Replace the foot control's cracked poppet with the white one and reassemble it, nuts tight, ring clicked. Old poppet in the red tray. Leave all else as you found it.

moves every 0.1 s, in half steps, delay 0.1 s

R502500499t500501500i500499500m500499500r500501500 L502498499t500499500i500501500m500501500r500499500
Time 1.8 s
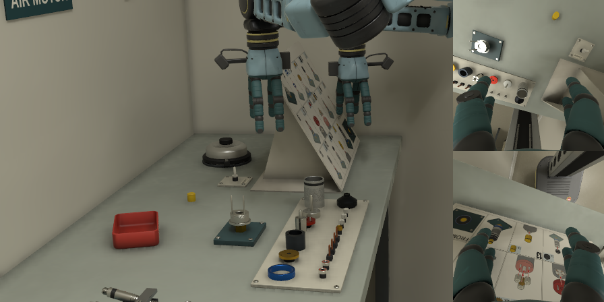C514 R568591670500600500504500400112t519434631i519566631m481566631r481434631e644536663 L516575602500600500496500600112t519566631i519434631m481434631r481566631e545521531

R512500490500498494500t500512500i500488500m500488500r500512500 L502496491501490498500t500488500i500512500m500512500r500488500
R528502475501496483500 L500492479502472493500
R549506454502494470500t500511500i500489500m500489500r500511500 L500486465502450487500t500489500i500511500m500511500r500489500
R567510437503492460500t500510499i500490499m500490499r500510499 L499482452503434482500t500489500i500511500m500511500r500489500
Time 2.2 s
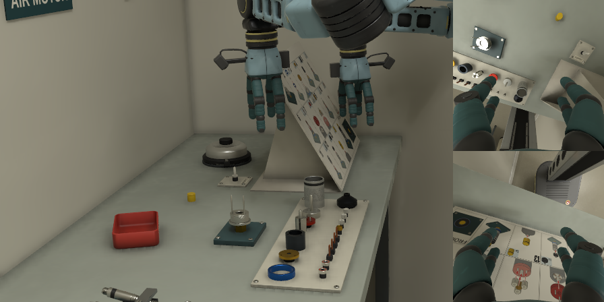C514 R571591668505600500505500400095t519445631i519556632m481556632r481444632e644536663 L516574600502600501488499599096t519555631i519444631m481444631r481556631e545521530

R570510434504490457500t500511500i500490500m500490500r500510500 L498480442507422479500t500499500i500501500m500501500r500499500
R564508440503490462500t500511500i500489500m500489500r500511500 L497478438508418479500t500485501i500523501m500523501r500477501
R546506457502494472500t500512500i500489500m500489500r500511500 L496478437513416480500t500496500i500504500m500504500r500496500
R528502475501496483500t500512500i500489500m500489500r500511500 L494478435515416481500t500497499
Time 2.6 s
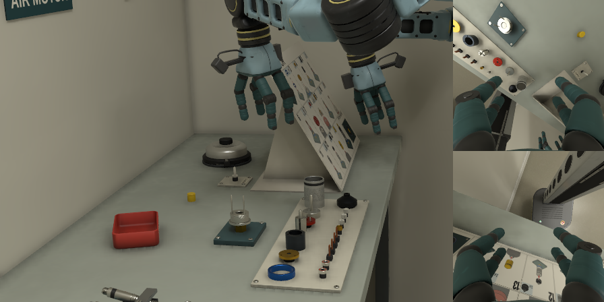C514 R581593658527596503510500401072t519457631i519545631m481545631r481455631e643537663 L515571591512599508447500585074t519546632i519455632m481455632r481545632e548522523

Rt500512500i500489500m500489500r500511500 L493478433516416483500t500491499i500513498m500513498r500487498
Rt500512500i500489500m500489500r500511500 L493478431516416485500t500501499i500498499m500498499r500502499
Rt500512500i500488500m500488500r500512500 L494478431519416488500t500502500e558516427
Rt500505500i500488500m500488500r500512500 L494480429520416490500
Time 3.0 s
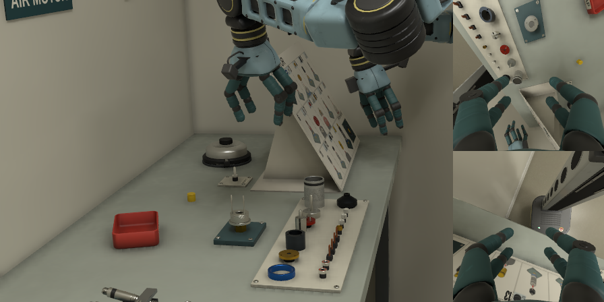C514 R584593656532595504512500401045t519471631i519533632m481533632r481467632e642538663 L514567581513596524414500551064t519541631i519461631m481461631r481539631e554524512

Rt500506500i500494500m500494500r500506500 L495480426523416493500
Ri500494500m500494500r500506500 L495480426524416495500
Rt500506499i500492498m500492498r500508498 L497478426523414500500
Rt500516494i500476491m500476491r500524491 L497478426523416502500
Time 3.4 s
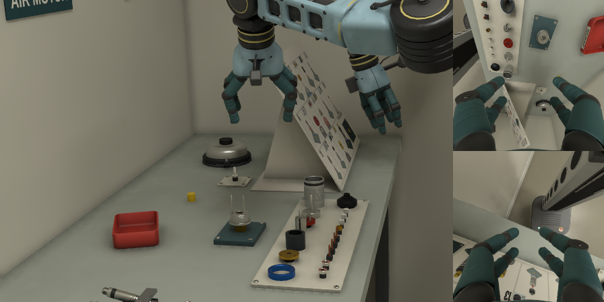C514 R584593656532595504512500401029t519478631i519524632m481524632r481476632e642538663 L512564570501592540400499505074t519545631i519455631m481455631r481545631e566526499

Rt500499500i500498500m500498500r500502500 L499478423522416504500
Rt500496501 L499480423523416506500
L501482431519424507500
L502484443515436508500
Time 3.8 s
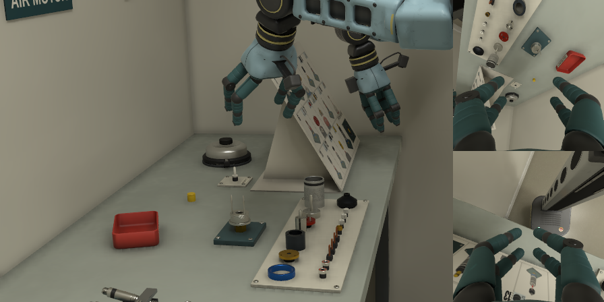C514 R584593656532595504512500401020t519481631i519517630m481517630r481483630e642538663 L511561557478586546409500458074t519545631i519455631m481455631r481545631e581523486

L501488462510456507500
hold
Ri500501500m500501500r500499500 L500496494502490501500
hold
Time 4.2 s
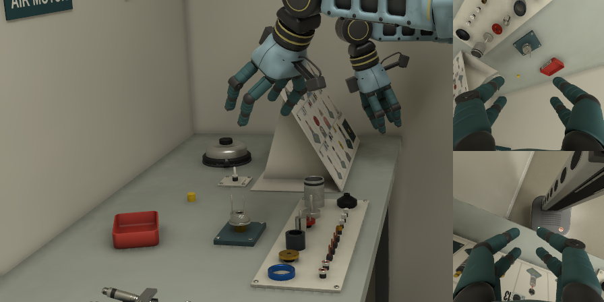C514 R584593656532595504512500401025t519479631i519520631m481520631r481480631e642538663 L511559551464582544422500437074t519545631i519455631m481455631r481545631e591517480

hold
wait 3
R502502501
L505498503
hold
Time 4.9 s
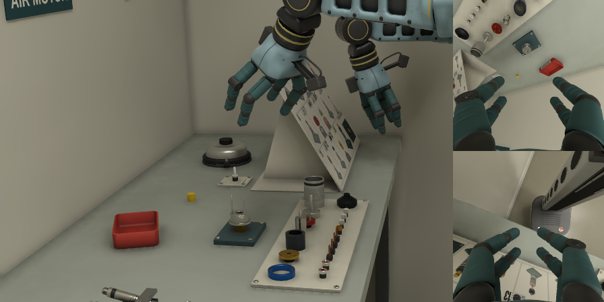C514 R584593656532595504512500401025t519479631i519521631m481521631r481479631e642538663 L511559550464582544423500436074t519545631i519455631m481455631r481545631e591517480

R502500501
hold
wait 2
R500500500498500501500
R490502488495500504500
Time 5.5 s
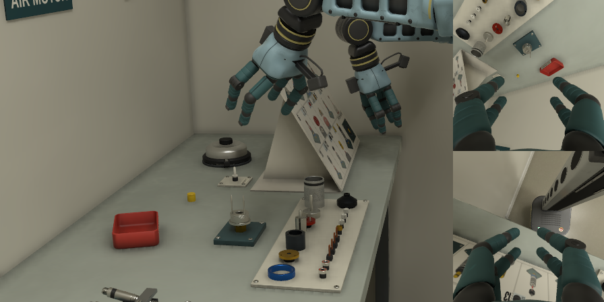C514 R584593656532595504512500401025t519479631i519521631m481521631r481479631e642538663 L511559551464582544423500436074t519545631i519455631m481455631r481545631e591517479

R473504466487498506500
R454504436478496511500e469524494
R435500406467494514500e451534497
R418494376457490517500e436542502 L500500500
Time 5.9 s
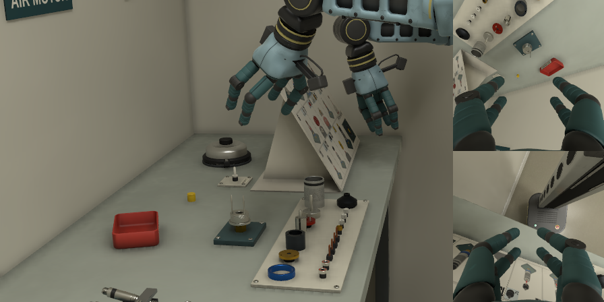C514 R580593651529596499512495401025t519479631i519521631m481521631r481479631e640540662 L511559551464582544423500436074t519545631i519455631m481455631r481545631e591517479

R407480350449488519500e419548501
R404464328441482519500e400550500
R410444312436478516500e384548500
R424424301434472511500e367542501
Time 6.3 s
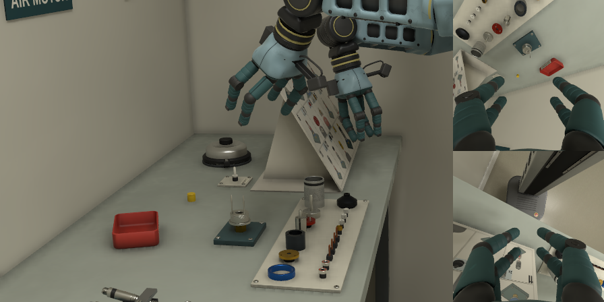C514 R566591628521595476520472406026t519479631i519521631m481521631r481479631e628547662 L511559550464582544423500436074t519545631i519455631m481455631r481545631e591517479

R443406302437466506500e351532502
R467396314441460498500e338520503
R494394335452456491500e330504503
R516398362463454481500e324486505
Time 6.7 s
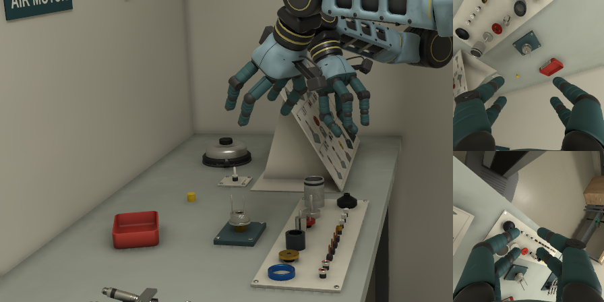C514 R554578595523583450538445426026t519479631i519521631m481521631r481479631e604553662 L511559550464582544423500436074t519545631i519455631m481455631r481545631e591517479

R531408393478454475500e323466506
R539424426493458469500e323446508
R536440458509464466500e330426510
R523454487525474464500e341408511
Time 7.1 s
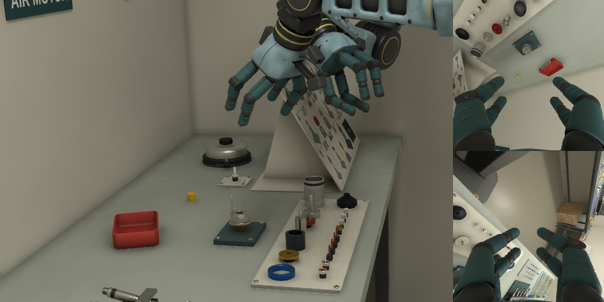C514 R558562575546572447547430446026t519479631i519521631m481521631r481479631e575550662 L511559550464582544423500436074t519545631i519455631m481455631r481545631e591517479

R507464508537486462500e353394511
R486470523546498464500e368382511
R465472531551510467500e387376512
R450470535552520470500e404372513
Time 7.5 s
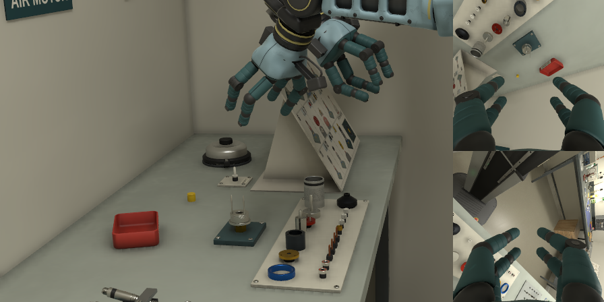C514 R561556574565568465539431439026t519479631i519521631m481521631r481479631e551534663 L511559550464582544423500436074t519545631i519455631m481455631r481545631e591517479

R435466535549528475500e422372512
R428462531546534478500e439378512
R425458528541538482500e453386511 L503498503
R426458524533538486500e465398508
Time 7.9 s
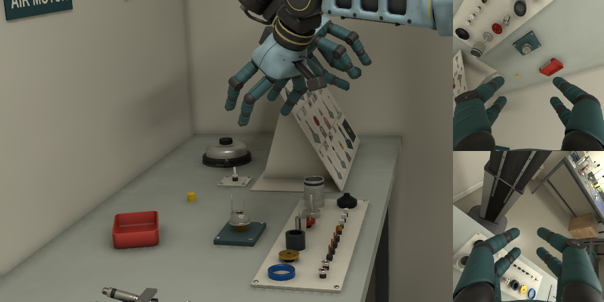C514 R552551579571566475520447418026t519479631i519521631m481521631r481479631e537514666 L511559550464582544423500436074t519545631i519455631m481455631r481545631e591517479

R433460520528536490500e478416511
R442464515521532494500e486432508
R456470513515524496500e491448505
R469478509510516497500e494462502
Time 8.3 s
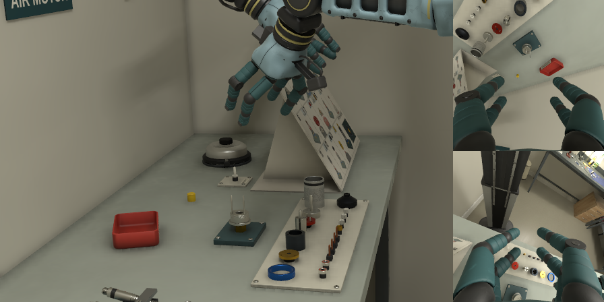C514 R540544582570565472499462408026t519479631i519521631m481521631r481479631e532499667 L511559550464582544423500436074t519545631i519455631m481455631r481545631e591517479

hold
R495494504502504499500
hold
hold
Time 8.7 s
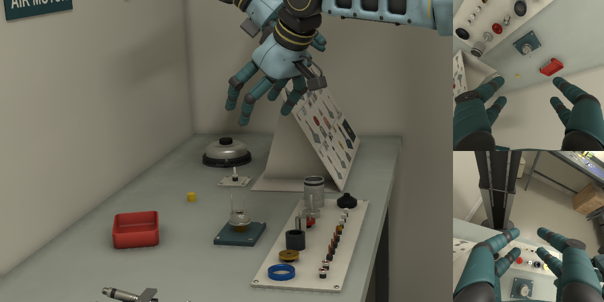C514 R536542583569566470492466406026t519479631i519521631m481521631r481479631e531494668 L511559550464582544423500436074t519545631i519455631m481455631r481545631e591517479

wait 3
R503500503
R504498505
hold
R503498503
hold
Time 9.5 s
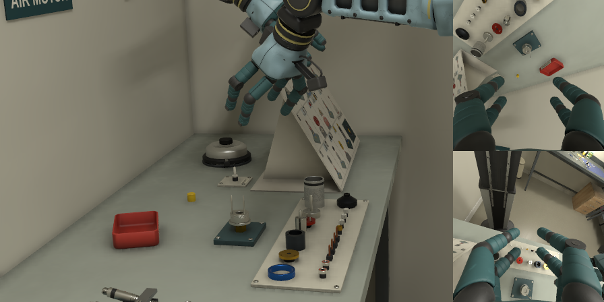C514 R536541583569566470491466406026t519479631i519521631m481521631r481479631e531494668 L511559550464582544423500436074t519545631i519455631m481455631r481545631e591517479

hold
B501500498
B504501491
B510502478
B517503465
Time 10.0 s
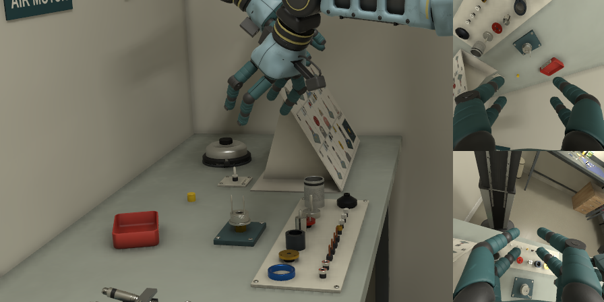C514 R536541584569566469490466407026t519479631i519521631m481521631r481479631e531494669 L510559551464582544422500437074t519545631i519455631m481455631r481545631e590517479

B522504453
B527505443
B531505435
B534505428
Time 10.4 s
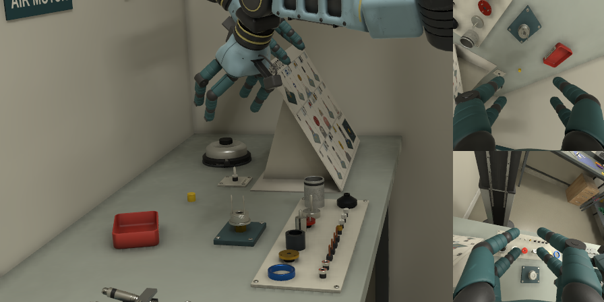C514 R525541593564566460478466409026t519479631i519521631m481521631r481479631e533494678 L496559564470582549415500448074t519545631i519455631m481455631r481545631e565517483

B535505424
B536506422
B536506423
B535505426
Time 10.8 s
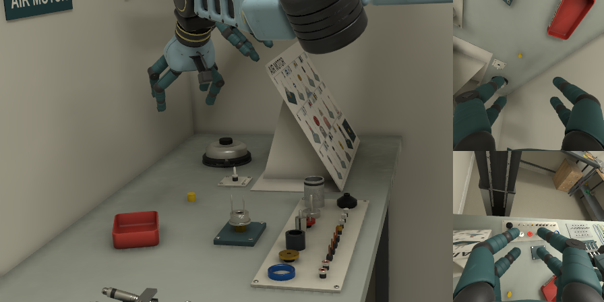C514 R511541611554566447459466416026t519479631i519521631m481521631r481479631e537494693 L476559590482582554405500468074t519545631i519455631m481455631r481545631e526517495

B533505431
B529505438
B524504448
R508498498 B519503459
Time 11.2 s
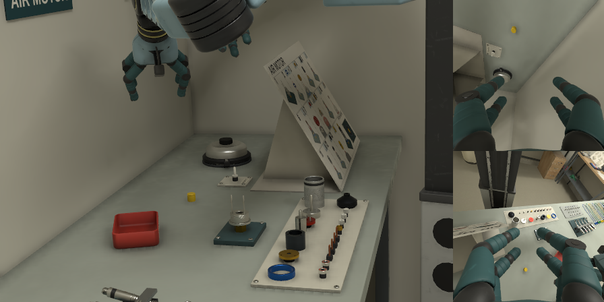C514 R502542631542565437442466426026t519479631i519521631m481521631r481479631e544494705 L463559618494582556401500488074t519545631i519455631m481455631r481545631e492517514

B514502471
B508502483
hold
hold
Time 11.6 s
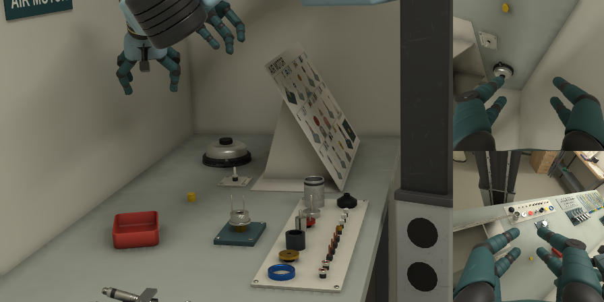C514 R499541641536565433435466432026t519479631i519521631m481521631r481479631e548494711 L459559631499582557400500498074t519545631i519455631m481455631r481545631e479516525

hold
hold
hold
hold
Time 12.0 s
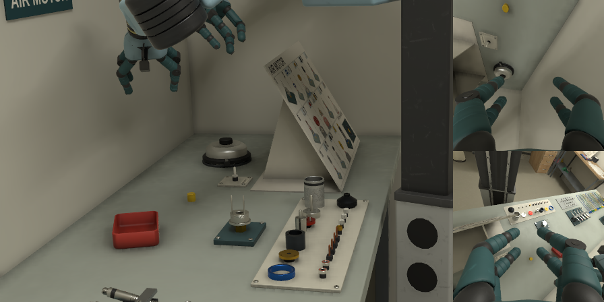C514 R500541640536566433435466432026t519479631i519521631m481521631r481479631e548494710 L460559630499582557400500498074t519545631i519455631m481455631r481545631e479516525

hold
hold
hold
R504502499 L504502499
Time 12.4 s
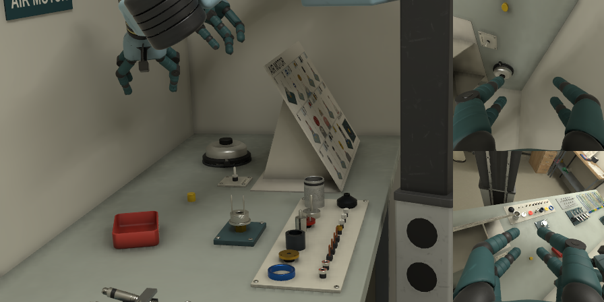C514 R499541641536565433435466432026t519479631i519521631m481521631r481479631e548494710 L459559631499582557400500498074t519545631i519455631m481455631r481545631e479517525

R502514501e498516499 L502514501e499518502
R502532501e499534498 L502532501e499536502
R502550501e499552498 L502548501e499552502
R504562501e499560498 L502562501e501560502
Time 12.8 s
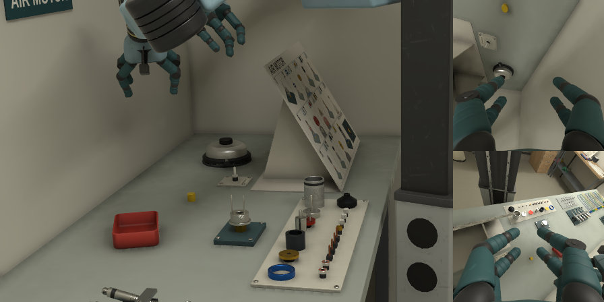C514 R499544640536566433435466432026t519479631i519521631m481521631r481479631e548496710 L459561631499582557400500498074t519545631i519455631m481455631r481545631e479519525

R504566501e499562498 L502564499e502562501
R504562501e499560498 L504562499e502560501
R504556501e499556498 L504554499e501558502
R502548499e498552499 L504548501e499556502
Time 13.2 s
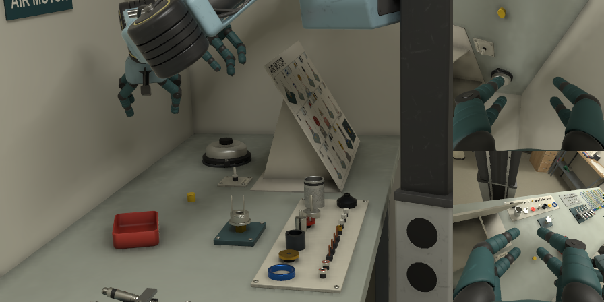C514 R499554641536565433435466432026t519479631i519521631m481521631r481479631e548506710 L459571631499582557400500498074t519545631i519455631m481455631r481545631e479528525

R502536499e498546501 L502536501e497550503
R502520499
L502508499
R504502501
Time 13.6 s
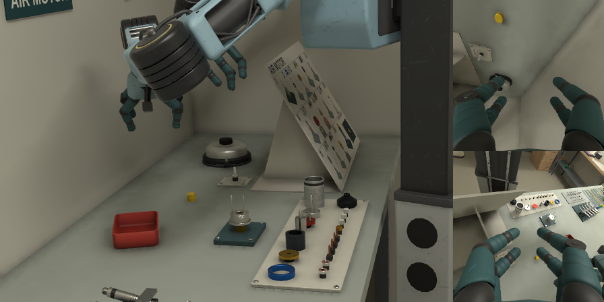C514 R499561640536566433435466432026t519479631i519521631m481521631r481479631e548513710 L459578631499582557400500498074t519545631i519455631m481455631r481545631e479536525

hold
hold
hold
R501506518506494505500 L517504516
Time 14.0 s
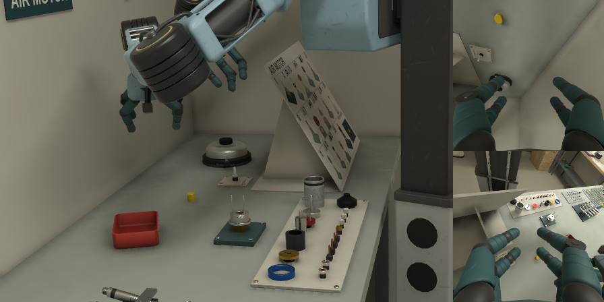C514 R499561640536566433435466432026t519479631i519521631m481521631r481479631e548514710 L459578630499582557400500498074t519545631i519455631m481455631r481545631e479536525

R499512538512486511500 L532508532
R496522566520476519500 L556516557
R494528587528468525500 L574522574500502500500
R493534606534464530500e504472507 L586526588
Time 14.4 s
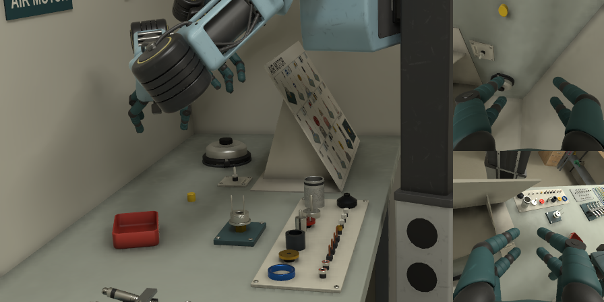C514 R499564647536572441444467424026t519479631i519521631m481521631r481479631e548513710 L465580636499582557400500498074t519545631i519455631m481455631r481545631e479540528

R492538617539460534500e510466512 L591528592
R493542621540460536500e515468516 L592528596502502501500
R494542623540460538500 L594526595
R494544623539464541500 L591526592
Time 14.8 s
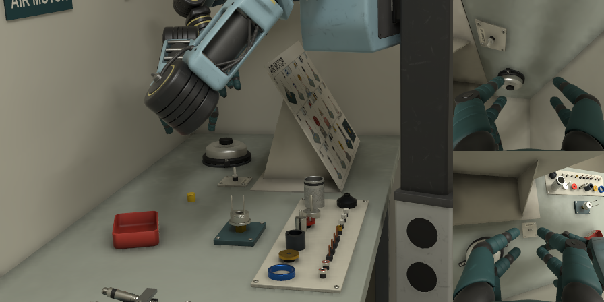C514 R497571666531588465467475409026t519479631i519521631m481521631r481479631e550508712 L479585651499582557400500499074t519545631i519455631m481455631r481545631e481552542

R495548618538464543500 L585524586500502500500
R497558605535468542500 L571520571500502500500
R498564588533472541500 L555516553
R498560565527478534500 L534508532
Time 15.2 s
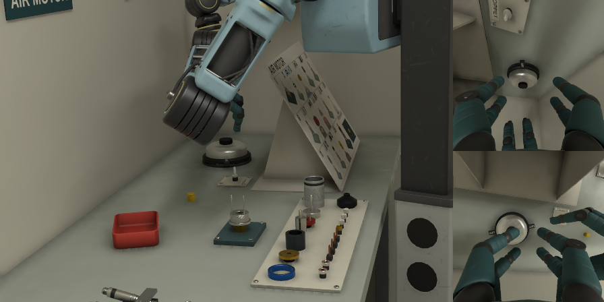C514 R496579686514598488490489401026t519479631i519521631m481521631r481479631e556506717 L492589665500582557400500500074t519545631i519455631m481455631r481545631e485561558

R500550542520484525500e527504515
R500532521513490515500
R502516508507494508500
L501500498
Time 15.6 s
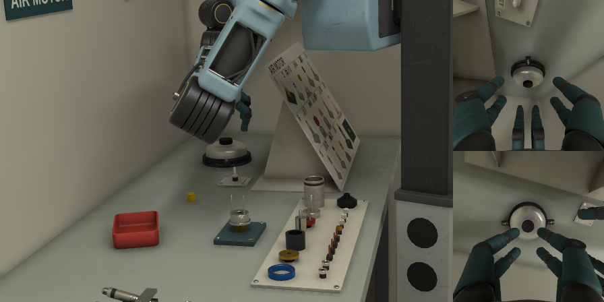C514 R495587693501600499499499400026t519479631i519521631m481521631r481479631e561507720 L495590668500582557400500500074t519545631i519455631m481455631r481545631e487562562

R502502499
hold
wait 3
R499498496
L499498498
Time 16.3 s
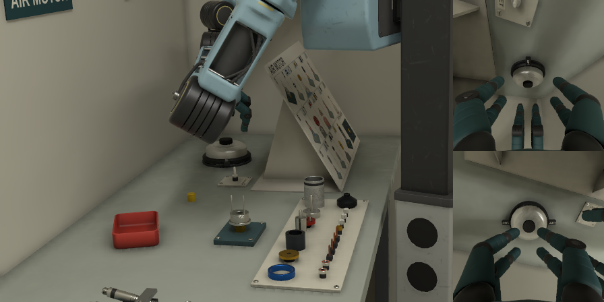C514 R495588693500600500500500400026t519479631i519521631m481521631r481479631e562507721 L495590668500582557400500500074t519545631i519455631m481455631r481545631e488562562

hold
hold
L501500498
hold
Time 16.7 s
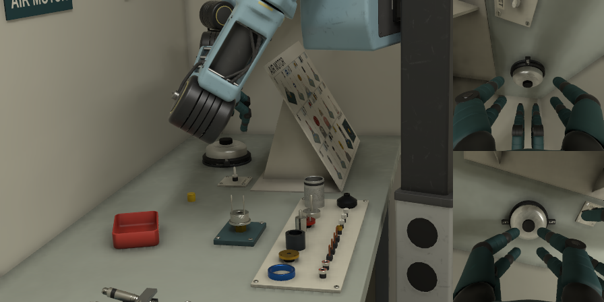C514 R495588693500600500500500400026t519479631i519521631m481521631r481479631e562507720 L495590668500582557400500500074t519545631i519455631m481455631r481545631e488561562

hold
R502520499 L502518508
R504542499 L502538520
R504570499 L504566534
R505582496 L505582544
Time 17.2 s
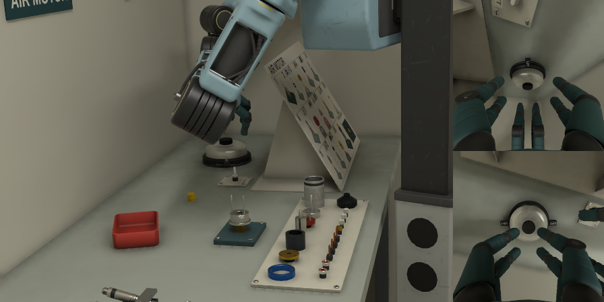C514 R495592693500600500500500400026t519479631i519521631m481521631r481479631e561508720 L495594670500582557400500500074t519545631i519455631m481455631r481545631e488562562

R503578497 L504588543
R504562499 L502584537
R503538497 L503570526
L503554516
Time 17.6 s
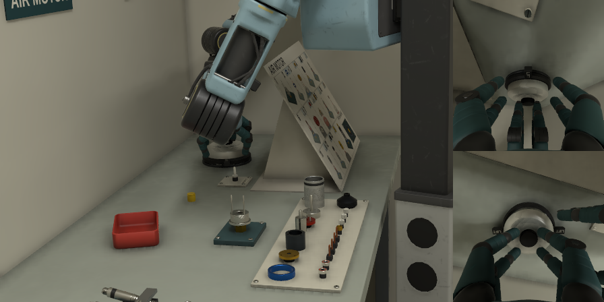C514 R495604693501600500500500400026t519479631i519521631m481521631r481479631e559515718 L495608677500582557400500500074t519545631i519455631m481455631r481545631e492564568

L502532508
L501516502
hold
hold
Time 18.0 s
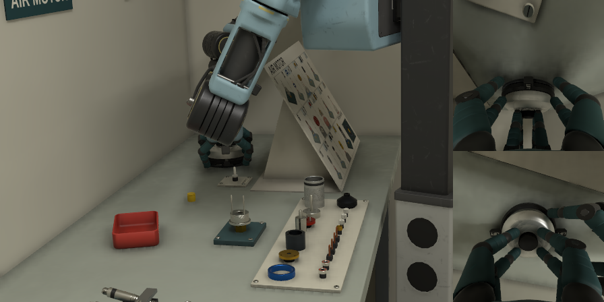C514 R495605693500600500500500400026t519479631i519521631m481521631r481479631e559516718 L495613679500582557400500500074t519545631i519455631m481455631r481545631e494565570

hold
Rt500505500i500495500m500495500r500505500
hold
Rt500505500i500495500m500495500r500505500
Rt500505500i500495500m500495500r500505500
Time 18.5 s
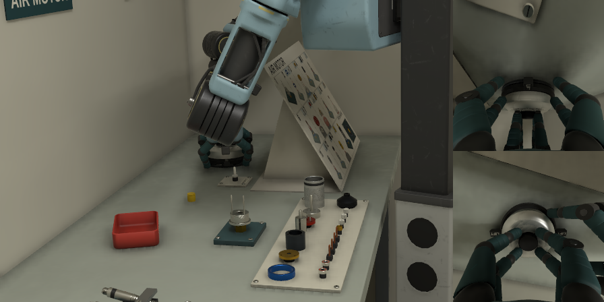C514 R495605693500600500500500400018t519483631i519517631m481517631r481483631e559516718 L495613679500582557400500500074t519545631i519455631m481455631r481545631e494565570

Rt500505500i500495500m500495500r500505500
Rt500505500i500495500m500495500r500505500
Rt500503500i500495500m500494500r500503500
R501500498t500501500i500499500m500499500
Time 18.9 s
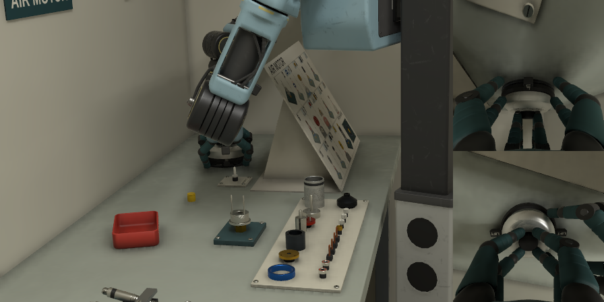C514 R495605693500600500500500400008t519488631i519513632m481513632r481487632e559516718 L495613679500582557400500500074t519545631i519455631m481455631r481545631e494565570

Rt500505498i500492497m500492497r500509497
Rt500510496i500486493m500485493r500516493
Rt500513494i500481490m500480490r500520490
Rm500482491
hold
R502498499
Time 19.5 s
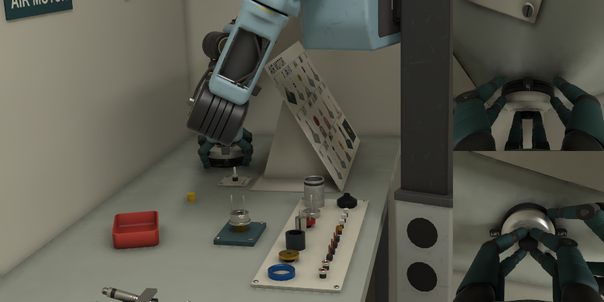C514 R495605693500600500500500400002t519491630i519510630m481510630r481490631e559516718 L495613679500582557400500500074t519545631i519455631m481455631r481545631e494565570

R502500499
R502504499e491498496
R502508499
R501514498
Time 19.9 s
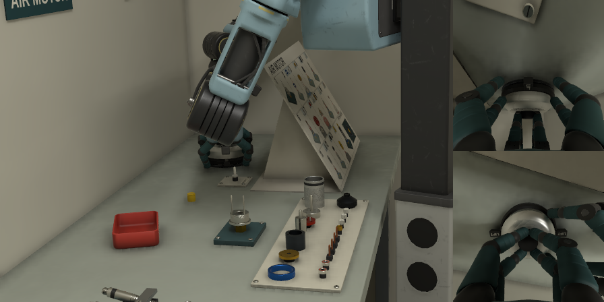C514 R495606693500600500500500400000t520493629i519509630m481509630r481490630e559516718 L495613678500582557400500500074t519545631i519455631m481455631r481545631e494565570

R502518499
R502518499
hold
R500518500
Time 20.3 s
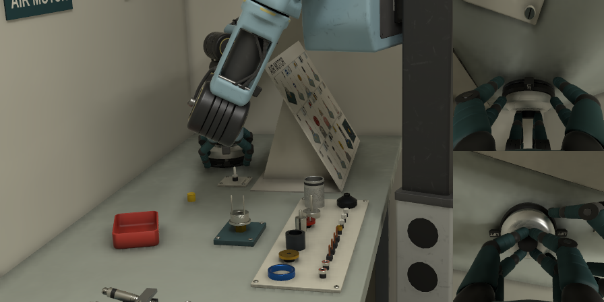C514 R495606693499600500500500400000t520493629i519508629m481509630r481489630e559516718 L495613678500582557400500500074t519545631i519455631m481455631r481545631e494565570

hold
hold
hold
Lt500483500i500517500
Lt500467500i500520501
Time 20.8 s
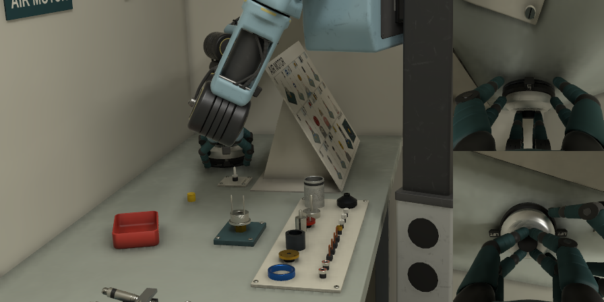C514 R495606693499600500500500400000t520493629i519508629m481509630r481489630e559516718 L495613678500582557400500500074t519545631i519455631m481455631r481545631e494565571

Lt500468500i500522500
Lt500475499i500520499
Li500520498
Lt500489498i500519497
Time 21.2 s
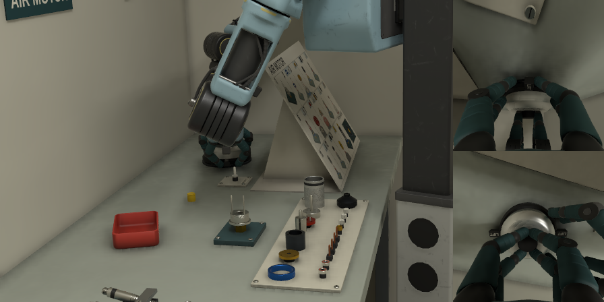C514 R495606693499600500500500400000t520493629i519508629m481509630r481489630e559516718 L495613678500582557400500500021t519514632i519476632m481455631r481545631e494566571

Lt500485495i500515497
Lt500482492i500519494
Lt500478489i500521492
Lt500476486
Lt500474483
Lt500472480
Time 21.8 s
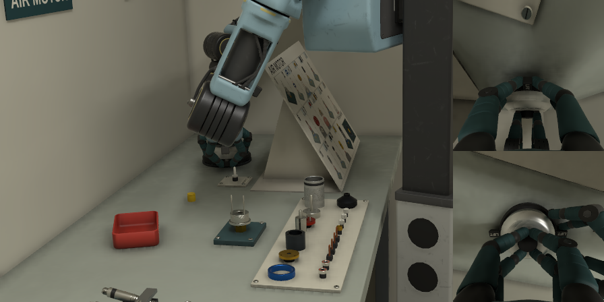C514 R495606693499600500500500400000t520493629i519508629m481509630r481489630e559516718 L495613678500582557400500500008t519510632i519486632m481455631r481545631e494565570

Lt500471478
hold
L506498500
L506494500500500500500
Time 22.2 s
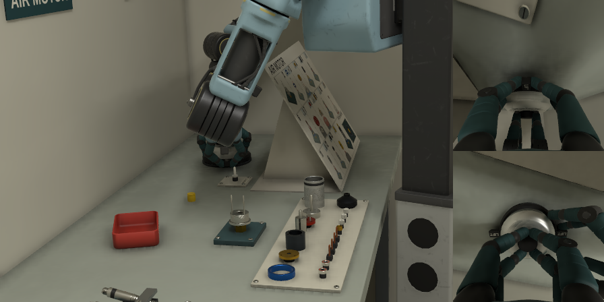C514 R495606693499600500500500400000t520493629i519508629m481509629r481489630e559516718 L494613678500582557400500500007t519508630i519484633m481455631r481545631e493565571

L506492500
L506488500
L506486500
L504486499
hold
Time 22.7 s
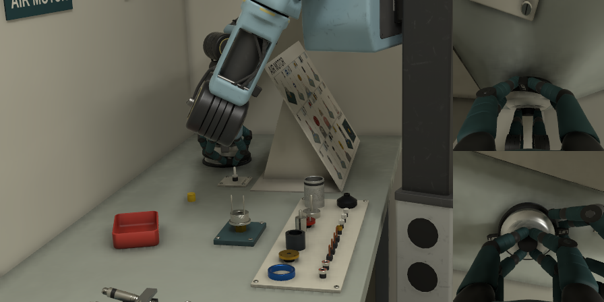C514 R495606693499600500500500400000t520493629i519508629m481509629r481490630e559516718 L495612678500582558400500501007t519504627i519481634m481455631r481545631e493565570

L500502500
L500506500
hold
hold
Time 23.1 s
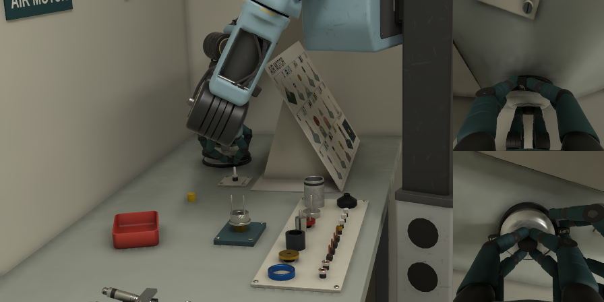C514 R495606693499600500500500400000t520493629i519508629m481509629r481490629e558516718 L495611678500582558400500501007t519503627i519480634m481455631r481545631e493565571

hold
Lt500504503i500521493
L502502499t500501501i500507498
Lt500501500i500499500m500499500r500501500
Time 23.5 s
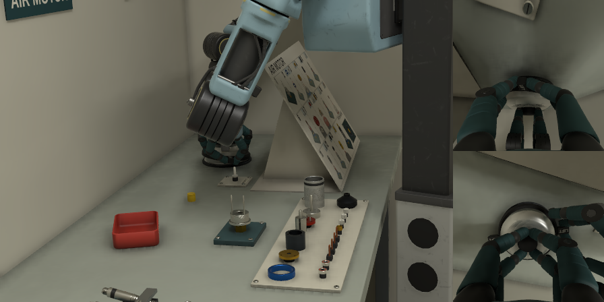C514 R495606693499600500501500400000t520493629i519508629m481509629r481490629e558516718 L495612678500582557400500501007t519503627i519480634m481455631r481545631e493565571

R502514501 L499502498t500499497i500494500m500496500r500504500
R504506501 L499492490t500501498i500493500m500494500r500506500
R504492501 L498478478t500531502i500474496m500484500r500516500
R504474499 L497460474500504500500t500540503i500473496m500482500r500518500e478488475
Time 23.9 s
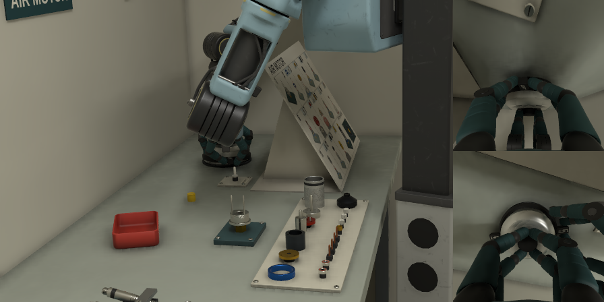C514 R495606693499600500500500400000t520493629i519508629m481509629r481490629e558516718 L495612678500582557400500500014t519506627i519477634m481452631r481548631e493565570

R502454499 L494446473498508501500t500533503i500480498m500488500r500512500
R501438498 L488426466496516501500i500492499m500498500r500502500
R502432501 L479414450496520499500i500499500m500505500r500495500
R501438516 L461420424494526500500t500502500i500501500m500508500r500492500
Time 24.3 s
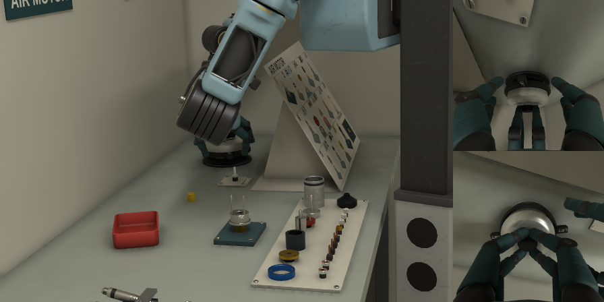C514 R495600693500600500500500400000t520493629i519508629m481509630r481489630e560513719 L494604674502582557400500504074t519544631i519453631m481437631r481563631e489563566

R499448540 L446438399494528500500m500509500r500491500
R497462576 L436458381492530500500m500510499r500490499
R496474609 L432472372492528500500m500510499r500490499
R496484637e520498511 L435478375494526502500
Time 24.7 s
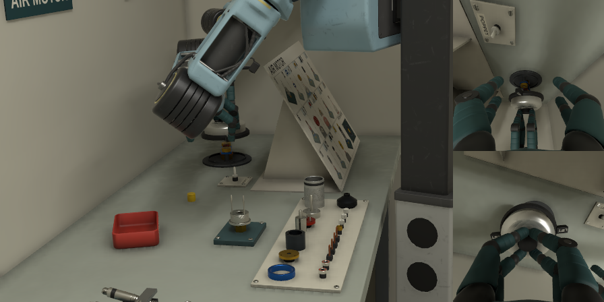C514 R495592699500600500500500400000t520493629i519508629m481509630r481489630e563509721 L486593660510584553402500518075t519545631i519454631m481447632r481553632e481556554

R496498651e512502505 L440484386494524502500m500504500r500496500
R497524647 L450488408496520501500
R497550632 L463490431496516501500
R499572598 L478494459
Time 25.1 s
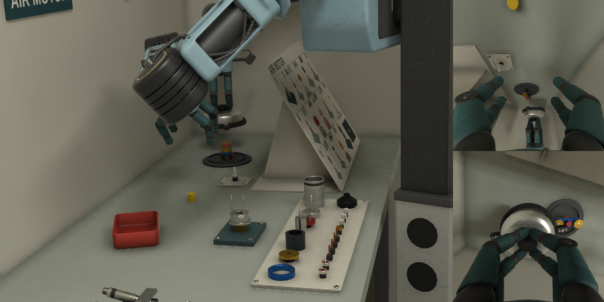C514 R494591722500600499500499400000t520493629i519508629m481509630r481489630e566510722 L476590641516586549405499532075t519545631i519454631m481454631r481546631e477546538

R502580564
R503570532
R501554512 L501500496
R502530501
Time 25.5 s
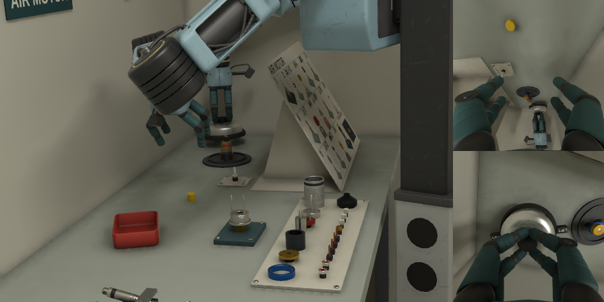C514 R493603735501600499500499400000t520493629i519508629m481509630r481489630e562517719 L473589636518586547406500535075t519545631i519454631m481454631r481546631e477542534

R501514498
hold
hold
hold
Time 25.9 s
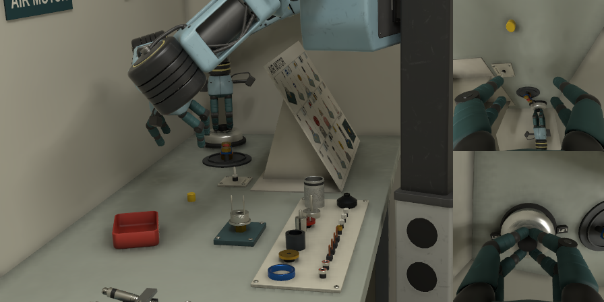C514 R493607736500600500500500400000t520493629i519508629m481509630r481489630e561520718 L473589636518586547406500535075t519545631i519454631m481454631r481546631e477542534

Rt499507497i500486493
Rt499501499i500492496m500492496r500511495
Rt499491501i500506500m500505499r500497499
Rt499484502i500515502m500514501r500488501
Rt499483502i500517502m500516501r500487501
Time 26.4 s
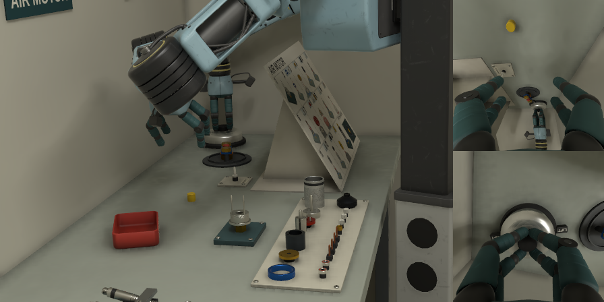C514 R493607735500600500500500400001t520492629i519509629m481509630r481488630e561520718 L473589636518586547406500535075t519545631i519454631m481454631r481546631e477542534

Rt499485502i500516502m500514502r500487501
Rt499495501i500507501m500507501r500493501
Ri500502500m500502500r500498500
Rt499502500i500499500
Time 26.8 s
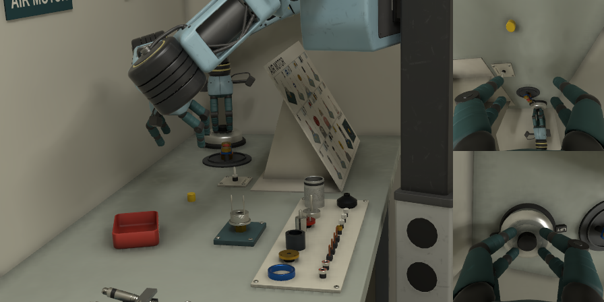C514 R493607735500600500500500400035t519474631i519525631m481524631r481475631e561520718 L473589636518586547406500535075t519545631i519454631m481454631r481546631e477542534

hold
Rt500502499r500501500
Ri500499500
R502496499
R504478499t500499500
R503458497500504500500
R503454495501518502500
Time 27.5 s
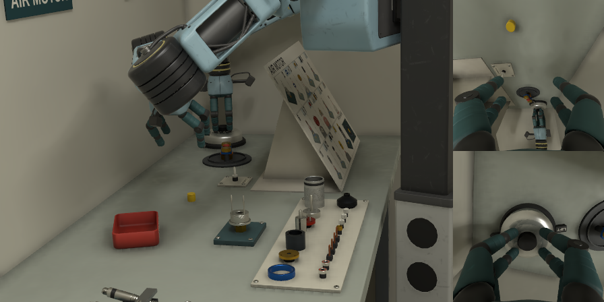C514 R493606735500600500500500400031t518477631i519524631m481524631r481476631e561519718 L473589636518586547406500535075t519545631i519454631m481454631r481546631e477542534

R501458489501538504500e510472512
R503466480502566506500e514470513
R504470472502590506500
R507476460502608508500
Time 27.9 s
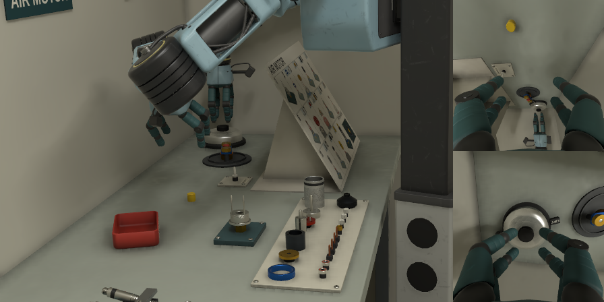C514 R493599734498600501482501402032t518476631i519524631m481524631r481476631e564515721 L473589636518586547406500535075t519545631i519454631m481454631r481546631e477542534

R509482454504616507500
R511490445504620507500
R512494440506622507500e498486501
R515496435507624504500e491484496
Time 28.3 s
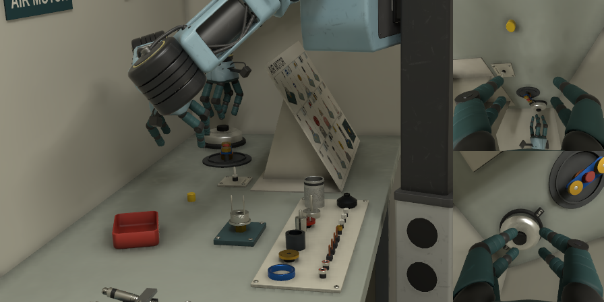C514 R494596727496600505428501430032t518476631i519524631m481524631r481476631e567512723 L473589636518586547406500535075t519545631i519454631m481454631r481546631e477542534

R513496432507624504500
R517500429509622502500
R516502427509622502500
R515508429508618500500e461508480
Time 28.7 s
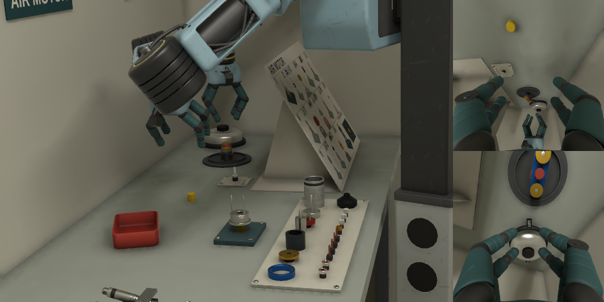C514 R496596717500599511400500492032t518476631i519524631m481524631r481476631e565510722 L473589636518586547406500535075t519545631i519454631m481454631r481546631e477542534

R512516432508610498500
R511518445505592496500
R509518458505570496500
R505510476504544499500
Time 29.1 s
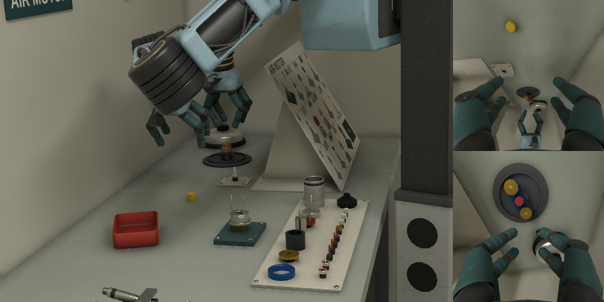C514 R498598706509599514414500552032t518476631i519524631m481524631r481476631e560511719 L473589636518586547406500535075t519545631i519454631m481454631r481546631e477542534

hold
R503502495500508500500
R504500499
hold
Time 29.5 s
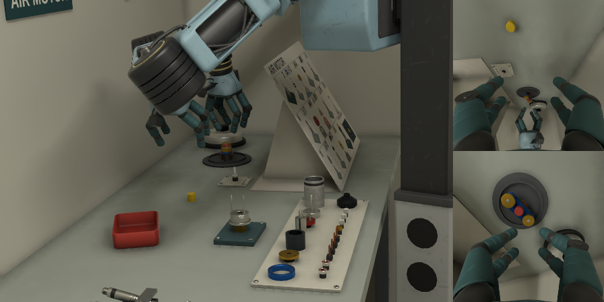C514 R498599703512598513426500567032t518476631i519524631m481524631r481476631e558513718 L473589636518586547406500535075t519545631i519454631m481454631r481546631e477542534

hold
hold
hold
hold
R502500501
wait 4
R504498499
hold
hold
hold
R507502494500542500500t500504500i500495500m500496500r500505500
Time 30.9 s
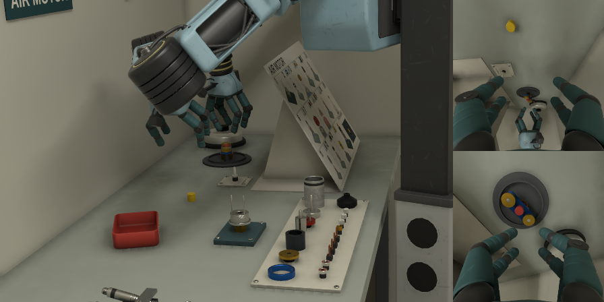C514 R499600703512598513426500567032t518476631i519524631m481524631r481476631e558513718 L473589636518586547406500535075t519545631i519454631m481454631r481546631e477542534

R509504489500586500500e494508495
R510508483500620500500t500504500i500495500r500505500e496514495
R507510481501630502500t500504500i500495500m500496500r500505500e497514497
R504514478501634502500t500504500i500495500m500496500r500505500
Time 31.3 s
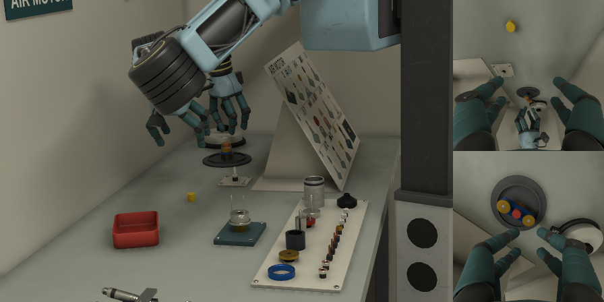C514 R500600702516598508455500589024t518479631i519520631m481521631r481480631e558514718 L473589636518586547406500535075t519545631i519454631m481454631r481546631e477542534

R502516479500636500500t500504500i500495500r500505500
R498516478500636500500t500504500i500495500m500496500r500505500
R494514481500636500500t500504500i500495500m500496500r500505500e509516502
R491512482500636500500t500504500i500495500r500505500e509510504
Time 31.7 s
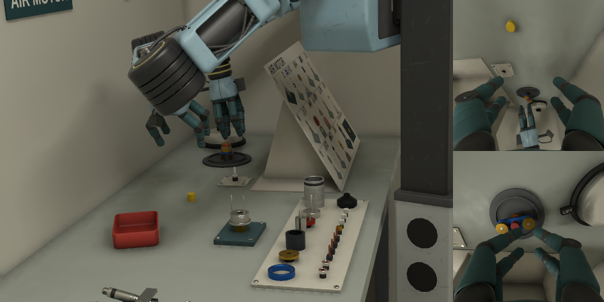C514 R500603698517598495529500596014t518484631i519515631m481517631r481485631e559517718 L473589636518586547406500535075t519545631i519454631m481454631r481546631e477542534

R487510485500630500500t500504500i500495500m500496500r500505500
R490522488500594500500t500504500i500495500m500496500r500505500
R496532495500548500500t500504500i500495500r500505500
R504530501500492500500t500504500i500495500m500496500r500505500
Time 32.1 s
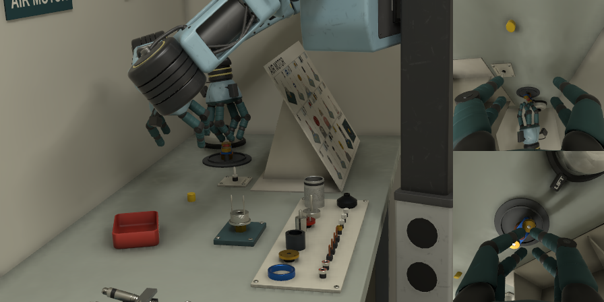C514 R498605695510598485584500554004t518489631i519509631m481513631r481491631e561519718 L473589636518586547406500535075t519545631i519454631m481454631r481546631e477542534

R509526504500448500500t500500501m500496500
R513526509498404499500
R515524514497372497500m500496500e482504487
R512524519497352497500m500496501e477500486
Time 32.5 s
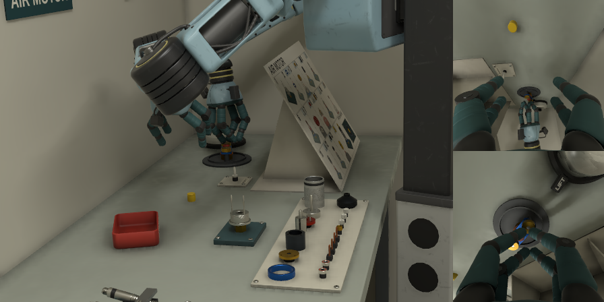C514 R498606696511599489575499567002t519489632i519508630m481509631r481495631e560520717 L474589635517586547407499535075t519545631i519454631m481454631r481546631e477542534

R509522522497342497500t500501499m500495500e480498487
R503522524496340495500t500503499i500501501m500499499r500502499e480498487
R498520523498338494500t500506498i500497499m500494497r500507497e487498491
R492520521498338494500t500510496i500492497m500490494r500512494e490496493
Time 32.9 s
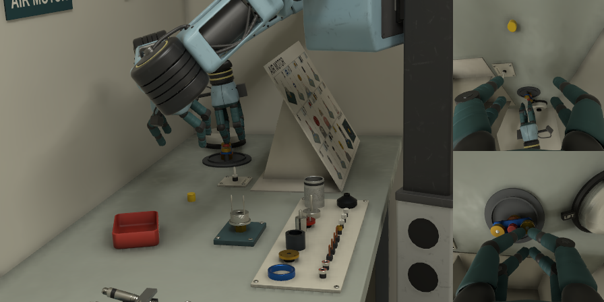C514 R500606700515599501501499600002t518488632i519506630m481507632r481494632e557518716 L474589635517586547407499535075t519545631i519454631m481454631r481546631e477542534

R487520520500338494500t501511496i500489496m500487494r500515493e488496493
R484520517501340496500r500514493e495494497
R482518516501340496500m500488494e496492499
R478518511503340497500e501492502
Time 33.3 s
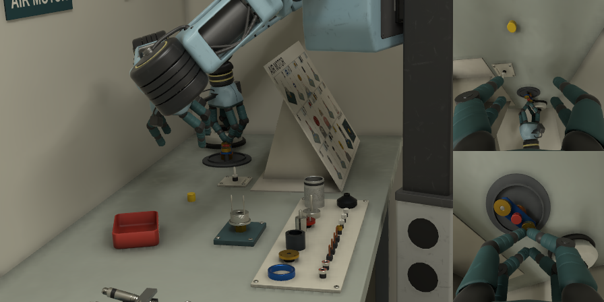C514 R498606703510599513423499564000t518490631i519505629m481507631r481496631e557516716 L474589635517586547406499535075t519545631i519454631m481454631r481546631e477543534

R476518505503340497500e503492503
R477518498504340499500e506494505
R477518494504340499500e506494505
R480518487504340501500e506496505
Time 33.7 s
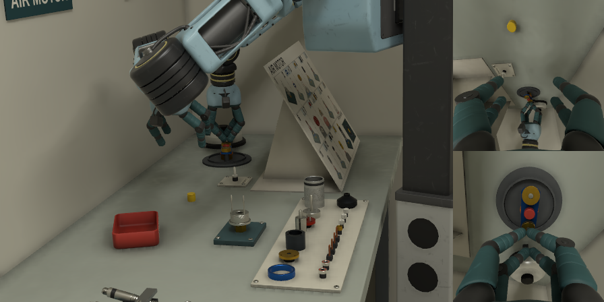C514 R494606704497599516402500481000t518489631i519505629m481507631r481496631e558513718 L474589635517586547406499535075t519545631i519454631m481454631r481546631e476543534

R481518485502340501500e510498505
R486518479502340501500e510502505
R491518478501340502500e507504504
R497518474501340504500e507506504
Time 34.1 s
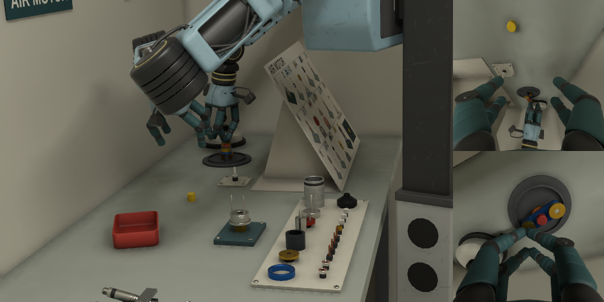C514 R491606702486599507452500412000t519490631i519504628m481507631r481496631e560512719 L474589635517586547406499535075t519545631i519454631m481454631r481546631e477542534

R503518474501340504500
R507518473499340504500
R513516473499340502500
R519516478498340501500e501524496
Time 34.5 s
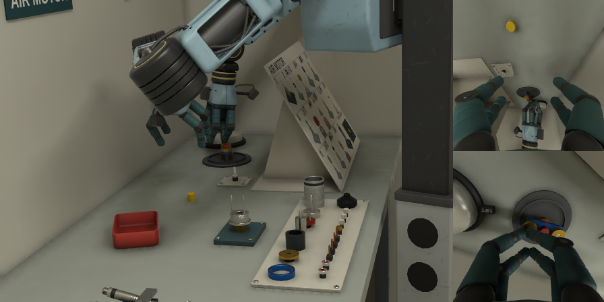C514 R490606698485599494538500407000t519491630i519503628m481507631r481496631e561512720 L474589636517586547406500535075t519545631i519454631m481454631r481546631e476543534

R524516481498344501500e491522492
R523516487496362501500e491520492
R522516491496388501500e494518493
R517516495496426499500
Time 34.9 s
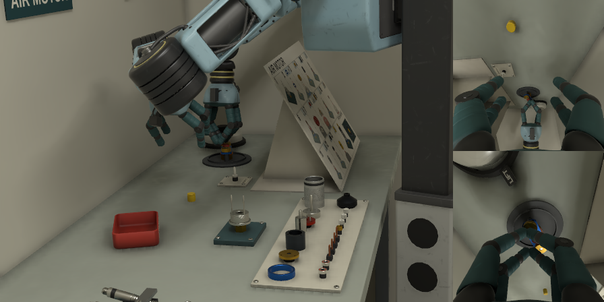C514 R493606695494599485595500468000t519492630i519503628m481507631r481496631e560514719 L473589635518586547406500535075t519545631i519454631m481454631r481546631e477542534

hold
hold
hold
hold
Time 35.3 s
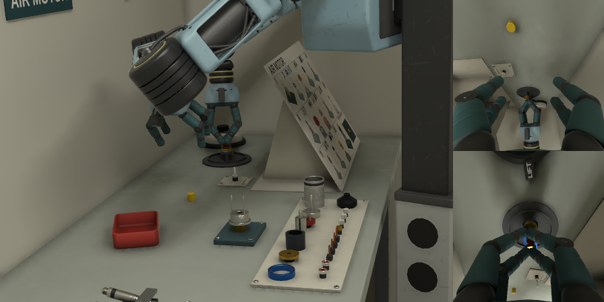C514 R494606694499599484600501498000t519492630i519503628m481507631r481496631e560515719 L473589635518586547406500535075t519545631i519454631m481454631r481546631e477542534

hold
R508500498
R506488498498506499500
R500484500498546499500
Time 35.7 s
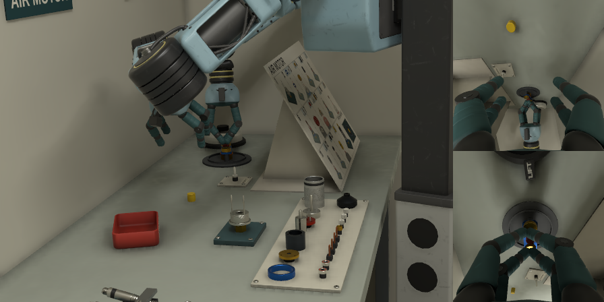C514 R494606694499599483600500498000t519492630i519503629m481507631r481496631e560515719 L473589635518586547406500535075t519545631i519454631m481454631r481546631e477542534

R490486503498596501500e509484508
R485490506500632500500t500507497i500494497m500489495r500512494
R487496506500628500500t500508496i500492496m500487494r500513493
R489498505500586500500t500508497
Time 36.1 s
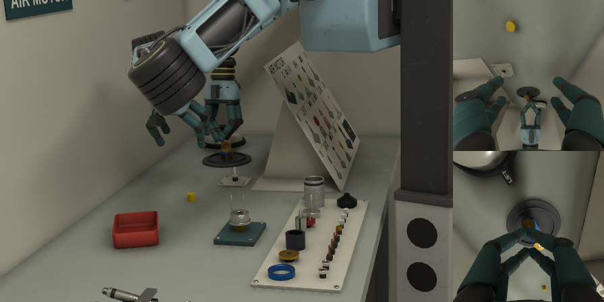C514 R492604695491599485587500450000t519492630i519504629m481507631r481496631e562513720 L474589636518586547406500535075t519545631i519454631m481454631r481546631e476542534

hold
hold
Rt500504499i500497499m500493497r500508497
Rt500501499i500501500m500496498r500504498
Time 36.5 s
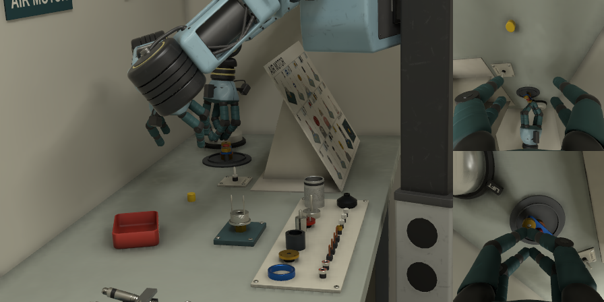C514 R491604696488599488570500428000t519493631i519504629m481507631r481496631e562512720 L473589636518586547406500535075t519545631i519454631m481454631r481546631e476543534

hold
R502498499500504500500i500499500m500496498
R500500500500512500500
R499500502500534500500
R496500509500574500500i500498499m500496498
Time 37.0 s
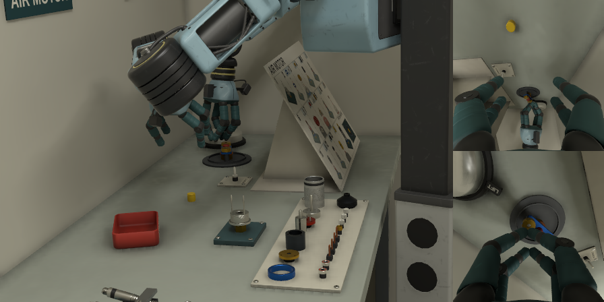C514 R491604696487599489567500426000t519492630i519506630m481508631r481495631e562512720 L473589636518586547406500535075t519545631i519454631m481454631r481546631e476543534

R496500516500616500500t500502499r500504498e493490498
R497498520501642502500
R500498523501654502500
R504498522501658502500 L502498499
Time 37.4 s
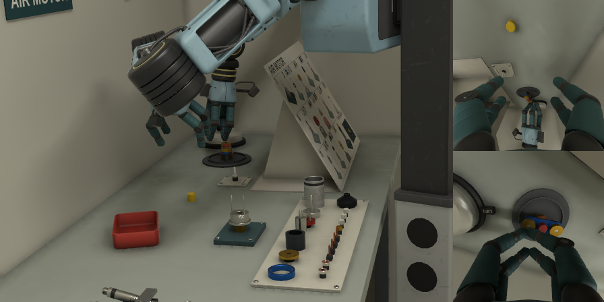C514 R490604699483599498511500401000t519492630i519505630m481508631r481495631e562510720 L473589636518586547406500535075t519545631i519454631m481454631r481546631e476543534

R509500522500658500500e487500491
R514500521500658500500e485502490
R518500518500658500500t500503500e480504487
R522500512501660502500e480510487
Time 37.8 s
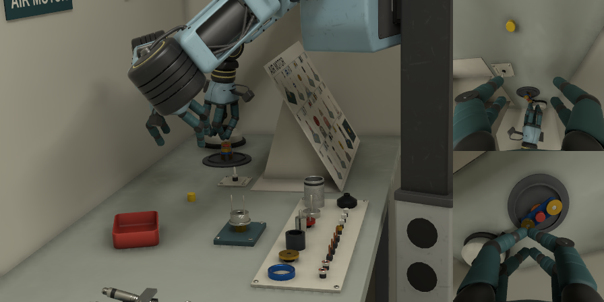C514 R491604703488599512430500428000t519492630i519505629m481508631r481495631e560510719 L473589636518586547406500535075t519545631i519454631m481454631r481546631e476542534

R525498507501660502500m500497498e482512489
R528498502502660499500e484516488
R526498497500658500500e486518489
R524500491500658500500r500503498e486518489
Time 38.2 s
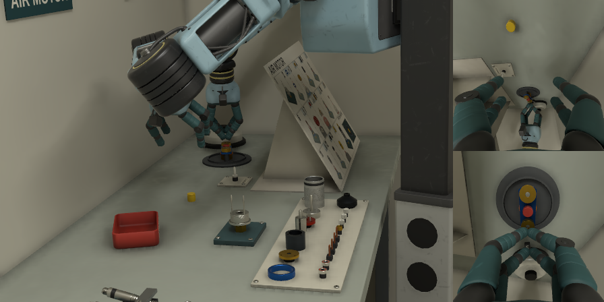C514 R495604704502599517401500510000t519493631i519506630m481508630r481495631e557512718 L473589636518586547406500535075t519545631i519454631m481454631r481546631e476543534

R523500487500658500500
R520500482502658499500
R517498479502658499500e499518496
R512500476500658500500e506514500
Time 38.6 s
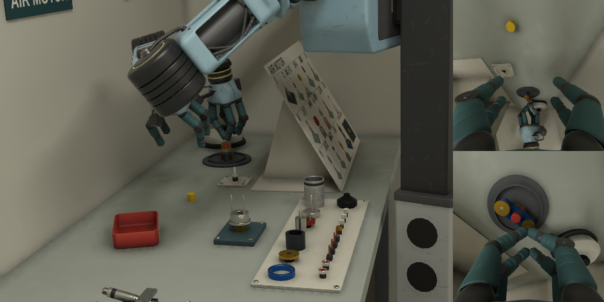C514 R499604702515598509445500584000t519493631i519506630m481508630r481495630e556515717 L473589636518586547406500535075t519545631i519454631m481454631r481546631e476543534

R505498476500658500500e504512501
R501500475500658500500e512512505
R495500476500658500500e517510508
R490498480500658500500e517508510
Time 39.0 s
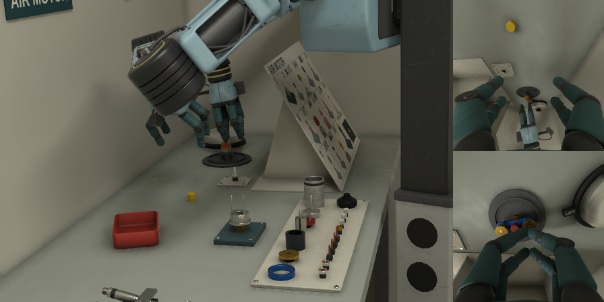C514 R500604697516598495531500595000t519493631i519506630m481508630r481495630e557517717 L473589636518586547406500535075t519545631i519454631m481454631r481546631e476543534

R489504482500644500500
R492518488500600500500
R498528494500544500500
R504524501500486500500t500503498i500497499r500504498
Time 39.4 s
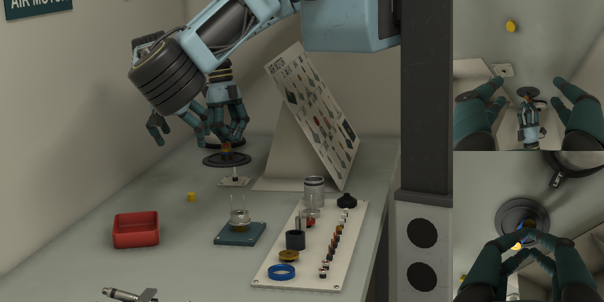C514 R497605695509599485586500551000t519494631i519506630m481508630r481495630e560518718 L473589636518586547406500535075t519545631i519454631m481454631r481546631e476543534

R510522507499440498500t500504498i500492497m500491497r500509496
R515522514499398498500t500506497i500488495m500488495r500512494e482506487
R516520520499368496500m500488495e479502485
R515518525499350496500m500488495e477500486
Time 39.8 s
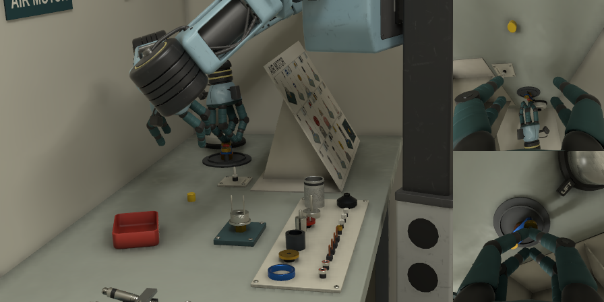C514 R498606695512599490565500576000t519495629i519506629m481507630r481496630e559519717 L474589635517586547406499535075t519545631i519454631m481454631r481546631e476543534

R512518528499344496500r500512494e480500487
R506518529499340496500m500488495r500513494e485498490
R498518530501340496500e487496491
R492518529501340496500e488494493
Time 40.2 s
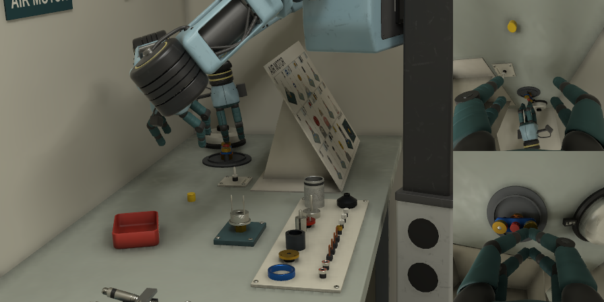C514 R500606699515599503485500599000t519495628i519505629m481507630r481496630e557517716 L474589635517586547407499535075t519545631i519454631m481454631r481546631e476543534

R486518525503340495500m500487494e490492495
R481518522503340495500r500513494e495492497
R478518517503340497500e496492499
R474518510503340497500e502492501
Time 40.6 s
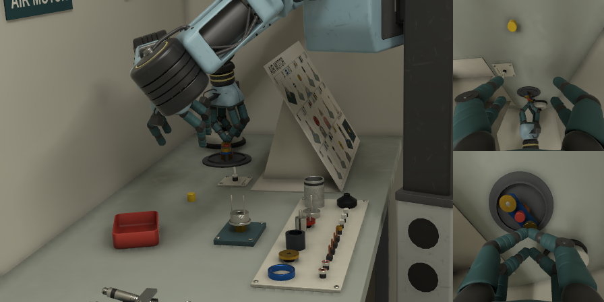C514 R498606703508599514414500551000t519494628i519505629m481507630r481496631e556515717 L474589635517586547407499535075t519545631i519454631m481454631r481546631e476543534

R472518504504340499500e501492502
R472518498504340499500e501494502
R474518491504340501500e506496505
R477518486504340501500e510498505
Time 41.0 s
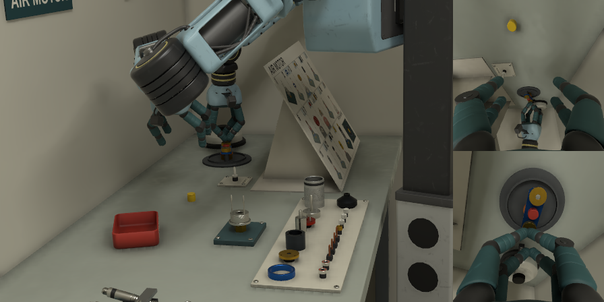C514 R494606704494599515406500466000t519494629i519504629m481507630r481496631e558512718 L474589636517586547407499535075t519545631i519454631m481454631r481546631e476543534

R480518481503340503500e510500505
R485518477503340503500e510502505
R488518474501340504500e507506504
R494518473501340504500e505512503
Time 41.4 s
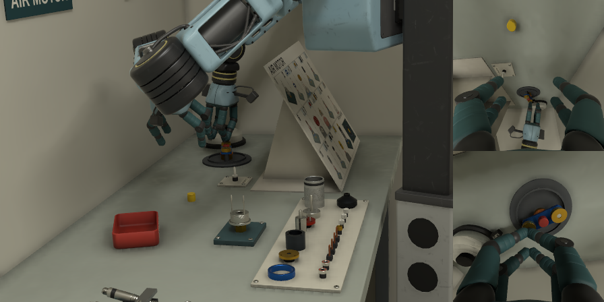C514 R491606701485599505467500406000t520493629i519504629m481507630r481496631e559511719 L474589636517586547406500535075t519545631i519454631m481454631r481546631e476542534

R500518471501340504500e504516501
R507518473499340504500e502520499
R513518473499340502500
R519518478497340503500
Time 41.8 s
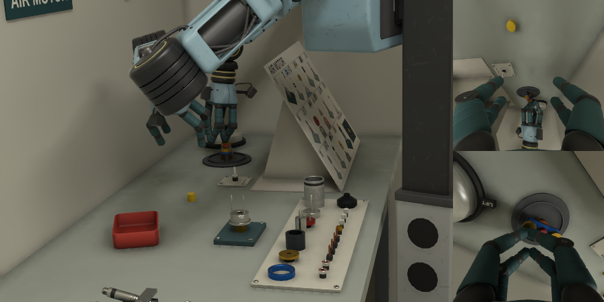C514 R491606697487599492552500415000t520494629i519504629m481507630r481496631e560511720 L474589636517586547406500535075t519545631i519454631m481454631r481546631e476543534

R522518481496348501500
R521518486494368502500e491524492
R520518490496396501500
R515518494496434501500
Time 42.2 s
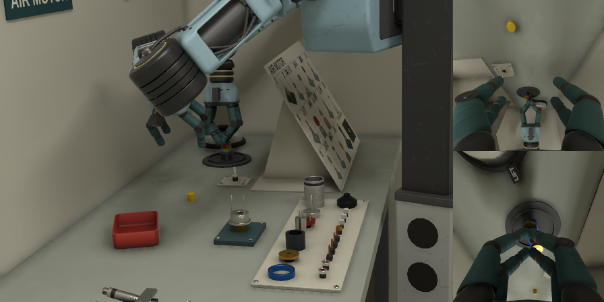C514 R493606695497599485598500478000t520494629i519505629m481507630r481496631e560514719 L474589635517586547406500535075t519545631i519454631m481454631r481546631e476543534

hold
hold
R505518496496494499500
hold
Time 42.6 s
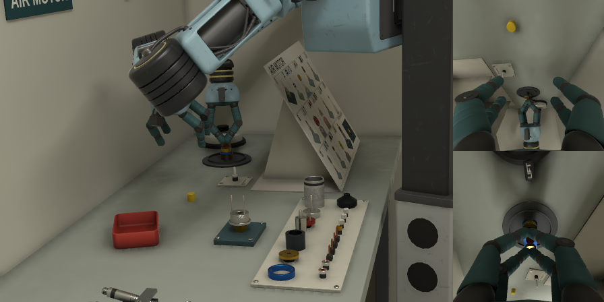C514 R494606694499599485600500498000t520494629i519505629m481507630r481496631e559514719 L474589635517586547406500535075t519545631i519454631m481454631r481546631e476543534

hold
R505502496
R505488496496506499500
R498486499496546499500
R490486501498594501500e513486509
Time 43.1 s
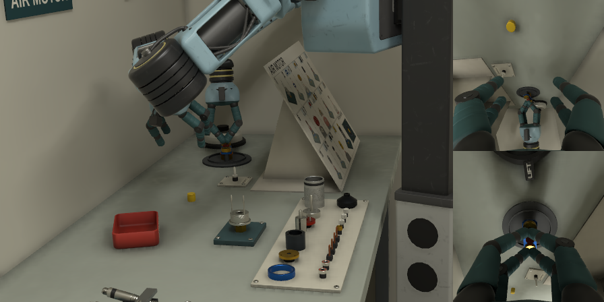C514 R494606694500599484600500498000t519494629i519505629m481507630r481496631e560514719 L473589636518586547406500535075t519545631i519454631m481454631r481546631e476543534

R485492506498632501500e510482507
R484496509500646500500e503482503
R488498508498610501500e498490501
R493498506498564501500
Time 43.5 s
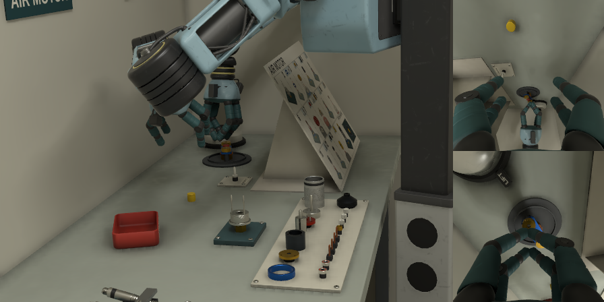C514 R492604695490599486581500441000t519494630i519505630m481507630r481496631e562511720 L474589636517586547406500535075t519545631i519454631m481454631r481546631e476543534

R499500502
Rt500506498i500491496m500488495
Rt500501500i500499499m500496498r500504498
Rt499500500
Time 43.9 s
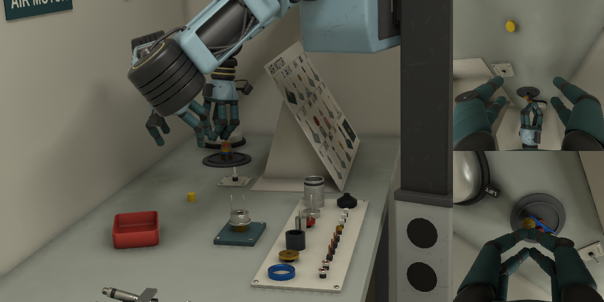C514 R491604696486598489561500421000t519494630i519505630m481507630r481496631e562511720 L473589636518586547406500535075t519545631i519454631m481454631r481546631e476543534

R502498499500502500500i500499499m500496498
R499500504500534500500r500504498
R497500511500580500500
R497500518500622500500e491490496
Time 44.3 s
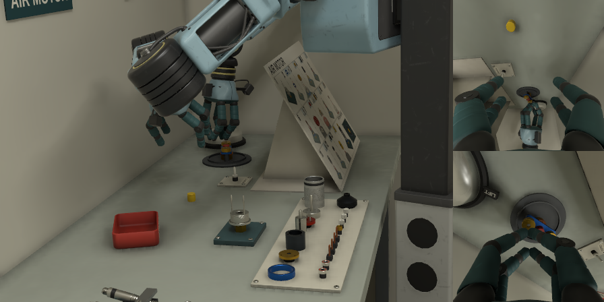C514 R491604696486598490554500416000t518493630i519506630m481508631r481495631e562511720 L473589636518586547406500535075t519545631i519454631m481454631r481546631e476543534

R498500521500646500500i500497499m500496498e490488495
R502500522500654500500e485488492 L502498499
R506498521502658501500t500502499r500504498
R512500521502658499500
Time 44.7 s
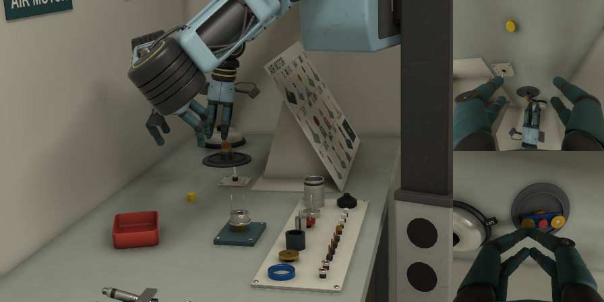C514 R490604700483599503478499402000t518493630i519506630m481508630r481495631e561509720 L473589636518586547406500535075t519545631i519454631m481454631r481546631e476542534

R516498518501660502500e485506490
R521500515501660502500e482510489
R524498510501660502500e480510487
R526500505500658500500e480514487
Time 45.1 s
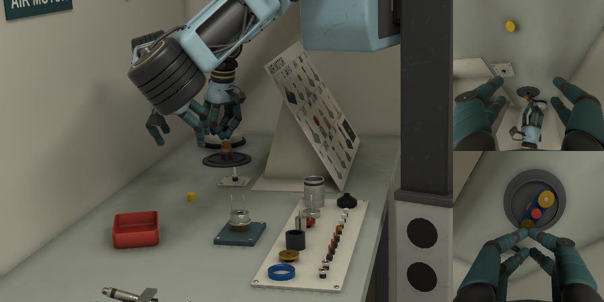C514 R493604704492598515410500456000t518493630i519506630m481508630r481495631e558509718 L473589636518586547406500535075t519545631i519454631m481454631r481546631e476542534

R527498499500658500500e486514489
R526500495500658500500m500497498e486516489
R524498491500658500500r500503498e491516492
R523500485500658500500e496518495
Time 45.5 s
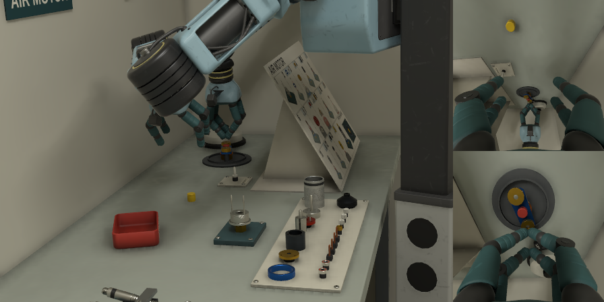C514 R497604704507599515409500542000t518493630i519506630m481508630r481495631e556511717 L473589636518586547406500535075t519545631i519454631m481454631r481546631e476543534

R519498480502658499500e499518496
R514500477501658498500e501516498
R507500475500658500500t500502501i500498501m500501501r500498501e504514501
R502500477500658500500e505512503
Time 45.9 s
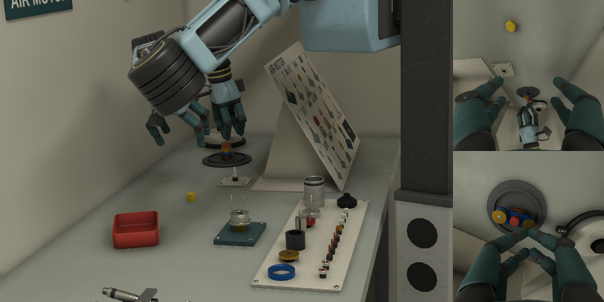C514 R500604700517598504476500597000t518493630i519506630m481508630r481495630e556514716 L473589636518586547406500535075t519545631i519454631m481454631r481546631e476543534

R497500476500658500500t500503501m500500501e510510505
R493498477500658500500m500498500r500500501
R488498481500656500500r500501500
R490510486500622500500m500497500
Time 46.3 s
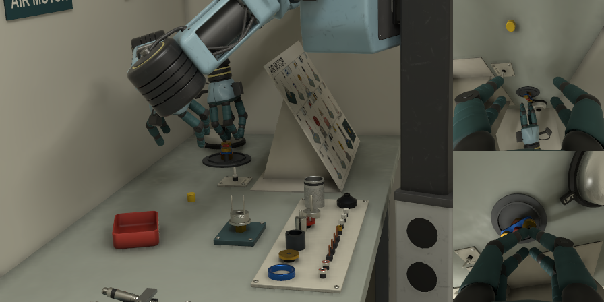C514 R499604696514598490560500580000t518494632i519507632m481508631r481493631e557515717 L473589636518586547406500535075t519545631i519454631m481454631r481546631e476543534

R493526492500574500500t500505498i500494498m500498499r500504498
R502528499500514500500i500493497m500497498r500505497
R509526504500464500500t501507497i500490496m500494497r500508496e489510491
R513524509498418499500t501510495i500485493m500489494r500512494e484508488
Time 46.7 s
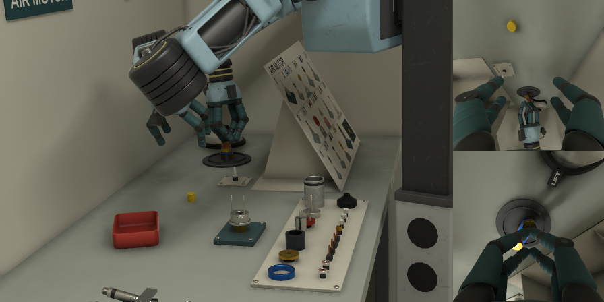C514 R497605695508599486586500551000t518495631i519508631m481508630r481494631e559517718 L474589635517586547406499535075t519545631i519454631m481454631r481546631e476543534

R515524516497382497500i500484493m500488494r500513494e479506485
R514522521497356497500m500488495e479506485
R510522526499344496500e479504485
R504522528499340496500e482504487
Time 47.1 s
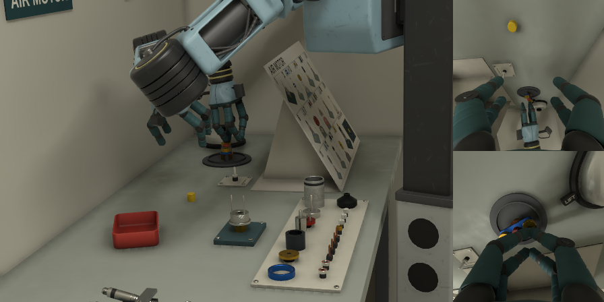C514 R500605697515599494540500592000t519496630i519507630m481507630r481496630e557516717 L474589635517586547407499535075t519545631i519454631m481454631r481546631e476543534

R500522527499340496500e482502489
R493522527499340496500e487500491
R486522525501338496500e490498493
R483522521501338496500e490496495
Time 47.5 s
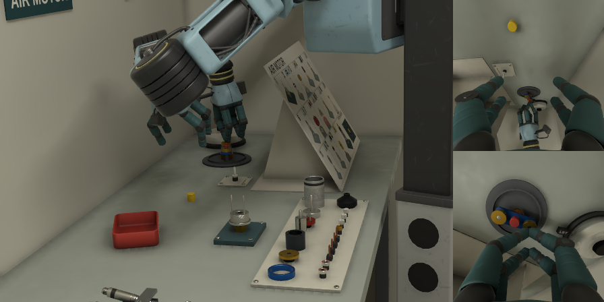C514 R500605701513599508454499589000t518496630i519506630m481507630r481496630e556514716 L474589635517586547407499535075t519545631i519454631m481454631r481546631e476543534

R478520517503338495500
R476520511503340495500
R474520505503340497500e498498501
R475522499503340497500e505496503
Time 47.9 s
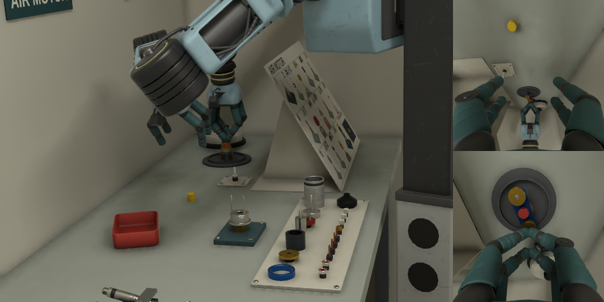C514 R496605704502599516402499521000t518495630i519506630m481507630r481496630e556512717 L474589635517586547407499535075t519545631i519454631m481454631r481546631e476543534

R475522493504340499500e505498503
R478522488504340501500e507498504
R480522483504340501500e507500504
R483522478504340501500e507504504
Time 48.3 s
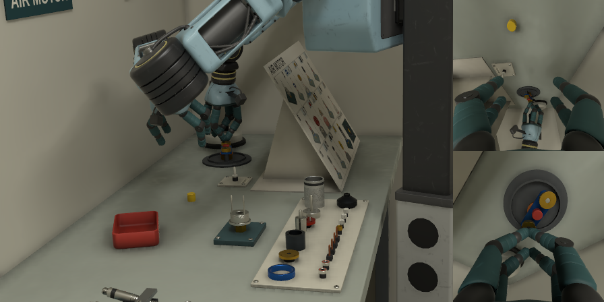C514 R492605703489599512422499437000t519495630i519505630m481507630r481496630e558510718 L474589636517586547406499535075t519545631i519454631m481454631r481546631e476543534

R488522474502340501500e505504503
R495522474501340504500
R500520473501340504500
R507520473501340504500
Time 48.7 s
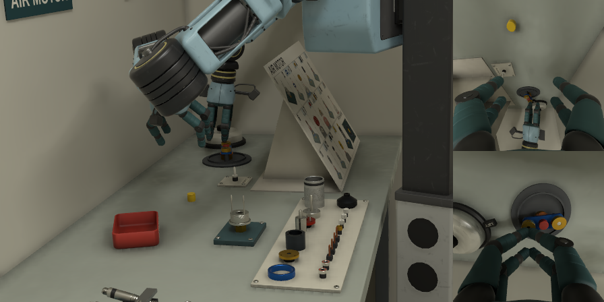C514 R490605699484599500499499400000t519495630i519505630m481507630r481496630e559509719 L474589636517586547406500535075t519545631i519454631m481454631r481546631e476543534

R512520476499340504500
R517520479499340502500e501526498
R520520484497342503500e496524495
R521520488497356503500e494524493
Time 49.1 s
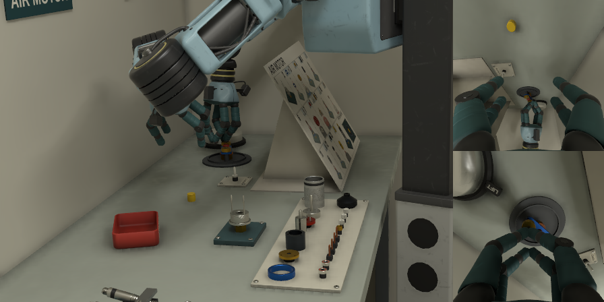C514 R492605695490599488577500436000t519495630i519505630m481507630r481496630e561512720 L474589635517586547406500535075t519545631i519454631m481454631r481546631e476543534

R521520492496378501500e491522492
R515520496496414501500
R510520497496450501500
hold
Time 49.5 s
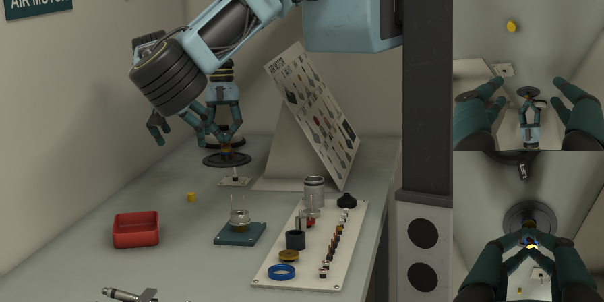C514 R494605694499599484600499493000t519496630i519506630m481507630r481496630e559513719 L474589635517586547406499535075t519545631i519454631m481454631r481546631e476543534

hold
hold
hold
R504506499
R502492499496506501500
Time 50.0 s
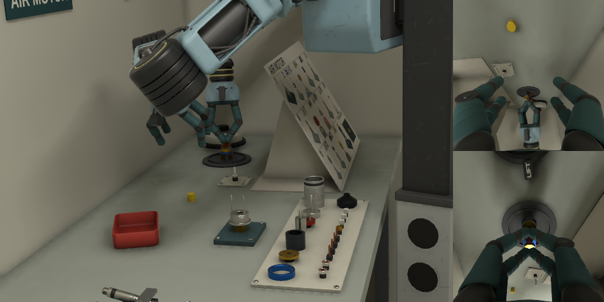C514 R495605694500599484600500499000t519496630i519506630m481507630r481496630e559514719 L474589635517586547406500535075t519545631i519454631m481454631r481546631e476543534

R496488499496546501500
R488490501498592501500e510486507
R485492506498630501500r500512494e510480507
R486496510498646501500e506480505
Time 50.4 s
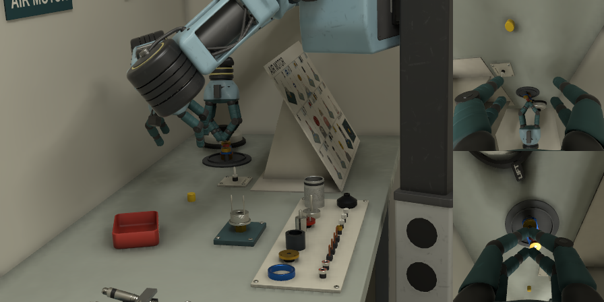C514 R493604695495599484595500469000t519495631i519506631m481507630r481496630e561513720 L473589636518586547406500535075t519545631i519454631m481454631r481546631e476543534

R486498515499652502500e501478502
R489500518500654500500
R492500521500656500500
R496498522500656500500
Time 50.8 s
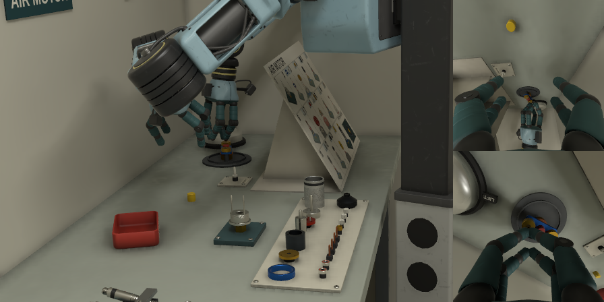C514 R490604697484599493540500408000t519495631i519506631m481507630r481495630e561509720 L473589636518586547406500535075t519545631i519454631m481454631r481546631e476543534

R502498522500656500500t500504499i500494498m500497499r500504499e483492490
R509498522501656502500t500503499i500495498r500503499e480494489
R512498521501656502500m500498499e485498490
R518500518501656502500e485504490
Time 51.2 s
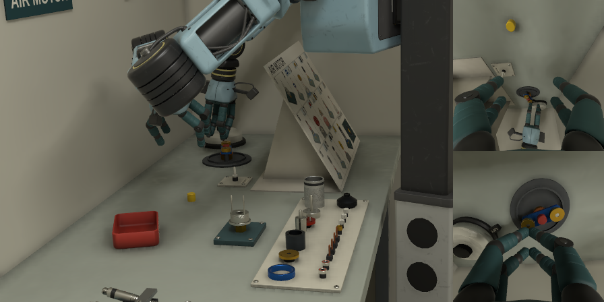C514 R490604701485599508455500411000t519495631i519507631m481507631r481495631e559507719 L473589636518586547406500535075t519545631i519454631m481454631r481546631e476543534

R521500515500654500500t500503498e480508487
R524500510500654500500i500495497m500497498e480512487
R524498503500654500500e484514488
R527498499500656500500e489514491
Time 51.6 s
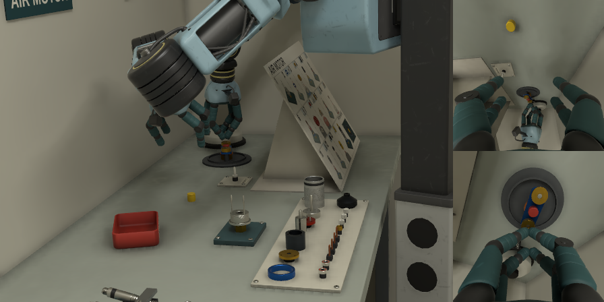C514 R494604704496599517403500477000t519494631i519507631m481508631r481495631e557508718 L473589636518586547406500535075t519545631i519454631m481454631r481546631e476543534

R526500495502656499500t500503499e484516488
R524502489502656499500r500503498e486516489
R521500486502654499500t500502499i500496498e494514493
R518498482500654500500e499516498
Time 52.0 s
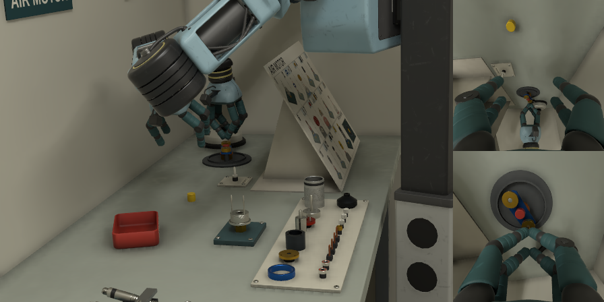C514 R498604703511598514420500560000t519494631i519507631m481508630r481495631e555510716 L473589636518586547406500535075t519545631i519454631m481454631r481546631e476543534

R515500479500654500500e502516499
R510502478500646500500e507514502
R506516484500606500500
R504528491500556500500
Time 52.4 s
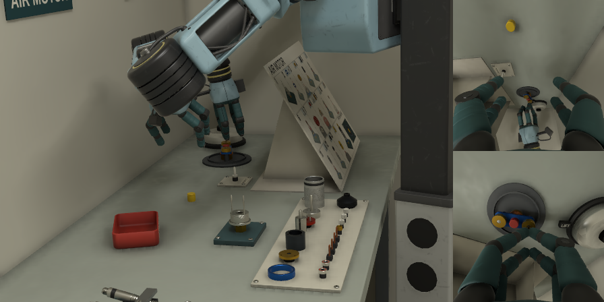C514 R500604700517598501491500600000t519494631i519507631m481508630r481495630e555512716 L473589636518586547406500535075t519545631i519454631m481454631r481546631e476543534

R502526499500498500500
R502522508500452500500t500504499i500493498m500495498r500505498
R500522515501406498500t500507497i500488495m500490495r500510495e489504491
R495520520501374498500t500508497i500486495m500488495r500512495e487500491
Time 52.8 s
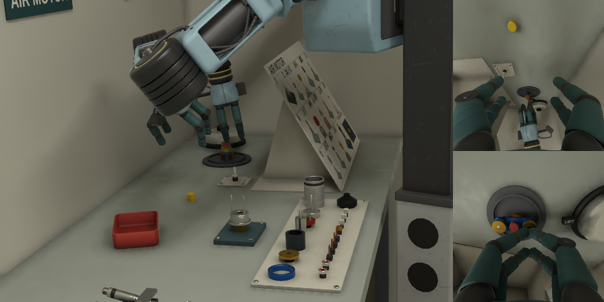C514 R500605699516599501492500600000t519495630i519508630m481508630r481495630e555514716 L474589635517586547407499535075t519545631i519454631m481454631r481546631e476543534

R490520522501356498500e492496494
R486520523501348496500t500508497i500486495r500511495e494494495
R482520518501344496500e493496496
R479520514503342497500t500509497e500496500
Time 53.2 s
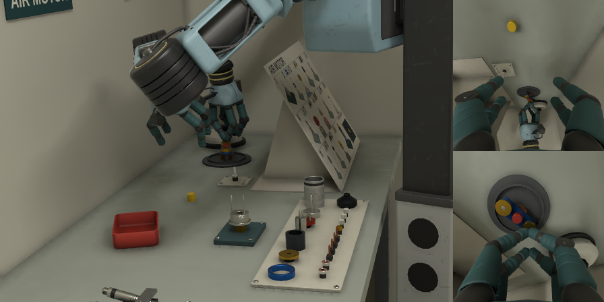C514 R498605702510599512425499566000t519495630i519506630m481507630r481496630e555512716 L474589635517586547407499535075t519545631i519454631m481454631r481546631e476543534

R478520509503342497500i500486495r500512494e498496501
R476520503504344499500t500510497e501496502
R476522497504344499500e503500503
R477522492504344499500e507498504
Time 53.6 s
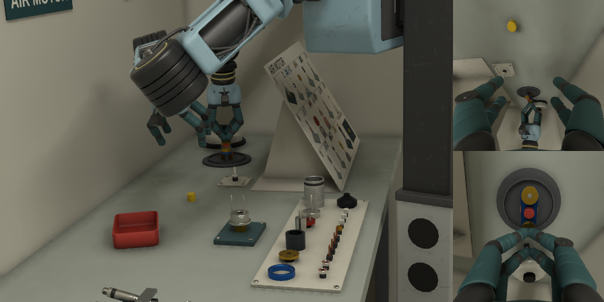C514 R494605704497599516401499485000t519494630i519505630m481507630r481496630e556510717 L474589635517586547406499535075t519545631i519454631m481454631r481546631e476543534

R480522487504344501500m500488495e510502505
R482522482502344501500e510504505
R486522479503344503500e510506505
R491522476503344503500e507510504
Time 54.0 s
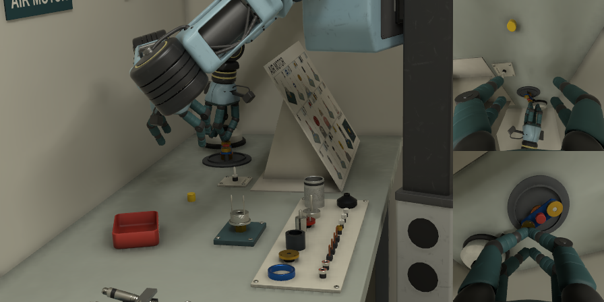C514 R491605702486599508447499415000t519494630i519505631m481507630r481496630e558508718 L474589636517586547406499535075t519545631i519454631m481454631r481546631e476543534

R495522474501344504500e505516503
R502522477501344504500e512522505
R508522477499344504500e509530504
R515522479499344504500e504532501
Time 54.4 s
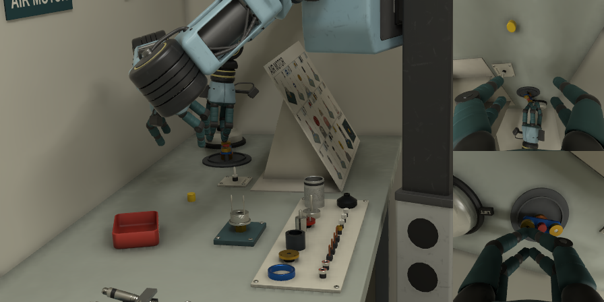C514 R490605697485599495530499405000t519495630i519505631m481507630r481496630e559509719 L474589635517586547406500535075t519545631i519454631m481454631r481546631e476543534

R520522484499342504500e504530499
R521522488497346503500e496530495
R522522491497364503500e496526495
R519522494497390503500e496522495
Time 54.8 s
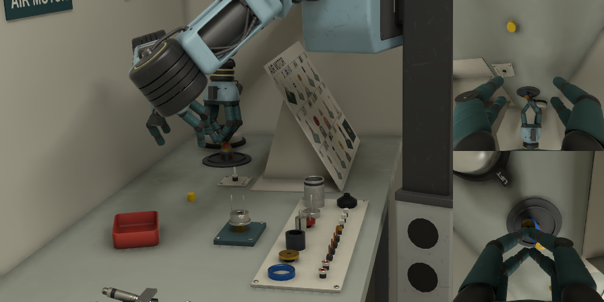C514 R493605694494599485591499460000t519496630i519506631m481507630r481496630e560512719 L474589635517586547406499535075t519545631i519454631m481454631r481546631e476543534

R514522498496428501500
R508522500496460501500
hold
hold
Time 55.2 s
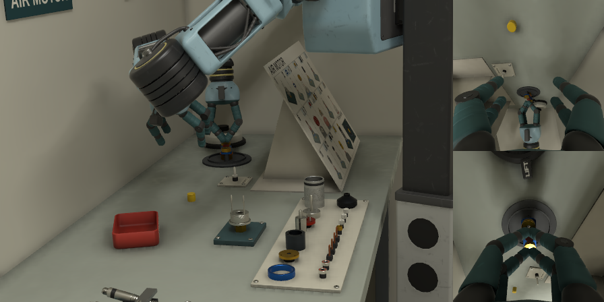C514 R495605694500599484600500497000t519496630i519506631m481507630r481496630e559513718 L474589635517586547406499535075t519545631i519454631m481454631r481546631e476543534

hold
hold
R502504501t499506497i500489495m500491495r500509495
R502490501t499496500i500500499m500501499r500498499
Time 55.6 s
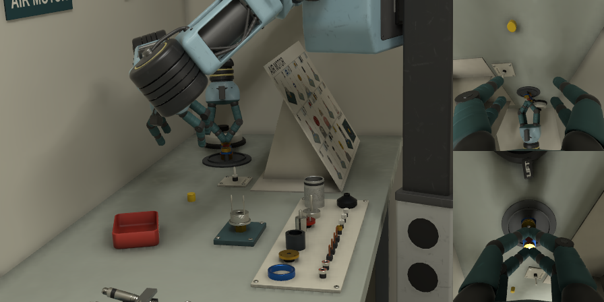C514 R495605694500599484600500498000t519496630i519506631m481507630r481496630e559513718 L474589635517586547406499535075t519545631i519454631m481454631r481546631e476543534

R502486501500496500500t499485500i500513500m500512500r500485500
R502488501504498501500t500482501i500517501m500516501r500481501
R504492501i500516501r500484501
Rt500492500
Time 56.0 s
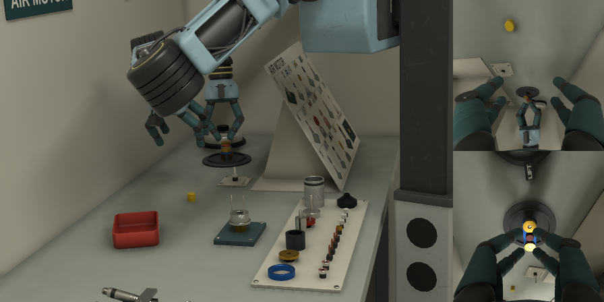C514 R494604695500599485600499499020t518481631i519517631m481517631r481483631e560512719 L473589636518586547406500535075t519545631i519454631m481454631r481546631e476543534

R502498499502498501500
hold
hold
hold
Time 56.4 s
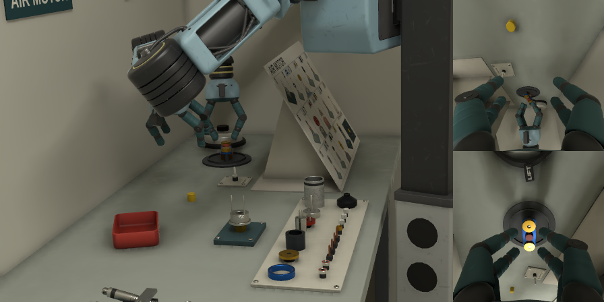C514 R495604695500599486600500500031t518476631i519524631m481523631r481477631e560512719 L473589636518586547406500535075t519545631i519454631m481454631r481546631e476543534

R504508499
R504516499
R502522499
R502524499
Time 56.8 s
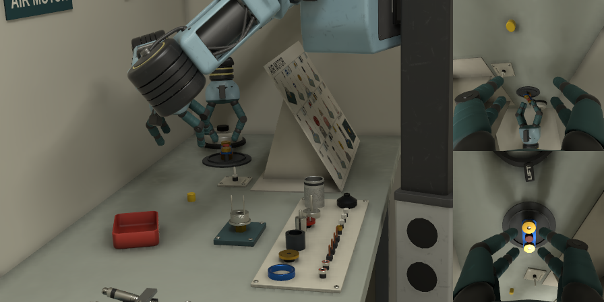C514 R495605695500599486600500500031t518476631i519524631m481523631r481477631e559512719 L473589636518586547406500535075t519545631i519454631m481454631r481546631e476543534

hold
hold
hold
hold
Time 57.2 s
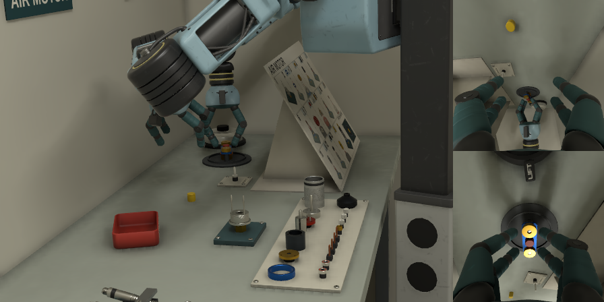C514 R495608695500599486600500500031t518476631i519524631m481523631r481477631e559514718 L473589636518586547406500535075t519545631i519454631m481454631r481546631e476543534

Rt500504500i500494500m500495500r500505500
R502500499
Rt500504500i500494500m500495500r500505500
Rt500504500i500495499m500495500r500505500
Rt500504500i500499499
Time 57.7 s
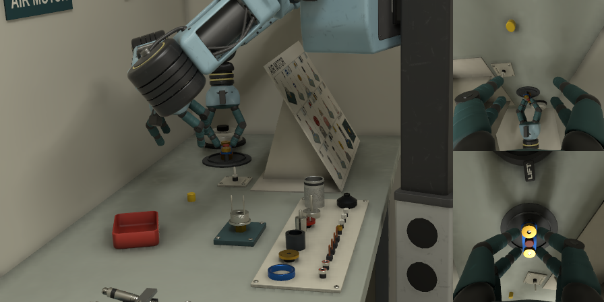C514 R495608695500599486600500500023t518480631i519520632m481519631r481481631e559514718 L473589636518586547406500535075t519545631i519454631m481454631r481546631e476543534

Rt500501500i500494498m500496499r500504499
Rt500503498i500490496m500493497r500507497
Rt500502499i500491498m500495498r500505498
Rt500504498i500490497m500495498r500505498
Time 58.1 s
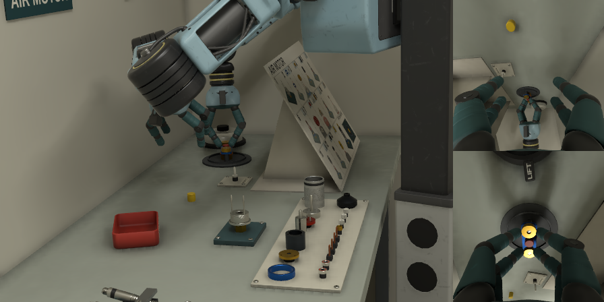C514 R495608695500599486600500500020t518482631i519518631m481514630r481485630e559514718 L473589636518586547406500535075t519545631i519454631m481454631r481546631e476543534

Rt500504499i500490497m500496499r500504499
Rt500505499
Ri500490497
Rt500504499
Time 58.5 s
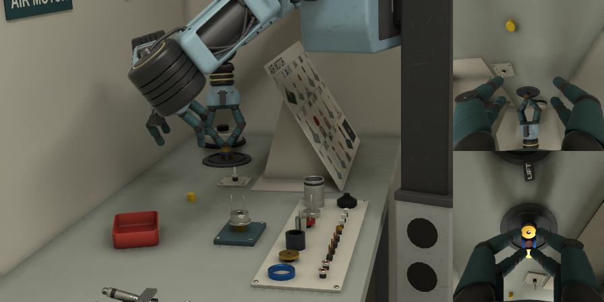C514 R495608695500599486600500500018t518483630i519518631m481509628r481491628e559514718 L473589636518586547406500535075t519545631i519454631m481454631r481546631e476543534

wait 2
R502480499
R499464496500502500500e499476502
R485460486500512500500
R468472470500526500500
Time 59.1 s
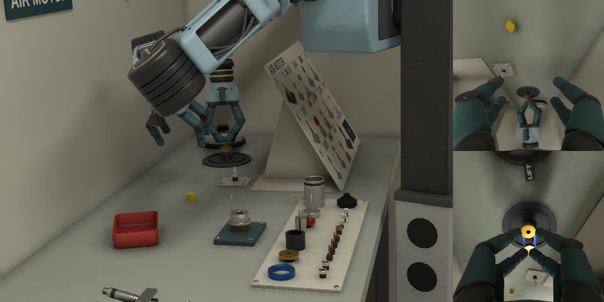C514 R494604694500599486600500499018t518483630i519517631m481508628r481492628e559513719 L473589636518586547406500535075t519545631i519454631m481454631r481546631e476543534

R445484447500546500500
R424494431500564500500
R410514420500580500500e422520433
R410536420500588500500e421534421
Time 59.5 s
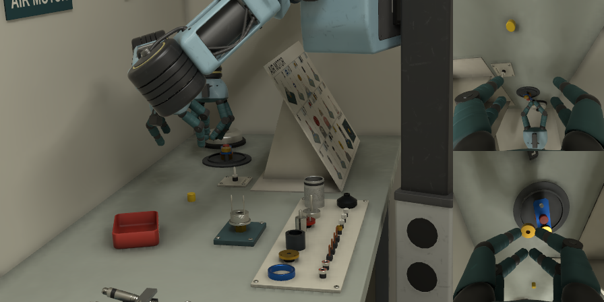C514 R485602686497599487596500473018t518483630i519517631m481508628r481492628e553511715 L473589636518586547406500535075t519545631i519454631m481454631r481546631e476543534

R427558436501582502500e434544423
R450568456501568502500e454550434
R475562478501546502500e474544453
R489548491499526502500e487534470
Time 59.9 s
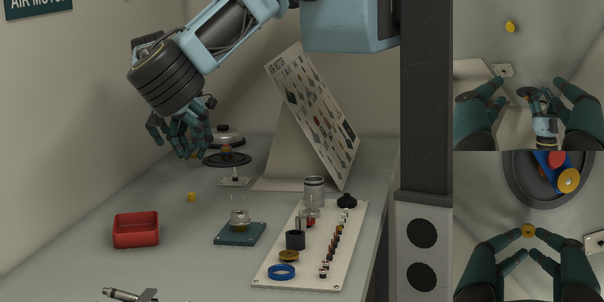C514 R473611676492599489576499435018t518483630i519517631m481508628r481492628e542517703 L473589635518586547406500535075t519545631i519454631m481454631r481546631e476543534

R499530496
R502514499501504502500
hold
hold
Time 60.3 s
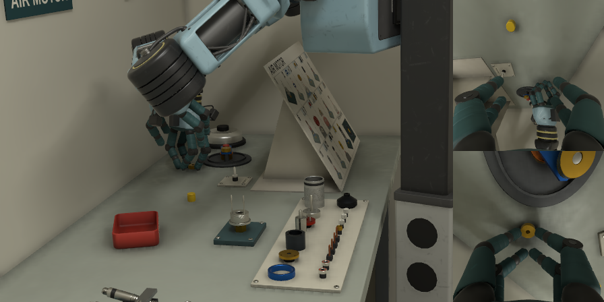C514 R472616676491599490570499429018t518482630i519517631m481508628r481492628e540521699 L473589636518586547406500535075t519545631i519454631m481454631r481546631e476543534

hold
Rt500502499i500496499
R502500501t500501500i500500501
Rt500498500i500502500m500502500r500498500
R502496501t500496500i500505500m500505500r500495500
R502482499t500494500i500507500m500511501r500489501
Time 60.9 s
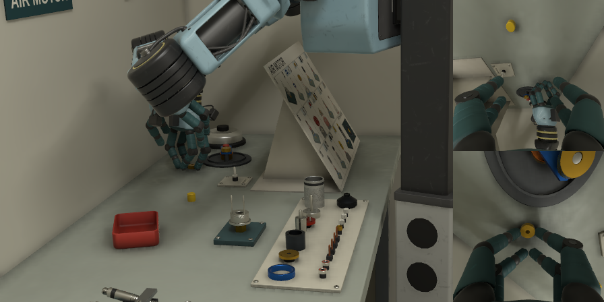C514 R472616676491599490570500429021t518480631i519517631m481509628r481491628e540521699 L473589636518586547406500535075t519545631i519454631m481454631r481546631e476543534

R504464501501504502500t500494500i500507500m500512502r500489502
R504458505501522502500t500498500i500504500m500510502r500490502
R505462509500548500500i500501500m500507502
R507466517498580501500r500496501e504464515
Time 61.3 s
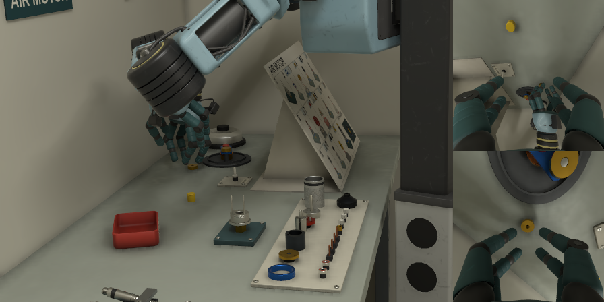C514 R472611676489599491566500425032t518475631i519524631m481520630r481480630e541518701 L473589636518586547406500535075t519545631i519454631m481454631r481546631e476543534

R508464521498604501500e504454513
R512462526499620502500
R516460527501628502500
R522462527501632502500r500499500
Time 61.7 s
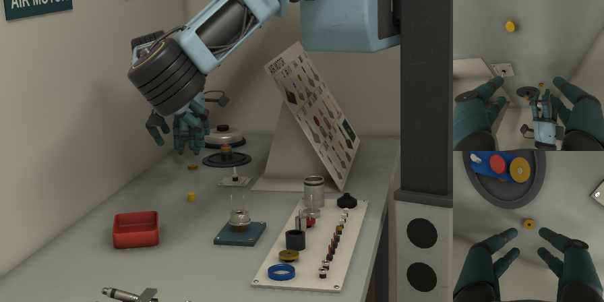C514 R473605680485599498515500401031t518476631i519524631m481523631r481477631e542512704 L473589636518586547406500535075t519545631i519454631m481454631r481546631e476543534

R529466527501634502500e502460508
R537474529501634502500e510476512
R546482530501632502500
R552490529501632502500
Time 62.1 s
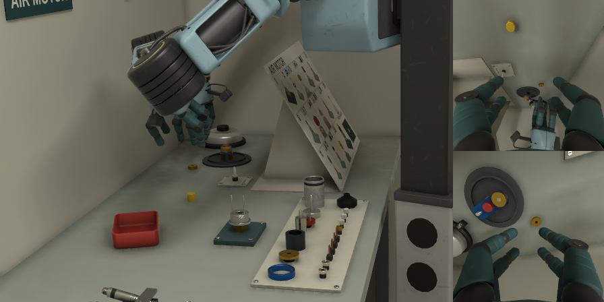C514 R477600684487599509443500418031t518476631i519524631m481523631r481477631e543505706 L473589636518586547406500535075t519545631i519454631m481454631r481546631e476542534

R558496527500632500500
R561500522500634500500e512494511
R562500520502634499500e512496511
R563500515502632499500e514494513
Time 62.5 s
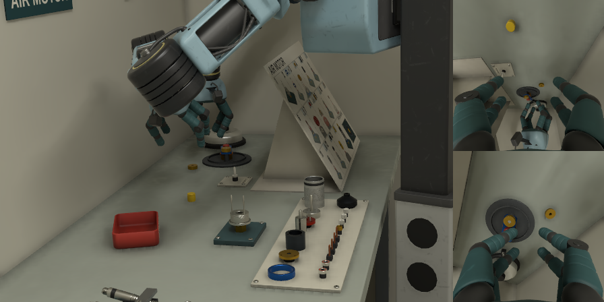C514 R486600689496599516402500478031t518476631i519524631m481523631r481477631e546504709 L473589636518586547406500535075t519545631i519454631m481454631r481546631e476543534

R562500511502626499500e512496511
R552500508502606499500
R541500505502584499500
R525500501502552499500
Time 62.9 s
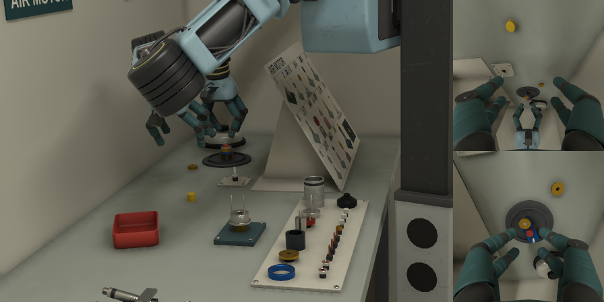C514 R496600691507598516410500544031t518476631i519524631m481523631r481477631e548502711 L473589636518586547406500535075t519545631i519454631m481454631r481546631e476543534

hold
hold
hold
hold
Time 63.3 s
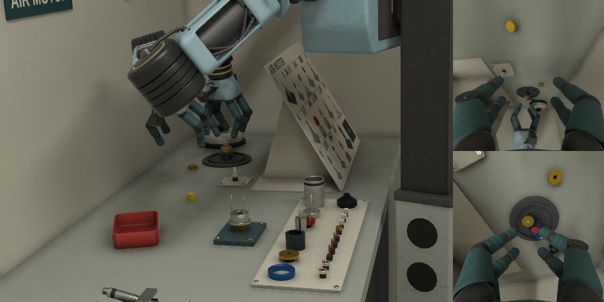C514 R498600691510598515419500558031t518476631i519524631m481523631r481477631e549503711 L473589636518586547406500535075t519545631i519454631m481454631r481546631e476543534

R507500496498542501500t500504500i500495500m500495500r500504500
R512504490498586501500e500510500
R514508485498620501500t500504500i500495500m500495500r500504500e498512499
R513512482500630500500t500504500i500495500m500495500r500504500
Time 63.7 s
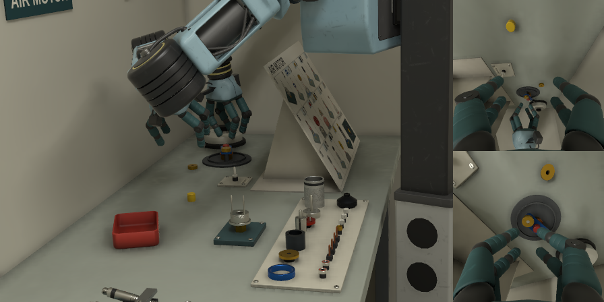C514 R499600690514598511437500578025t518479631i519520631m481519631r481479631e549503712 L473589636518586547406500535075t519545631i519454631m481454631r481546631e476543534

R509514481500634500500t500504500i500495500m500495500r500504500
R505516480500636500500t500504500i500495500m500495500r500504500
R500516479500636500500t500504500i500495500m500495500r500504500e506516505
R498514478500636500500t500504500i500495500m500495500r500504500e506510505
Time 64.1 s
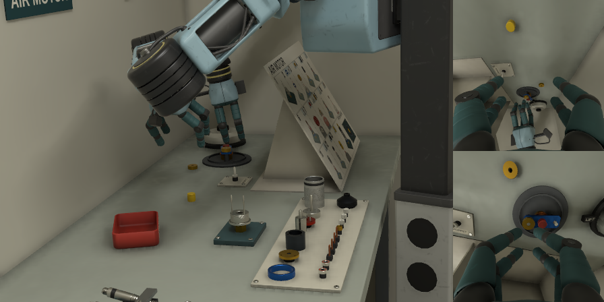C514 R500603686517598498508500600015t518484631i519515631m481514631r481484631e549506712 L473589636518586547406500535075t519545631i519454631m481454631r481546631e476543534

R494512481500636500500t500504500i500495500m500495500r500504500e508502506
R491510484500628500500t500504500i500495500m500495500r500504500
R493522490500592500500t500504500i500495500m500495500r500504500
R498532494500548500500t500504500i500495500m500495500r500504500
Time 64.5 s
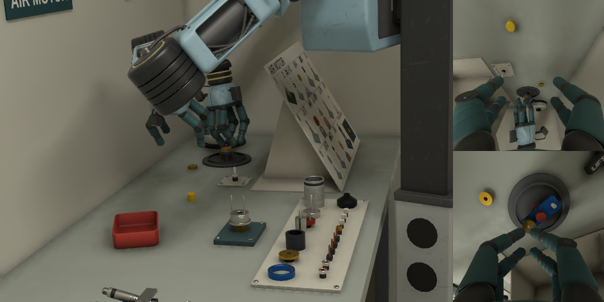C514 R498605683512598487573500568005t518488631i519509631m481509631r481488631e550507713 L473589636518586547406500535075t519545631i519454631m481454631r481546631e476542534

R504530501500494500500t500504500i500495500m500496500r500504500
R509526504500448500500t501500500i500500501m500499499r500500501
R509524510498404499500t500504498i500497499m500495497r500504498
R511524516497372497500t500507497i500492497m500491495r500509496e485516486
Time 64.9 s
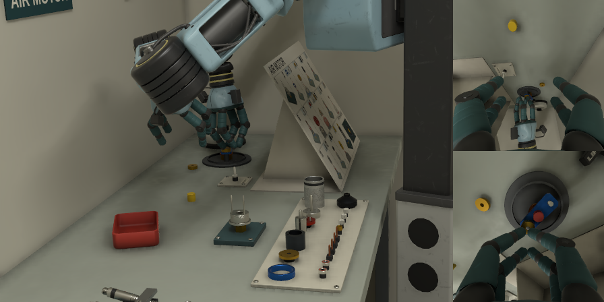C514 R499606683511599489571500570001t519489631i519506630m481506631r481490631e550508713 L474589635517586547407499535075t519545631i519454631m481454631r481546631e477542534

R508522521497352497500t500509496i500489496m500488494r500512494e483512484
R507520523497342497500e483506484
R501520527498338494500m500490495r500510495e491518490
R497518526498338494500e496520495
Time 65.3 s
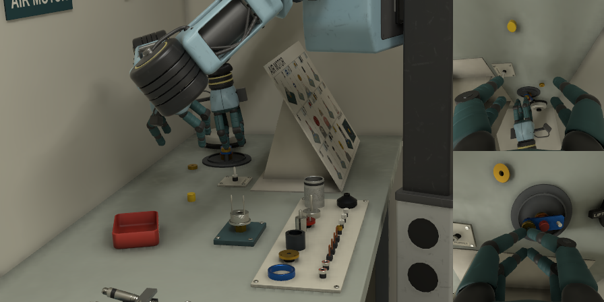C514 R500606687515599501500499600000t518490630i519506628m481504630r481492630e548508711 L474589635517586547406499535075t519545631i519454631m481454631r481546631e476543534

R490518524500338494500
R485518521501338496500
R482518516501338496500e497502497
R480518510503338497500e502508501
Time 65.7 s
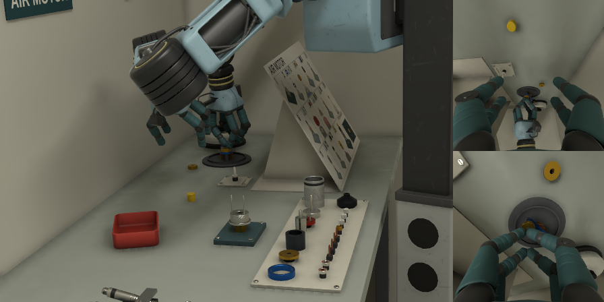C514 R498606691509599513422499563000t518489630i519505628m481504630r481492630e549509711 L474589635517586547406499535075t519545631i519454631m481454631r481546631e476543534

R478518504503340497500e508512506
R477518500504340499500e506510505
R477518494504340499500
R480518489504338501500e516514512
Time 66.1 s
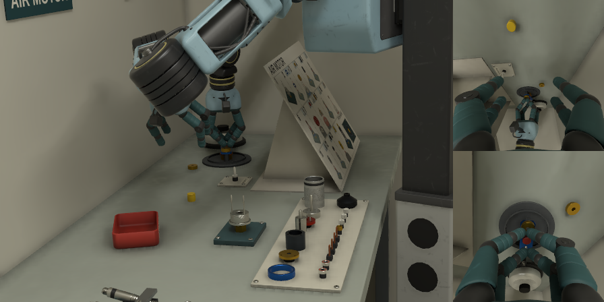C514 R494606691496599515402499480000t519489630i519504628m481504630r481492630e551509713 L474589636517586547406500535075t519545631i519454631m481454631r481546631e476543534

R483518484504338501500
R486518481502338501500
R491518478502340501500
R495518476502340501500e505504503
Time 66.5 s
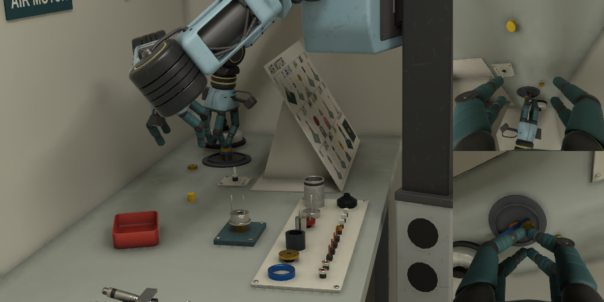C514 R491606689486599507455500411000t519489630i519504628m481504630r481492630e553509715 L474589636517586547406500535075t519545631i519454631m481454631r481546631e476543534

R501518475501340504500e505506503
R505518476501340504500e505510503
R512518478499340504500e507518504
R515518481499340502500e504524501
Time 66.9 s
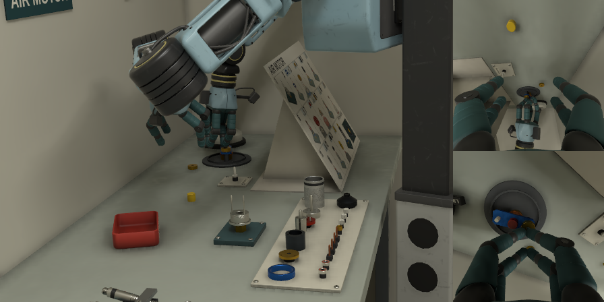C514 R490606685485599494540500408000t519489630i519503628m481504630r481492630e555509716 L474589635518586547406500535075t519545631i519454631m481454631r481546631e476543534

R520518484499338502500e499528498
R523518487496342501500e499528496
R524516491496360501500e496526495
R523516493496386499500e498524494
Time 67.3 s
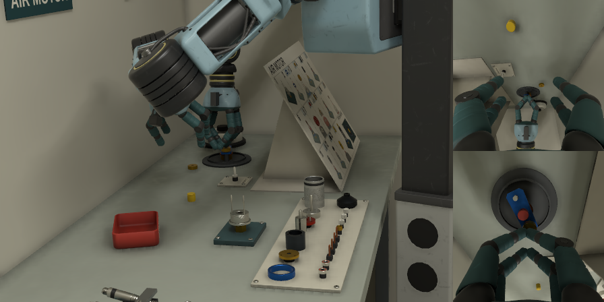C514 R493606682495599485596500472000t519491629i519503628m481504630r481492630e555511716 L473589636518586547406500535075t519545631i519454631m481454631r481546631e476543534

R518516497496426499500e496518495
hold
hold
hold
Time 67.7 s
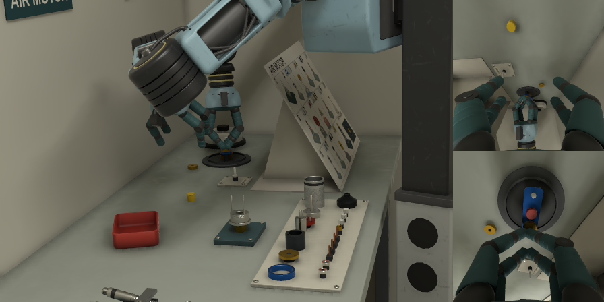C514 R495606682501599484599500511000t519491629i519503628m481504630r481492630e555512716 L474589635518586547406500535075t519545631i519454631m481454631r481546631e476543534

R506516498498496499500
hold
R506508498
R506492498
R501484498498524499500
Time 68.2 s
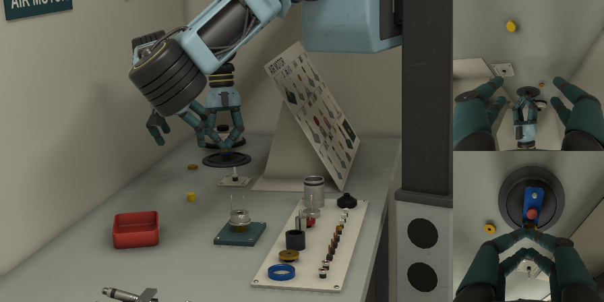C514 R495606682501599484599501513000t519491629i519503628m481504630r481492630e555512716 L473589635518586547406500535075t519545631i519454631m481454631r481546631e476543534

R494484500498572501500
R486488502500618500500e506482507
R483494505500644500500t500502501i500501502m500501501r500502501e506480505
R485498506498632501500r500503501e496484499
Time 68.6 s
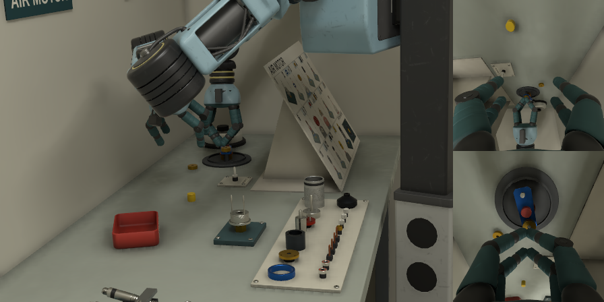C514 R493605682495599484596500472000t519491630i519503629m481504630r481492630e556511717 L473589636518586547406500535075t519545631i519454631m481454631r481546631e476543534

R490498507498586501500t500503501m500500501
R497500503498542501500i500501501m500501500r500503500
Rt500504498i500495498m500494497r500506497
R502500499500504500500t500504498i500494498m500493497r500507497
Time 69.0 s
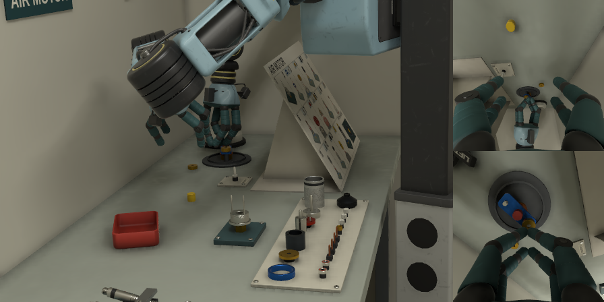C514 R491604683488598487572500431000t519492632i519506631m481506631r481492632e556508717 L473589636518586547406500535075t519545631i519454631m481454631r481546631e476543534

hold
Rm500493498
R502498499500502500500
R499498504500534500500
R495498510500582500500
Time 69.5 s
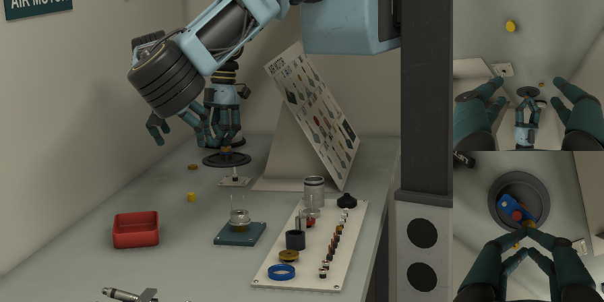C514 R491604683488598488571500429000t519492631i519505631m481505631r481493631e556508717 L473589636518586547406500535075t519545631i519454631m481454631r481546631e476543534

R494500516500622500500i500496498m500494497r500505497e490486495
R495500520500646500500m500495497e494502495 Le499500502
R498500523500654500500e494512495 L502498499
R503500524500658500500e495518497 Le501500502
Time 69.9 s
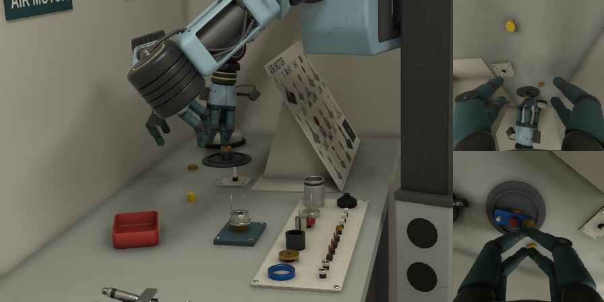C514 R490604686483599498513500401000t519492631i519505631m481505631r481492631e555507717 L473589636518586547406500535075t519545631i519454631m481454631r481546631e476543534

R509500524501660502500t500503498r500505498e492516494
R514500521501660502500e489514491
R520498517501660502500e484514488
R522498512500660500500m500496498e486516489
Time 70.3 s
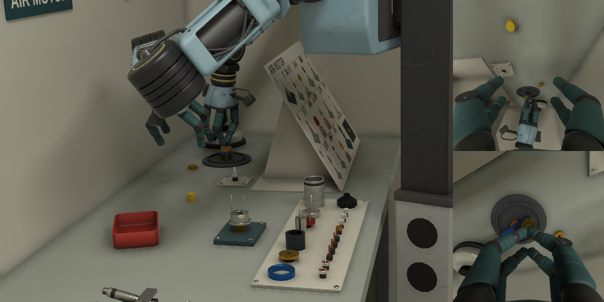C514 R491604690488599512431500428000t519492631i519505631m481505631r481492631e555509716 L473589636518586547406500535075t519545631i519454631m481454631r481546631e476543534

R525500507500660500500t500503499i500497498e486518489
R526498503500658500500e489518491
R527498499502658499500e491520490
R527500492502658499500e493520492
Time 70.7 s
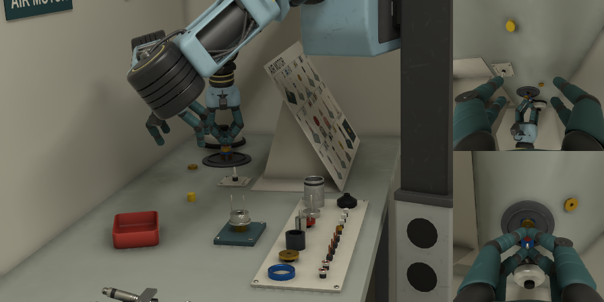C514 R495604692501599517400500509000t519492631i519505630m481505631r481492631e553512715 L473589636518586547406500535075t519545631i519454631m481454631r481546631e476544534

R525500486502660499500r500504498e496522493
R522500483500660500500t500502499e501520498
R515498481500658500500m500496498e504518501
R510500478500658500500e509518504
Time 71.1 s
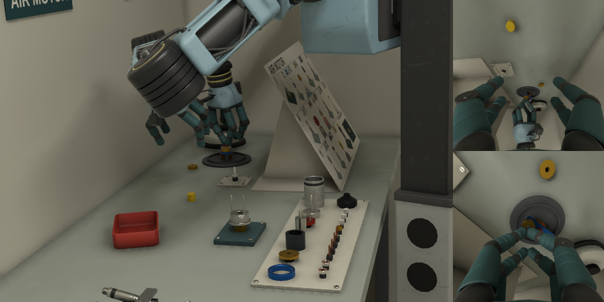C514 R499604689514598509445500583000t519492631i519505630m481505631r481492631e552515714 L473589636518586547406500535075t519545631i519454631m481454631r481546631e476543534

R505500476500658500500e510516505
R501500475500658500500e515514508
R495500476500658500500e515510510
R490500480500658500500m500497498e518508511
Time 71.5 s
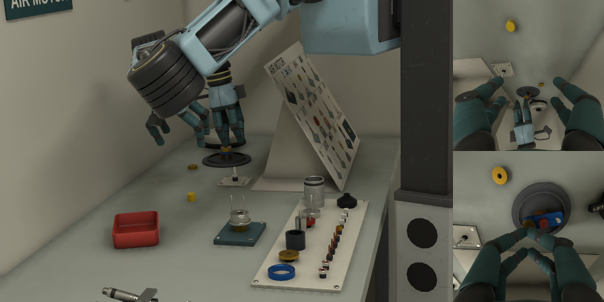C514 R499605685516598495530500595000t519492631i519505630m481505630r481492631e554517715 L473589636518586547406500535075t519545631i519454631m481454631r481546631e476543534

R491510484500624500500i500497499
R495524491500574500500
R501528498500514500500
R509522504500464500500t500502499i500496498m500495498r500505498
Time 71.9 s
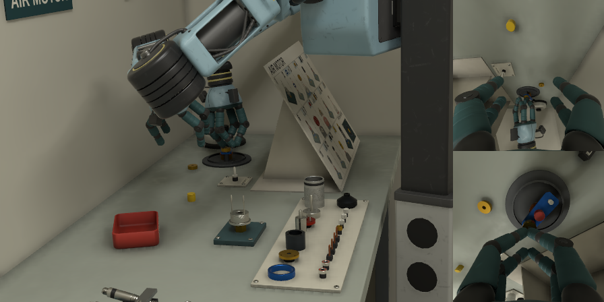C514 R497606682510599486581500559000t519493630i519505630m481505630r481492631e556519716 L473589636518586547406500535075t519545631i519454631m481454631r481546631e476544534

R514522513499418498500t500505498i500491496m500490496r500510495
R516520518499380496500t499507498i500488495m500487495r500513494e481504485
R515520525499356496500m500487494e479500483
R512518528501344496500i500488495r500513494e477494484
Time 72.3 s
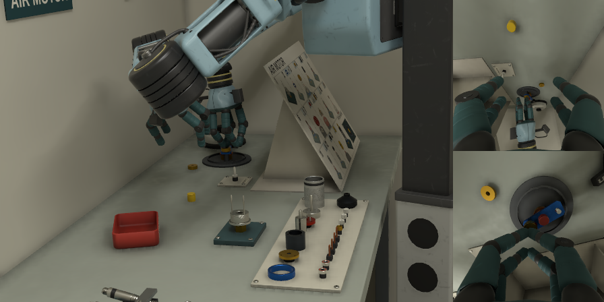C514 R499606684514599492547500588000t519494629i519505629m481504630r481493630e555519715 L474589635518586547406500535075t519545631i519454631m481454631r481546631e476544534

R506520529501340496500t500507498e479494485
R501520531501340496500
R494518529503340495500t500508498i500487495m500487494r500514494
R487518527503340495500e487492491
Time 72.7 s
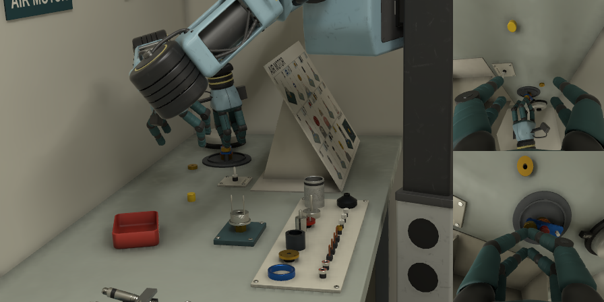C514 R500606688514599506463500593000t519494629i519505630m481504630r481493630e553517714 L474589635517586547407499535075t519545631i519454631m481454631r481546631e476544534

R482518524503340497500e490488495
R476520519503340497500e493488496
R474520512505340496500e498490499
R473520506506340498500e498492499
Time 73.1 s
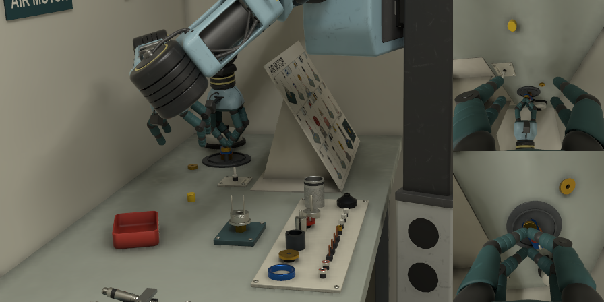C514 R497606691504599515405499530000t519493630i519504630m481504631r481493631e553514714 L474589635517586547407499535075t519545631i519454631m481454631r481546631e476544534

R473520500506338500500e501492502
R473520493504338501500e503492503
R476520488504340501500e503494503
R479520483502340501500e502496501
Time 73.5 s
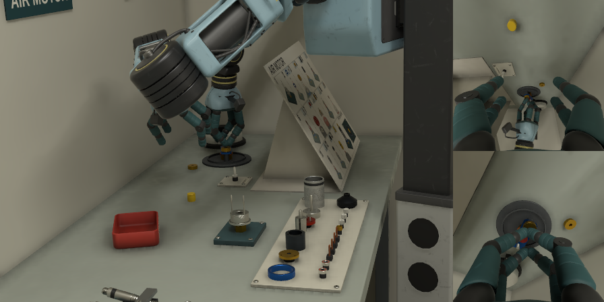C514 R493606691491599513417499444000t519493630i519503630m481504631r481493631e554511715 L474589636517586547407499535075t519545631i519454631m481454631r481546631e476544534

R483520478503340503500e502498501
R488520474501340504500
R496520472502340506500
R500520473499340504500
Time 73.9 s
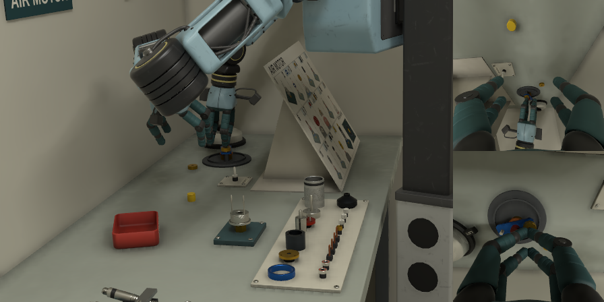C514 R490606688485599501491500400000t519493630i519503630m481504631r481493631e555509716 L474589636517586547406499535075t519545631i519454631m481454631r481546631e476543534

R507520473499340504500
R514520475497340503500e504522501
R519520478497340503500e499524498
R524520481497340503500e494526495
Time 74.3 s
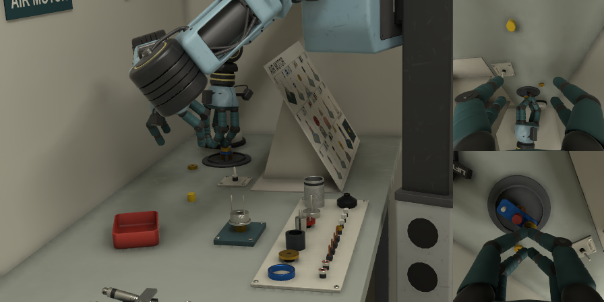C514 R491606684489599489571500430000t519493630i519504630m481504631r481493631e556510717 L474589636517586547406500535075t519545631i519454631m481454631r481546631e476543534

R525520486494356502500e496526495
R522520491494378502500
R519520494494414500500
hold
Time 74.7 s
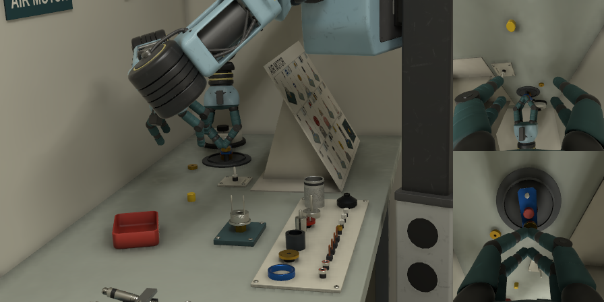C514 R494606682500599484600500498000t519494630i519504630m481504631r481493631e555512716 L473589635517586547406500535075t519545631i519454631m481454631r481546631e476544534

R510520497496478499500
hold
hold
hold
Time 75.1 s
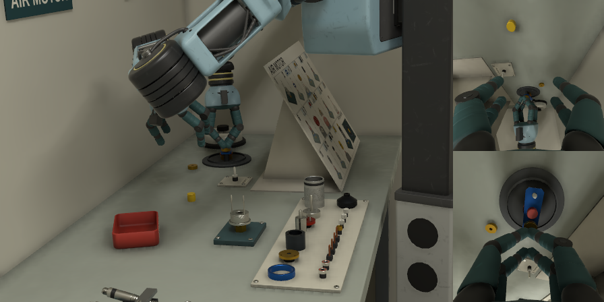C514 R495606682501599484599501512000t519494630i519504630m481504631r481493631e555513716 L474589635517586547406500535075t519545631i519454631m481454631r481546631e476543534

R508504498
R506490498498506499500
R499488498498546499500
R489490499498596499500e510484507
R484492503498632501500e508480506
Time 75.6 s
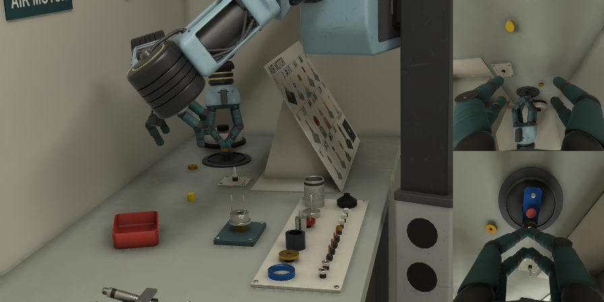C514 R495605682501599483600500506000t519494630i519505631m481504631r481493631e556512717 L473589636518586547406500535075t519545631i519454631m481454631r481546631e476544534

R483496507498650501500e503478503
R483498513498656501500e498482501
R485500519498658501500e493480498
R490500522500660500500
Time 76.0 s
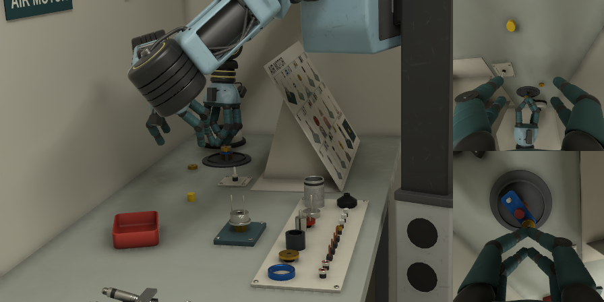C514 R492604683489599487575500434000t519494631i519505631m481504631r481493631e557509717 L473589636518586547406500535075t519545631i519454631m481454631r481546631e476543534

R494498523500660500500
R502498522500660500500t500503499i500495498m500495498r500506498
R507500523501660502500t500502499i500496498r500505498
R511500522501660502500m500496498r500505498e486504489
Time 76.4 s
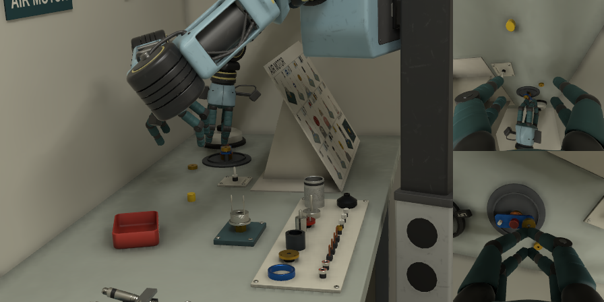C514 R490604687483599501496500400000t519493631i519505631m481504631r481493631e555507717 L473589636518586547406500535075t519545631i519454631m481454631r481546631e476544534

R514500521501660502500t500502499e484506488
R520500517500660500500e484510488
R524500512500660500500r500505498e486514489
R527500507500658500500i500496498e489516491
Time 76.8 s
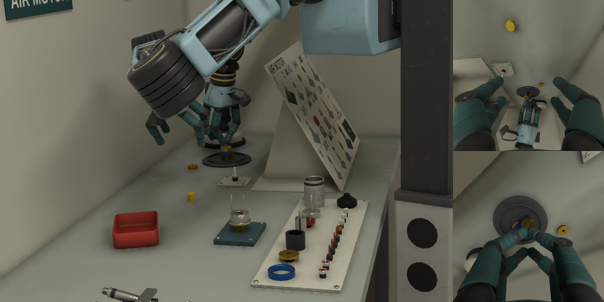C514 R492604691490599514419500441000t519493631i519505631m481505631r481492631e553508715 L473589636518586547406500535075t519545631i519454631m481454631r481546631e476544534

R527498500500658500500e489514491
R527500494500658500500t500502499m500496498e491518492
R524500491502660499500r500504498e493518492
R523500485502660499500e496520495
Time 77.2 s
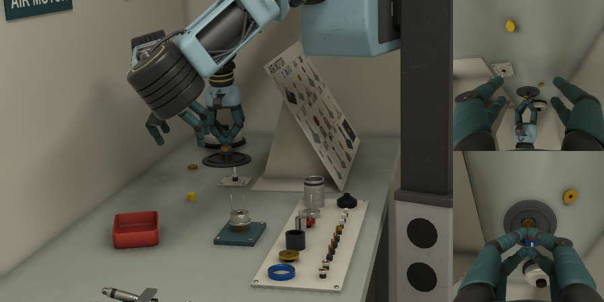C514 R496604691505599516403500526000t519493631i519505631m481505631r481492631e551510714 L473589636518586547406500535075t519545631i519454631m481454631r481546631e476544534

R520500482502658499500e499518498
R515500479500658500500e505518503
R510498476500658500500r500504498e510514505
R503498476500660500500e515512508
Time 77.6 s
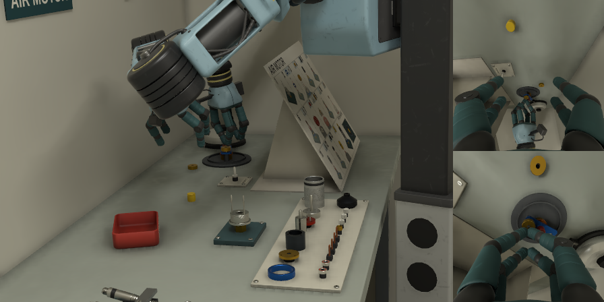C514 R499604689516598507460500592000t519492631i519505631m481505631r481492631e551513713 L473589636518586547406500535075t519545631i519454631m481454631r481546631e476544534

R501500475500658500500e513512509
R493500477500658500500e518512511
R490502480500650500500t500502499e518508511
R492514488500610500500i500497498m500497498e510512505
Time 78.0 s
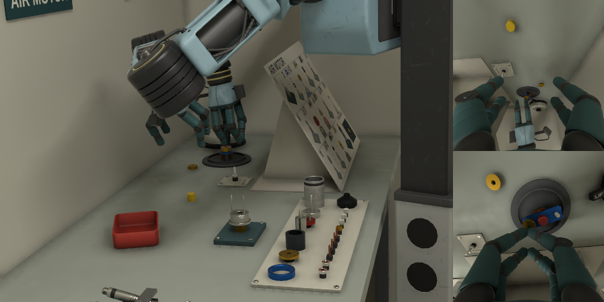C514 R499604684515599492546500589000t519492631i519505631m481505631r481492631e554515715 L473589636518586547406500535075t519545631i519454631m481454631r481546631e476544534

R498528492500558500500e504516499
R504528501500498500500e491516492
R508522506500450500500t500503499i500494498m500494498r500506497
R512522513499404498500t500506498i500489496m500489495r500511495
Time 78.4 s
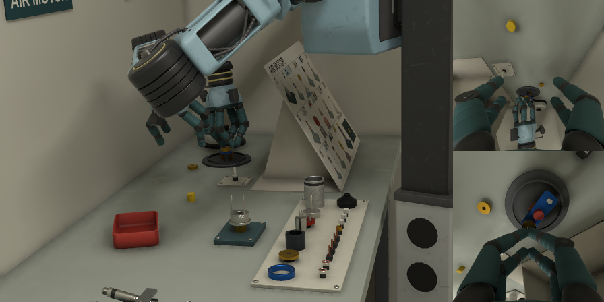C514 R498605682510599487580500560000t519493630i519506630m481505630r481492631e555516716 L474589635517586547406499535075t519545631i519454631m481454631r481546631e476543534

R514520519499372496500t500507497i500487495m500487494r500513494
R511520524499352496500e479504483
R508520527499342496500t500507498i500487495r500513494e481500485
R502520529499340496500m500487494e481494485
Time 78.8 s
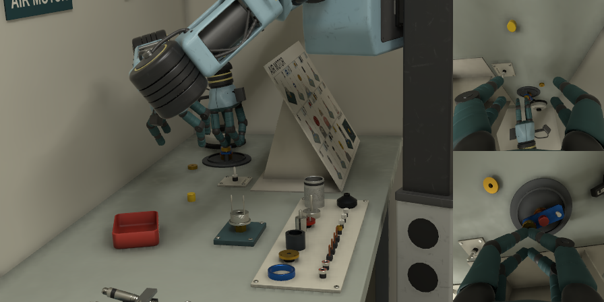C514 R499606685515599495532500595000t519494629i519505629m481504630r481493630e553516714 L474589635517586547406499535075t519545631i519454631m481454631r481546631e476544534

R498520528501338496500i500488495r500512494
R491520526501338496500t500508498i500487495r500514494
R486520523503338495500
R480520518503340495500e490494493
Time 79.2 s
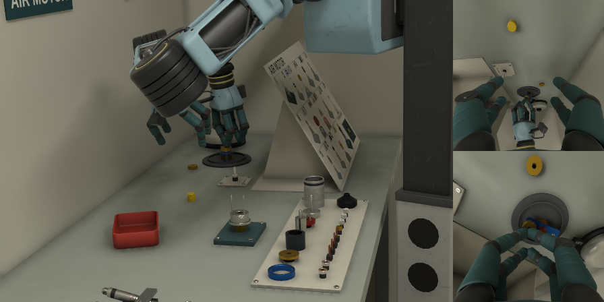C514 R499606689512599509447499585000t519494629i519505630m481504630r481493631e552513713 L474589635517586547407499535075t519545631i519454631m481454631r481546631e476543534

R477520515503340495500e493490496
R475520507505340496500e495490497
R473520501506340498500e498492499
R474520495506340498500e500492500
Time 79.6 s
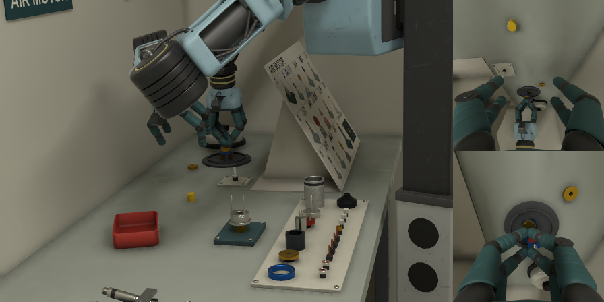C514 R496605691501599515401499512000t519494630i519505630m481504631r481493631e552511714 L474589636517586547407499535075t519545631i519454631m481454631r481546631e476544534

R476520490504338501500e503494503
R479520485504338501500e506496505
R484520480502340501500e510504507
R489520476502340501500e515518510
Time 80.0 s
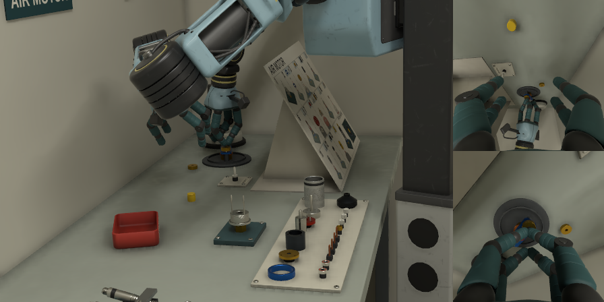C514 R492605690488599511428499431000t519493630i519504630m481504631r481493631e553508715 L474589636517586547406499535075t519545631i519454631m481454631r481546631e476544534

R493520475501340504500
R500520473501340504500
R505520474499340504500
R512520476499340504500e507520502
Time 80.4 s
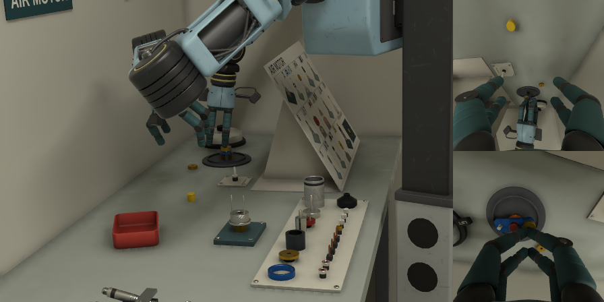C514 R490605687485599498508499400000t519493630i519504630m481504631r481493631e555509717 L474589636517586547406500535075t519545631i519454631m481454631r481546631e476544534

R517520479497340505500e504522501
R522520481497340503500e501524498
R523520487497342503500e499526496
R524520491496360501500e494524493
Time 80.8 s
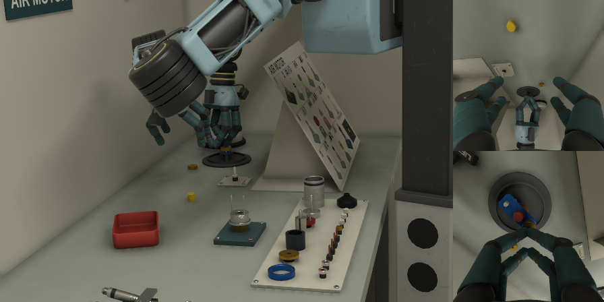C514 R492605683491599487582500443000t519494630i519504630m481504631r481493631e556511717 L474589635517586547406500535075t519545631i519454631m481454631r481546631e476543534

R521520494496386501500
R516520497496426501500
hold
hold
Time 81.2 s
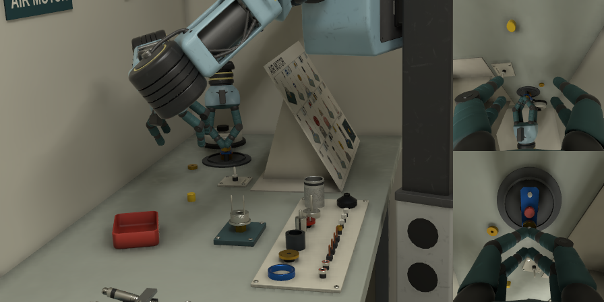C514 R495605682501599485600500506000t519494630i519505630m481504631r481493631e555513716 L474589635518586547406500535075t519545631i519454631m481454631r481546631e476544534

hold
hold
hold
R506504498
R504490499496504499500
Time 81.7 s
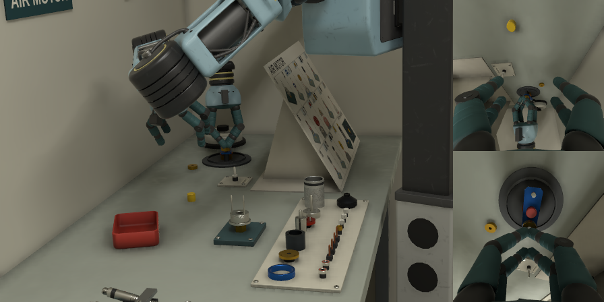C514 R495605682501599485599501512000t519494630i519505630m481504631r481493631e555513716 L474589635517586547406500535075t519545631i519454631m481454631r481546631e476544534

R498488499496542499500
R490488501498586499500e510486507
R486492502498620501500e508482506
R485496504498636501500e503480503
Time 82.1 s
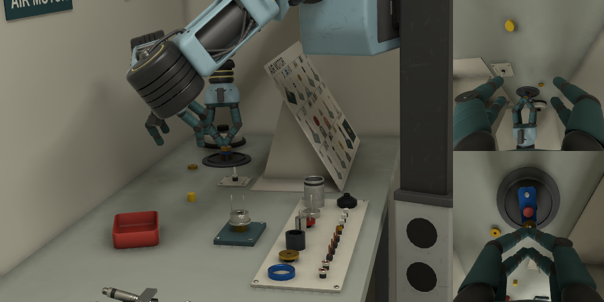C514 R494604682497599483599500485000t519494631i519505631m481504631r481493631e557512717 L473589636518586547406500535075t519545631i519454631m481454631r481546631e476544534

R484500511500642500500e498484501
R486500515500644500500e496484499 Le499504502
R489500518500644500500e493486496
R493498519498644501500e493486496
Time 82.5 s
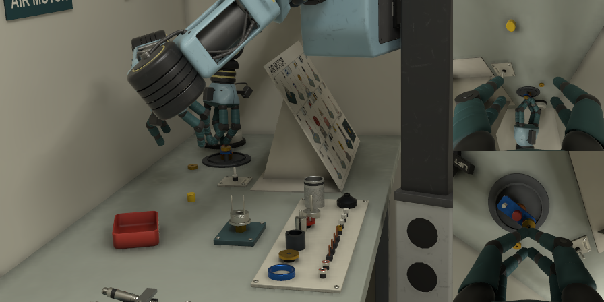C514 R491604684486599490559500419000t519494631i519505631m481504631r481493631e557509718 L473589636518586547406500535075t519545631i519454631m481454631r481546631e476544534

R498500521498644501500t500503499i500495498m500495498r500506498
R502498520501644502500t500502499r500505498
R506498521500644500500i500495498m500495498r500505498
R510500520500644500500t500502499i500495498m500495498e484506488 L502500499
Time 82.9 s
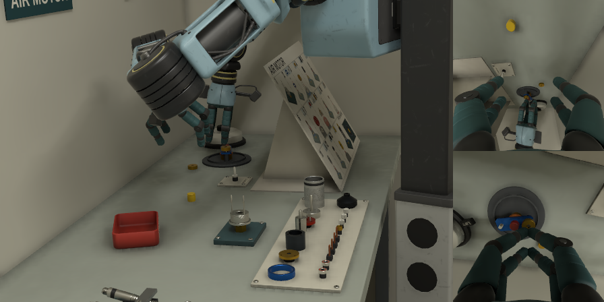C514 R490604688483599503482500402000t519493631i519506631m481505631r481493631e556507717 L473589636518586547406500535075t519545631i519454631m481454631r481546631e476544534

R514500519500644500500r500505498e484508488
R517500516502644501500i500496498m500496498e486508489
R522500510502644501500e486514489
R523500508501644502500t500502499r500504498e489514491
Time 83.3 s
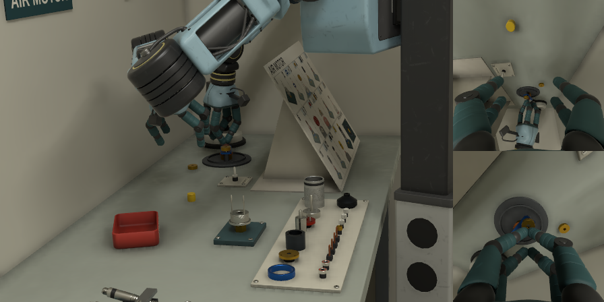C514 R492604691491599514417500445000t519493631i519506631m481505631r481493631e554508715 L473589636518586547406500535075t519545631i519454631m481454631r481546631e476543534

R524498503500644500500e491516492
R525500499500644500500e494516493
R526500495500644500500e491518492
R522502491500636500500e494518493
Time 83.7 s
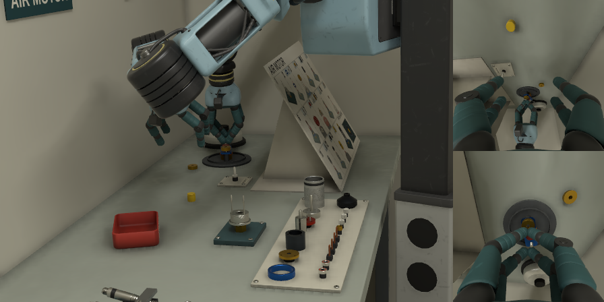C514 R496604692504599517403500523000t519493631i519506631m481505631r481492631e552510714 L473589636518586547406500535075t519545631i519454631m481454631r481546631e476543534

R517516493500600500500r500504498
R511528495500552500500m500496498
R502526499500494500500
R495522504500448500500t500503498i500494497m500494497r500507497
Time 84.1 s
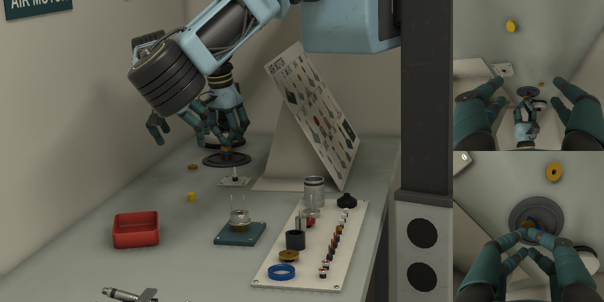C514 R498605690512599513427500568000t519493630i519506630m481505631r481492631e552513713 L474589636517586547406500535075t519545631i519454631m481454631r481546631e476543534

R488522508502404499500t500506497i500489495m500489494r500512494e492500494
R481520507502372499500t500508497i500487495m500487494r500513494e493494496
R478520504501352498500i500487495r500513494e498494501
R477520500503342497500r500513494e503492503
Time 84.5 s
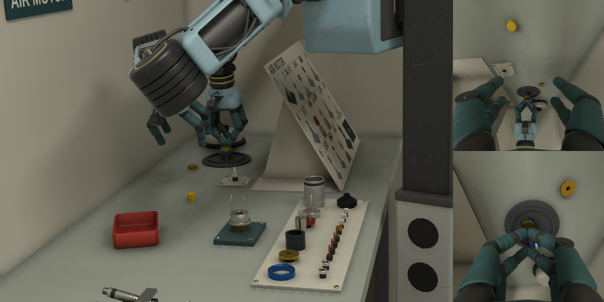C514 R496605692503599516403499523000t519493629i519505630m481504630r481493631e552512714 L474589636517586547407500535075t519545631i519454631m481454631r481546631e476543534

R477520494504340499500e506494505
R480520489504338501500i500488495e506492505
R483520484502338501500e506494505
R488520481502338501500e508496506
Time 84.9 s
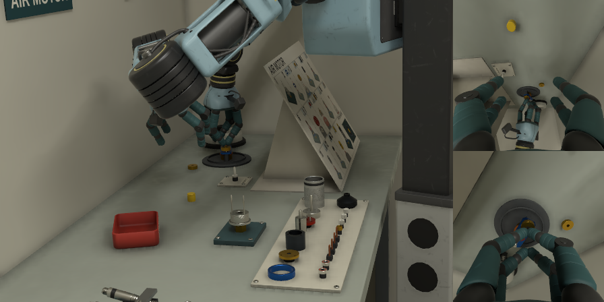C514 R492605691490599513420499440000t519493630i519505630m481504630r481493631e553510715 L474589635517586547406500535075t519545631i519454631m481454631r481546631e476544534

R491520478502340501500e508500506
R497520476503340503500e506504505 Le500498500
R503520474501340504500e507510504
R507520475501338504500e507514504
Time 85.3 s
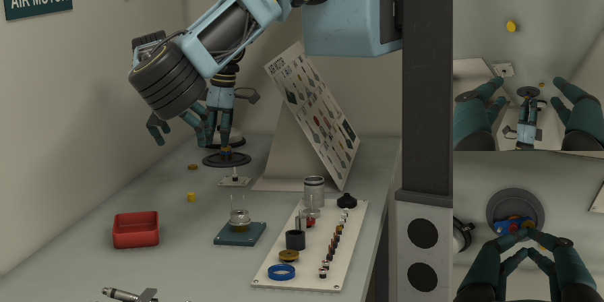C514 R490605687484599500497500400000t519493630i519505630m481504630r481493631e554508716 L473589635518586547406500535075t519545631i519454631m481454631r481546631e476544534

R515520479499338504500e507522504
R518520482499338504500e502526501
R521520488497338503500e502528499
R524520491497342503500e501530498
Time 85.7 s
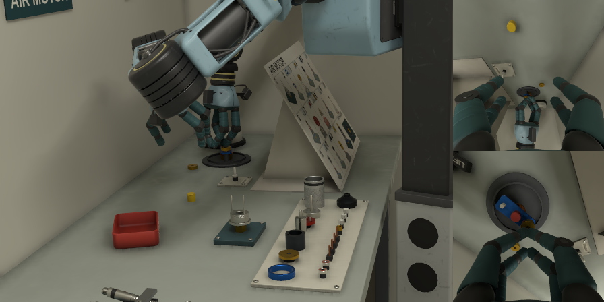C514 R492605683490599488576500434000t519494629i519504630m481504630r481493631e555509717 L474589635517586547406500535075t519545631i519454631m481454631r481546631e476544534

R524520495496362501500e496528495
R520520498496386501500i500487495m500487494r500514494e494524493
R515520500496426501500
R509520502
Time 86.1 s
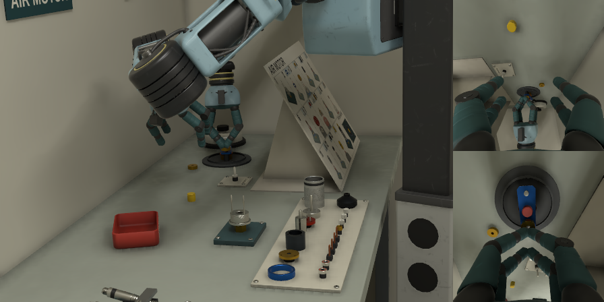C514 R495605681501599484600499502000t519494629i519505630m481504631r481493631e555512716 L474589635517586547406500535075t519545631i519454631m481454631r481546631e476544534

R504520501496482501500
hold
R502520501
hold
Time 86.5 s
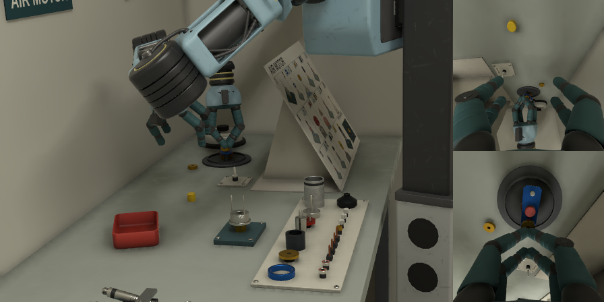C514 R496605681502599484599500512000t519494629i519505630m481504631r481493631e555512716 L474589635517586547406499535075t519545631i519454631m481454631r481546631e476544534

R502510501t499505498i500490496m500489494r500511494
R502492501t499496500i500501499m500501498r500500498
R501484502498506501500t499486501i500514501m500514500r500488500
R497484505502520501500t500483501i500519501m500519500r500484500
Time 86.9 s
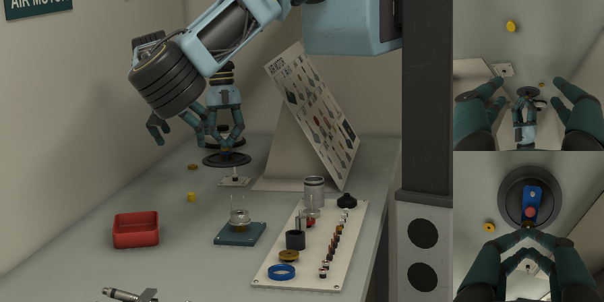C514 R495605682503599484599499513000t519492630i519506630m481505630r481492631e555512716 L473589636518586547406500535075t519545631i519454631m481454631r481546631e476544534

R499488502505526503500t500487501m500517501
R500494500504520501500i500510501
R502498499502510501500
hold
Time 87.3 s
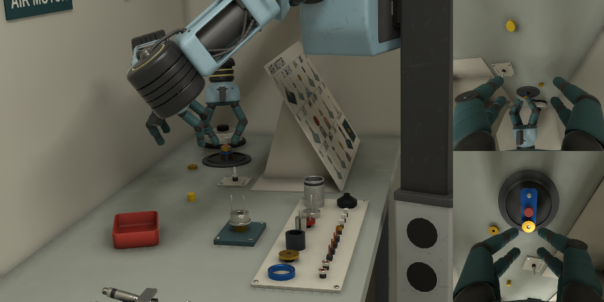C514 R495603682500599486600500501029t519477631i519523631m481523631r481478631e556510717 L474589636517586547406500535075t519545631i519454631m481454631r481546631e476543534

hold
hold
R502504499
R502512499
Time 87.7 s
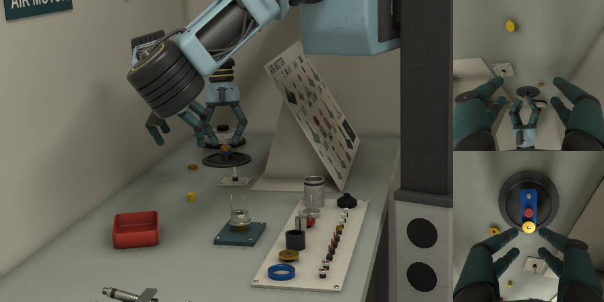C514 R495603682500599486600500500030t519477631i519523631m481524631r481477631e556510717 L473589636518586547406500535075t519545631i519454631m481454631r481546631e476544534

R502520499
R502524499
R504520499
hold
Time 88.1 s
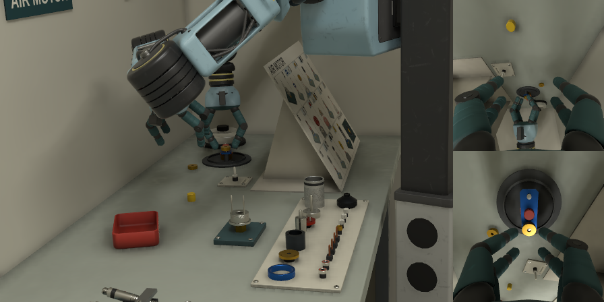C514 R495607682500599486600500500030t519477631i519523631m481524631r481477631e555512716 L473589636518586547406500535075t519545631i519454631m481454631r481546631e476543534

hold
R502502499
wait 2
Rt500504500i500495500m500495500r500505500
hold
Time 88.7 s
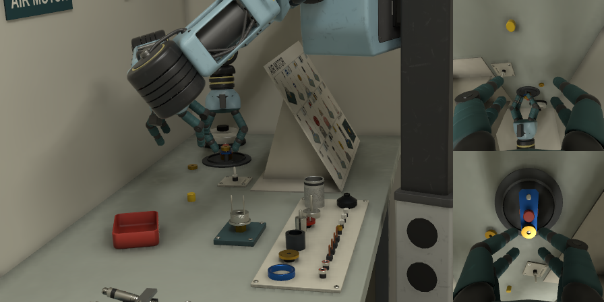C514 R495608682500599486600500500030t519477631i519523631m481524631r481477631e555513716 L473589636518586547406500535075t519545631i519454631m481454631r481546631e476543534

Rt500504500i500495500m500495500
Rt500504500i500495500m500495500r500505500
Rt500501500i500497499m500498499r500502499
Rt500503499i500492497m500494498r500506498
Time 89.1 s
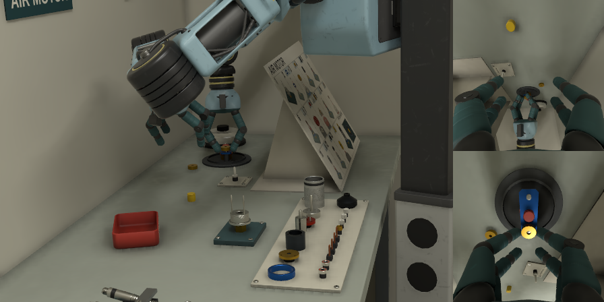C514 R495608682500599486600500500021t519481631i519519631m481518631r481482631e555513716 L473589636518586547406500535075t519545631i519454631m481454631r481546631e476544534

Rt500504499i500492497m500494498r500506498
Rt500505498i500491497m500493498r500507498
hold
R502498499
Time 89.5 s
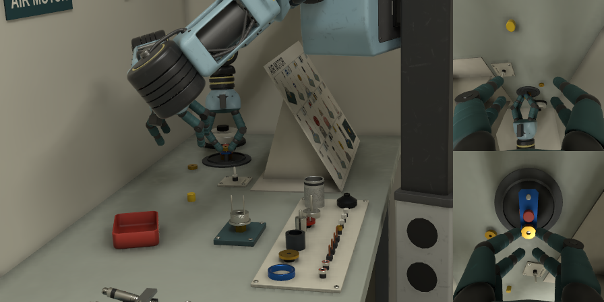C514 R495608682500599486600500500019t519483631i519518631m481513629r481488629e555513716 L473589636518586547406500535075t519545631i519454631m481454631r481546631e476544534

Rt500504499
hold
hold
R502480499e496484499
R501462498500504500500
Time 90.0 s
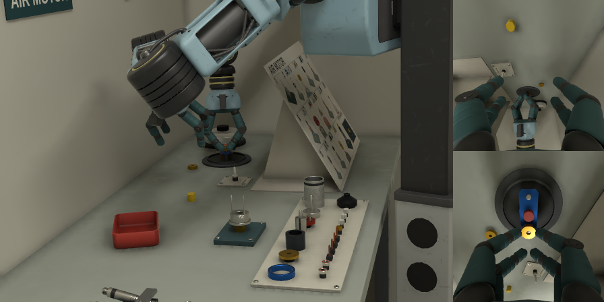C514 R495608682500599486600500500018t519483630i519517631m481510629r481490628e555513716 L473589636518586547406500535075t519545631i519454631m481454631r481546631e476544534

R497462488500522500500
R493472475500544500500
R486486460500574500500
R481492447500598500500e474488481
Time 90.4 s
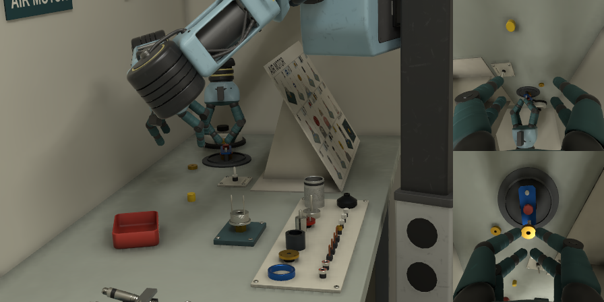C514 R494603681499599486600500490018t519483630i519517631m481510629r481490628e555509716 L473589636518586547406500535075t519545631i519454631m481454631r481546631e476544534

R478502444500616500500e465488473
R478512446500626500500e459494466
R483532457498630501500e461508466
R487546470498630501500
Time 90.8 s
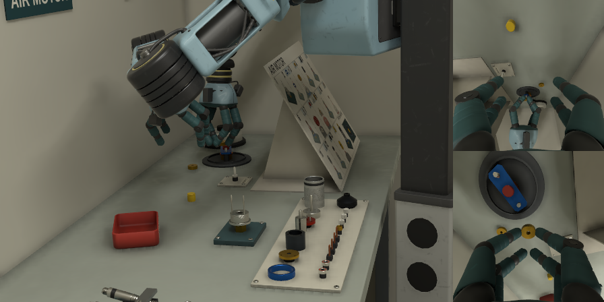C514 R490603673491599490577500436018t519483630i519517631m481510629r481490628e550507713 L473589636518586547406500535075t519545631i519454631m481454631r481546631e476543534

R491554482498620501500
R495554489500604500500
R498548494501574502500
R501538496501544502500
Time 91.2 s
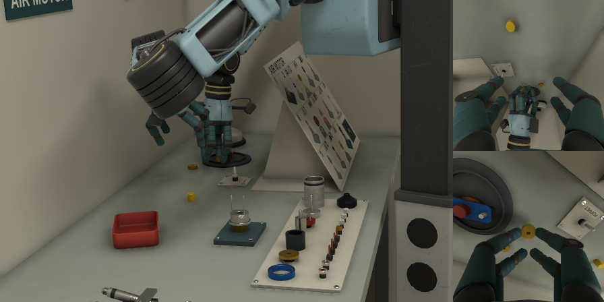C514 R488611669487599497520500402018t519483630i519517631m481510629r481490628e545511708 L473589636518586547406500535075t519545631i519454631m481454631r481546631e476544534

R504526499
R504512499500508500500
hold
hold
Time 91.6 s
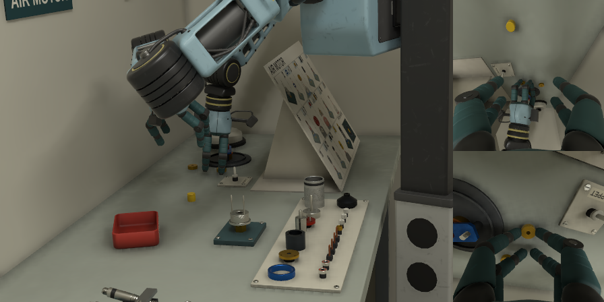C514 R487616668486599500500500400018t519483630i519517631m481510629r481490628e544515706 L473589636518586547406500535075t519545631i519454631m481454631r481546631e476543534

hold
R502500501t500502499i500496499
R502498501t500501500i500501500
Rt500498500i500502500m500502500r500498500
R502496501t500496500i500504500m500505500r500495500
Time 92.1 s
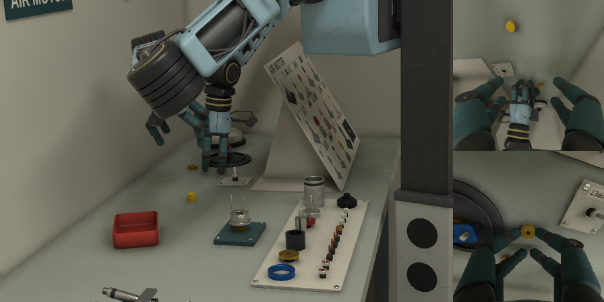C514 R487616668487599500500500400019t519482630i519517631m481510629r481490628e544515706 L473589636518586547406500535075t519545631i519454631m481454631r481546631e476544534

R502480499t500492500i500507500m500511501r500489501
R502462501500504500500m500512502r500489502e502470506
R504454505500518500500t500497500m500510502r500490502e505468509
R506458513499538498500r500493502e507472510
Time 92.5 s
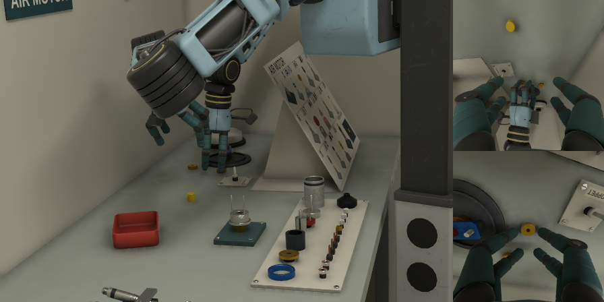C514 R487613668486599500500500400031t519475631i519523631m481518629r481482629e544513706 L473589636518586547406500535075t519545631i519454631m481454631r481546631e476543534

R509460524498564494500m500504501e510476512
R513460536498586492500
R516466547495604491500
R519476559495614491500r500499500
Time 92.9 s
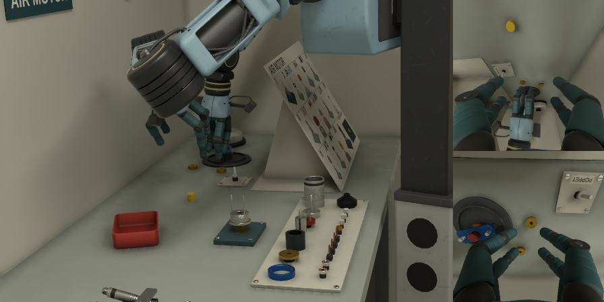C514 R488606672489599503470500405034t519475631i519525631m481524631r481476631e545509708 L473589636518586547406500535075t519545631i519454631m481454631r481546631e476543534

R521488567493618492500e526496524
R523496572492618494500
R523500572492614494500
R521502567493606496500
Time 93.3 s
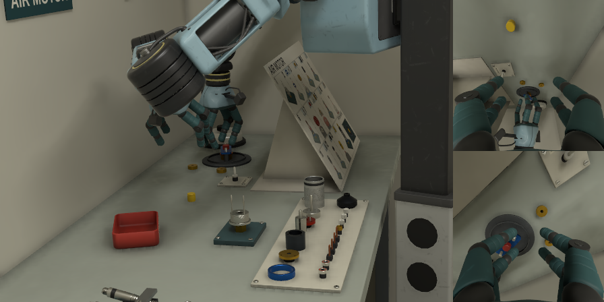C514 R491604682497600504418500442034t519475631i519525631m481525631r481475631e550508712 L473589636518586547406500535075t519545631i519454631m481454631r481546631e476543534

R518502555493588498500
R516502541494566500500
R512500526496540499500
R506500513
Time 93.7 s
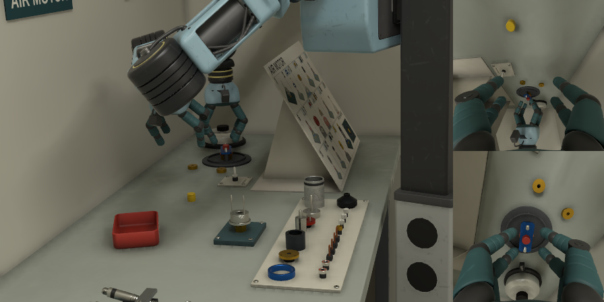C514 R494604691500600501400500492034t519475631i519525631m481525631r481475631e555509716 L473589636518586547406500535075t519545631i519454631m481454631r481546631e476543534

hold
hold
hold
hold
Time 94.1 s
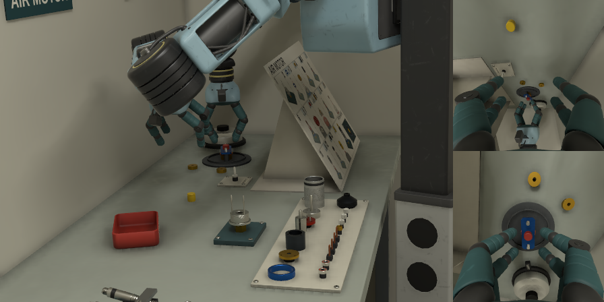C514 R495604693500600499400500500034t519475631i519525631m481525631r481475631e556510717 L473589636518586547406500535075t519545631i519454631m481454631r481546631e476543534

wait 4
R501516498
R501532498
R501542498
R501540498
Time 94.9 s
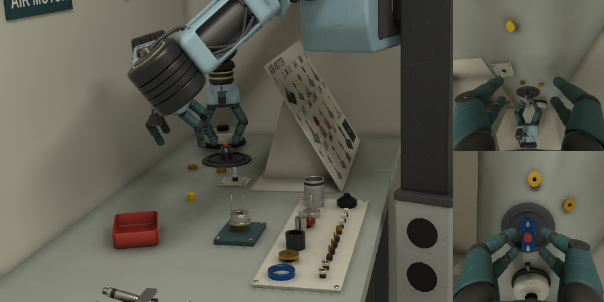C514 R495606693500600500400500500034t519475631i519525631m481525631r481475631e556511717 L473589636518586547406500535075t519545631i519454631m481454631r481546631e476543534

R502526499
R504514499
hold
hold
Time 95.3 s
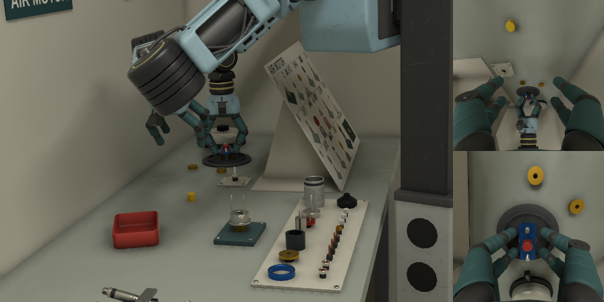C514 R495612693500600500400500500034t519475631i519525631m481525631r481475631e555514715 L473589636518586547406500535075t519545631i519454631m481454631r481546631e476543534

hold
Rt500504500i500496500m500495500r500505500
hold
Rt500504500i500496500
Rt500504500i500496500m500495500r500505500
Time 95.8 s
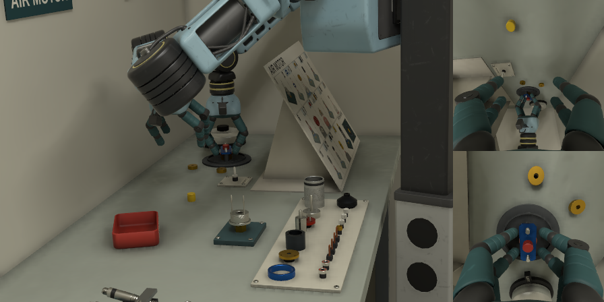C514 R495612693500600500400500500029t519478631i519523631m481522631r481478631e555514715 L473589636518586547406500535075t519545631i519454631m481454631r481546631e476543534

Rt500504500i500496500
Rt500501500i500499500m500499500r500501500
Rt500502499i500496499m500495498r500505498
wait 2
Ri500497499
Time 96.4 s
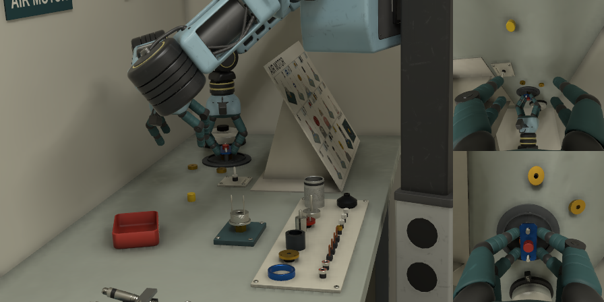C514 R495612693500600500400500500023t519480631i519520631m481519631r481481631e555514715 L473589636518586547406500535075t519545631i519454631m481454631r481546631e476543534

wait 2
R502480499
R502460499
R502444499
R501442504
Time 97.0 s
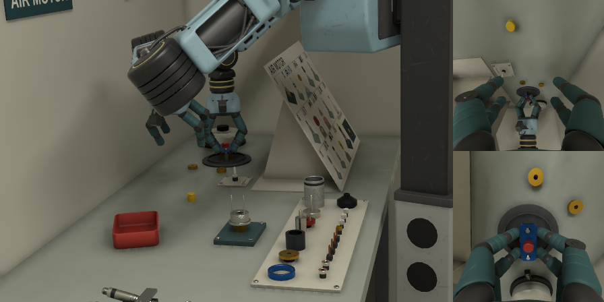C514 R495609693500600499400500500023t519480630i519520631m481519631r481480631e555513716 L473589636518586547406500535075t519545631i519454631m481454631r481546631e476543534

R501452518e511470509
R500466537
R501480566
R498490588
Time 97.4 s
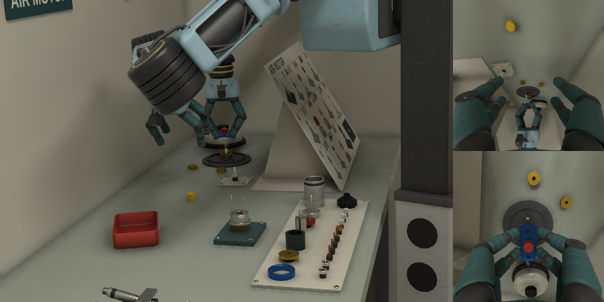C514 R495601695500600500400500500023t519480630i519520631m481519631r481481631e557508718 L473589636518586547406500535075t519545631i519454631m481454631r481546631e476542534

R500494606
R500496615
R499498619
R499500617
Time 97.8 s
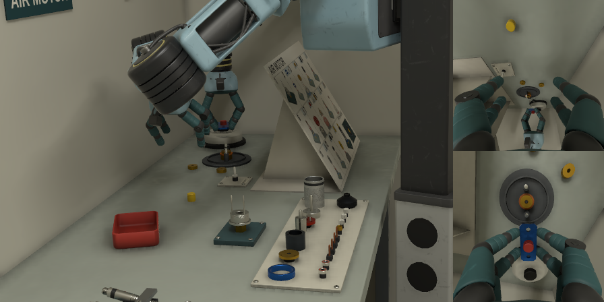C514 R494600711500600499400500500023t519480630i519520631m481519631r481481631e561509720 L473589636518586547406500535075t519545631i519454631m481454631r481546631e477542534

R501506610
R499510598
R500518573
R501520548502500501500
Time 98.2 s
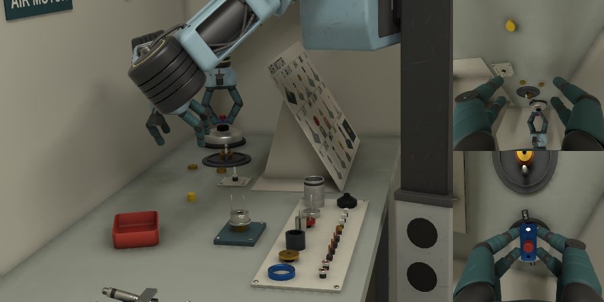C514 R494601729500600499400500500023t519480630i519520631m481519631r481481631e562512720 L473589636518586547406500535075t519545631i519454631m481454631r481546631e477542534

R503516524
hold
hold
hold
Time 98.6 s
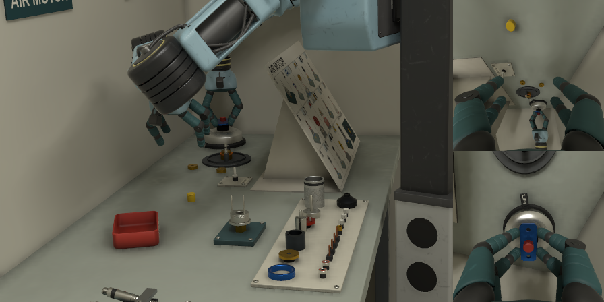C514 R493604735500600499400500500023t519480630i519520631m481519631r481481631e561515719 L473589636518586547406500535075t519545631i519454631m481454631r481546631e477542534

hold
R501504498
R501508498
R501512498t500501500m500496499r500504499
R501510498i500498499
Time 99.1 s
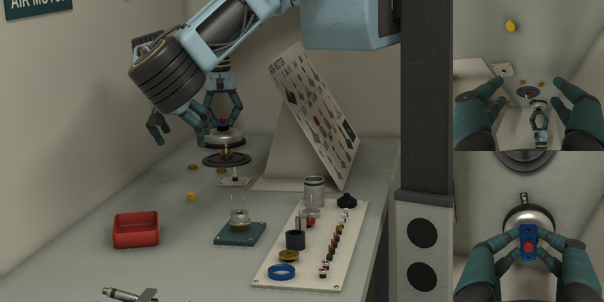C514 R493605736500600500400500500023t519480630i519520631m481519631r481481631e561516719 L473589636518586547406500535075t519545631i519454631m481454631r481546631e477542534

hold
R502502499m500497499r500503499
R502500499
hold
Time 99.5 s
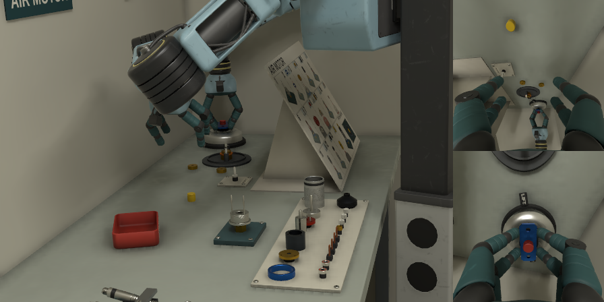C514 R493606736500600500400500500023t519480631i519520630m481519631r481480631e560517718 L473589636518586547406500535075t519545631i519454631m481454631r481546631e477542534

hold
Rt500499500i500500501m500499500r500501500
Rt500491502i500511503m500511503r500489503
Rt500473504i500529504m500526504r500474504
Rt500461502i500537502m500542501r500459501
Rt500463498i500537498
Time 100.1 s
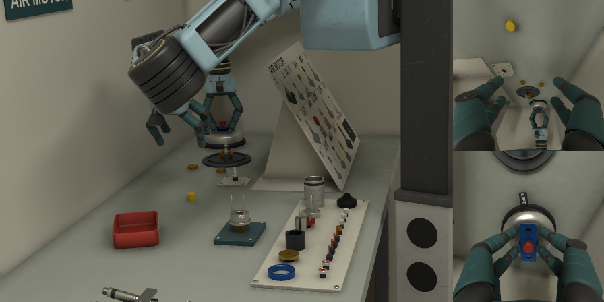C514 R493606736500600500400500500041t519471633i519528633m481528633r481472633e560517718 L473589636518586547406500535075t519545631i519454631m481454631r481546631e477542534

Rm500523497r500477497
Ri500514497m500513497r500487497
Rm500507498
hold
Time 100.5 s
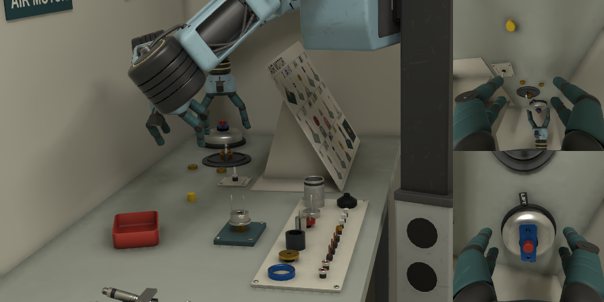C514 R493606736500600500400500500112t519435631i519563632m481562632r481438632e560517718 L473589636518586547406500535075t519545631i519454631m481454631r481546631e477542534

R502488499t500512500i500489500m500490499r500510499e496490501
R502470499e502480506
R504452499t500511499m500489499r500510499e507470510
R503442497t500510499i500490499m500490499r500510499e507466510
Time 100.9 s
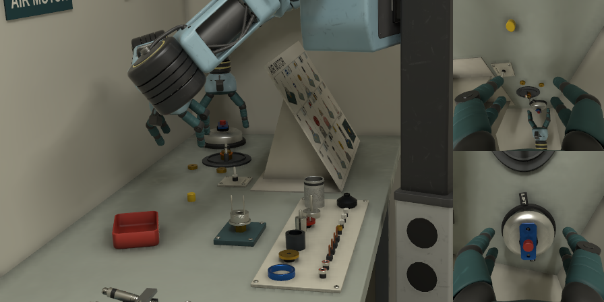C514 R493605736500600500400500500099t519443632i519558632m481558632r481442632e560515719 L473589636518586547406500535075t519545631i519454631m481454631r481546631e476542534

R502448487500496500500t500511497i500490499m500489499r500511499e507470508
R501466466500486500500t500513492i500490498m500488494r500512495
R501484437500472500500t500516485i500489490m500487488r500513488
R499494404500458500500t500516484i500486485m500483483r500517483
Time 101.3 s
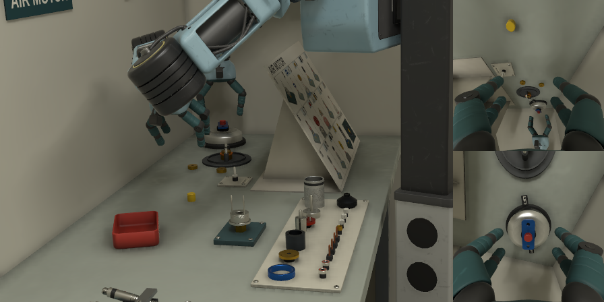C514 R493597734500600500400500498074t519456628i519547631m481546630r481454630e562510721 L473589636518586547406500535075t519545631i519454631m481454631r481546631e476543534

R497500374500444500500t500512487i500484483m500485485r500515485
R497504353500434500500t500509491i500487486m500489488r500511488e480490489
R497522353500430500500t500508495i500490490m500491492r500509492e463500480
R499548373500430500500t500503498i500492494m500492496r500508495
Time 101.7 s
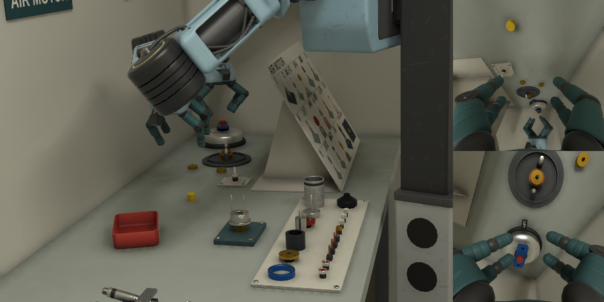C514 R492596716500600501405500470041t519473611i519530615m481528613r481472614e562508721 L473589636518586547406500535075t519545631i519454631m481454631r481546631e476543534

R499564404498440499500t500504500i500493497m500497498r500502498
R500564435498454499500t500502500i500497499m500496499r500504499
R500550465498470501500t500501499i500499499m500499499r500501499
R501528481t500501499i500498499m500496499r500504499
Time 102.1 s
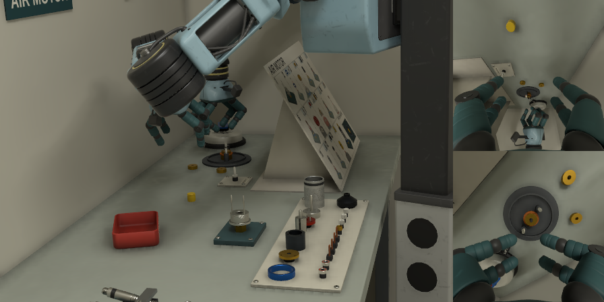C514 R492605699500600500421501439027t519478609i519522609m481522609r481477609e556511717 L473589636518586547406500535075t519545631i519454631m481454631r481546631e476543534

R502512493t500501500i500498500m500499500r500501500
hold
hold
hold
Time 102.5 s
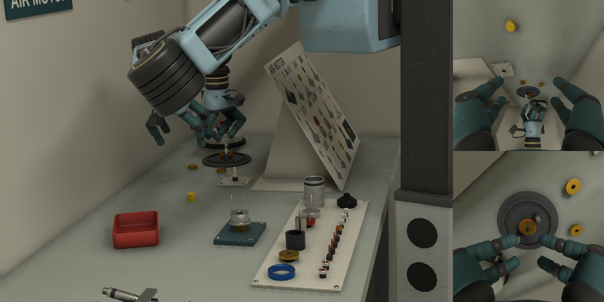C514 R492609696500600500425500434024t519480609i519520609m481520609r481479609e554514715 L473589636518586547406500535075t519545631i519454631m481454631r481546631e476543534

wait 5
R502512501
R504526501
R504534501
R504532499
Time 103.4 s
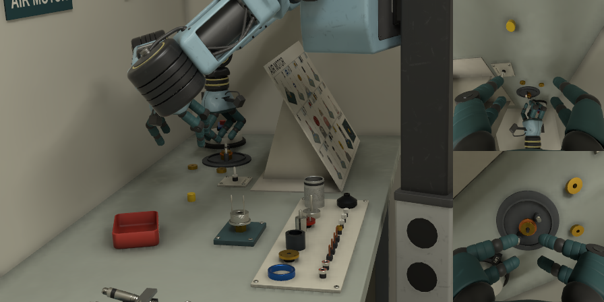C514 R492610696500600500425500434024t519480609i519520609m481520609r481479609e554515715 L473589636518586547406500535075t519545631i519454631m481454631r481546631e476543534

R502526499
R502522499
R502514499
hold
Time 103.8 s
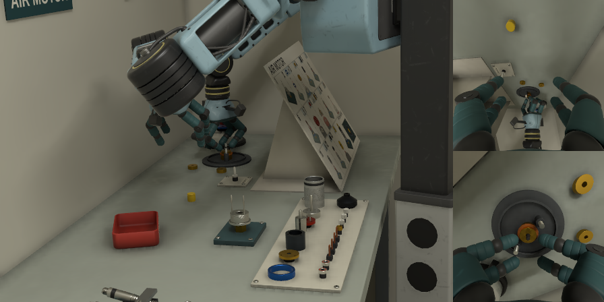C514 R492615696500600500425500434024t519480609i519520609m481520609r481479609e554518714 L473589636518586547406500535075t519545631i519454631m481454631r481546631e476543534

hold
hold
R504500499t500505500i500495500m500495500r500505500
hold
Rt500505500i500495500m500495500r500505500
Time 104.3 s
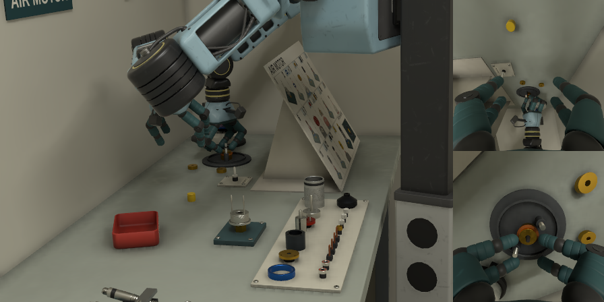C514 R492616696500600500425500434023t519480609i519520609m481520609r481480609e553519714 L473589636518586547406500535075t519545631i519454631m481454631r481546631e476543534

Rt500505500i500495500m500495500r500505500
Rt500499500i500500499m500495500r500505500
Rm500495500r500505500
Ri500501499m500495500r500505500
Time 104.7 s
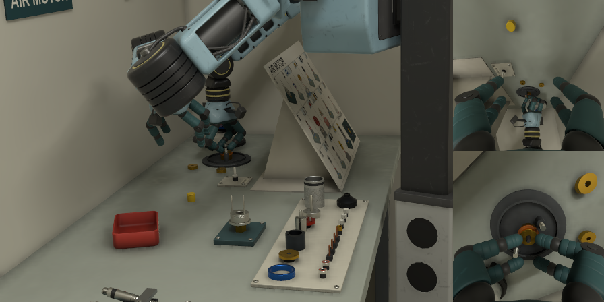C514 R492616696500600500425500434014t519485609i519516610m481514609r481486609e554518714 L473589636518586547406500535075t519545631i519454631m481454631r481546631e476543534

Rm500495500r500505500
Rm500495500r500505500
Rm500495500r500505500
Rt500501499i500499500m500500499r500501499
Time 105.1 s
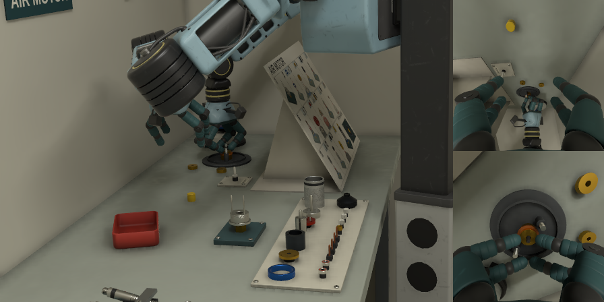C514 R492616696500600500425500434017t519483609i519516609m481508609r481492609e553519714 L473589636518586547406500535075t519545631i519454631m481454631r481546631e476543534

Rt500503498i500496498m500498497r500502497
Rm500498497r500502497
Rt500503499i500496498m500497498r500503498
hold
Ri500496498m500497498r500503498
Rt500503499m500496498r500504498
Ri500495497m500495497r500504497
Ri500494497r500505497
R502498499t500504498i500493496m500494496
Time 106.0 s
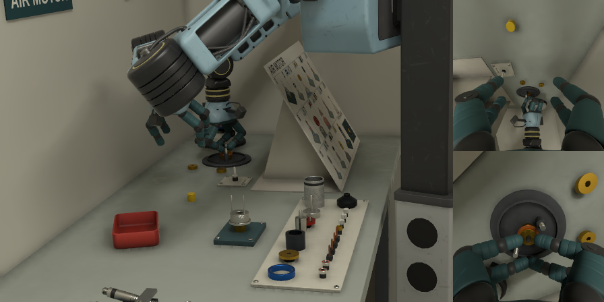C514 R492616696500600500425500434013t519486608i519515608m481506608r481494608e553519714 L473589636518586547406500535075t519545631i519454631m481454631r481546631e476543534

R502492499
R502480499
R502464499e504476507
R502454499e502468508
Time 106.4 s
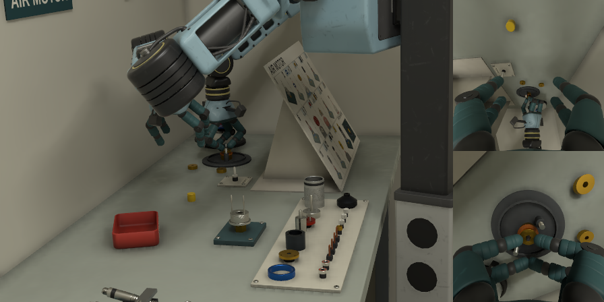C514 R492615696500600500425500434013t519485608i519514608m481505607r481494608e554518714 L473589636518586547406500535075t519545631i519454631m481454631r481546631e476543534

R504448499
R499456488500492500500
R488470466500482500500
R473486435500466500500
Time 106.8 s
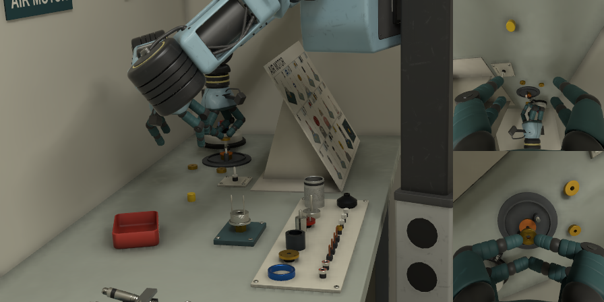C514 R492607695499600500426500432013t519485608i519514608m481505607r481494608e555513716 L473589636518586547406500535075t519545631i519454631m481454631r481546631e476543534

R458496400499448498500
R448506371499432498500e427522428
R441516355500420500500e416530406
R446538364501418502500
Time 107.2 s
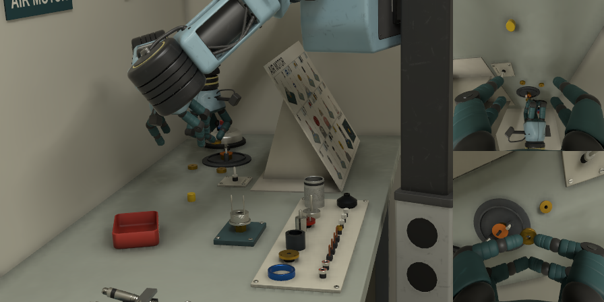C514 R484607680500600500449500414013t519485608i519514608m481505607r481494608e547514709 L473589636518586547406500535075t519545631i519454631m481454631r481546631e476543534

R461564393501424502500
R477576428499440502500
R490570459499460502500
R497550482501478502500
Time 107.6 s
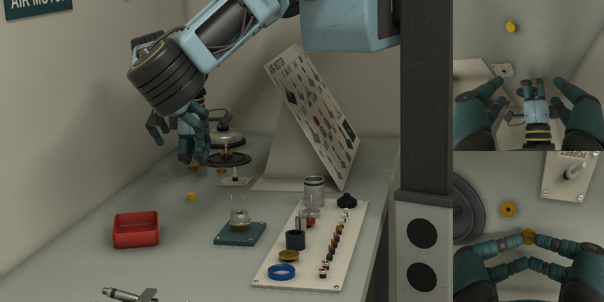C514 R477617662501600500487500401013t519485608i519514608m481505607r481494608e537522694 L473589635518586547406500535075t519545631i519454631m481454631r481546631e476542534

R501528496501490502500
hold
hold
hold
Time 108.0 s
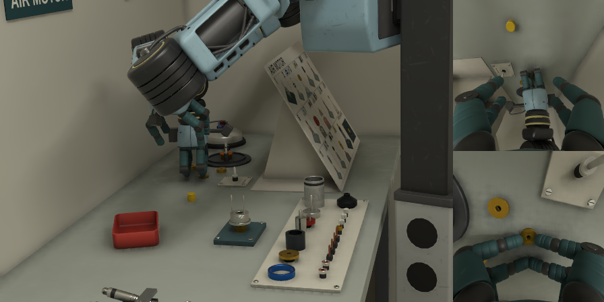C514 R477621661500600500494500400012t519486608i519514608m481505607r481494608e536527690 L473589636518586547406500535075t519545631i519454631m481454631r481546631e476542534

hold
R502500501t500502499i500497498m500497498r500503498
Rt500500501i500499500m500501500r500501500
Rt500498500i500502500m500502500r500498500
Rt500495500i500505500m500504500r500496500
Rt500489501i500511501m500515500r500484500
Ri500511502m500516501r500484501
Rt500495501i500506501
Rt500499500
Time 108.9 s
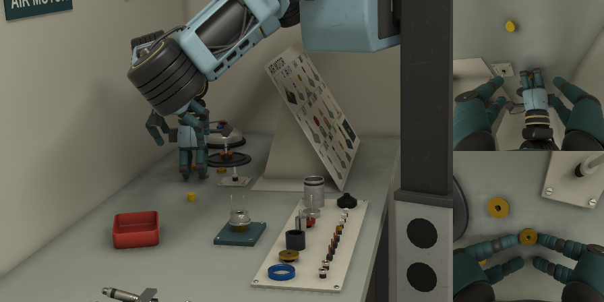C514 R477622661500600500494500400029t519477609i519522609m481517608r481483609e536527690 L473589636518586547406500535075t519545631i519454631m481454631r481546631e476542534

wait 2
R502498499
hold
R502488499
R504470501
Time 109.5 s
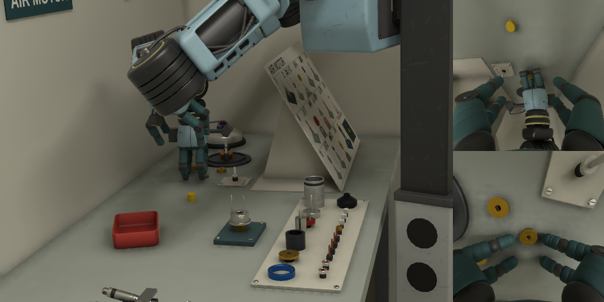C514 R477621661500600500494500400033t519476609i519525609m481524609r481476609e536527690 L473589636518586547406500535075t519545631i519454631m481454631r481546631e476542534

R506454507500506500500
R509446516500514500500e505460532
R516446535500530500500e512456542
R526442559500548500500e526452559
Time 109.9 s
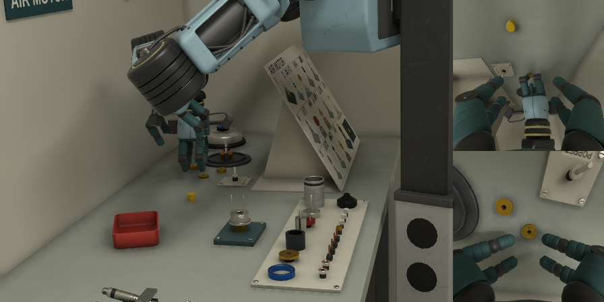C514 R477616662500600500491500400033t519476609i519525609m481524609r481476609e537523693 L473589636518586547406500535075t519545631i519454631m481454631r481546631e476543534

R536450589500562500500e542456573
R550464617500572500500e557464581
R556482629500576500500e565472579
R558498629500574500500
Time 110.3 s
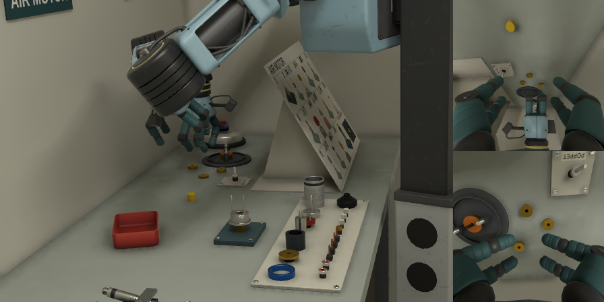C514 R482608674499600500462500408033t519476609i519525609m481524609r481476609e543515704 L473589636518586547406500535075t519545631i519454631m481454631r481546631e476543534

R551512610499562498500
R539524583499548498500
R526534553499532498500
R514538527
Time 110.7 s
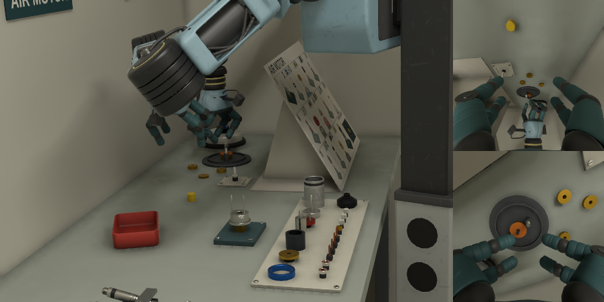C514 R490609693500600500431500428033t519476609i519525609m481524609r481476609e553514714 L473589636518586547406500535075t519545631i519454631m481454631r481546631e476543534

R507540510
R504538501
R504530499
R501518498
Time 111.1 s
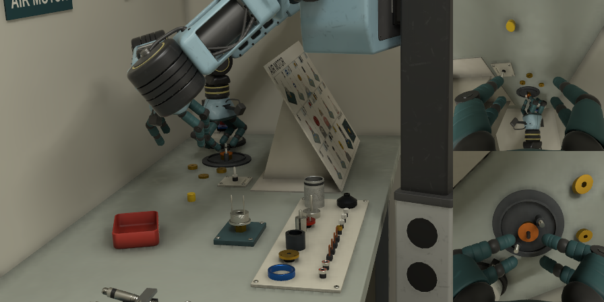C514 R492615696500600500425500433033t519476609i519525609m481524609r481476609e553518714 L473589636518586547406500535075t519545631i519454631m481454631r481546631e476543534

R502508499
hold
hold
hold
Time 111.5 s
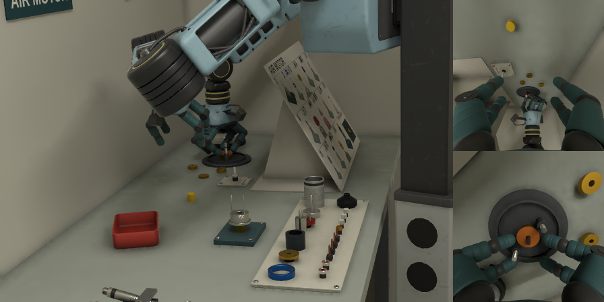C514 R492618696500600500426500433033t519476609i519525609m481524609r481476609e553519713 L473589636518586547406500535075t519545631i519454631m481454631r481546631e476543534

Rt500505500i500490500m500495500r500505500
hold
Rt500505500i500495500m500495500r500505500
Rt500501500m500495500r500505500
R502500499i500498499m500499500r500501500
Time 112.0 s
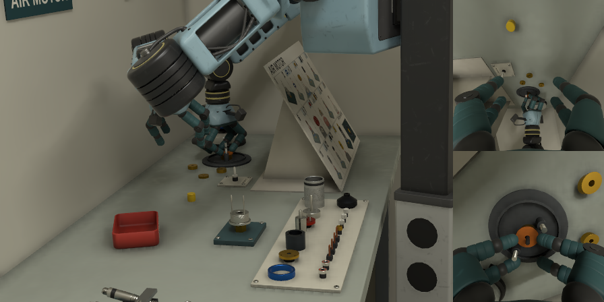C514 R492618696500600500426500433022t519480609i519518610m481519609r481481609e553519713 L473589636518586547406500535075t519545631i519454631m481454631r481546631e476543534

Rt500502498i500495497m500498498r500502498
Ri500494497m500498498r500503498
Rt500503499i500494497m500497498r500503498
hold
Rt500503499m500498499r500502499
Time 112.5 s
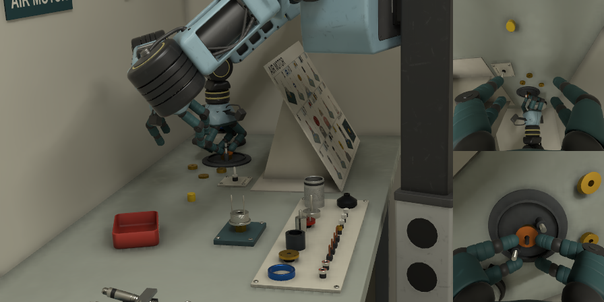C514 R492618696500600500426500433019t519481608i519516608m481516607r481484608e553519713 L473589636518586547406500535075t519545631i519454631m481454631r481546631e476543534

Rt500504499i500495498m500498499r500502499
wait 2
R502498499 Lt500488500i500511500m500512500r500488500
R502492499
R502484499 Lt500488500i500511500m500512500r500488500
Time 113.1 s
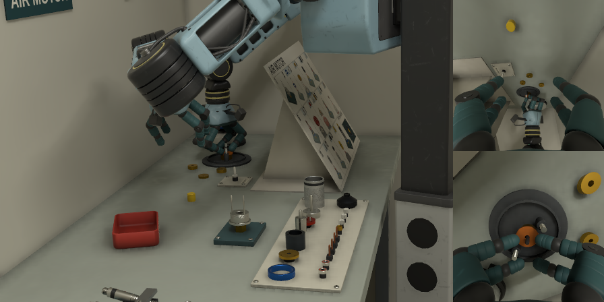C514 R492617696500600500426500433019t519481609i519516609m481514606r481487606e553519713 L473589636518586547406500535072t519544631i519455631m481456631r481544631e476543534

R502476499i500494497m500499500r500501500 L503500503t500488500i500511500m500512500r500488500
R502470499e504478505 L511502518496504501500t500488500i500512500m500512500r500488500
R502466499 L520504540495508504500t500488500i500512500m500512500r500488500
R502458501 L531508572489514505500t500495500i500513500m500511500r500489500
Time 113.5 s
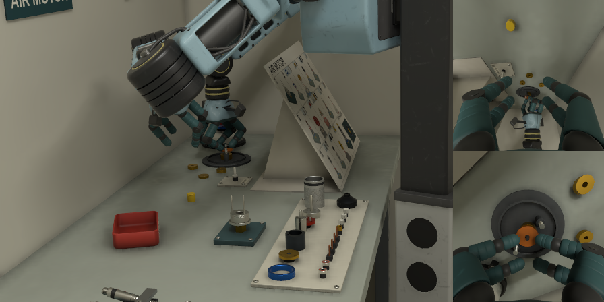C514 R492614696500600500426500433018t519481609i519516609m481513606r481487606e554517714 L474589636518587547407500536042t519527631i519469631m481471631r481529631e476543535

R503452503 L539512599485518506500t500495500i500506500m500506500r500494500
R501444512 L548516621484522509500t500496500i500506500m500505500r500495500
R501440525 L556518634482526511500t500489497i500514495m500515495r500485495
R500434552 L560518641481528512500t500499499i500503499m500503499r500497499
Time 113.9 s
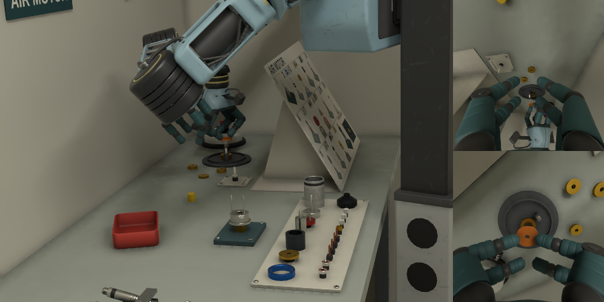C514 R492607697500600500426500433018t519481609i519516609m481513606r481488606e555513716 L479591650520590539410500544024t519520631i519479631m481480631r481520631e474550553

R500432579e526466519 L562518642481528514500t500501500m500499500r500501500
R499440611 L562518642481526514500
R498456630 L559518639484526515500i500497501
R497468634 L556526628486526515500
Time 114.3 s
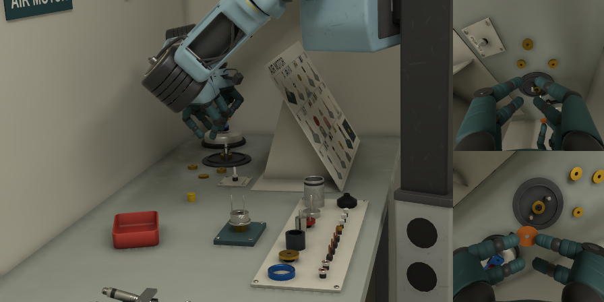C514 R491597708500600500426500433018t519481609i519516609m481513606r481488606e559508719 L488595673519595525418501558018t519518630i519483630m481483630r481517630e477550583

R498476628 L549534611487524514500
R499482602 L537538583489520514500
R499488575 L524536555493514510500
R500492542 L514526527
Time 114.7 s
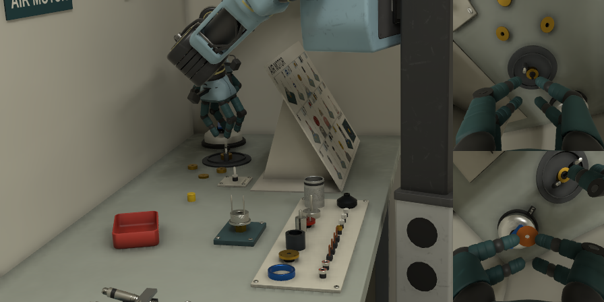C514 R491592729500600499426499433018t519481609i519516609m481513606r481488606e561509720 L496600692515598514427501569020t519518631i519482631m481482631r481518631e487543607

R499494517
hold
R499498498
hold
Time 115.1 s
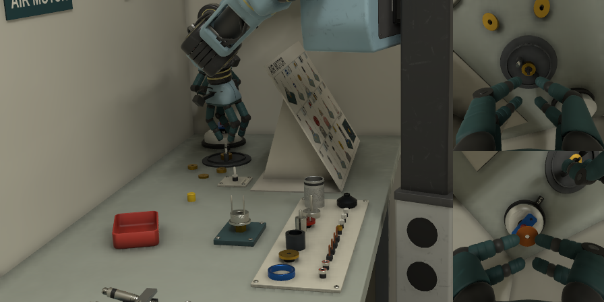C514 R490591735500600500426500433018t519481609i519516609m481513606r481488606e561509720 L498604696513598512430500571020t519518631i519482631m481482631r481518631e492541613

hold
hold
hold
R500498494
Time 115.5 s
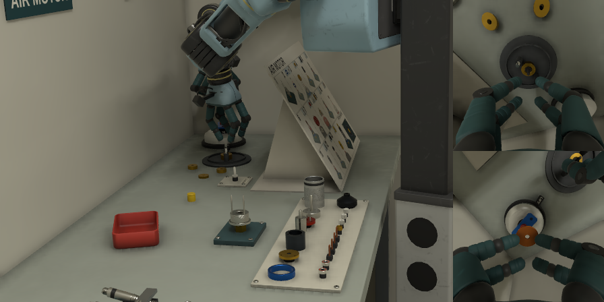C514 R490592735500600500426500433018t519481609i519516609m481513606r481488606e561509720 L498604696512598512429500571020t519518631i519482631m481482631r481518631e492541613

hold
hold
hold
hold
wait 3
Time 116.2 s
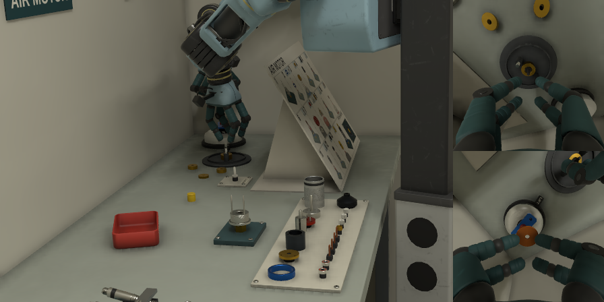C514 R490592735500600500426500433018t519481609i519516609m481513606r481488606e561509720 L498604696512598512429500571020t519518631i519482631m481482631r481518631e492541613

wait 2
L502512499t500498499i500503499m500503499r500497499
L504528501t500491497i500514495m500514495r500486495
L504536501t500496499i500507498m500507498r500493498
L503534497t500489496i500516493m500517493r500483493
L501522496t500505502i500493503m500493503r500507503
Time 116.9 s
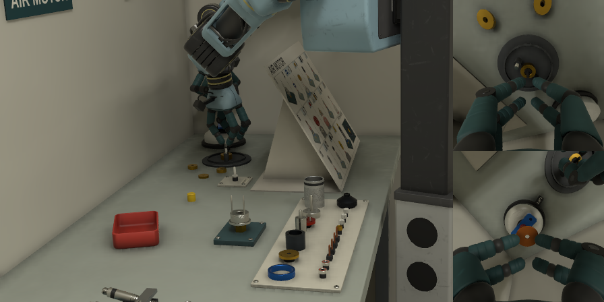C514 R490592735500600500426500433018t519481609i519516609m481513606r481488606e561509720 L498607697513598512429500571006t519512629i519490628m481490628r481510628e494541614

hold
hold
hold
L501498498
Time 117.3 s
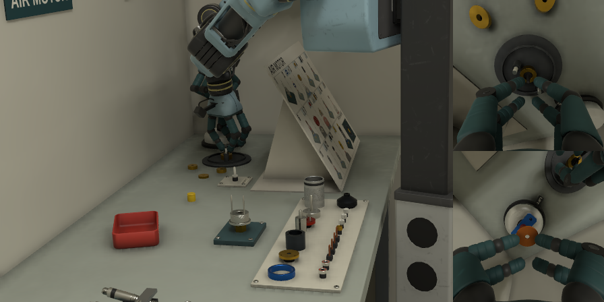C514 R490592735500600500426500433018t519481609i519516609m481513606r481488606e561509720 L498610697513598512429500571014t519516631i519486630m481485631r481515631e495541614

hold
hold
Lt500496500i500505500m500505500r500495500
hold
Lt500496500m500505500r500495500
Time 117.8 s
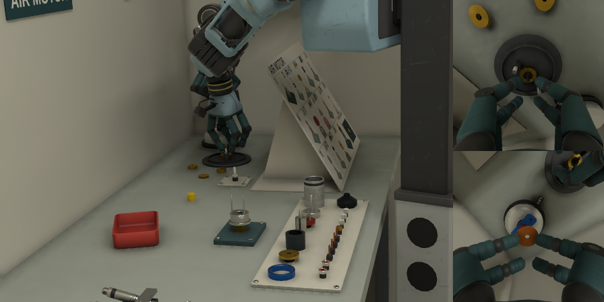C514 R490592735500600500426500433018t519481609i519516609m481513606r481488606e561509720 L499610697512598512429500571016t519517631i519484631m481484631r481516631e495541614

Lt500496500i500505500m500505500r500495500
Lt500496500i500505500m500505500r500495500
Lt500496500i500505500m500505500r500495500
Lt500496500i500505500m500505500r500495500
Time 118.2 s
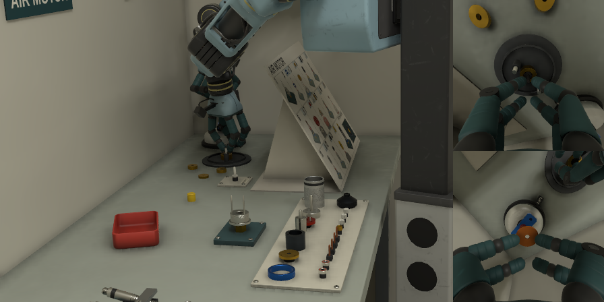C514 R490592735500600500426500433018t519481609i519516609m481513606r481488606e561509720 L499610697512598512429500571005t519511631i519490631m481490631r481510631e495541614

Lt500495500i500505500m500504500r500495500
Lt500498499i500504498m500504498r500496498
Lt500496497i500509495m500508495r500492495
hold
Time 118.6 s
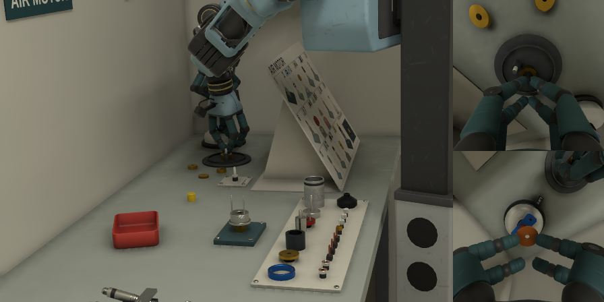C514 R490592735500600500426500433018t519481609i519516609m481513606r481488606e561509720 L499610697512598512429500571000t519508631i519492632m481493632r481507632e495541614

Lt500494498i500509496m500510496r500490496
Li500509496m500510496r500490496
hold
Lt500497499i500506498m500509497r500492497
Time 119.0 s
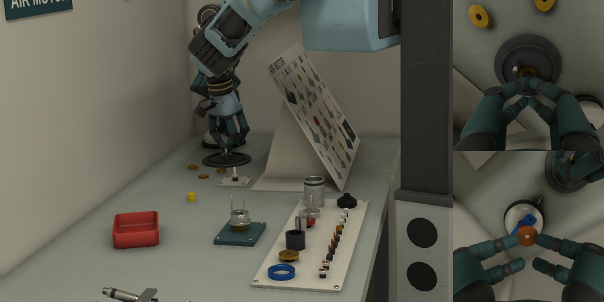C514 R490592735500600500426500433018t519481609i519516609m481513606r481488606e561509720 L499610697512598512429500571000t519506630i519496629m481494631r481506631e495541614

Lt500498499i500503499m500506498r500495498
Lt500499499i500503499m500505498
Lt500501500i500499500m500501499r500499499
Lt500505500i500493500m500494499r500505499
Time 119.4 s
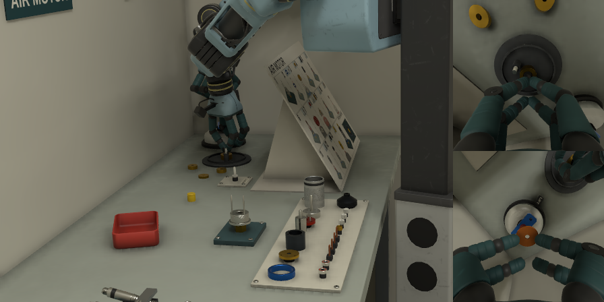C514 R490592735500600500426500433018t519481609i519516609m481513606r481488606e561509720 L499610697512598512429500571000t519508631i519495630m481494631r481506631e495541614

Lt500508501i500488501m500490500r500510500
Lt500508500m500490500r500510500
hold
hold
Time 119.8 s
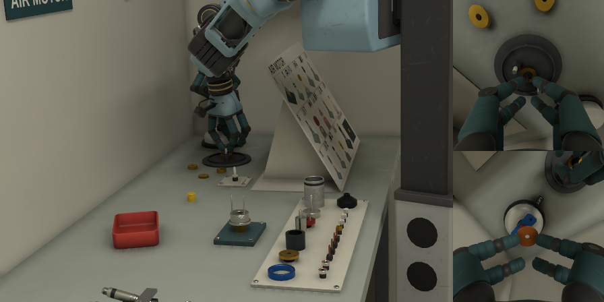C514 R490592735500600500426500433018t519481609i519516609m481513606r481488606e561509720 L498610697512598512429500571012t519515631i519486631m481486631r481514631e495541614

Lt500501500
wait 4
L500498494
L499500490
hold
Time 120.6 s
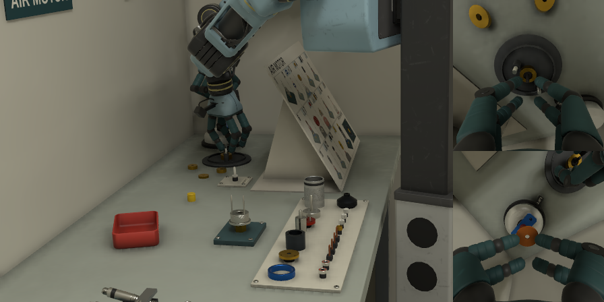C514 R490592735500600500426500433018t519481609i519516609m481513606r481488606e561509720 L499610697512598512429500571018t519517631i519483631m481483631r481517631e495541614

hold
L501498496
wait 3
L501498496
hold
L500498494
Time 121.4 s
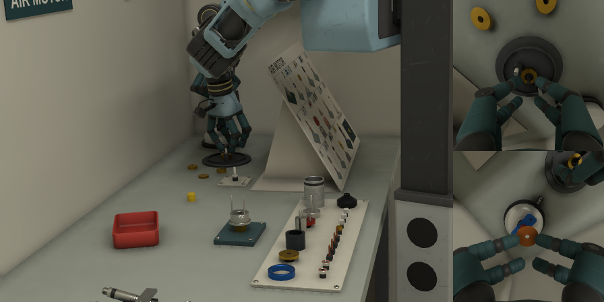C514 R490592735500600500426500433018t519481609i519516609m481513606r481488606e561509720 L498610696512598512429500571018t519517631i519483631m481483631r481517631e495542614

hold
hold
hold
Lt500496500i500506499m500505500r500495500
hold
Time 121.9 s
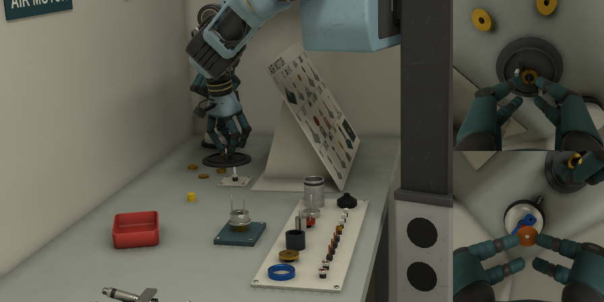C514 R490592735500600500426500433018t519481609i519516609m481513606r481488606e561509720 L498610696512598512429500571018t519517631i519483631m481483631r481517631e494542613

Lt500496500i500506500
Lt500496500i500505500m500505500r500495500
Lt500496500i500504500m500505500r500495500
Lt500496500i500505500m500505500r500495500
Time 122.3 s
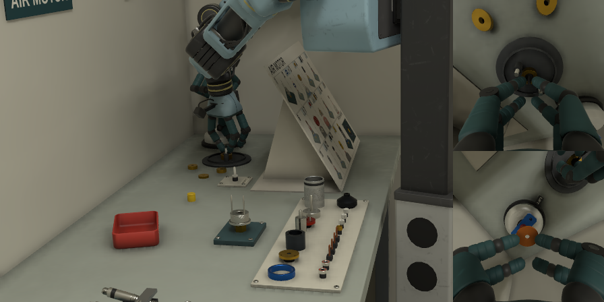C514 R490592735500600500426500433018t519481609i519516609m481513606r481488606e561509720 L498610696512598512429500571006t519512631i519490631m481489631r481512631e494542613

Lt500495500i500505500m500505500r500495500
Lt500501500i500500499m500505500r500495500
Lt500498499i500503498m500502499r500498499
Lt500495498i500509496m500506497r500494497
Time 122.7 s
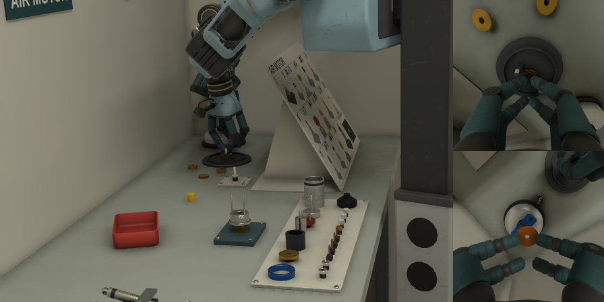C514 R490592735500600500426500433018t519481609i519516609m481513606r481488606e561509720 L498610696512598512429500571003t519510631i519491631m481493631r481507631e494542613

Lt500493497i500511495m500509495r500492495
Li500510496m500508496
Lt500493497i500510496m500508496r500492496
hold
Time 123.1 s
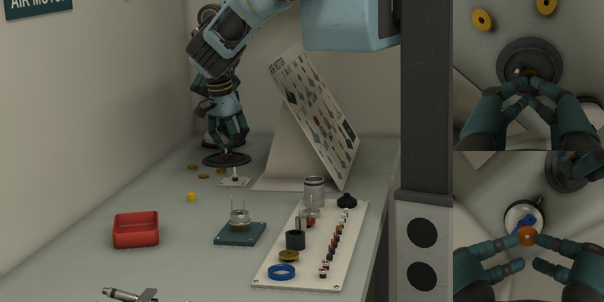C514 R490592735500600500426500433018t519481609i519516609m481513606r481488606e561509720 L498610696512598512429500571000t519509631i519492631m481494630r481506630e494542613

hold
L501478498
L500458494
L497442484502504499500
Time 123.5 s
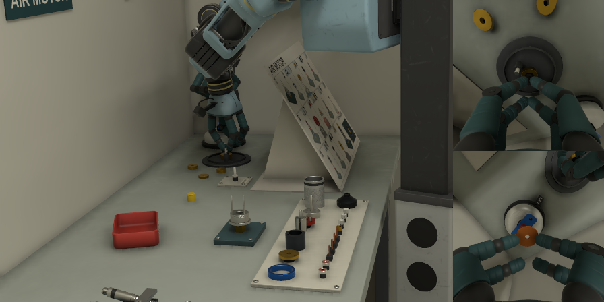C514 R490592735500600500426500433018t519481609i519516609m481513606r481488606e561509720 L498609696512598512430500571000t519509631i519492631m481494630r481506630e494542613

L490436465502508499500
L480436431501516498500
L470442396501520496500e428524404
L458460362503524495500
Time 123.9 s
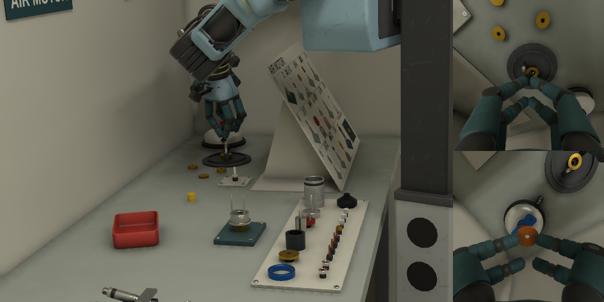C514 R490592735500600500426500433018t519481609i519516609m481513606r481488606e561509720 L496599690513598513433499574000t519509631i519492631m481494630r481506630e487542607

R501496496 L452478343503526495500
L450492333501526496500
L448496330501526496500
L448500330500526494500
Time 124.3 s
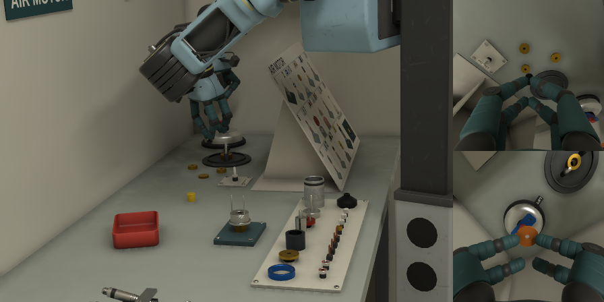C514 R490591735500600500426500433018t519481609i519516609m481513606r481488606e561510720 L489595666517598513444498583000t519509631i519492631m481494630r481506630e475547585

L448500330500526494500
L448500330500526494500
L447500330499526496500
L447500330498526494500
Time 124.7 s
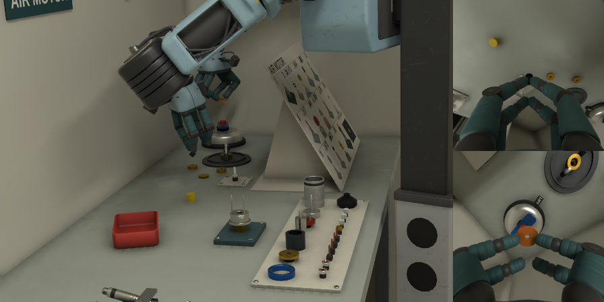C514 R490591735500600500426500433018t519481609i519516609m481513606r481488606e561510720 L480595639521597512456499590000t519509631i519492631m481494630r481506630e469544558

L447500330498526494500
L447498330500526494500
L447498330500526494500
L447498330501526496500
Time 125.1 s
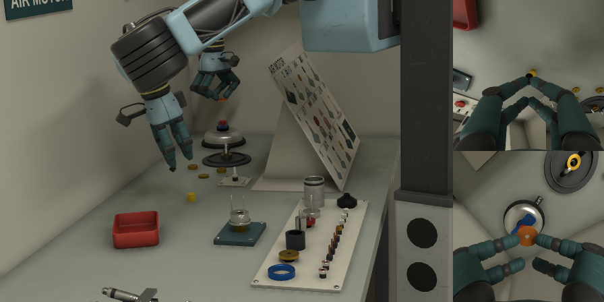C514 R490591735500600500426500433018t519481609i519516609m481513606r481488606e561510720 L471595611525596509469499595000t519509631i519492631m481494630r481506630e471534534

L448500334501526496500
L449502340499526496500
L453506353499524496500
L464514381499520496500
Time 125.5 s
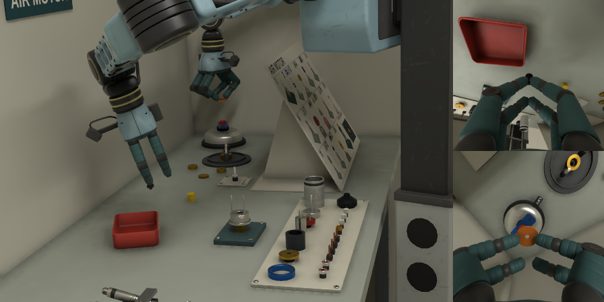C514 R490591735500600500426500433018t519481609i519516609m481513606r481488606e561510720 L462595585529596506483499599000t519509631i519492631m481494630r481506630e477517518

L475522414499514496500
L486518450
L495510474498504501500
hold
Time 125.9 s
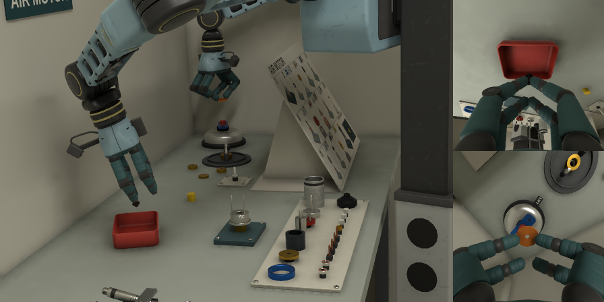C514 R490591735500600500426500433018t519481609i519516609m481513606r481488606e561510720 L458598571531595504491499600000t519509631i519492631m481494630r481506630e480510513

hold
hold
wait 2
L503500503
L504500505
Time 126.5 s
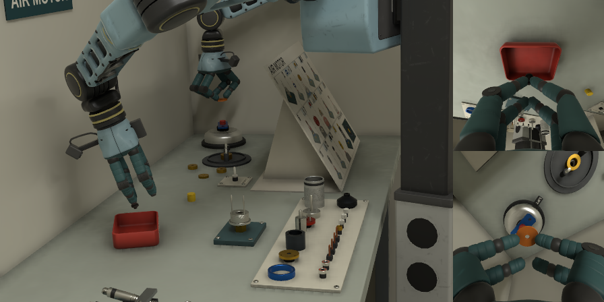C514 R490591735500600500426500433018t519481609i519516609m481513606r481488606e561510720 L458598570531595503491500600000t519509631i519492631m481494630r481506630e480510513

hold
hold
hold
hold
L496514501
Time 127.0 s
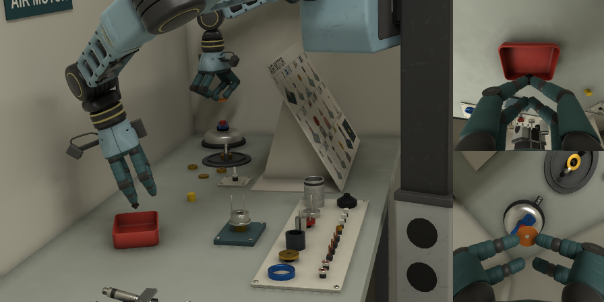C514 R490591735500600500426500433018t519481609i519516609m481513606r481488606e561510720 L458599571531595503491500600000t519509631i519492631m481494630r481506630e480510513

L488530503
L485542504
L487544506
L492538502
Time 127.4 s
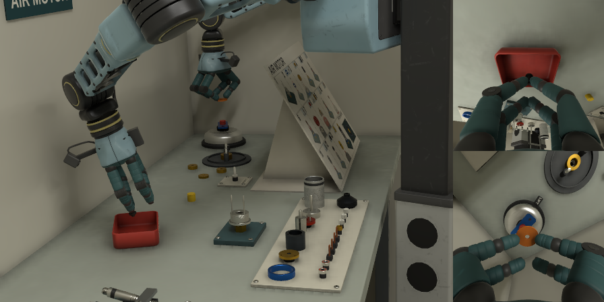C514 R490591735500600500426500433018t519481609i519516609m481513606r481488606e561510720 L456603571531595503491500600000t519509631i519492631m481494630r481506630e479514515

L501534502
L502530499
L504526499
L502518499
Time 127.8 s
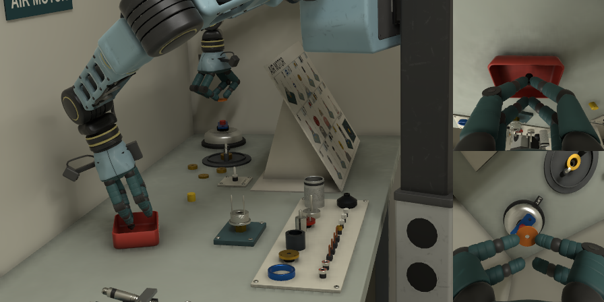C514 R490591735500600500426500433018t519481609i519516609m481513606r481488606e561510720 L455609572531595503491500600000t519509631i519492631m481494630r481506630e478518516

hold
hold
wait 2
Lt500497499i500505498m500504498r500496498
Lt500499500i500499500m500499500r500499500
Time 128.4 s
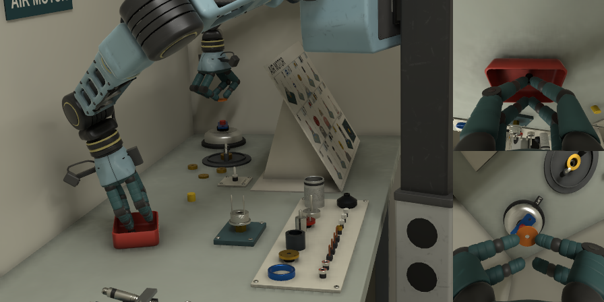C514 R490591735500600500426500433018t519481609i519516609m481513606r481488606e561510720 L455611572531595503491500600000t519509631i519492631m481494630r481506630e478520517

Lt500502500i500498500m500498500r500502500
Lt500504500i500496500m500496500r500504500
Lt500508500i500492500m500492500r500508500
Lt500507500m500492501r500508501
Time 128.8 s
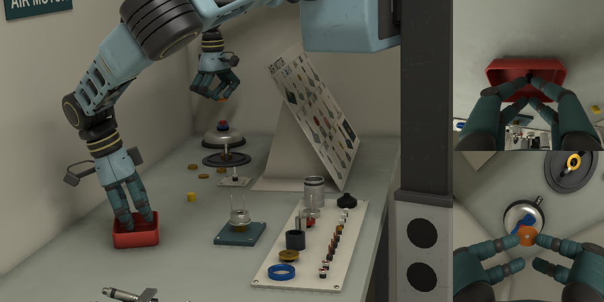C514 R490591735500600500426500433018t519481609i519516609m481513606r481488606e561510720 L455611572531595503491500600006t519512631i519489631m481491630r481509630e478520517

Lt500504500r500507501
Lm500496500
hold
hold
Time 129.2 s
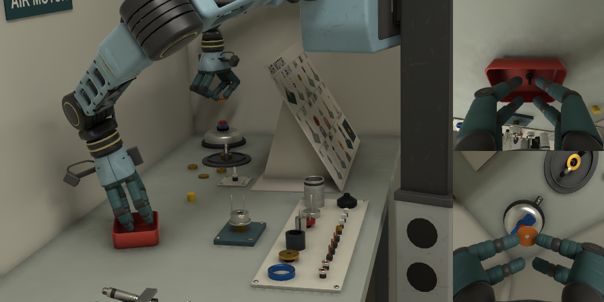C514 R490591735500600500426500433018t519481609i519516609m481513606r481488606e561510720 L455611572531595503491500600018t519517631i519483631m481484631r481516631e478519517

L502488499m500499500
L502470499
L502452499
L504442501
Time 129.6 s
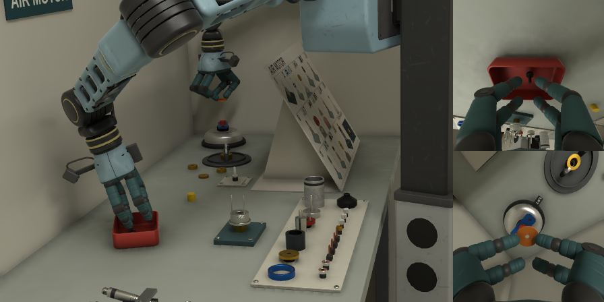C514 R490591735500600500426500433018t519481609i519516609m481513606r481488606e561510720 L455609572531595503491500600018t519517631i519483631m481483631r481516631e478519517

L509440508
L516444520
L531452543501500502500
L547460570
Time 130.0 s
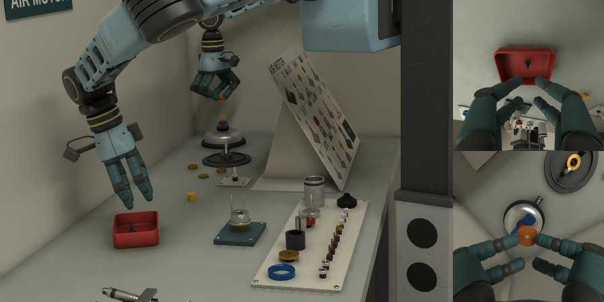C514 R490591735500600500426500433018t519481609i519516609m481513606r481488606e561510720 L456599573530595503491500600018t519517631i519483631m481483631r481516631e479514515

L565472596499502504500
L577484613499502504500
L584492624500502506500
L585498629500500506500
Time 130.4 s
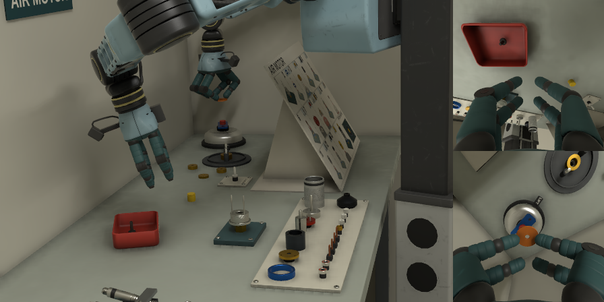C514 R490591735500600500426500433018t519481609i519516609m481513606r481488606e561510720 L466595589528596502492500600018t519517631i519483631m481483631r481516631e477518518

L587498629500500506500
L587498629500500506500
L587498629502502506500
L588500631502502506500
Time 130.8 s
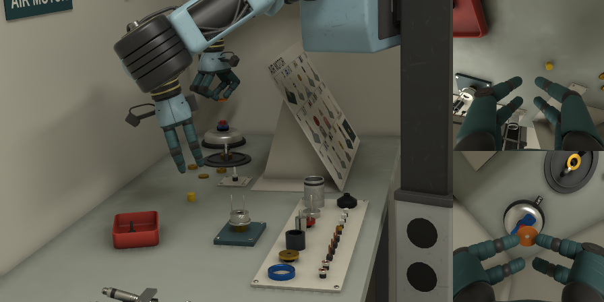C514 R490591735500600500426500433018t519481609i519516609m481513606r481488606e561510720 L480595610525597501492501600018t519517631i519483631m481483631r481516631e472533530

L588500631502502508500
L587498629500500508500
L583506622
L576520611502500506500
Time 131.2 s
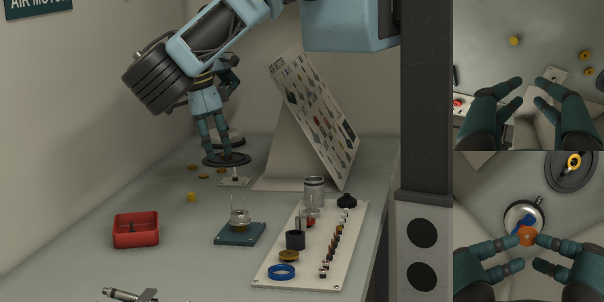C514 R490591735500600500426500433018t519481609i519516609m481513606r481488606e561510720 L493595631521598501493501600018t519517631i519483631m481483631r481516631e471546552

L562534590502502506500
L546542564
L528536538
L515524516502500501500
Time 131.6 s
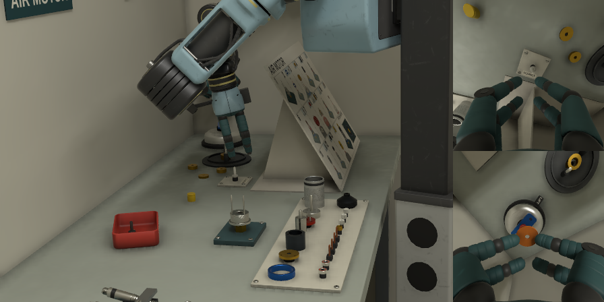C514 R490591735500600500426500433018t519481609i519516609m481513606r481488606e561510720 L503601646518598500494501600018t519517631i519483631m481483631r481516631e475552570

L506510505
hold
hold
hold
hold
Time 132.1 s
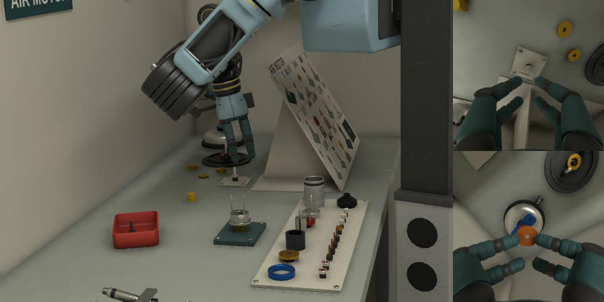C514 R490591735500600500426500433018t519481609i519516609m481513606r481488606e561510720 L504603647518598501494500600018t519517631i519483631m481483631r481516631e476553572

hold
L499500496
hold
Rt500504497i500494497
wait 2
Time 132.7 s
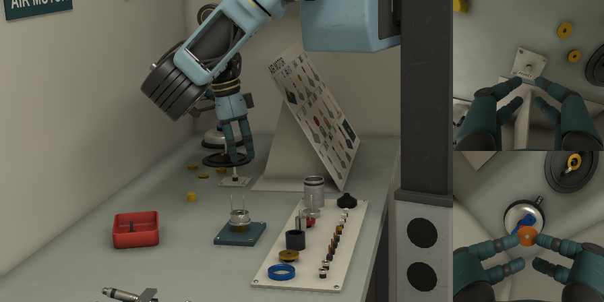C514 R490591735500600500426500433018t519482609i519516609m481513606r481488606e561510720 L504603647518598501494500600018t519517631i519483631m481483631r481516631e476553572

hold
hold
hold
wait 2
L501516498
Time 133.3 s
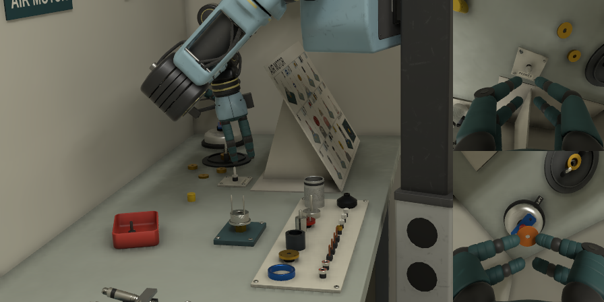C514 R490591735500600500426500433018t519482608i519516610m481513606r481488606e561510720 L504603647518598501494500600018t519517631i519483631m481483631r481516631e476553572

L501530498
L501540498
L501536498
L501526498
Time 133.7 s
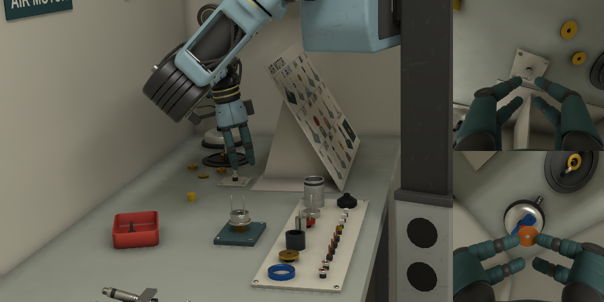C514 R490591735500600500426500433018t519482608i519516610m481513606r481488606e561510720 L504608647518598501494500600018t519517631i519483631m481483631r481516631e477554571

hold
hold
hold
Rt500503499i500493496
hold
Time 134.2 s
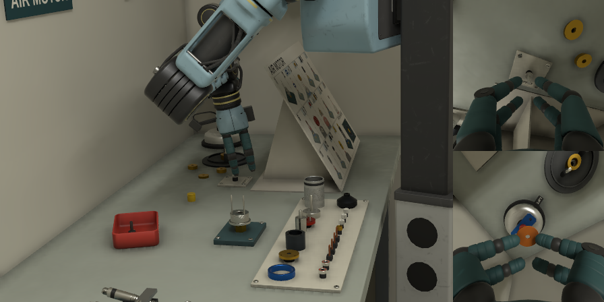C514 R490591735500600500426500433018t519482608i519516610m481513606r481488606e561510720 L504610647518598501494500600018t519517631i519483631m481483631r481516631e478554571

Lt500495500i500506500m500504500r500495500
hold
Li500506500m500505500r500495500
Lt500495500i500506500m500505500r500495500
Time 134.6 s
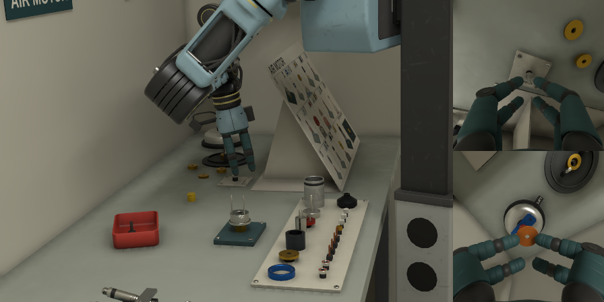C514 R490591735500600500426500433018t519481609i519516610m481513606r481488606e561510720 L504610647518598501494500600012t519514631i519486631m481485631r481514631e478554571

Lt500495500i500506500m500504500r500495500
Lt500495500i500506500m500505500r500495500
Lt500499500i500501499m500505500r500495500
Lt500501500i500501499r500496500
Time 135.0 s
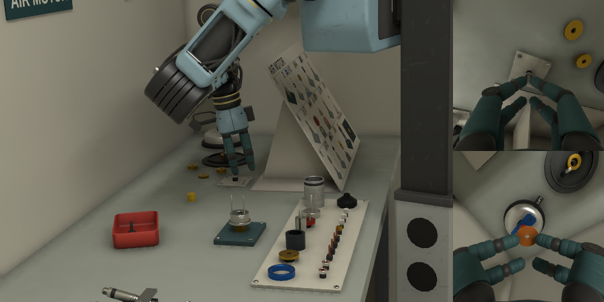C514 R490591735500600500426500433018t519481609i519516610m481513606r481488606e561510720 L504610647518598501494500600002t519509631i519491632m481490631r481508631e478554571

Lt500498500i500504499m500501500r500499500
Lt500494498i500509497m500505498r500495497
Lt500491496i500513495m500509495r500490495
hold
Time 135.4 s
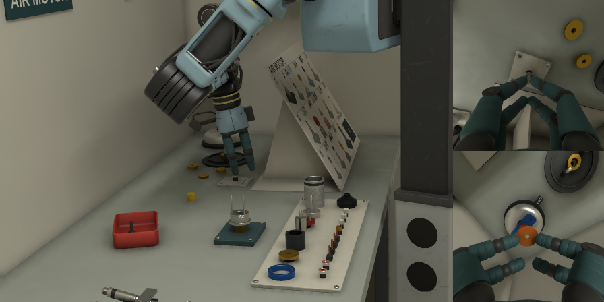C514 R490591735500600500426500433018t519481609i519516610m481513606r481488606e561510720 L504610647518598501494500600002t519509632i519492632m481492631r481506631e478554571

Lm500509496
hold
hold
L501480498
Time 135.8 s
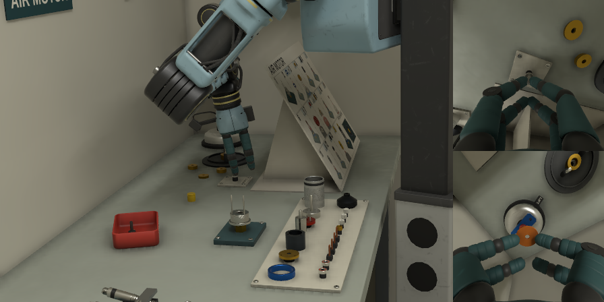C514 R490591735500600500426500433018t519481609i519516610m481513606r481488606e561510720 L504610647518598501494500600000t519508631i519492632m481493630r481505631e478554571

L500462500500498500500
L500450513500492500500
L498452530500484500500
L496460559500472500500
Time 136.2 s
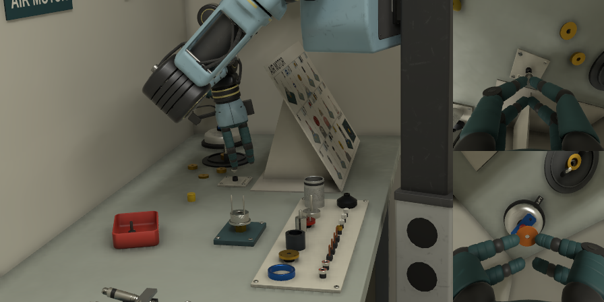C514 R490591735500600500426500433018t519481609i519516610m481513606r481488606e561510720 L504606647518598502493500600000t519508631i519492632m481493630r481505631e477553572

L492466588500462500500
L490476615500452500500
L487486635501446502500
L486494646501444502500
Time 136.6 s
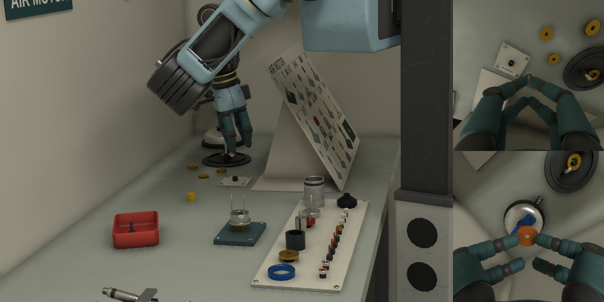C514 R490591735500600500426500433018t519481609i519516610m481513606r481488606e561510720 L502600660517598504474500597000t519508631i519492632m481493630r481505631e479552582

Ri500493495 L485500648501442502500
L487510633502446501500
L487522614502450501500
L490532582503460503500
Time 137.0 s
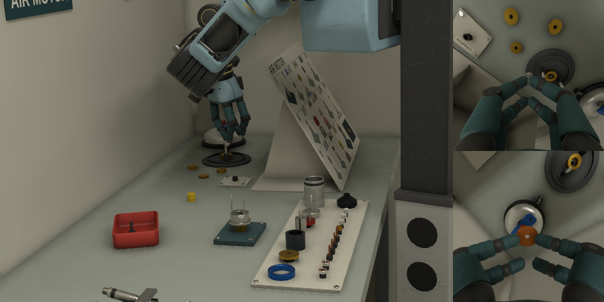C514 R490592735500600500426500433018t519481609i519516609m481513606r481488606e561510720 L500600684515598508446501584000t519508631i519492632m481493630r481505631e487547603

L493532554503470503500
L496524528503482503500
hold
hold
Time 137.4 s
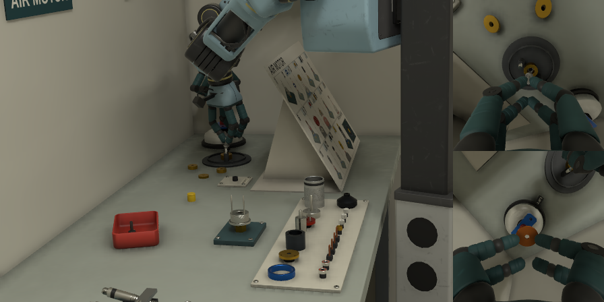C514 R490591735500600500426500433018t519481609i519516609m481513606r481488606e561509720 L499605696513599511431501572000t519508631i519492632m481493630r481505631e494543613

hold
hold
hold
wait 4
L501506496
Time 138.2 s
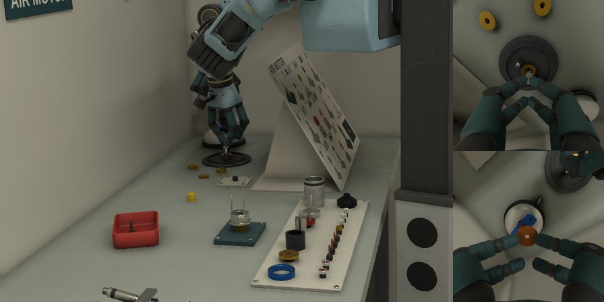C514 R490591735500600500426500433018t519481609i519516609m481513606r481488606e561510720 L498606696512599512430500571000t519508631i519492632m481493630r481505631e495543613

L500512494
hold
L501506496
hold
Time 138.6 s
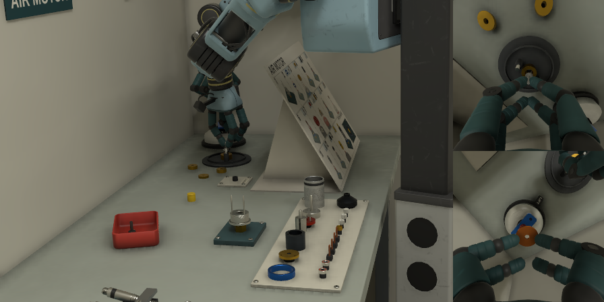C514 R490591735500600500426500433018t519481609i519516609m481513606r481488606e561510720 L498607696512599512430500571000t519508631i519492632m481493630r481505631e495543613

Lt500493498i500513494
hold
hold
hold
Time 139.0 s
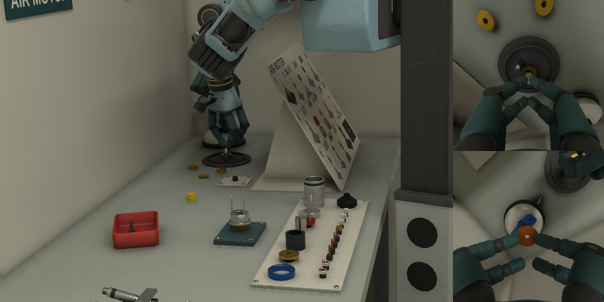C514 R490591735500600500426500433018t519481609i519516609m481513606r481488606e561510720 L498607696512599512430500571000t519508631i519492632m481493630r481505631e495543613

hold
L501496496
hold
hold
L501498496
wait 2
L501504496
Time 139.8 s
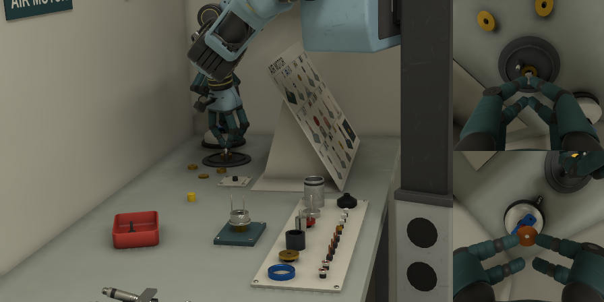C514 R490591735500600500426500433018t519481609i519516609m481513606r481488606e561510720 L498607696512599512430500571000t519508631i519492632m481493630r481505631e495543613

L501510496
L501516496
L501516496
L501512496
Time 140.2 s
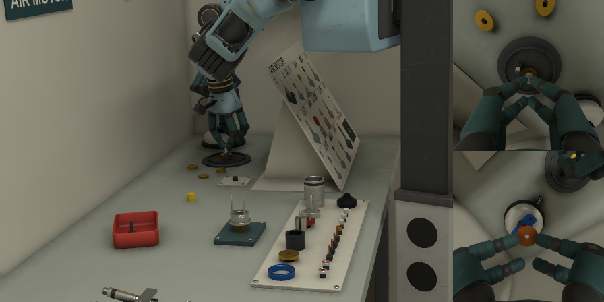C514 R490591735500600500426500433018t519481609i519516609m481513606r481488606e561510720 L498609696512599512430500571000t519508631i519492632m481493630r481505631e495544613

hold
hold
hold
Lt500494498i500510496m500506497r500493497
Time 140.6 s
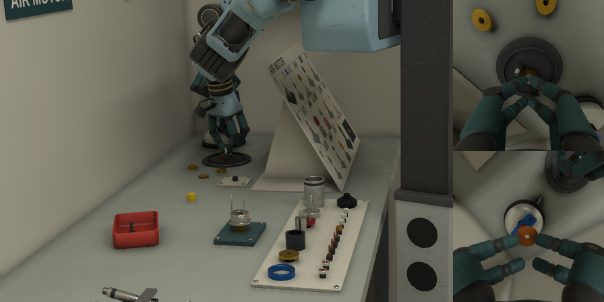C514 R490591735500600500426500433018t519481609i519516609m481513606r481488606e561510720 L498610696512599512430500571000t519508631i519492632m481493630r481505631e496544613

Lt500498499i500503499m500502499r500498499
Lt500501500i500499500m500499500r500501500
Lt500503500i500497500m500497500r500503500
Lt500505500i500495500m500495500r500505500
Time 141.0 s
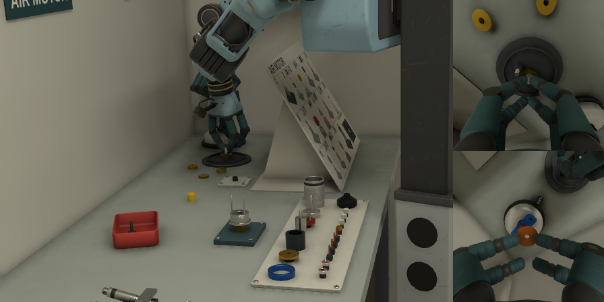C514 R490591735500600500426500433018t519481609i519516609m481513606r481488606e561510720 L498610696512599512430500571003t519510632i519491632m481492631r481506631e496544613

Lt500509499i500490499m500492500r500510500
Lt500507499i500493499
Lt500503499m500495500
Lm500497500
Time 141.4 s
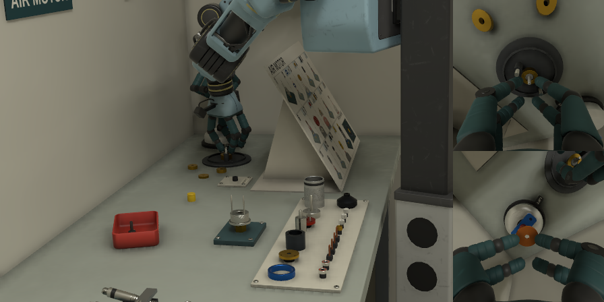C514 R490591735500600500426500433018t519481609i519516609m481513606r481488606e561510720 L498610696512599512430500571018t519518631i519483631m481485631r481515631e496544613

Lt500499500
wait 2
L501494498t500513500i500488500m500487500r500513500
L501488498t500525500i500476500m500475500r500525500
L501472498t500527500i500473500m500473500r500527500
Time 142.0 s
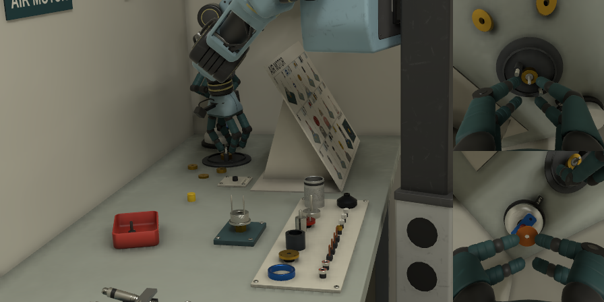C514 R490591735500600500426500433018t519481609i519516609m481513606r481488606e561510720 L498610696512599512430500571028t519523631i519478631m481478631r481521631e496544613

L499456496t500518500
L499444496
L500440494
L494446481501496498500
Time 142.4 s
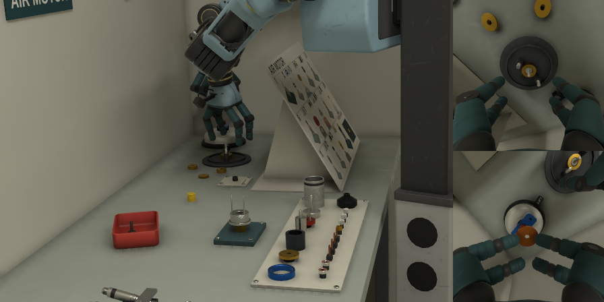C514 R490591735500600500426500433018t519481609i519516609m481513606r481488606e561510720 L498603696512599512430499571073t519545631i519455631m481456631r481544631e494543612

R500500494 L487454462505492494500
R502506477 L474464433508486491500r500501500e455538424
R503516453e499496498 L463470407511480488500
R505528424e499500498 L453476382514476485500
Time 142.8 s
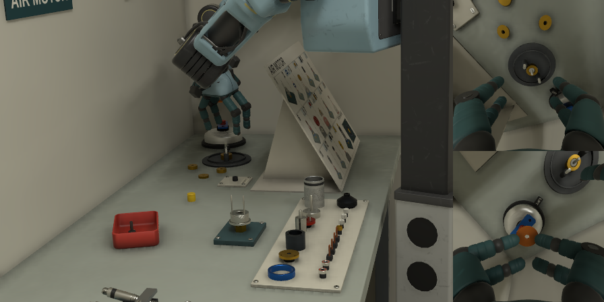C514 R490592734500600500426500433018t519481609i519516609m481513606r481488606e561510720 L496596690514598516426499567075t519545631i519454631m481455631r481545631e488545606

R508538398e493504496 L446480366516474485500
R509546379e487506491 L444482358517474487500
R510554368 L444484356517472487500
R509556372 L443484354517472487500
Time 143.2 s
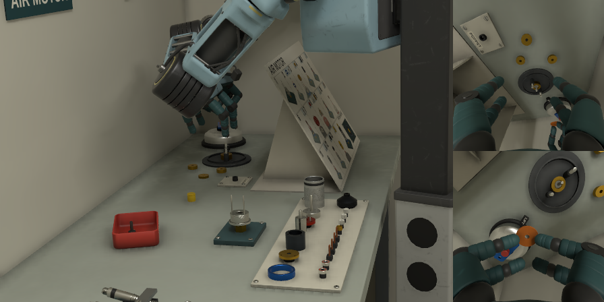C514 R491599718500600500426500433018t519481609i519516609m481513606r481488606e560509720 L487593669518594528417499556075t519545631i519454631m481455631r481545631e480554582

R510558383 L446486355519474488500
R507552408 L448486365518476489500
R506544434 L454488378516478491500
R506530463 L463490402512482492500
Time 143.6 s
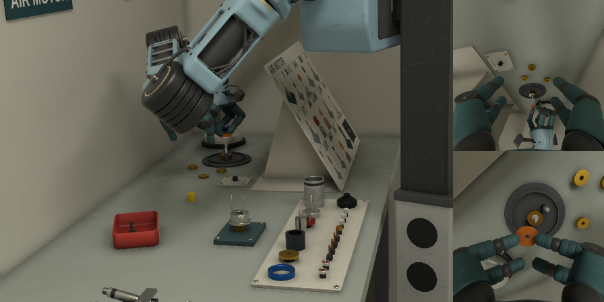C514 R492608700500600500426500433018t519481609i519516609m481513606r481488606e556513717 L478590647519589541410500543075t519545631i519454631m481455631r481545631e479554553

L473492429509486495500
L486496458
R502500499
hold
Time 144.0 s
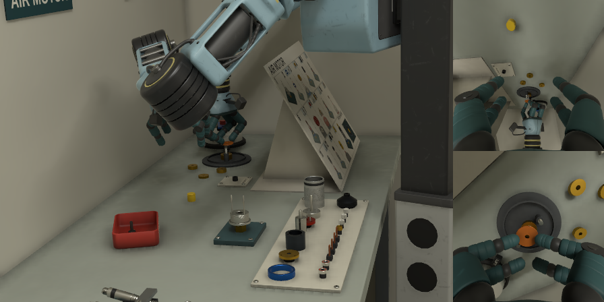C514 R492611696500600500426500433018t519481609i519516609m481513606r481488606e554515715 L474589636518587547407500536075t519545631i519454631m481455631r481545631e480549536

hold
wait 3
R502498501 L502500501
hold
hold
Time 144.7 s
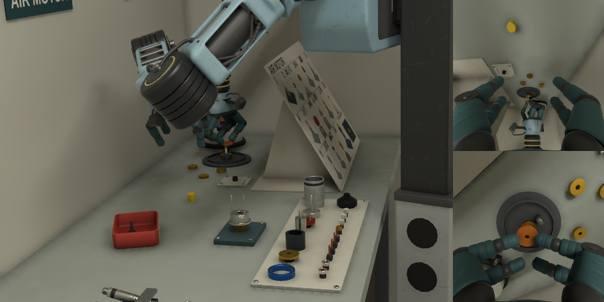C514 R492611696500600500426500433018t519481609i519516609m481513606r481488606e554515715 L473589635518587547407500535075t519545631i519454631m481455631r481545631e481548535

hold
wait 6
R502504499
R499506498
R499510496
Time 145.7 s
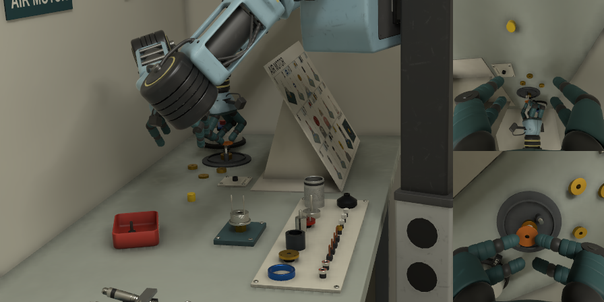C514 R492611697500600500426500433018t519481609i519516609m481513606r481488606e554515715 L473589636518587547407500535075t519545631i519454631m481455631r481545631e481548536

R499510496
R499512498
R502512499
hold
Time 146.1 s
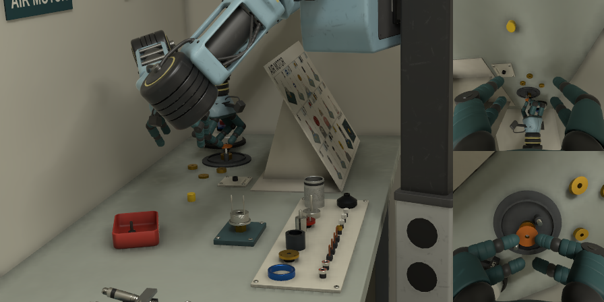C514 R491613696500600500426500433018t519481609i519516609m481513606r481488606e554516714 L473589636518587547407500535075t519545631i519454631m481455631r481545631e481548536

hold
hold
hold
R502506499
R502512499t500503499i500495497m500501501r500499501
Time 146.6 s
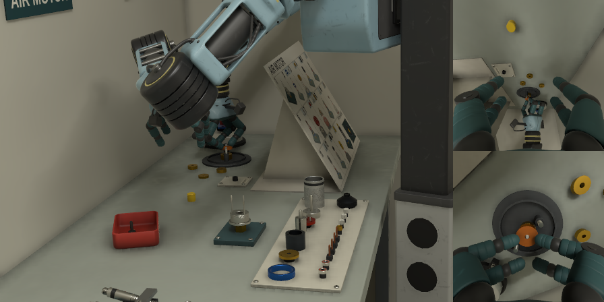C514 R492614696500600500426500433018t519481609i519516609m481513606r481488606e554517714 L473589636518587547407500535075t519545631i519454631m481455631r481545631e481548535

R502518499
R502520499m500502501r500498501
hold
R502508499i500496497
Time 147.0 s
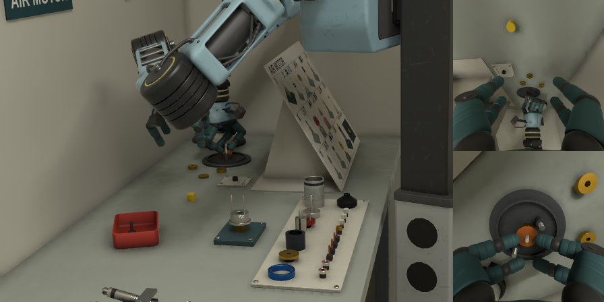C514 R491617696500600500426500433018t519481609i519516609m481514607r481487607e553519713 L473589636518587547407500535075t519545631i519454631m481455631r481545631e481548536

Rt500502499e497496497
hold
Ri500496498
hold
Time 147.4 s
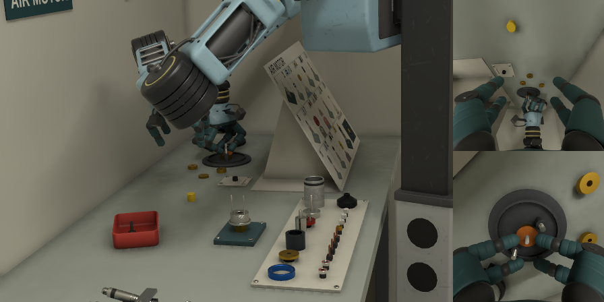C514 R491617696500600500426500433018t519481609i519516609m481515607r481486607e553519713 L473589636518587547407500536075t519545631i519454631m481455631r481545631e481548536

hold
R502500499t500501499i500498499
Rt500499500i500500499
R502498499t500498500i500502500m500502500r500498500
R502496499t500495500i500505500m500505500r500495500
R504478499m500505500r500495500
R504460499t500498500i500506500m500506500r500494500
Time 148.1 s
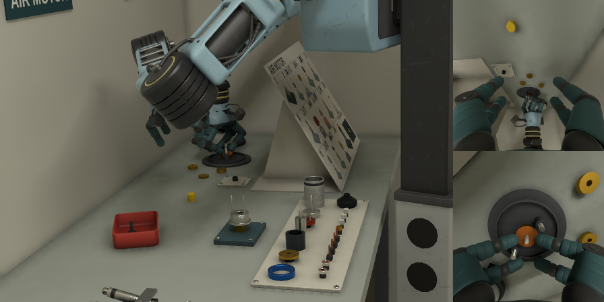C514 R491617696500600500426500433022t519479609i519517609m481516607r481484607e552519713 L473589636518587547407500535075t519545631i519454631m481455631r481545631e481548536

R502446499i500504500m500504501r500495501
R501442496501498502500m500503501
R495458483500490500500
R486476465500478500500m500502501r500499501
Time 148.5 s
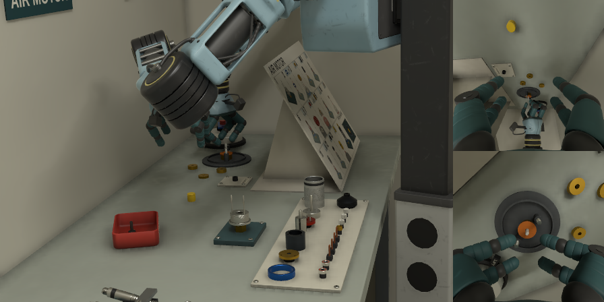C514 R491610696500600500426500433029t519477609i519522609m481521608r481478608e554515715 L473589636518587547407500535075t519545631i519454631m481455631r481545631e481548535

R473490435500462500500r500499501e459500468
R464494411500448500500m500501501e447504455
R454496384500434500500e436510437
R450502371500424500500e432518424
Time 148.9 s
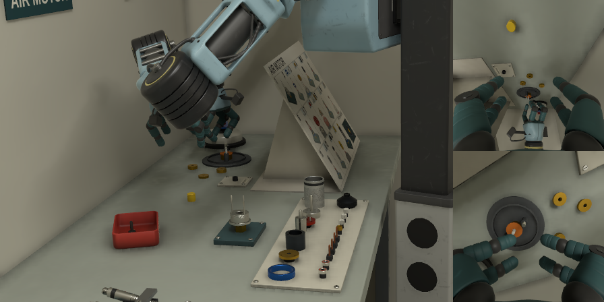C514 R488607688500600500439500421030t519477609i519523609m481523609r481477609e550513712 L473589636518587546407500535075t519545631i519454631m481455631r481545631e481548536

R454514376500424500500e437528418
R461528393500430500500e447534419
R473534422499444502500
R482534447499460502500
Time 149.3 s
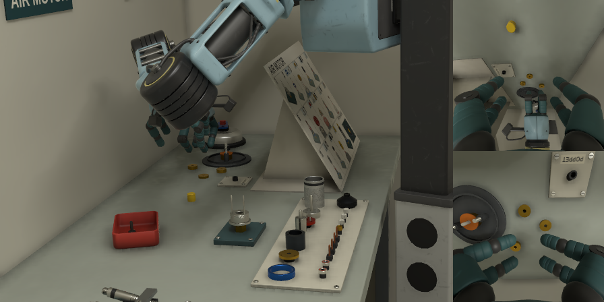C514 R480609668501600500476501403030t519477609i519523609m481523609r481477609e539517699 L473589635518587547407500535075t519545631i519454631m481455631r481545631e481548536

R492524471499476502500
R499512488
hold
hold
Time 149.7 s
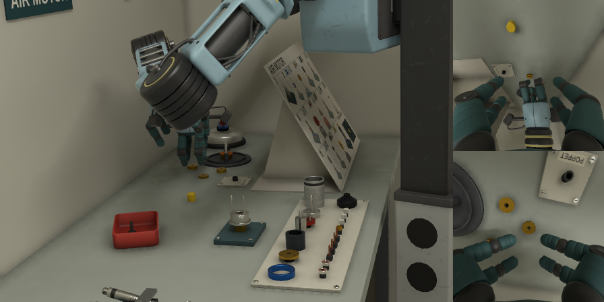C514 R477614661500600500494500400030t519477609i519523609m481523609r481477609e536521693 L473589636518587547407500535075t519545631i519454631m481455631r481545631e480548536

hold
hold
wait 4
R504514501i500499499m500498499r500502499
R504528501t500502500i500497499m500497499r500503499
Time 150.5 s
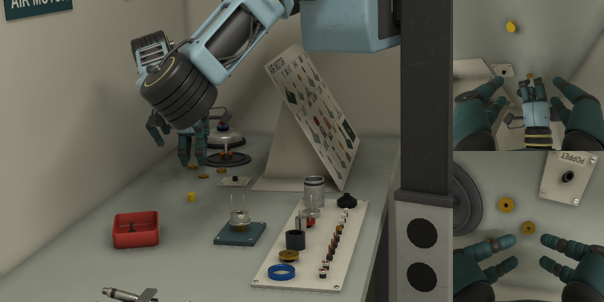C514 R477614661500600500494500400030t519477609i519523609m481523609r481477609e536521693 L473589636518587547407500535075t519545631i519454631m481455631r481545631e481548536

R504534501t500501500i500499500m500499500r500501500
R502532501t500502499i500498499m500498499r500502499
R502526501t500501500i500499500m500499500r500501500
R502522501i500498499m500497499r500502499
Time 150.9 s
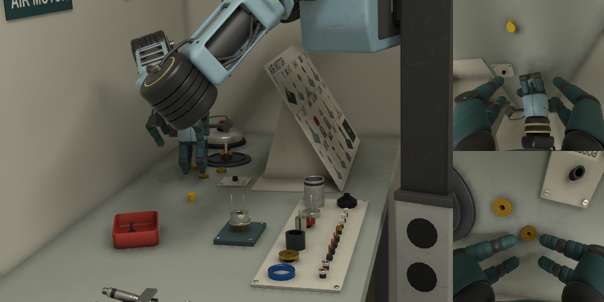C514 R477619661500600500494500400026t519479608i519521608m481521608r481479608e536524691 L473589636518587547407500535075t519545631i519454631m481455631r481545631e480548536

Ri500499500m500499500r500501500
R502508499i500500501m500500501r500500501
R502502499
hold
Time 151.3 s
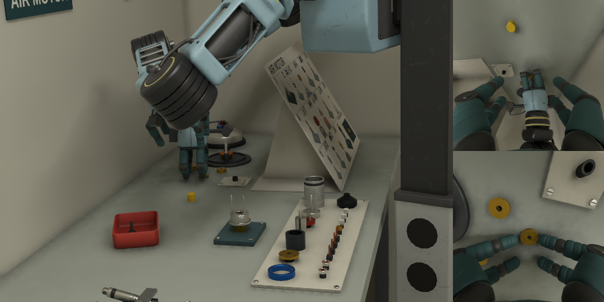C514 R477622661500600500494500400025t519479609i519520608m481520609r481480609e536527690 L473589636518587547407500535075t519545631i519454631m481455631r481545631e480548536

hold
Rt500505500i500495500m500495500r500505500
hold
Rm500495500r500505500
R504498499t500505500i500495500m500495500r500505500
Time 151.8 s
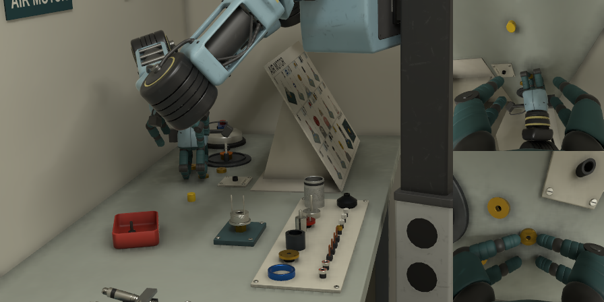C514 R477622661500600500494500400018t519483609i519517609m481517609r481483609e536527690 L473589636518587547407500535075t519545631i519454631m481455631r481545631e480548536

Rt500499500i500501500m500495500r500505500
Rt500499500i500501500m500495500r500505500
Rm500495500r500505500
Rm500495500r500505500
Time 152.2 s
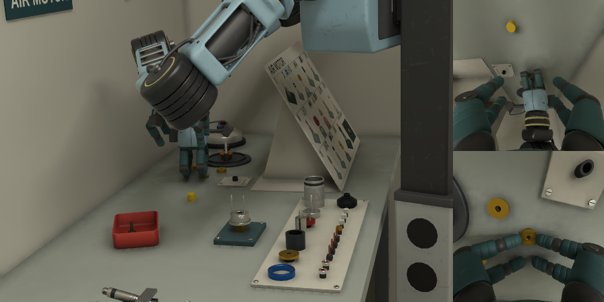C514 R477622661500600500494500400017t519483609i519517609m481511609r481489609e536527690 L473589635518587547407500535075t519545631i519454631m481455631r481545631e480548536

Rm500495500r500505500
Rm500495500r500505500
Rt500501500i500498499m500499499r500501499
Rt500503499i500495498m500497497r500503497
hold
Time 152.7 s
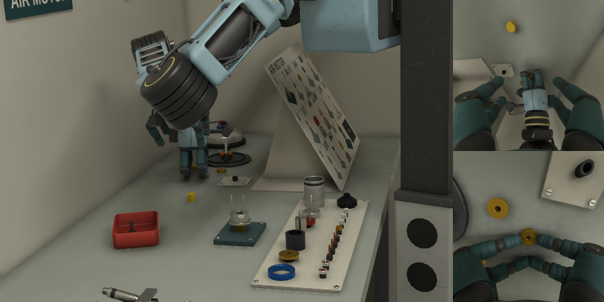C514 R477622661500600500494500400017t519483609i519517609m481507609r481493610e536527690 L473589636518587547407500535075t519545631i519454631m481455631r481545631e480548536

hold
Rt500502499i500497499m500497498r500503498
Rt500502499i500496498
Rt500503499m500496498r500504498
Ri500495497m500495497r500505497
Rt500504498
R502498501i500494497m500494496r500506496
R502492501
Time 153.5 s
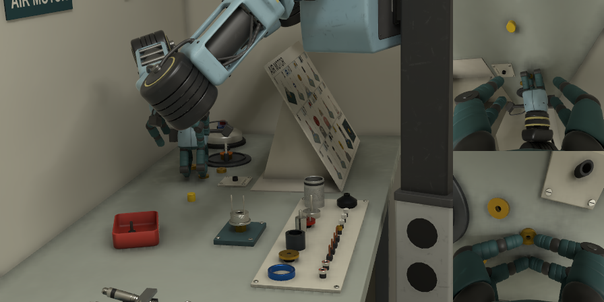C514 R477621661500600500494500400012t519485608i519514608m481506608r481494608e536527690 L473589636518587547407500535075t519545631i519454631m481455631r481545631e481548536

R502480501
R502464499
R502450499
R504442499e499460519
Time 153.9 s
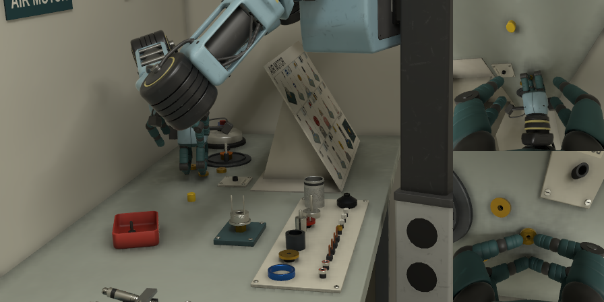C514 R477619661500600500494500400012t519486608i519514608m481506608r481494608e536525691 L473589636518587547407500535075t519545631i519454631m481455631r481545631e480548536

R507442508500506500500
R511454524500516500500t500504498i500493495
R520468546500530500500
R532478574499546498500
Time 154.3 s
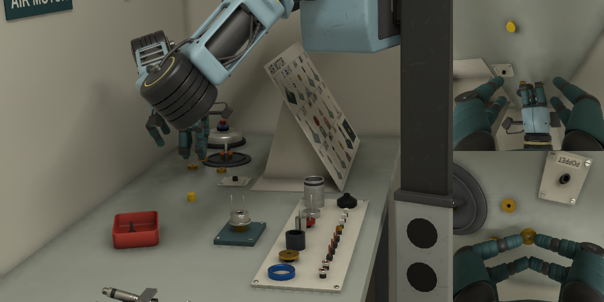C514 R477610662499600500491500400012t519486608i519514608m481506608r481494608e537519695 L473589635518587547407500536075t519545631i519454631m481455631r481545631e481548536

R542484600499562498500
R552490622500574500500e557478573
R556498628500578500500e562480570
R555504619500574500500
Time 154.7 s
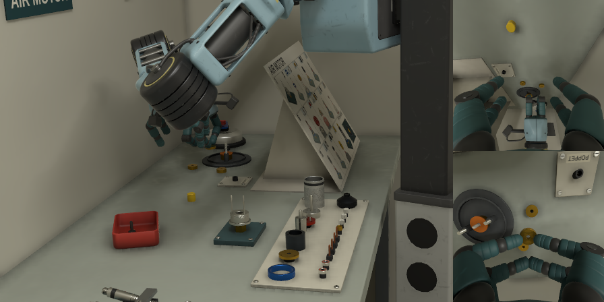C514 R483607676499600500461500408012t519485608i519514608m481506608r481494608e544515706 L473589636518587547407500536075t519545631i519454631m481455631r481545631e481548536

R547510597499562498500
R535516571501546498500
R523518543502530499500
R512514521
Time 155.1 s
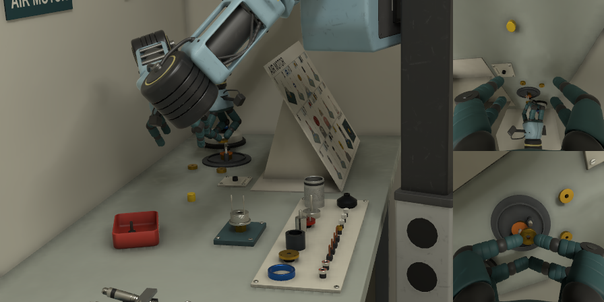C514 R491609694500600500430500428012t519485608i519514608m481506608r481494608e553514714 L473589636518587547407500535075t519545631i519454631m481455631r481545631e481548535

hold
R502502501500502500500
hold
R502498499
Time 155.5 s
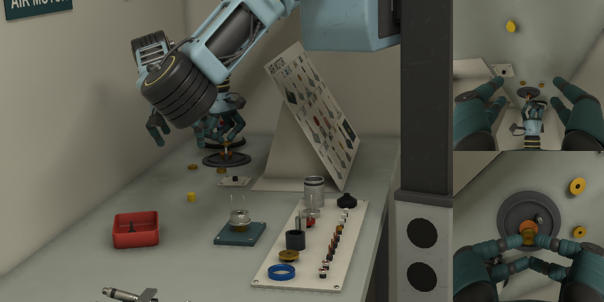C514 R492611697500600501426500433012t519485608i519514608m481506608r481494608e554515715 L473589636518587547407500535075t519545631i519454631m481455631r481545631e481548535

hold
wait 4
R502504499
R502510499
R502514499
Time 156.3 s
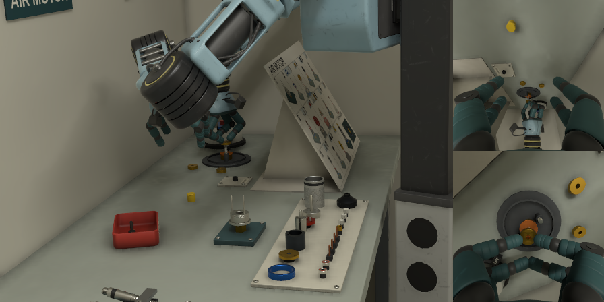C514 R492611697500600500425500433012t519485608i519514608m481506608r481494608e554515715 L473589636518587547407500535075t519545631i519454631m481455631r481545631e481548535

R502514499
hold
hold
R504502499
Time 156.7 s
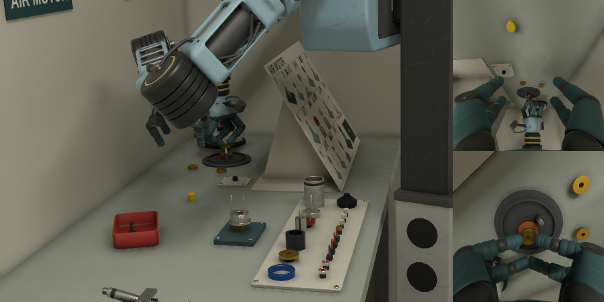C514 R492613697500600500426500433012t519485608i519514608m481506608r481494608e554516714 L473589636518587547407500535075t519545631i519454631m481455631r481545631e481548535

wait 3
R502498499
hold
hold
R501498498
hold
hold
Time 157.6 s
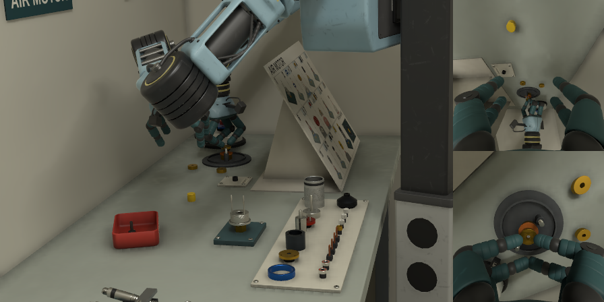C514 R492613696500600500425500433012t519485608i519514608m481506608r481494608e554516714 L473589636518587547407500535075t519545631i519454631m481455631r481545631e481548535

R502498499
hold
hold
R502504499m500495497r500505497
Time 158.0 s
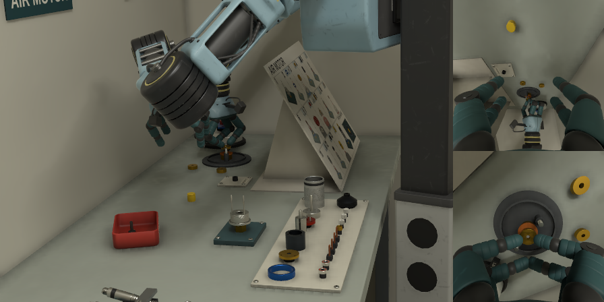C514 R492613696500600500426500433012t519485608i519514608m481506608r481494608e554516714 L473589636518587547407500535075t519545631i519454631m481455631r481545631e481548535

R502510499t500503499i500495497m500496498r500504498
R502516499t500502499m500497498r500503498
R502516499i500496497m500497498r500503498
R502512499t500502499i500497498
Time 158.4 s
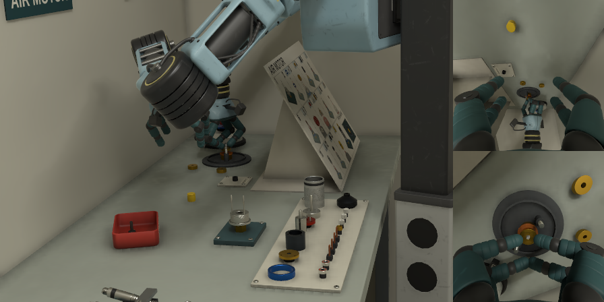C514 R492615696500600500425500433012t519485609i519514608m481506608r481494608e553517714 L473589636518587547407500535075t519545631i519454631m481455631r481545631e481548535

Rm500498498r500502498
Rm500498499r500502499
Rt500501500
hold
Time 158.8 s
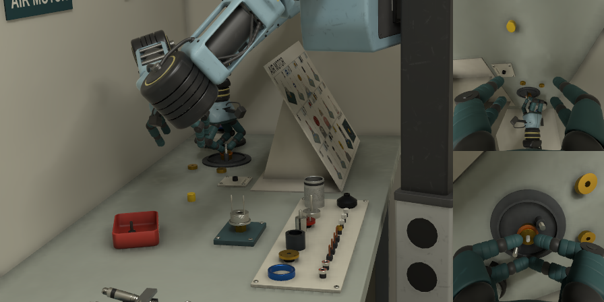C514 R492616696500600500426500433012t519485609i519514608m481506609r481494609e553518713 L473589636518587547407500535075t519545631i519454631m481455631r481545631e481548535

hold
Ri500499499m500499499r500501499
Rt500500499i500501500m500500499r500500499
Rt500498500i500502500m500502500r500498500
Rt500495500i500504500m500504500r500496500
Rt500491500i500509500m500513500r500487500
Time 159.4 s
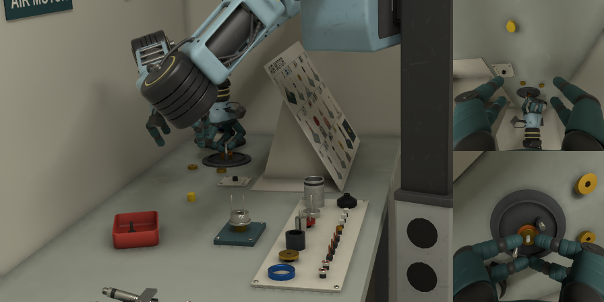C514 R492616696500600500426500433013t519485608i519515608m481507609r481493609e553518713 L473589636518587547407500535075t519545631i519454631m481455631r481545631e481548536

Rt500492500
Rt500498500i500503500m500510500r500490500
Ri500500501
hold
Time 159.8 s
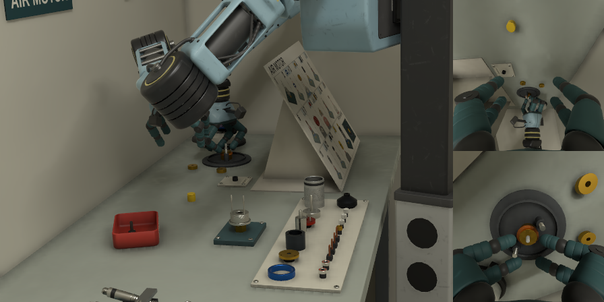C514 R492616696500600500426500433029t519477608i519522608m481518609r481482609e553518713 L473589636518587547407500535075t519545631i519454631m481455631r481545631e481548536

hold
R502486499
R502466499e500476506
R502446499
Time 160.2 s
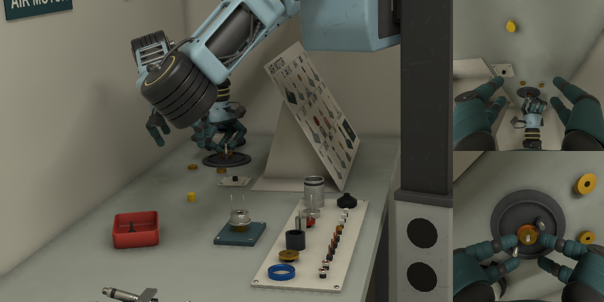C514 R492615696500600500425500433026t519479609i519521609m481521609r481479609e553518714 L473589636518587547407500535075t519545631i519454631m481455631r481545631e481548535

R502434501
R504442501
hold
R504484499
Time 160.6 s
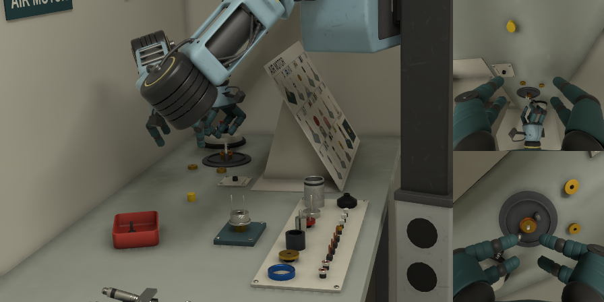C514 R492606696499600501426500433026t519479609i519521609m481521609r481479609e555512716 L473589636518587547407500535075t519545631i519454631m481455631r481545631e481548535

R502494499
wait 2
Rt500500501
Rt500495508i500505507m500505507r500495507
Rt500482518i500519518m500519518r500481518
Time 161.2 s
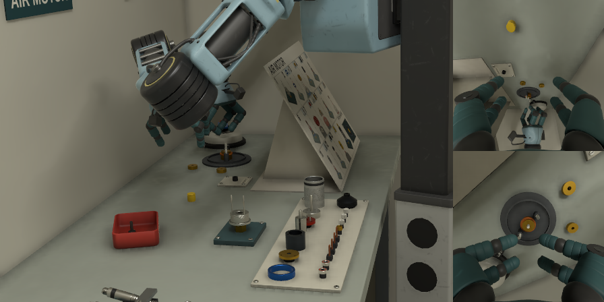C514 R492605696500600500425500433026t519479609i519521609m481521609r481479609e555511716 L473589636518587547407500535075t519545631i519454631m481455631r481545631e481548536

Rt500467521i500535522m500535522r500465522
Rt500463515i500536517m500536517r500464517
Ri500530507m500530507r500469507
Rt500485500i500517500
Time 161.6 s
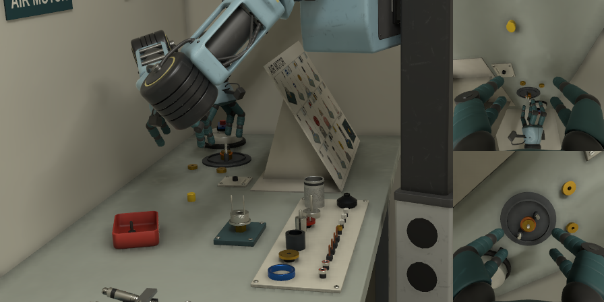C514 R492605696500600500426500433084t519449631i519549631m481549630r481451630e555511716 L473589636518587547407500535075t519545631i519454631m481455631r481545631e481548535

Rr500492499
hold
R502496501500502500500t500505500i500495500m500494500r500505500
R501484512500510500500t500512500i500488500m500488500r500512500
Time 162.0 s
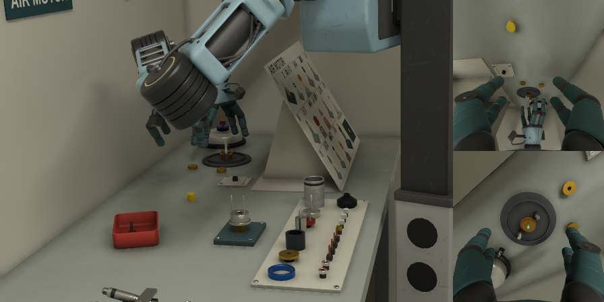C514 R492605696500600500426500433112t519434631i519566631m481565631r481434631e555511716 L473589636518587547407500535075t519545631i519454631m481455631r481545631e481548535

R502470529500522500500t500512500i500488500
R504460557500538500500t500511500i500489500m500490500r500511500
R506460586500552500500t500511500i500489500m500490500r500510500
R507470617500564500500t500511500i500489500m500489500r500511500e526492517
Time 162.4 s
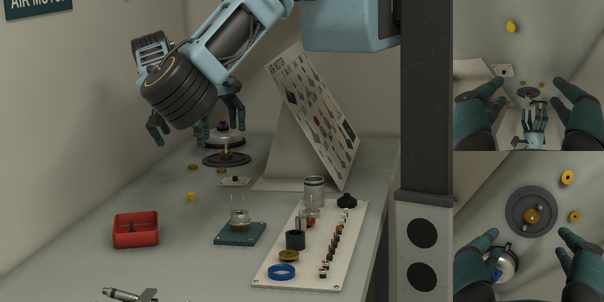C514 R492600702500600500417500444088t519448631i519553631m481553632r481447632e557510718 L473589636518587547407500536075t519545631i519454631m481455631r481545631e481548535

R507484638500570500500t500511500i500489500m500490500r500510500e522498512
R507494638500568500500t500511500i500489500m500490500r500510500
R506498627500562500500t500511500i500489500m500490500r500510500
R506500600501550502500t500511500i500489500m500489500r500511500
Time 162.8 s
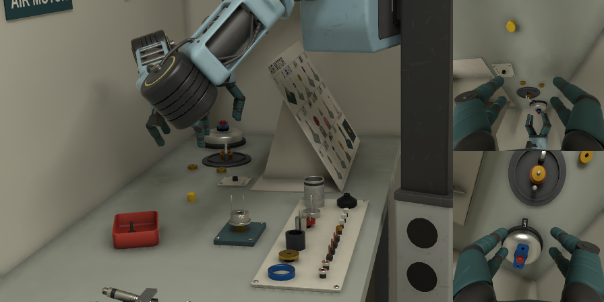C514 R493598723500600500402500479062t519462631i519540631m481541632r481458632e561509720 L473589636518587547407500535075t519545631i519454631m481455631r481545631e481548535

R505500574502536501500t500511500i500488500m500489500r500511500
R504500543502522501500t500505500i500489500m500488500r500512500
Rt500505499i500494499m500494499r500506499
R502498506i500496499m500494499r500506499
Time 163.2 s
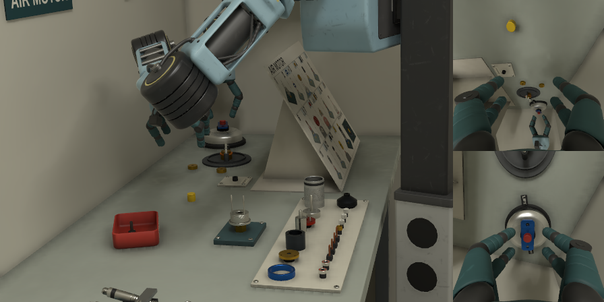C514 R493598735500600500400500499039t519472631i519528632m481529632r481471632e562511720 L473589636518587547407500535075t519545631i519454631m481455631r481545631e481548535

Rt500505499i500495499m500495499r500505499
R502498499500500500500t500499500i500499500m500499500r500501500
Rt500503500i500495499m500495499r500505499
Rt500499500i500501500m500501500r500500501
Rr500500501
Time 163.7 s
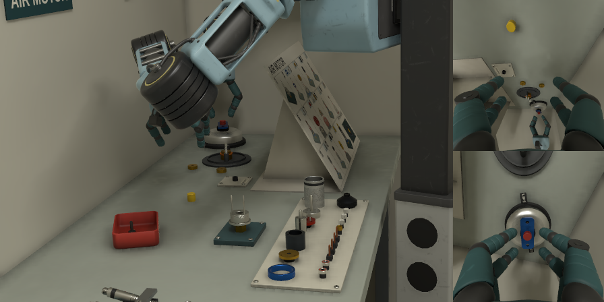C514 R493598736500600500400500500031t519476631i519523631m481524631r481476631e562511720 L473589636518587547407500535075t519545631i519454631m481455631r481545631e481548535

Rm500502501r500499501
Rr500499500
hold
Rt500500501
R503506497
R503524497
R504538499
R502544499
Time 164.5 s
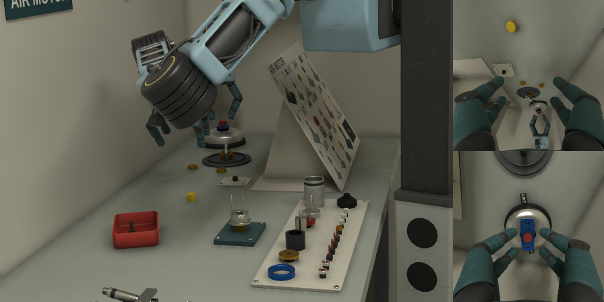C514 R493600736500600500400500500034t519475631i519525631m481526632r481475631e561512720 L473589636518587547407500535075t519545631i519454631m481455631r481545631e481548535

R502538499
hold
hold
hold
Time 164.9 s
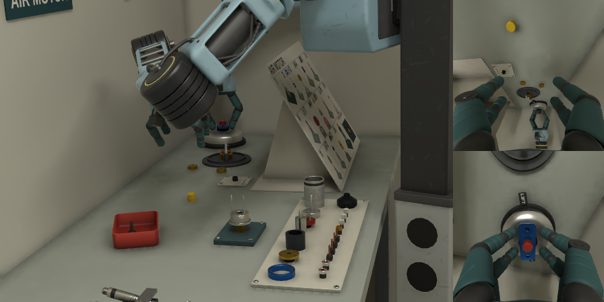C514 R493606736500600500400500500034t519475631i519525631m481526632r481475631e560516718 L473589636518587547407500535075t519545631i519454631m481455631r481545631e481548535

hold
Rt500506500i500496501m500494500r500505500
Rr500506500
Rt500506500m500494500
Rt500504500i500495500m500495500r500505500
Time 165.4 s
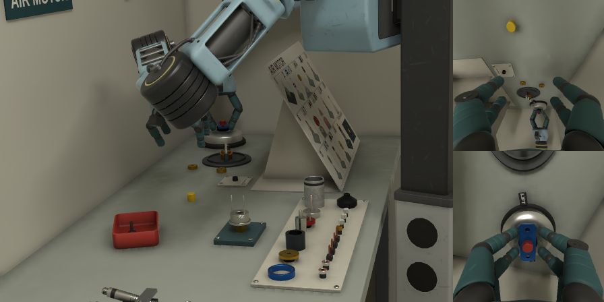C514 R493606736500600500400500500028t519479632i519523631m481522632r481478631e560516718 L473589636518587547407500535075t519545631i519454631m481455631r481545631e481548535

Rt500504499i500495499m500495499r500504499
Ri500494498m500494498r500505498
hold
hold
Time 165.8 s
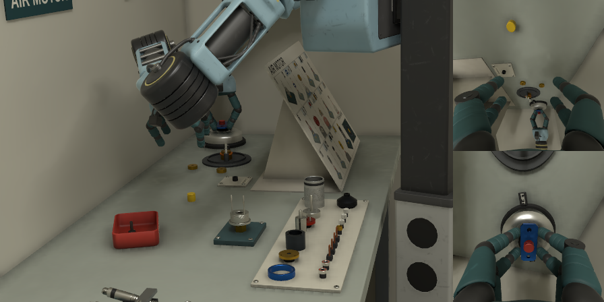C514 R493606736500600500400500500023t519482631i519521632m481519632r481480631e560516718 L473589636518587547407500535075t519545631i519454631m481455631r481545631e481548535

hold
R502482499i500496499
R503466495
R503466480e504474507
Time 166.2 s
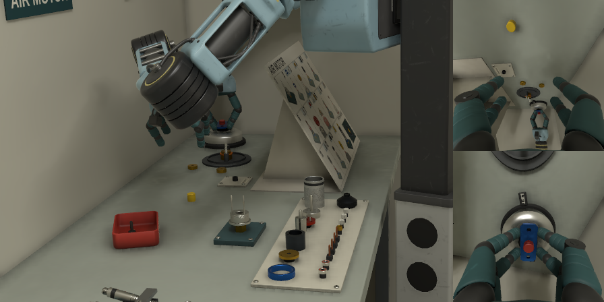C514 R493606736500600500400500500022t519481631i519520631m481519631r481480631e560516719 L473589636518587547407500535075t519545631i519454631m481455631r481545631e481548535

R505478461
R506490436
R506496413
R507498396
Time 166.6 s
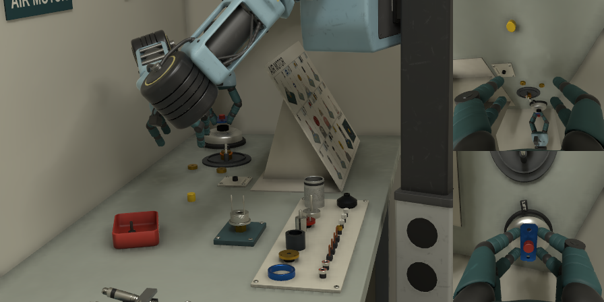C514 R493601731500600500400500500022t519482631i519520631m481519631r481480631e562512720 L473589636518587547407500536075t519545631i519454631m481455631r481545631e481548535

R506500386
R507498381e483484492
R507500381
R507510390
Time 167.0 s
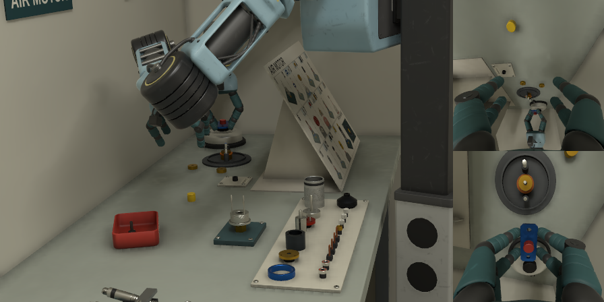C514 R494601713500600500400500500022t519482631i519520631m481519631r481480631e561509720 L473589636518587547407500536075t519545631i519454631m481455631r481545631e481548536

R506520400
R506530421
R507530444
R506520469
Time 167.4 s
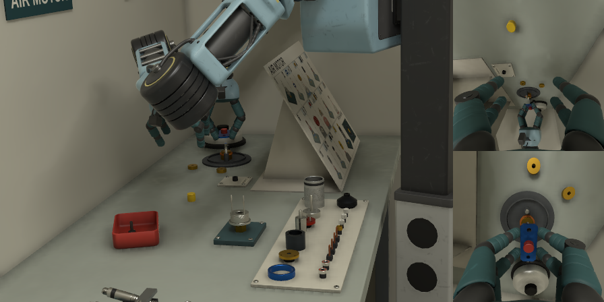C514 R494604697500600500400500500022t519482631i519520631m481519631r481480631e557509718 L473589636518587547407500535075t519545631i519454631m481455631r481545631e480548536

R504510484
hold
hold
hold
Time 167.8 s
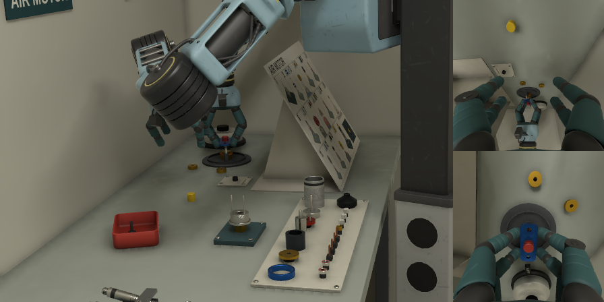C514 R495607693500600500400500500022t519482631i519520631m481519631r481480631e555511716 L473589636518587547407500535075t519545631i519454631m481455631r481545631e480548536

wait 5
R504506499500498500500
R504510499500494500500
R504516499
R502516501
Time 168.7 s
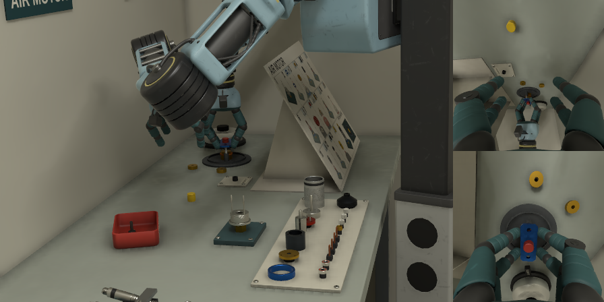C514 R495608692500600500400500498022t519482631i519520631m481519631r481480631e555512716 L473589636518587547407500535075t519545631i519454631m481455631r481545631e481548536

R502512499
hold
R504502499
hold
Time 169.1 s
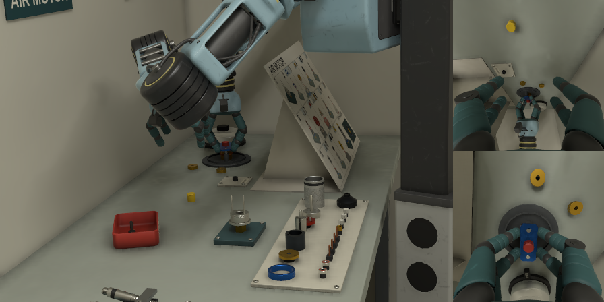C514 R495610693500600500400500497022t519482631i519520631m481519631r481480631e555513716 L473589636518587547407500535075t519545631i519454631m481455631r481545631e480548536

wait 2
R502506499
R502512499
R502512499
Rm500496499r500504499
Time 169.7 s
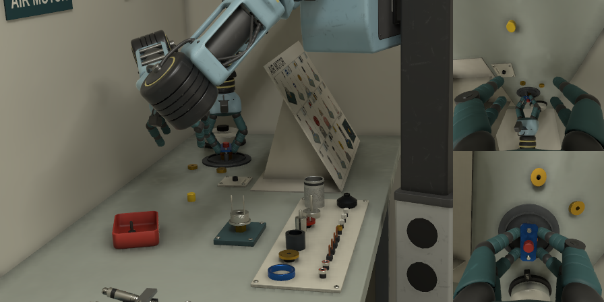C514 R495611693500600500400500497022t519482631i519520631m481519631r481480631e555514716 L473589636518587547407500535075t519545631i519454631m481455631r481545631e481548536

hold
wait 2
Rt500502499i500498499m500498499r500502499
Rt500499500i500499500m500499500r500501500
Rt500498500i500502500m500502500r500498500
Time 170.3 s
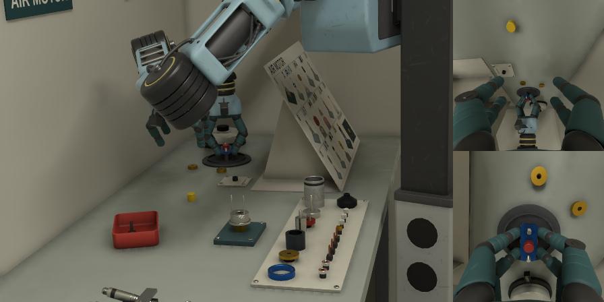C514 R495612693500600500400500497023t519481631i519521631m481519631r481480631e555514716 L473589636518587547407500535075t519545631i519454631m481455631r481545631e481548536

Rt500496500i500504500m500504500r500496500
Rt500496500r500496500
Ri500502500r500498500
hold
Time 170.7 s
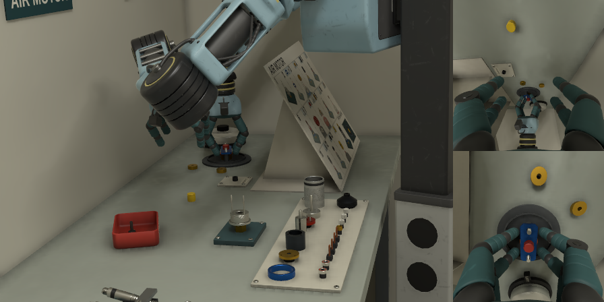C514 R495612693500600500400500497030t519477631i519524631m481523631r481477631e555514716 L473589636518587547407500535075t519545631i519454631m481455631r481545631e481548536

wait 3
R502490499e493490498
R502472499
R502456499
R502448499
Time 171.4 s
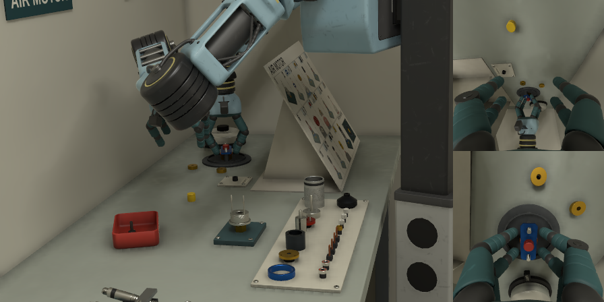C514 R495611693500600500400500497031t519476631i519524631m481523631r481476631e555513716 L473589636518587547407500535075t519545631i519454631m481455631r481545631e480549536

R500454494502490499500
R496470485502474499500
R489486470504450501500
R485494454507424502500
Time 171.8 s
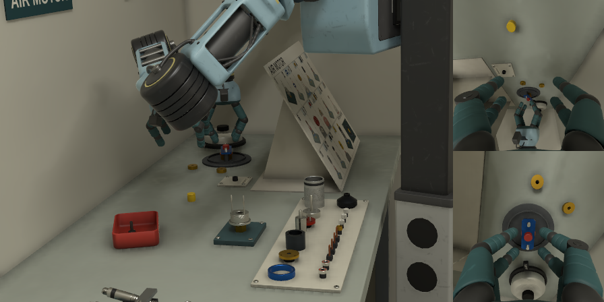C514 R495603692500600501400500492031t519476631i519524631m481523631r481476631e555509717 L473589636518587547407500535075t519545631i519454631m481455631r481545631e480549536

R481498443509404504500e465496473
R479498433509392504500e459494466
R480502431508388506500e461496467 Le504502501
R482510432506386507500e469504472
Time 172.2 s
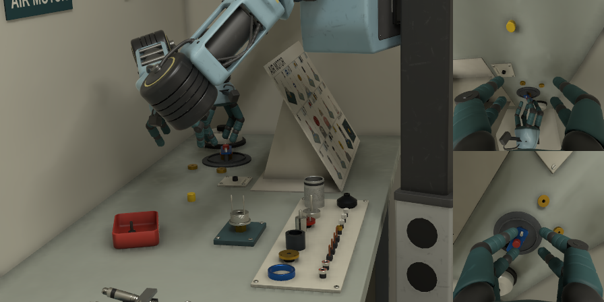C514 R491603684497600504415500447031t519476631i519524631m481523631r481476631e551508713 L473589636518587547407500536075t519545631i519454631m481455631r481545631e480548536

R486522437505386509500e477512478
R490530445505390509500e482516480
R493532454503404510500e487518485
R498528463502424508500e487516485
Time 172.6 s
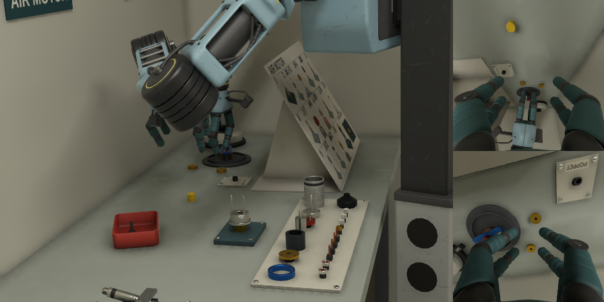C514 R488606673490599504464500407031t519476631i519524631m481523631r481476631e546509709 L473589636518587547406500535075t519545631i519454631m481455631r481545631e481549536

R499520475500448506500
hold
hold
R502500499500496500500
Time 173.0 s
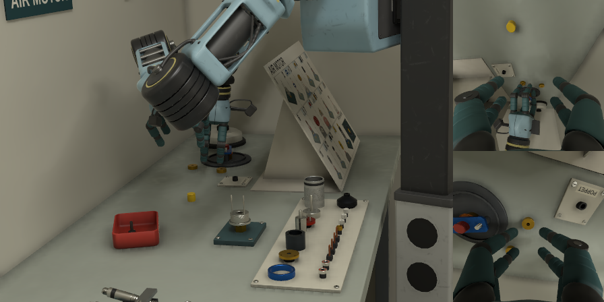C514 R487610668486599500498500400031t519476631i519524631m481523631r481476631e544511707 L473589636518587547407500536075t519545631i519454631m481455631r481545631e481549536

hold
hold
hold
R505514503
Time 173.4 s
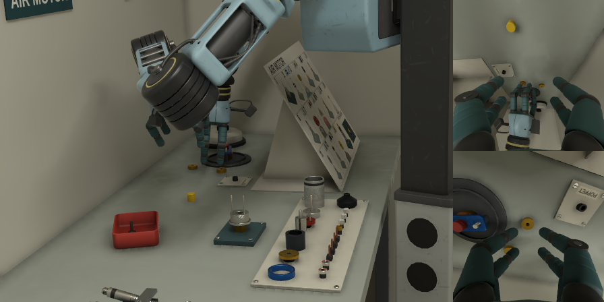C514 R487610668486599500500500400031t519476631i519524631m481523631r481476631e544511707 L473589636518587547407500535075t519545631i519454631m481455631r481545631e481549536

R503528503
R503534503
R502530501
R502520501
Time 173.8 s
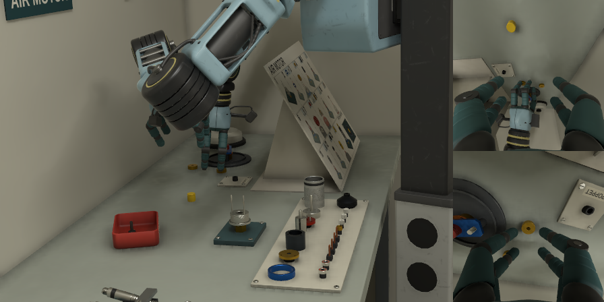C514 R487614669487599500500500400031t519476631i519524631m481523631r481476631e544514706 L473589636518587547407500535075t519545631i519454631m481455631r481545631e481549536

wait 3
Ri500499500
hold
Rt500506500i500494500m500494500r500505500
hold
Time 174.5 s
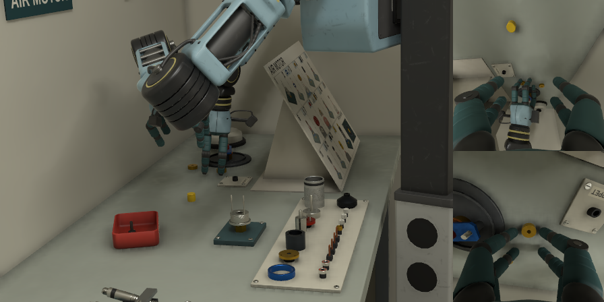C514 R487616669486599500500500400031t519476631i519524631m481523631r481476631e544515706 L473589636518587547407500535075t519545631i519454631m481455631r481545631e481549536

hold
Rt500504500i500495500m500495500r500505500
Rt500503499i500496499m500496499r500503499
Rt500506498i500491497m500492497r500508498
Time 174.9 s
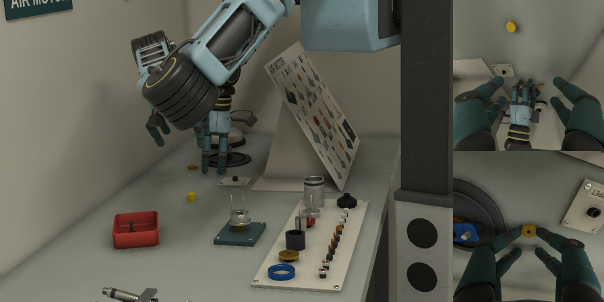C514 R487616669486599500500500400021t519482631i519519631m481518631r481481631e544515706 L473589636518587547407500535075t519545631i519454631m481455631r481545631e481549536

Rm500493497
Rt500506498i500491497m500493498r500506498
Rm500496499
hold
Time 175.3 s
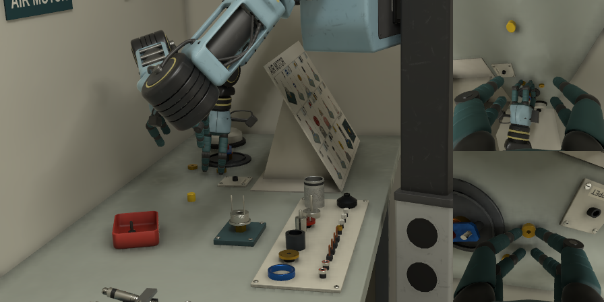C514 R487616669486599500500500400018t519483631i519518631m481510629r481488629e544515706 L473589636518587547407500535075t519545631i519454631m481455631r481545631e481549536

hold
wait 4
R502482501
R504464501500498500500
R504456501500482500500
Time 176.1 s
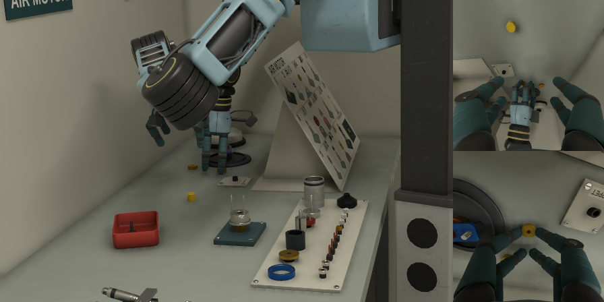C514 R487615669486599500500500400018t519483631i519518631m481508628r481490628e544515706 L473589636518587547407500535075t519545631i519454631m481455631r481545631e481549536

R504460501500462500500
R507462502500434500500e513472517
R508458506500412500500e513472517
R512458511500396500500e521476523
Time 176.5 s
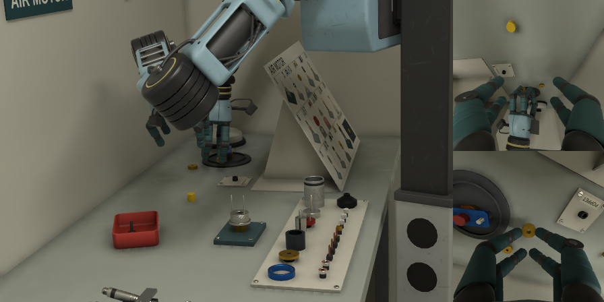C514 R488609669487599498517500402018t519483631i519518631m481508628r481490628e546511708 L473589636518587547407500535075t519545631i519454631m481455631r481545631e481549536

R515462516500388500500e523482522
R520474525500384500500e528492525
R523486535500384500500e528502523
R524498541500386500500e527510521
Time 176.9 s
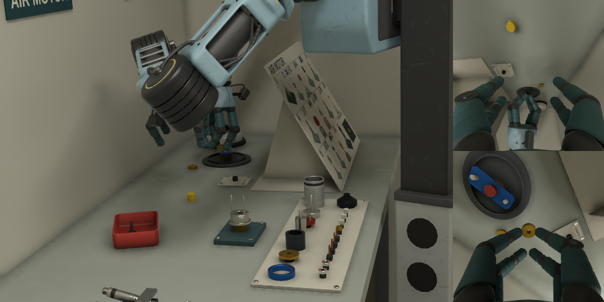C514 R490603671490599491570500429018t519483631i519518631m481508628r481490628e549507712 L473589636518587547406500535075t519545631i519454631m481455631r481545631e481549536

R524504541498394501500e521512517
R521508536498412501500
R516508527500432500500
R511506518500458500500
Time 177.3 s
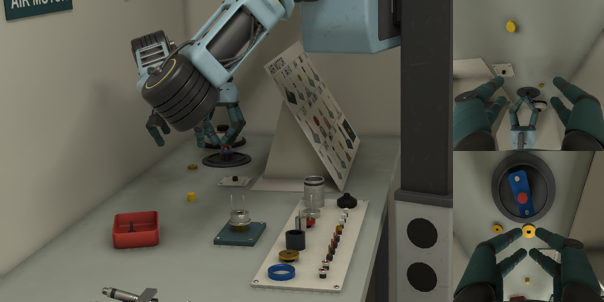C514 R493603677497599486598500481018t519483631i519518631m481508628r481490628e553509715 L473589636518587547407500535075t519545631i519454631m481455631r481545631e481549536

hold
hold
hold
hold
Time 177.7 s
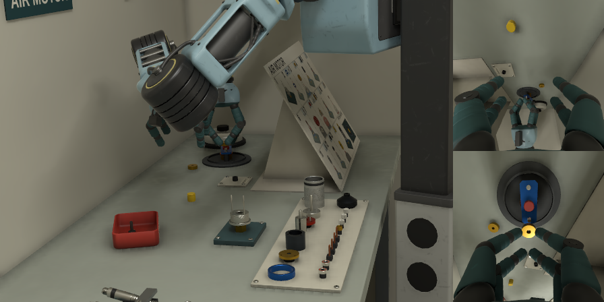C514 R494604680500599486600500499018t519483631i519518631m481508628r481490628e554510716 L473589636518587547407500535075t519545631i519454631m481455631r481545631e481549536

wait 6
R504502507
R504506513
R504508515
R504510513
R504510507
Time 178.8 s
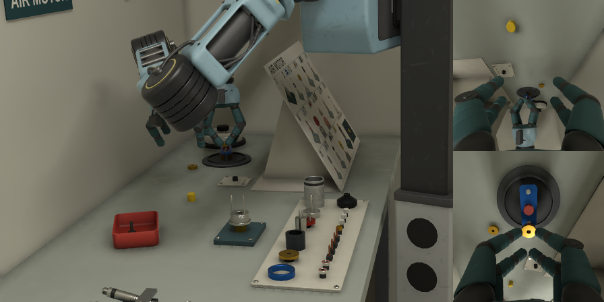C514 R495605681500599486600500499018t519483631i519518631m481508628r481490628e555510716 L473589636518587547407500535075t519545631i519454631m481455631r481545631e481549536

R503512503
hold
hold
hold
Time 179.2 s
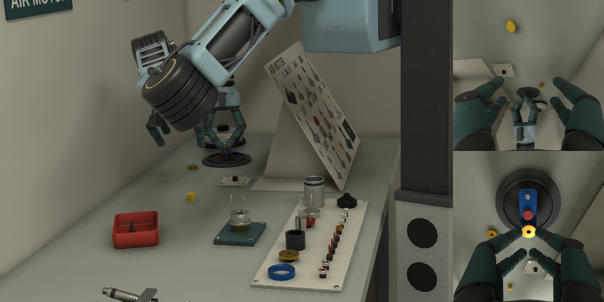C514 R495606682500599486600500499018t519483631i519518631m481508628r481490628e555512716 L473589636518587547407500535075t519545631i519454631m481455631r481545631e481549536

hold
R502502499t500505499m500501501
R502506499t500504499i500493498m500502501r500499501
Rr500498501
Rm500502500
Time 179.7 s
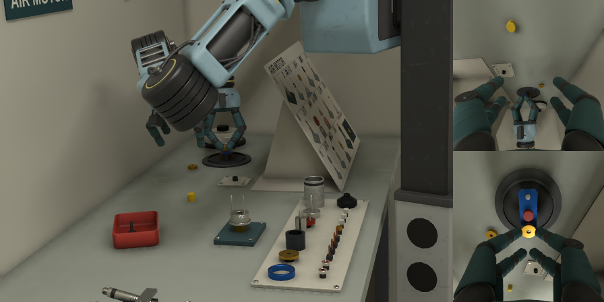C514 R495607682500599486600500499018t519483631i519518631m481509629r481489629e555512716 L473589636518587547407500535075t519545631i519454631m481455631r481545631e481549536

Ri500494498
Rt500503499m500502500r500498500
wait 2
Rt500502499i500497499r500500501
Rt500501500i500501500m500499500r500501500
Rt500498500i500502500m500501500r500499500
Rt500496500i500504500m500504500r500496500
Rt500493500i500506500m500509501r500492501
Rt500495500i500505500m500509501r500492501
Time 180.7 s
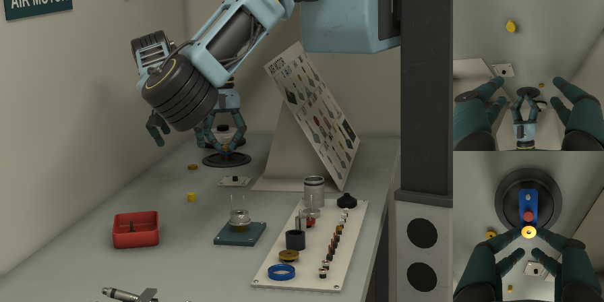C514 R495607682500599486600500499024t519480631i519521631m481513629r481485630e555512716 L473589636518587547407500535075t519545631i519454631m481455631r481545631e481549536

Ri500502500m500508501r500493501
Rm500505501
hold
Rm500502501
R504494499
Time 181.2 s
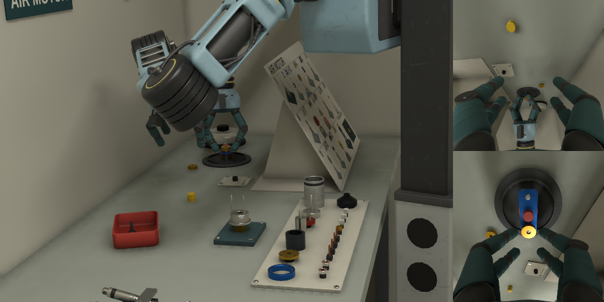C514 R495607682500599486600500499031t519476631i519524631m481522631r481477631e555512716 L473589636518587547407500535075t519545631i519454631m481455631r481545631e481549536

R504486499
R502478499
R502474499
R502476499
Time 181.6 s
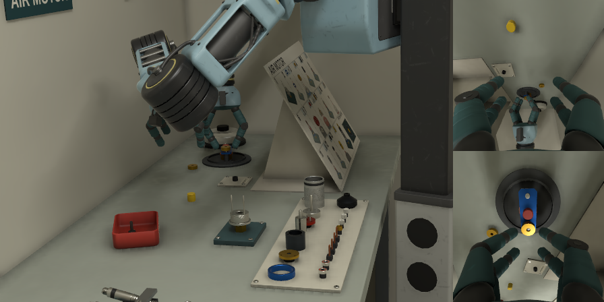C514 R495605682500599486600500499031t519476631i519524631m481523631r481477631e555511716 L473589636518587547407500535075t519545631i519454631m481455631r481545631e481549536

R502484499500498500500
hold
hold
hold
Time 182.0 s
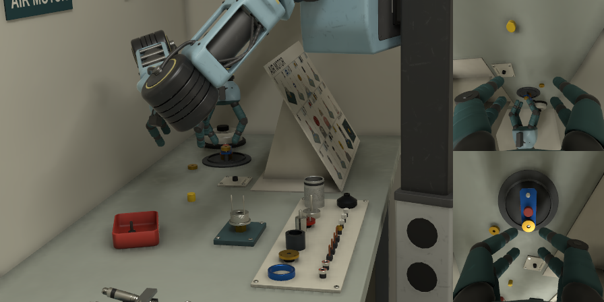C514 R495603682500599486600500500031t519476631i519524631m481523631r481477631e556510717 L473589636518587547407500535075t519545631i519454631m481455631r481545631e481549536

R504500499500498500500t500505500i500495500m500495500r500504500
R504500499498494501500
R504500499498492501500t500505500i500495500m500495500
R504502499498490501500t500505500i500495500m500495500r500504500e499498498
R504502499498490501500t500505500i500495500m500495500r500504500
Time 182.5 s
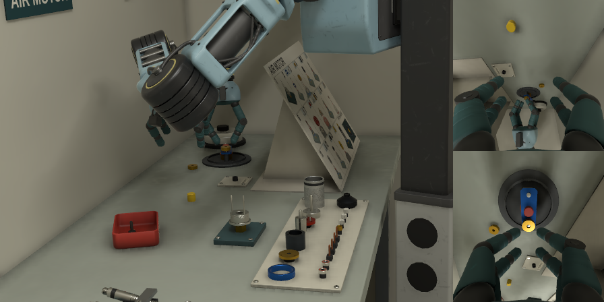C514 R495603682500599485600500502022t519481631i519520631m481519631r481481631e556510717 L473589636518587547407500535075t519545631i519454631m481455631r481545631e481549536

R504504499498490501500t500505500i500495500m500495500r500504500
R504504499498490501500t500505500i500495500m500495500r500504500
R504502499498490501500t500505500i500495500m500495500r500504500
R504502501498488501500t500505500i500495500m500495500r500504500
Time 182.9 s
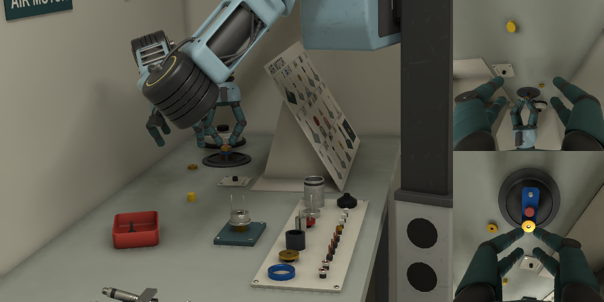C514 R495604682501599484600500508011t519487631i519514631m481514631r481485631e555510716 L473589636518587547407500536075t519545631i519454631m481455631r481545631e481548536

R504504501498490501500t500505500i500495500m500495500r500504500
R504516501t500505500i500495500m500495500r500504501
R504528499500500500500t500505500i500495500m500495500r500504501
R499526498500526500500i500495500m500496500r500504500
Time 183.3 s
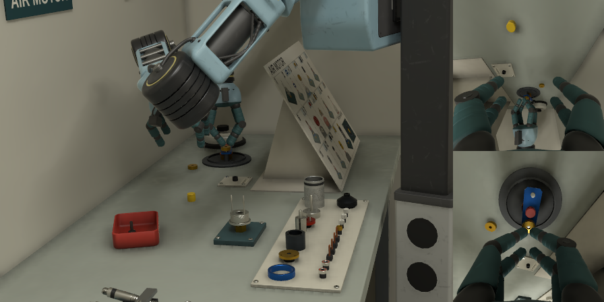C514 R495605682502599483599500513000t519493631i519509631m481508631r481489631e556511716 L473589636518587547407500536075t519545631i519454631m481455631r481545631e481548536

R494526500499556498500r500506500e499510498
R488526501498596499500t500503498i500496498m500496498r500504498e502504501
R483526505496626499500t500507497i500491496m500491496r500509496e498500501
R482526509496646501500t500510496i500486494m500486493r500513493e500496500
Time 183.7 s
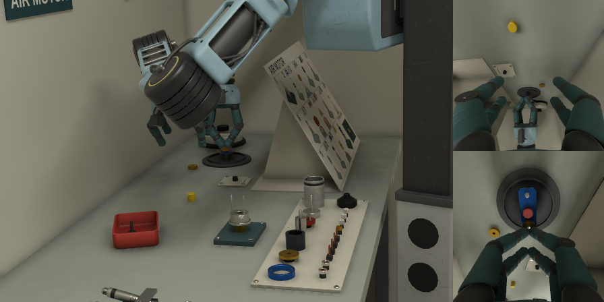C514 R494605682497599485599501488000t518494631i519509631m481506632r481492632e555511716 L474589635518587547407500536075t519545631i519454631m481455631r481545631e481549536

R484524515494654502500i500485494e498496499
R489522518494656502500i500486495e495498497
R493522519494658502500e497506497
R498522521497658503500e504526501
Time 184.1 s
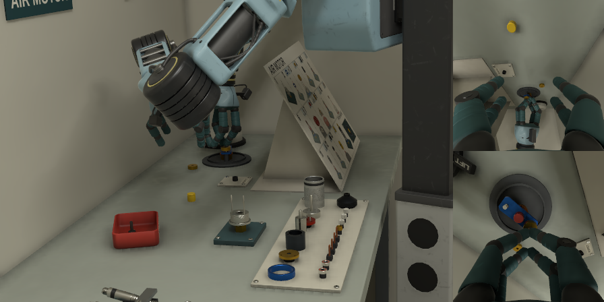C514 R491605684486599492559502419000t518496630i519507630m481504631r481493631e555508716 L474589635518587547407500536075t519545631i519454631m481455631r481545631e481549536

R502524522497658503500e502528499
R506524521497660505500
R510524520499660504500
R514524519499660504500
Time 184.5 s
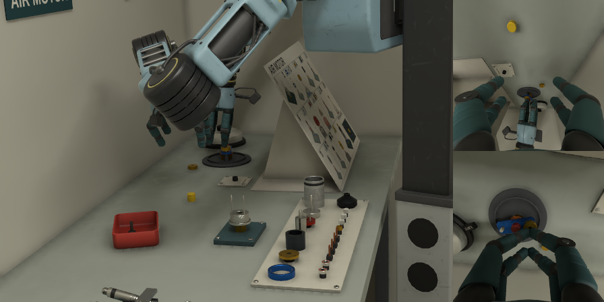C514 R490605688485599505475501403000t518496630i519507630m481504631r481493631e555510716 L474589635518587547407500535075t519545631i519454631m481455631r481545631e481549536

R517524516501660504500e490530488
R520524513501660504500e488526487
R521524508503660503500e487528485
R522524504503660503500e490532486
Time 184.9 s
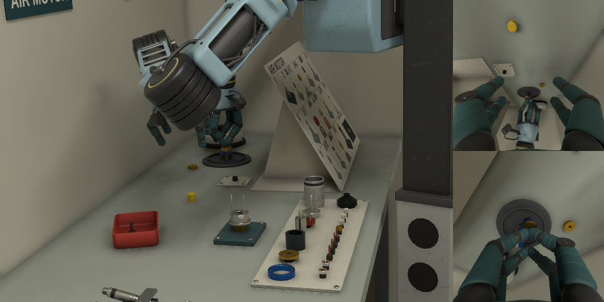C514 R493605691494599515409501458000t518495630i519506630m481504631r481493631e554513715 L474589635518587547407500536075t519545631i519454631m481455631r481545631e481549536

R523524500502660501500e490528488
R521524494504660501500
R520524490504660499500
R517524487504660499500
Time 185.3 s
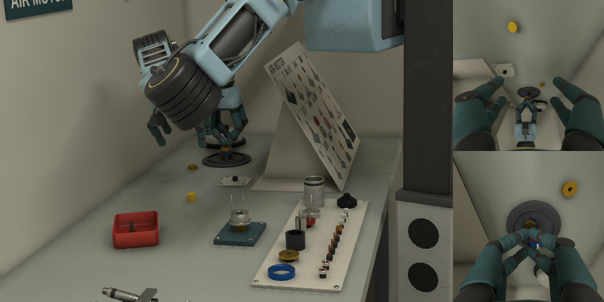C514 R498605691508599514410501543000t518495630i519506630m481504631r481493631e553516714 L474589635518587547407500535075t519545631i519454631m481455631r481545631e481549536

R514524483504660499500e503528495
R510524483503660497500e505526496
R505524482503660495500e508524498
R499524482501660496500e508524500
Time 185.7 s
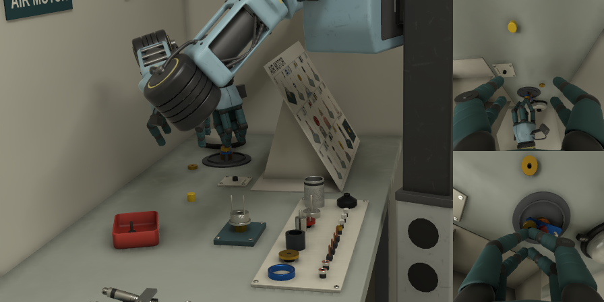C514 R500605687515599503476501597000t517495630i519506630m481504631r481493631e554519714 L474589635518587547406500535075t519545631i519454631m481455631r481545631e481549536

R495524483501656496500
R494524487501638496500
R495524491498612494500
R497524497498572494500
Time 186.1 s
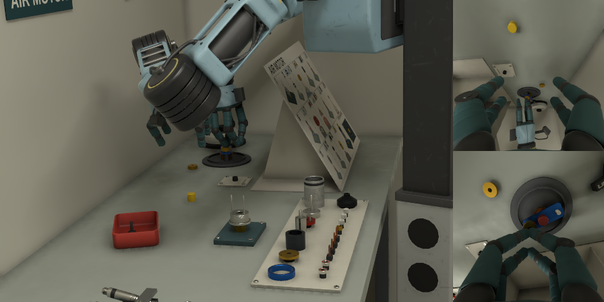C514 R499605683512599490558501582000t517495630i519506630m481504631r481493631e557521715 L474589635518587547407500535075t519545631i519454631m481455631r481545631e481549536

R502524499
hold
hold
hold
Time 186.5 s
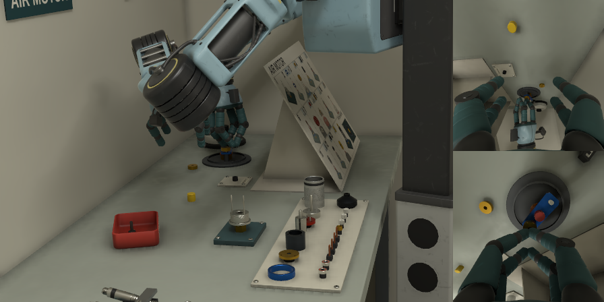C514 R497605682508599487580501560000t517496630i519506630m481504631r481493631e558522716 L474589635518587547407500535075t519545631i519454631m481455631r481545631e481549536

hold
R507508504
R507494504497494497500
R511492509497452497500e493490498
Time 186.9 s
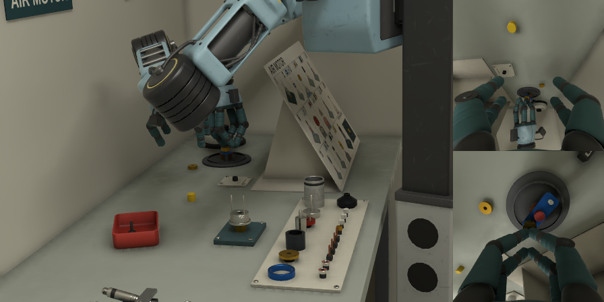C514 R497605682509599487580501560000t518495630i519506630m481504631r481493631e558522716 L473589635518587547407500535075t519545631i519454631m481455631r481545631e481549536

R517492514499404496500e486486494
R518492518499366498500t501508496e478484490
R514494519499350498500e480486489
R506498521500344500500e480486489
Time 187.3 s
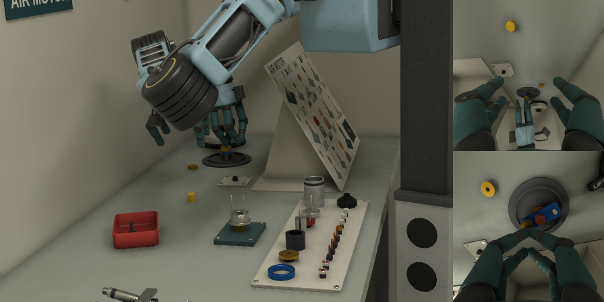C514 R500604685515599493540500592000t518496631i519507631m481504631r481493631e557520716 L473589636518587547407500535075t519545631i519454631m481455631r481545631e481549536

R500500523500344500500e483488490
R495500524500342500500e486482494
R492500523500342500500t500505497i500491496m500491495r500508496
R487500518500342500500t500502499i500496498m500496498r500503498
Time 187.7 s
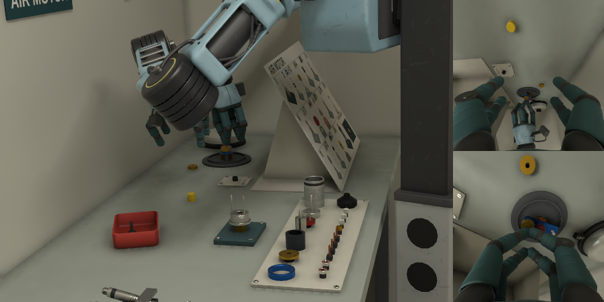C514 R499604689515599507454500589000t519496631i519507631m481504631r481493631e554518714 L473589636518587547407500535075t519545631i519454631m481455631r481545631e481549536

R484500515502342499500t500502499i500497498e496480501
R480498510502342499500t500502499m500497498
R478498504502342499500
R479498498500342500500e506484507
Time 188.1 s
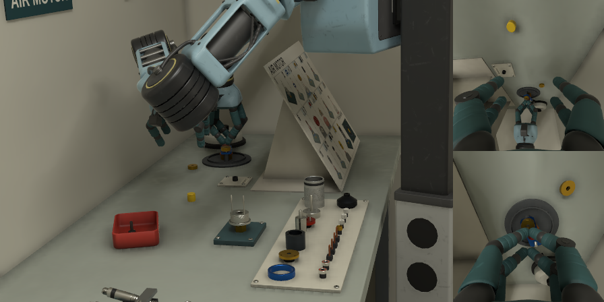C514 R496604692503599517402500520000t519495631i519508630m481505631r481492631e554515715 L473589636518587547407500535075t519545631i519454631m481455631r481545631e481549536

R479500493500342500500t500502499e509484508
R480500489500342500500e509482508
R485500484500342500500e509486508
R488500481500342500500e511490509
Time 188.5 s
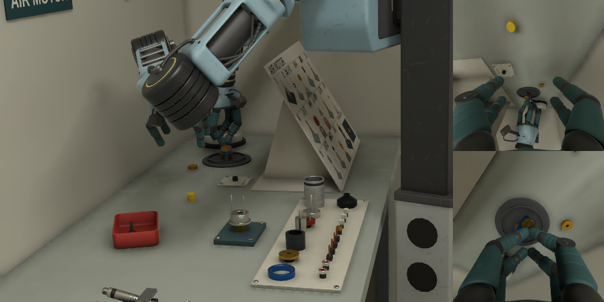C514 R492604691489599513423500437000t518495631i519508630m481505630r481492630e555512716 L473589636518587547407500536075t519545631i519454631m481455631r481545631e481549536

R491498478500342500500r500503499e510492507
R497498476500342500500e510494507
R502498477501342502500e508498506
R508500477501342502500e507504504
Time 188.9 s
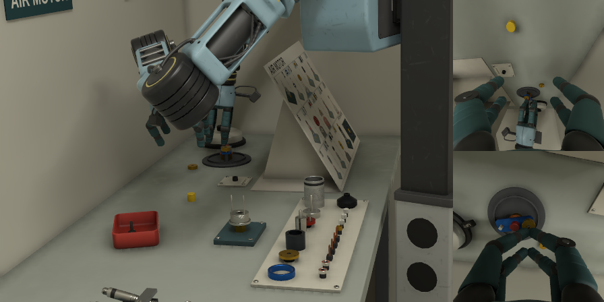C514 R490604687484599500500500400000t518495631i519508630m481505630r481492631e557510717 L473589636518587547407500536075t519545631i519454631m481455631r481545631e481549536

R512500478499342502500i500497499e505508503
R517500480500342500500e502514499
R522500483500340500500e497516497
R524498489500340500500e496514495
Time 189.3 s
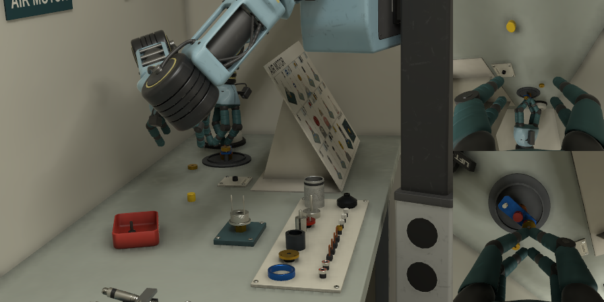C514 R492604683489599487578500437000t518495631i519508630m481505630r481492631e558511718 L473589636518587547407500535075t519545631i519454631m481455631r481545631e481549536

R525502493498348501500e491514492
R520516496498390501500e484518488
R512528497498442501500
R500526500500502500500
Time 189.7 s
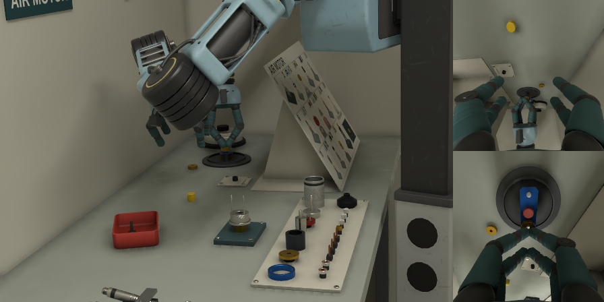C514 R495605682501598483600500508000t519495630i519508630m481505630r481492631e557513717 L473589636518587547407500535075t519545631i519454631m481455631r481545631e481549536

R494524500500550500500t500504498i500492497m500492496r500508496
R488524503500594500500t500507497i500487495m500488494r500512494
R483524507498626501500e507502504
R482522511496646501500r500512495e501498502
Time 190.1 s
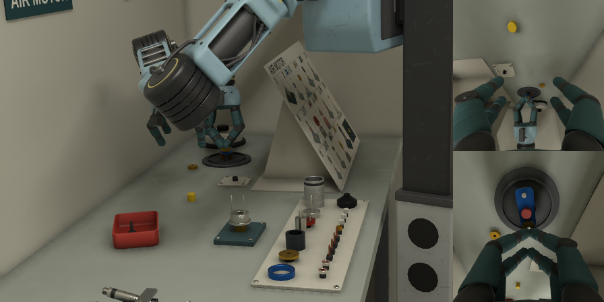C514 R494606682496599485598501480000t518496629i519508629m481504630r481493630e556513717 L474589635518587547407500536075t519545631i519454631m481455631r481545631e481549536

R484522515496656501500
R487522518494658502500i500488496
R490522522497660503500t501508498i500487496m500488495r500512495
R495522524497658503500e494508495
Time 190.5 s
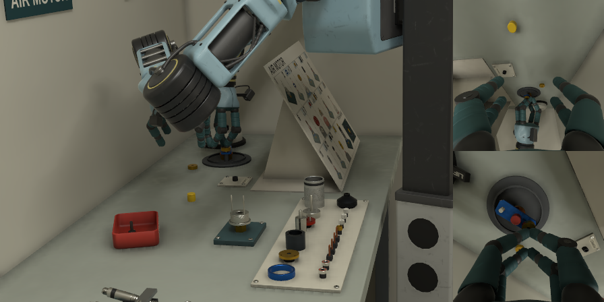C514 R491606684486599493550501413000t518496629i519508629m481504630r481493630e556511717 L474589635518587547407500535075t519545631i519454631m481455631r481545631e481549536

R499522525497660505500
R505524526499660504500 L501500502
R511524524499660504500
R515524523501660504500e491522490
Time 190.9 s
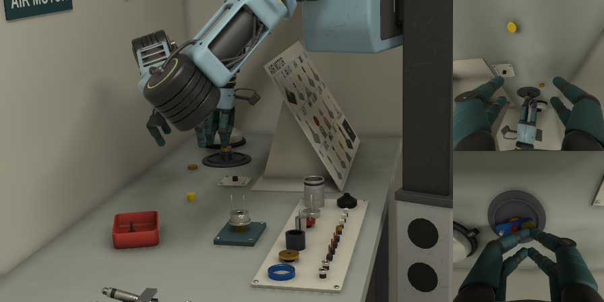C514 R490606688486599506464501407000t518496630i519508630m481504631r481493631e556511717 L474589635518587547407500535075t519545631i519454631m481455631r481545631e481549536

R518524520501660504500e488526487
R523524514503660503500e488524487
R524524512503660503500e490532486
R526524505504660501500e490530486
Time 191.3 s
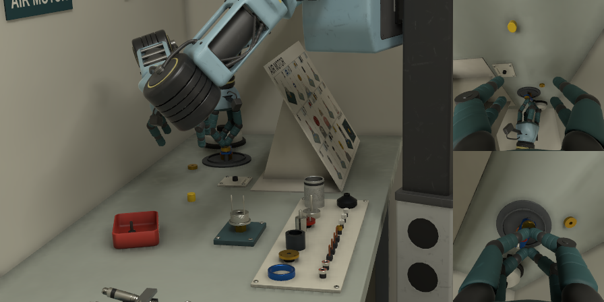C514 R493606691496599515405501468000t518496630i519508630m481504631r481493631e554514715 L474589635518587547407500536075t519545631i519454631m481455631r481545631e481549536

R527524500504660501500e492532488
R526524495504660499500e495532489
R524524491504660499500e497532490
R521524486504660499500e500532492
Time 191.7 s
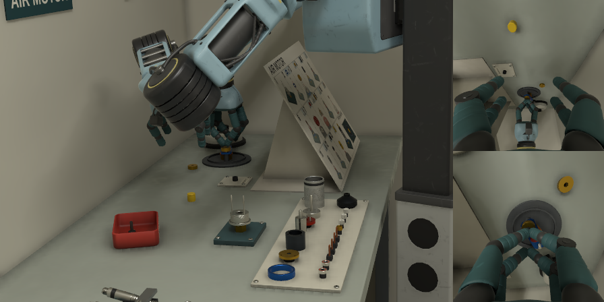C514 R497606691509599512415501553000t518496630i519507630m481504631r481493631e554517714 L474589635518587547407500535075t519545631i519454631m481455631r481545631e481549536

R518524482503660497500e502530493
R511524480503660495500e505530494
R507524479503660495500e510530497
R502524479501658496500e510528499
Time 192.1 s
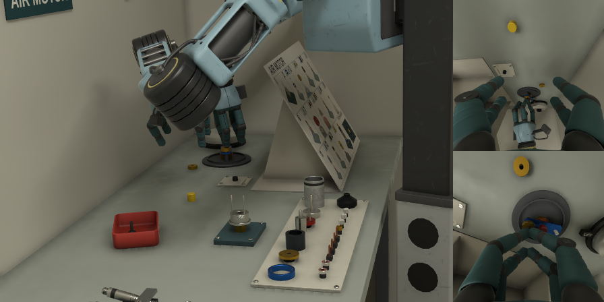C514 R500606687515599501488501599000t518496630i519507630m481504631r481493631e555520714 L474589635518587547407500535075t519545631i519454631m481455631r481545631e481549536

R498524478501656496500e515526502
R495524483498638494500e511522501
R494524487498612494500
R496524493498572494500
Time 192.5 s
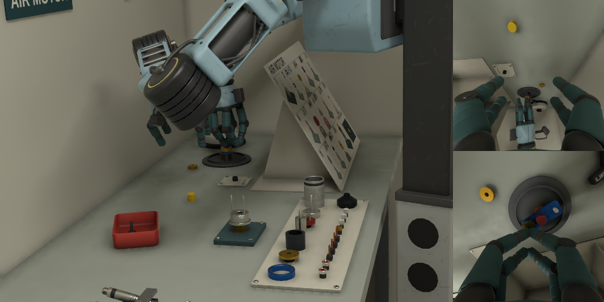C514 R498606684511599489564501577000t518496630i519508630m481504631r481493631e558523716 L474589635518587547407500535075t519545631i519454631m481455631r481545631e481549536

hold
R504524499497516497500
hold
R504524501
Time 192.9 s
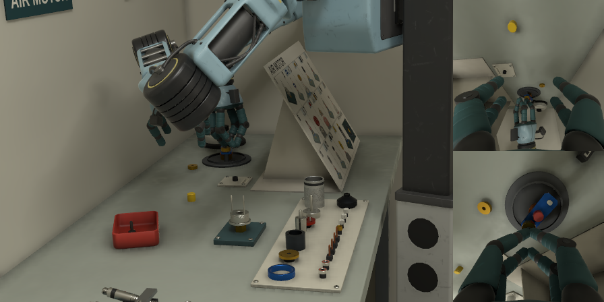C514 R498606683509599488580500560000t518496630i519508630m481504631r481493631e559523716 L474589635518587547407500535075t519545631i519454631m481455631r481545631e481549536

hold
R504516501
R504500501
R507492504497474497500
R511492509497428497500
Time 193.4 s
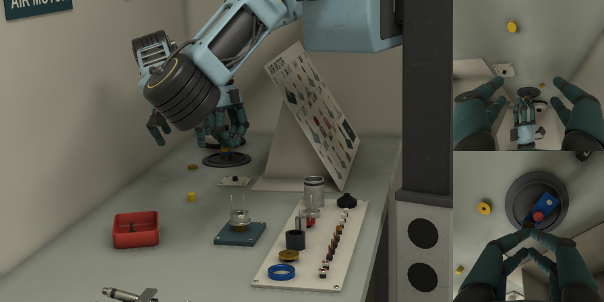C514 R498606683509599487580501560000t518496630i519508630m481504631r481493631e559523716 L474589635518587547407500535075t519545631i519454631m481455631r481545631e481549536

R515492514499382498500i500487494e481488491
R516494518500356500500e478484490
R511498522500346500500i500487494e478482490
R505498524500344500500e481484491
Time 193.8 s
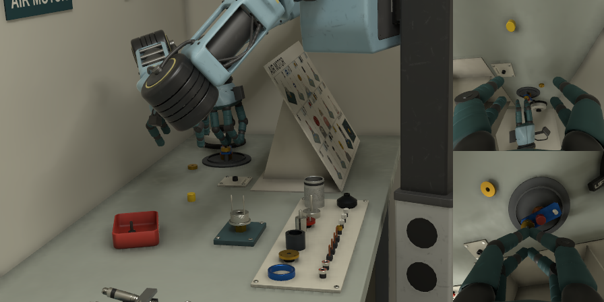C514 R499605685515599493540500592000t519496631i519507631m481504631r481493631e557522715 L473589636518587547406500535075t519545631i519454631m481455631r481545631e481549536

R497500524500342500500e483484492
R492500523500342500500e488484495
R487500520500342500500e489480497
R486500517502342499500t500502499i500495498m500496498r500504498
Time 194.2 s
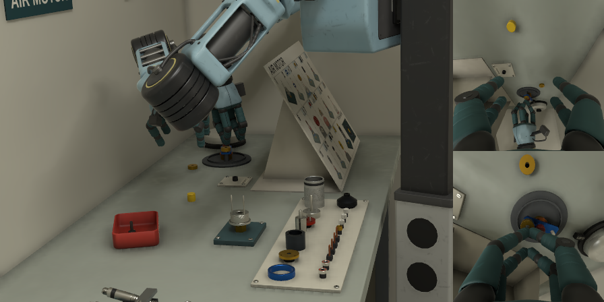C514 R499605689515599507455500589000t519496631i519507631m481504631r481493631e555519714 L473589636518587547407500535075t519545631i519454631m481455631r481545631e481549536

R482500511502342499500i500496498
R479500506500342500500t500501499m500497498r500503498
R478498502500342500500e504478507
R479500498500342500500
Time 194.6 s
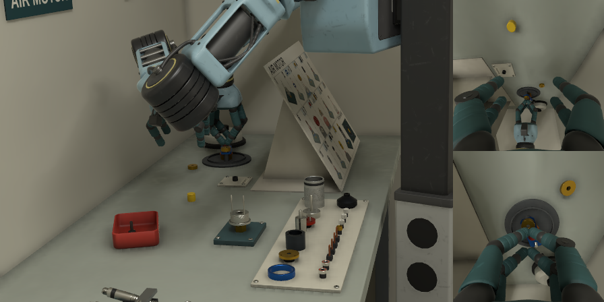C514 R496605692504599517402500521000t519495631i519508631m481505631r481492631e554516715 L473589636518587547407500535075t519545631i519454631m481455631r481545631e481549536

R481498491500342500500
R483500486500342500500e509486508
R486498481500342500500e509484508
R489500478501342502500i500496499e509486508
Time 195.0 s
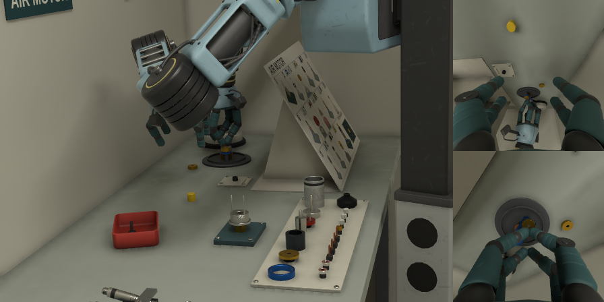C514 R492605691490599513422500437000t519495631i519507630m481505630r481492630e556513716 L473589636518587547407500535075t519545631i519454631m481455631r481545631e481549536

R493500477501342502500e508490506
R500500477501342502500
R504498478500342500500
R510500478500342500500i500497498
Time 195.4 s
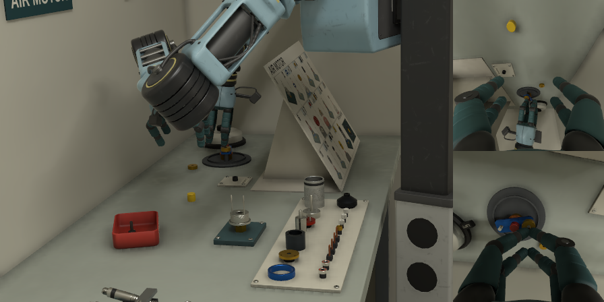C514 R490605687483599500500500400000t519495631i519508631m481505630r481492630e557511718 L473589636518587547407500535075t519545631i519454631m481455631r481545631e481549536

R515498479500340500500
R520498482500340500500t500502499e499512498
R523500485499340502500e494510495
R526500490498342501500e490508493
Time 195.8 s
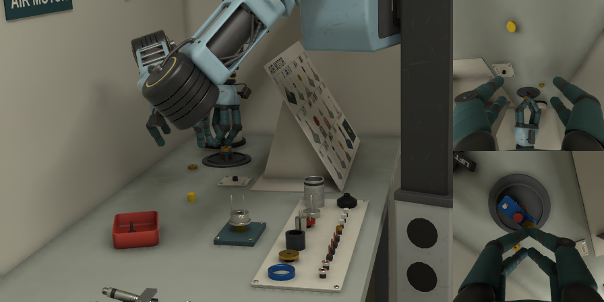C514 R492605683490599487578500437000t519495631i519508630m481505630r481492630e558512718 L473589636518587547407500535075t519545631i519454631m481455631r481545631e481549536

R521508494498368501500
R515522496500414500500
R506528498500474500500
R500526500500526500500t500503499i500494498m500495498r500506498
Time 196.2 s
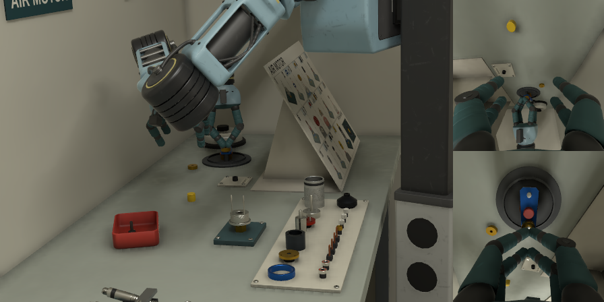C514 R495605682501599483600500508000t519495630i519508630m481505630r481492630e556514717 L473589636518587547406500535075t519545631i519454631m481455631r481545631e481549536

R492524502498572501500t500506498i500489496m500490495r500511496e502512499
R487524504498612501500t500507497i500487495m500488494r500512494e505504503
R483524507496638501500e507500504
R483524513496652501500m500488494e505500503
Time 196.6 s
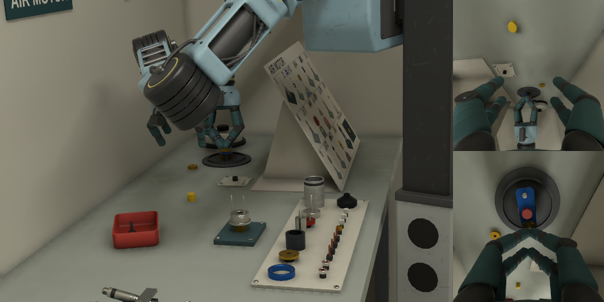C514 R494606682496599485598501480000t518496630i519508629m481505630r481493630e557514717 L474589635518587547407500536075t519545631i519454631m481455631r481545631e481549536

R486524517496658501500r500512495e502500501
R489524520496658501500e498504499
R492524523497660503500e497510497
R497522524497658503500e496516495
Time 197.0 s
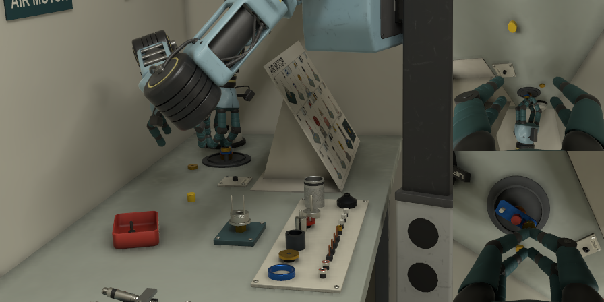C514 R491606684486599494550501413000t518496629i519508629m481505630r481493630e556512717 L474589635518587547407500535075t519545631i519454631m481455631r481545631e481549536

R503522524497660505500e496518495
R507522525499660504500e496524493
R513522523499660504500e493526492
R516524520501660504500e493528490
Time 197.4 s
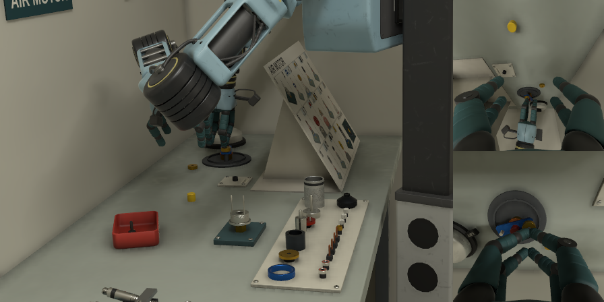C514 R490606689486599507465501406000t518496629i519507629m481505630r481493630e556513716 L474589635518587547407500536075t519545631i519454631m481455631r481545631e481549536

R520524517503660503500e490526488
R522524512503660503500e490530486
R525524507503660503500e492532488
R526524503505660503500e492530488
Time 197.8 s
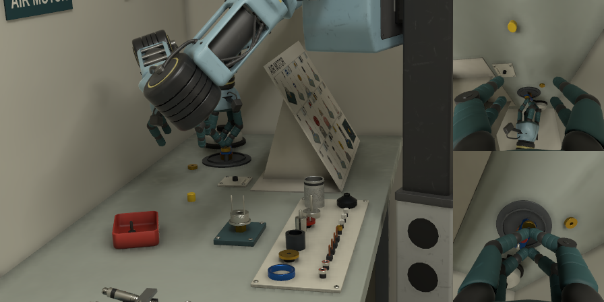C514 R493606691496599515405501468000t518496629i519507629m481505630r481493630e554515715 L474589635518587547407500535075t519545631i519454631m481455631r481545631e481549536

R526524497504660501500e492530488
R525524493504660499500
R521524488504660499500
R518524484503660497500e502532491
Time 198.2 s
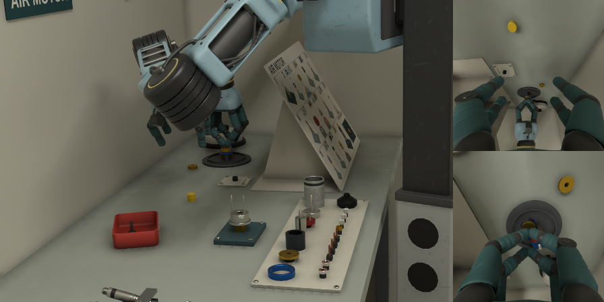C514 R498606691509599513415501553000t518496629i519507629m481505630r481493630e554519714 L474589635518587547407500535075t519545631i519454631m481455631r481545631e481549536

R513524482503660497500e502528493
R508524479503660495500e505526494
R504524478503660495500e510528497
R498524480501660496500e515530500
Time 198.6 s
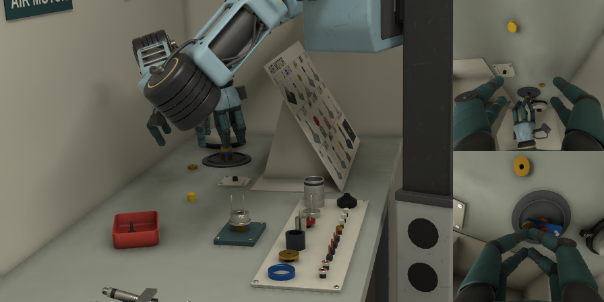C514 R500606687515599501487501599000t518496629i519507629m481505630r481493630e556522714 L474589635518587547407500535075t519545631i519454631m481455631r481545631e481549536

R494524481499648496500e515526502
R494524485498626494500
R495522491498592494500
R498522494498554494500
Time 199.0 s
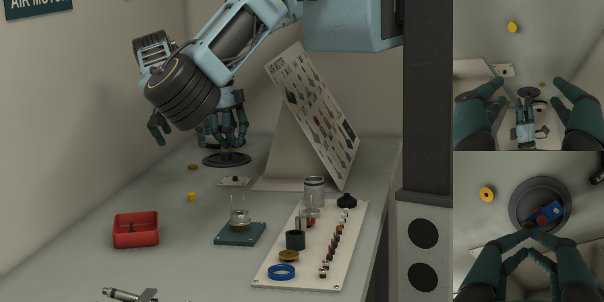C514 R498606684511599490564501577000t518496629i519507629m481505630r481493630e559524716 L474589635518587547407500535075t519545631i519454631m481455631r481545631e481549536

hold
R504522499497510497500
hold
hold
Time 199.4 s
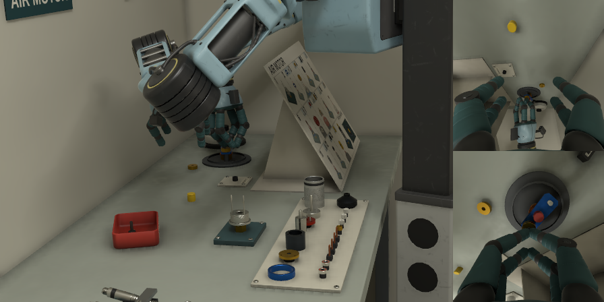C514 R498606683509599488580500560000t518496629i519507629m481505630r481493630e559525716 L474589635518587547407500535075t519545631i519454631m481455631r481545631e481549536

R504508501
R507494502497494497500
R510490505497456497500
R514492511499412498500t500508497i500487495m500487494e488488495
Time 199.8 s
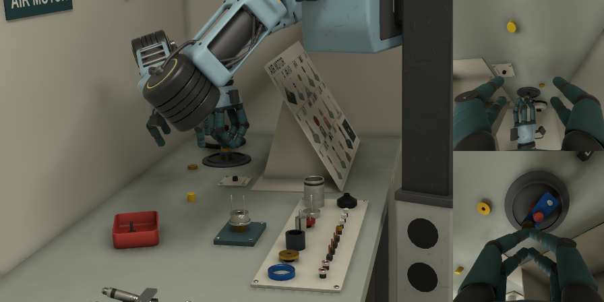C514 R498606683510599487580500560000t518496629i519507629m481505630r481493630e559525716 L473589635518587547407500535075t519545631i519454631m481455631r481545631e481549536

R515492514500376500500t500508497e479484492
R514496519500360500500e476480490
R508498521500356500500
R503500524499354498500
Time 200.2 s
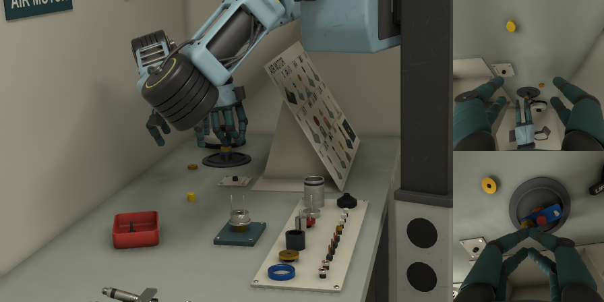C514 R500605685516599494534500594000t518495630i519507630m481504630r481493631e557523715 L474589636518587547406500535075t519545631i519454631m481455631r481545631e481549536

R498500523499354498500
R494500523500354500500e489482497
R490500517500354500500t500503499i500496498m500496498r500504498e491480498
R486500515500354500500t500502499r500503498e494482500
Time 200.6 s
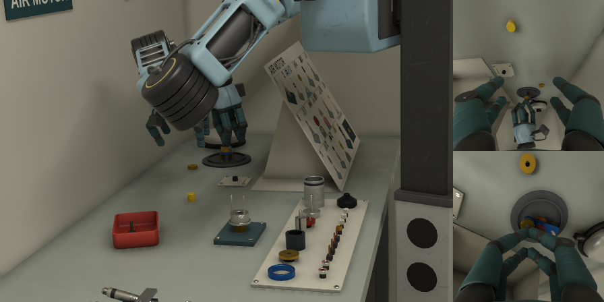C514 R499605689515599507455500589000t518496630i519507630m481504630r481493631e555521714 L473589636518587547407500535075t519545631i519454631m481455631r481545631e481549536

R482498511500354500500i500497498m500496498e499484502
R479500508500354500500t500502499m500496498e499480504
R480500504500354500500e504480507
R481500499500354500500e504482507
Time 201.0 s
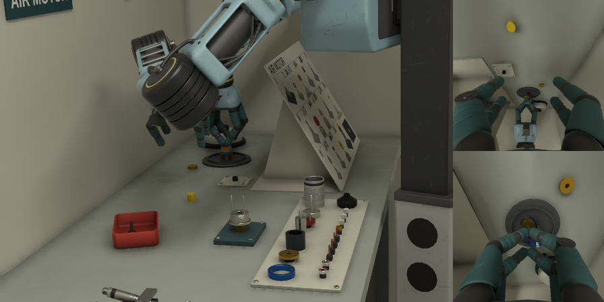C514 R496605692505599516404500527000t518495631i519508630m481505631r481492630e555517715 L473589636518587547407500536075t519545631i519454631m481455631r481545631e481549536

R482498495500354500500i500496499e507480508
R483500490500354500500
R483498486501354502500
R487500483500354500500m500497498
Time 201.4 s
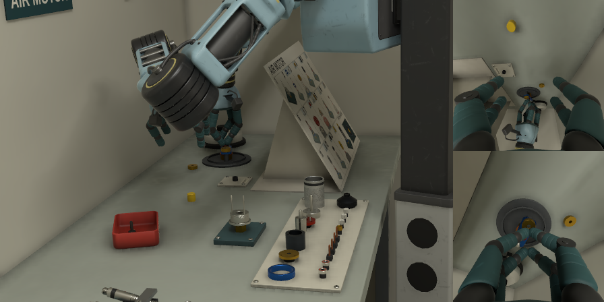C514 R492605691492599515415500448000t518495631i519508630m481505630r481492630e556514716 L473589636518587547407500535075t519545631i519454631m481455631r481545631e481549536

R492498479500354500500e510490507
R496500478500354500500e508490506
R500498477501354502500t500502499e506492505
R504502478501362502500r500503499e503496503
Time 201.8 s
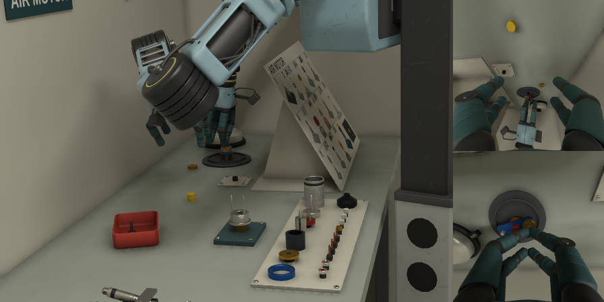C514 R490605688484599504480500402000t518495631i519508631m481505630r481492630e557512718 L473589636518587547407500536075t519545631i519454631m481455631r481545631e481549536

R506514484501400502500
R504528493500448500500t500502499
R502526501500504500500
R500526508500550500500t500505498i500492497m500492497r500508497
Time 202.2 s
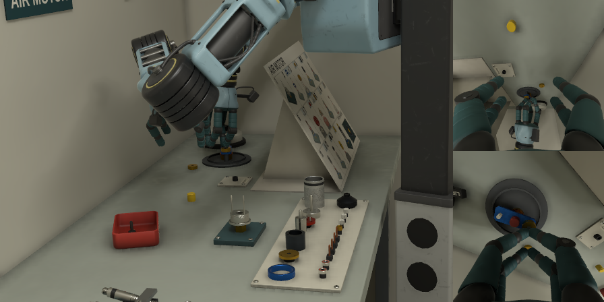C514 R490606685484599494540501408000t519495630i519508630m481505630r481492630e558512718 L474589636518587547407500535075t519545631i519454631m481455631r481545631e481549536

R501526516498596501500t500508497i500488495m500488495r500512495
R502524522498628501500e494516493
R505524526499650502500m500488494e491516492
R511524524501658502500
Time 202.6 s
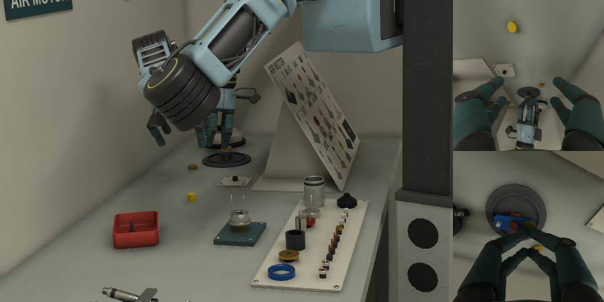C514 R490606687484599500501501400000t518495630i519507629m481504630r481493630e557513717 L474589635518587547407500536075t519545631i519454631m481455631r481545631e481549536

R517524522501662504500r500512494
R520524519501662504500
R523524514501662504500e490530486
R526524511502662501500e489532484
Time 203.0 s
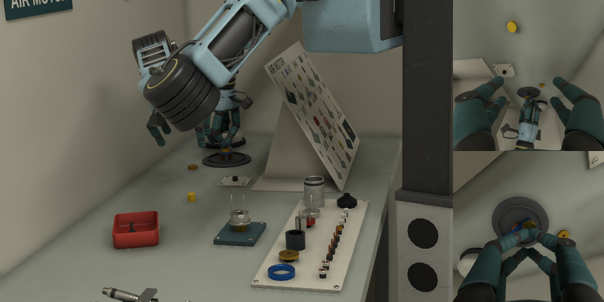C514 R492606691490599513424501435000t518495630i519507629m481504630r481493630e556515716 L474589635518587547407500535075t519545631i519454631m481455631r481545631e481549536

R526524505502662501500e489530484
R527524500504662501500e492532486
R526524495504662499500e494532487
R524524491504662499500e497534488
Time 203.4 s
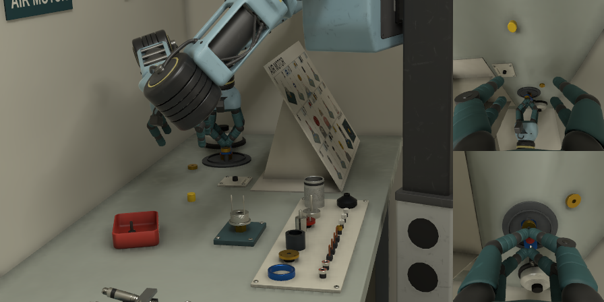C514 R496606691503599515402501519000t518495629i519507629m481504630r481493630e555518715 L474589635518587547407500536075t519545631i519454631m481455631r481545631e481549536

R521526486503664497500e497532488
R516526483503664497500
R511528480503664495500
R507528479503662495500
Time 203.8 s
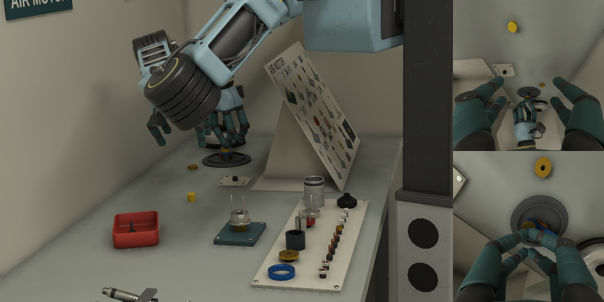C514 R499606689514599506454501589000t517495629i519506629m481504630r481493630e556522714 L474589635518587547407500535075t519545631i519454631m481455631r481545631e481549536

R502528479502662493500e513534496
R496528480500658494500e512528499
R494528485500640494500e512524499
R493528490498614494500e510520499
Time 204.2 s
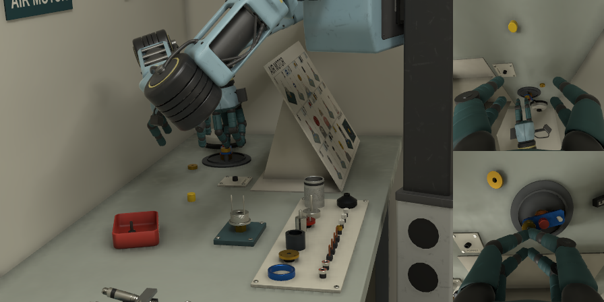C514 R499606684513599493540501592000t516496629i519506629m481504630r481493630e558526715 L474589635518587547407500535075t519545631i519454631m481455631r481545631e481549536

R498528494498576494500t502507498i500488496m500488494
hold
hold
R503528503
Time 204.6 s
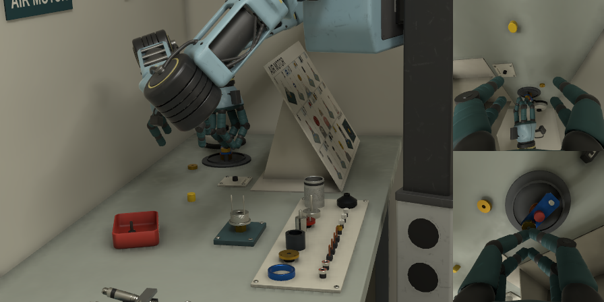C514 R498606683508599487579501561000t516497629i519506629m481504630r481493630e560527716 L474589635518587547407500535075t519545631i519454631m481455631r481545631e481549536

Rt503507498
hold
R505516503t501504499i500491498m500490496r500510496
R505492503t501494501i500501500m500502499r500499499
R503480503496490495500t501484502i500513502m500514501r500488501
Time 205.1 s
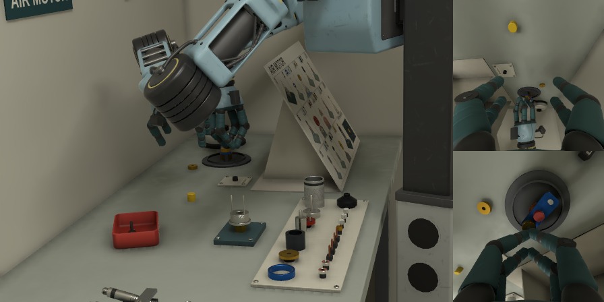C514 R498606682508599488580501560000t516497629i519506629m481504630r481493630e560527716 L474589635518587547407500535075t519545631i519454631m481455631r481545631e481549536

R501478504497466497500t501481502i500517502m500519501r500484501
R499480502499436498500t502485501
R498486501500406500500m500510500
R492490502500386500500e465486479
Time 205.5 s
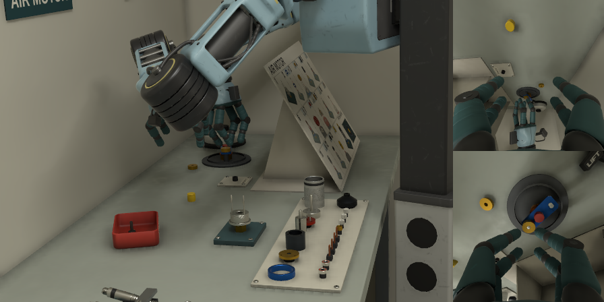C514 R498604684512599488570500572024t517479631i519520631m481519631r481480631e559525716 L473589636518587546406500535075t519545631i519454631m481455631r481545631e481549536

R488494508500374500500e465484479
R484496511500368500500e465482479
R480498510501368502500e467482480
R478496511501368502500
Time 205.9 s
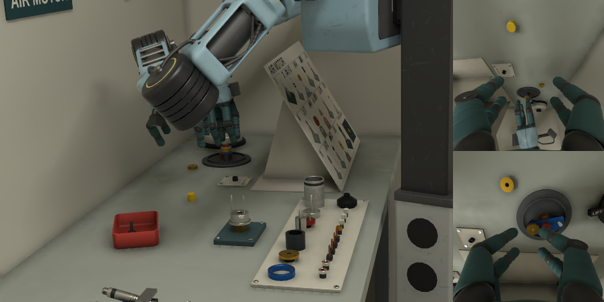C514 R496603684517599498510501599031t518476631i519523631m481523631r481477631e554523713 L473589636518587547407500535075t519545631i519454631m481455631r481545631e481549536

R475498507501368502500
R471498506500368500500
R468500505500368500500
R466500504498368501500e484490488
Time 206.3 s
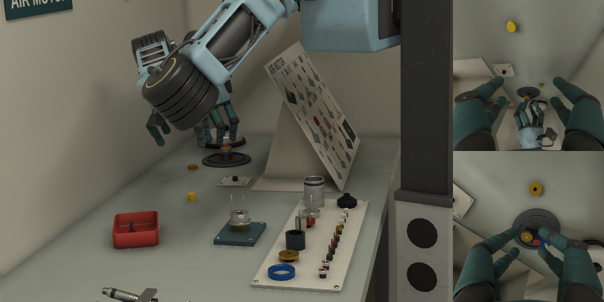C514 R491602686513599509440500580031t518476631i519523631m481524631r481477631e550521710 L474589636518587547407500535075t519545631i519454631m481455631r481545631e481549536

R465500502498366501500e487488491
R462498499498366501500e490488493
R463498494501366502500e488488493
R462500490501368502500e492492494
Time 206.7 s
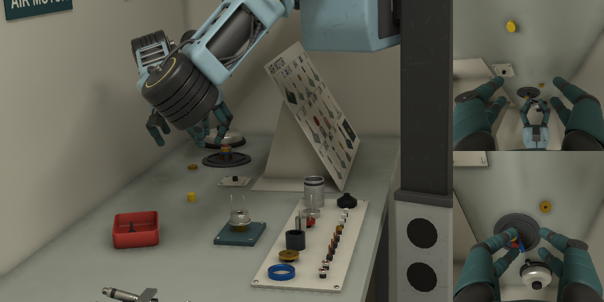C514 R485602687504599515402501518031t518476631i519523631m481524631r481477631e548519708 L473589636518587547407500536075t519545631i519454631m481455631r481545631e481549536

R465502487498368501500e492496494
R466506485498368501500e492496494
R470510482500368500500
R475514480500368500500
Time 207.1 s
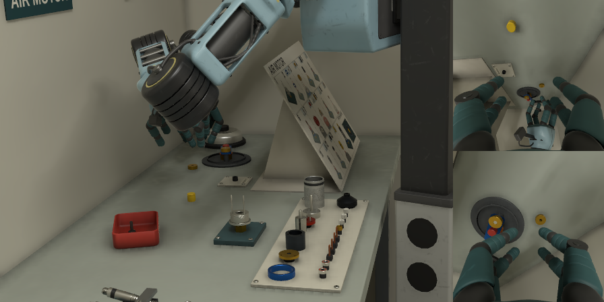C514 R478603685493599512416500446031t518476631i519523631m481524631r481477631e546518708 L473589636518587547407500535075t519545631i519454631m481455631r481545631e481549536

R479516479500368500500
R484518480500368500500
R488518479500368500500
R489520478500368500500e492514486
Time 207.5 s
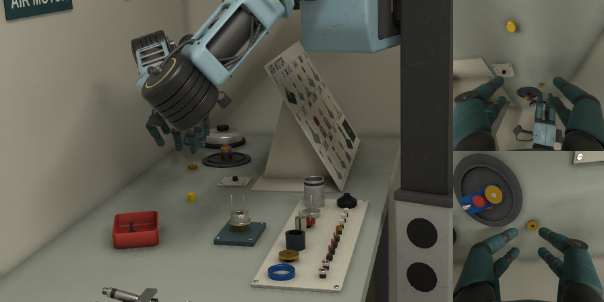C514 R474605681487599504474500403031t518476631i519523631m481524631r481477631e546519707 L473589636518587547407500535075t519545631i519454631m481455631r481545631e481549536

R493520477500370500500
R496516480500380500500
R499512484500400500500
R501508489500430500500
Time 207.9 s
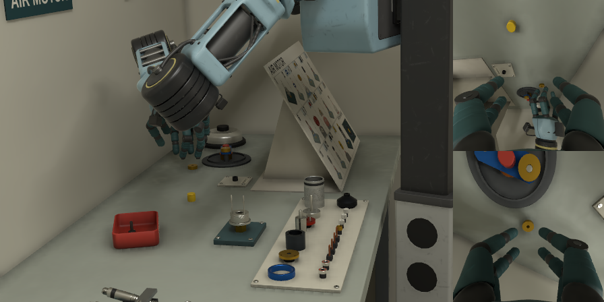C514 R472609678488599494545500411031t518476631i519523631m481524631r481477631e545522704 L473589636518587547407500535075t519545631i519454631m481455631r481545631e481549536

R502504493500460500500
hold
hold
hold
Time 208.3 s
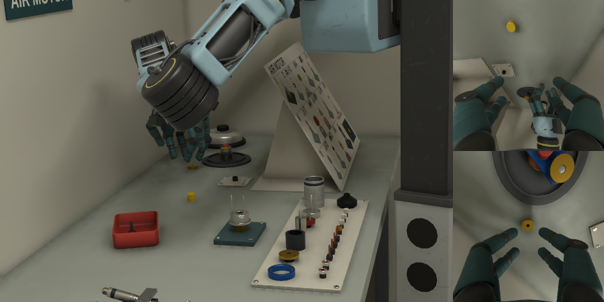C514 R472610676491599491570500429031t518476631i519523631m481524631r481477631e544524703 L473589636518587547407500535075t519545631i519454631m481455631r481545631e481549536

hold
R502514501
R501528502
R501534502
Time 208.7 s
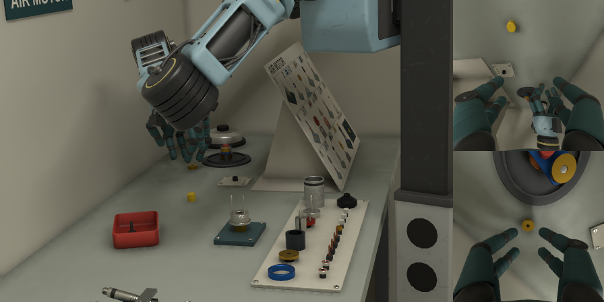C514 R472611676491599491571500429031t518476631i519523631m481524631r481477631e544524703 L473589636518587547407500535075t519545631i519454631m481455631r481545631e481549536

R500530500
R502520499
hold
hold
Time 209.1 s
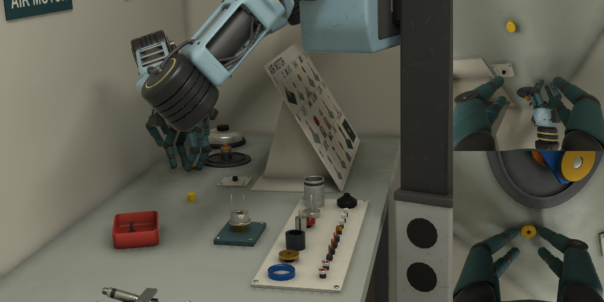C514 R472616676491599491571500429031t518476631i519523631m481524631r481477631e543527700 L473589636518587547407500535075t519545631i519454631m481455631r481545631e481549536

hold
hold
Rt500505500i500495500m500495500r500506500
hold
Rr500506500
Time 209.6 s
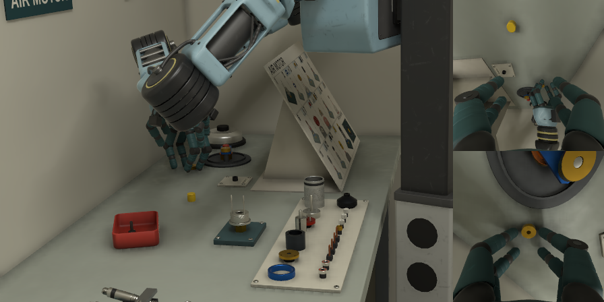C514 R472616676491599491571500429028t518478631i519522631m481522631r481479631e543527700 L473589636518587547407500535075t519545631i519454631m481455631r481545631e481549536

Rt500505500i500495500m500495500r500504500
Rt500502500i500498500m500498500r500503499
Rt500505499i500492498m500493498r500508497
Rt500505498i500491497m500493497r500509497
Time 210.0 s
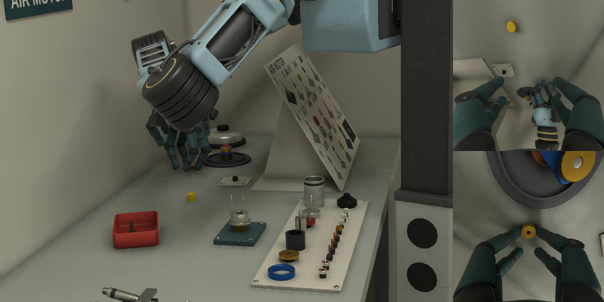C514 R472616676491599491571500429021t518482631i519519631m481517631r481484631e543527700 L473589636518587547407500535075t519545631i519454631m481455631r481545631e481549536

Rt500506498i500491497m500492497r500508497
hold
hold
R502480501
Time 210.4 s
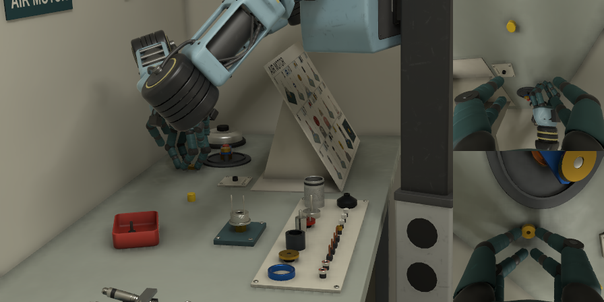C514 R472616676491599491571500429018t518483631i519517631m481510628r481492628e543527700 L473589636518587547407500535075t519545631i519454631m481455631r481545631e481549536

R504462501499498502500e503474518
R512446507499486502500t500504499i500493498m500501501r500499501
R527442513500468500500t500503500i500496499m500504502r500497502
R551442531500442500500
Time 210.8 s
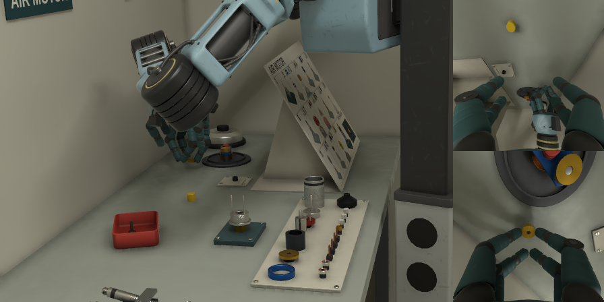C514 R472610677490599490573501432018t518483631i519517631m481510628r481492628e544524703 L473589636518587547407500535075t519545631i519454631m481455631r481545631e481549536

R575446549500422500500t500503499
R594464564500410500500i500494499m500501500r500500499
R600482571499410498500t500505498i500492498m500497499r500503499e574478562
R589500564499424498500t500506499i500491498m500496499e563488546
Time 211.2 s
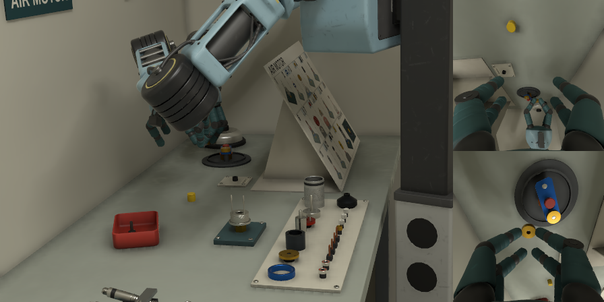C514 R484603684495599488595501467019t518483631i519518631m481513630r481490629e552519713 L473589636518587547407500536075t519545631i519454631m481455631r481545631e481549536

R568508549499442498500t500506498i500490497m500496499r500504499e546494530
R544510529499466498500
Ri500491497r500501500
Rt500503499i500493498m500502501r500498501
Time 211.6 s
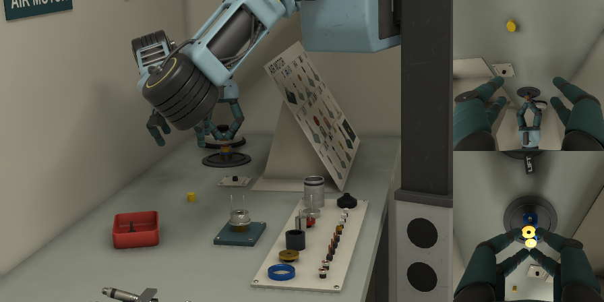C514 R494604692499599486600501498018t518484631i519518631m481509629r481494628e561517719 L474589636518587547407500535075t519545631i519454631m481455631r481545631e481549536

Ri500494498r500497501
R502498501
Rt500504499i500493498m500501500r500499500
hold
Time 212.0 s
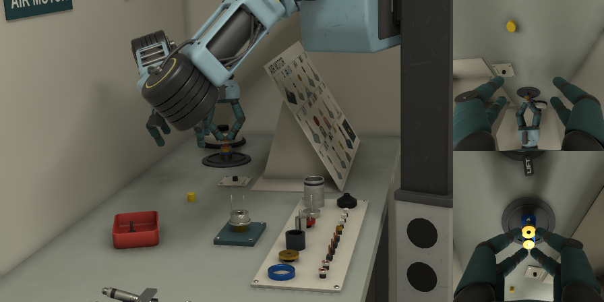C514 R495604692500599486600500499018t518483631i519518631m481511630r481491629e562517720 L473589636518587547407500535075t519545631i519454631m481455631r481545631e481549536

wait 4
R502502506500498500500
R501506512
R502510514
R503510510
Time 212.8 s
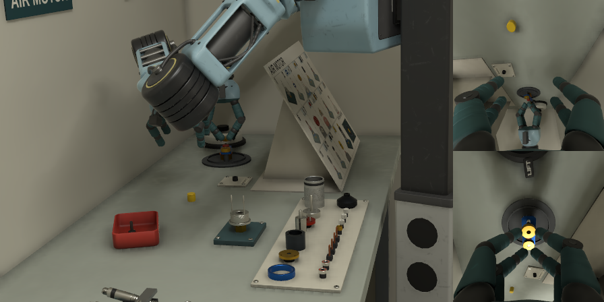C514 R495604693500599486600500500018t518483631i519518631m481511629r481492629e562517720 L473589636518587547407500535075t519545631i519454631m481455631r481545631e481549536

R502510506
R502510501
R502508499
hold
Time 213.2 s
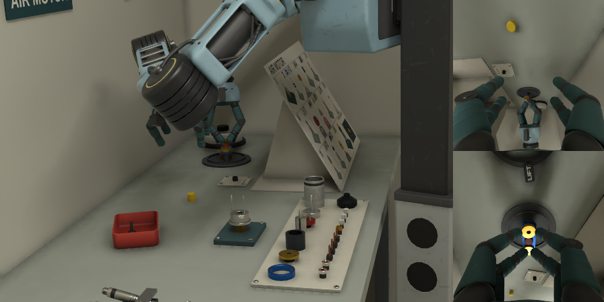C514 R495606695500599486600500500018t518483631i519518631m481511629r481492629e562518719 L473589636518587547407500535075t519545631i519454631m481455631r481545631e481549536

hold
hold
hold
R502502499
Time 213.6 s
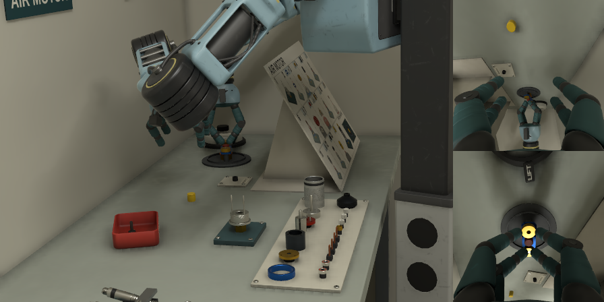C514 R495607695500599486600500500018t518483631i519518631m481511629r481492629e562519719 L473589636518587547407500535075t519545631i519454631m481455631r481545631e481549536

R502506499
hold
hold
hold
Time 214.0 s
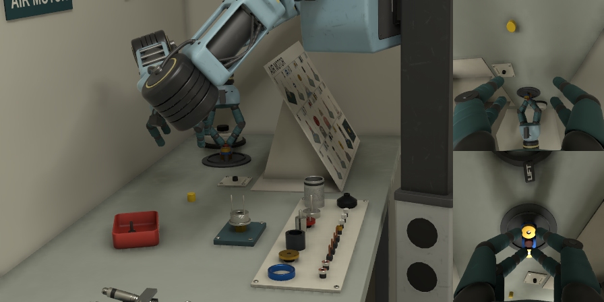C514 R495607695500599486600500500018t518483631i519518631m481511629r481492629e562519719 L473589636518587547407500535075t519545631i519454631m481455631r481545631e481549536

Rt500502499i500495498
Rt500501500i500498499
Rt500499500i500501500m500501500r500499500
Rt500497500i500503500m500504500r500496500
Rt500495500i500505500m500506500r500494500
R502498499t500493500i500507500m500510501r500488501
Rt500496500i500504500m500509501r500489502
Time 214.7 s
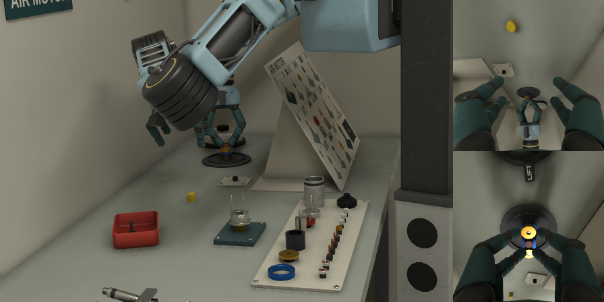C514 R495608695500599486600500500026t518479631i519521631m481515629r481488629e562519719 L473589636518587547407500535075t519545631i519454631m481455631r481545631e481549536

Rm500507501r500491502
Rm500504501
Ri500499500
R502498499r500498500
R502490499
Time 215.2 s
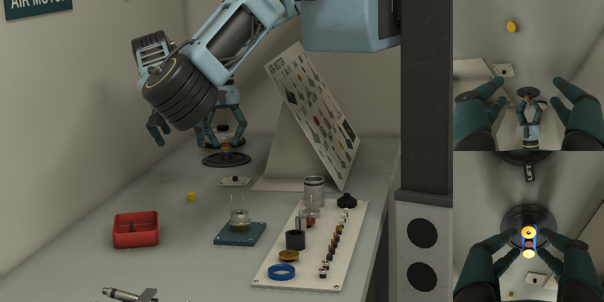C514 R495607695500599486600500500032t518476631i519524631m481522631r481478631e562519719 L473589636518587547407500535075t519545631i519454631m481455631r481545631e481549536

R502482499m500501500
R502474499
R504474499
R502480499
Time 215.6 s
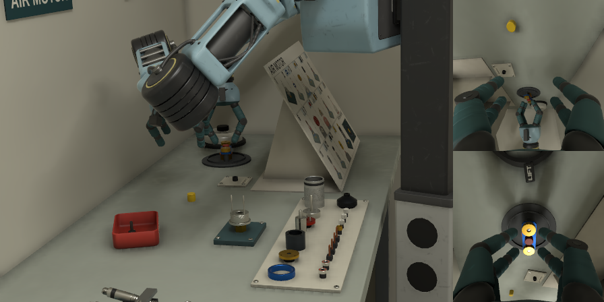C514 R495605695500599486600500500031t518476631i519523631m481523631r481477631e562518719 L473589636518587547407500535075t519545631i519454631m481455631r481545631e481549536

hold
hold
hold
hold
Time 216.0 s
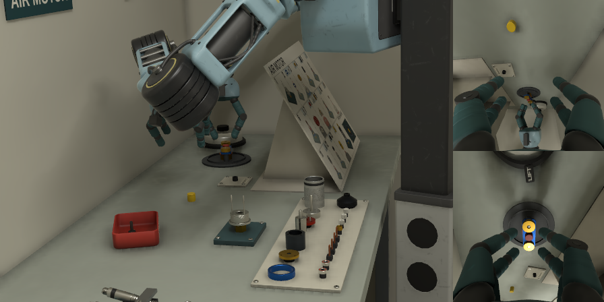C514 R495603695500599486600500500031t518476631i519523631m481524631r481476631e563517720 L473589636518587547407500535075t519545631i519454631m481455631r481545631e481549536

Re493488498
Re484472496
Re475458493
Re477452492
Re476460490
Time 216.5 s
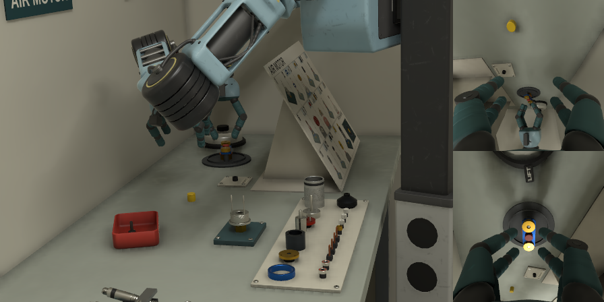C514 R495603695500599486600500500031t518476631i519523631m481524631r481476631e561514720 L474589636518587547407500536075t519545631i519454631m481455631r481545631e481549536

hold
hold
hold
hold
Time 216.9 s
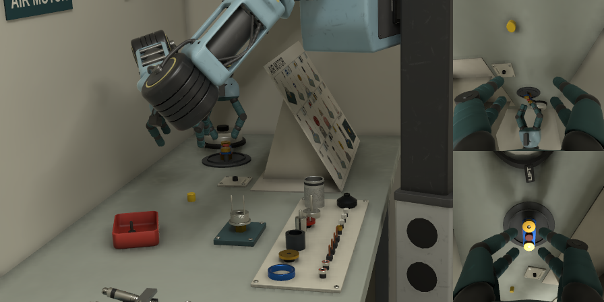C514 R495603695500599486600500500031t518476631i519523631m481524631r481476631e558508719 L473589636518587547407500536075t519545631i519454631m481455631r481545631e481549536

R502500499500504500500t500503500i500496500m500497500r500503500
R502500499498508501500t500505500i500494500m500495500r500505500
R501500498498510501500
R501500498498510501500t500505500i500494500m500496500r500505500
R501502498498510501500t500505500i500494500m500496500r500504500
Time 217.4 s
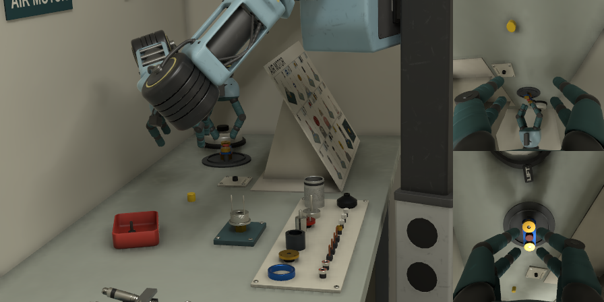C514 R495603695499599486600500497023t518480631i519519631m481520631r481480631e559509719 L473589636518587547407500535075t519545631i519454631m481455631r481545631e481549536

R501502498498510501500t500505500i500494500m500496500r500504500
R499502498496510501500t500505500i500494500m500496500r500504500
R499502498496510501500t500505500i500494500m500496500r500504500
R500502500496510501500t500505500i500494500m500496500r500504500
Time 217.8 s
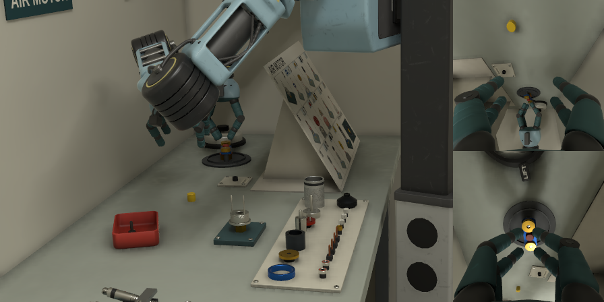C514 R494604694498599484600500491011t518486631i519513631m481516631r481484631e559509719 L473589636518587547407500535075t519545631i519454631m481455631r481545631e481549536

R502504499498510501500t500505500i500494500m500496500r500504500
R502516499t500505500i500495500m500496500r500504500
R502528499500508500500t500505500m500496500r500504500
R498526501500528500500t500504500m500496500r500499500
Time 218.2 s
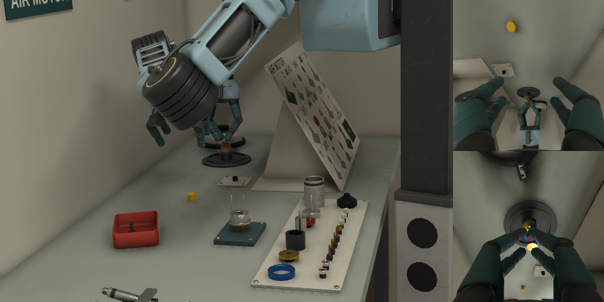C514 R494605695497598483599500486000t518491631i519506631m481512631r481489631e559510719 L474589636518587547407500535075t519545631i519454631m481455631r481545631e481549536

R494526502500556500500t500502499i500496499m500498499r500502499e497506497
R489526505498594499500t500506497i500491496m500494497r500507497e495498497
R486524510496622499500t500509496i500486494m500490495r500512495e502504501
R486524515496642501500t500510496i500485493m500490495r500512495e505508503
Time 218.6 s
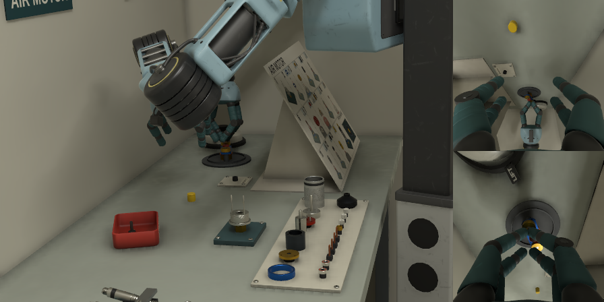C514 R493605695493599486592501461000t518492631i519506631m481508630r481491630e559509719 L474589635518587547407500536075t519545631i519454631m481455631r481545631e481549536

R489522518496650501500i500486494e505514503
R493522521497652503500e509518504
R496522522497652503500t501508497e502518499
R502522522497654503500e497516497
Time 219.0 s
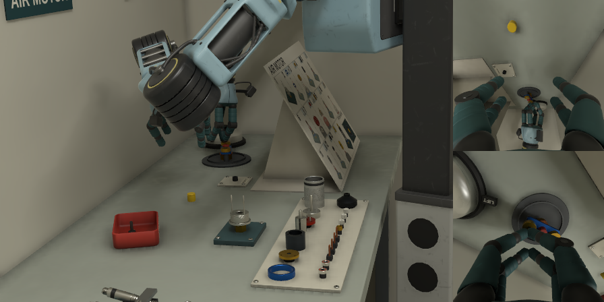C514 R490605698485599496535501406000t518494630i519505630m481506629r481494629e559509719 L474589635518587547407500535075t519545631i519454631m481455631r481545631e481549536

R507522523499654502500e490514493
R511522522499654504500e487516491
R514522521501654504500e489516491
R520522517501654504500e486520489
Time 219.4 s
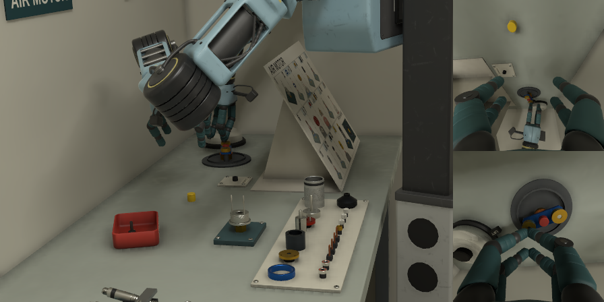C514 R491605702487599509453501412000t518493630i519505630m481506629r481494629e558510718 L474589635518587547407500535075t519545631i519454631m481455631r481545631e481549536

R520522513501654504500e484522488
R523522508501654504500e484522488
R524522503502654501500e486524487
R525522499502654501500e486526487
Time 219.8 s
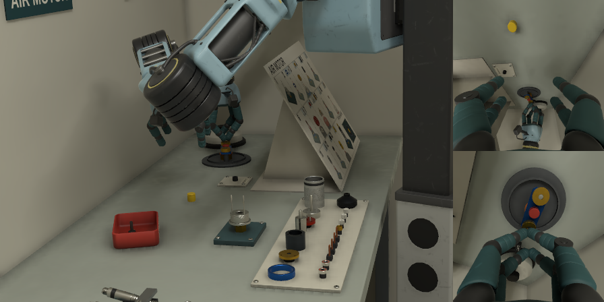C514 R494605704497599516402501478000t518493630i519504630m481506629r481494629e557511717 L474589635518587547407500535075t519545631i519454631m481455631r481545631e481549536

R524522495504654501500e493526490
R522522489504654499500e493526490
R519522486504654499500e491526490
R514522483503654497500e498524492
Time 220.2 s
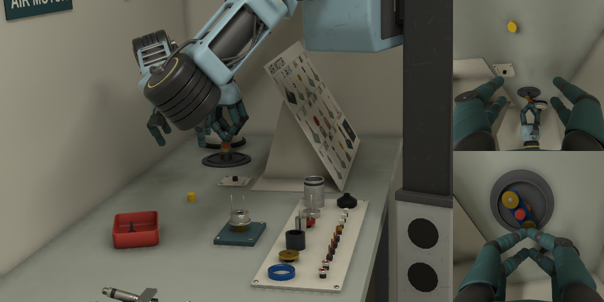C514 R498605703510599512419501559000t518493630i519504630m481506629r481494629e556514716 L474589635518587547407500536075t519545631i519454631m481455631r481545631e481549536

R511522480503654497500e498524494
R507522479501656498500e501522498
R502522479501654498500e506522500
R496522480501654496500e509520502
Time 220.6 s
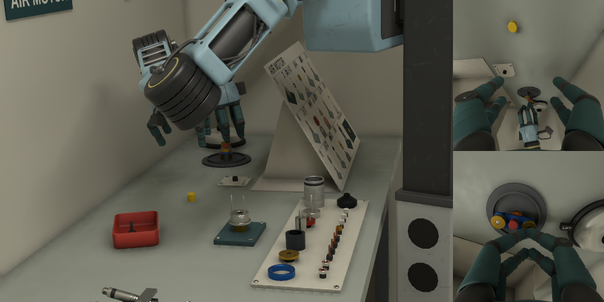C514 R500605699516599500492501600000t518493630i519504630m481506629r481494629e556516716 L474589635518587547407500535075t519545631i519454631m481455631r481545631e481549536

R493522481501650496500e511518503
R490522486498634494500e509518502
R491522490498608494500e506514500
R494522495497570497500
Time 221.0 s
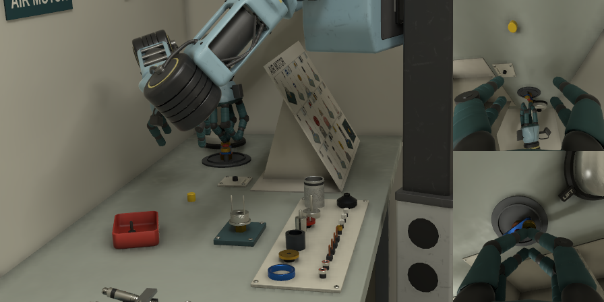C514 R498605696510599489568501573000t518493630i519504630m481506629r481494629e559517718 L474589635518587547406500535075t519545631i519454631m481455631r481545631e481549536

hold
R502522499497514497500
hold
hold
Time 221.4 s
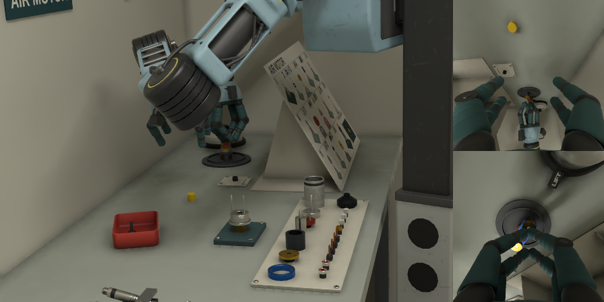C514 R497605695507599486587501549000t518493630i519504630m481506629r481494629e560517718 L474589635518587547407500535075t519545631i519454631m481455631r481545631e481549536

hold
R504506501
R505492503497492497500
R510490507497452497500
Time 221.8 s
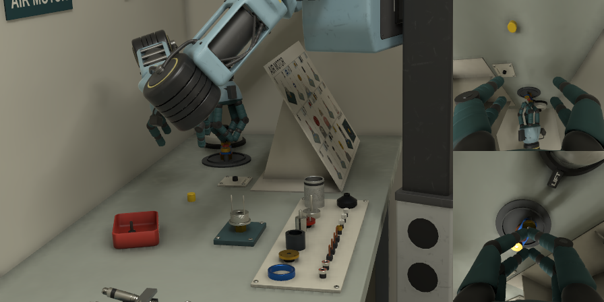C514 R497605695507599486587501549000t518493630i519504630m481506629r481494629e560517718 L474589635518587547407500535075t519545631i519454631m481455631r481545631e481549536

R514490513499406498500
R518492513500370500500i500487494e478492490
R517496516500354500500e480490489
R511498516499370498500e478490488
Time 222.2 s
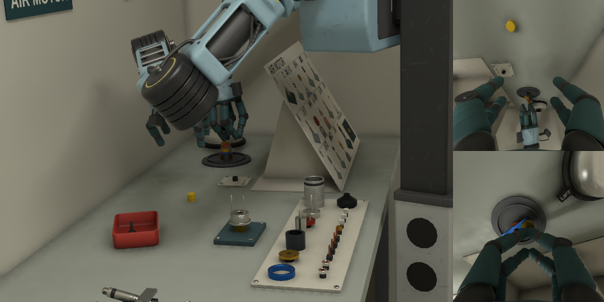C514 R499604697514599491553500585000t519493631i519505631m481506629r481494629e559517718 L473589636518587547406500535075t519545631i519454631m481455631r481545631e481549536

R503500512499414498500e487496491
R502500506
hold
Rt500505498i500493497m500497499r500503499
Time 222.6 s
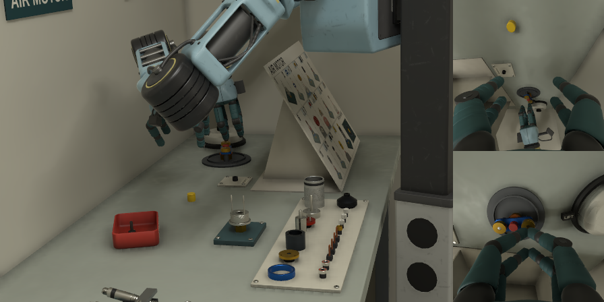C514 R500604699518598498508500600000t519493631i519504631m481506629r481494629e557515717 L473589636518587547407500535075t519545631i519454631m481455631r481545631e481549536

Rt500502499i500496498m500500501r500499500
R502498499500498500500m500501500
R501498504500476500500i500496498m500499500
R501500510501442502500m500499499r500502499
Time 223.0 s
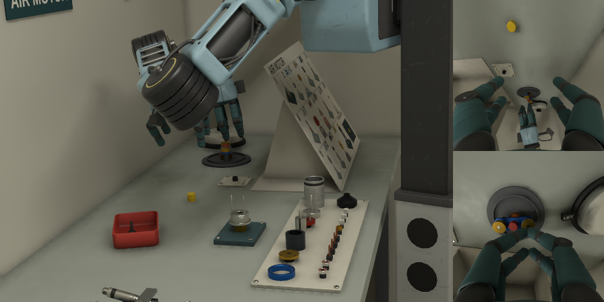C514 R500604699518598498506500600000t519493631i519505631m481507630r481493630e557515717 L474589636518587547407500535075t519545631i519454631m481455631r481545631e481549536

R500500515501404502500
R497500518501374502500t500502499e493488498
R493500519500358500500i500496498m500498500e493484498
R489498518500350500500r500502500e498484501
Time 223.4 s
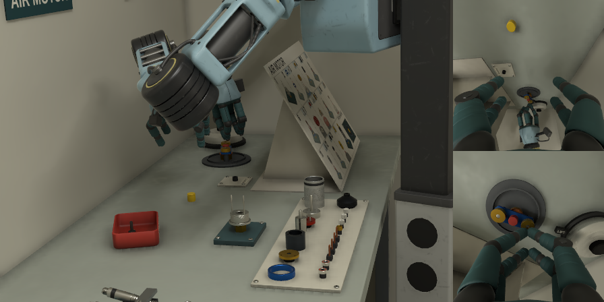C514 R499604702515599508455500589000t518492631i519505631m481507630r481493629e556515717 L473589636518587547407500535075t519545631i519454631m481455631r481545631e481549536

R484498515502348499500e503486503 L502498499
R480498510500346500500e506488505
R479500506500346500500e504488505
R479500500500348500500r500502499e510490507
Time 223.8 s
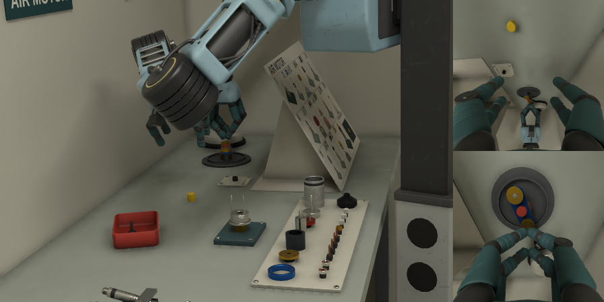C514 R496604704504599516403500524000t518492631i519505631m481507630r481493630e556512717 L473589636518587547407500536075t519545631i519454631m481455631r481545631e481549536

R480500495500348500500e513490509
R481498491500348500500i500497498e513490509
R483500484501346502500e515492510
R486498481501346502500t500502499e513496509
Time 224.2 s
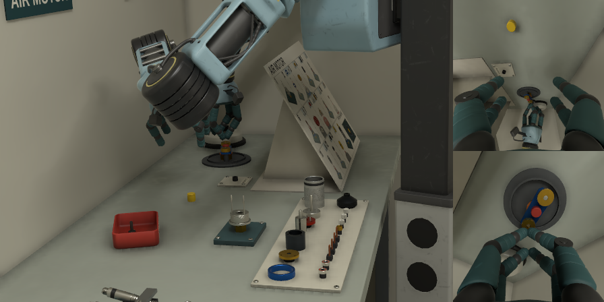C514 R492604704491599514419500442000t518492631i519505630m481507630r481493630e558510718 L474589636518587547407500536075t519545631i519454631m481455631r481545631e481549536

R492498479501346502500e510498507
R493498477500346500500
R500500477500346500500
R505500476500346500500
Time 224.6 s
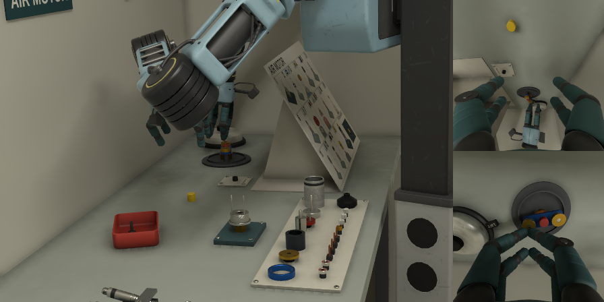C514 R490604700484599501491500400000t518492631i519505630m481507630r481493630e561509720 L473589636518587547407500535075t519545631i519454631m481455631r481545631e481549536

R510498478501346502500e502514501
R515498479501346502500e502514499
R518498482499346502500e497514497
R523500485498348501500e492516494
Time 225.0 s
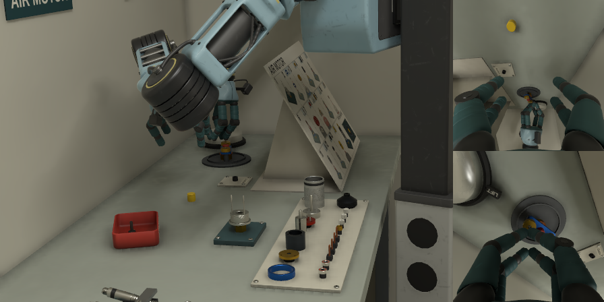C514 R491604696488599488570500429000t518492631i519505630m481507630r481493630e562511720 L473589636518587547407500535075t519545631i519454631m481455631r481545631e481549536

R520512490498380501500
R513526494500428500500
R503528497500486500500
R496522501500534500500i500495499m500498499
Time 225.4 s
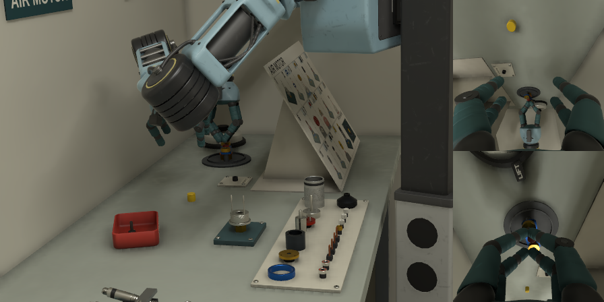C514 R494605695497599483598500482000t519493630i519506630m481507630r481493630e561514719 L474589636518587547407500535075t519545631i519454631m481455631r481545631e481549536

R491522505500580500500t500505499i500490497m500493497r500507497
R486522508498614501500t500507497i500487495m500490495r500510495e502500501
R485522513498638501500t500508497e502494501
R486522517496648501500i500487495e500492500
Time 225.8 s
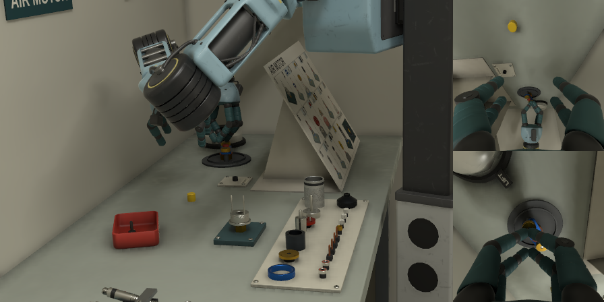C514 R492606695490599488582501442000t518493630i519505630m481506630r481494629e561514719 L474589635518587547407500536075t519545631i519454631m481455631r481545631e481549536

R489522520497652503500e498496499
R494520523497654503500t500507497i500488495e495498497
R498522523497654503500t501508498i500487495e490500495
R503522524497656503500
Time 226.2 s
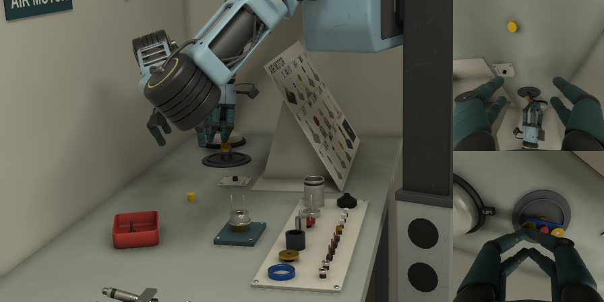C514 R490606699484599499511501401000t518493629i519505629m481506630r481494629e560511719 L474589635518587547407500536075t519545631i519454631m481455631r481545631e481549536

R507522523499656504500
R512522521501656504500
R516522518501654504500e486518489
R519522515501654504500e484518488
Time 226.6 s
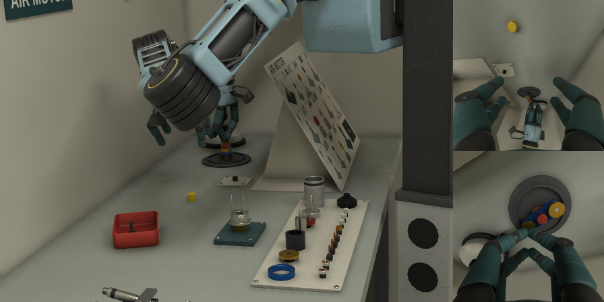C514 R491606703489599511432501427000t518493630i519505630m481506630r481494629e558511718 L474589635518587547407500535075t519545631i519454631m481455631r481545631e481549536

R522522510503654503500e486518487
R523522508503656503500e486522487
R523522502505656503500i500487495e490524488
R524522497504656501500e493526490
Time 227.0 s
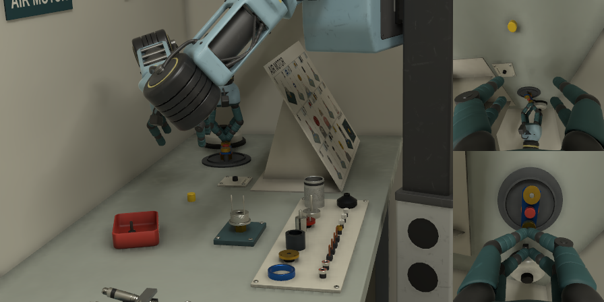C514 R495606704501599515400501503000t518493630i519504630m481506630r481494629e557512717 L474589635518587547407500536075t519545631i519454631m481455631r481545631e481549536

R522522491504656501500e488526489
R519522488504656499500t500509497e495524491
R516522485504656499500e493524492
R513522482503654497500e498524494
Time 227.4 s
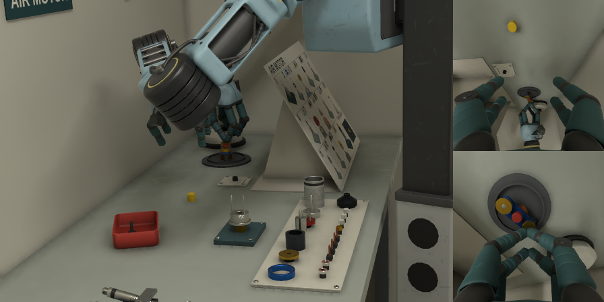C514 R499606702513599509437501578000t518493630i519504630m481506630r481494629e556515716 L474589635518587547407500535075t519545631i519454631m481455631r481545631e481549536

R508522479503654497500e501524496
R504522478503656497500e501522498
R498522480501656496500e504520499
R494524481501654496500
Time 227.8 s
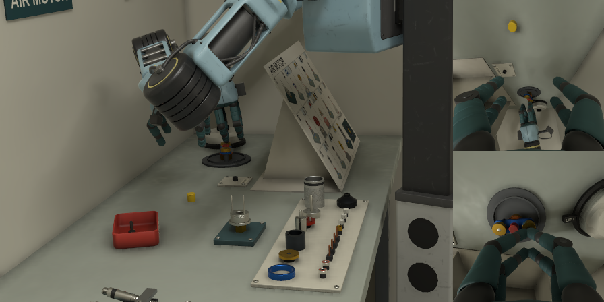C514 R499606698515599497518501598000t518493630i519504630m481506630r481494629e557517716 L474589635518587547407500535075t519545631i519454631m481455631r481545631e481549536

R491522484499640496500
R490522488499618496500
R494522493499582496500
hold
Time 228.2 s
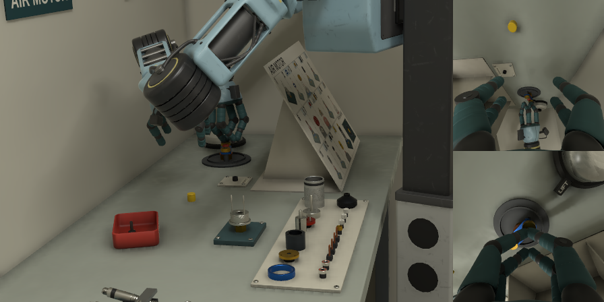C514 R497606695509599487580501560000t518494630i519504630m481506630r481494629e559518718 L474589635518587547407500535075t519545631i519454631m481455631r481545631e481549536

R501522498497520497500
hold
hold
hold
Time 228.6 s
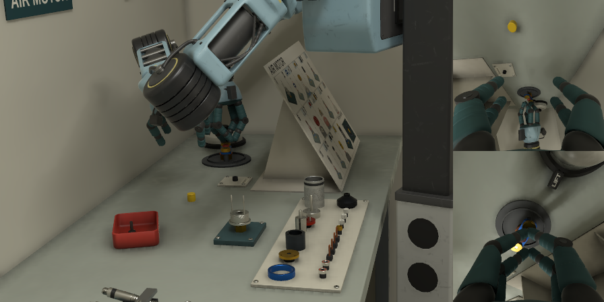C514 R497606695507599486587501549000t518494630i519504630m481506630r481494629e560519718 L474589635518587547407500535075t519545631i519454631m481455631r481545631e481549536

R504506501
R504494501497494497500
R510490505497454497500e489490497
R515492510499406498500
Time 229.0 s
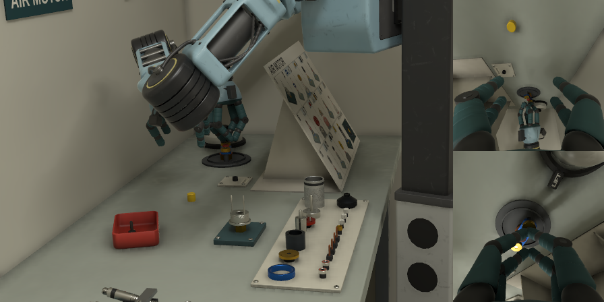C514 R497605695508599486586500551000t518493631i519504631m481506630r481494629e560519718 L473589636518587547406500535075t519545631i519454631m481455631r481545631e481549536

R517492516500370500500r500509496
R515494516500354500500
R510498520500348500500e480492489
R505500524499348498500e483488490
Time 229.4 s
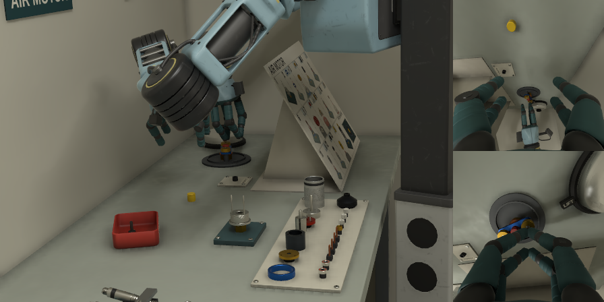C514 R499604698516599494533500594000t518494631i519505631m481506630r481494629e559517718 L474589636518587547406500535075t519545631i519454631m481455631r481545631e481549536

R498500523500346500500e483486492
R495500524502346499500e488486495
R491500519500346500500t500503499i500495498m500499500r500501500e496488499
R488500516500346500500m500500499e501490502
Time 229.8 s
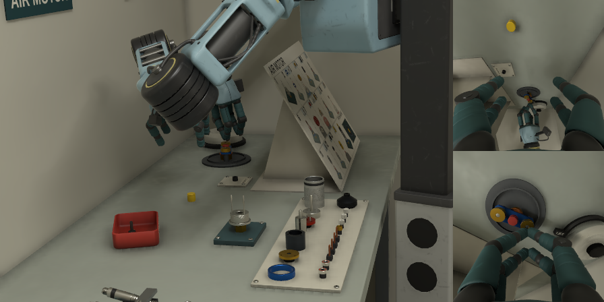C514 R499604702515599509450500586000t518493631i519505631m481506630r481494629e556515717 L473589636518587547407500535075t519545631i519454631m481455631r481545631e481549536

R483498513500348500500t500502499i500496498r500501500e506488505
R480500510500348500500m500499499r500501499e508486506
R478500504500348500500e504486505
R479500500500346500500r500502499e506488507
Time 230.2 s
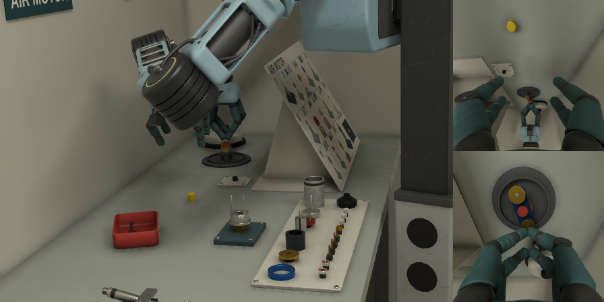C514 R495604704503599516402500518000t518493631i519505631m481507630r481493630e557513717 L473589636518587547407500536075t519545631i519454631m481455631r481545631e481549536

R479498493500346500500m500498500e515490510
R480498489501346502500e515492510
R485498484501346502500e513494509
R488500481501346502500e510496507
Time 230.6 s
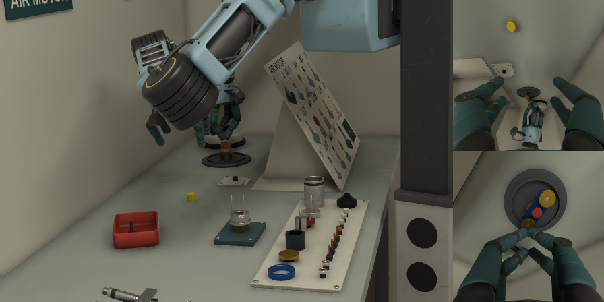C514 R491604703489599513423500437000t518493631i519505631m481507630r481493630e559511719 L473589636518587547407500535075t519545631i519454631m481455631r481545631e481549536

R493500477500346500500e512498507
R497500476500348500500m500498499e510504505
R502498477500348500500i500496498e512508505
R506498477501346502500t500502498e509512504
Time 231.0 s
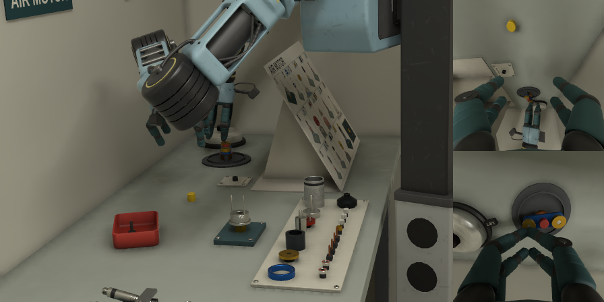C514 R490604700484599500497500400000t518493631i519505631m481507630r481493630e561510720 L473589636518587547407500535075t519545631i519454631m481455631r481545631e481549536

R510498478501346502500e504514501
R515500481501346502500e499514498
R520500484500346500500e494516495
R521502486498354501500i500497498e490516493
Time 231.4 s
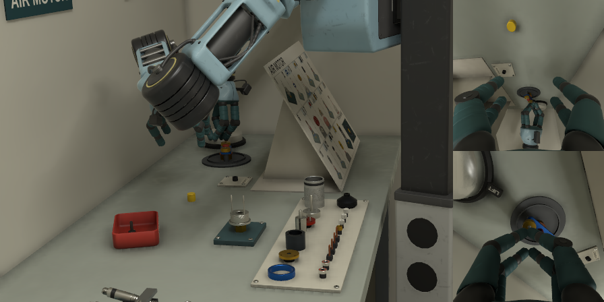C514 R491604696489599488574500433000t518492630i519505631m481507630r481493630e562512720 L474589636518587547407500535075t519545631i519454631m481455631r481545631e481549536

R518516491498394501500
R509526495498444501500
R502526499500502500500t500500501i500502501m500498501r500502501
R494524502500548500500t500500501i500501501
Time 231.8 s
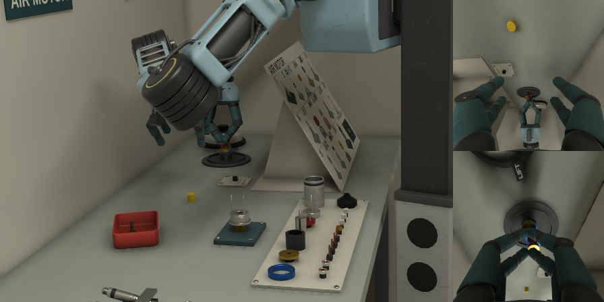C514 R494606695497599483598500482000t518493630i519505630m481507630r481493630e561514719 L474589636518587547407500535075t519545631i519454631m481455631r481545631e481549536

R490522507500590500500m500497501r500503501
R486522510498622501500t501501501i500500501e505500503
R486522515496642501500e498494501
R489522518496650501500t501501501i500499501
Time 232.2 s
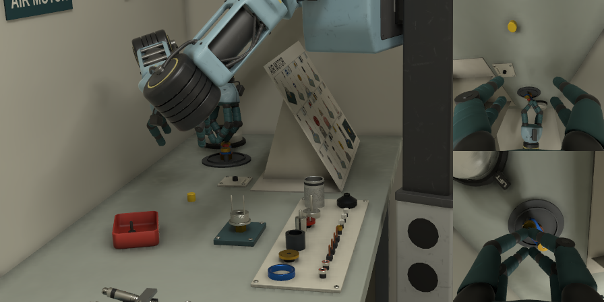C514 R491606696490599489578501437000t518494630i519506630m481507632r481493632e561514719 L474589635518587547407500536075t519545631i519454631m481455631r481545631e481549536

R492522521496654501500t500499500i500499500m500494497r500506497
R496522522497654503500t500502499i500495498m500489495r500511495
R500522523497654503500t500506497i500490495m500485492r500515492e494504495
R505522524499654504500i500490496m500485493e490506493
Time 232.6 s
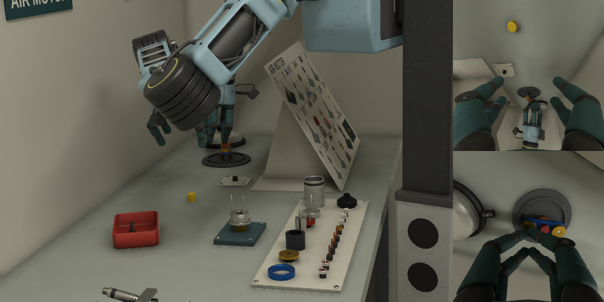C514 R490606699485599500505501400000t518493629i519506629m481506632r481494632e560512719 L474589635518587547407500536075t519545631i519454631m481455631r481545631e481549536

R511522522499656504500e487510491
R516520518501656504500e489514491
R519520515501656504500e486518489
R520520511501656504500e488520489
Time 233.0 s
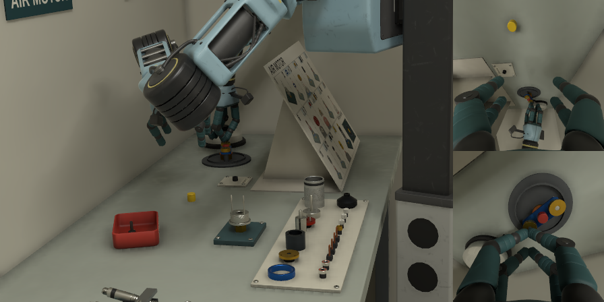C514 R492606703490599512428501431000t518494628i519505629m481506631r481495631e559511718 L474589636518587547407500536075t519545631i519454631m481455631r481545631e481549536

R521520507501656504500e488522489
R521520502503656503500e486524487
R522520498502654501500e486524487
R521520494504656501500e490526488
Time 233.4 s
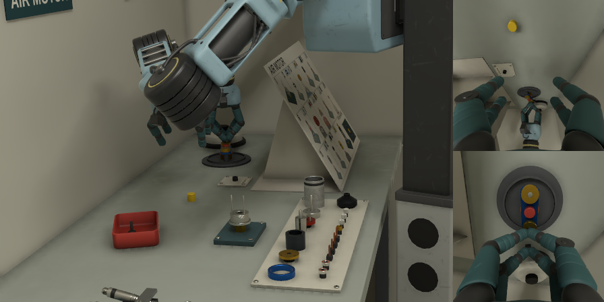C514 R496606704502599516400501510000t518493629i519505629m481506631r481495631e557513717 L474589635518587547407500536075t519545631i519454631m481455631r481545631e481549536

R518520491504656501500e493526490
R515520487504656499500e495522491
R512520484504656499500e493522492
R508520483504656499500
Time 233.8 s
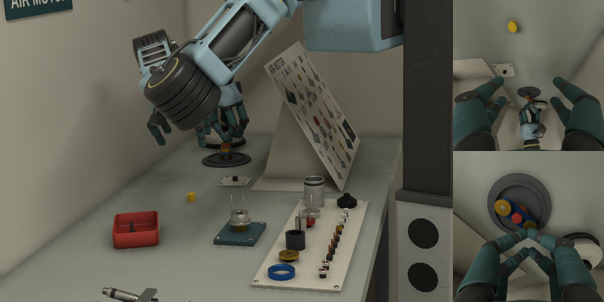C514 R499606702514599508442501582000t518493629i519505629m481506631r481495631e556516716 L474589635518587547407500535075t519545631i519454631m481455631r481545631e481549536

R503520482503656497500
R499520482503656497500
R495520483501656498500e509520502
R491520484501652498500e507514502
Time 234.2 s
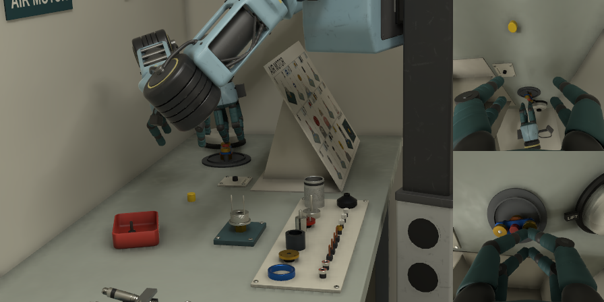C514 R499606697515599495524501597000t518494629i519505629m481506631r481495631e557519716 L474589635518587547406500535075t519545631i519454631m481455631r481545631e481549536

R490520488501634496500e511510503
R491520492499608496500e504512501
R495520497499570496500
R500520500499538496500
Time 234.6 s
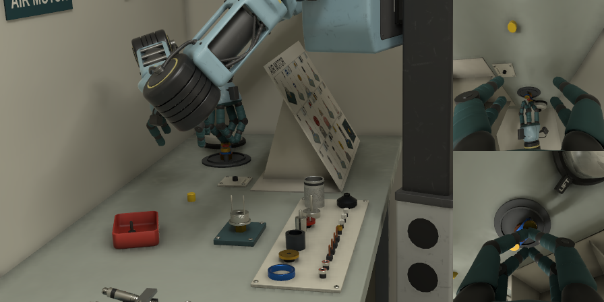C514 R497606695508599486581501558000t518494628i519505629m481506631r481495631e560519718 L474589635518587547407500535075t519545631i519454631m481455631r481545631e481549536

hold
hold
hold
hold
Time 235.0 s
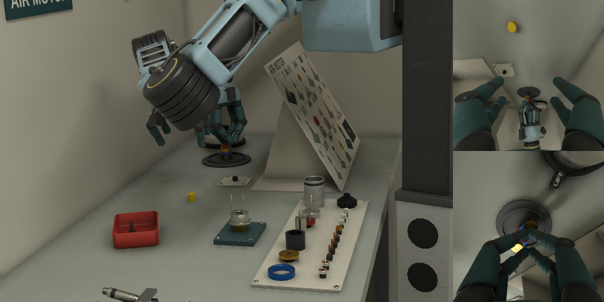C514 R497606695507599486587501549000t518494628i519505629m481506631r481495631e560519718 L474589635518587547407500535075t519545631i519454631m481455631r481545631e481549536

R506504505
R507490504497494497500
R511488509499454498500
R517490514499408498500
R517492516500370500500e485492492
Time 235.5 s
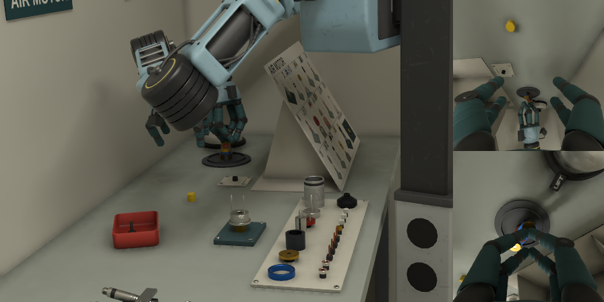C514 R497605696510599486580500560000t518494629i519505630m481506631r481495631e560519718 L473589636518587546407500535075t519545631i519454631m481455631r481545631e481549536

R515496516500354500500e483490490
R509498516500370500500e483492490
R505498511500416500500e490494495
Re493496496
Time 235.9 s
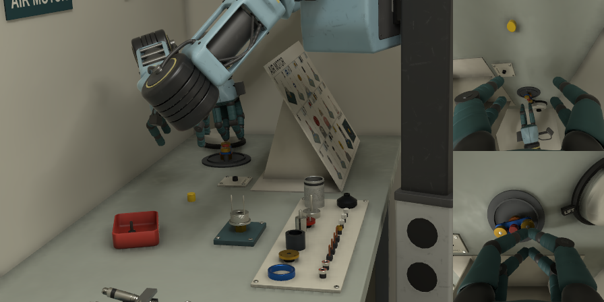C514 R499605699516599497518500598000t518494629i519505630m481506631r481495631e558518717 L474589636518587547406500535075t519545631i519454631m481455631r481545631e481549536

R503500503500486500500
Rt500502499i500496498m500491496r500509496
Rt501500500i500499499m500494497r500505497
Rm500495497
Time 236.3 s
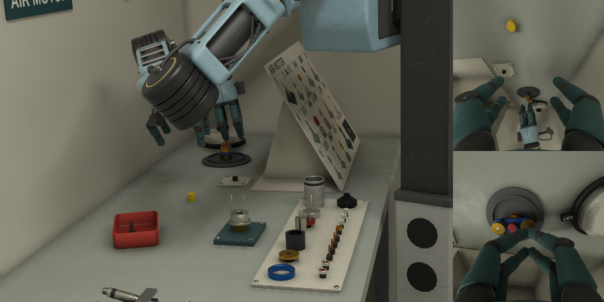C514 R500605699517599499507500600000t518493630i519506630m481506632r481494631e558517717 L474589636518587547407500535075t519545631i519454631m481455631r481545631e481549536

R502498499500498500500t500501500r500505497
R503498503500476500500t500501500
R502498508500442500500r500505498
R500500515500404500500m500495498
R495500518502374499500e493490496
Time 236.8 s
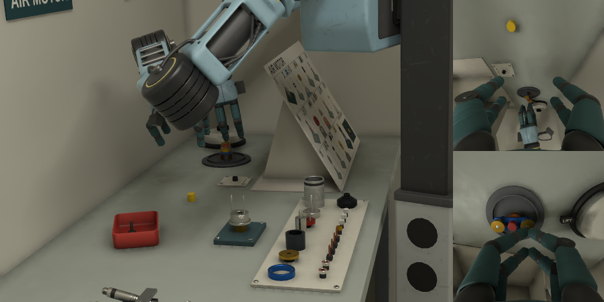C514 R500604700517599500496500600000t519493630i519506630m481506631r481494631e557517717 L473589636518587547407500535075t519545631i519454631m481455631r481545631e481549536

R491500519502358499500e493484498
R486498517502350499500t500502500e491482498
R483498513500348500500m500496498r500505498e499484502
R482498509500346500500i500497500e504486505
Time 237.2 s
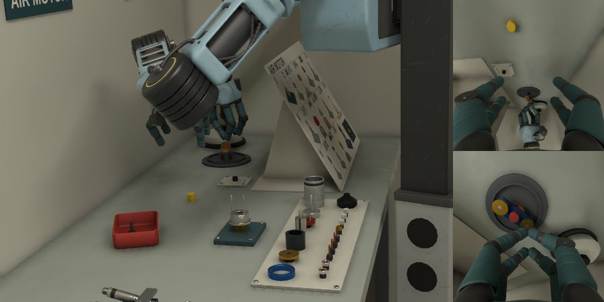C514 R498605703512599512429500571000t519493630i519506630m481506631r481494631e556515717 L473589636518587547407500535075t519545631i519454631m481455631r481545631e481549536

R481500506500346500500e509486508
R479500500500346500500i500497499r500504498e509486508
R478500496500348500500
R480498489500348500500 L502498499
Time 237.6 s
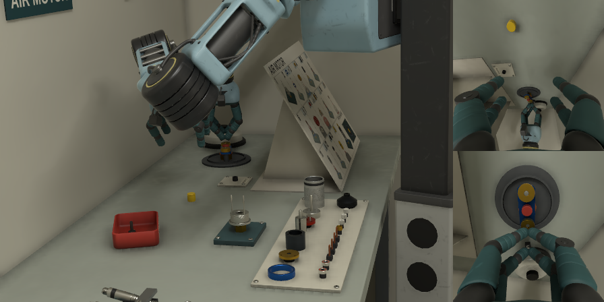C514 R494605704498599517400500492000t519493631i519507630m481506631r481494631e558512718 L474589636518587547407500535075t519545631i519454631m481455631r481545631e481549536

R483498486500346500500
R487498483501346502500e510494507
R489498478501346502500e512494507
R495500476501346502500m500496498e510498505
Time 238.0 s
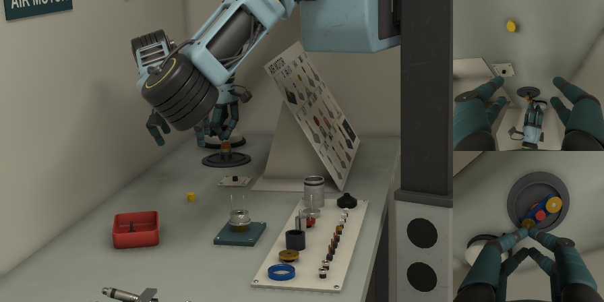C514 R491605702486599510441500419000t519493631i519506630m481506631r481494631e560511719 L473589636518587547407500535075t519545631i519454631m481455631r481545631e481549536

R501500475500346500500e505504503
R505500476500346500500
R510498476500346500500
R513498480501346502500
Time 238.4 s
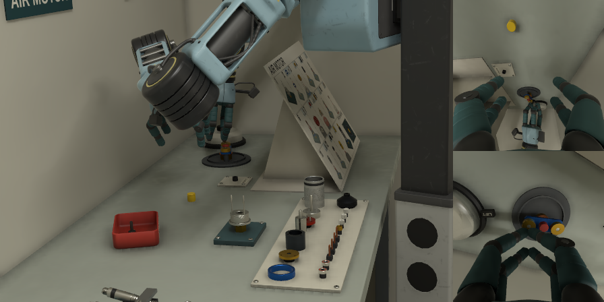C514 R490605698484599496524500403000t519493631i519507630m481506631r481494631e562511720 L474589636518587547407500536075t519545631i519454631m481455631r481545631e481549536

R520498482501346502500e497514497
R521500488498348501500e490512493
R518510491498380501500
R513526494m500497498r500503498
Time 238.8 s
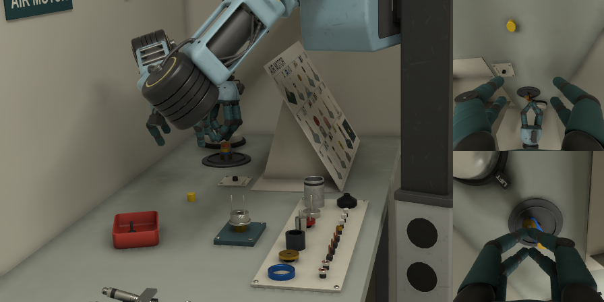C514 R492605695492599485589500454000t519493631i519507630m481506631r481494631e562513720 L474589636518587547407500535075t519545631i519454631m481455631r481545631e481549536

R505528496500486500500
R498524501500534500500i500496499m500495498r500505498
R493522504500580500500t500504499i500491497m500490496r500510496
R488522510498614501500t500506497i500489495m500487494r500513494e505500503
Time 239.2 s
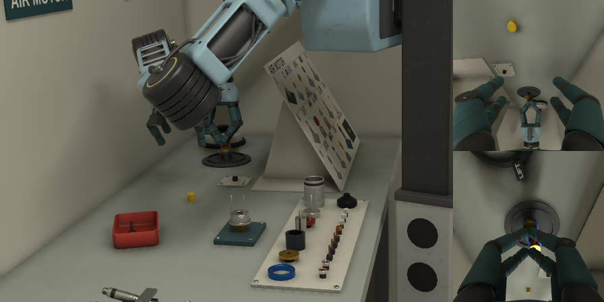C514 R493606695496599484597500476000t518494630i519507630m481507630r481494630e560515719 L474589635518587547407500536075t519545631i519454631m481455631r481545631e481549536

R487522514498638501500m500487494r500513494e498496501
R489522518496648501500m500487494r500513494e496494499
R491520519496654501500
R496520522497654503500m500486494
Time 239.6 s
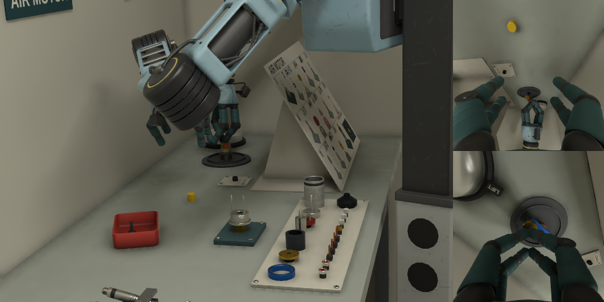C514 R490606697487599492560501420000t518494629i519506629m481506630r481495630e561513719 L474589635518587547407500536075t519545631i519454631m481455631r481545631e481549536

R502520520497654503500r500514494
R506520521497654505500e494508495
R510520520497656505500i500490497e490510493
R513520517499656504500e482512489
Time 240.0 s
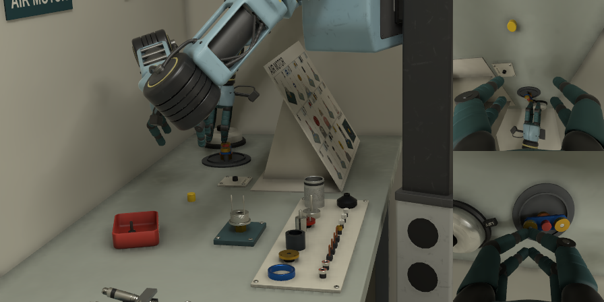C514 R490606701484599504480501402000t518494628i519506628m481506631r481494631e560512719 L474589636518587547407500536075t519545631i519454631m481455631r481545631e481549536

R517520514499656504500e486516489
R518520511501656504500e486520487
R521520508501656504500e486524487
R522520504502656501500e488524487
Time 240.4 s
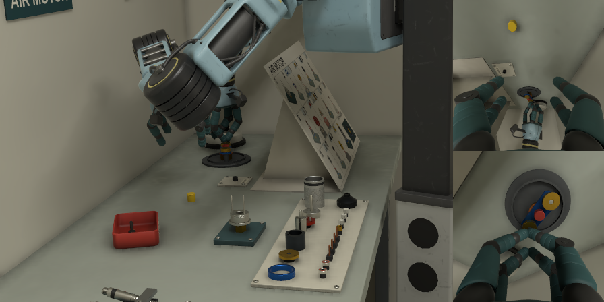C514 R493606704493599514412501452000t518493629i519504629m481506631r481495631e558513718 L474589636518587547407500535075t519545631i519454631m481455631r481545631e481549536

R523520500502656501500e488528487
R522520496502656501500e490526488
R520520490504656501500e490526488
R517522487504654501500e493524490
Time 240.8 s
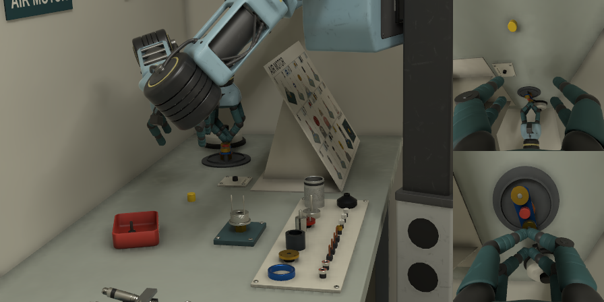C514 R497606704507599514406501535000t518493629i519504629m481506631r481495631e557515716 L474589635518587547407500535075t519545631i519454631m481455631r481545631e481549536

R514522483504654499500e495526491
R511524482504656499500e500526494
R507524479503656497500e500526494
R500526479503656497500e503524495
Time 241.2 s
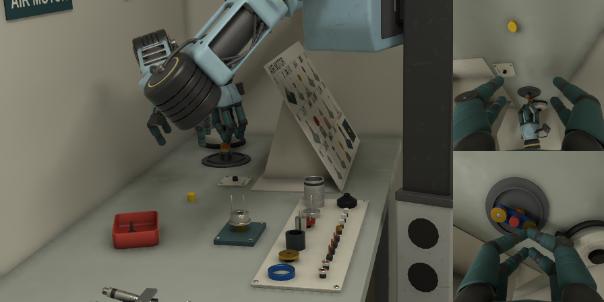C514 R499606701515599505464501593000t517494628i519504629m481506631r481495631e557518716 L474589635518587547407500535075t519545631i519454631m481455631r481545631e481549536

R496526480501656496500t502506499e506522498
R491526482501656496500e513522500
R490526486499640496500e509518502
R491526490499618496500e513518502
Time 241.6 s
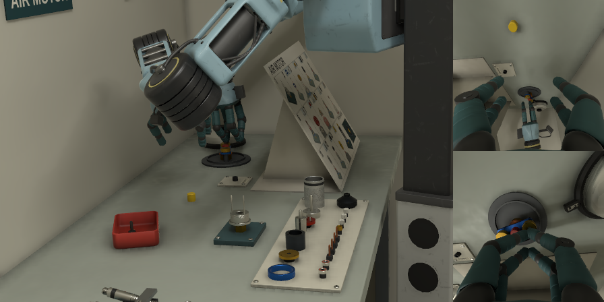C514 R499606696513599492548501588000t516495628i519504629m481506631r481495631e558520717 L474589635518587547407500535075t519545631i519454631m481455631r481545631e481549536

R493526496499582496500e506516498
R498526499499548496500e503516497
Re496514495
hold
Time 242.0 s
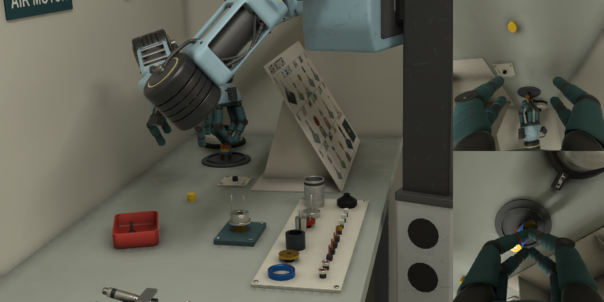C514 R497606695507599486585501552000t516495628i519505629m481506631r481495631e560520718 L474589635518587547407500535075t519545631i519454631m481455631r481545631e481549536

hold
hold
R505502503t502504499i500492497r500513494
R506480505497498497500t502498501i500499500m500495497r500505497
R503470510497480497500t502490502i500510501m500508499r500492499
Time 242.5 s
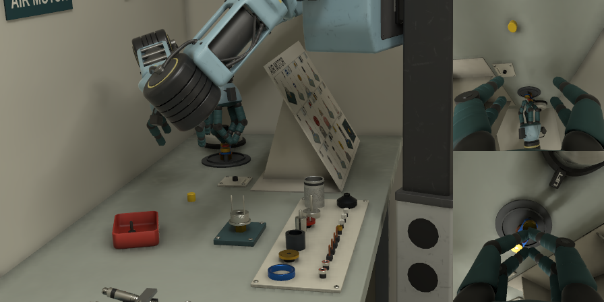C514 R497606694507599486587500550000t516495629i519505629m481506631r481495631e560520718 L474589635518587547407500535075t519545631i519454631m481455631r481545631e481549536

R501466512499456498500t501486502i500515502m500515500r500485500
R502466514502426501500t501487501
R501468516503400503500e484478494
R498472523503384503500i500505500r500495500e481478493
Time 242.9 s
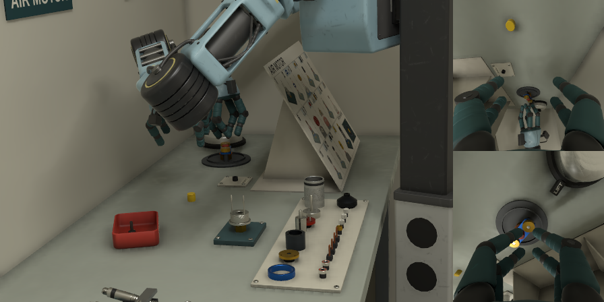C514 R497602697511599488575500566018t518482631i519516631m481516631r481484631e560518718 L473589636518587546406500535075t519545631i519454631m481455631r481545631e481549536

R497478532501376504500e484480494
R498486536501374504500e496484499
R499492540500372506500e499488502
R501496539500372506500
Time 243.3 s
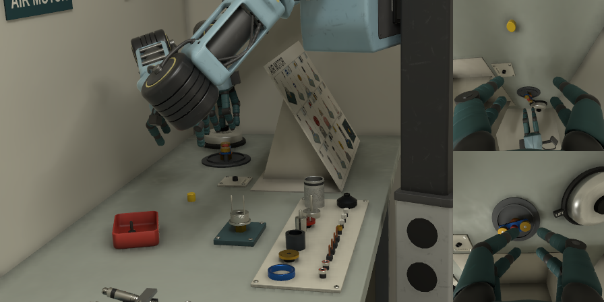C514 R496598701514599497518500598026t519479631i519521631m481521631r481479631e558515718 L473589636518587547407500535075t519545631i519454631m481455631r481545631e481549536

R500498542499372504500
R500498542499372504500
R498500542497372505500
R500500544497372503500e515492510
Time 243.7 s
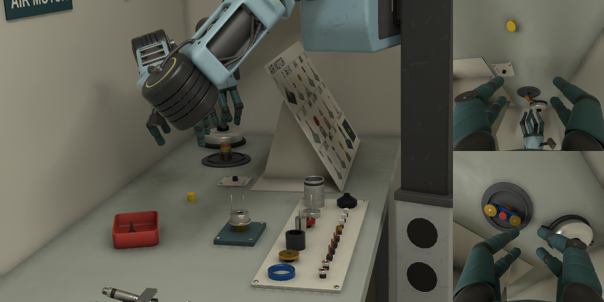C514 R496598708509599505449500586026t519479631i519521631m481521631r481479631e560514719 L474589636518587547407500535075t519545631i519454631m481455631r481545631e481549536

R500500544497372503500
R500498544496372501500
R500500544494372502500
R498500544494372500500
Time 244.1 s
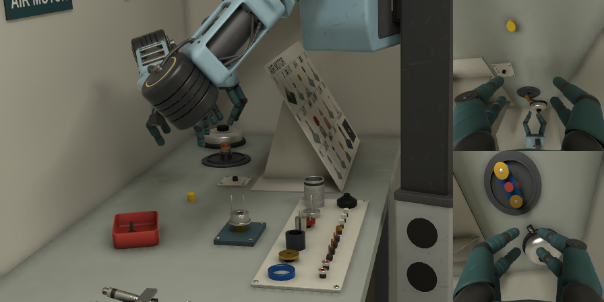C514 R495598715503600508405500530026t519479631i519521631m481521631r481479631e564512721 L474589636518587547407500536075t519545631i519454631m481455631r481545631e481549536

R498500544494372500500e512500505
R498498544496372499500e505500503
R498498544498372499500e504502501
R498498544498372499500e498506499
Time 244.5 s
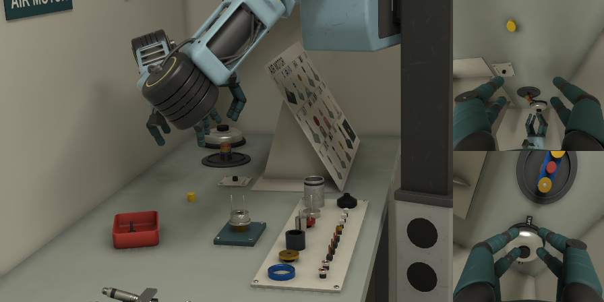C514 R495598723498600504408500460026t519479631i519521631m481521631r481479631e566513722 L474589636518587547407500535075t519545631i519454631m481455631r481545631e481549536

R498500544497372497500e490508495
R498500544499374496500
R497500540499380496500
R497498534499398496500
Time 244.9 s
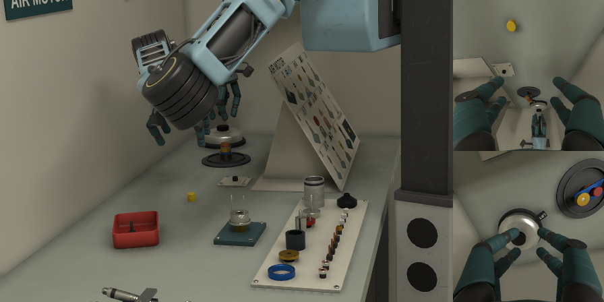C514 R494598730498600501457500410026t519479631i519521631m481521631r481479631e566514722 L474589636518587547407500535075t519545631i519454631m481455631r481545631e481549536

R499498525499420498500
R500498515501450498500
R502498506502474499500
hold
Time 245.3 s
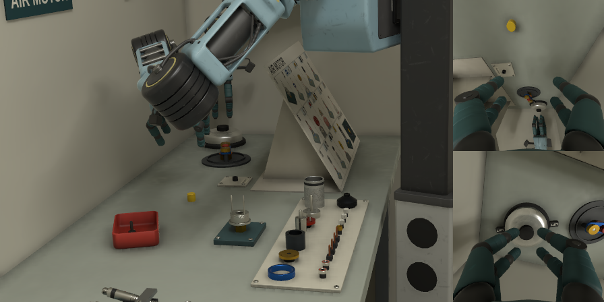C514 R493598735500600499505499400026t519479631i519521631m481521631r481479631e564515721 L473589636518587547407500535075t519545631i519454631m481455631r481545631e481549536

R502500499
hold
hold
R502498499
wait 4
R502514499500498500500
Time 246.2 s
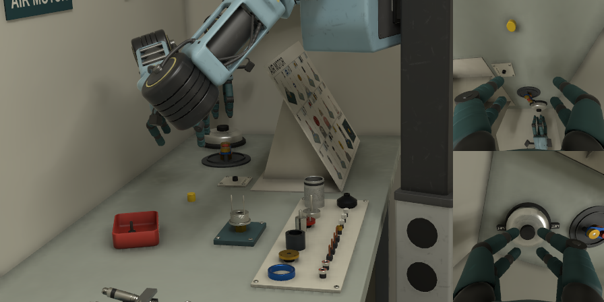C514 R493598735500600500510500400026t519479631i519521631m481521631r481479631e564515721 L474589636518587547407500535075t519545631i519454631m481455631r481545631e481549536

R502528501500496500500
R502538501
R501538502500496500500
R502534501
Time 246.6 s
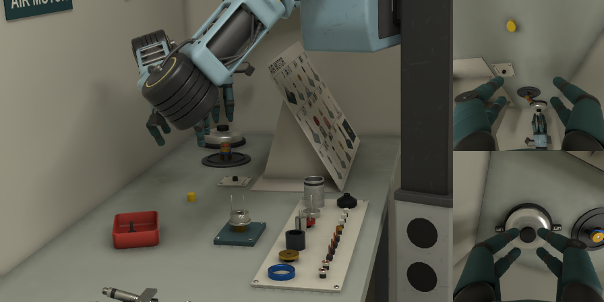C514 R493601736500600500511500401026t519479631i519521631m481521631r481479631e563518720 L474589636518587547407500535075t519545631i519454631m481455631r481545631e481549536

R502530499
hold
hold
hold
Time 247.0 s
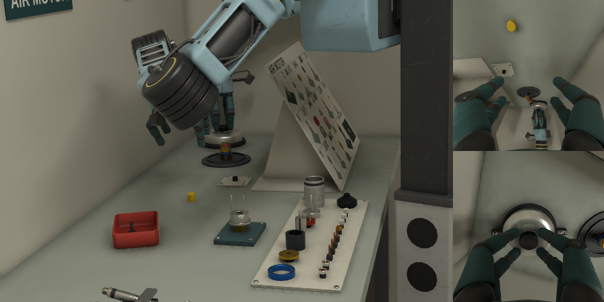C514 R493606736500600500512500401026t519479631i519521631m481521631r481479631e561521718 L474589636518587547407500535075t519545631i519454631m481455631r481545631e481549536

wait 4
R503498497
hold
hold
hold
Rt500504500i500496500m500495500r500505500
hold
Rt500504500i500496500m500495500
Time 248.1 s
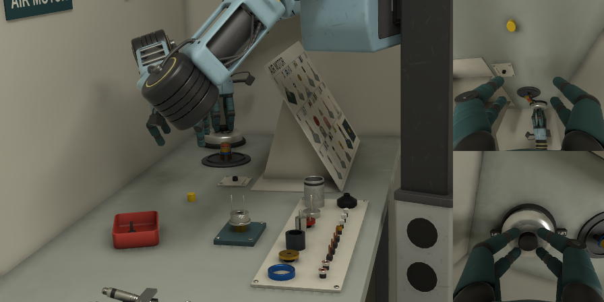C514 R493607736500600500512500401023t519480631i519520631m481519631r481481631e561521718 L474589636518587547407500535075t519545631i519454631m481455631r481545631e481549536

Rt500504500i500496500m500495500r500505500
Rt500504500i500496500m500495500r500505500
Rt500504500i500496500m500495500
Rt500504500i500496500m500495500r500505500
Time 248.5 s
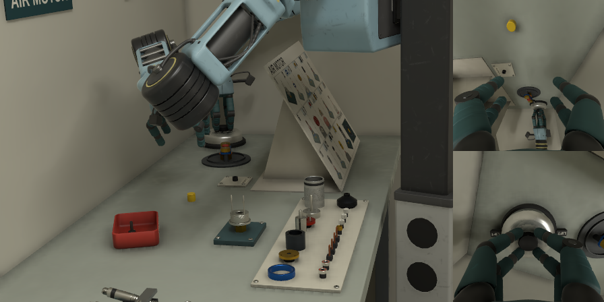C514 R493607736500600500512500401014t519485631i519515631m481514631r481486631e561521718 L474589636518587547407500535075t519545631i519454631m481455631r481545631e481549536

Rt500502500i500496500m500500499r500499500
Rt500499500i500498500m500501500r500499500
Rt500504498i500494498m500492497r500507497
Rt500509496i500488495m500484494r500515494
Rr500515494
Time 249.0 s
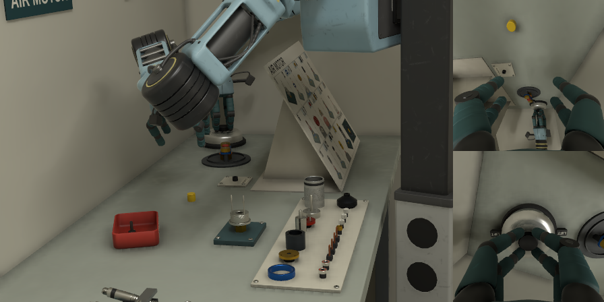C514 R493607736500600500512500401009t519487631i519512631m481511631r481488631e561521718 L474589636518587547407500535075t519545631i519454631m481455631r481545631e481549536

Ri500489495m500488495
R502498499i500489495
Rm500489495
hold
hold
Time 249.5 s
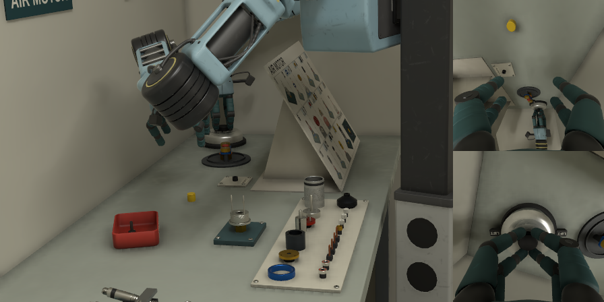C514 R493607736500600500512500401006t520489630i519511630m481507630r481491630e561521718 L474589636518587547407500535075t519545631i519454631m481455631r481545631e481549536

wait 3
R501480498e499484502
R501460498
R502444499
R503438495
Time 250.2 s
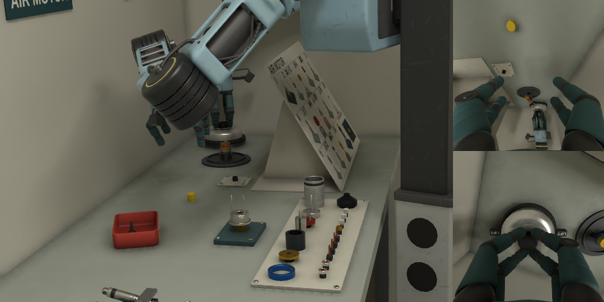C514 R493604736500600500512500401006t520489630i519511630m481507630r481491630e562519719 L473589636518587547407500535075t519545631i519454631m481455631r481545631e481549536

R505442480500502500500t499508497i500487494m500488494r500512494
R505450459500504500500t499510496i500485493m500486493r500514493
R504462428500506500500i500484492m500485492r500516492
R505472396500508500500t499510496
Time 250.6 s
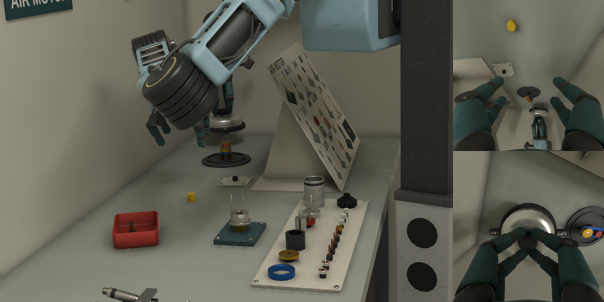C514 R493595732500600500511500401006t520489630i519511630m481507630r481492630e565514721 L474589636518587546407500536075t519545631i519454631m481455631r481545631e481549536

R506482371500510500500e501482502
R506492357498512501500i500484492e491486496
R508498356498512501500e476492490
R507502365498512501500
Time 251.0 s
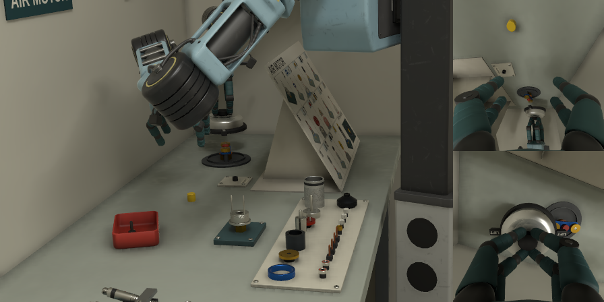C514 R494592712500600501505501400005t520489630i519511630m481507630r481493629e566511722 L474589636518587547407500536075t519545631i519454631m481455631r481545631e481549536

R507506390
R506508419498506499500
R504506451498504499500
hold
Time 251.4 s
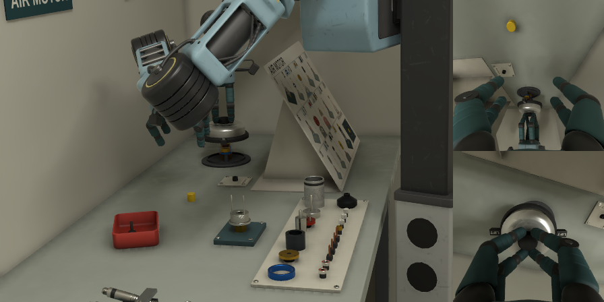C514 R494593695500600500500500400005t520489630i519511630m481507630r481493629e562511720 L473589636518587547407500535075t519545631i519454631m481455631r481545631e481549536

hold
hold
hold
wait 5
R502514499
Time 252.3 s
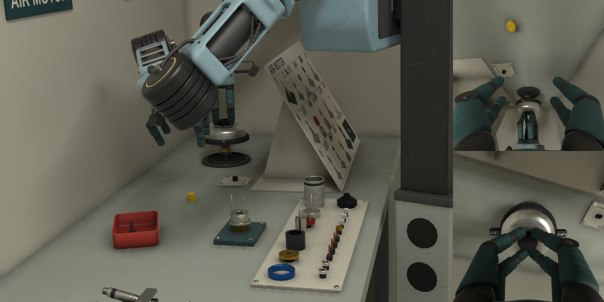C514 R494594693500600500499500400005t520489630i519511630m481507630r481493629e561511720 L473589636518587547407500535075t519545631i519454631m481455631r481545631e481549536

R500532500
R499548498
R501552498
R504544499
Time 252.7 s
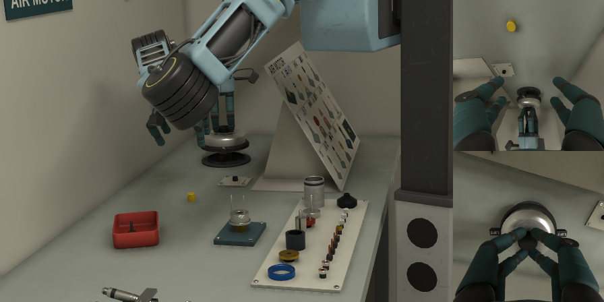C514 R494599693500600500499500400005t520489630i519511630m481507630r481493629e560513719 L473589636518587547407500535075t519545631i519454631m481455631r481545631e481549536

R504532499
R502518499
hold
hold
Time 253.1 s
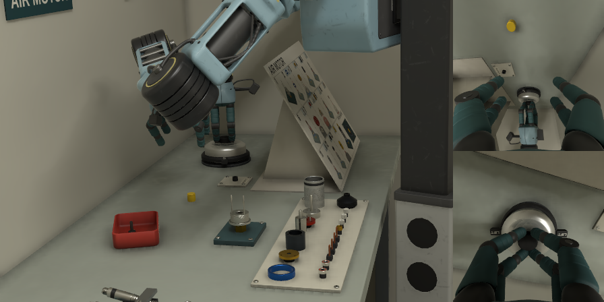C514 R494605693500600500499500400005t520489630i519511630m481507630r481493629e559517718 L473589636518587547407500535075t519545631i519454631m481455631r481545631e481549536

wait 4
R502498501
hold
hold
R502500501t499508496i500486493m500488493r500512493
Rt499500499i500496497m500499498r500502498
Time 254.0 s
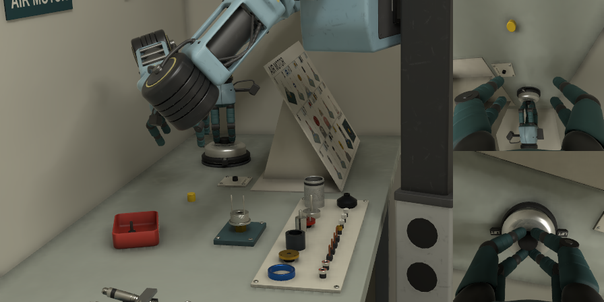C514 R494605693500600500499500400005t520489630i519511630m481507630r481493629e559517718 L473589636518587547407500535075t519545631i519454631m481455631r481545631e481549536

Rt499490501i500508500m500512501r500488501
Rt499486502i500513501m500518502r500483502
Rt499486502i500514502m500519502r500481502
R502498499t499492501i500512501m500514501
R502490499t500498500i500505500m500505500r500495500
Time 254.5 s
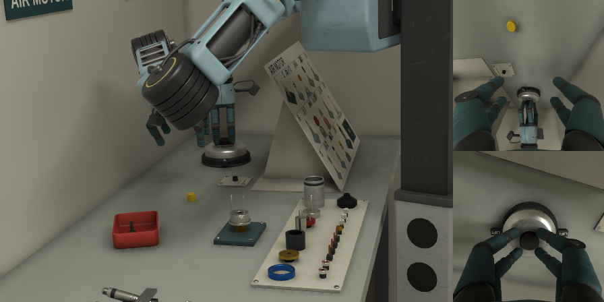C514 R494605694500600500499500400028t519477631i519521631m481521631r481479631e559517718 L473589636518587547407500535075t519545631i519454631m481455631r481545631e481549536

R502482499i500501500
R502482499r500501500
Rm500499500
Ri500499500m500499500
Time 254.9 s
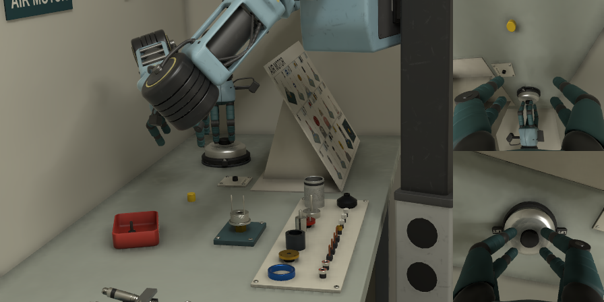C514 R494603694500600500499500400035t519475631i519526631m481526631r481474631e560516718 L473589636518587547407500535075t519545631i519454631m481455631r481545631e481549536

hold
hold
Rt500488500i500511500m500511500r500488500
Rt500476500i500523500m500523500r500476500
Rt500466500i500534500m500534500r500466500
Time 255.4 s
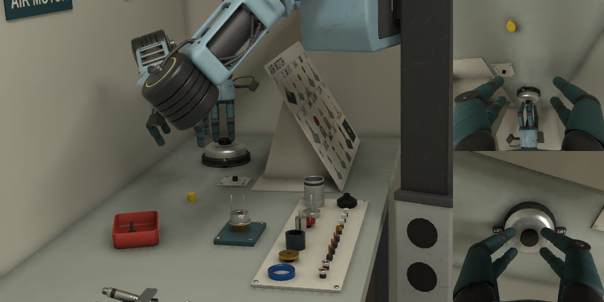C514 R494603694500600500499500400043t519470632i519529631m481529631r481470631e560516718 L473589636518587547407500535075t519545631i519454631m481455631r481545631e481549536

Rt500470500i500533500m500533500r500468500
Rt500480499i500523499m500523499r500478499
hold
hold
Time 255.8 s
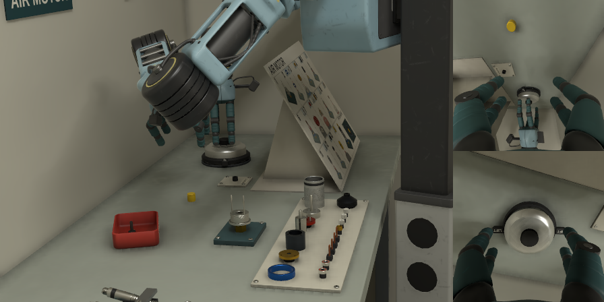C514 R494603694500600500499500400112t519435632i519564632m481564632r481437631e560516718 L473589636518587547407500535075t519545631i519454631m481455631r481545631e481549536

hold
hold
R491510498501502502500e490502493
R483522499501504502500e477510484
R477532498
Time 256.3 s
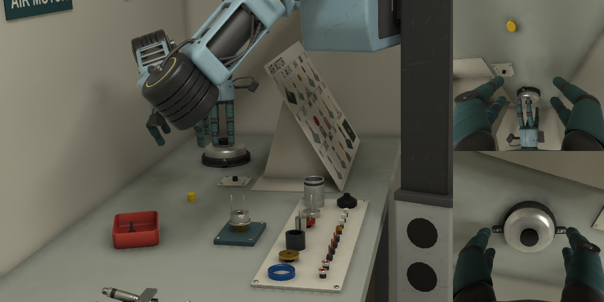C514 R493604693500600500499500400112t519434631i519566631m481566631r481435631e559516718 L474589636518587547407500535075t519545631i519454631m481455631r481545631e481549536

R479536500500504500500
R487534500
R496530499
R500526500
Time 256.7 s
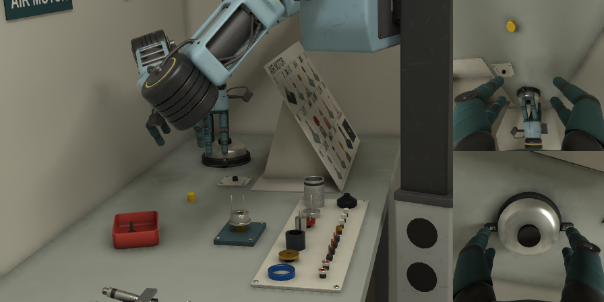C514 R490609693500600500497500400112t519434631i519566631m481566631r481435631e555519715 L473589636518587547407500535075t519545631i519454631m481455631r481545631e481549536

R502522499
R502520499
R502522499
R502526499
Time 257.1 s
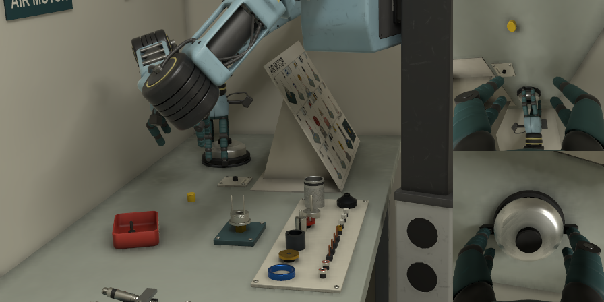C514 R490612693500600500497500400112t519433631i519567631m481566631r481435631e555521714 L474589635518587547407500535075t519545631i519454631m481455631r481545631e481549536

R502530501
R502532501t499502501
Rt499503501i500499501
hold
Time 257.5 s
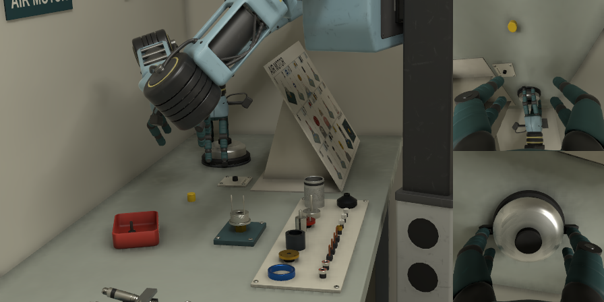C514 R490613693501600500497500400112t519432630i519567630m481566631r481435631e554522713 L474589635518587547407500536075t519545631i519454631m481455631r481545631e481549536

Rt499504501
Rt499504502
R504528501501500504500i500498501
Rt499504502
Rt499505502
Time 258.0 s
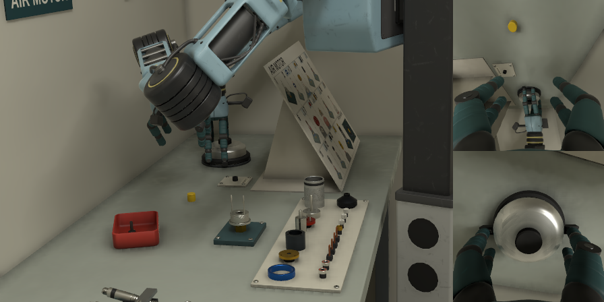C514 R490613693501600500497500400112t519432630i519567631m481566631r481435631e554522713 L474589635518587547407500536075t519545631i519454631m481455631r481545631e481549536

Ri500497502
R502518499
R502500499
R504478499t500505503i500496502
R506454500
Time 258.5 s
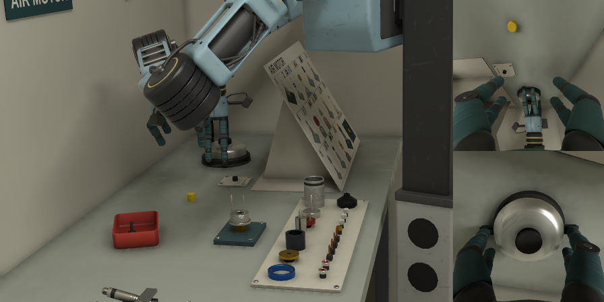C514 R490612693501600500496500400112t518433631i519567631m481566631r481435631e554522713 L474589635518587547407500535075t519545631i519454631m481455631r481545631e481549536

R512422499t500504502e520454525
R518388499t500499499i500500499e525436530
R522368498t500497498i500502499e527426530
R523360500
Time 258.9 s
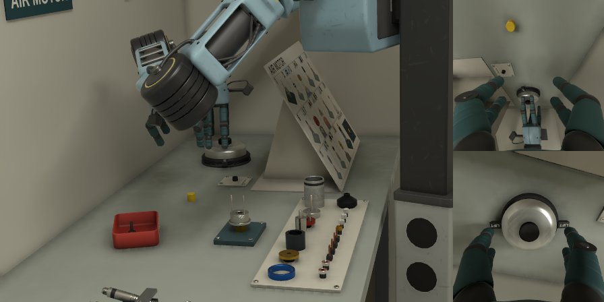C514 R491602693499600500497500400110t518438633i519564632m481566631r481435631e557516717 L473589636518587547406500535075t519545631i519454631m481455631r481545631e481549536

R521372500
R516394499
R513426500t500499500
R508458500
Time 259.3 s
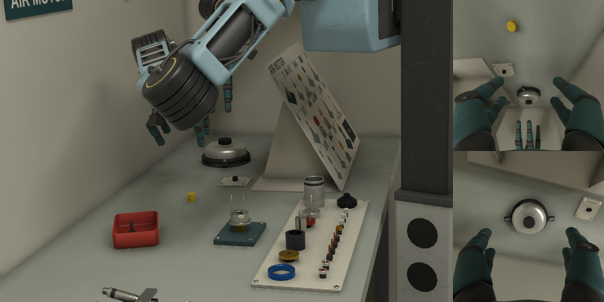C514 R494581693499600500497500400112t518435631i519566631m481566631r481435631e563505721 L473589636518587547407500535075t519545631i519454631m481455631r481545631e481549536

hold
R502494499
hold
hold
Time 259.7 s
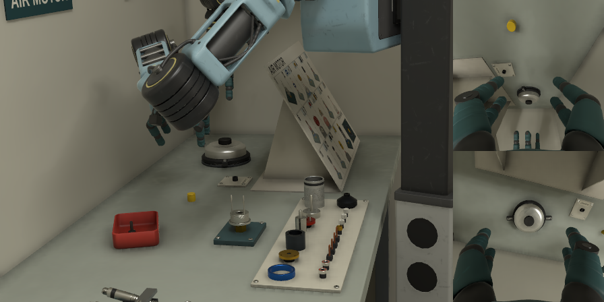C514 R495576693499600500497500400112t518434631i519566631m481566631r481435631e564503722 L474589636518587547407500535075t519545631i519454631m481455631r481545631e481549536

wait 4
R503500497
hold
hold
R502500499
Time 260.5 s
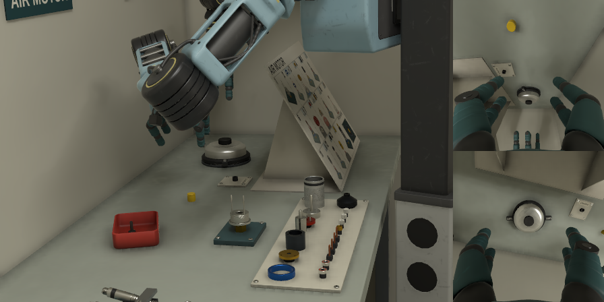C514 R495576693500600500497500400112t518434631i519566631m481566631r481435631e564503722 L473589636518587547407500535075t519545631i519454631m481455631r481545631e481549536

hold
hold
hold
hold
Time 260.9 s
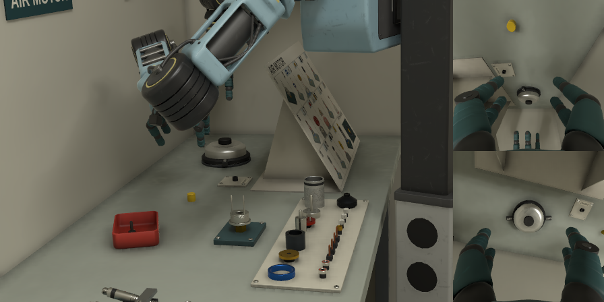C514 R495576693500600500497500400112t518434631i519566631m481566631r481435631e564503722 L473589636518587547407500535075t519545631i519454631m481455631r481545631e481549536

hold
hold
hold
hold
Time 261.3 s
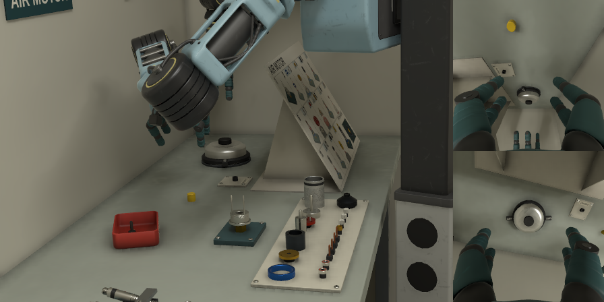C514 R494576693500600500497500400112t518434631i519566631m481566631r481435631e564503722 L473589636518587547407500535075t519545631i519454631m481455631r481545631e481549536

done
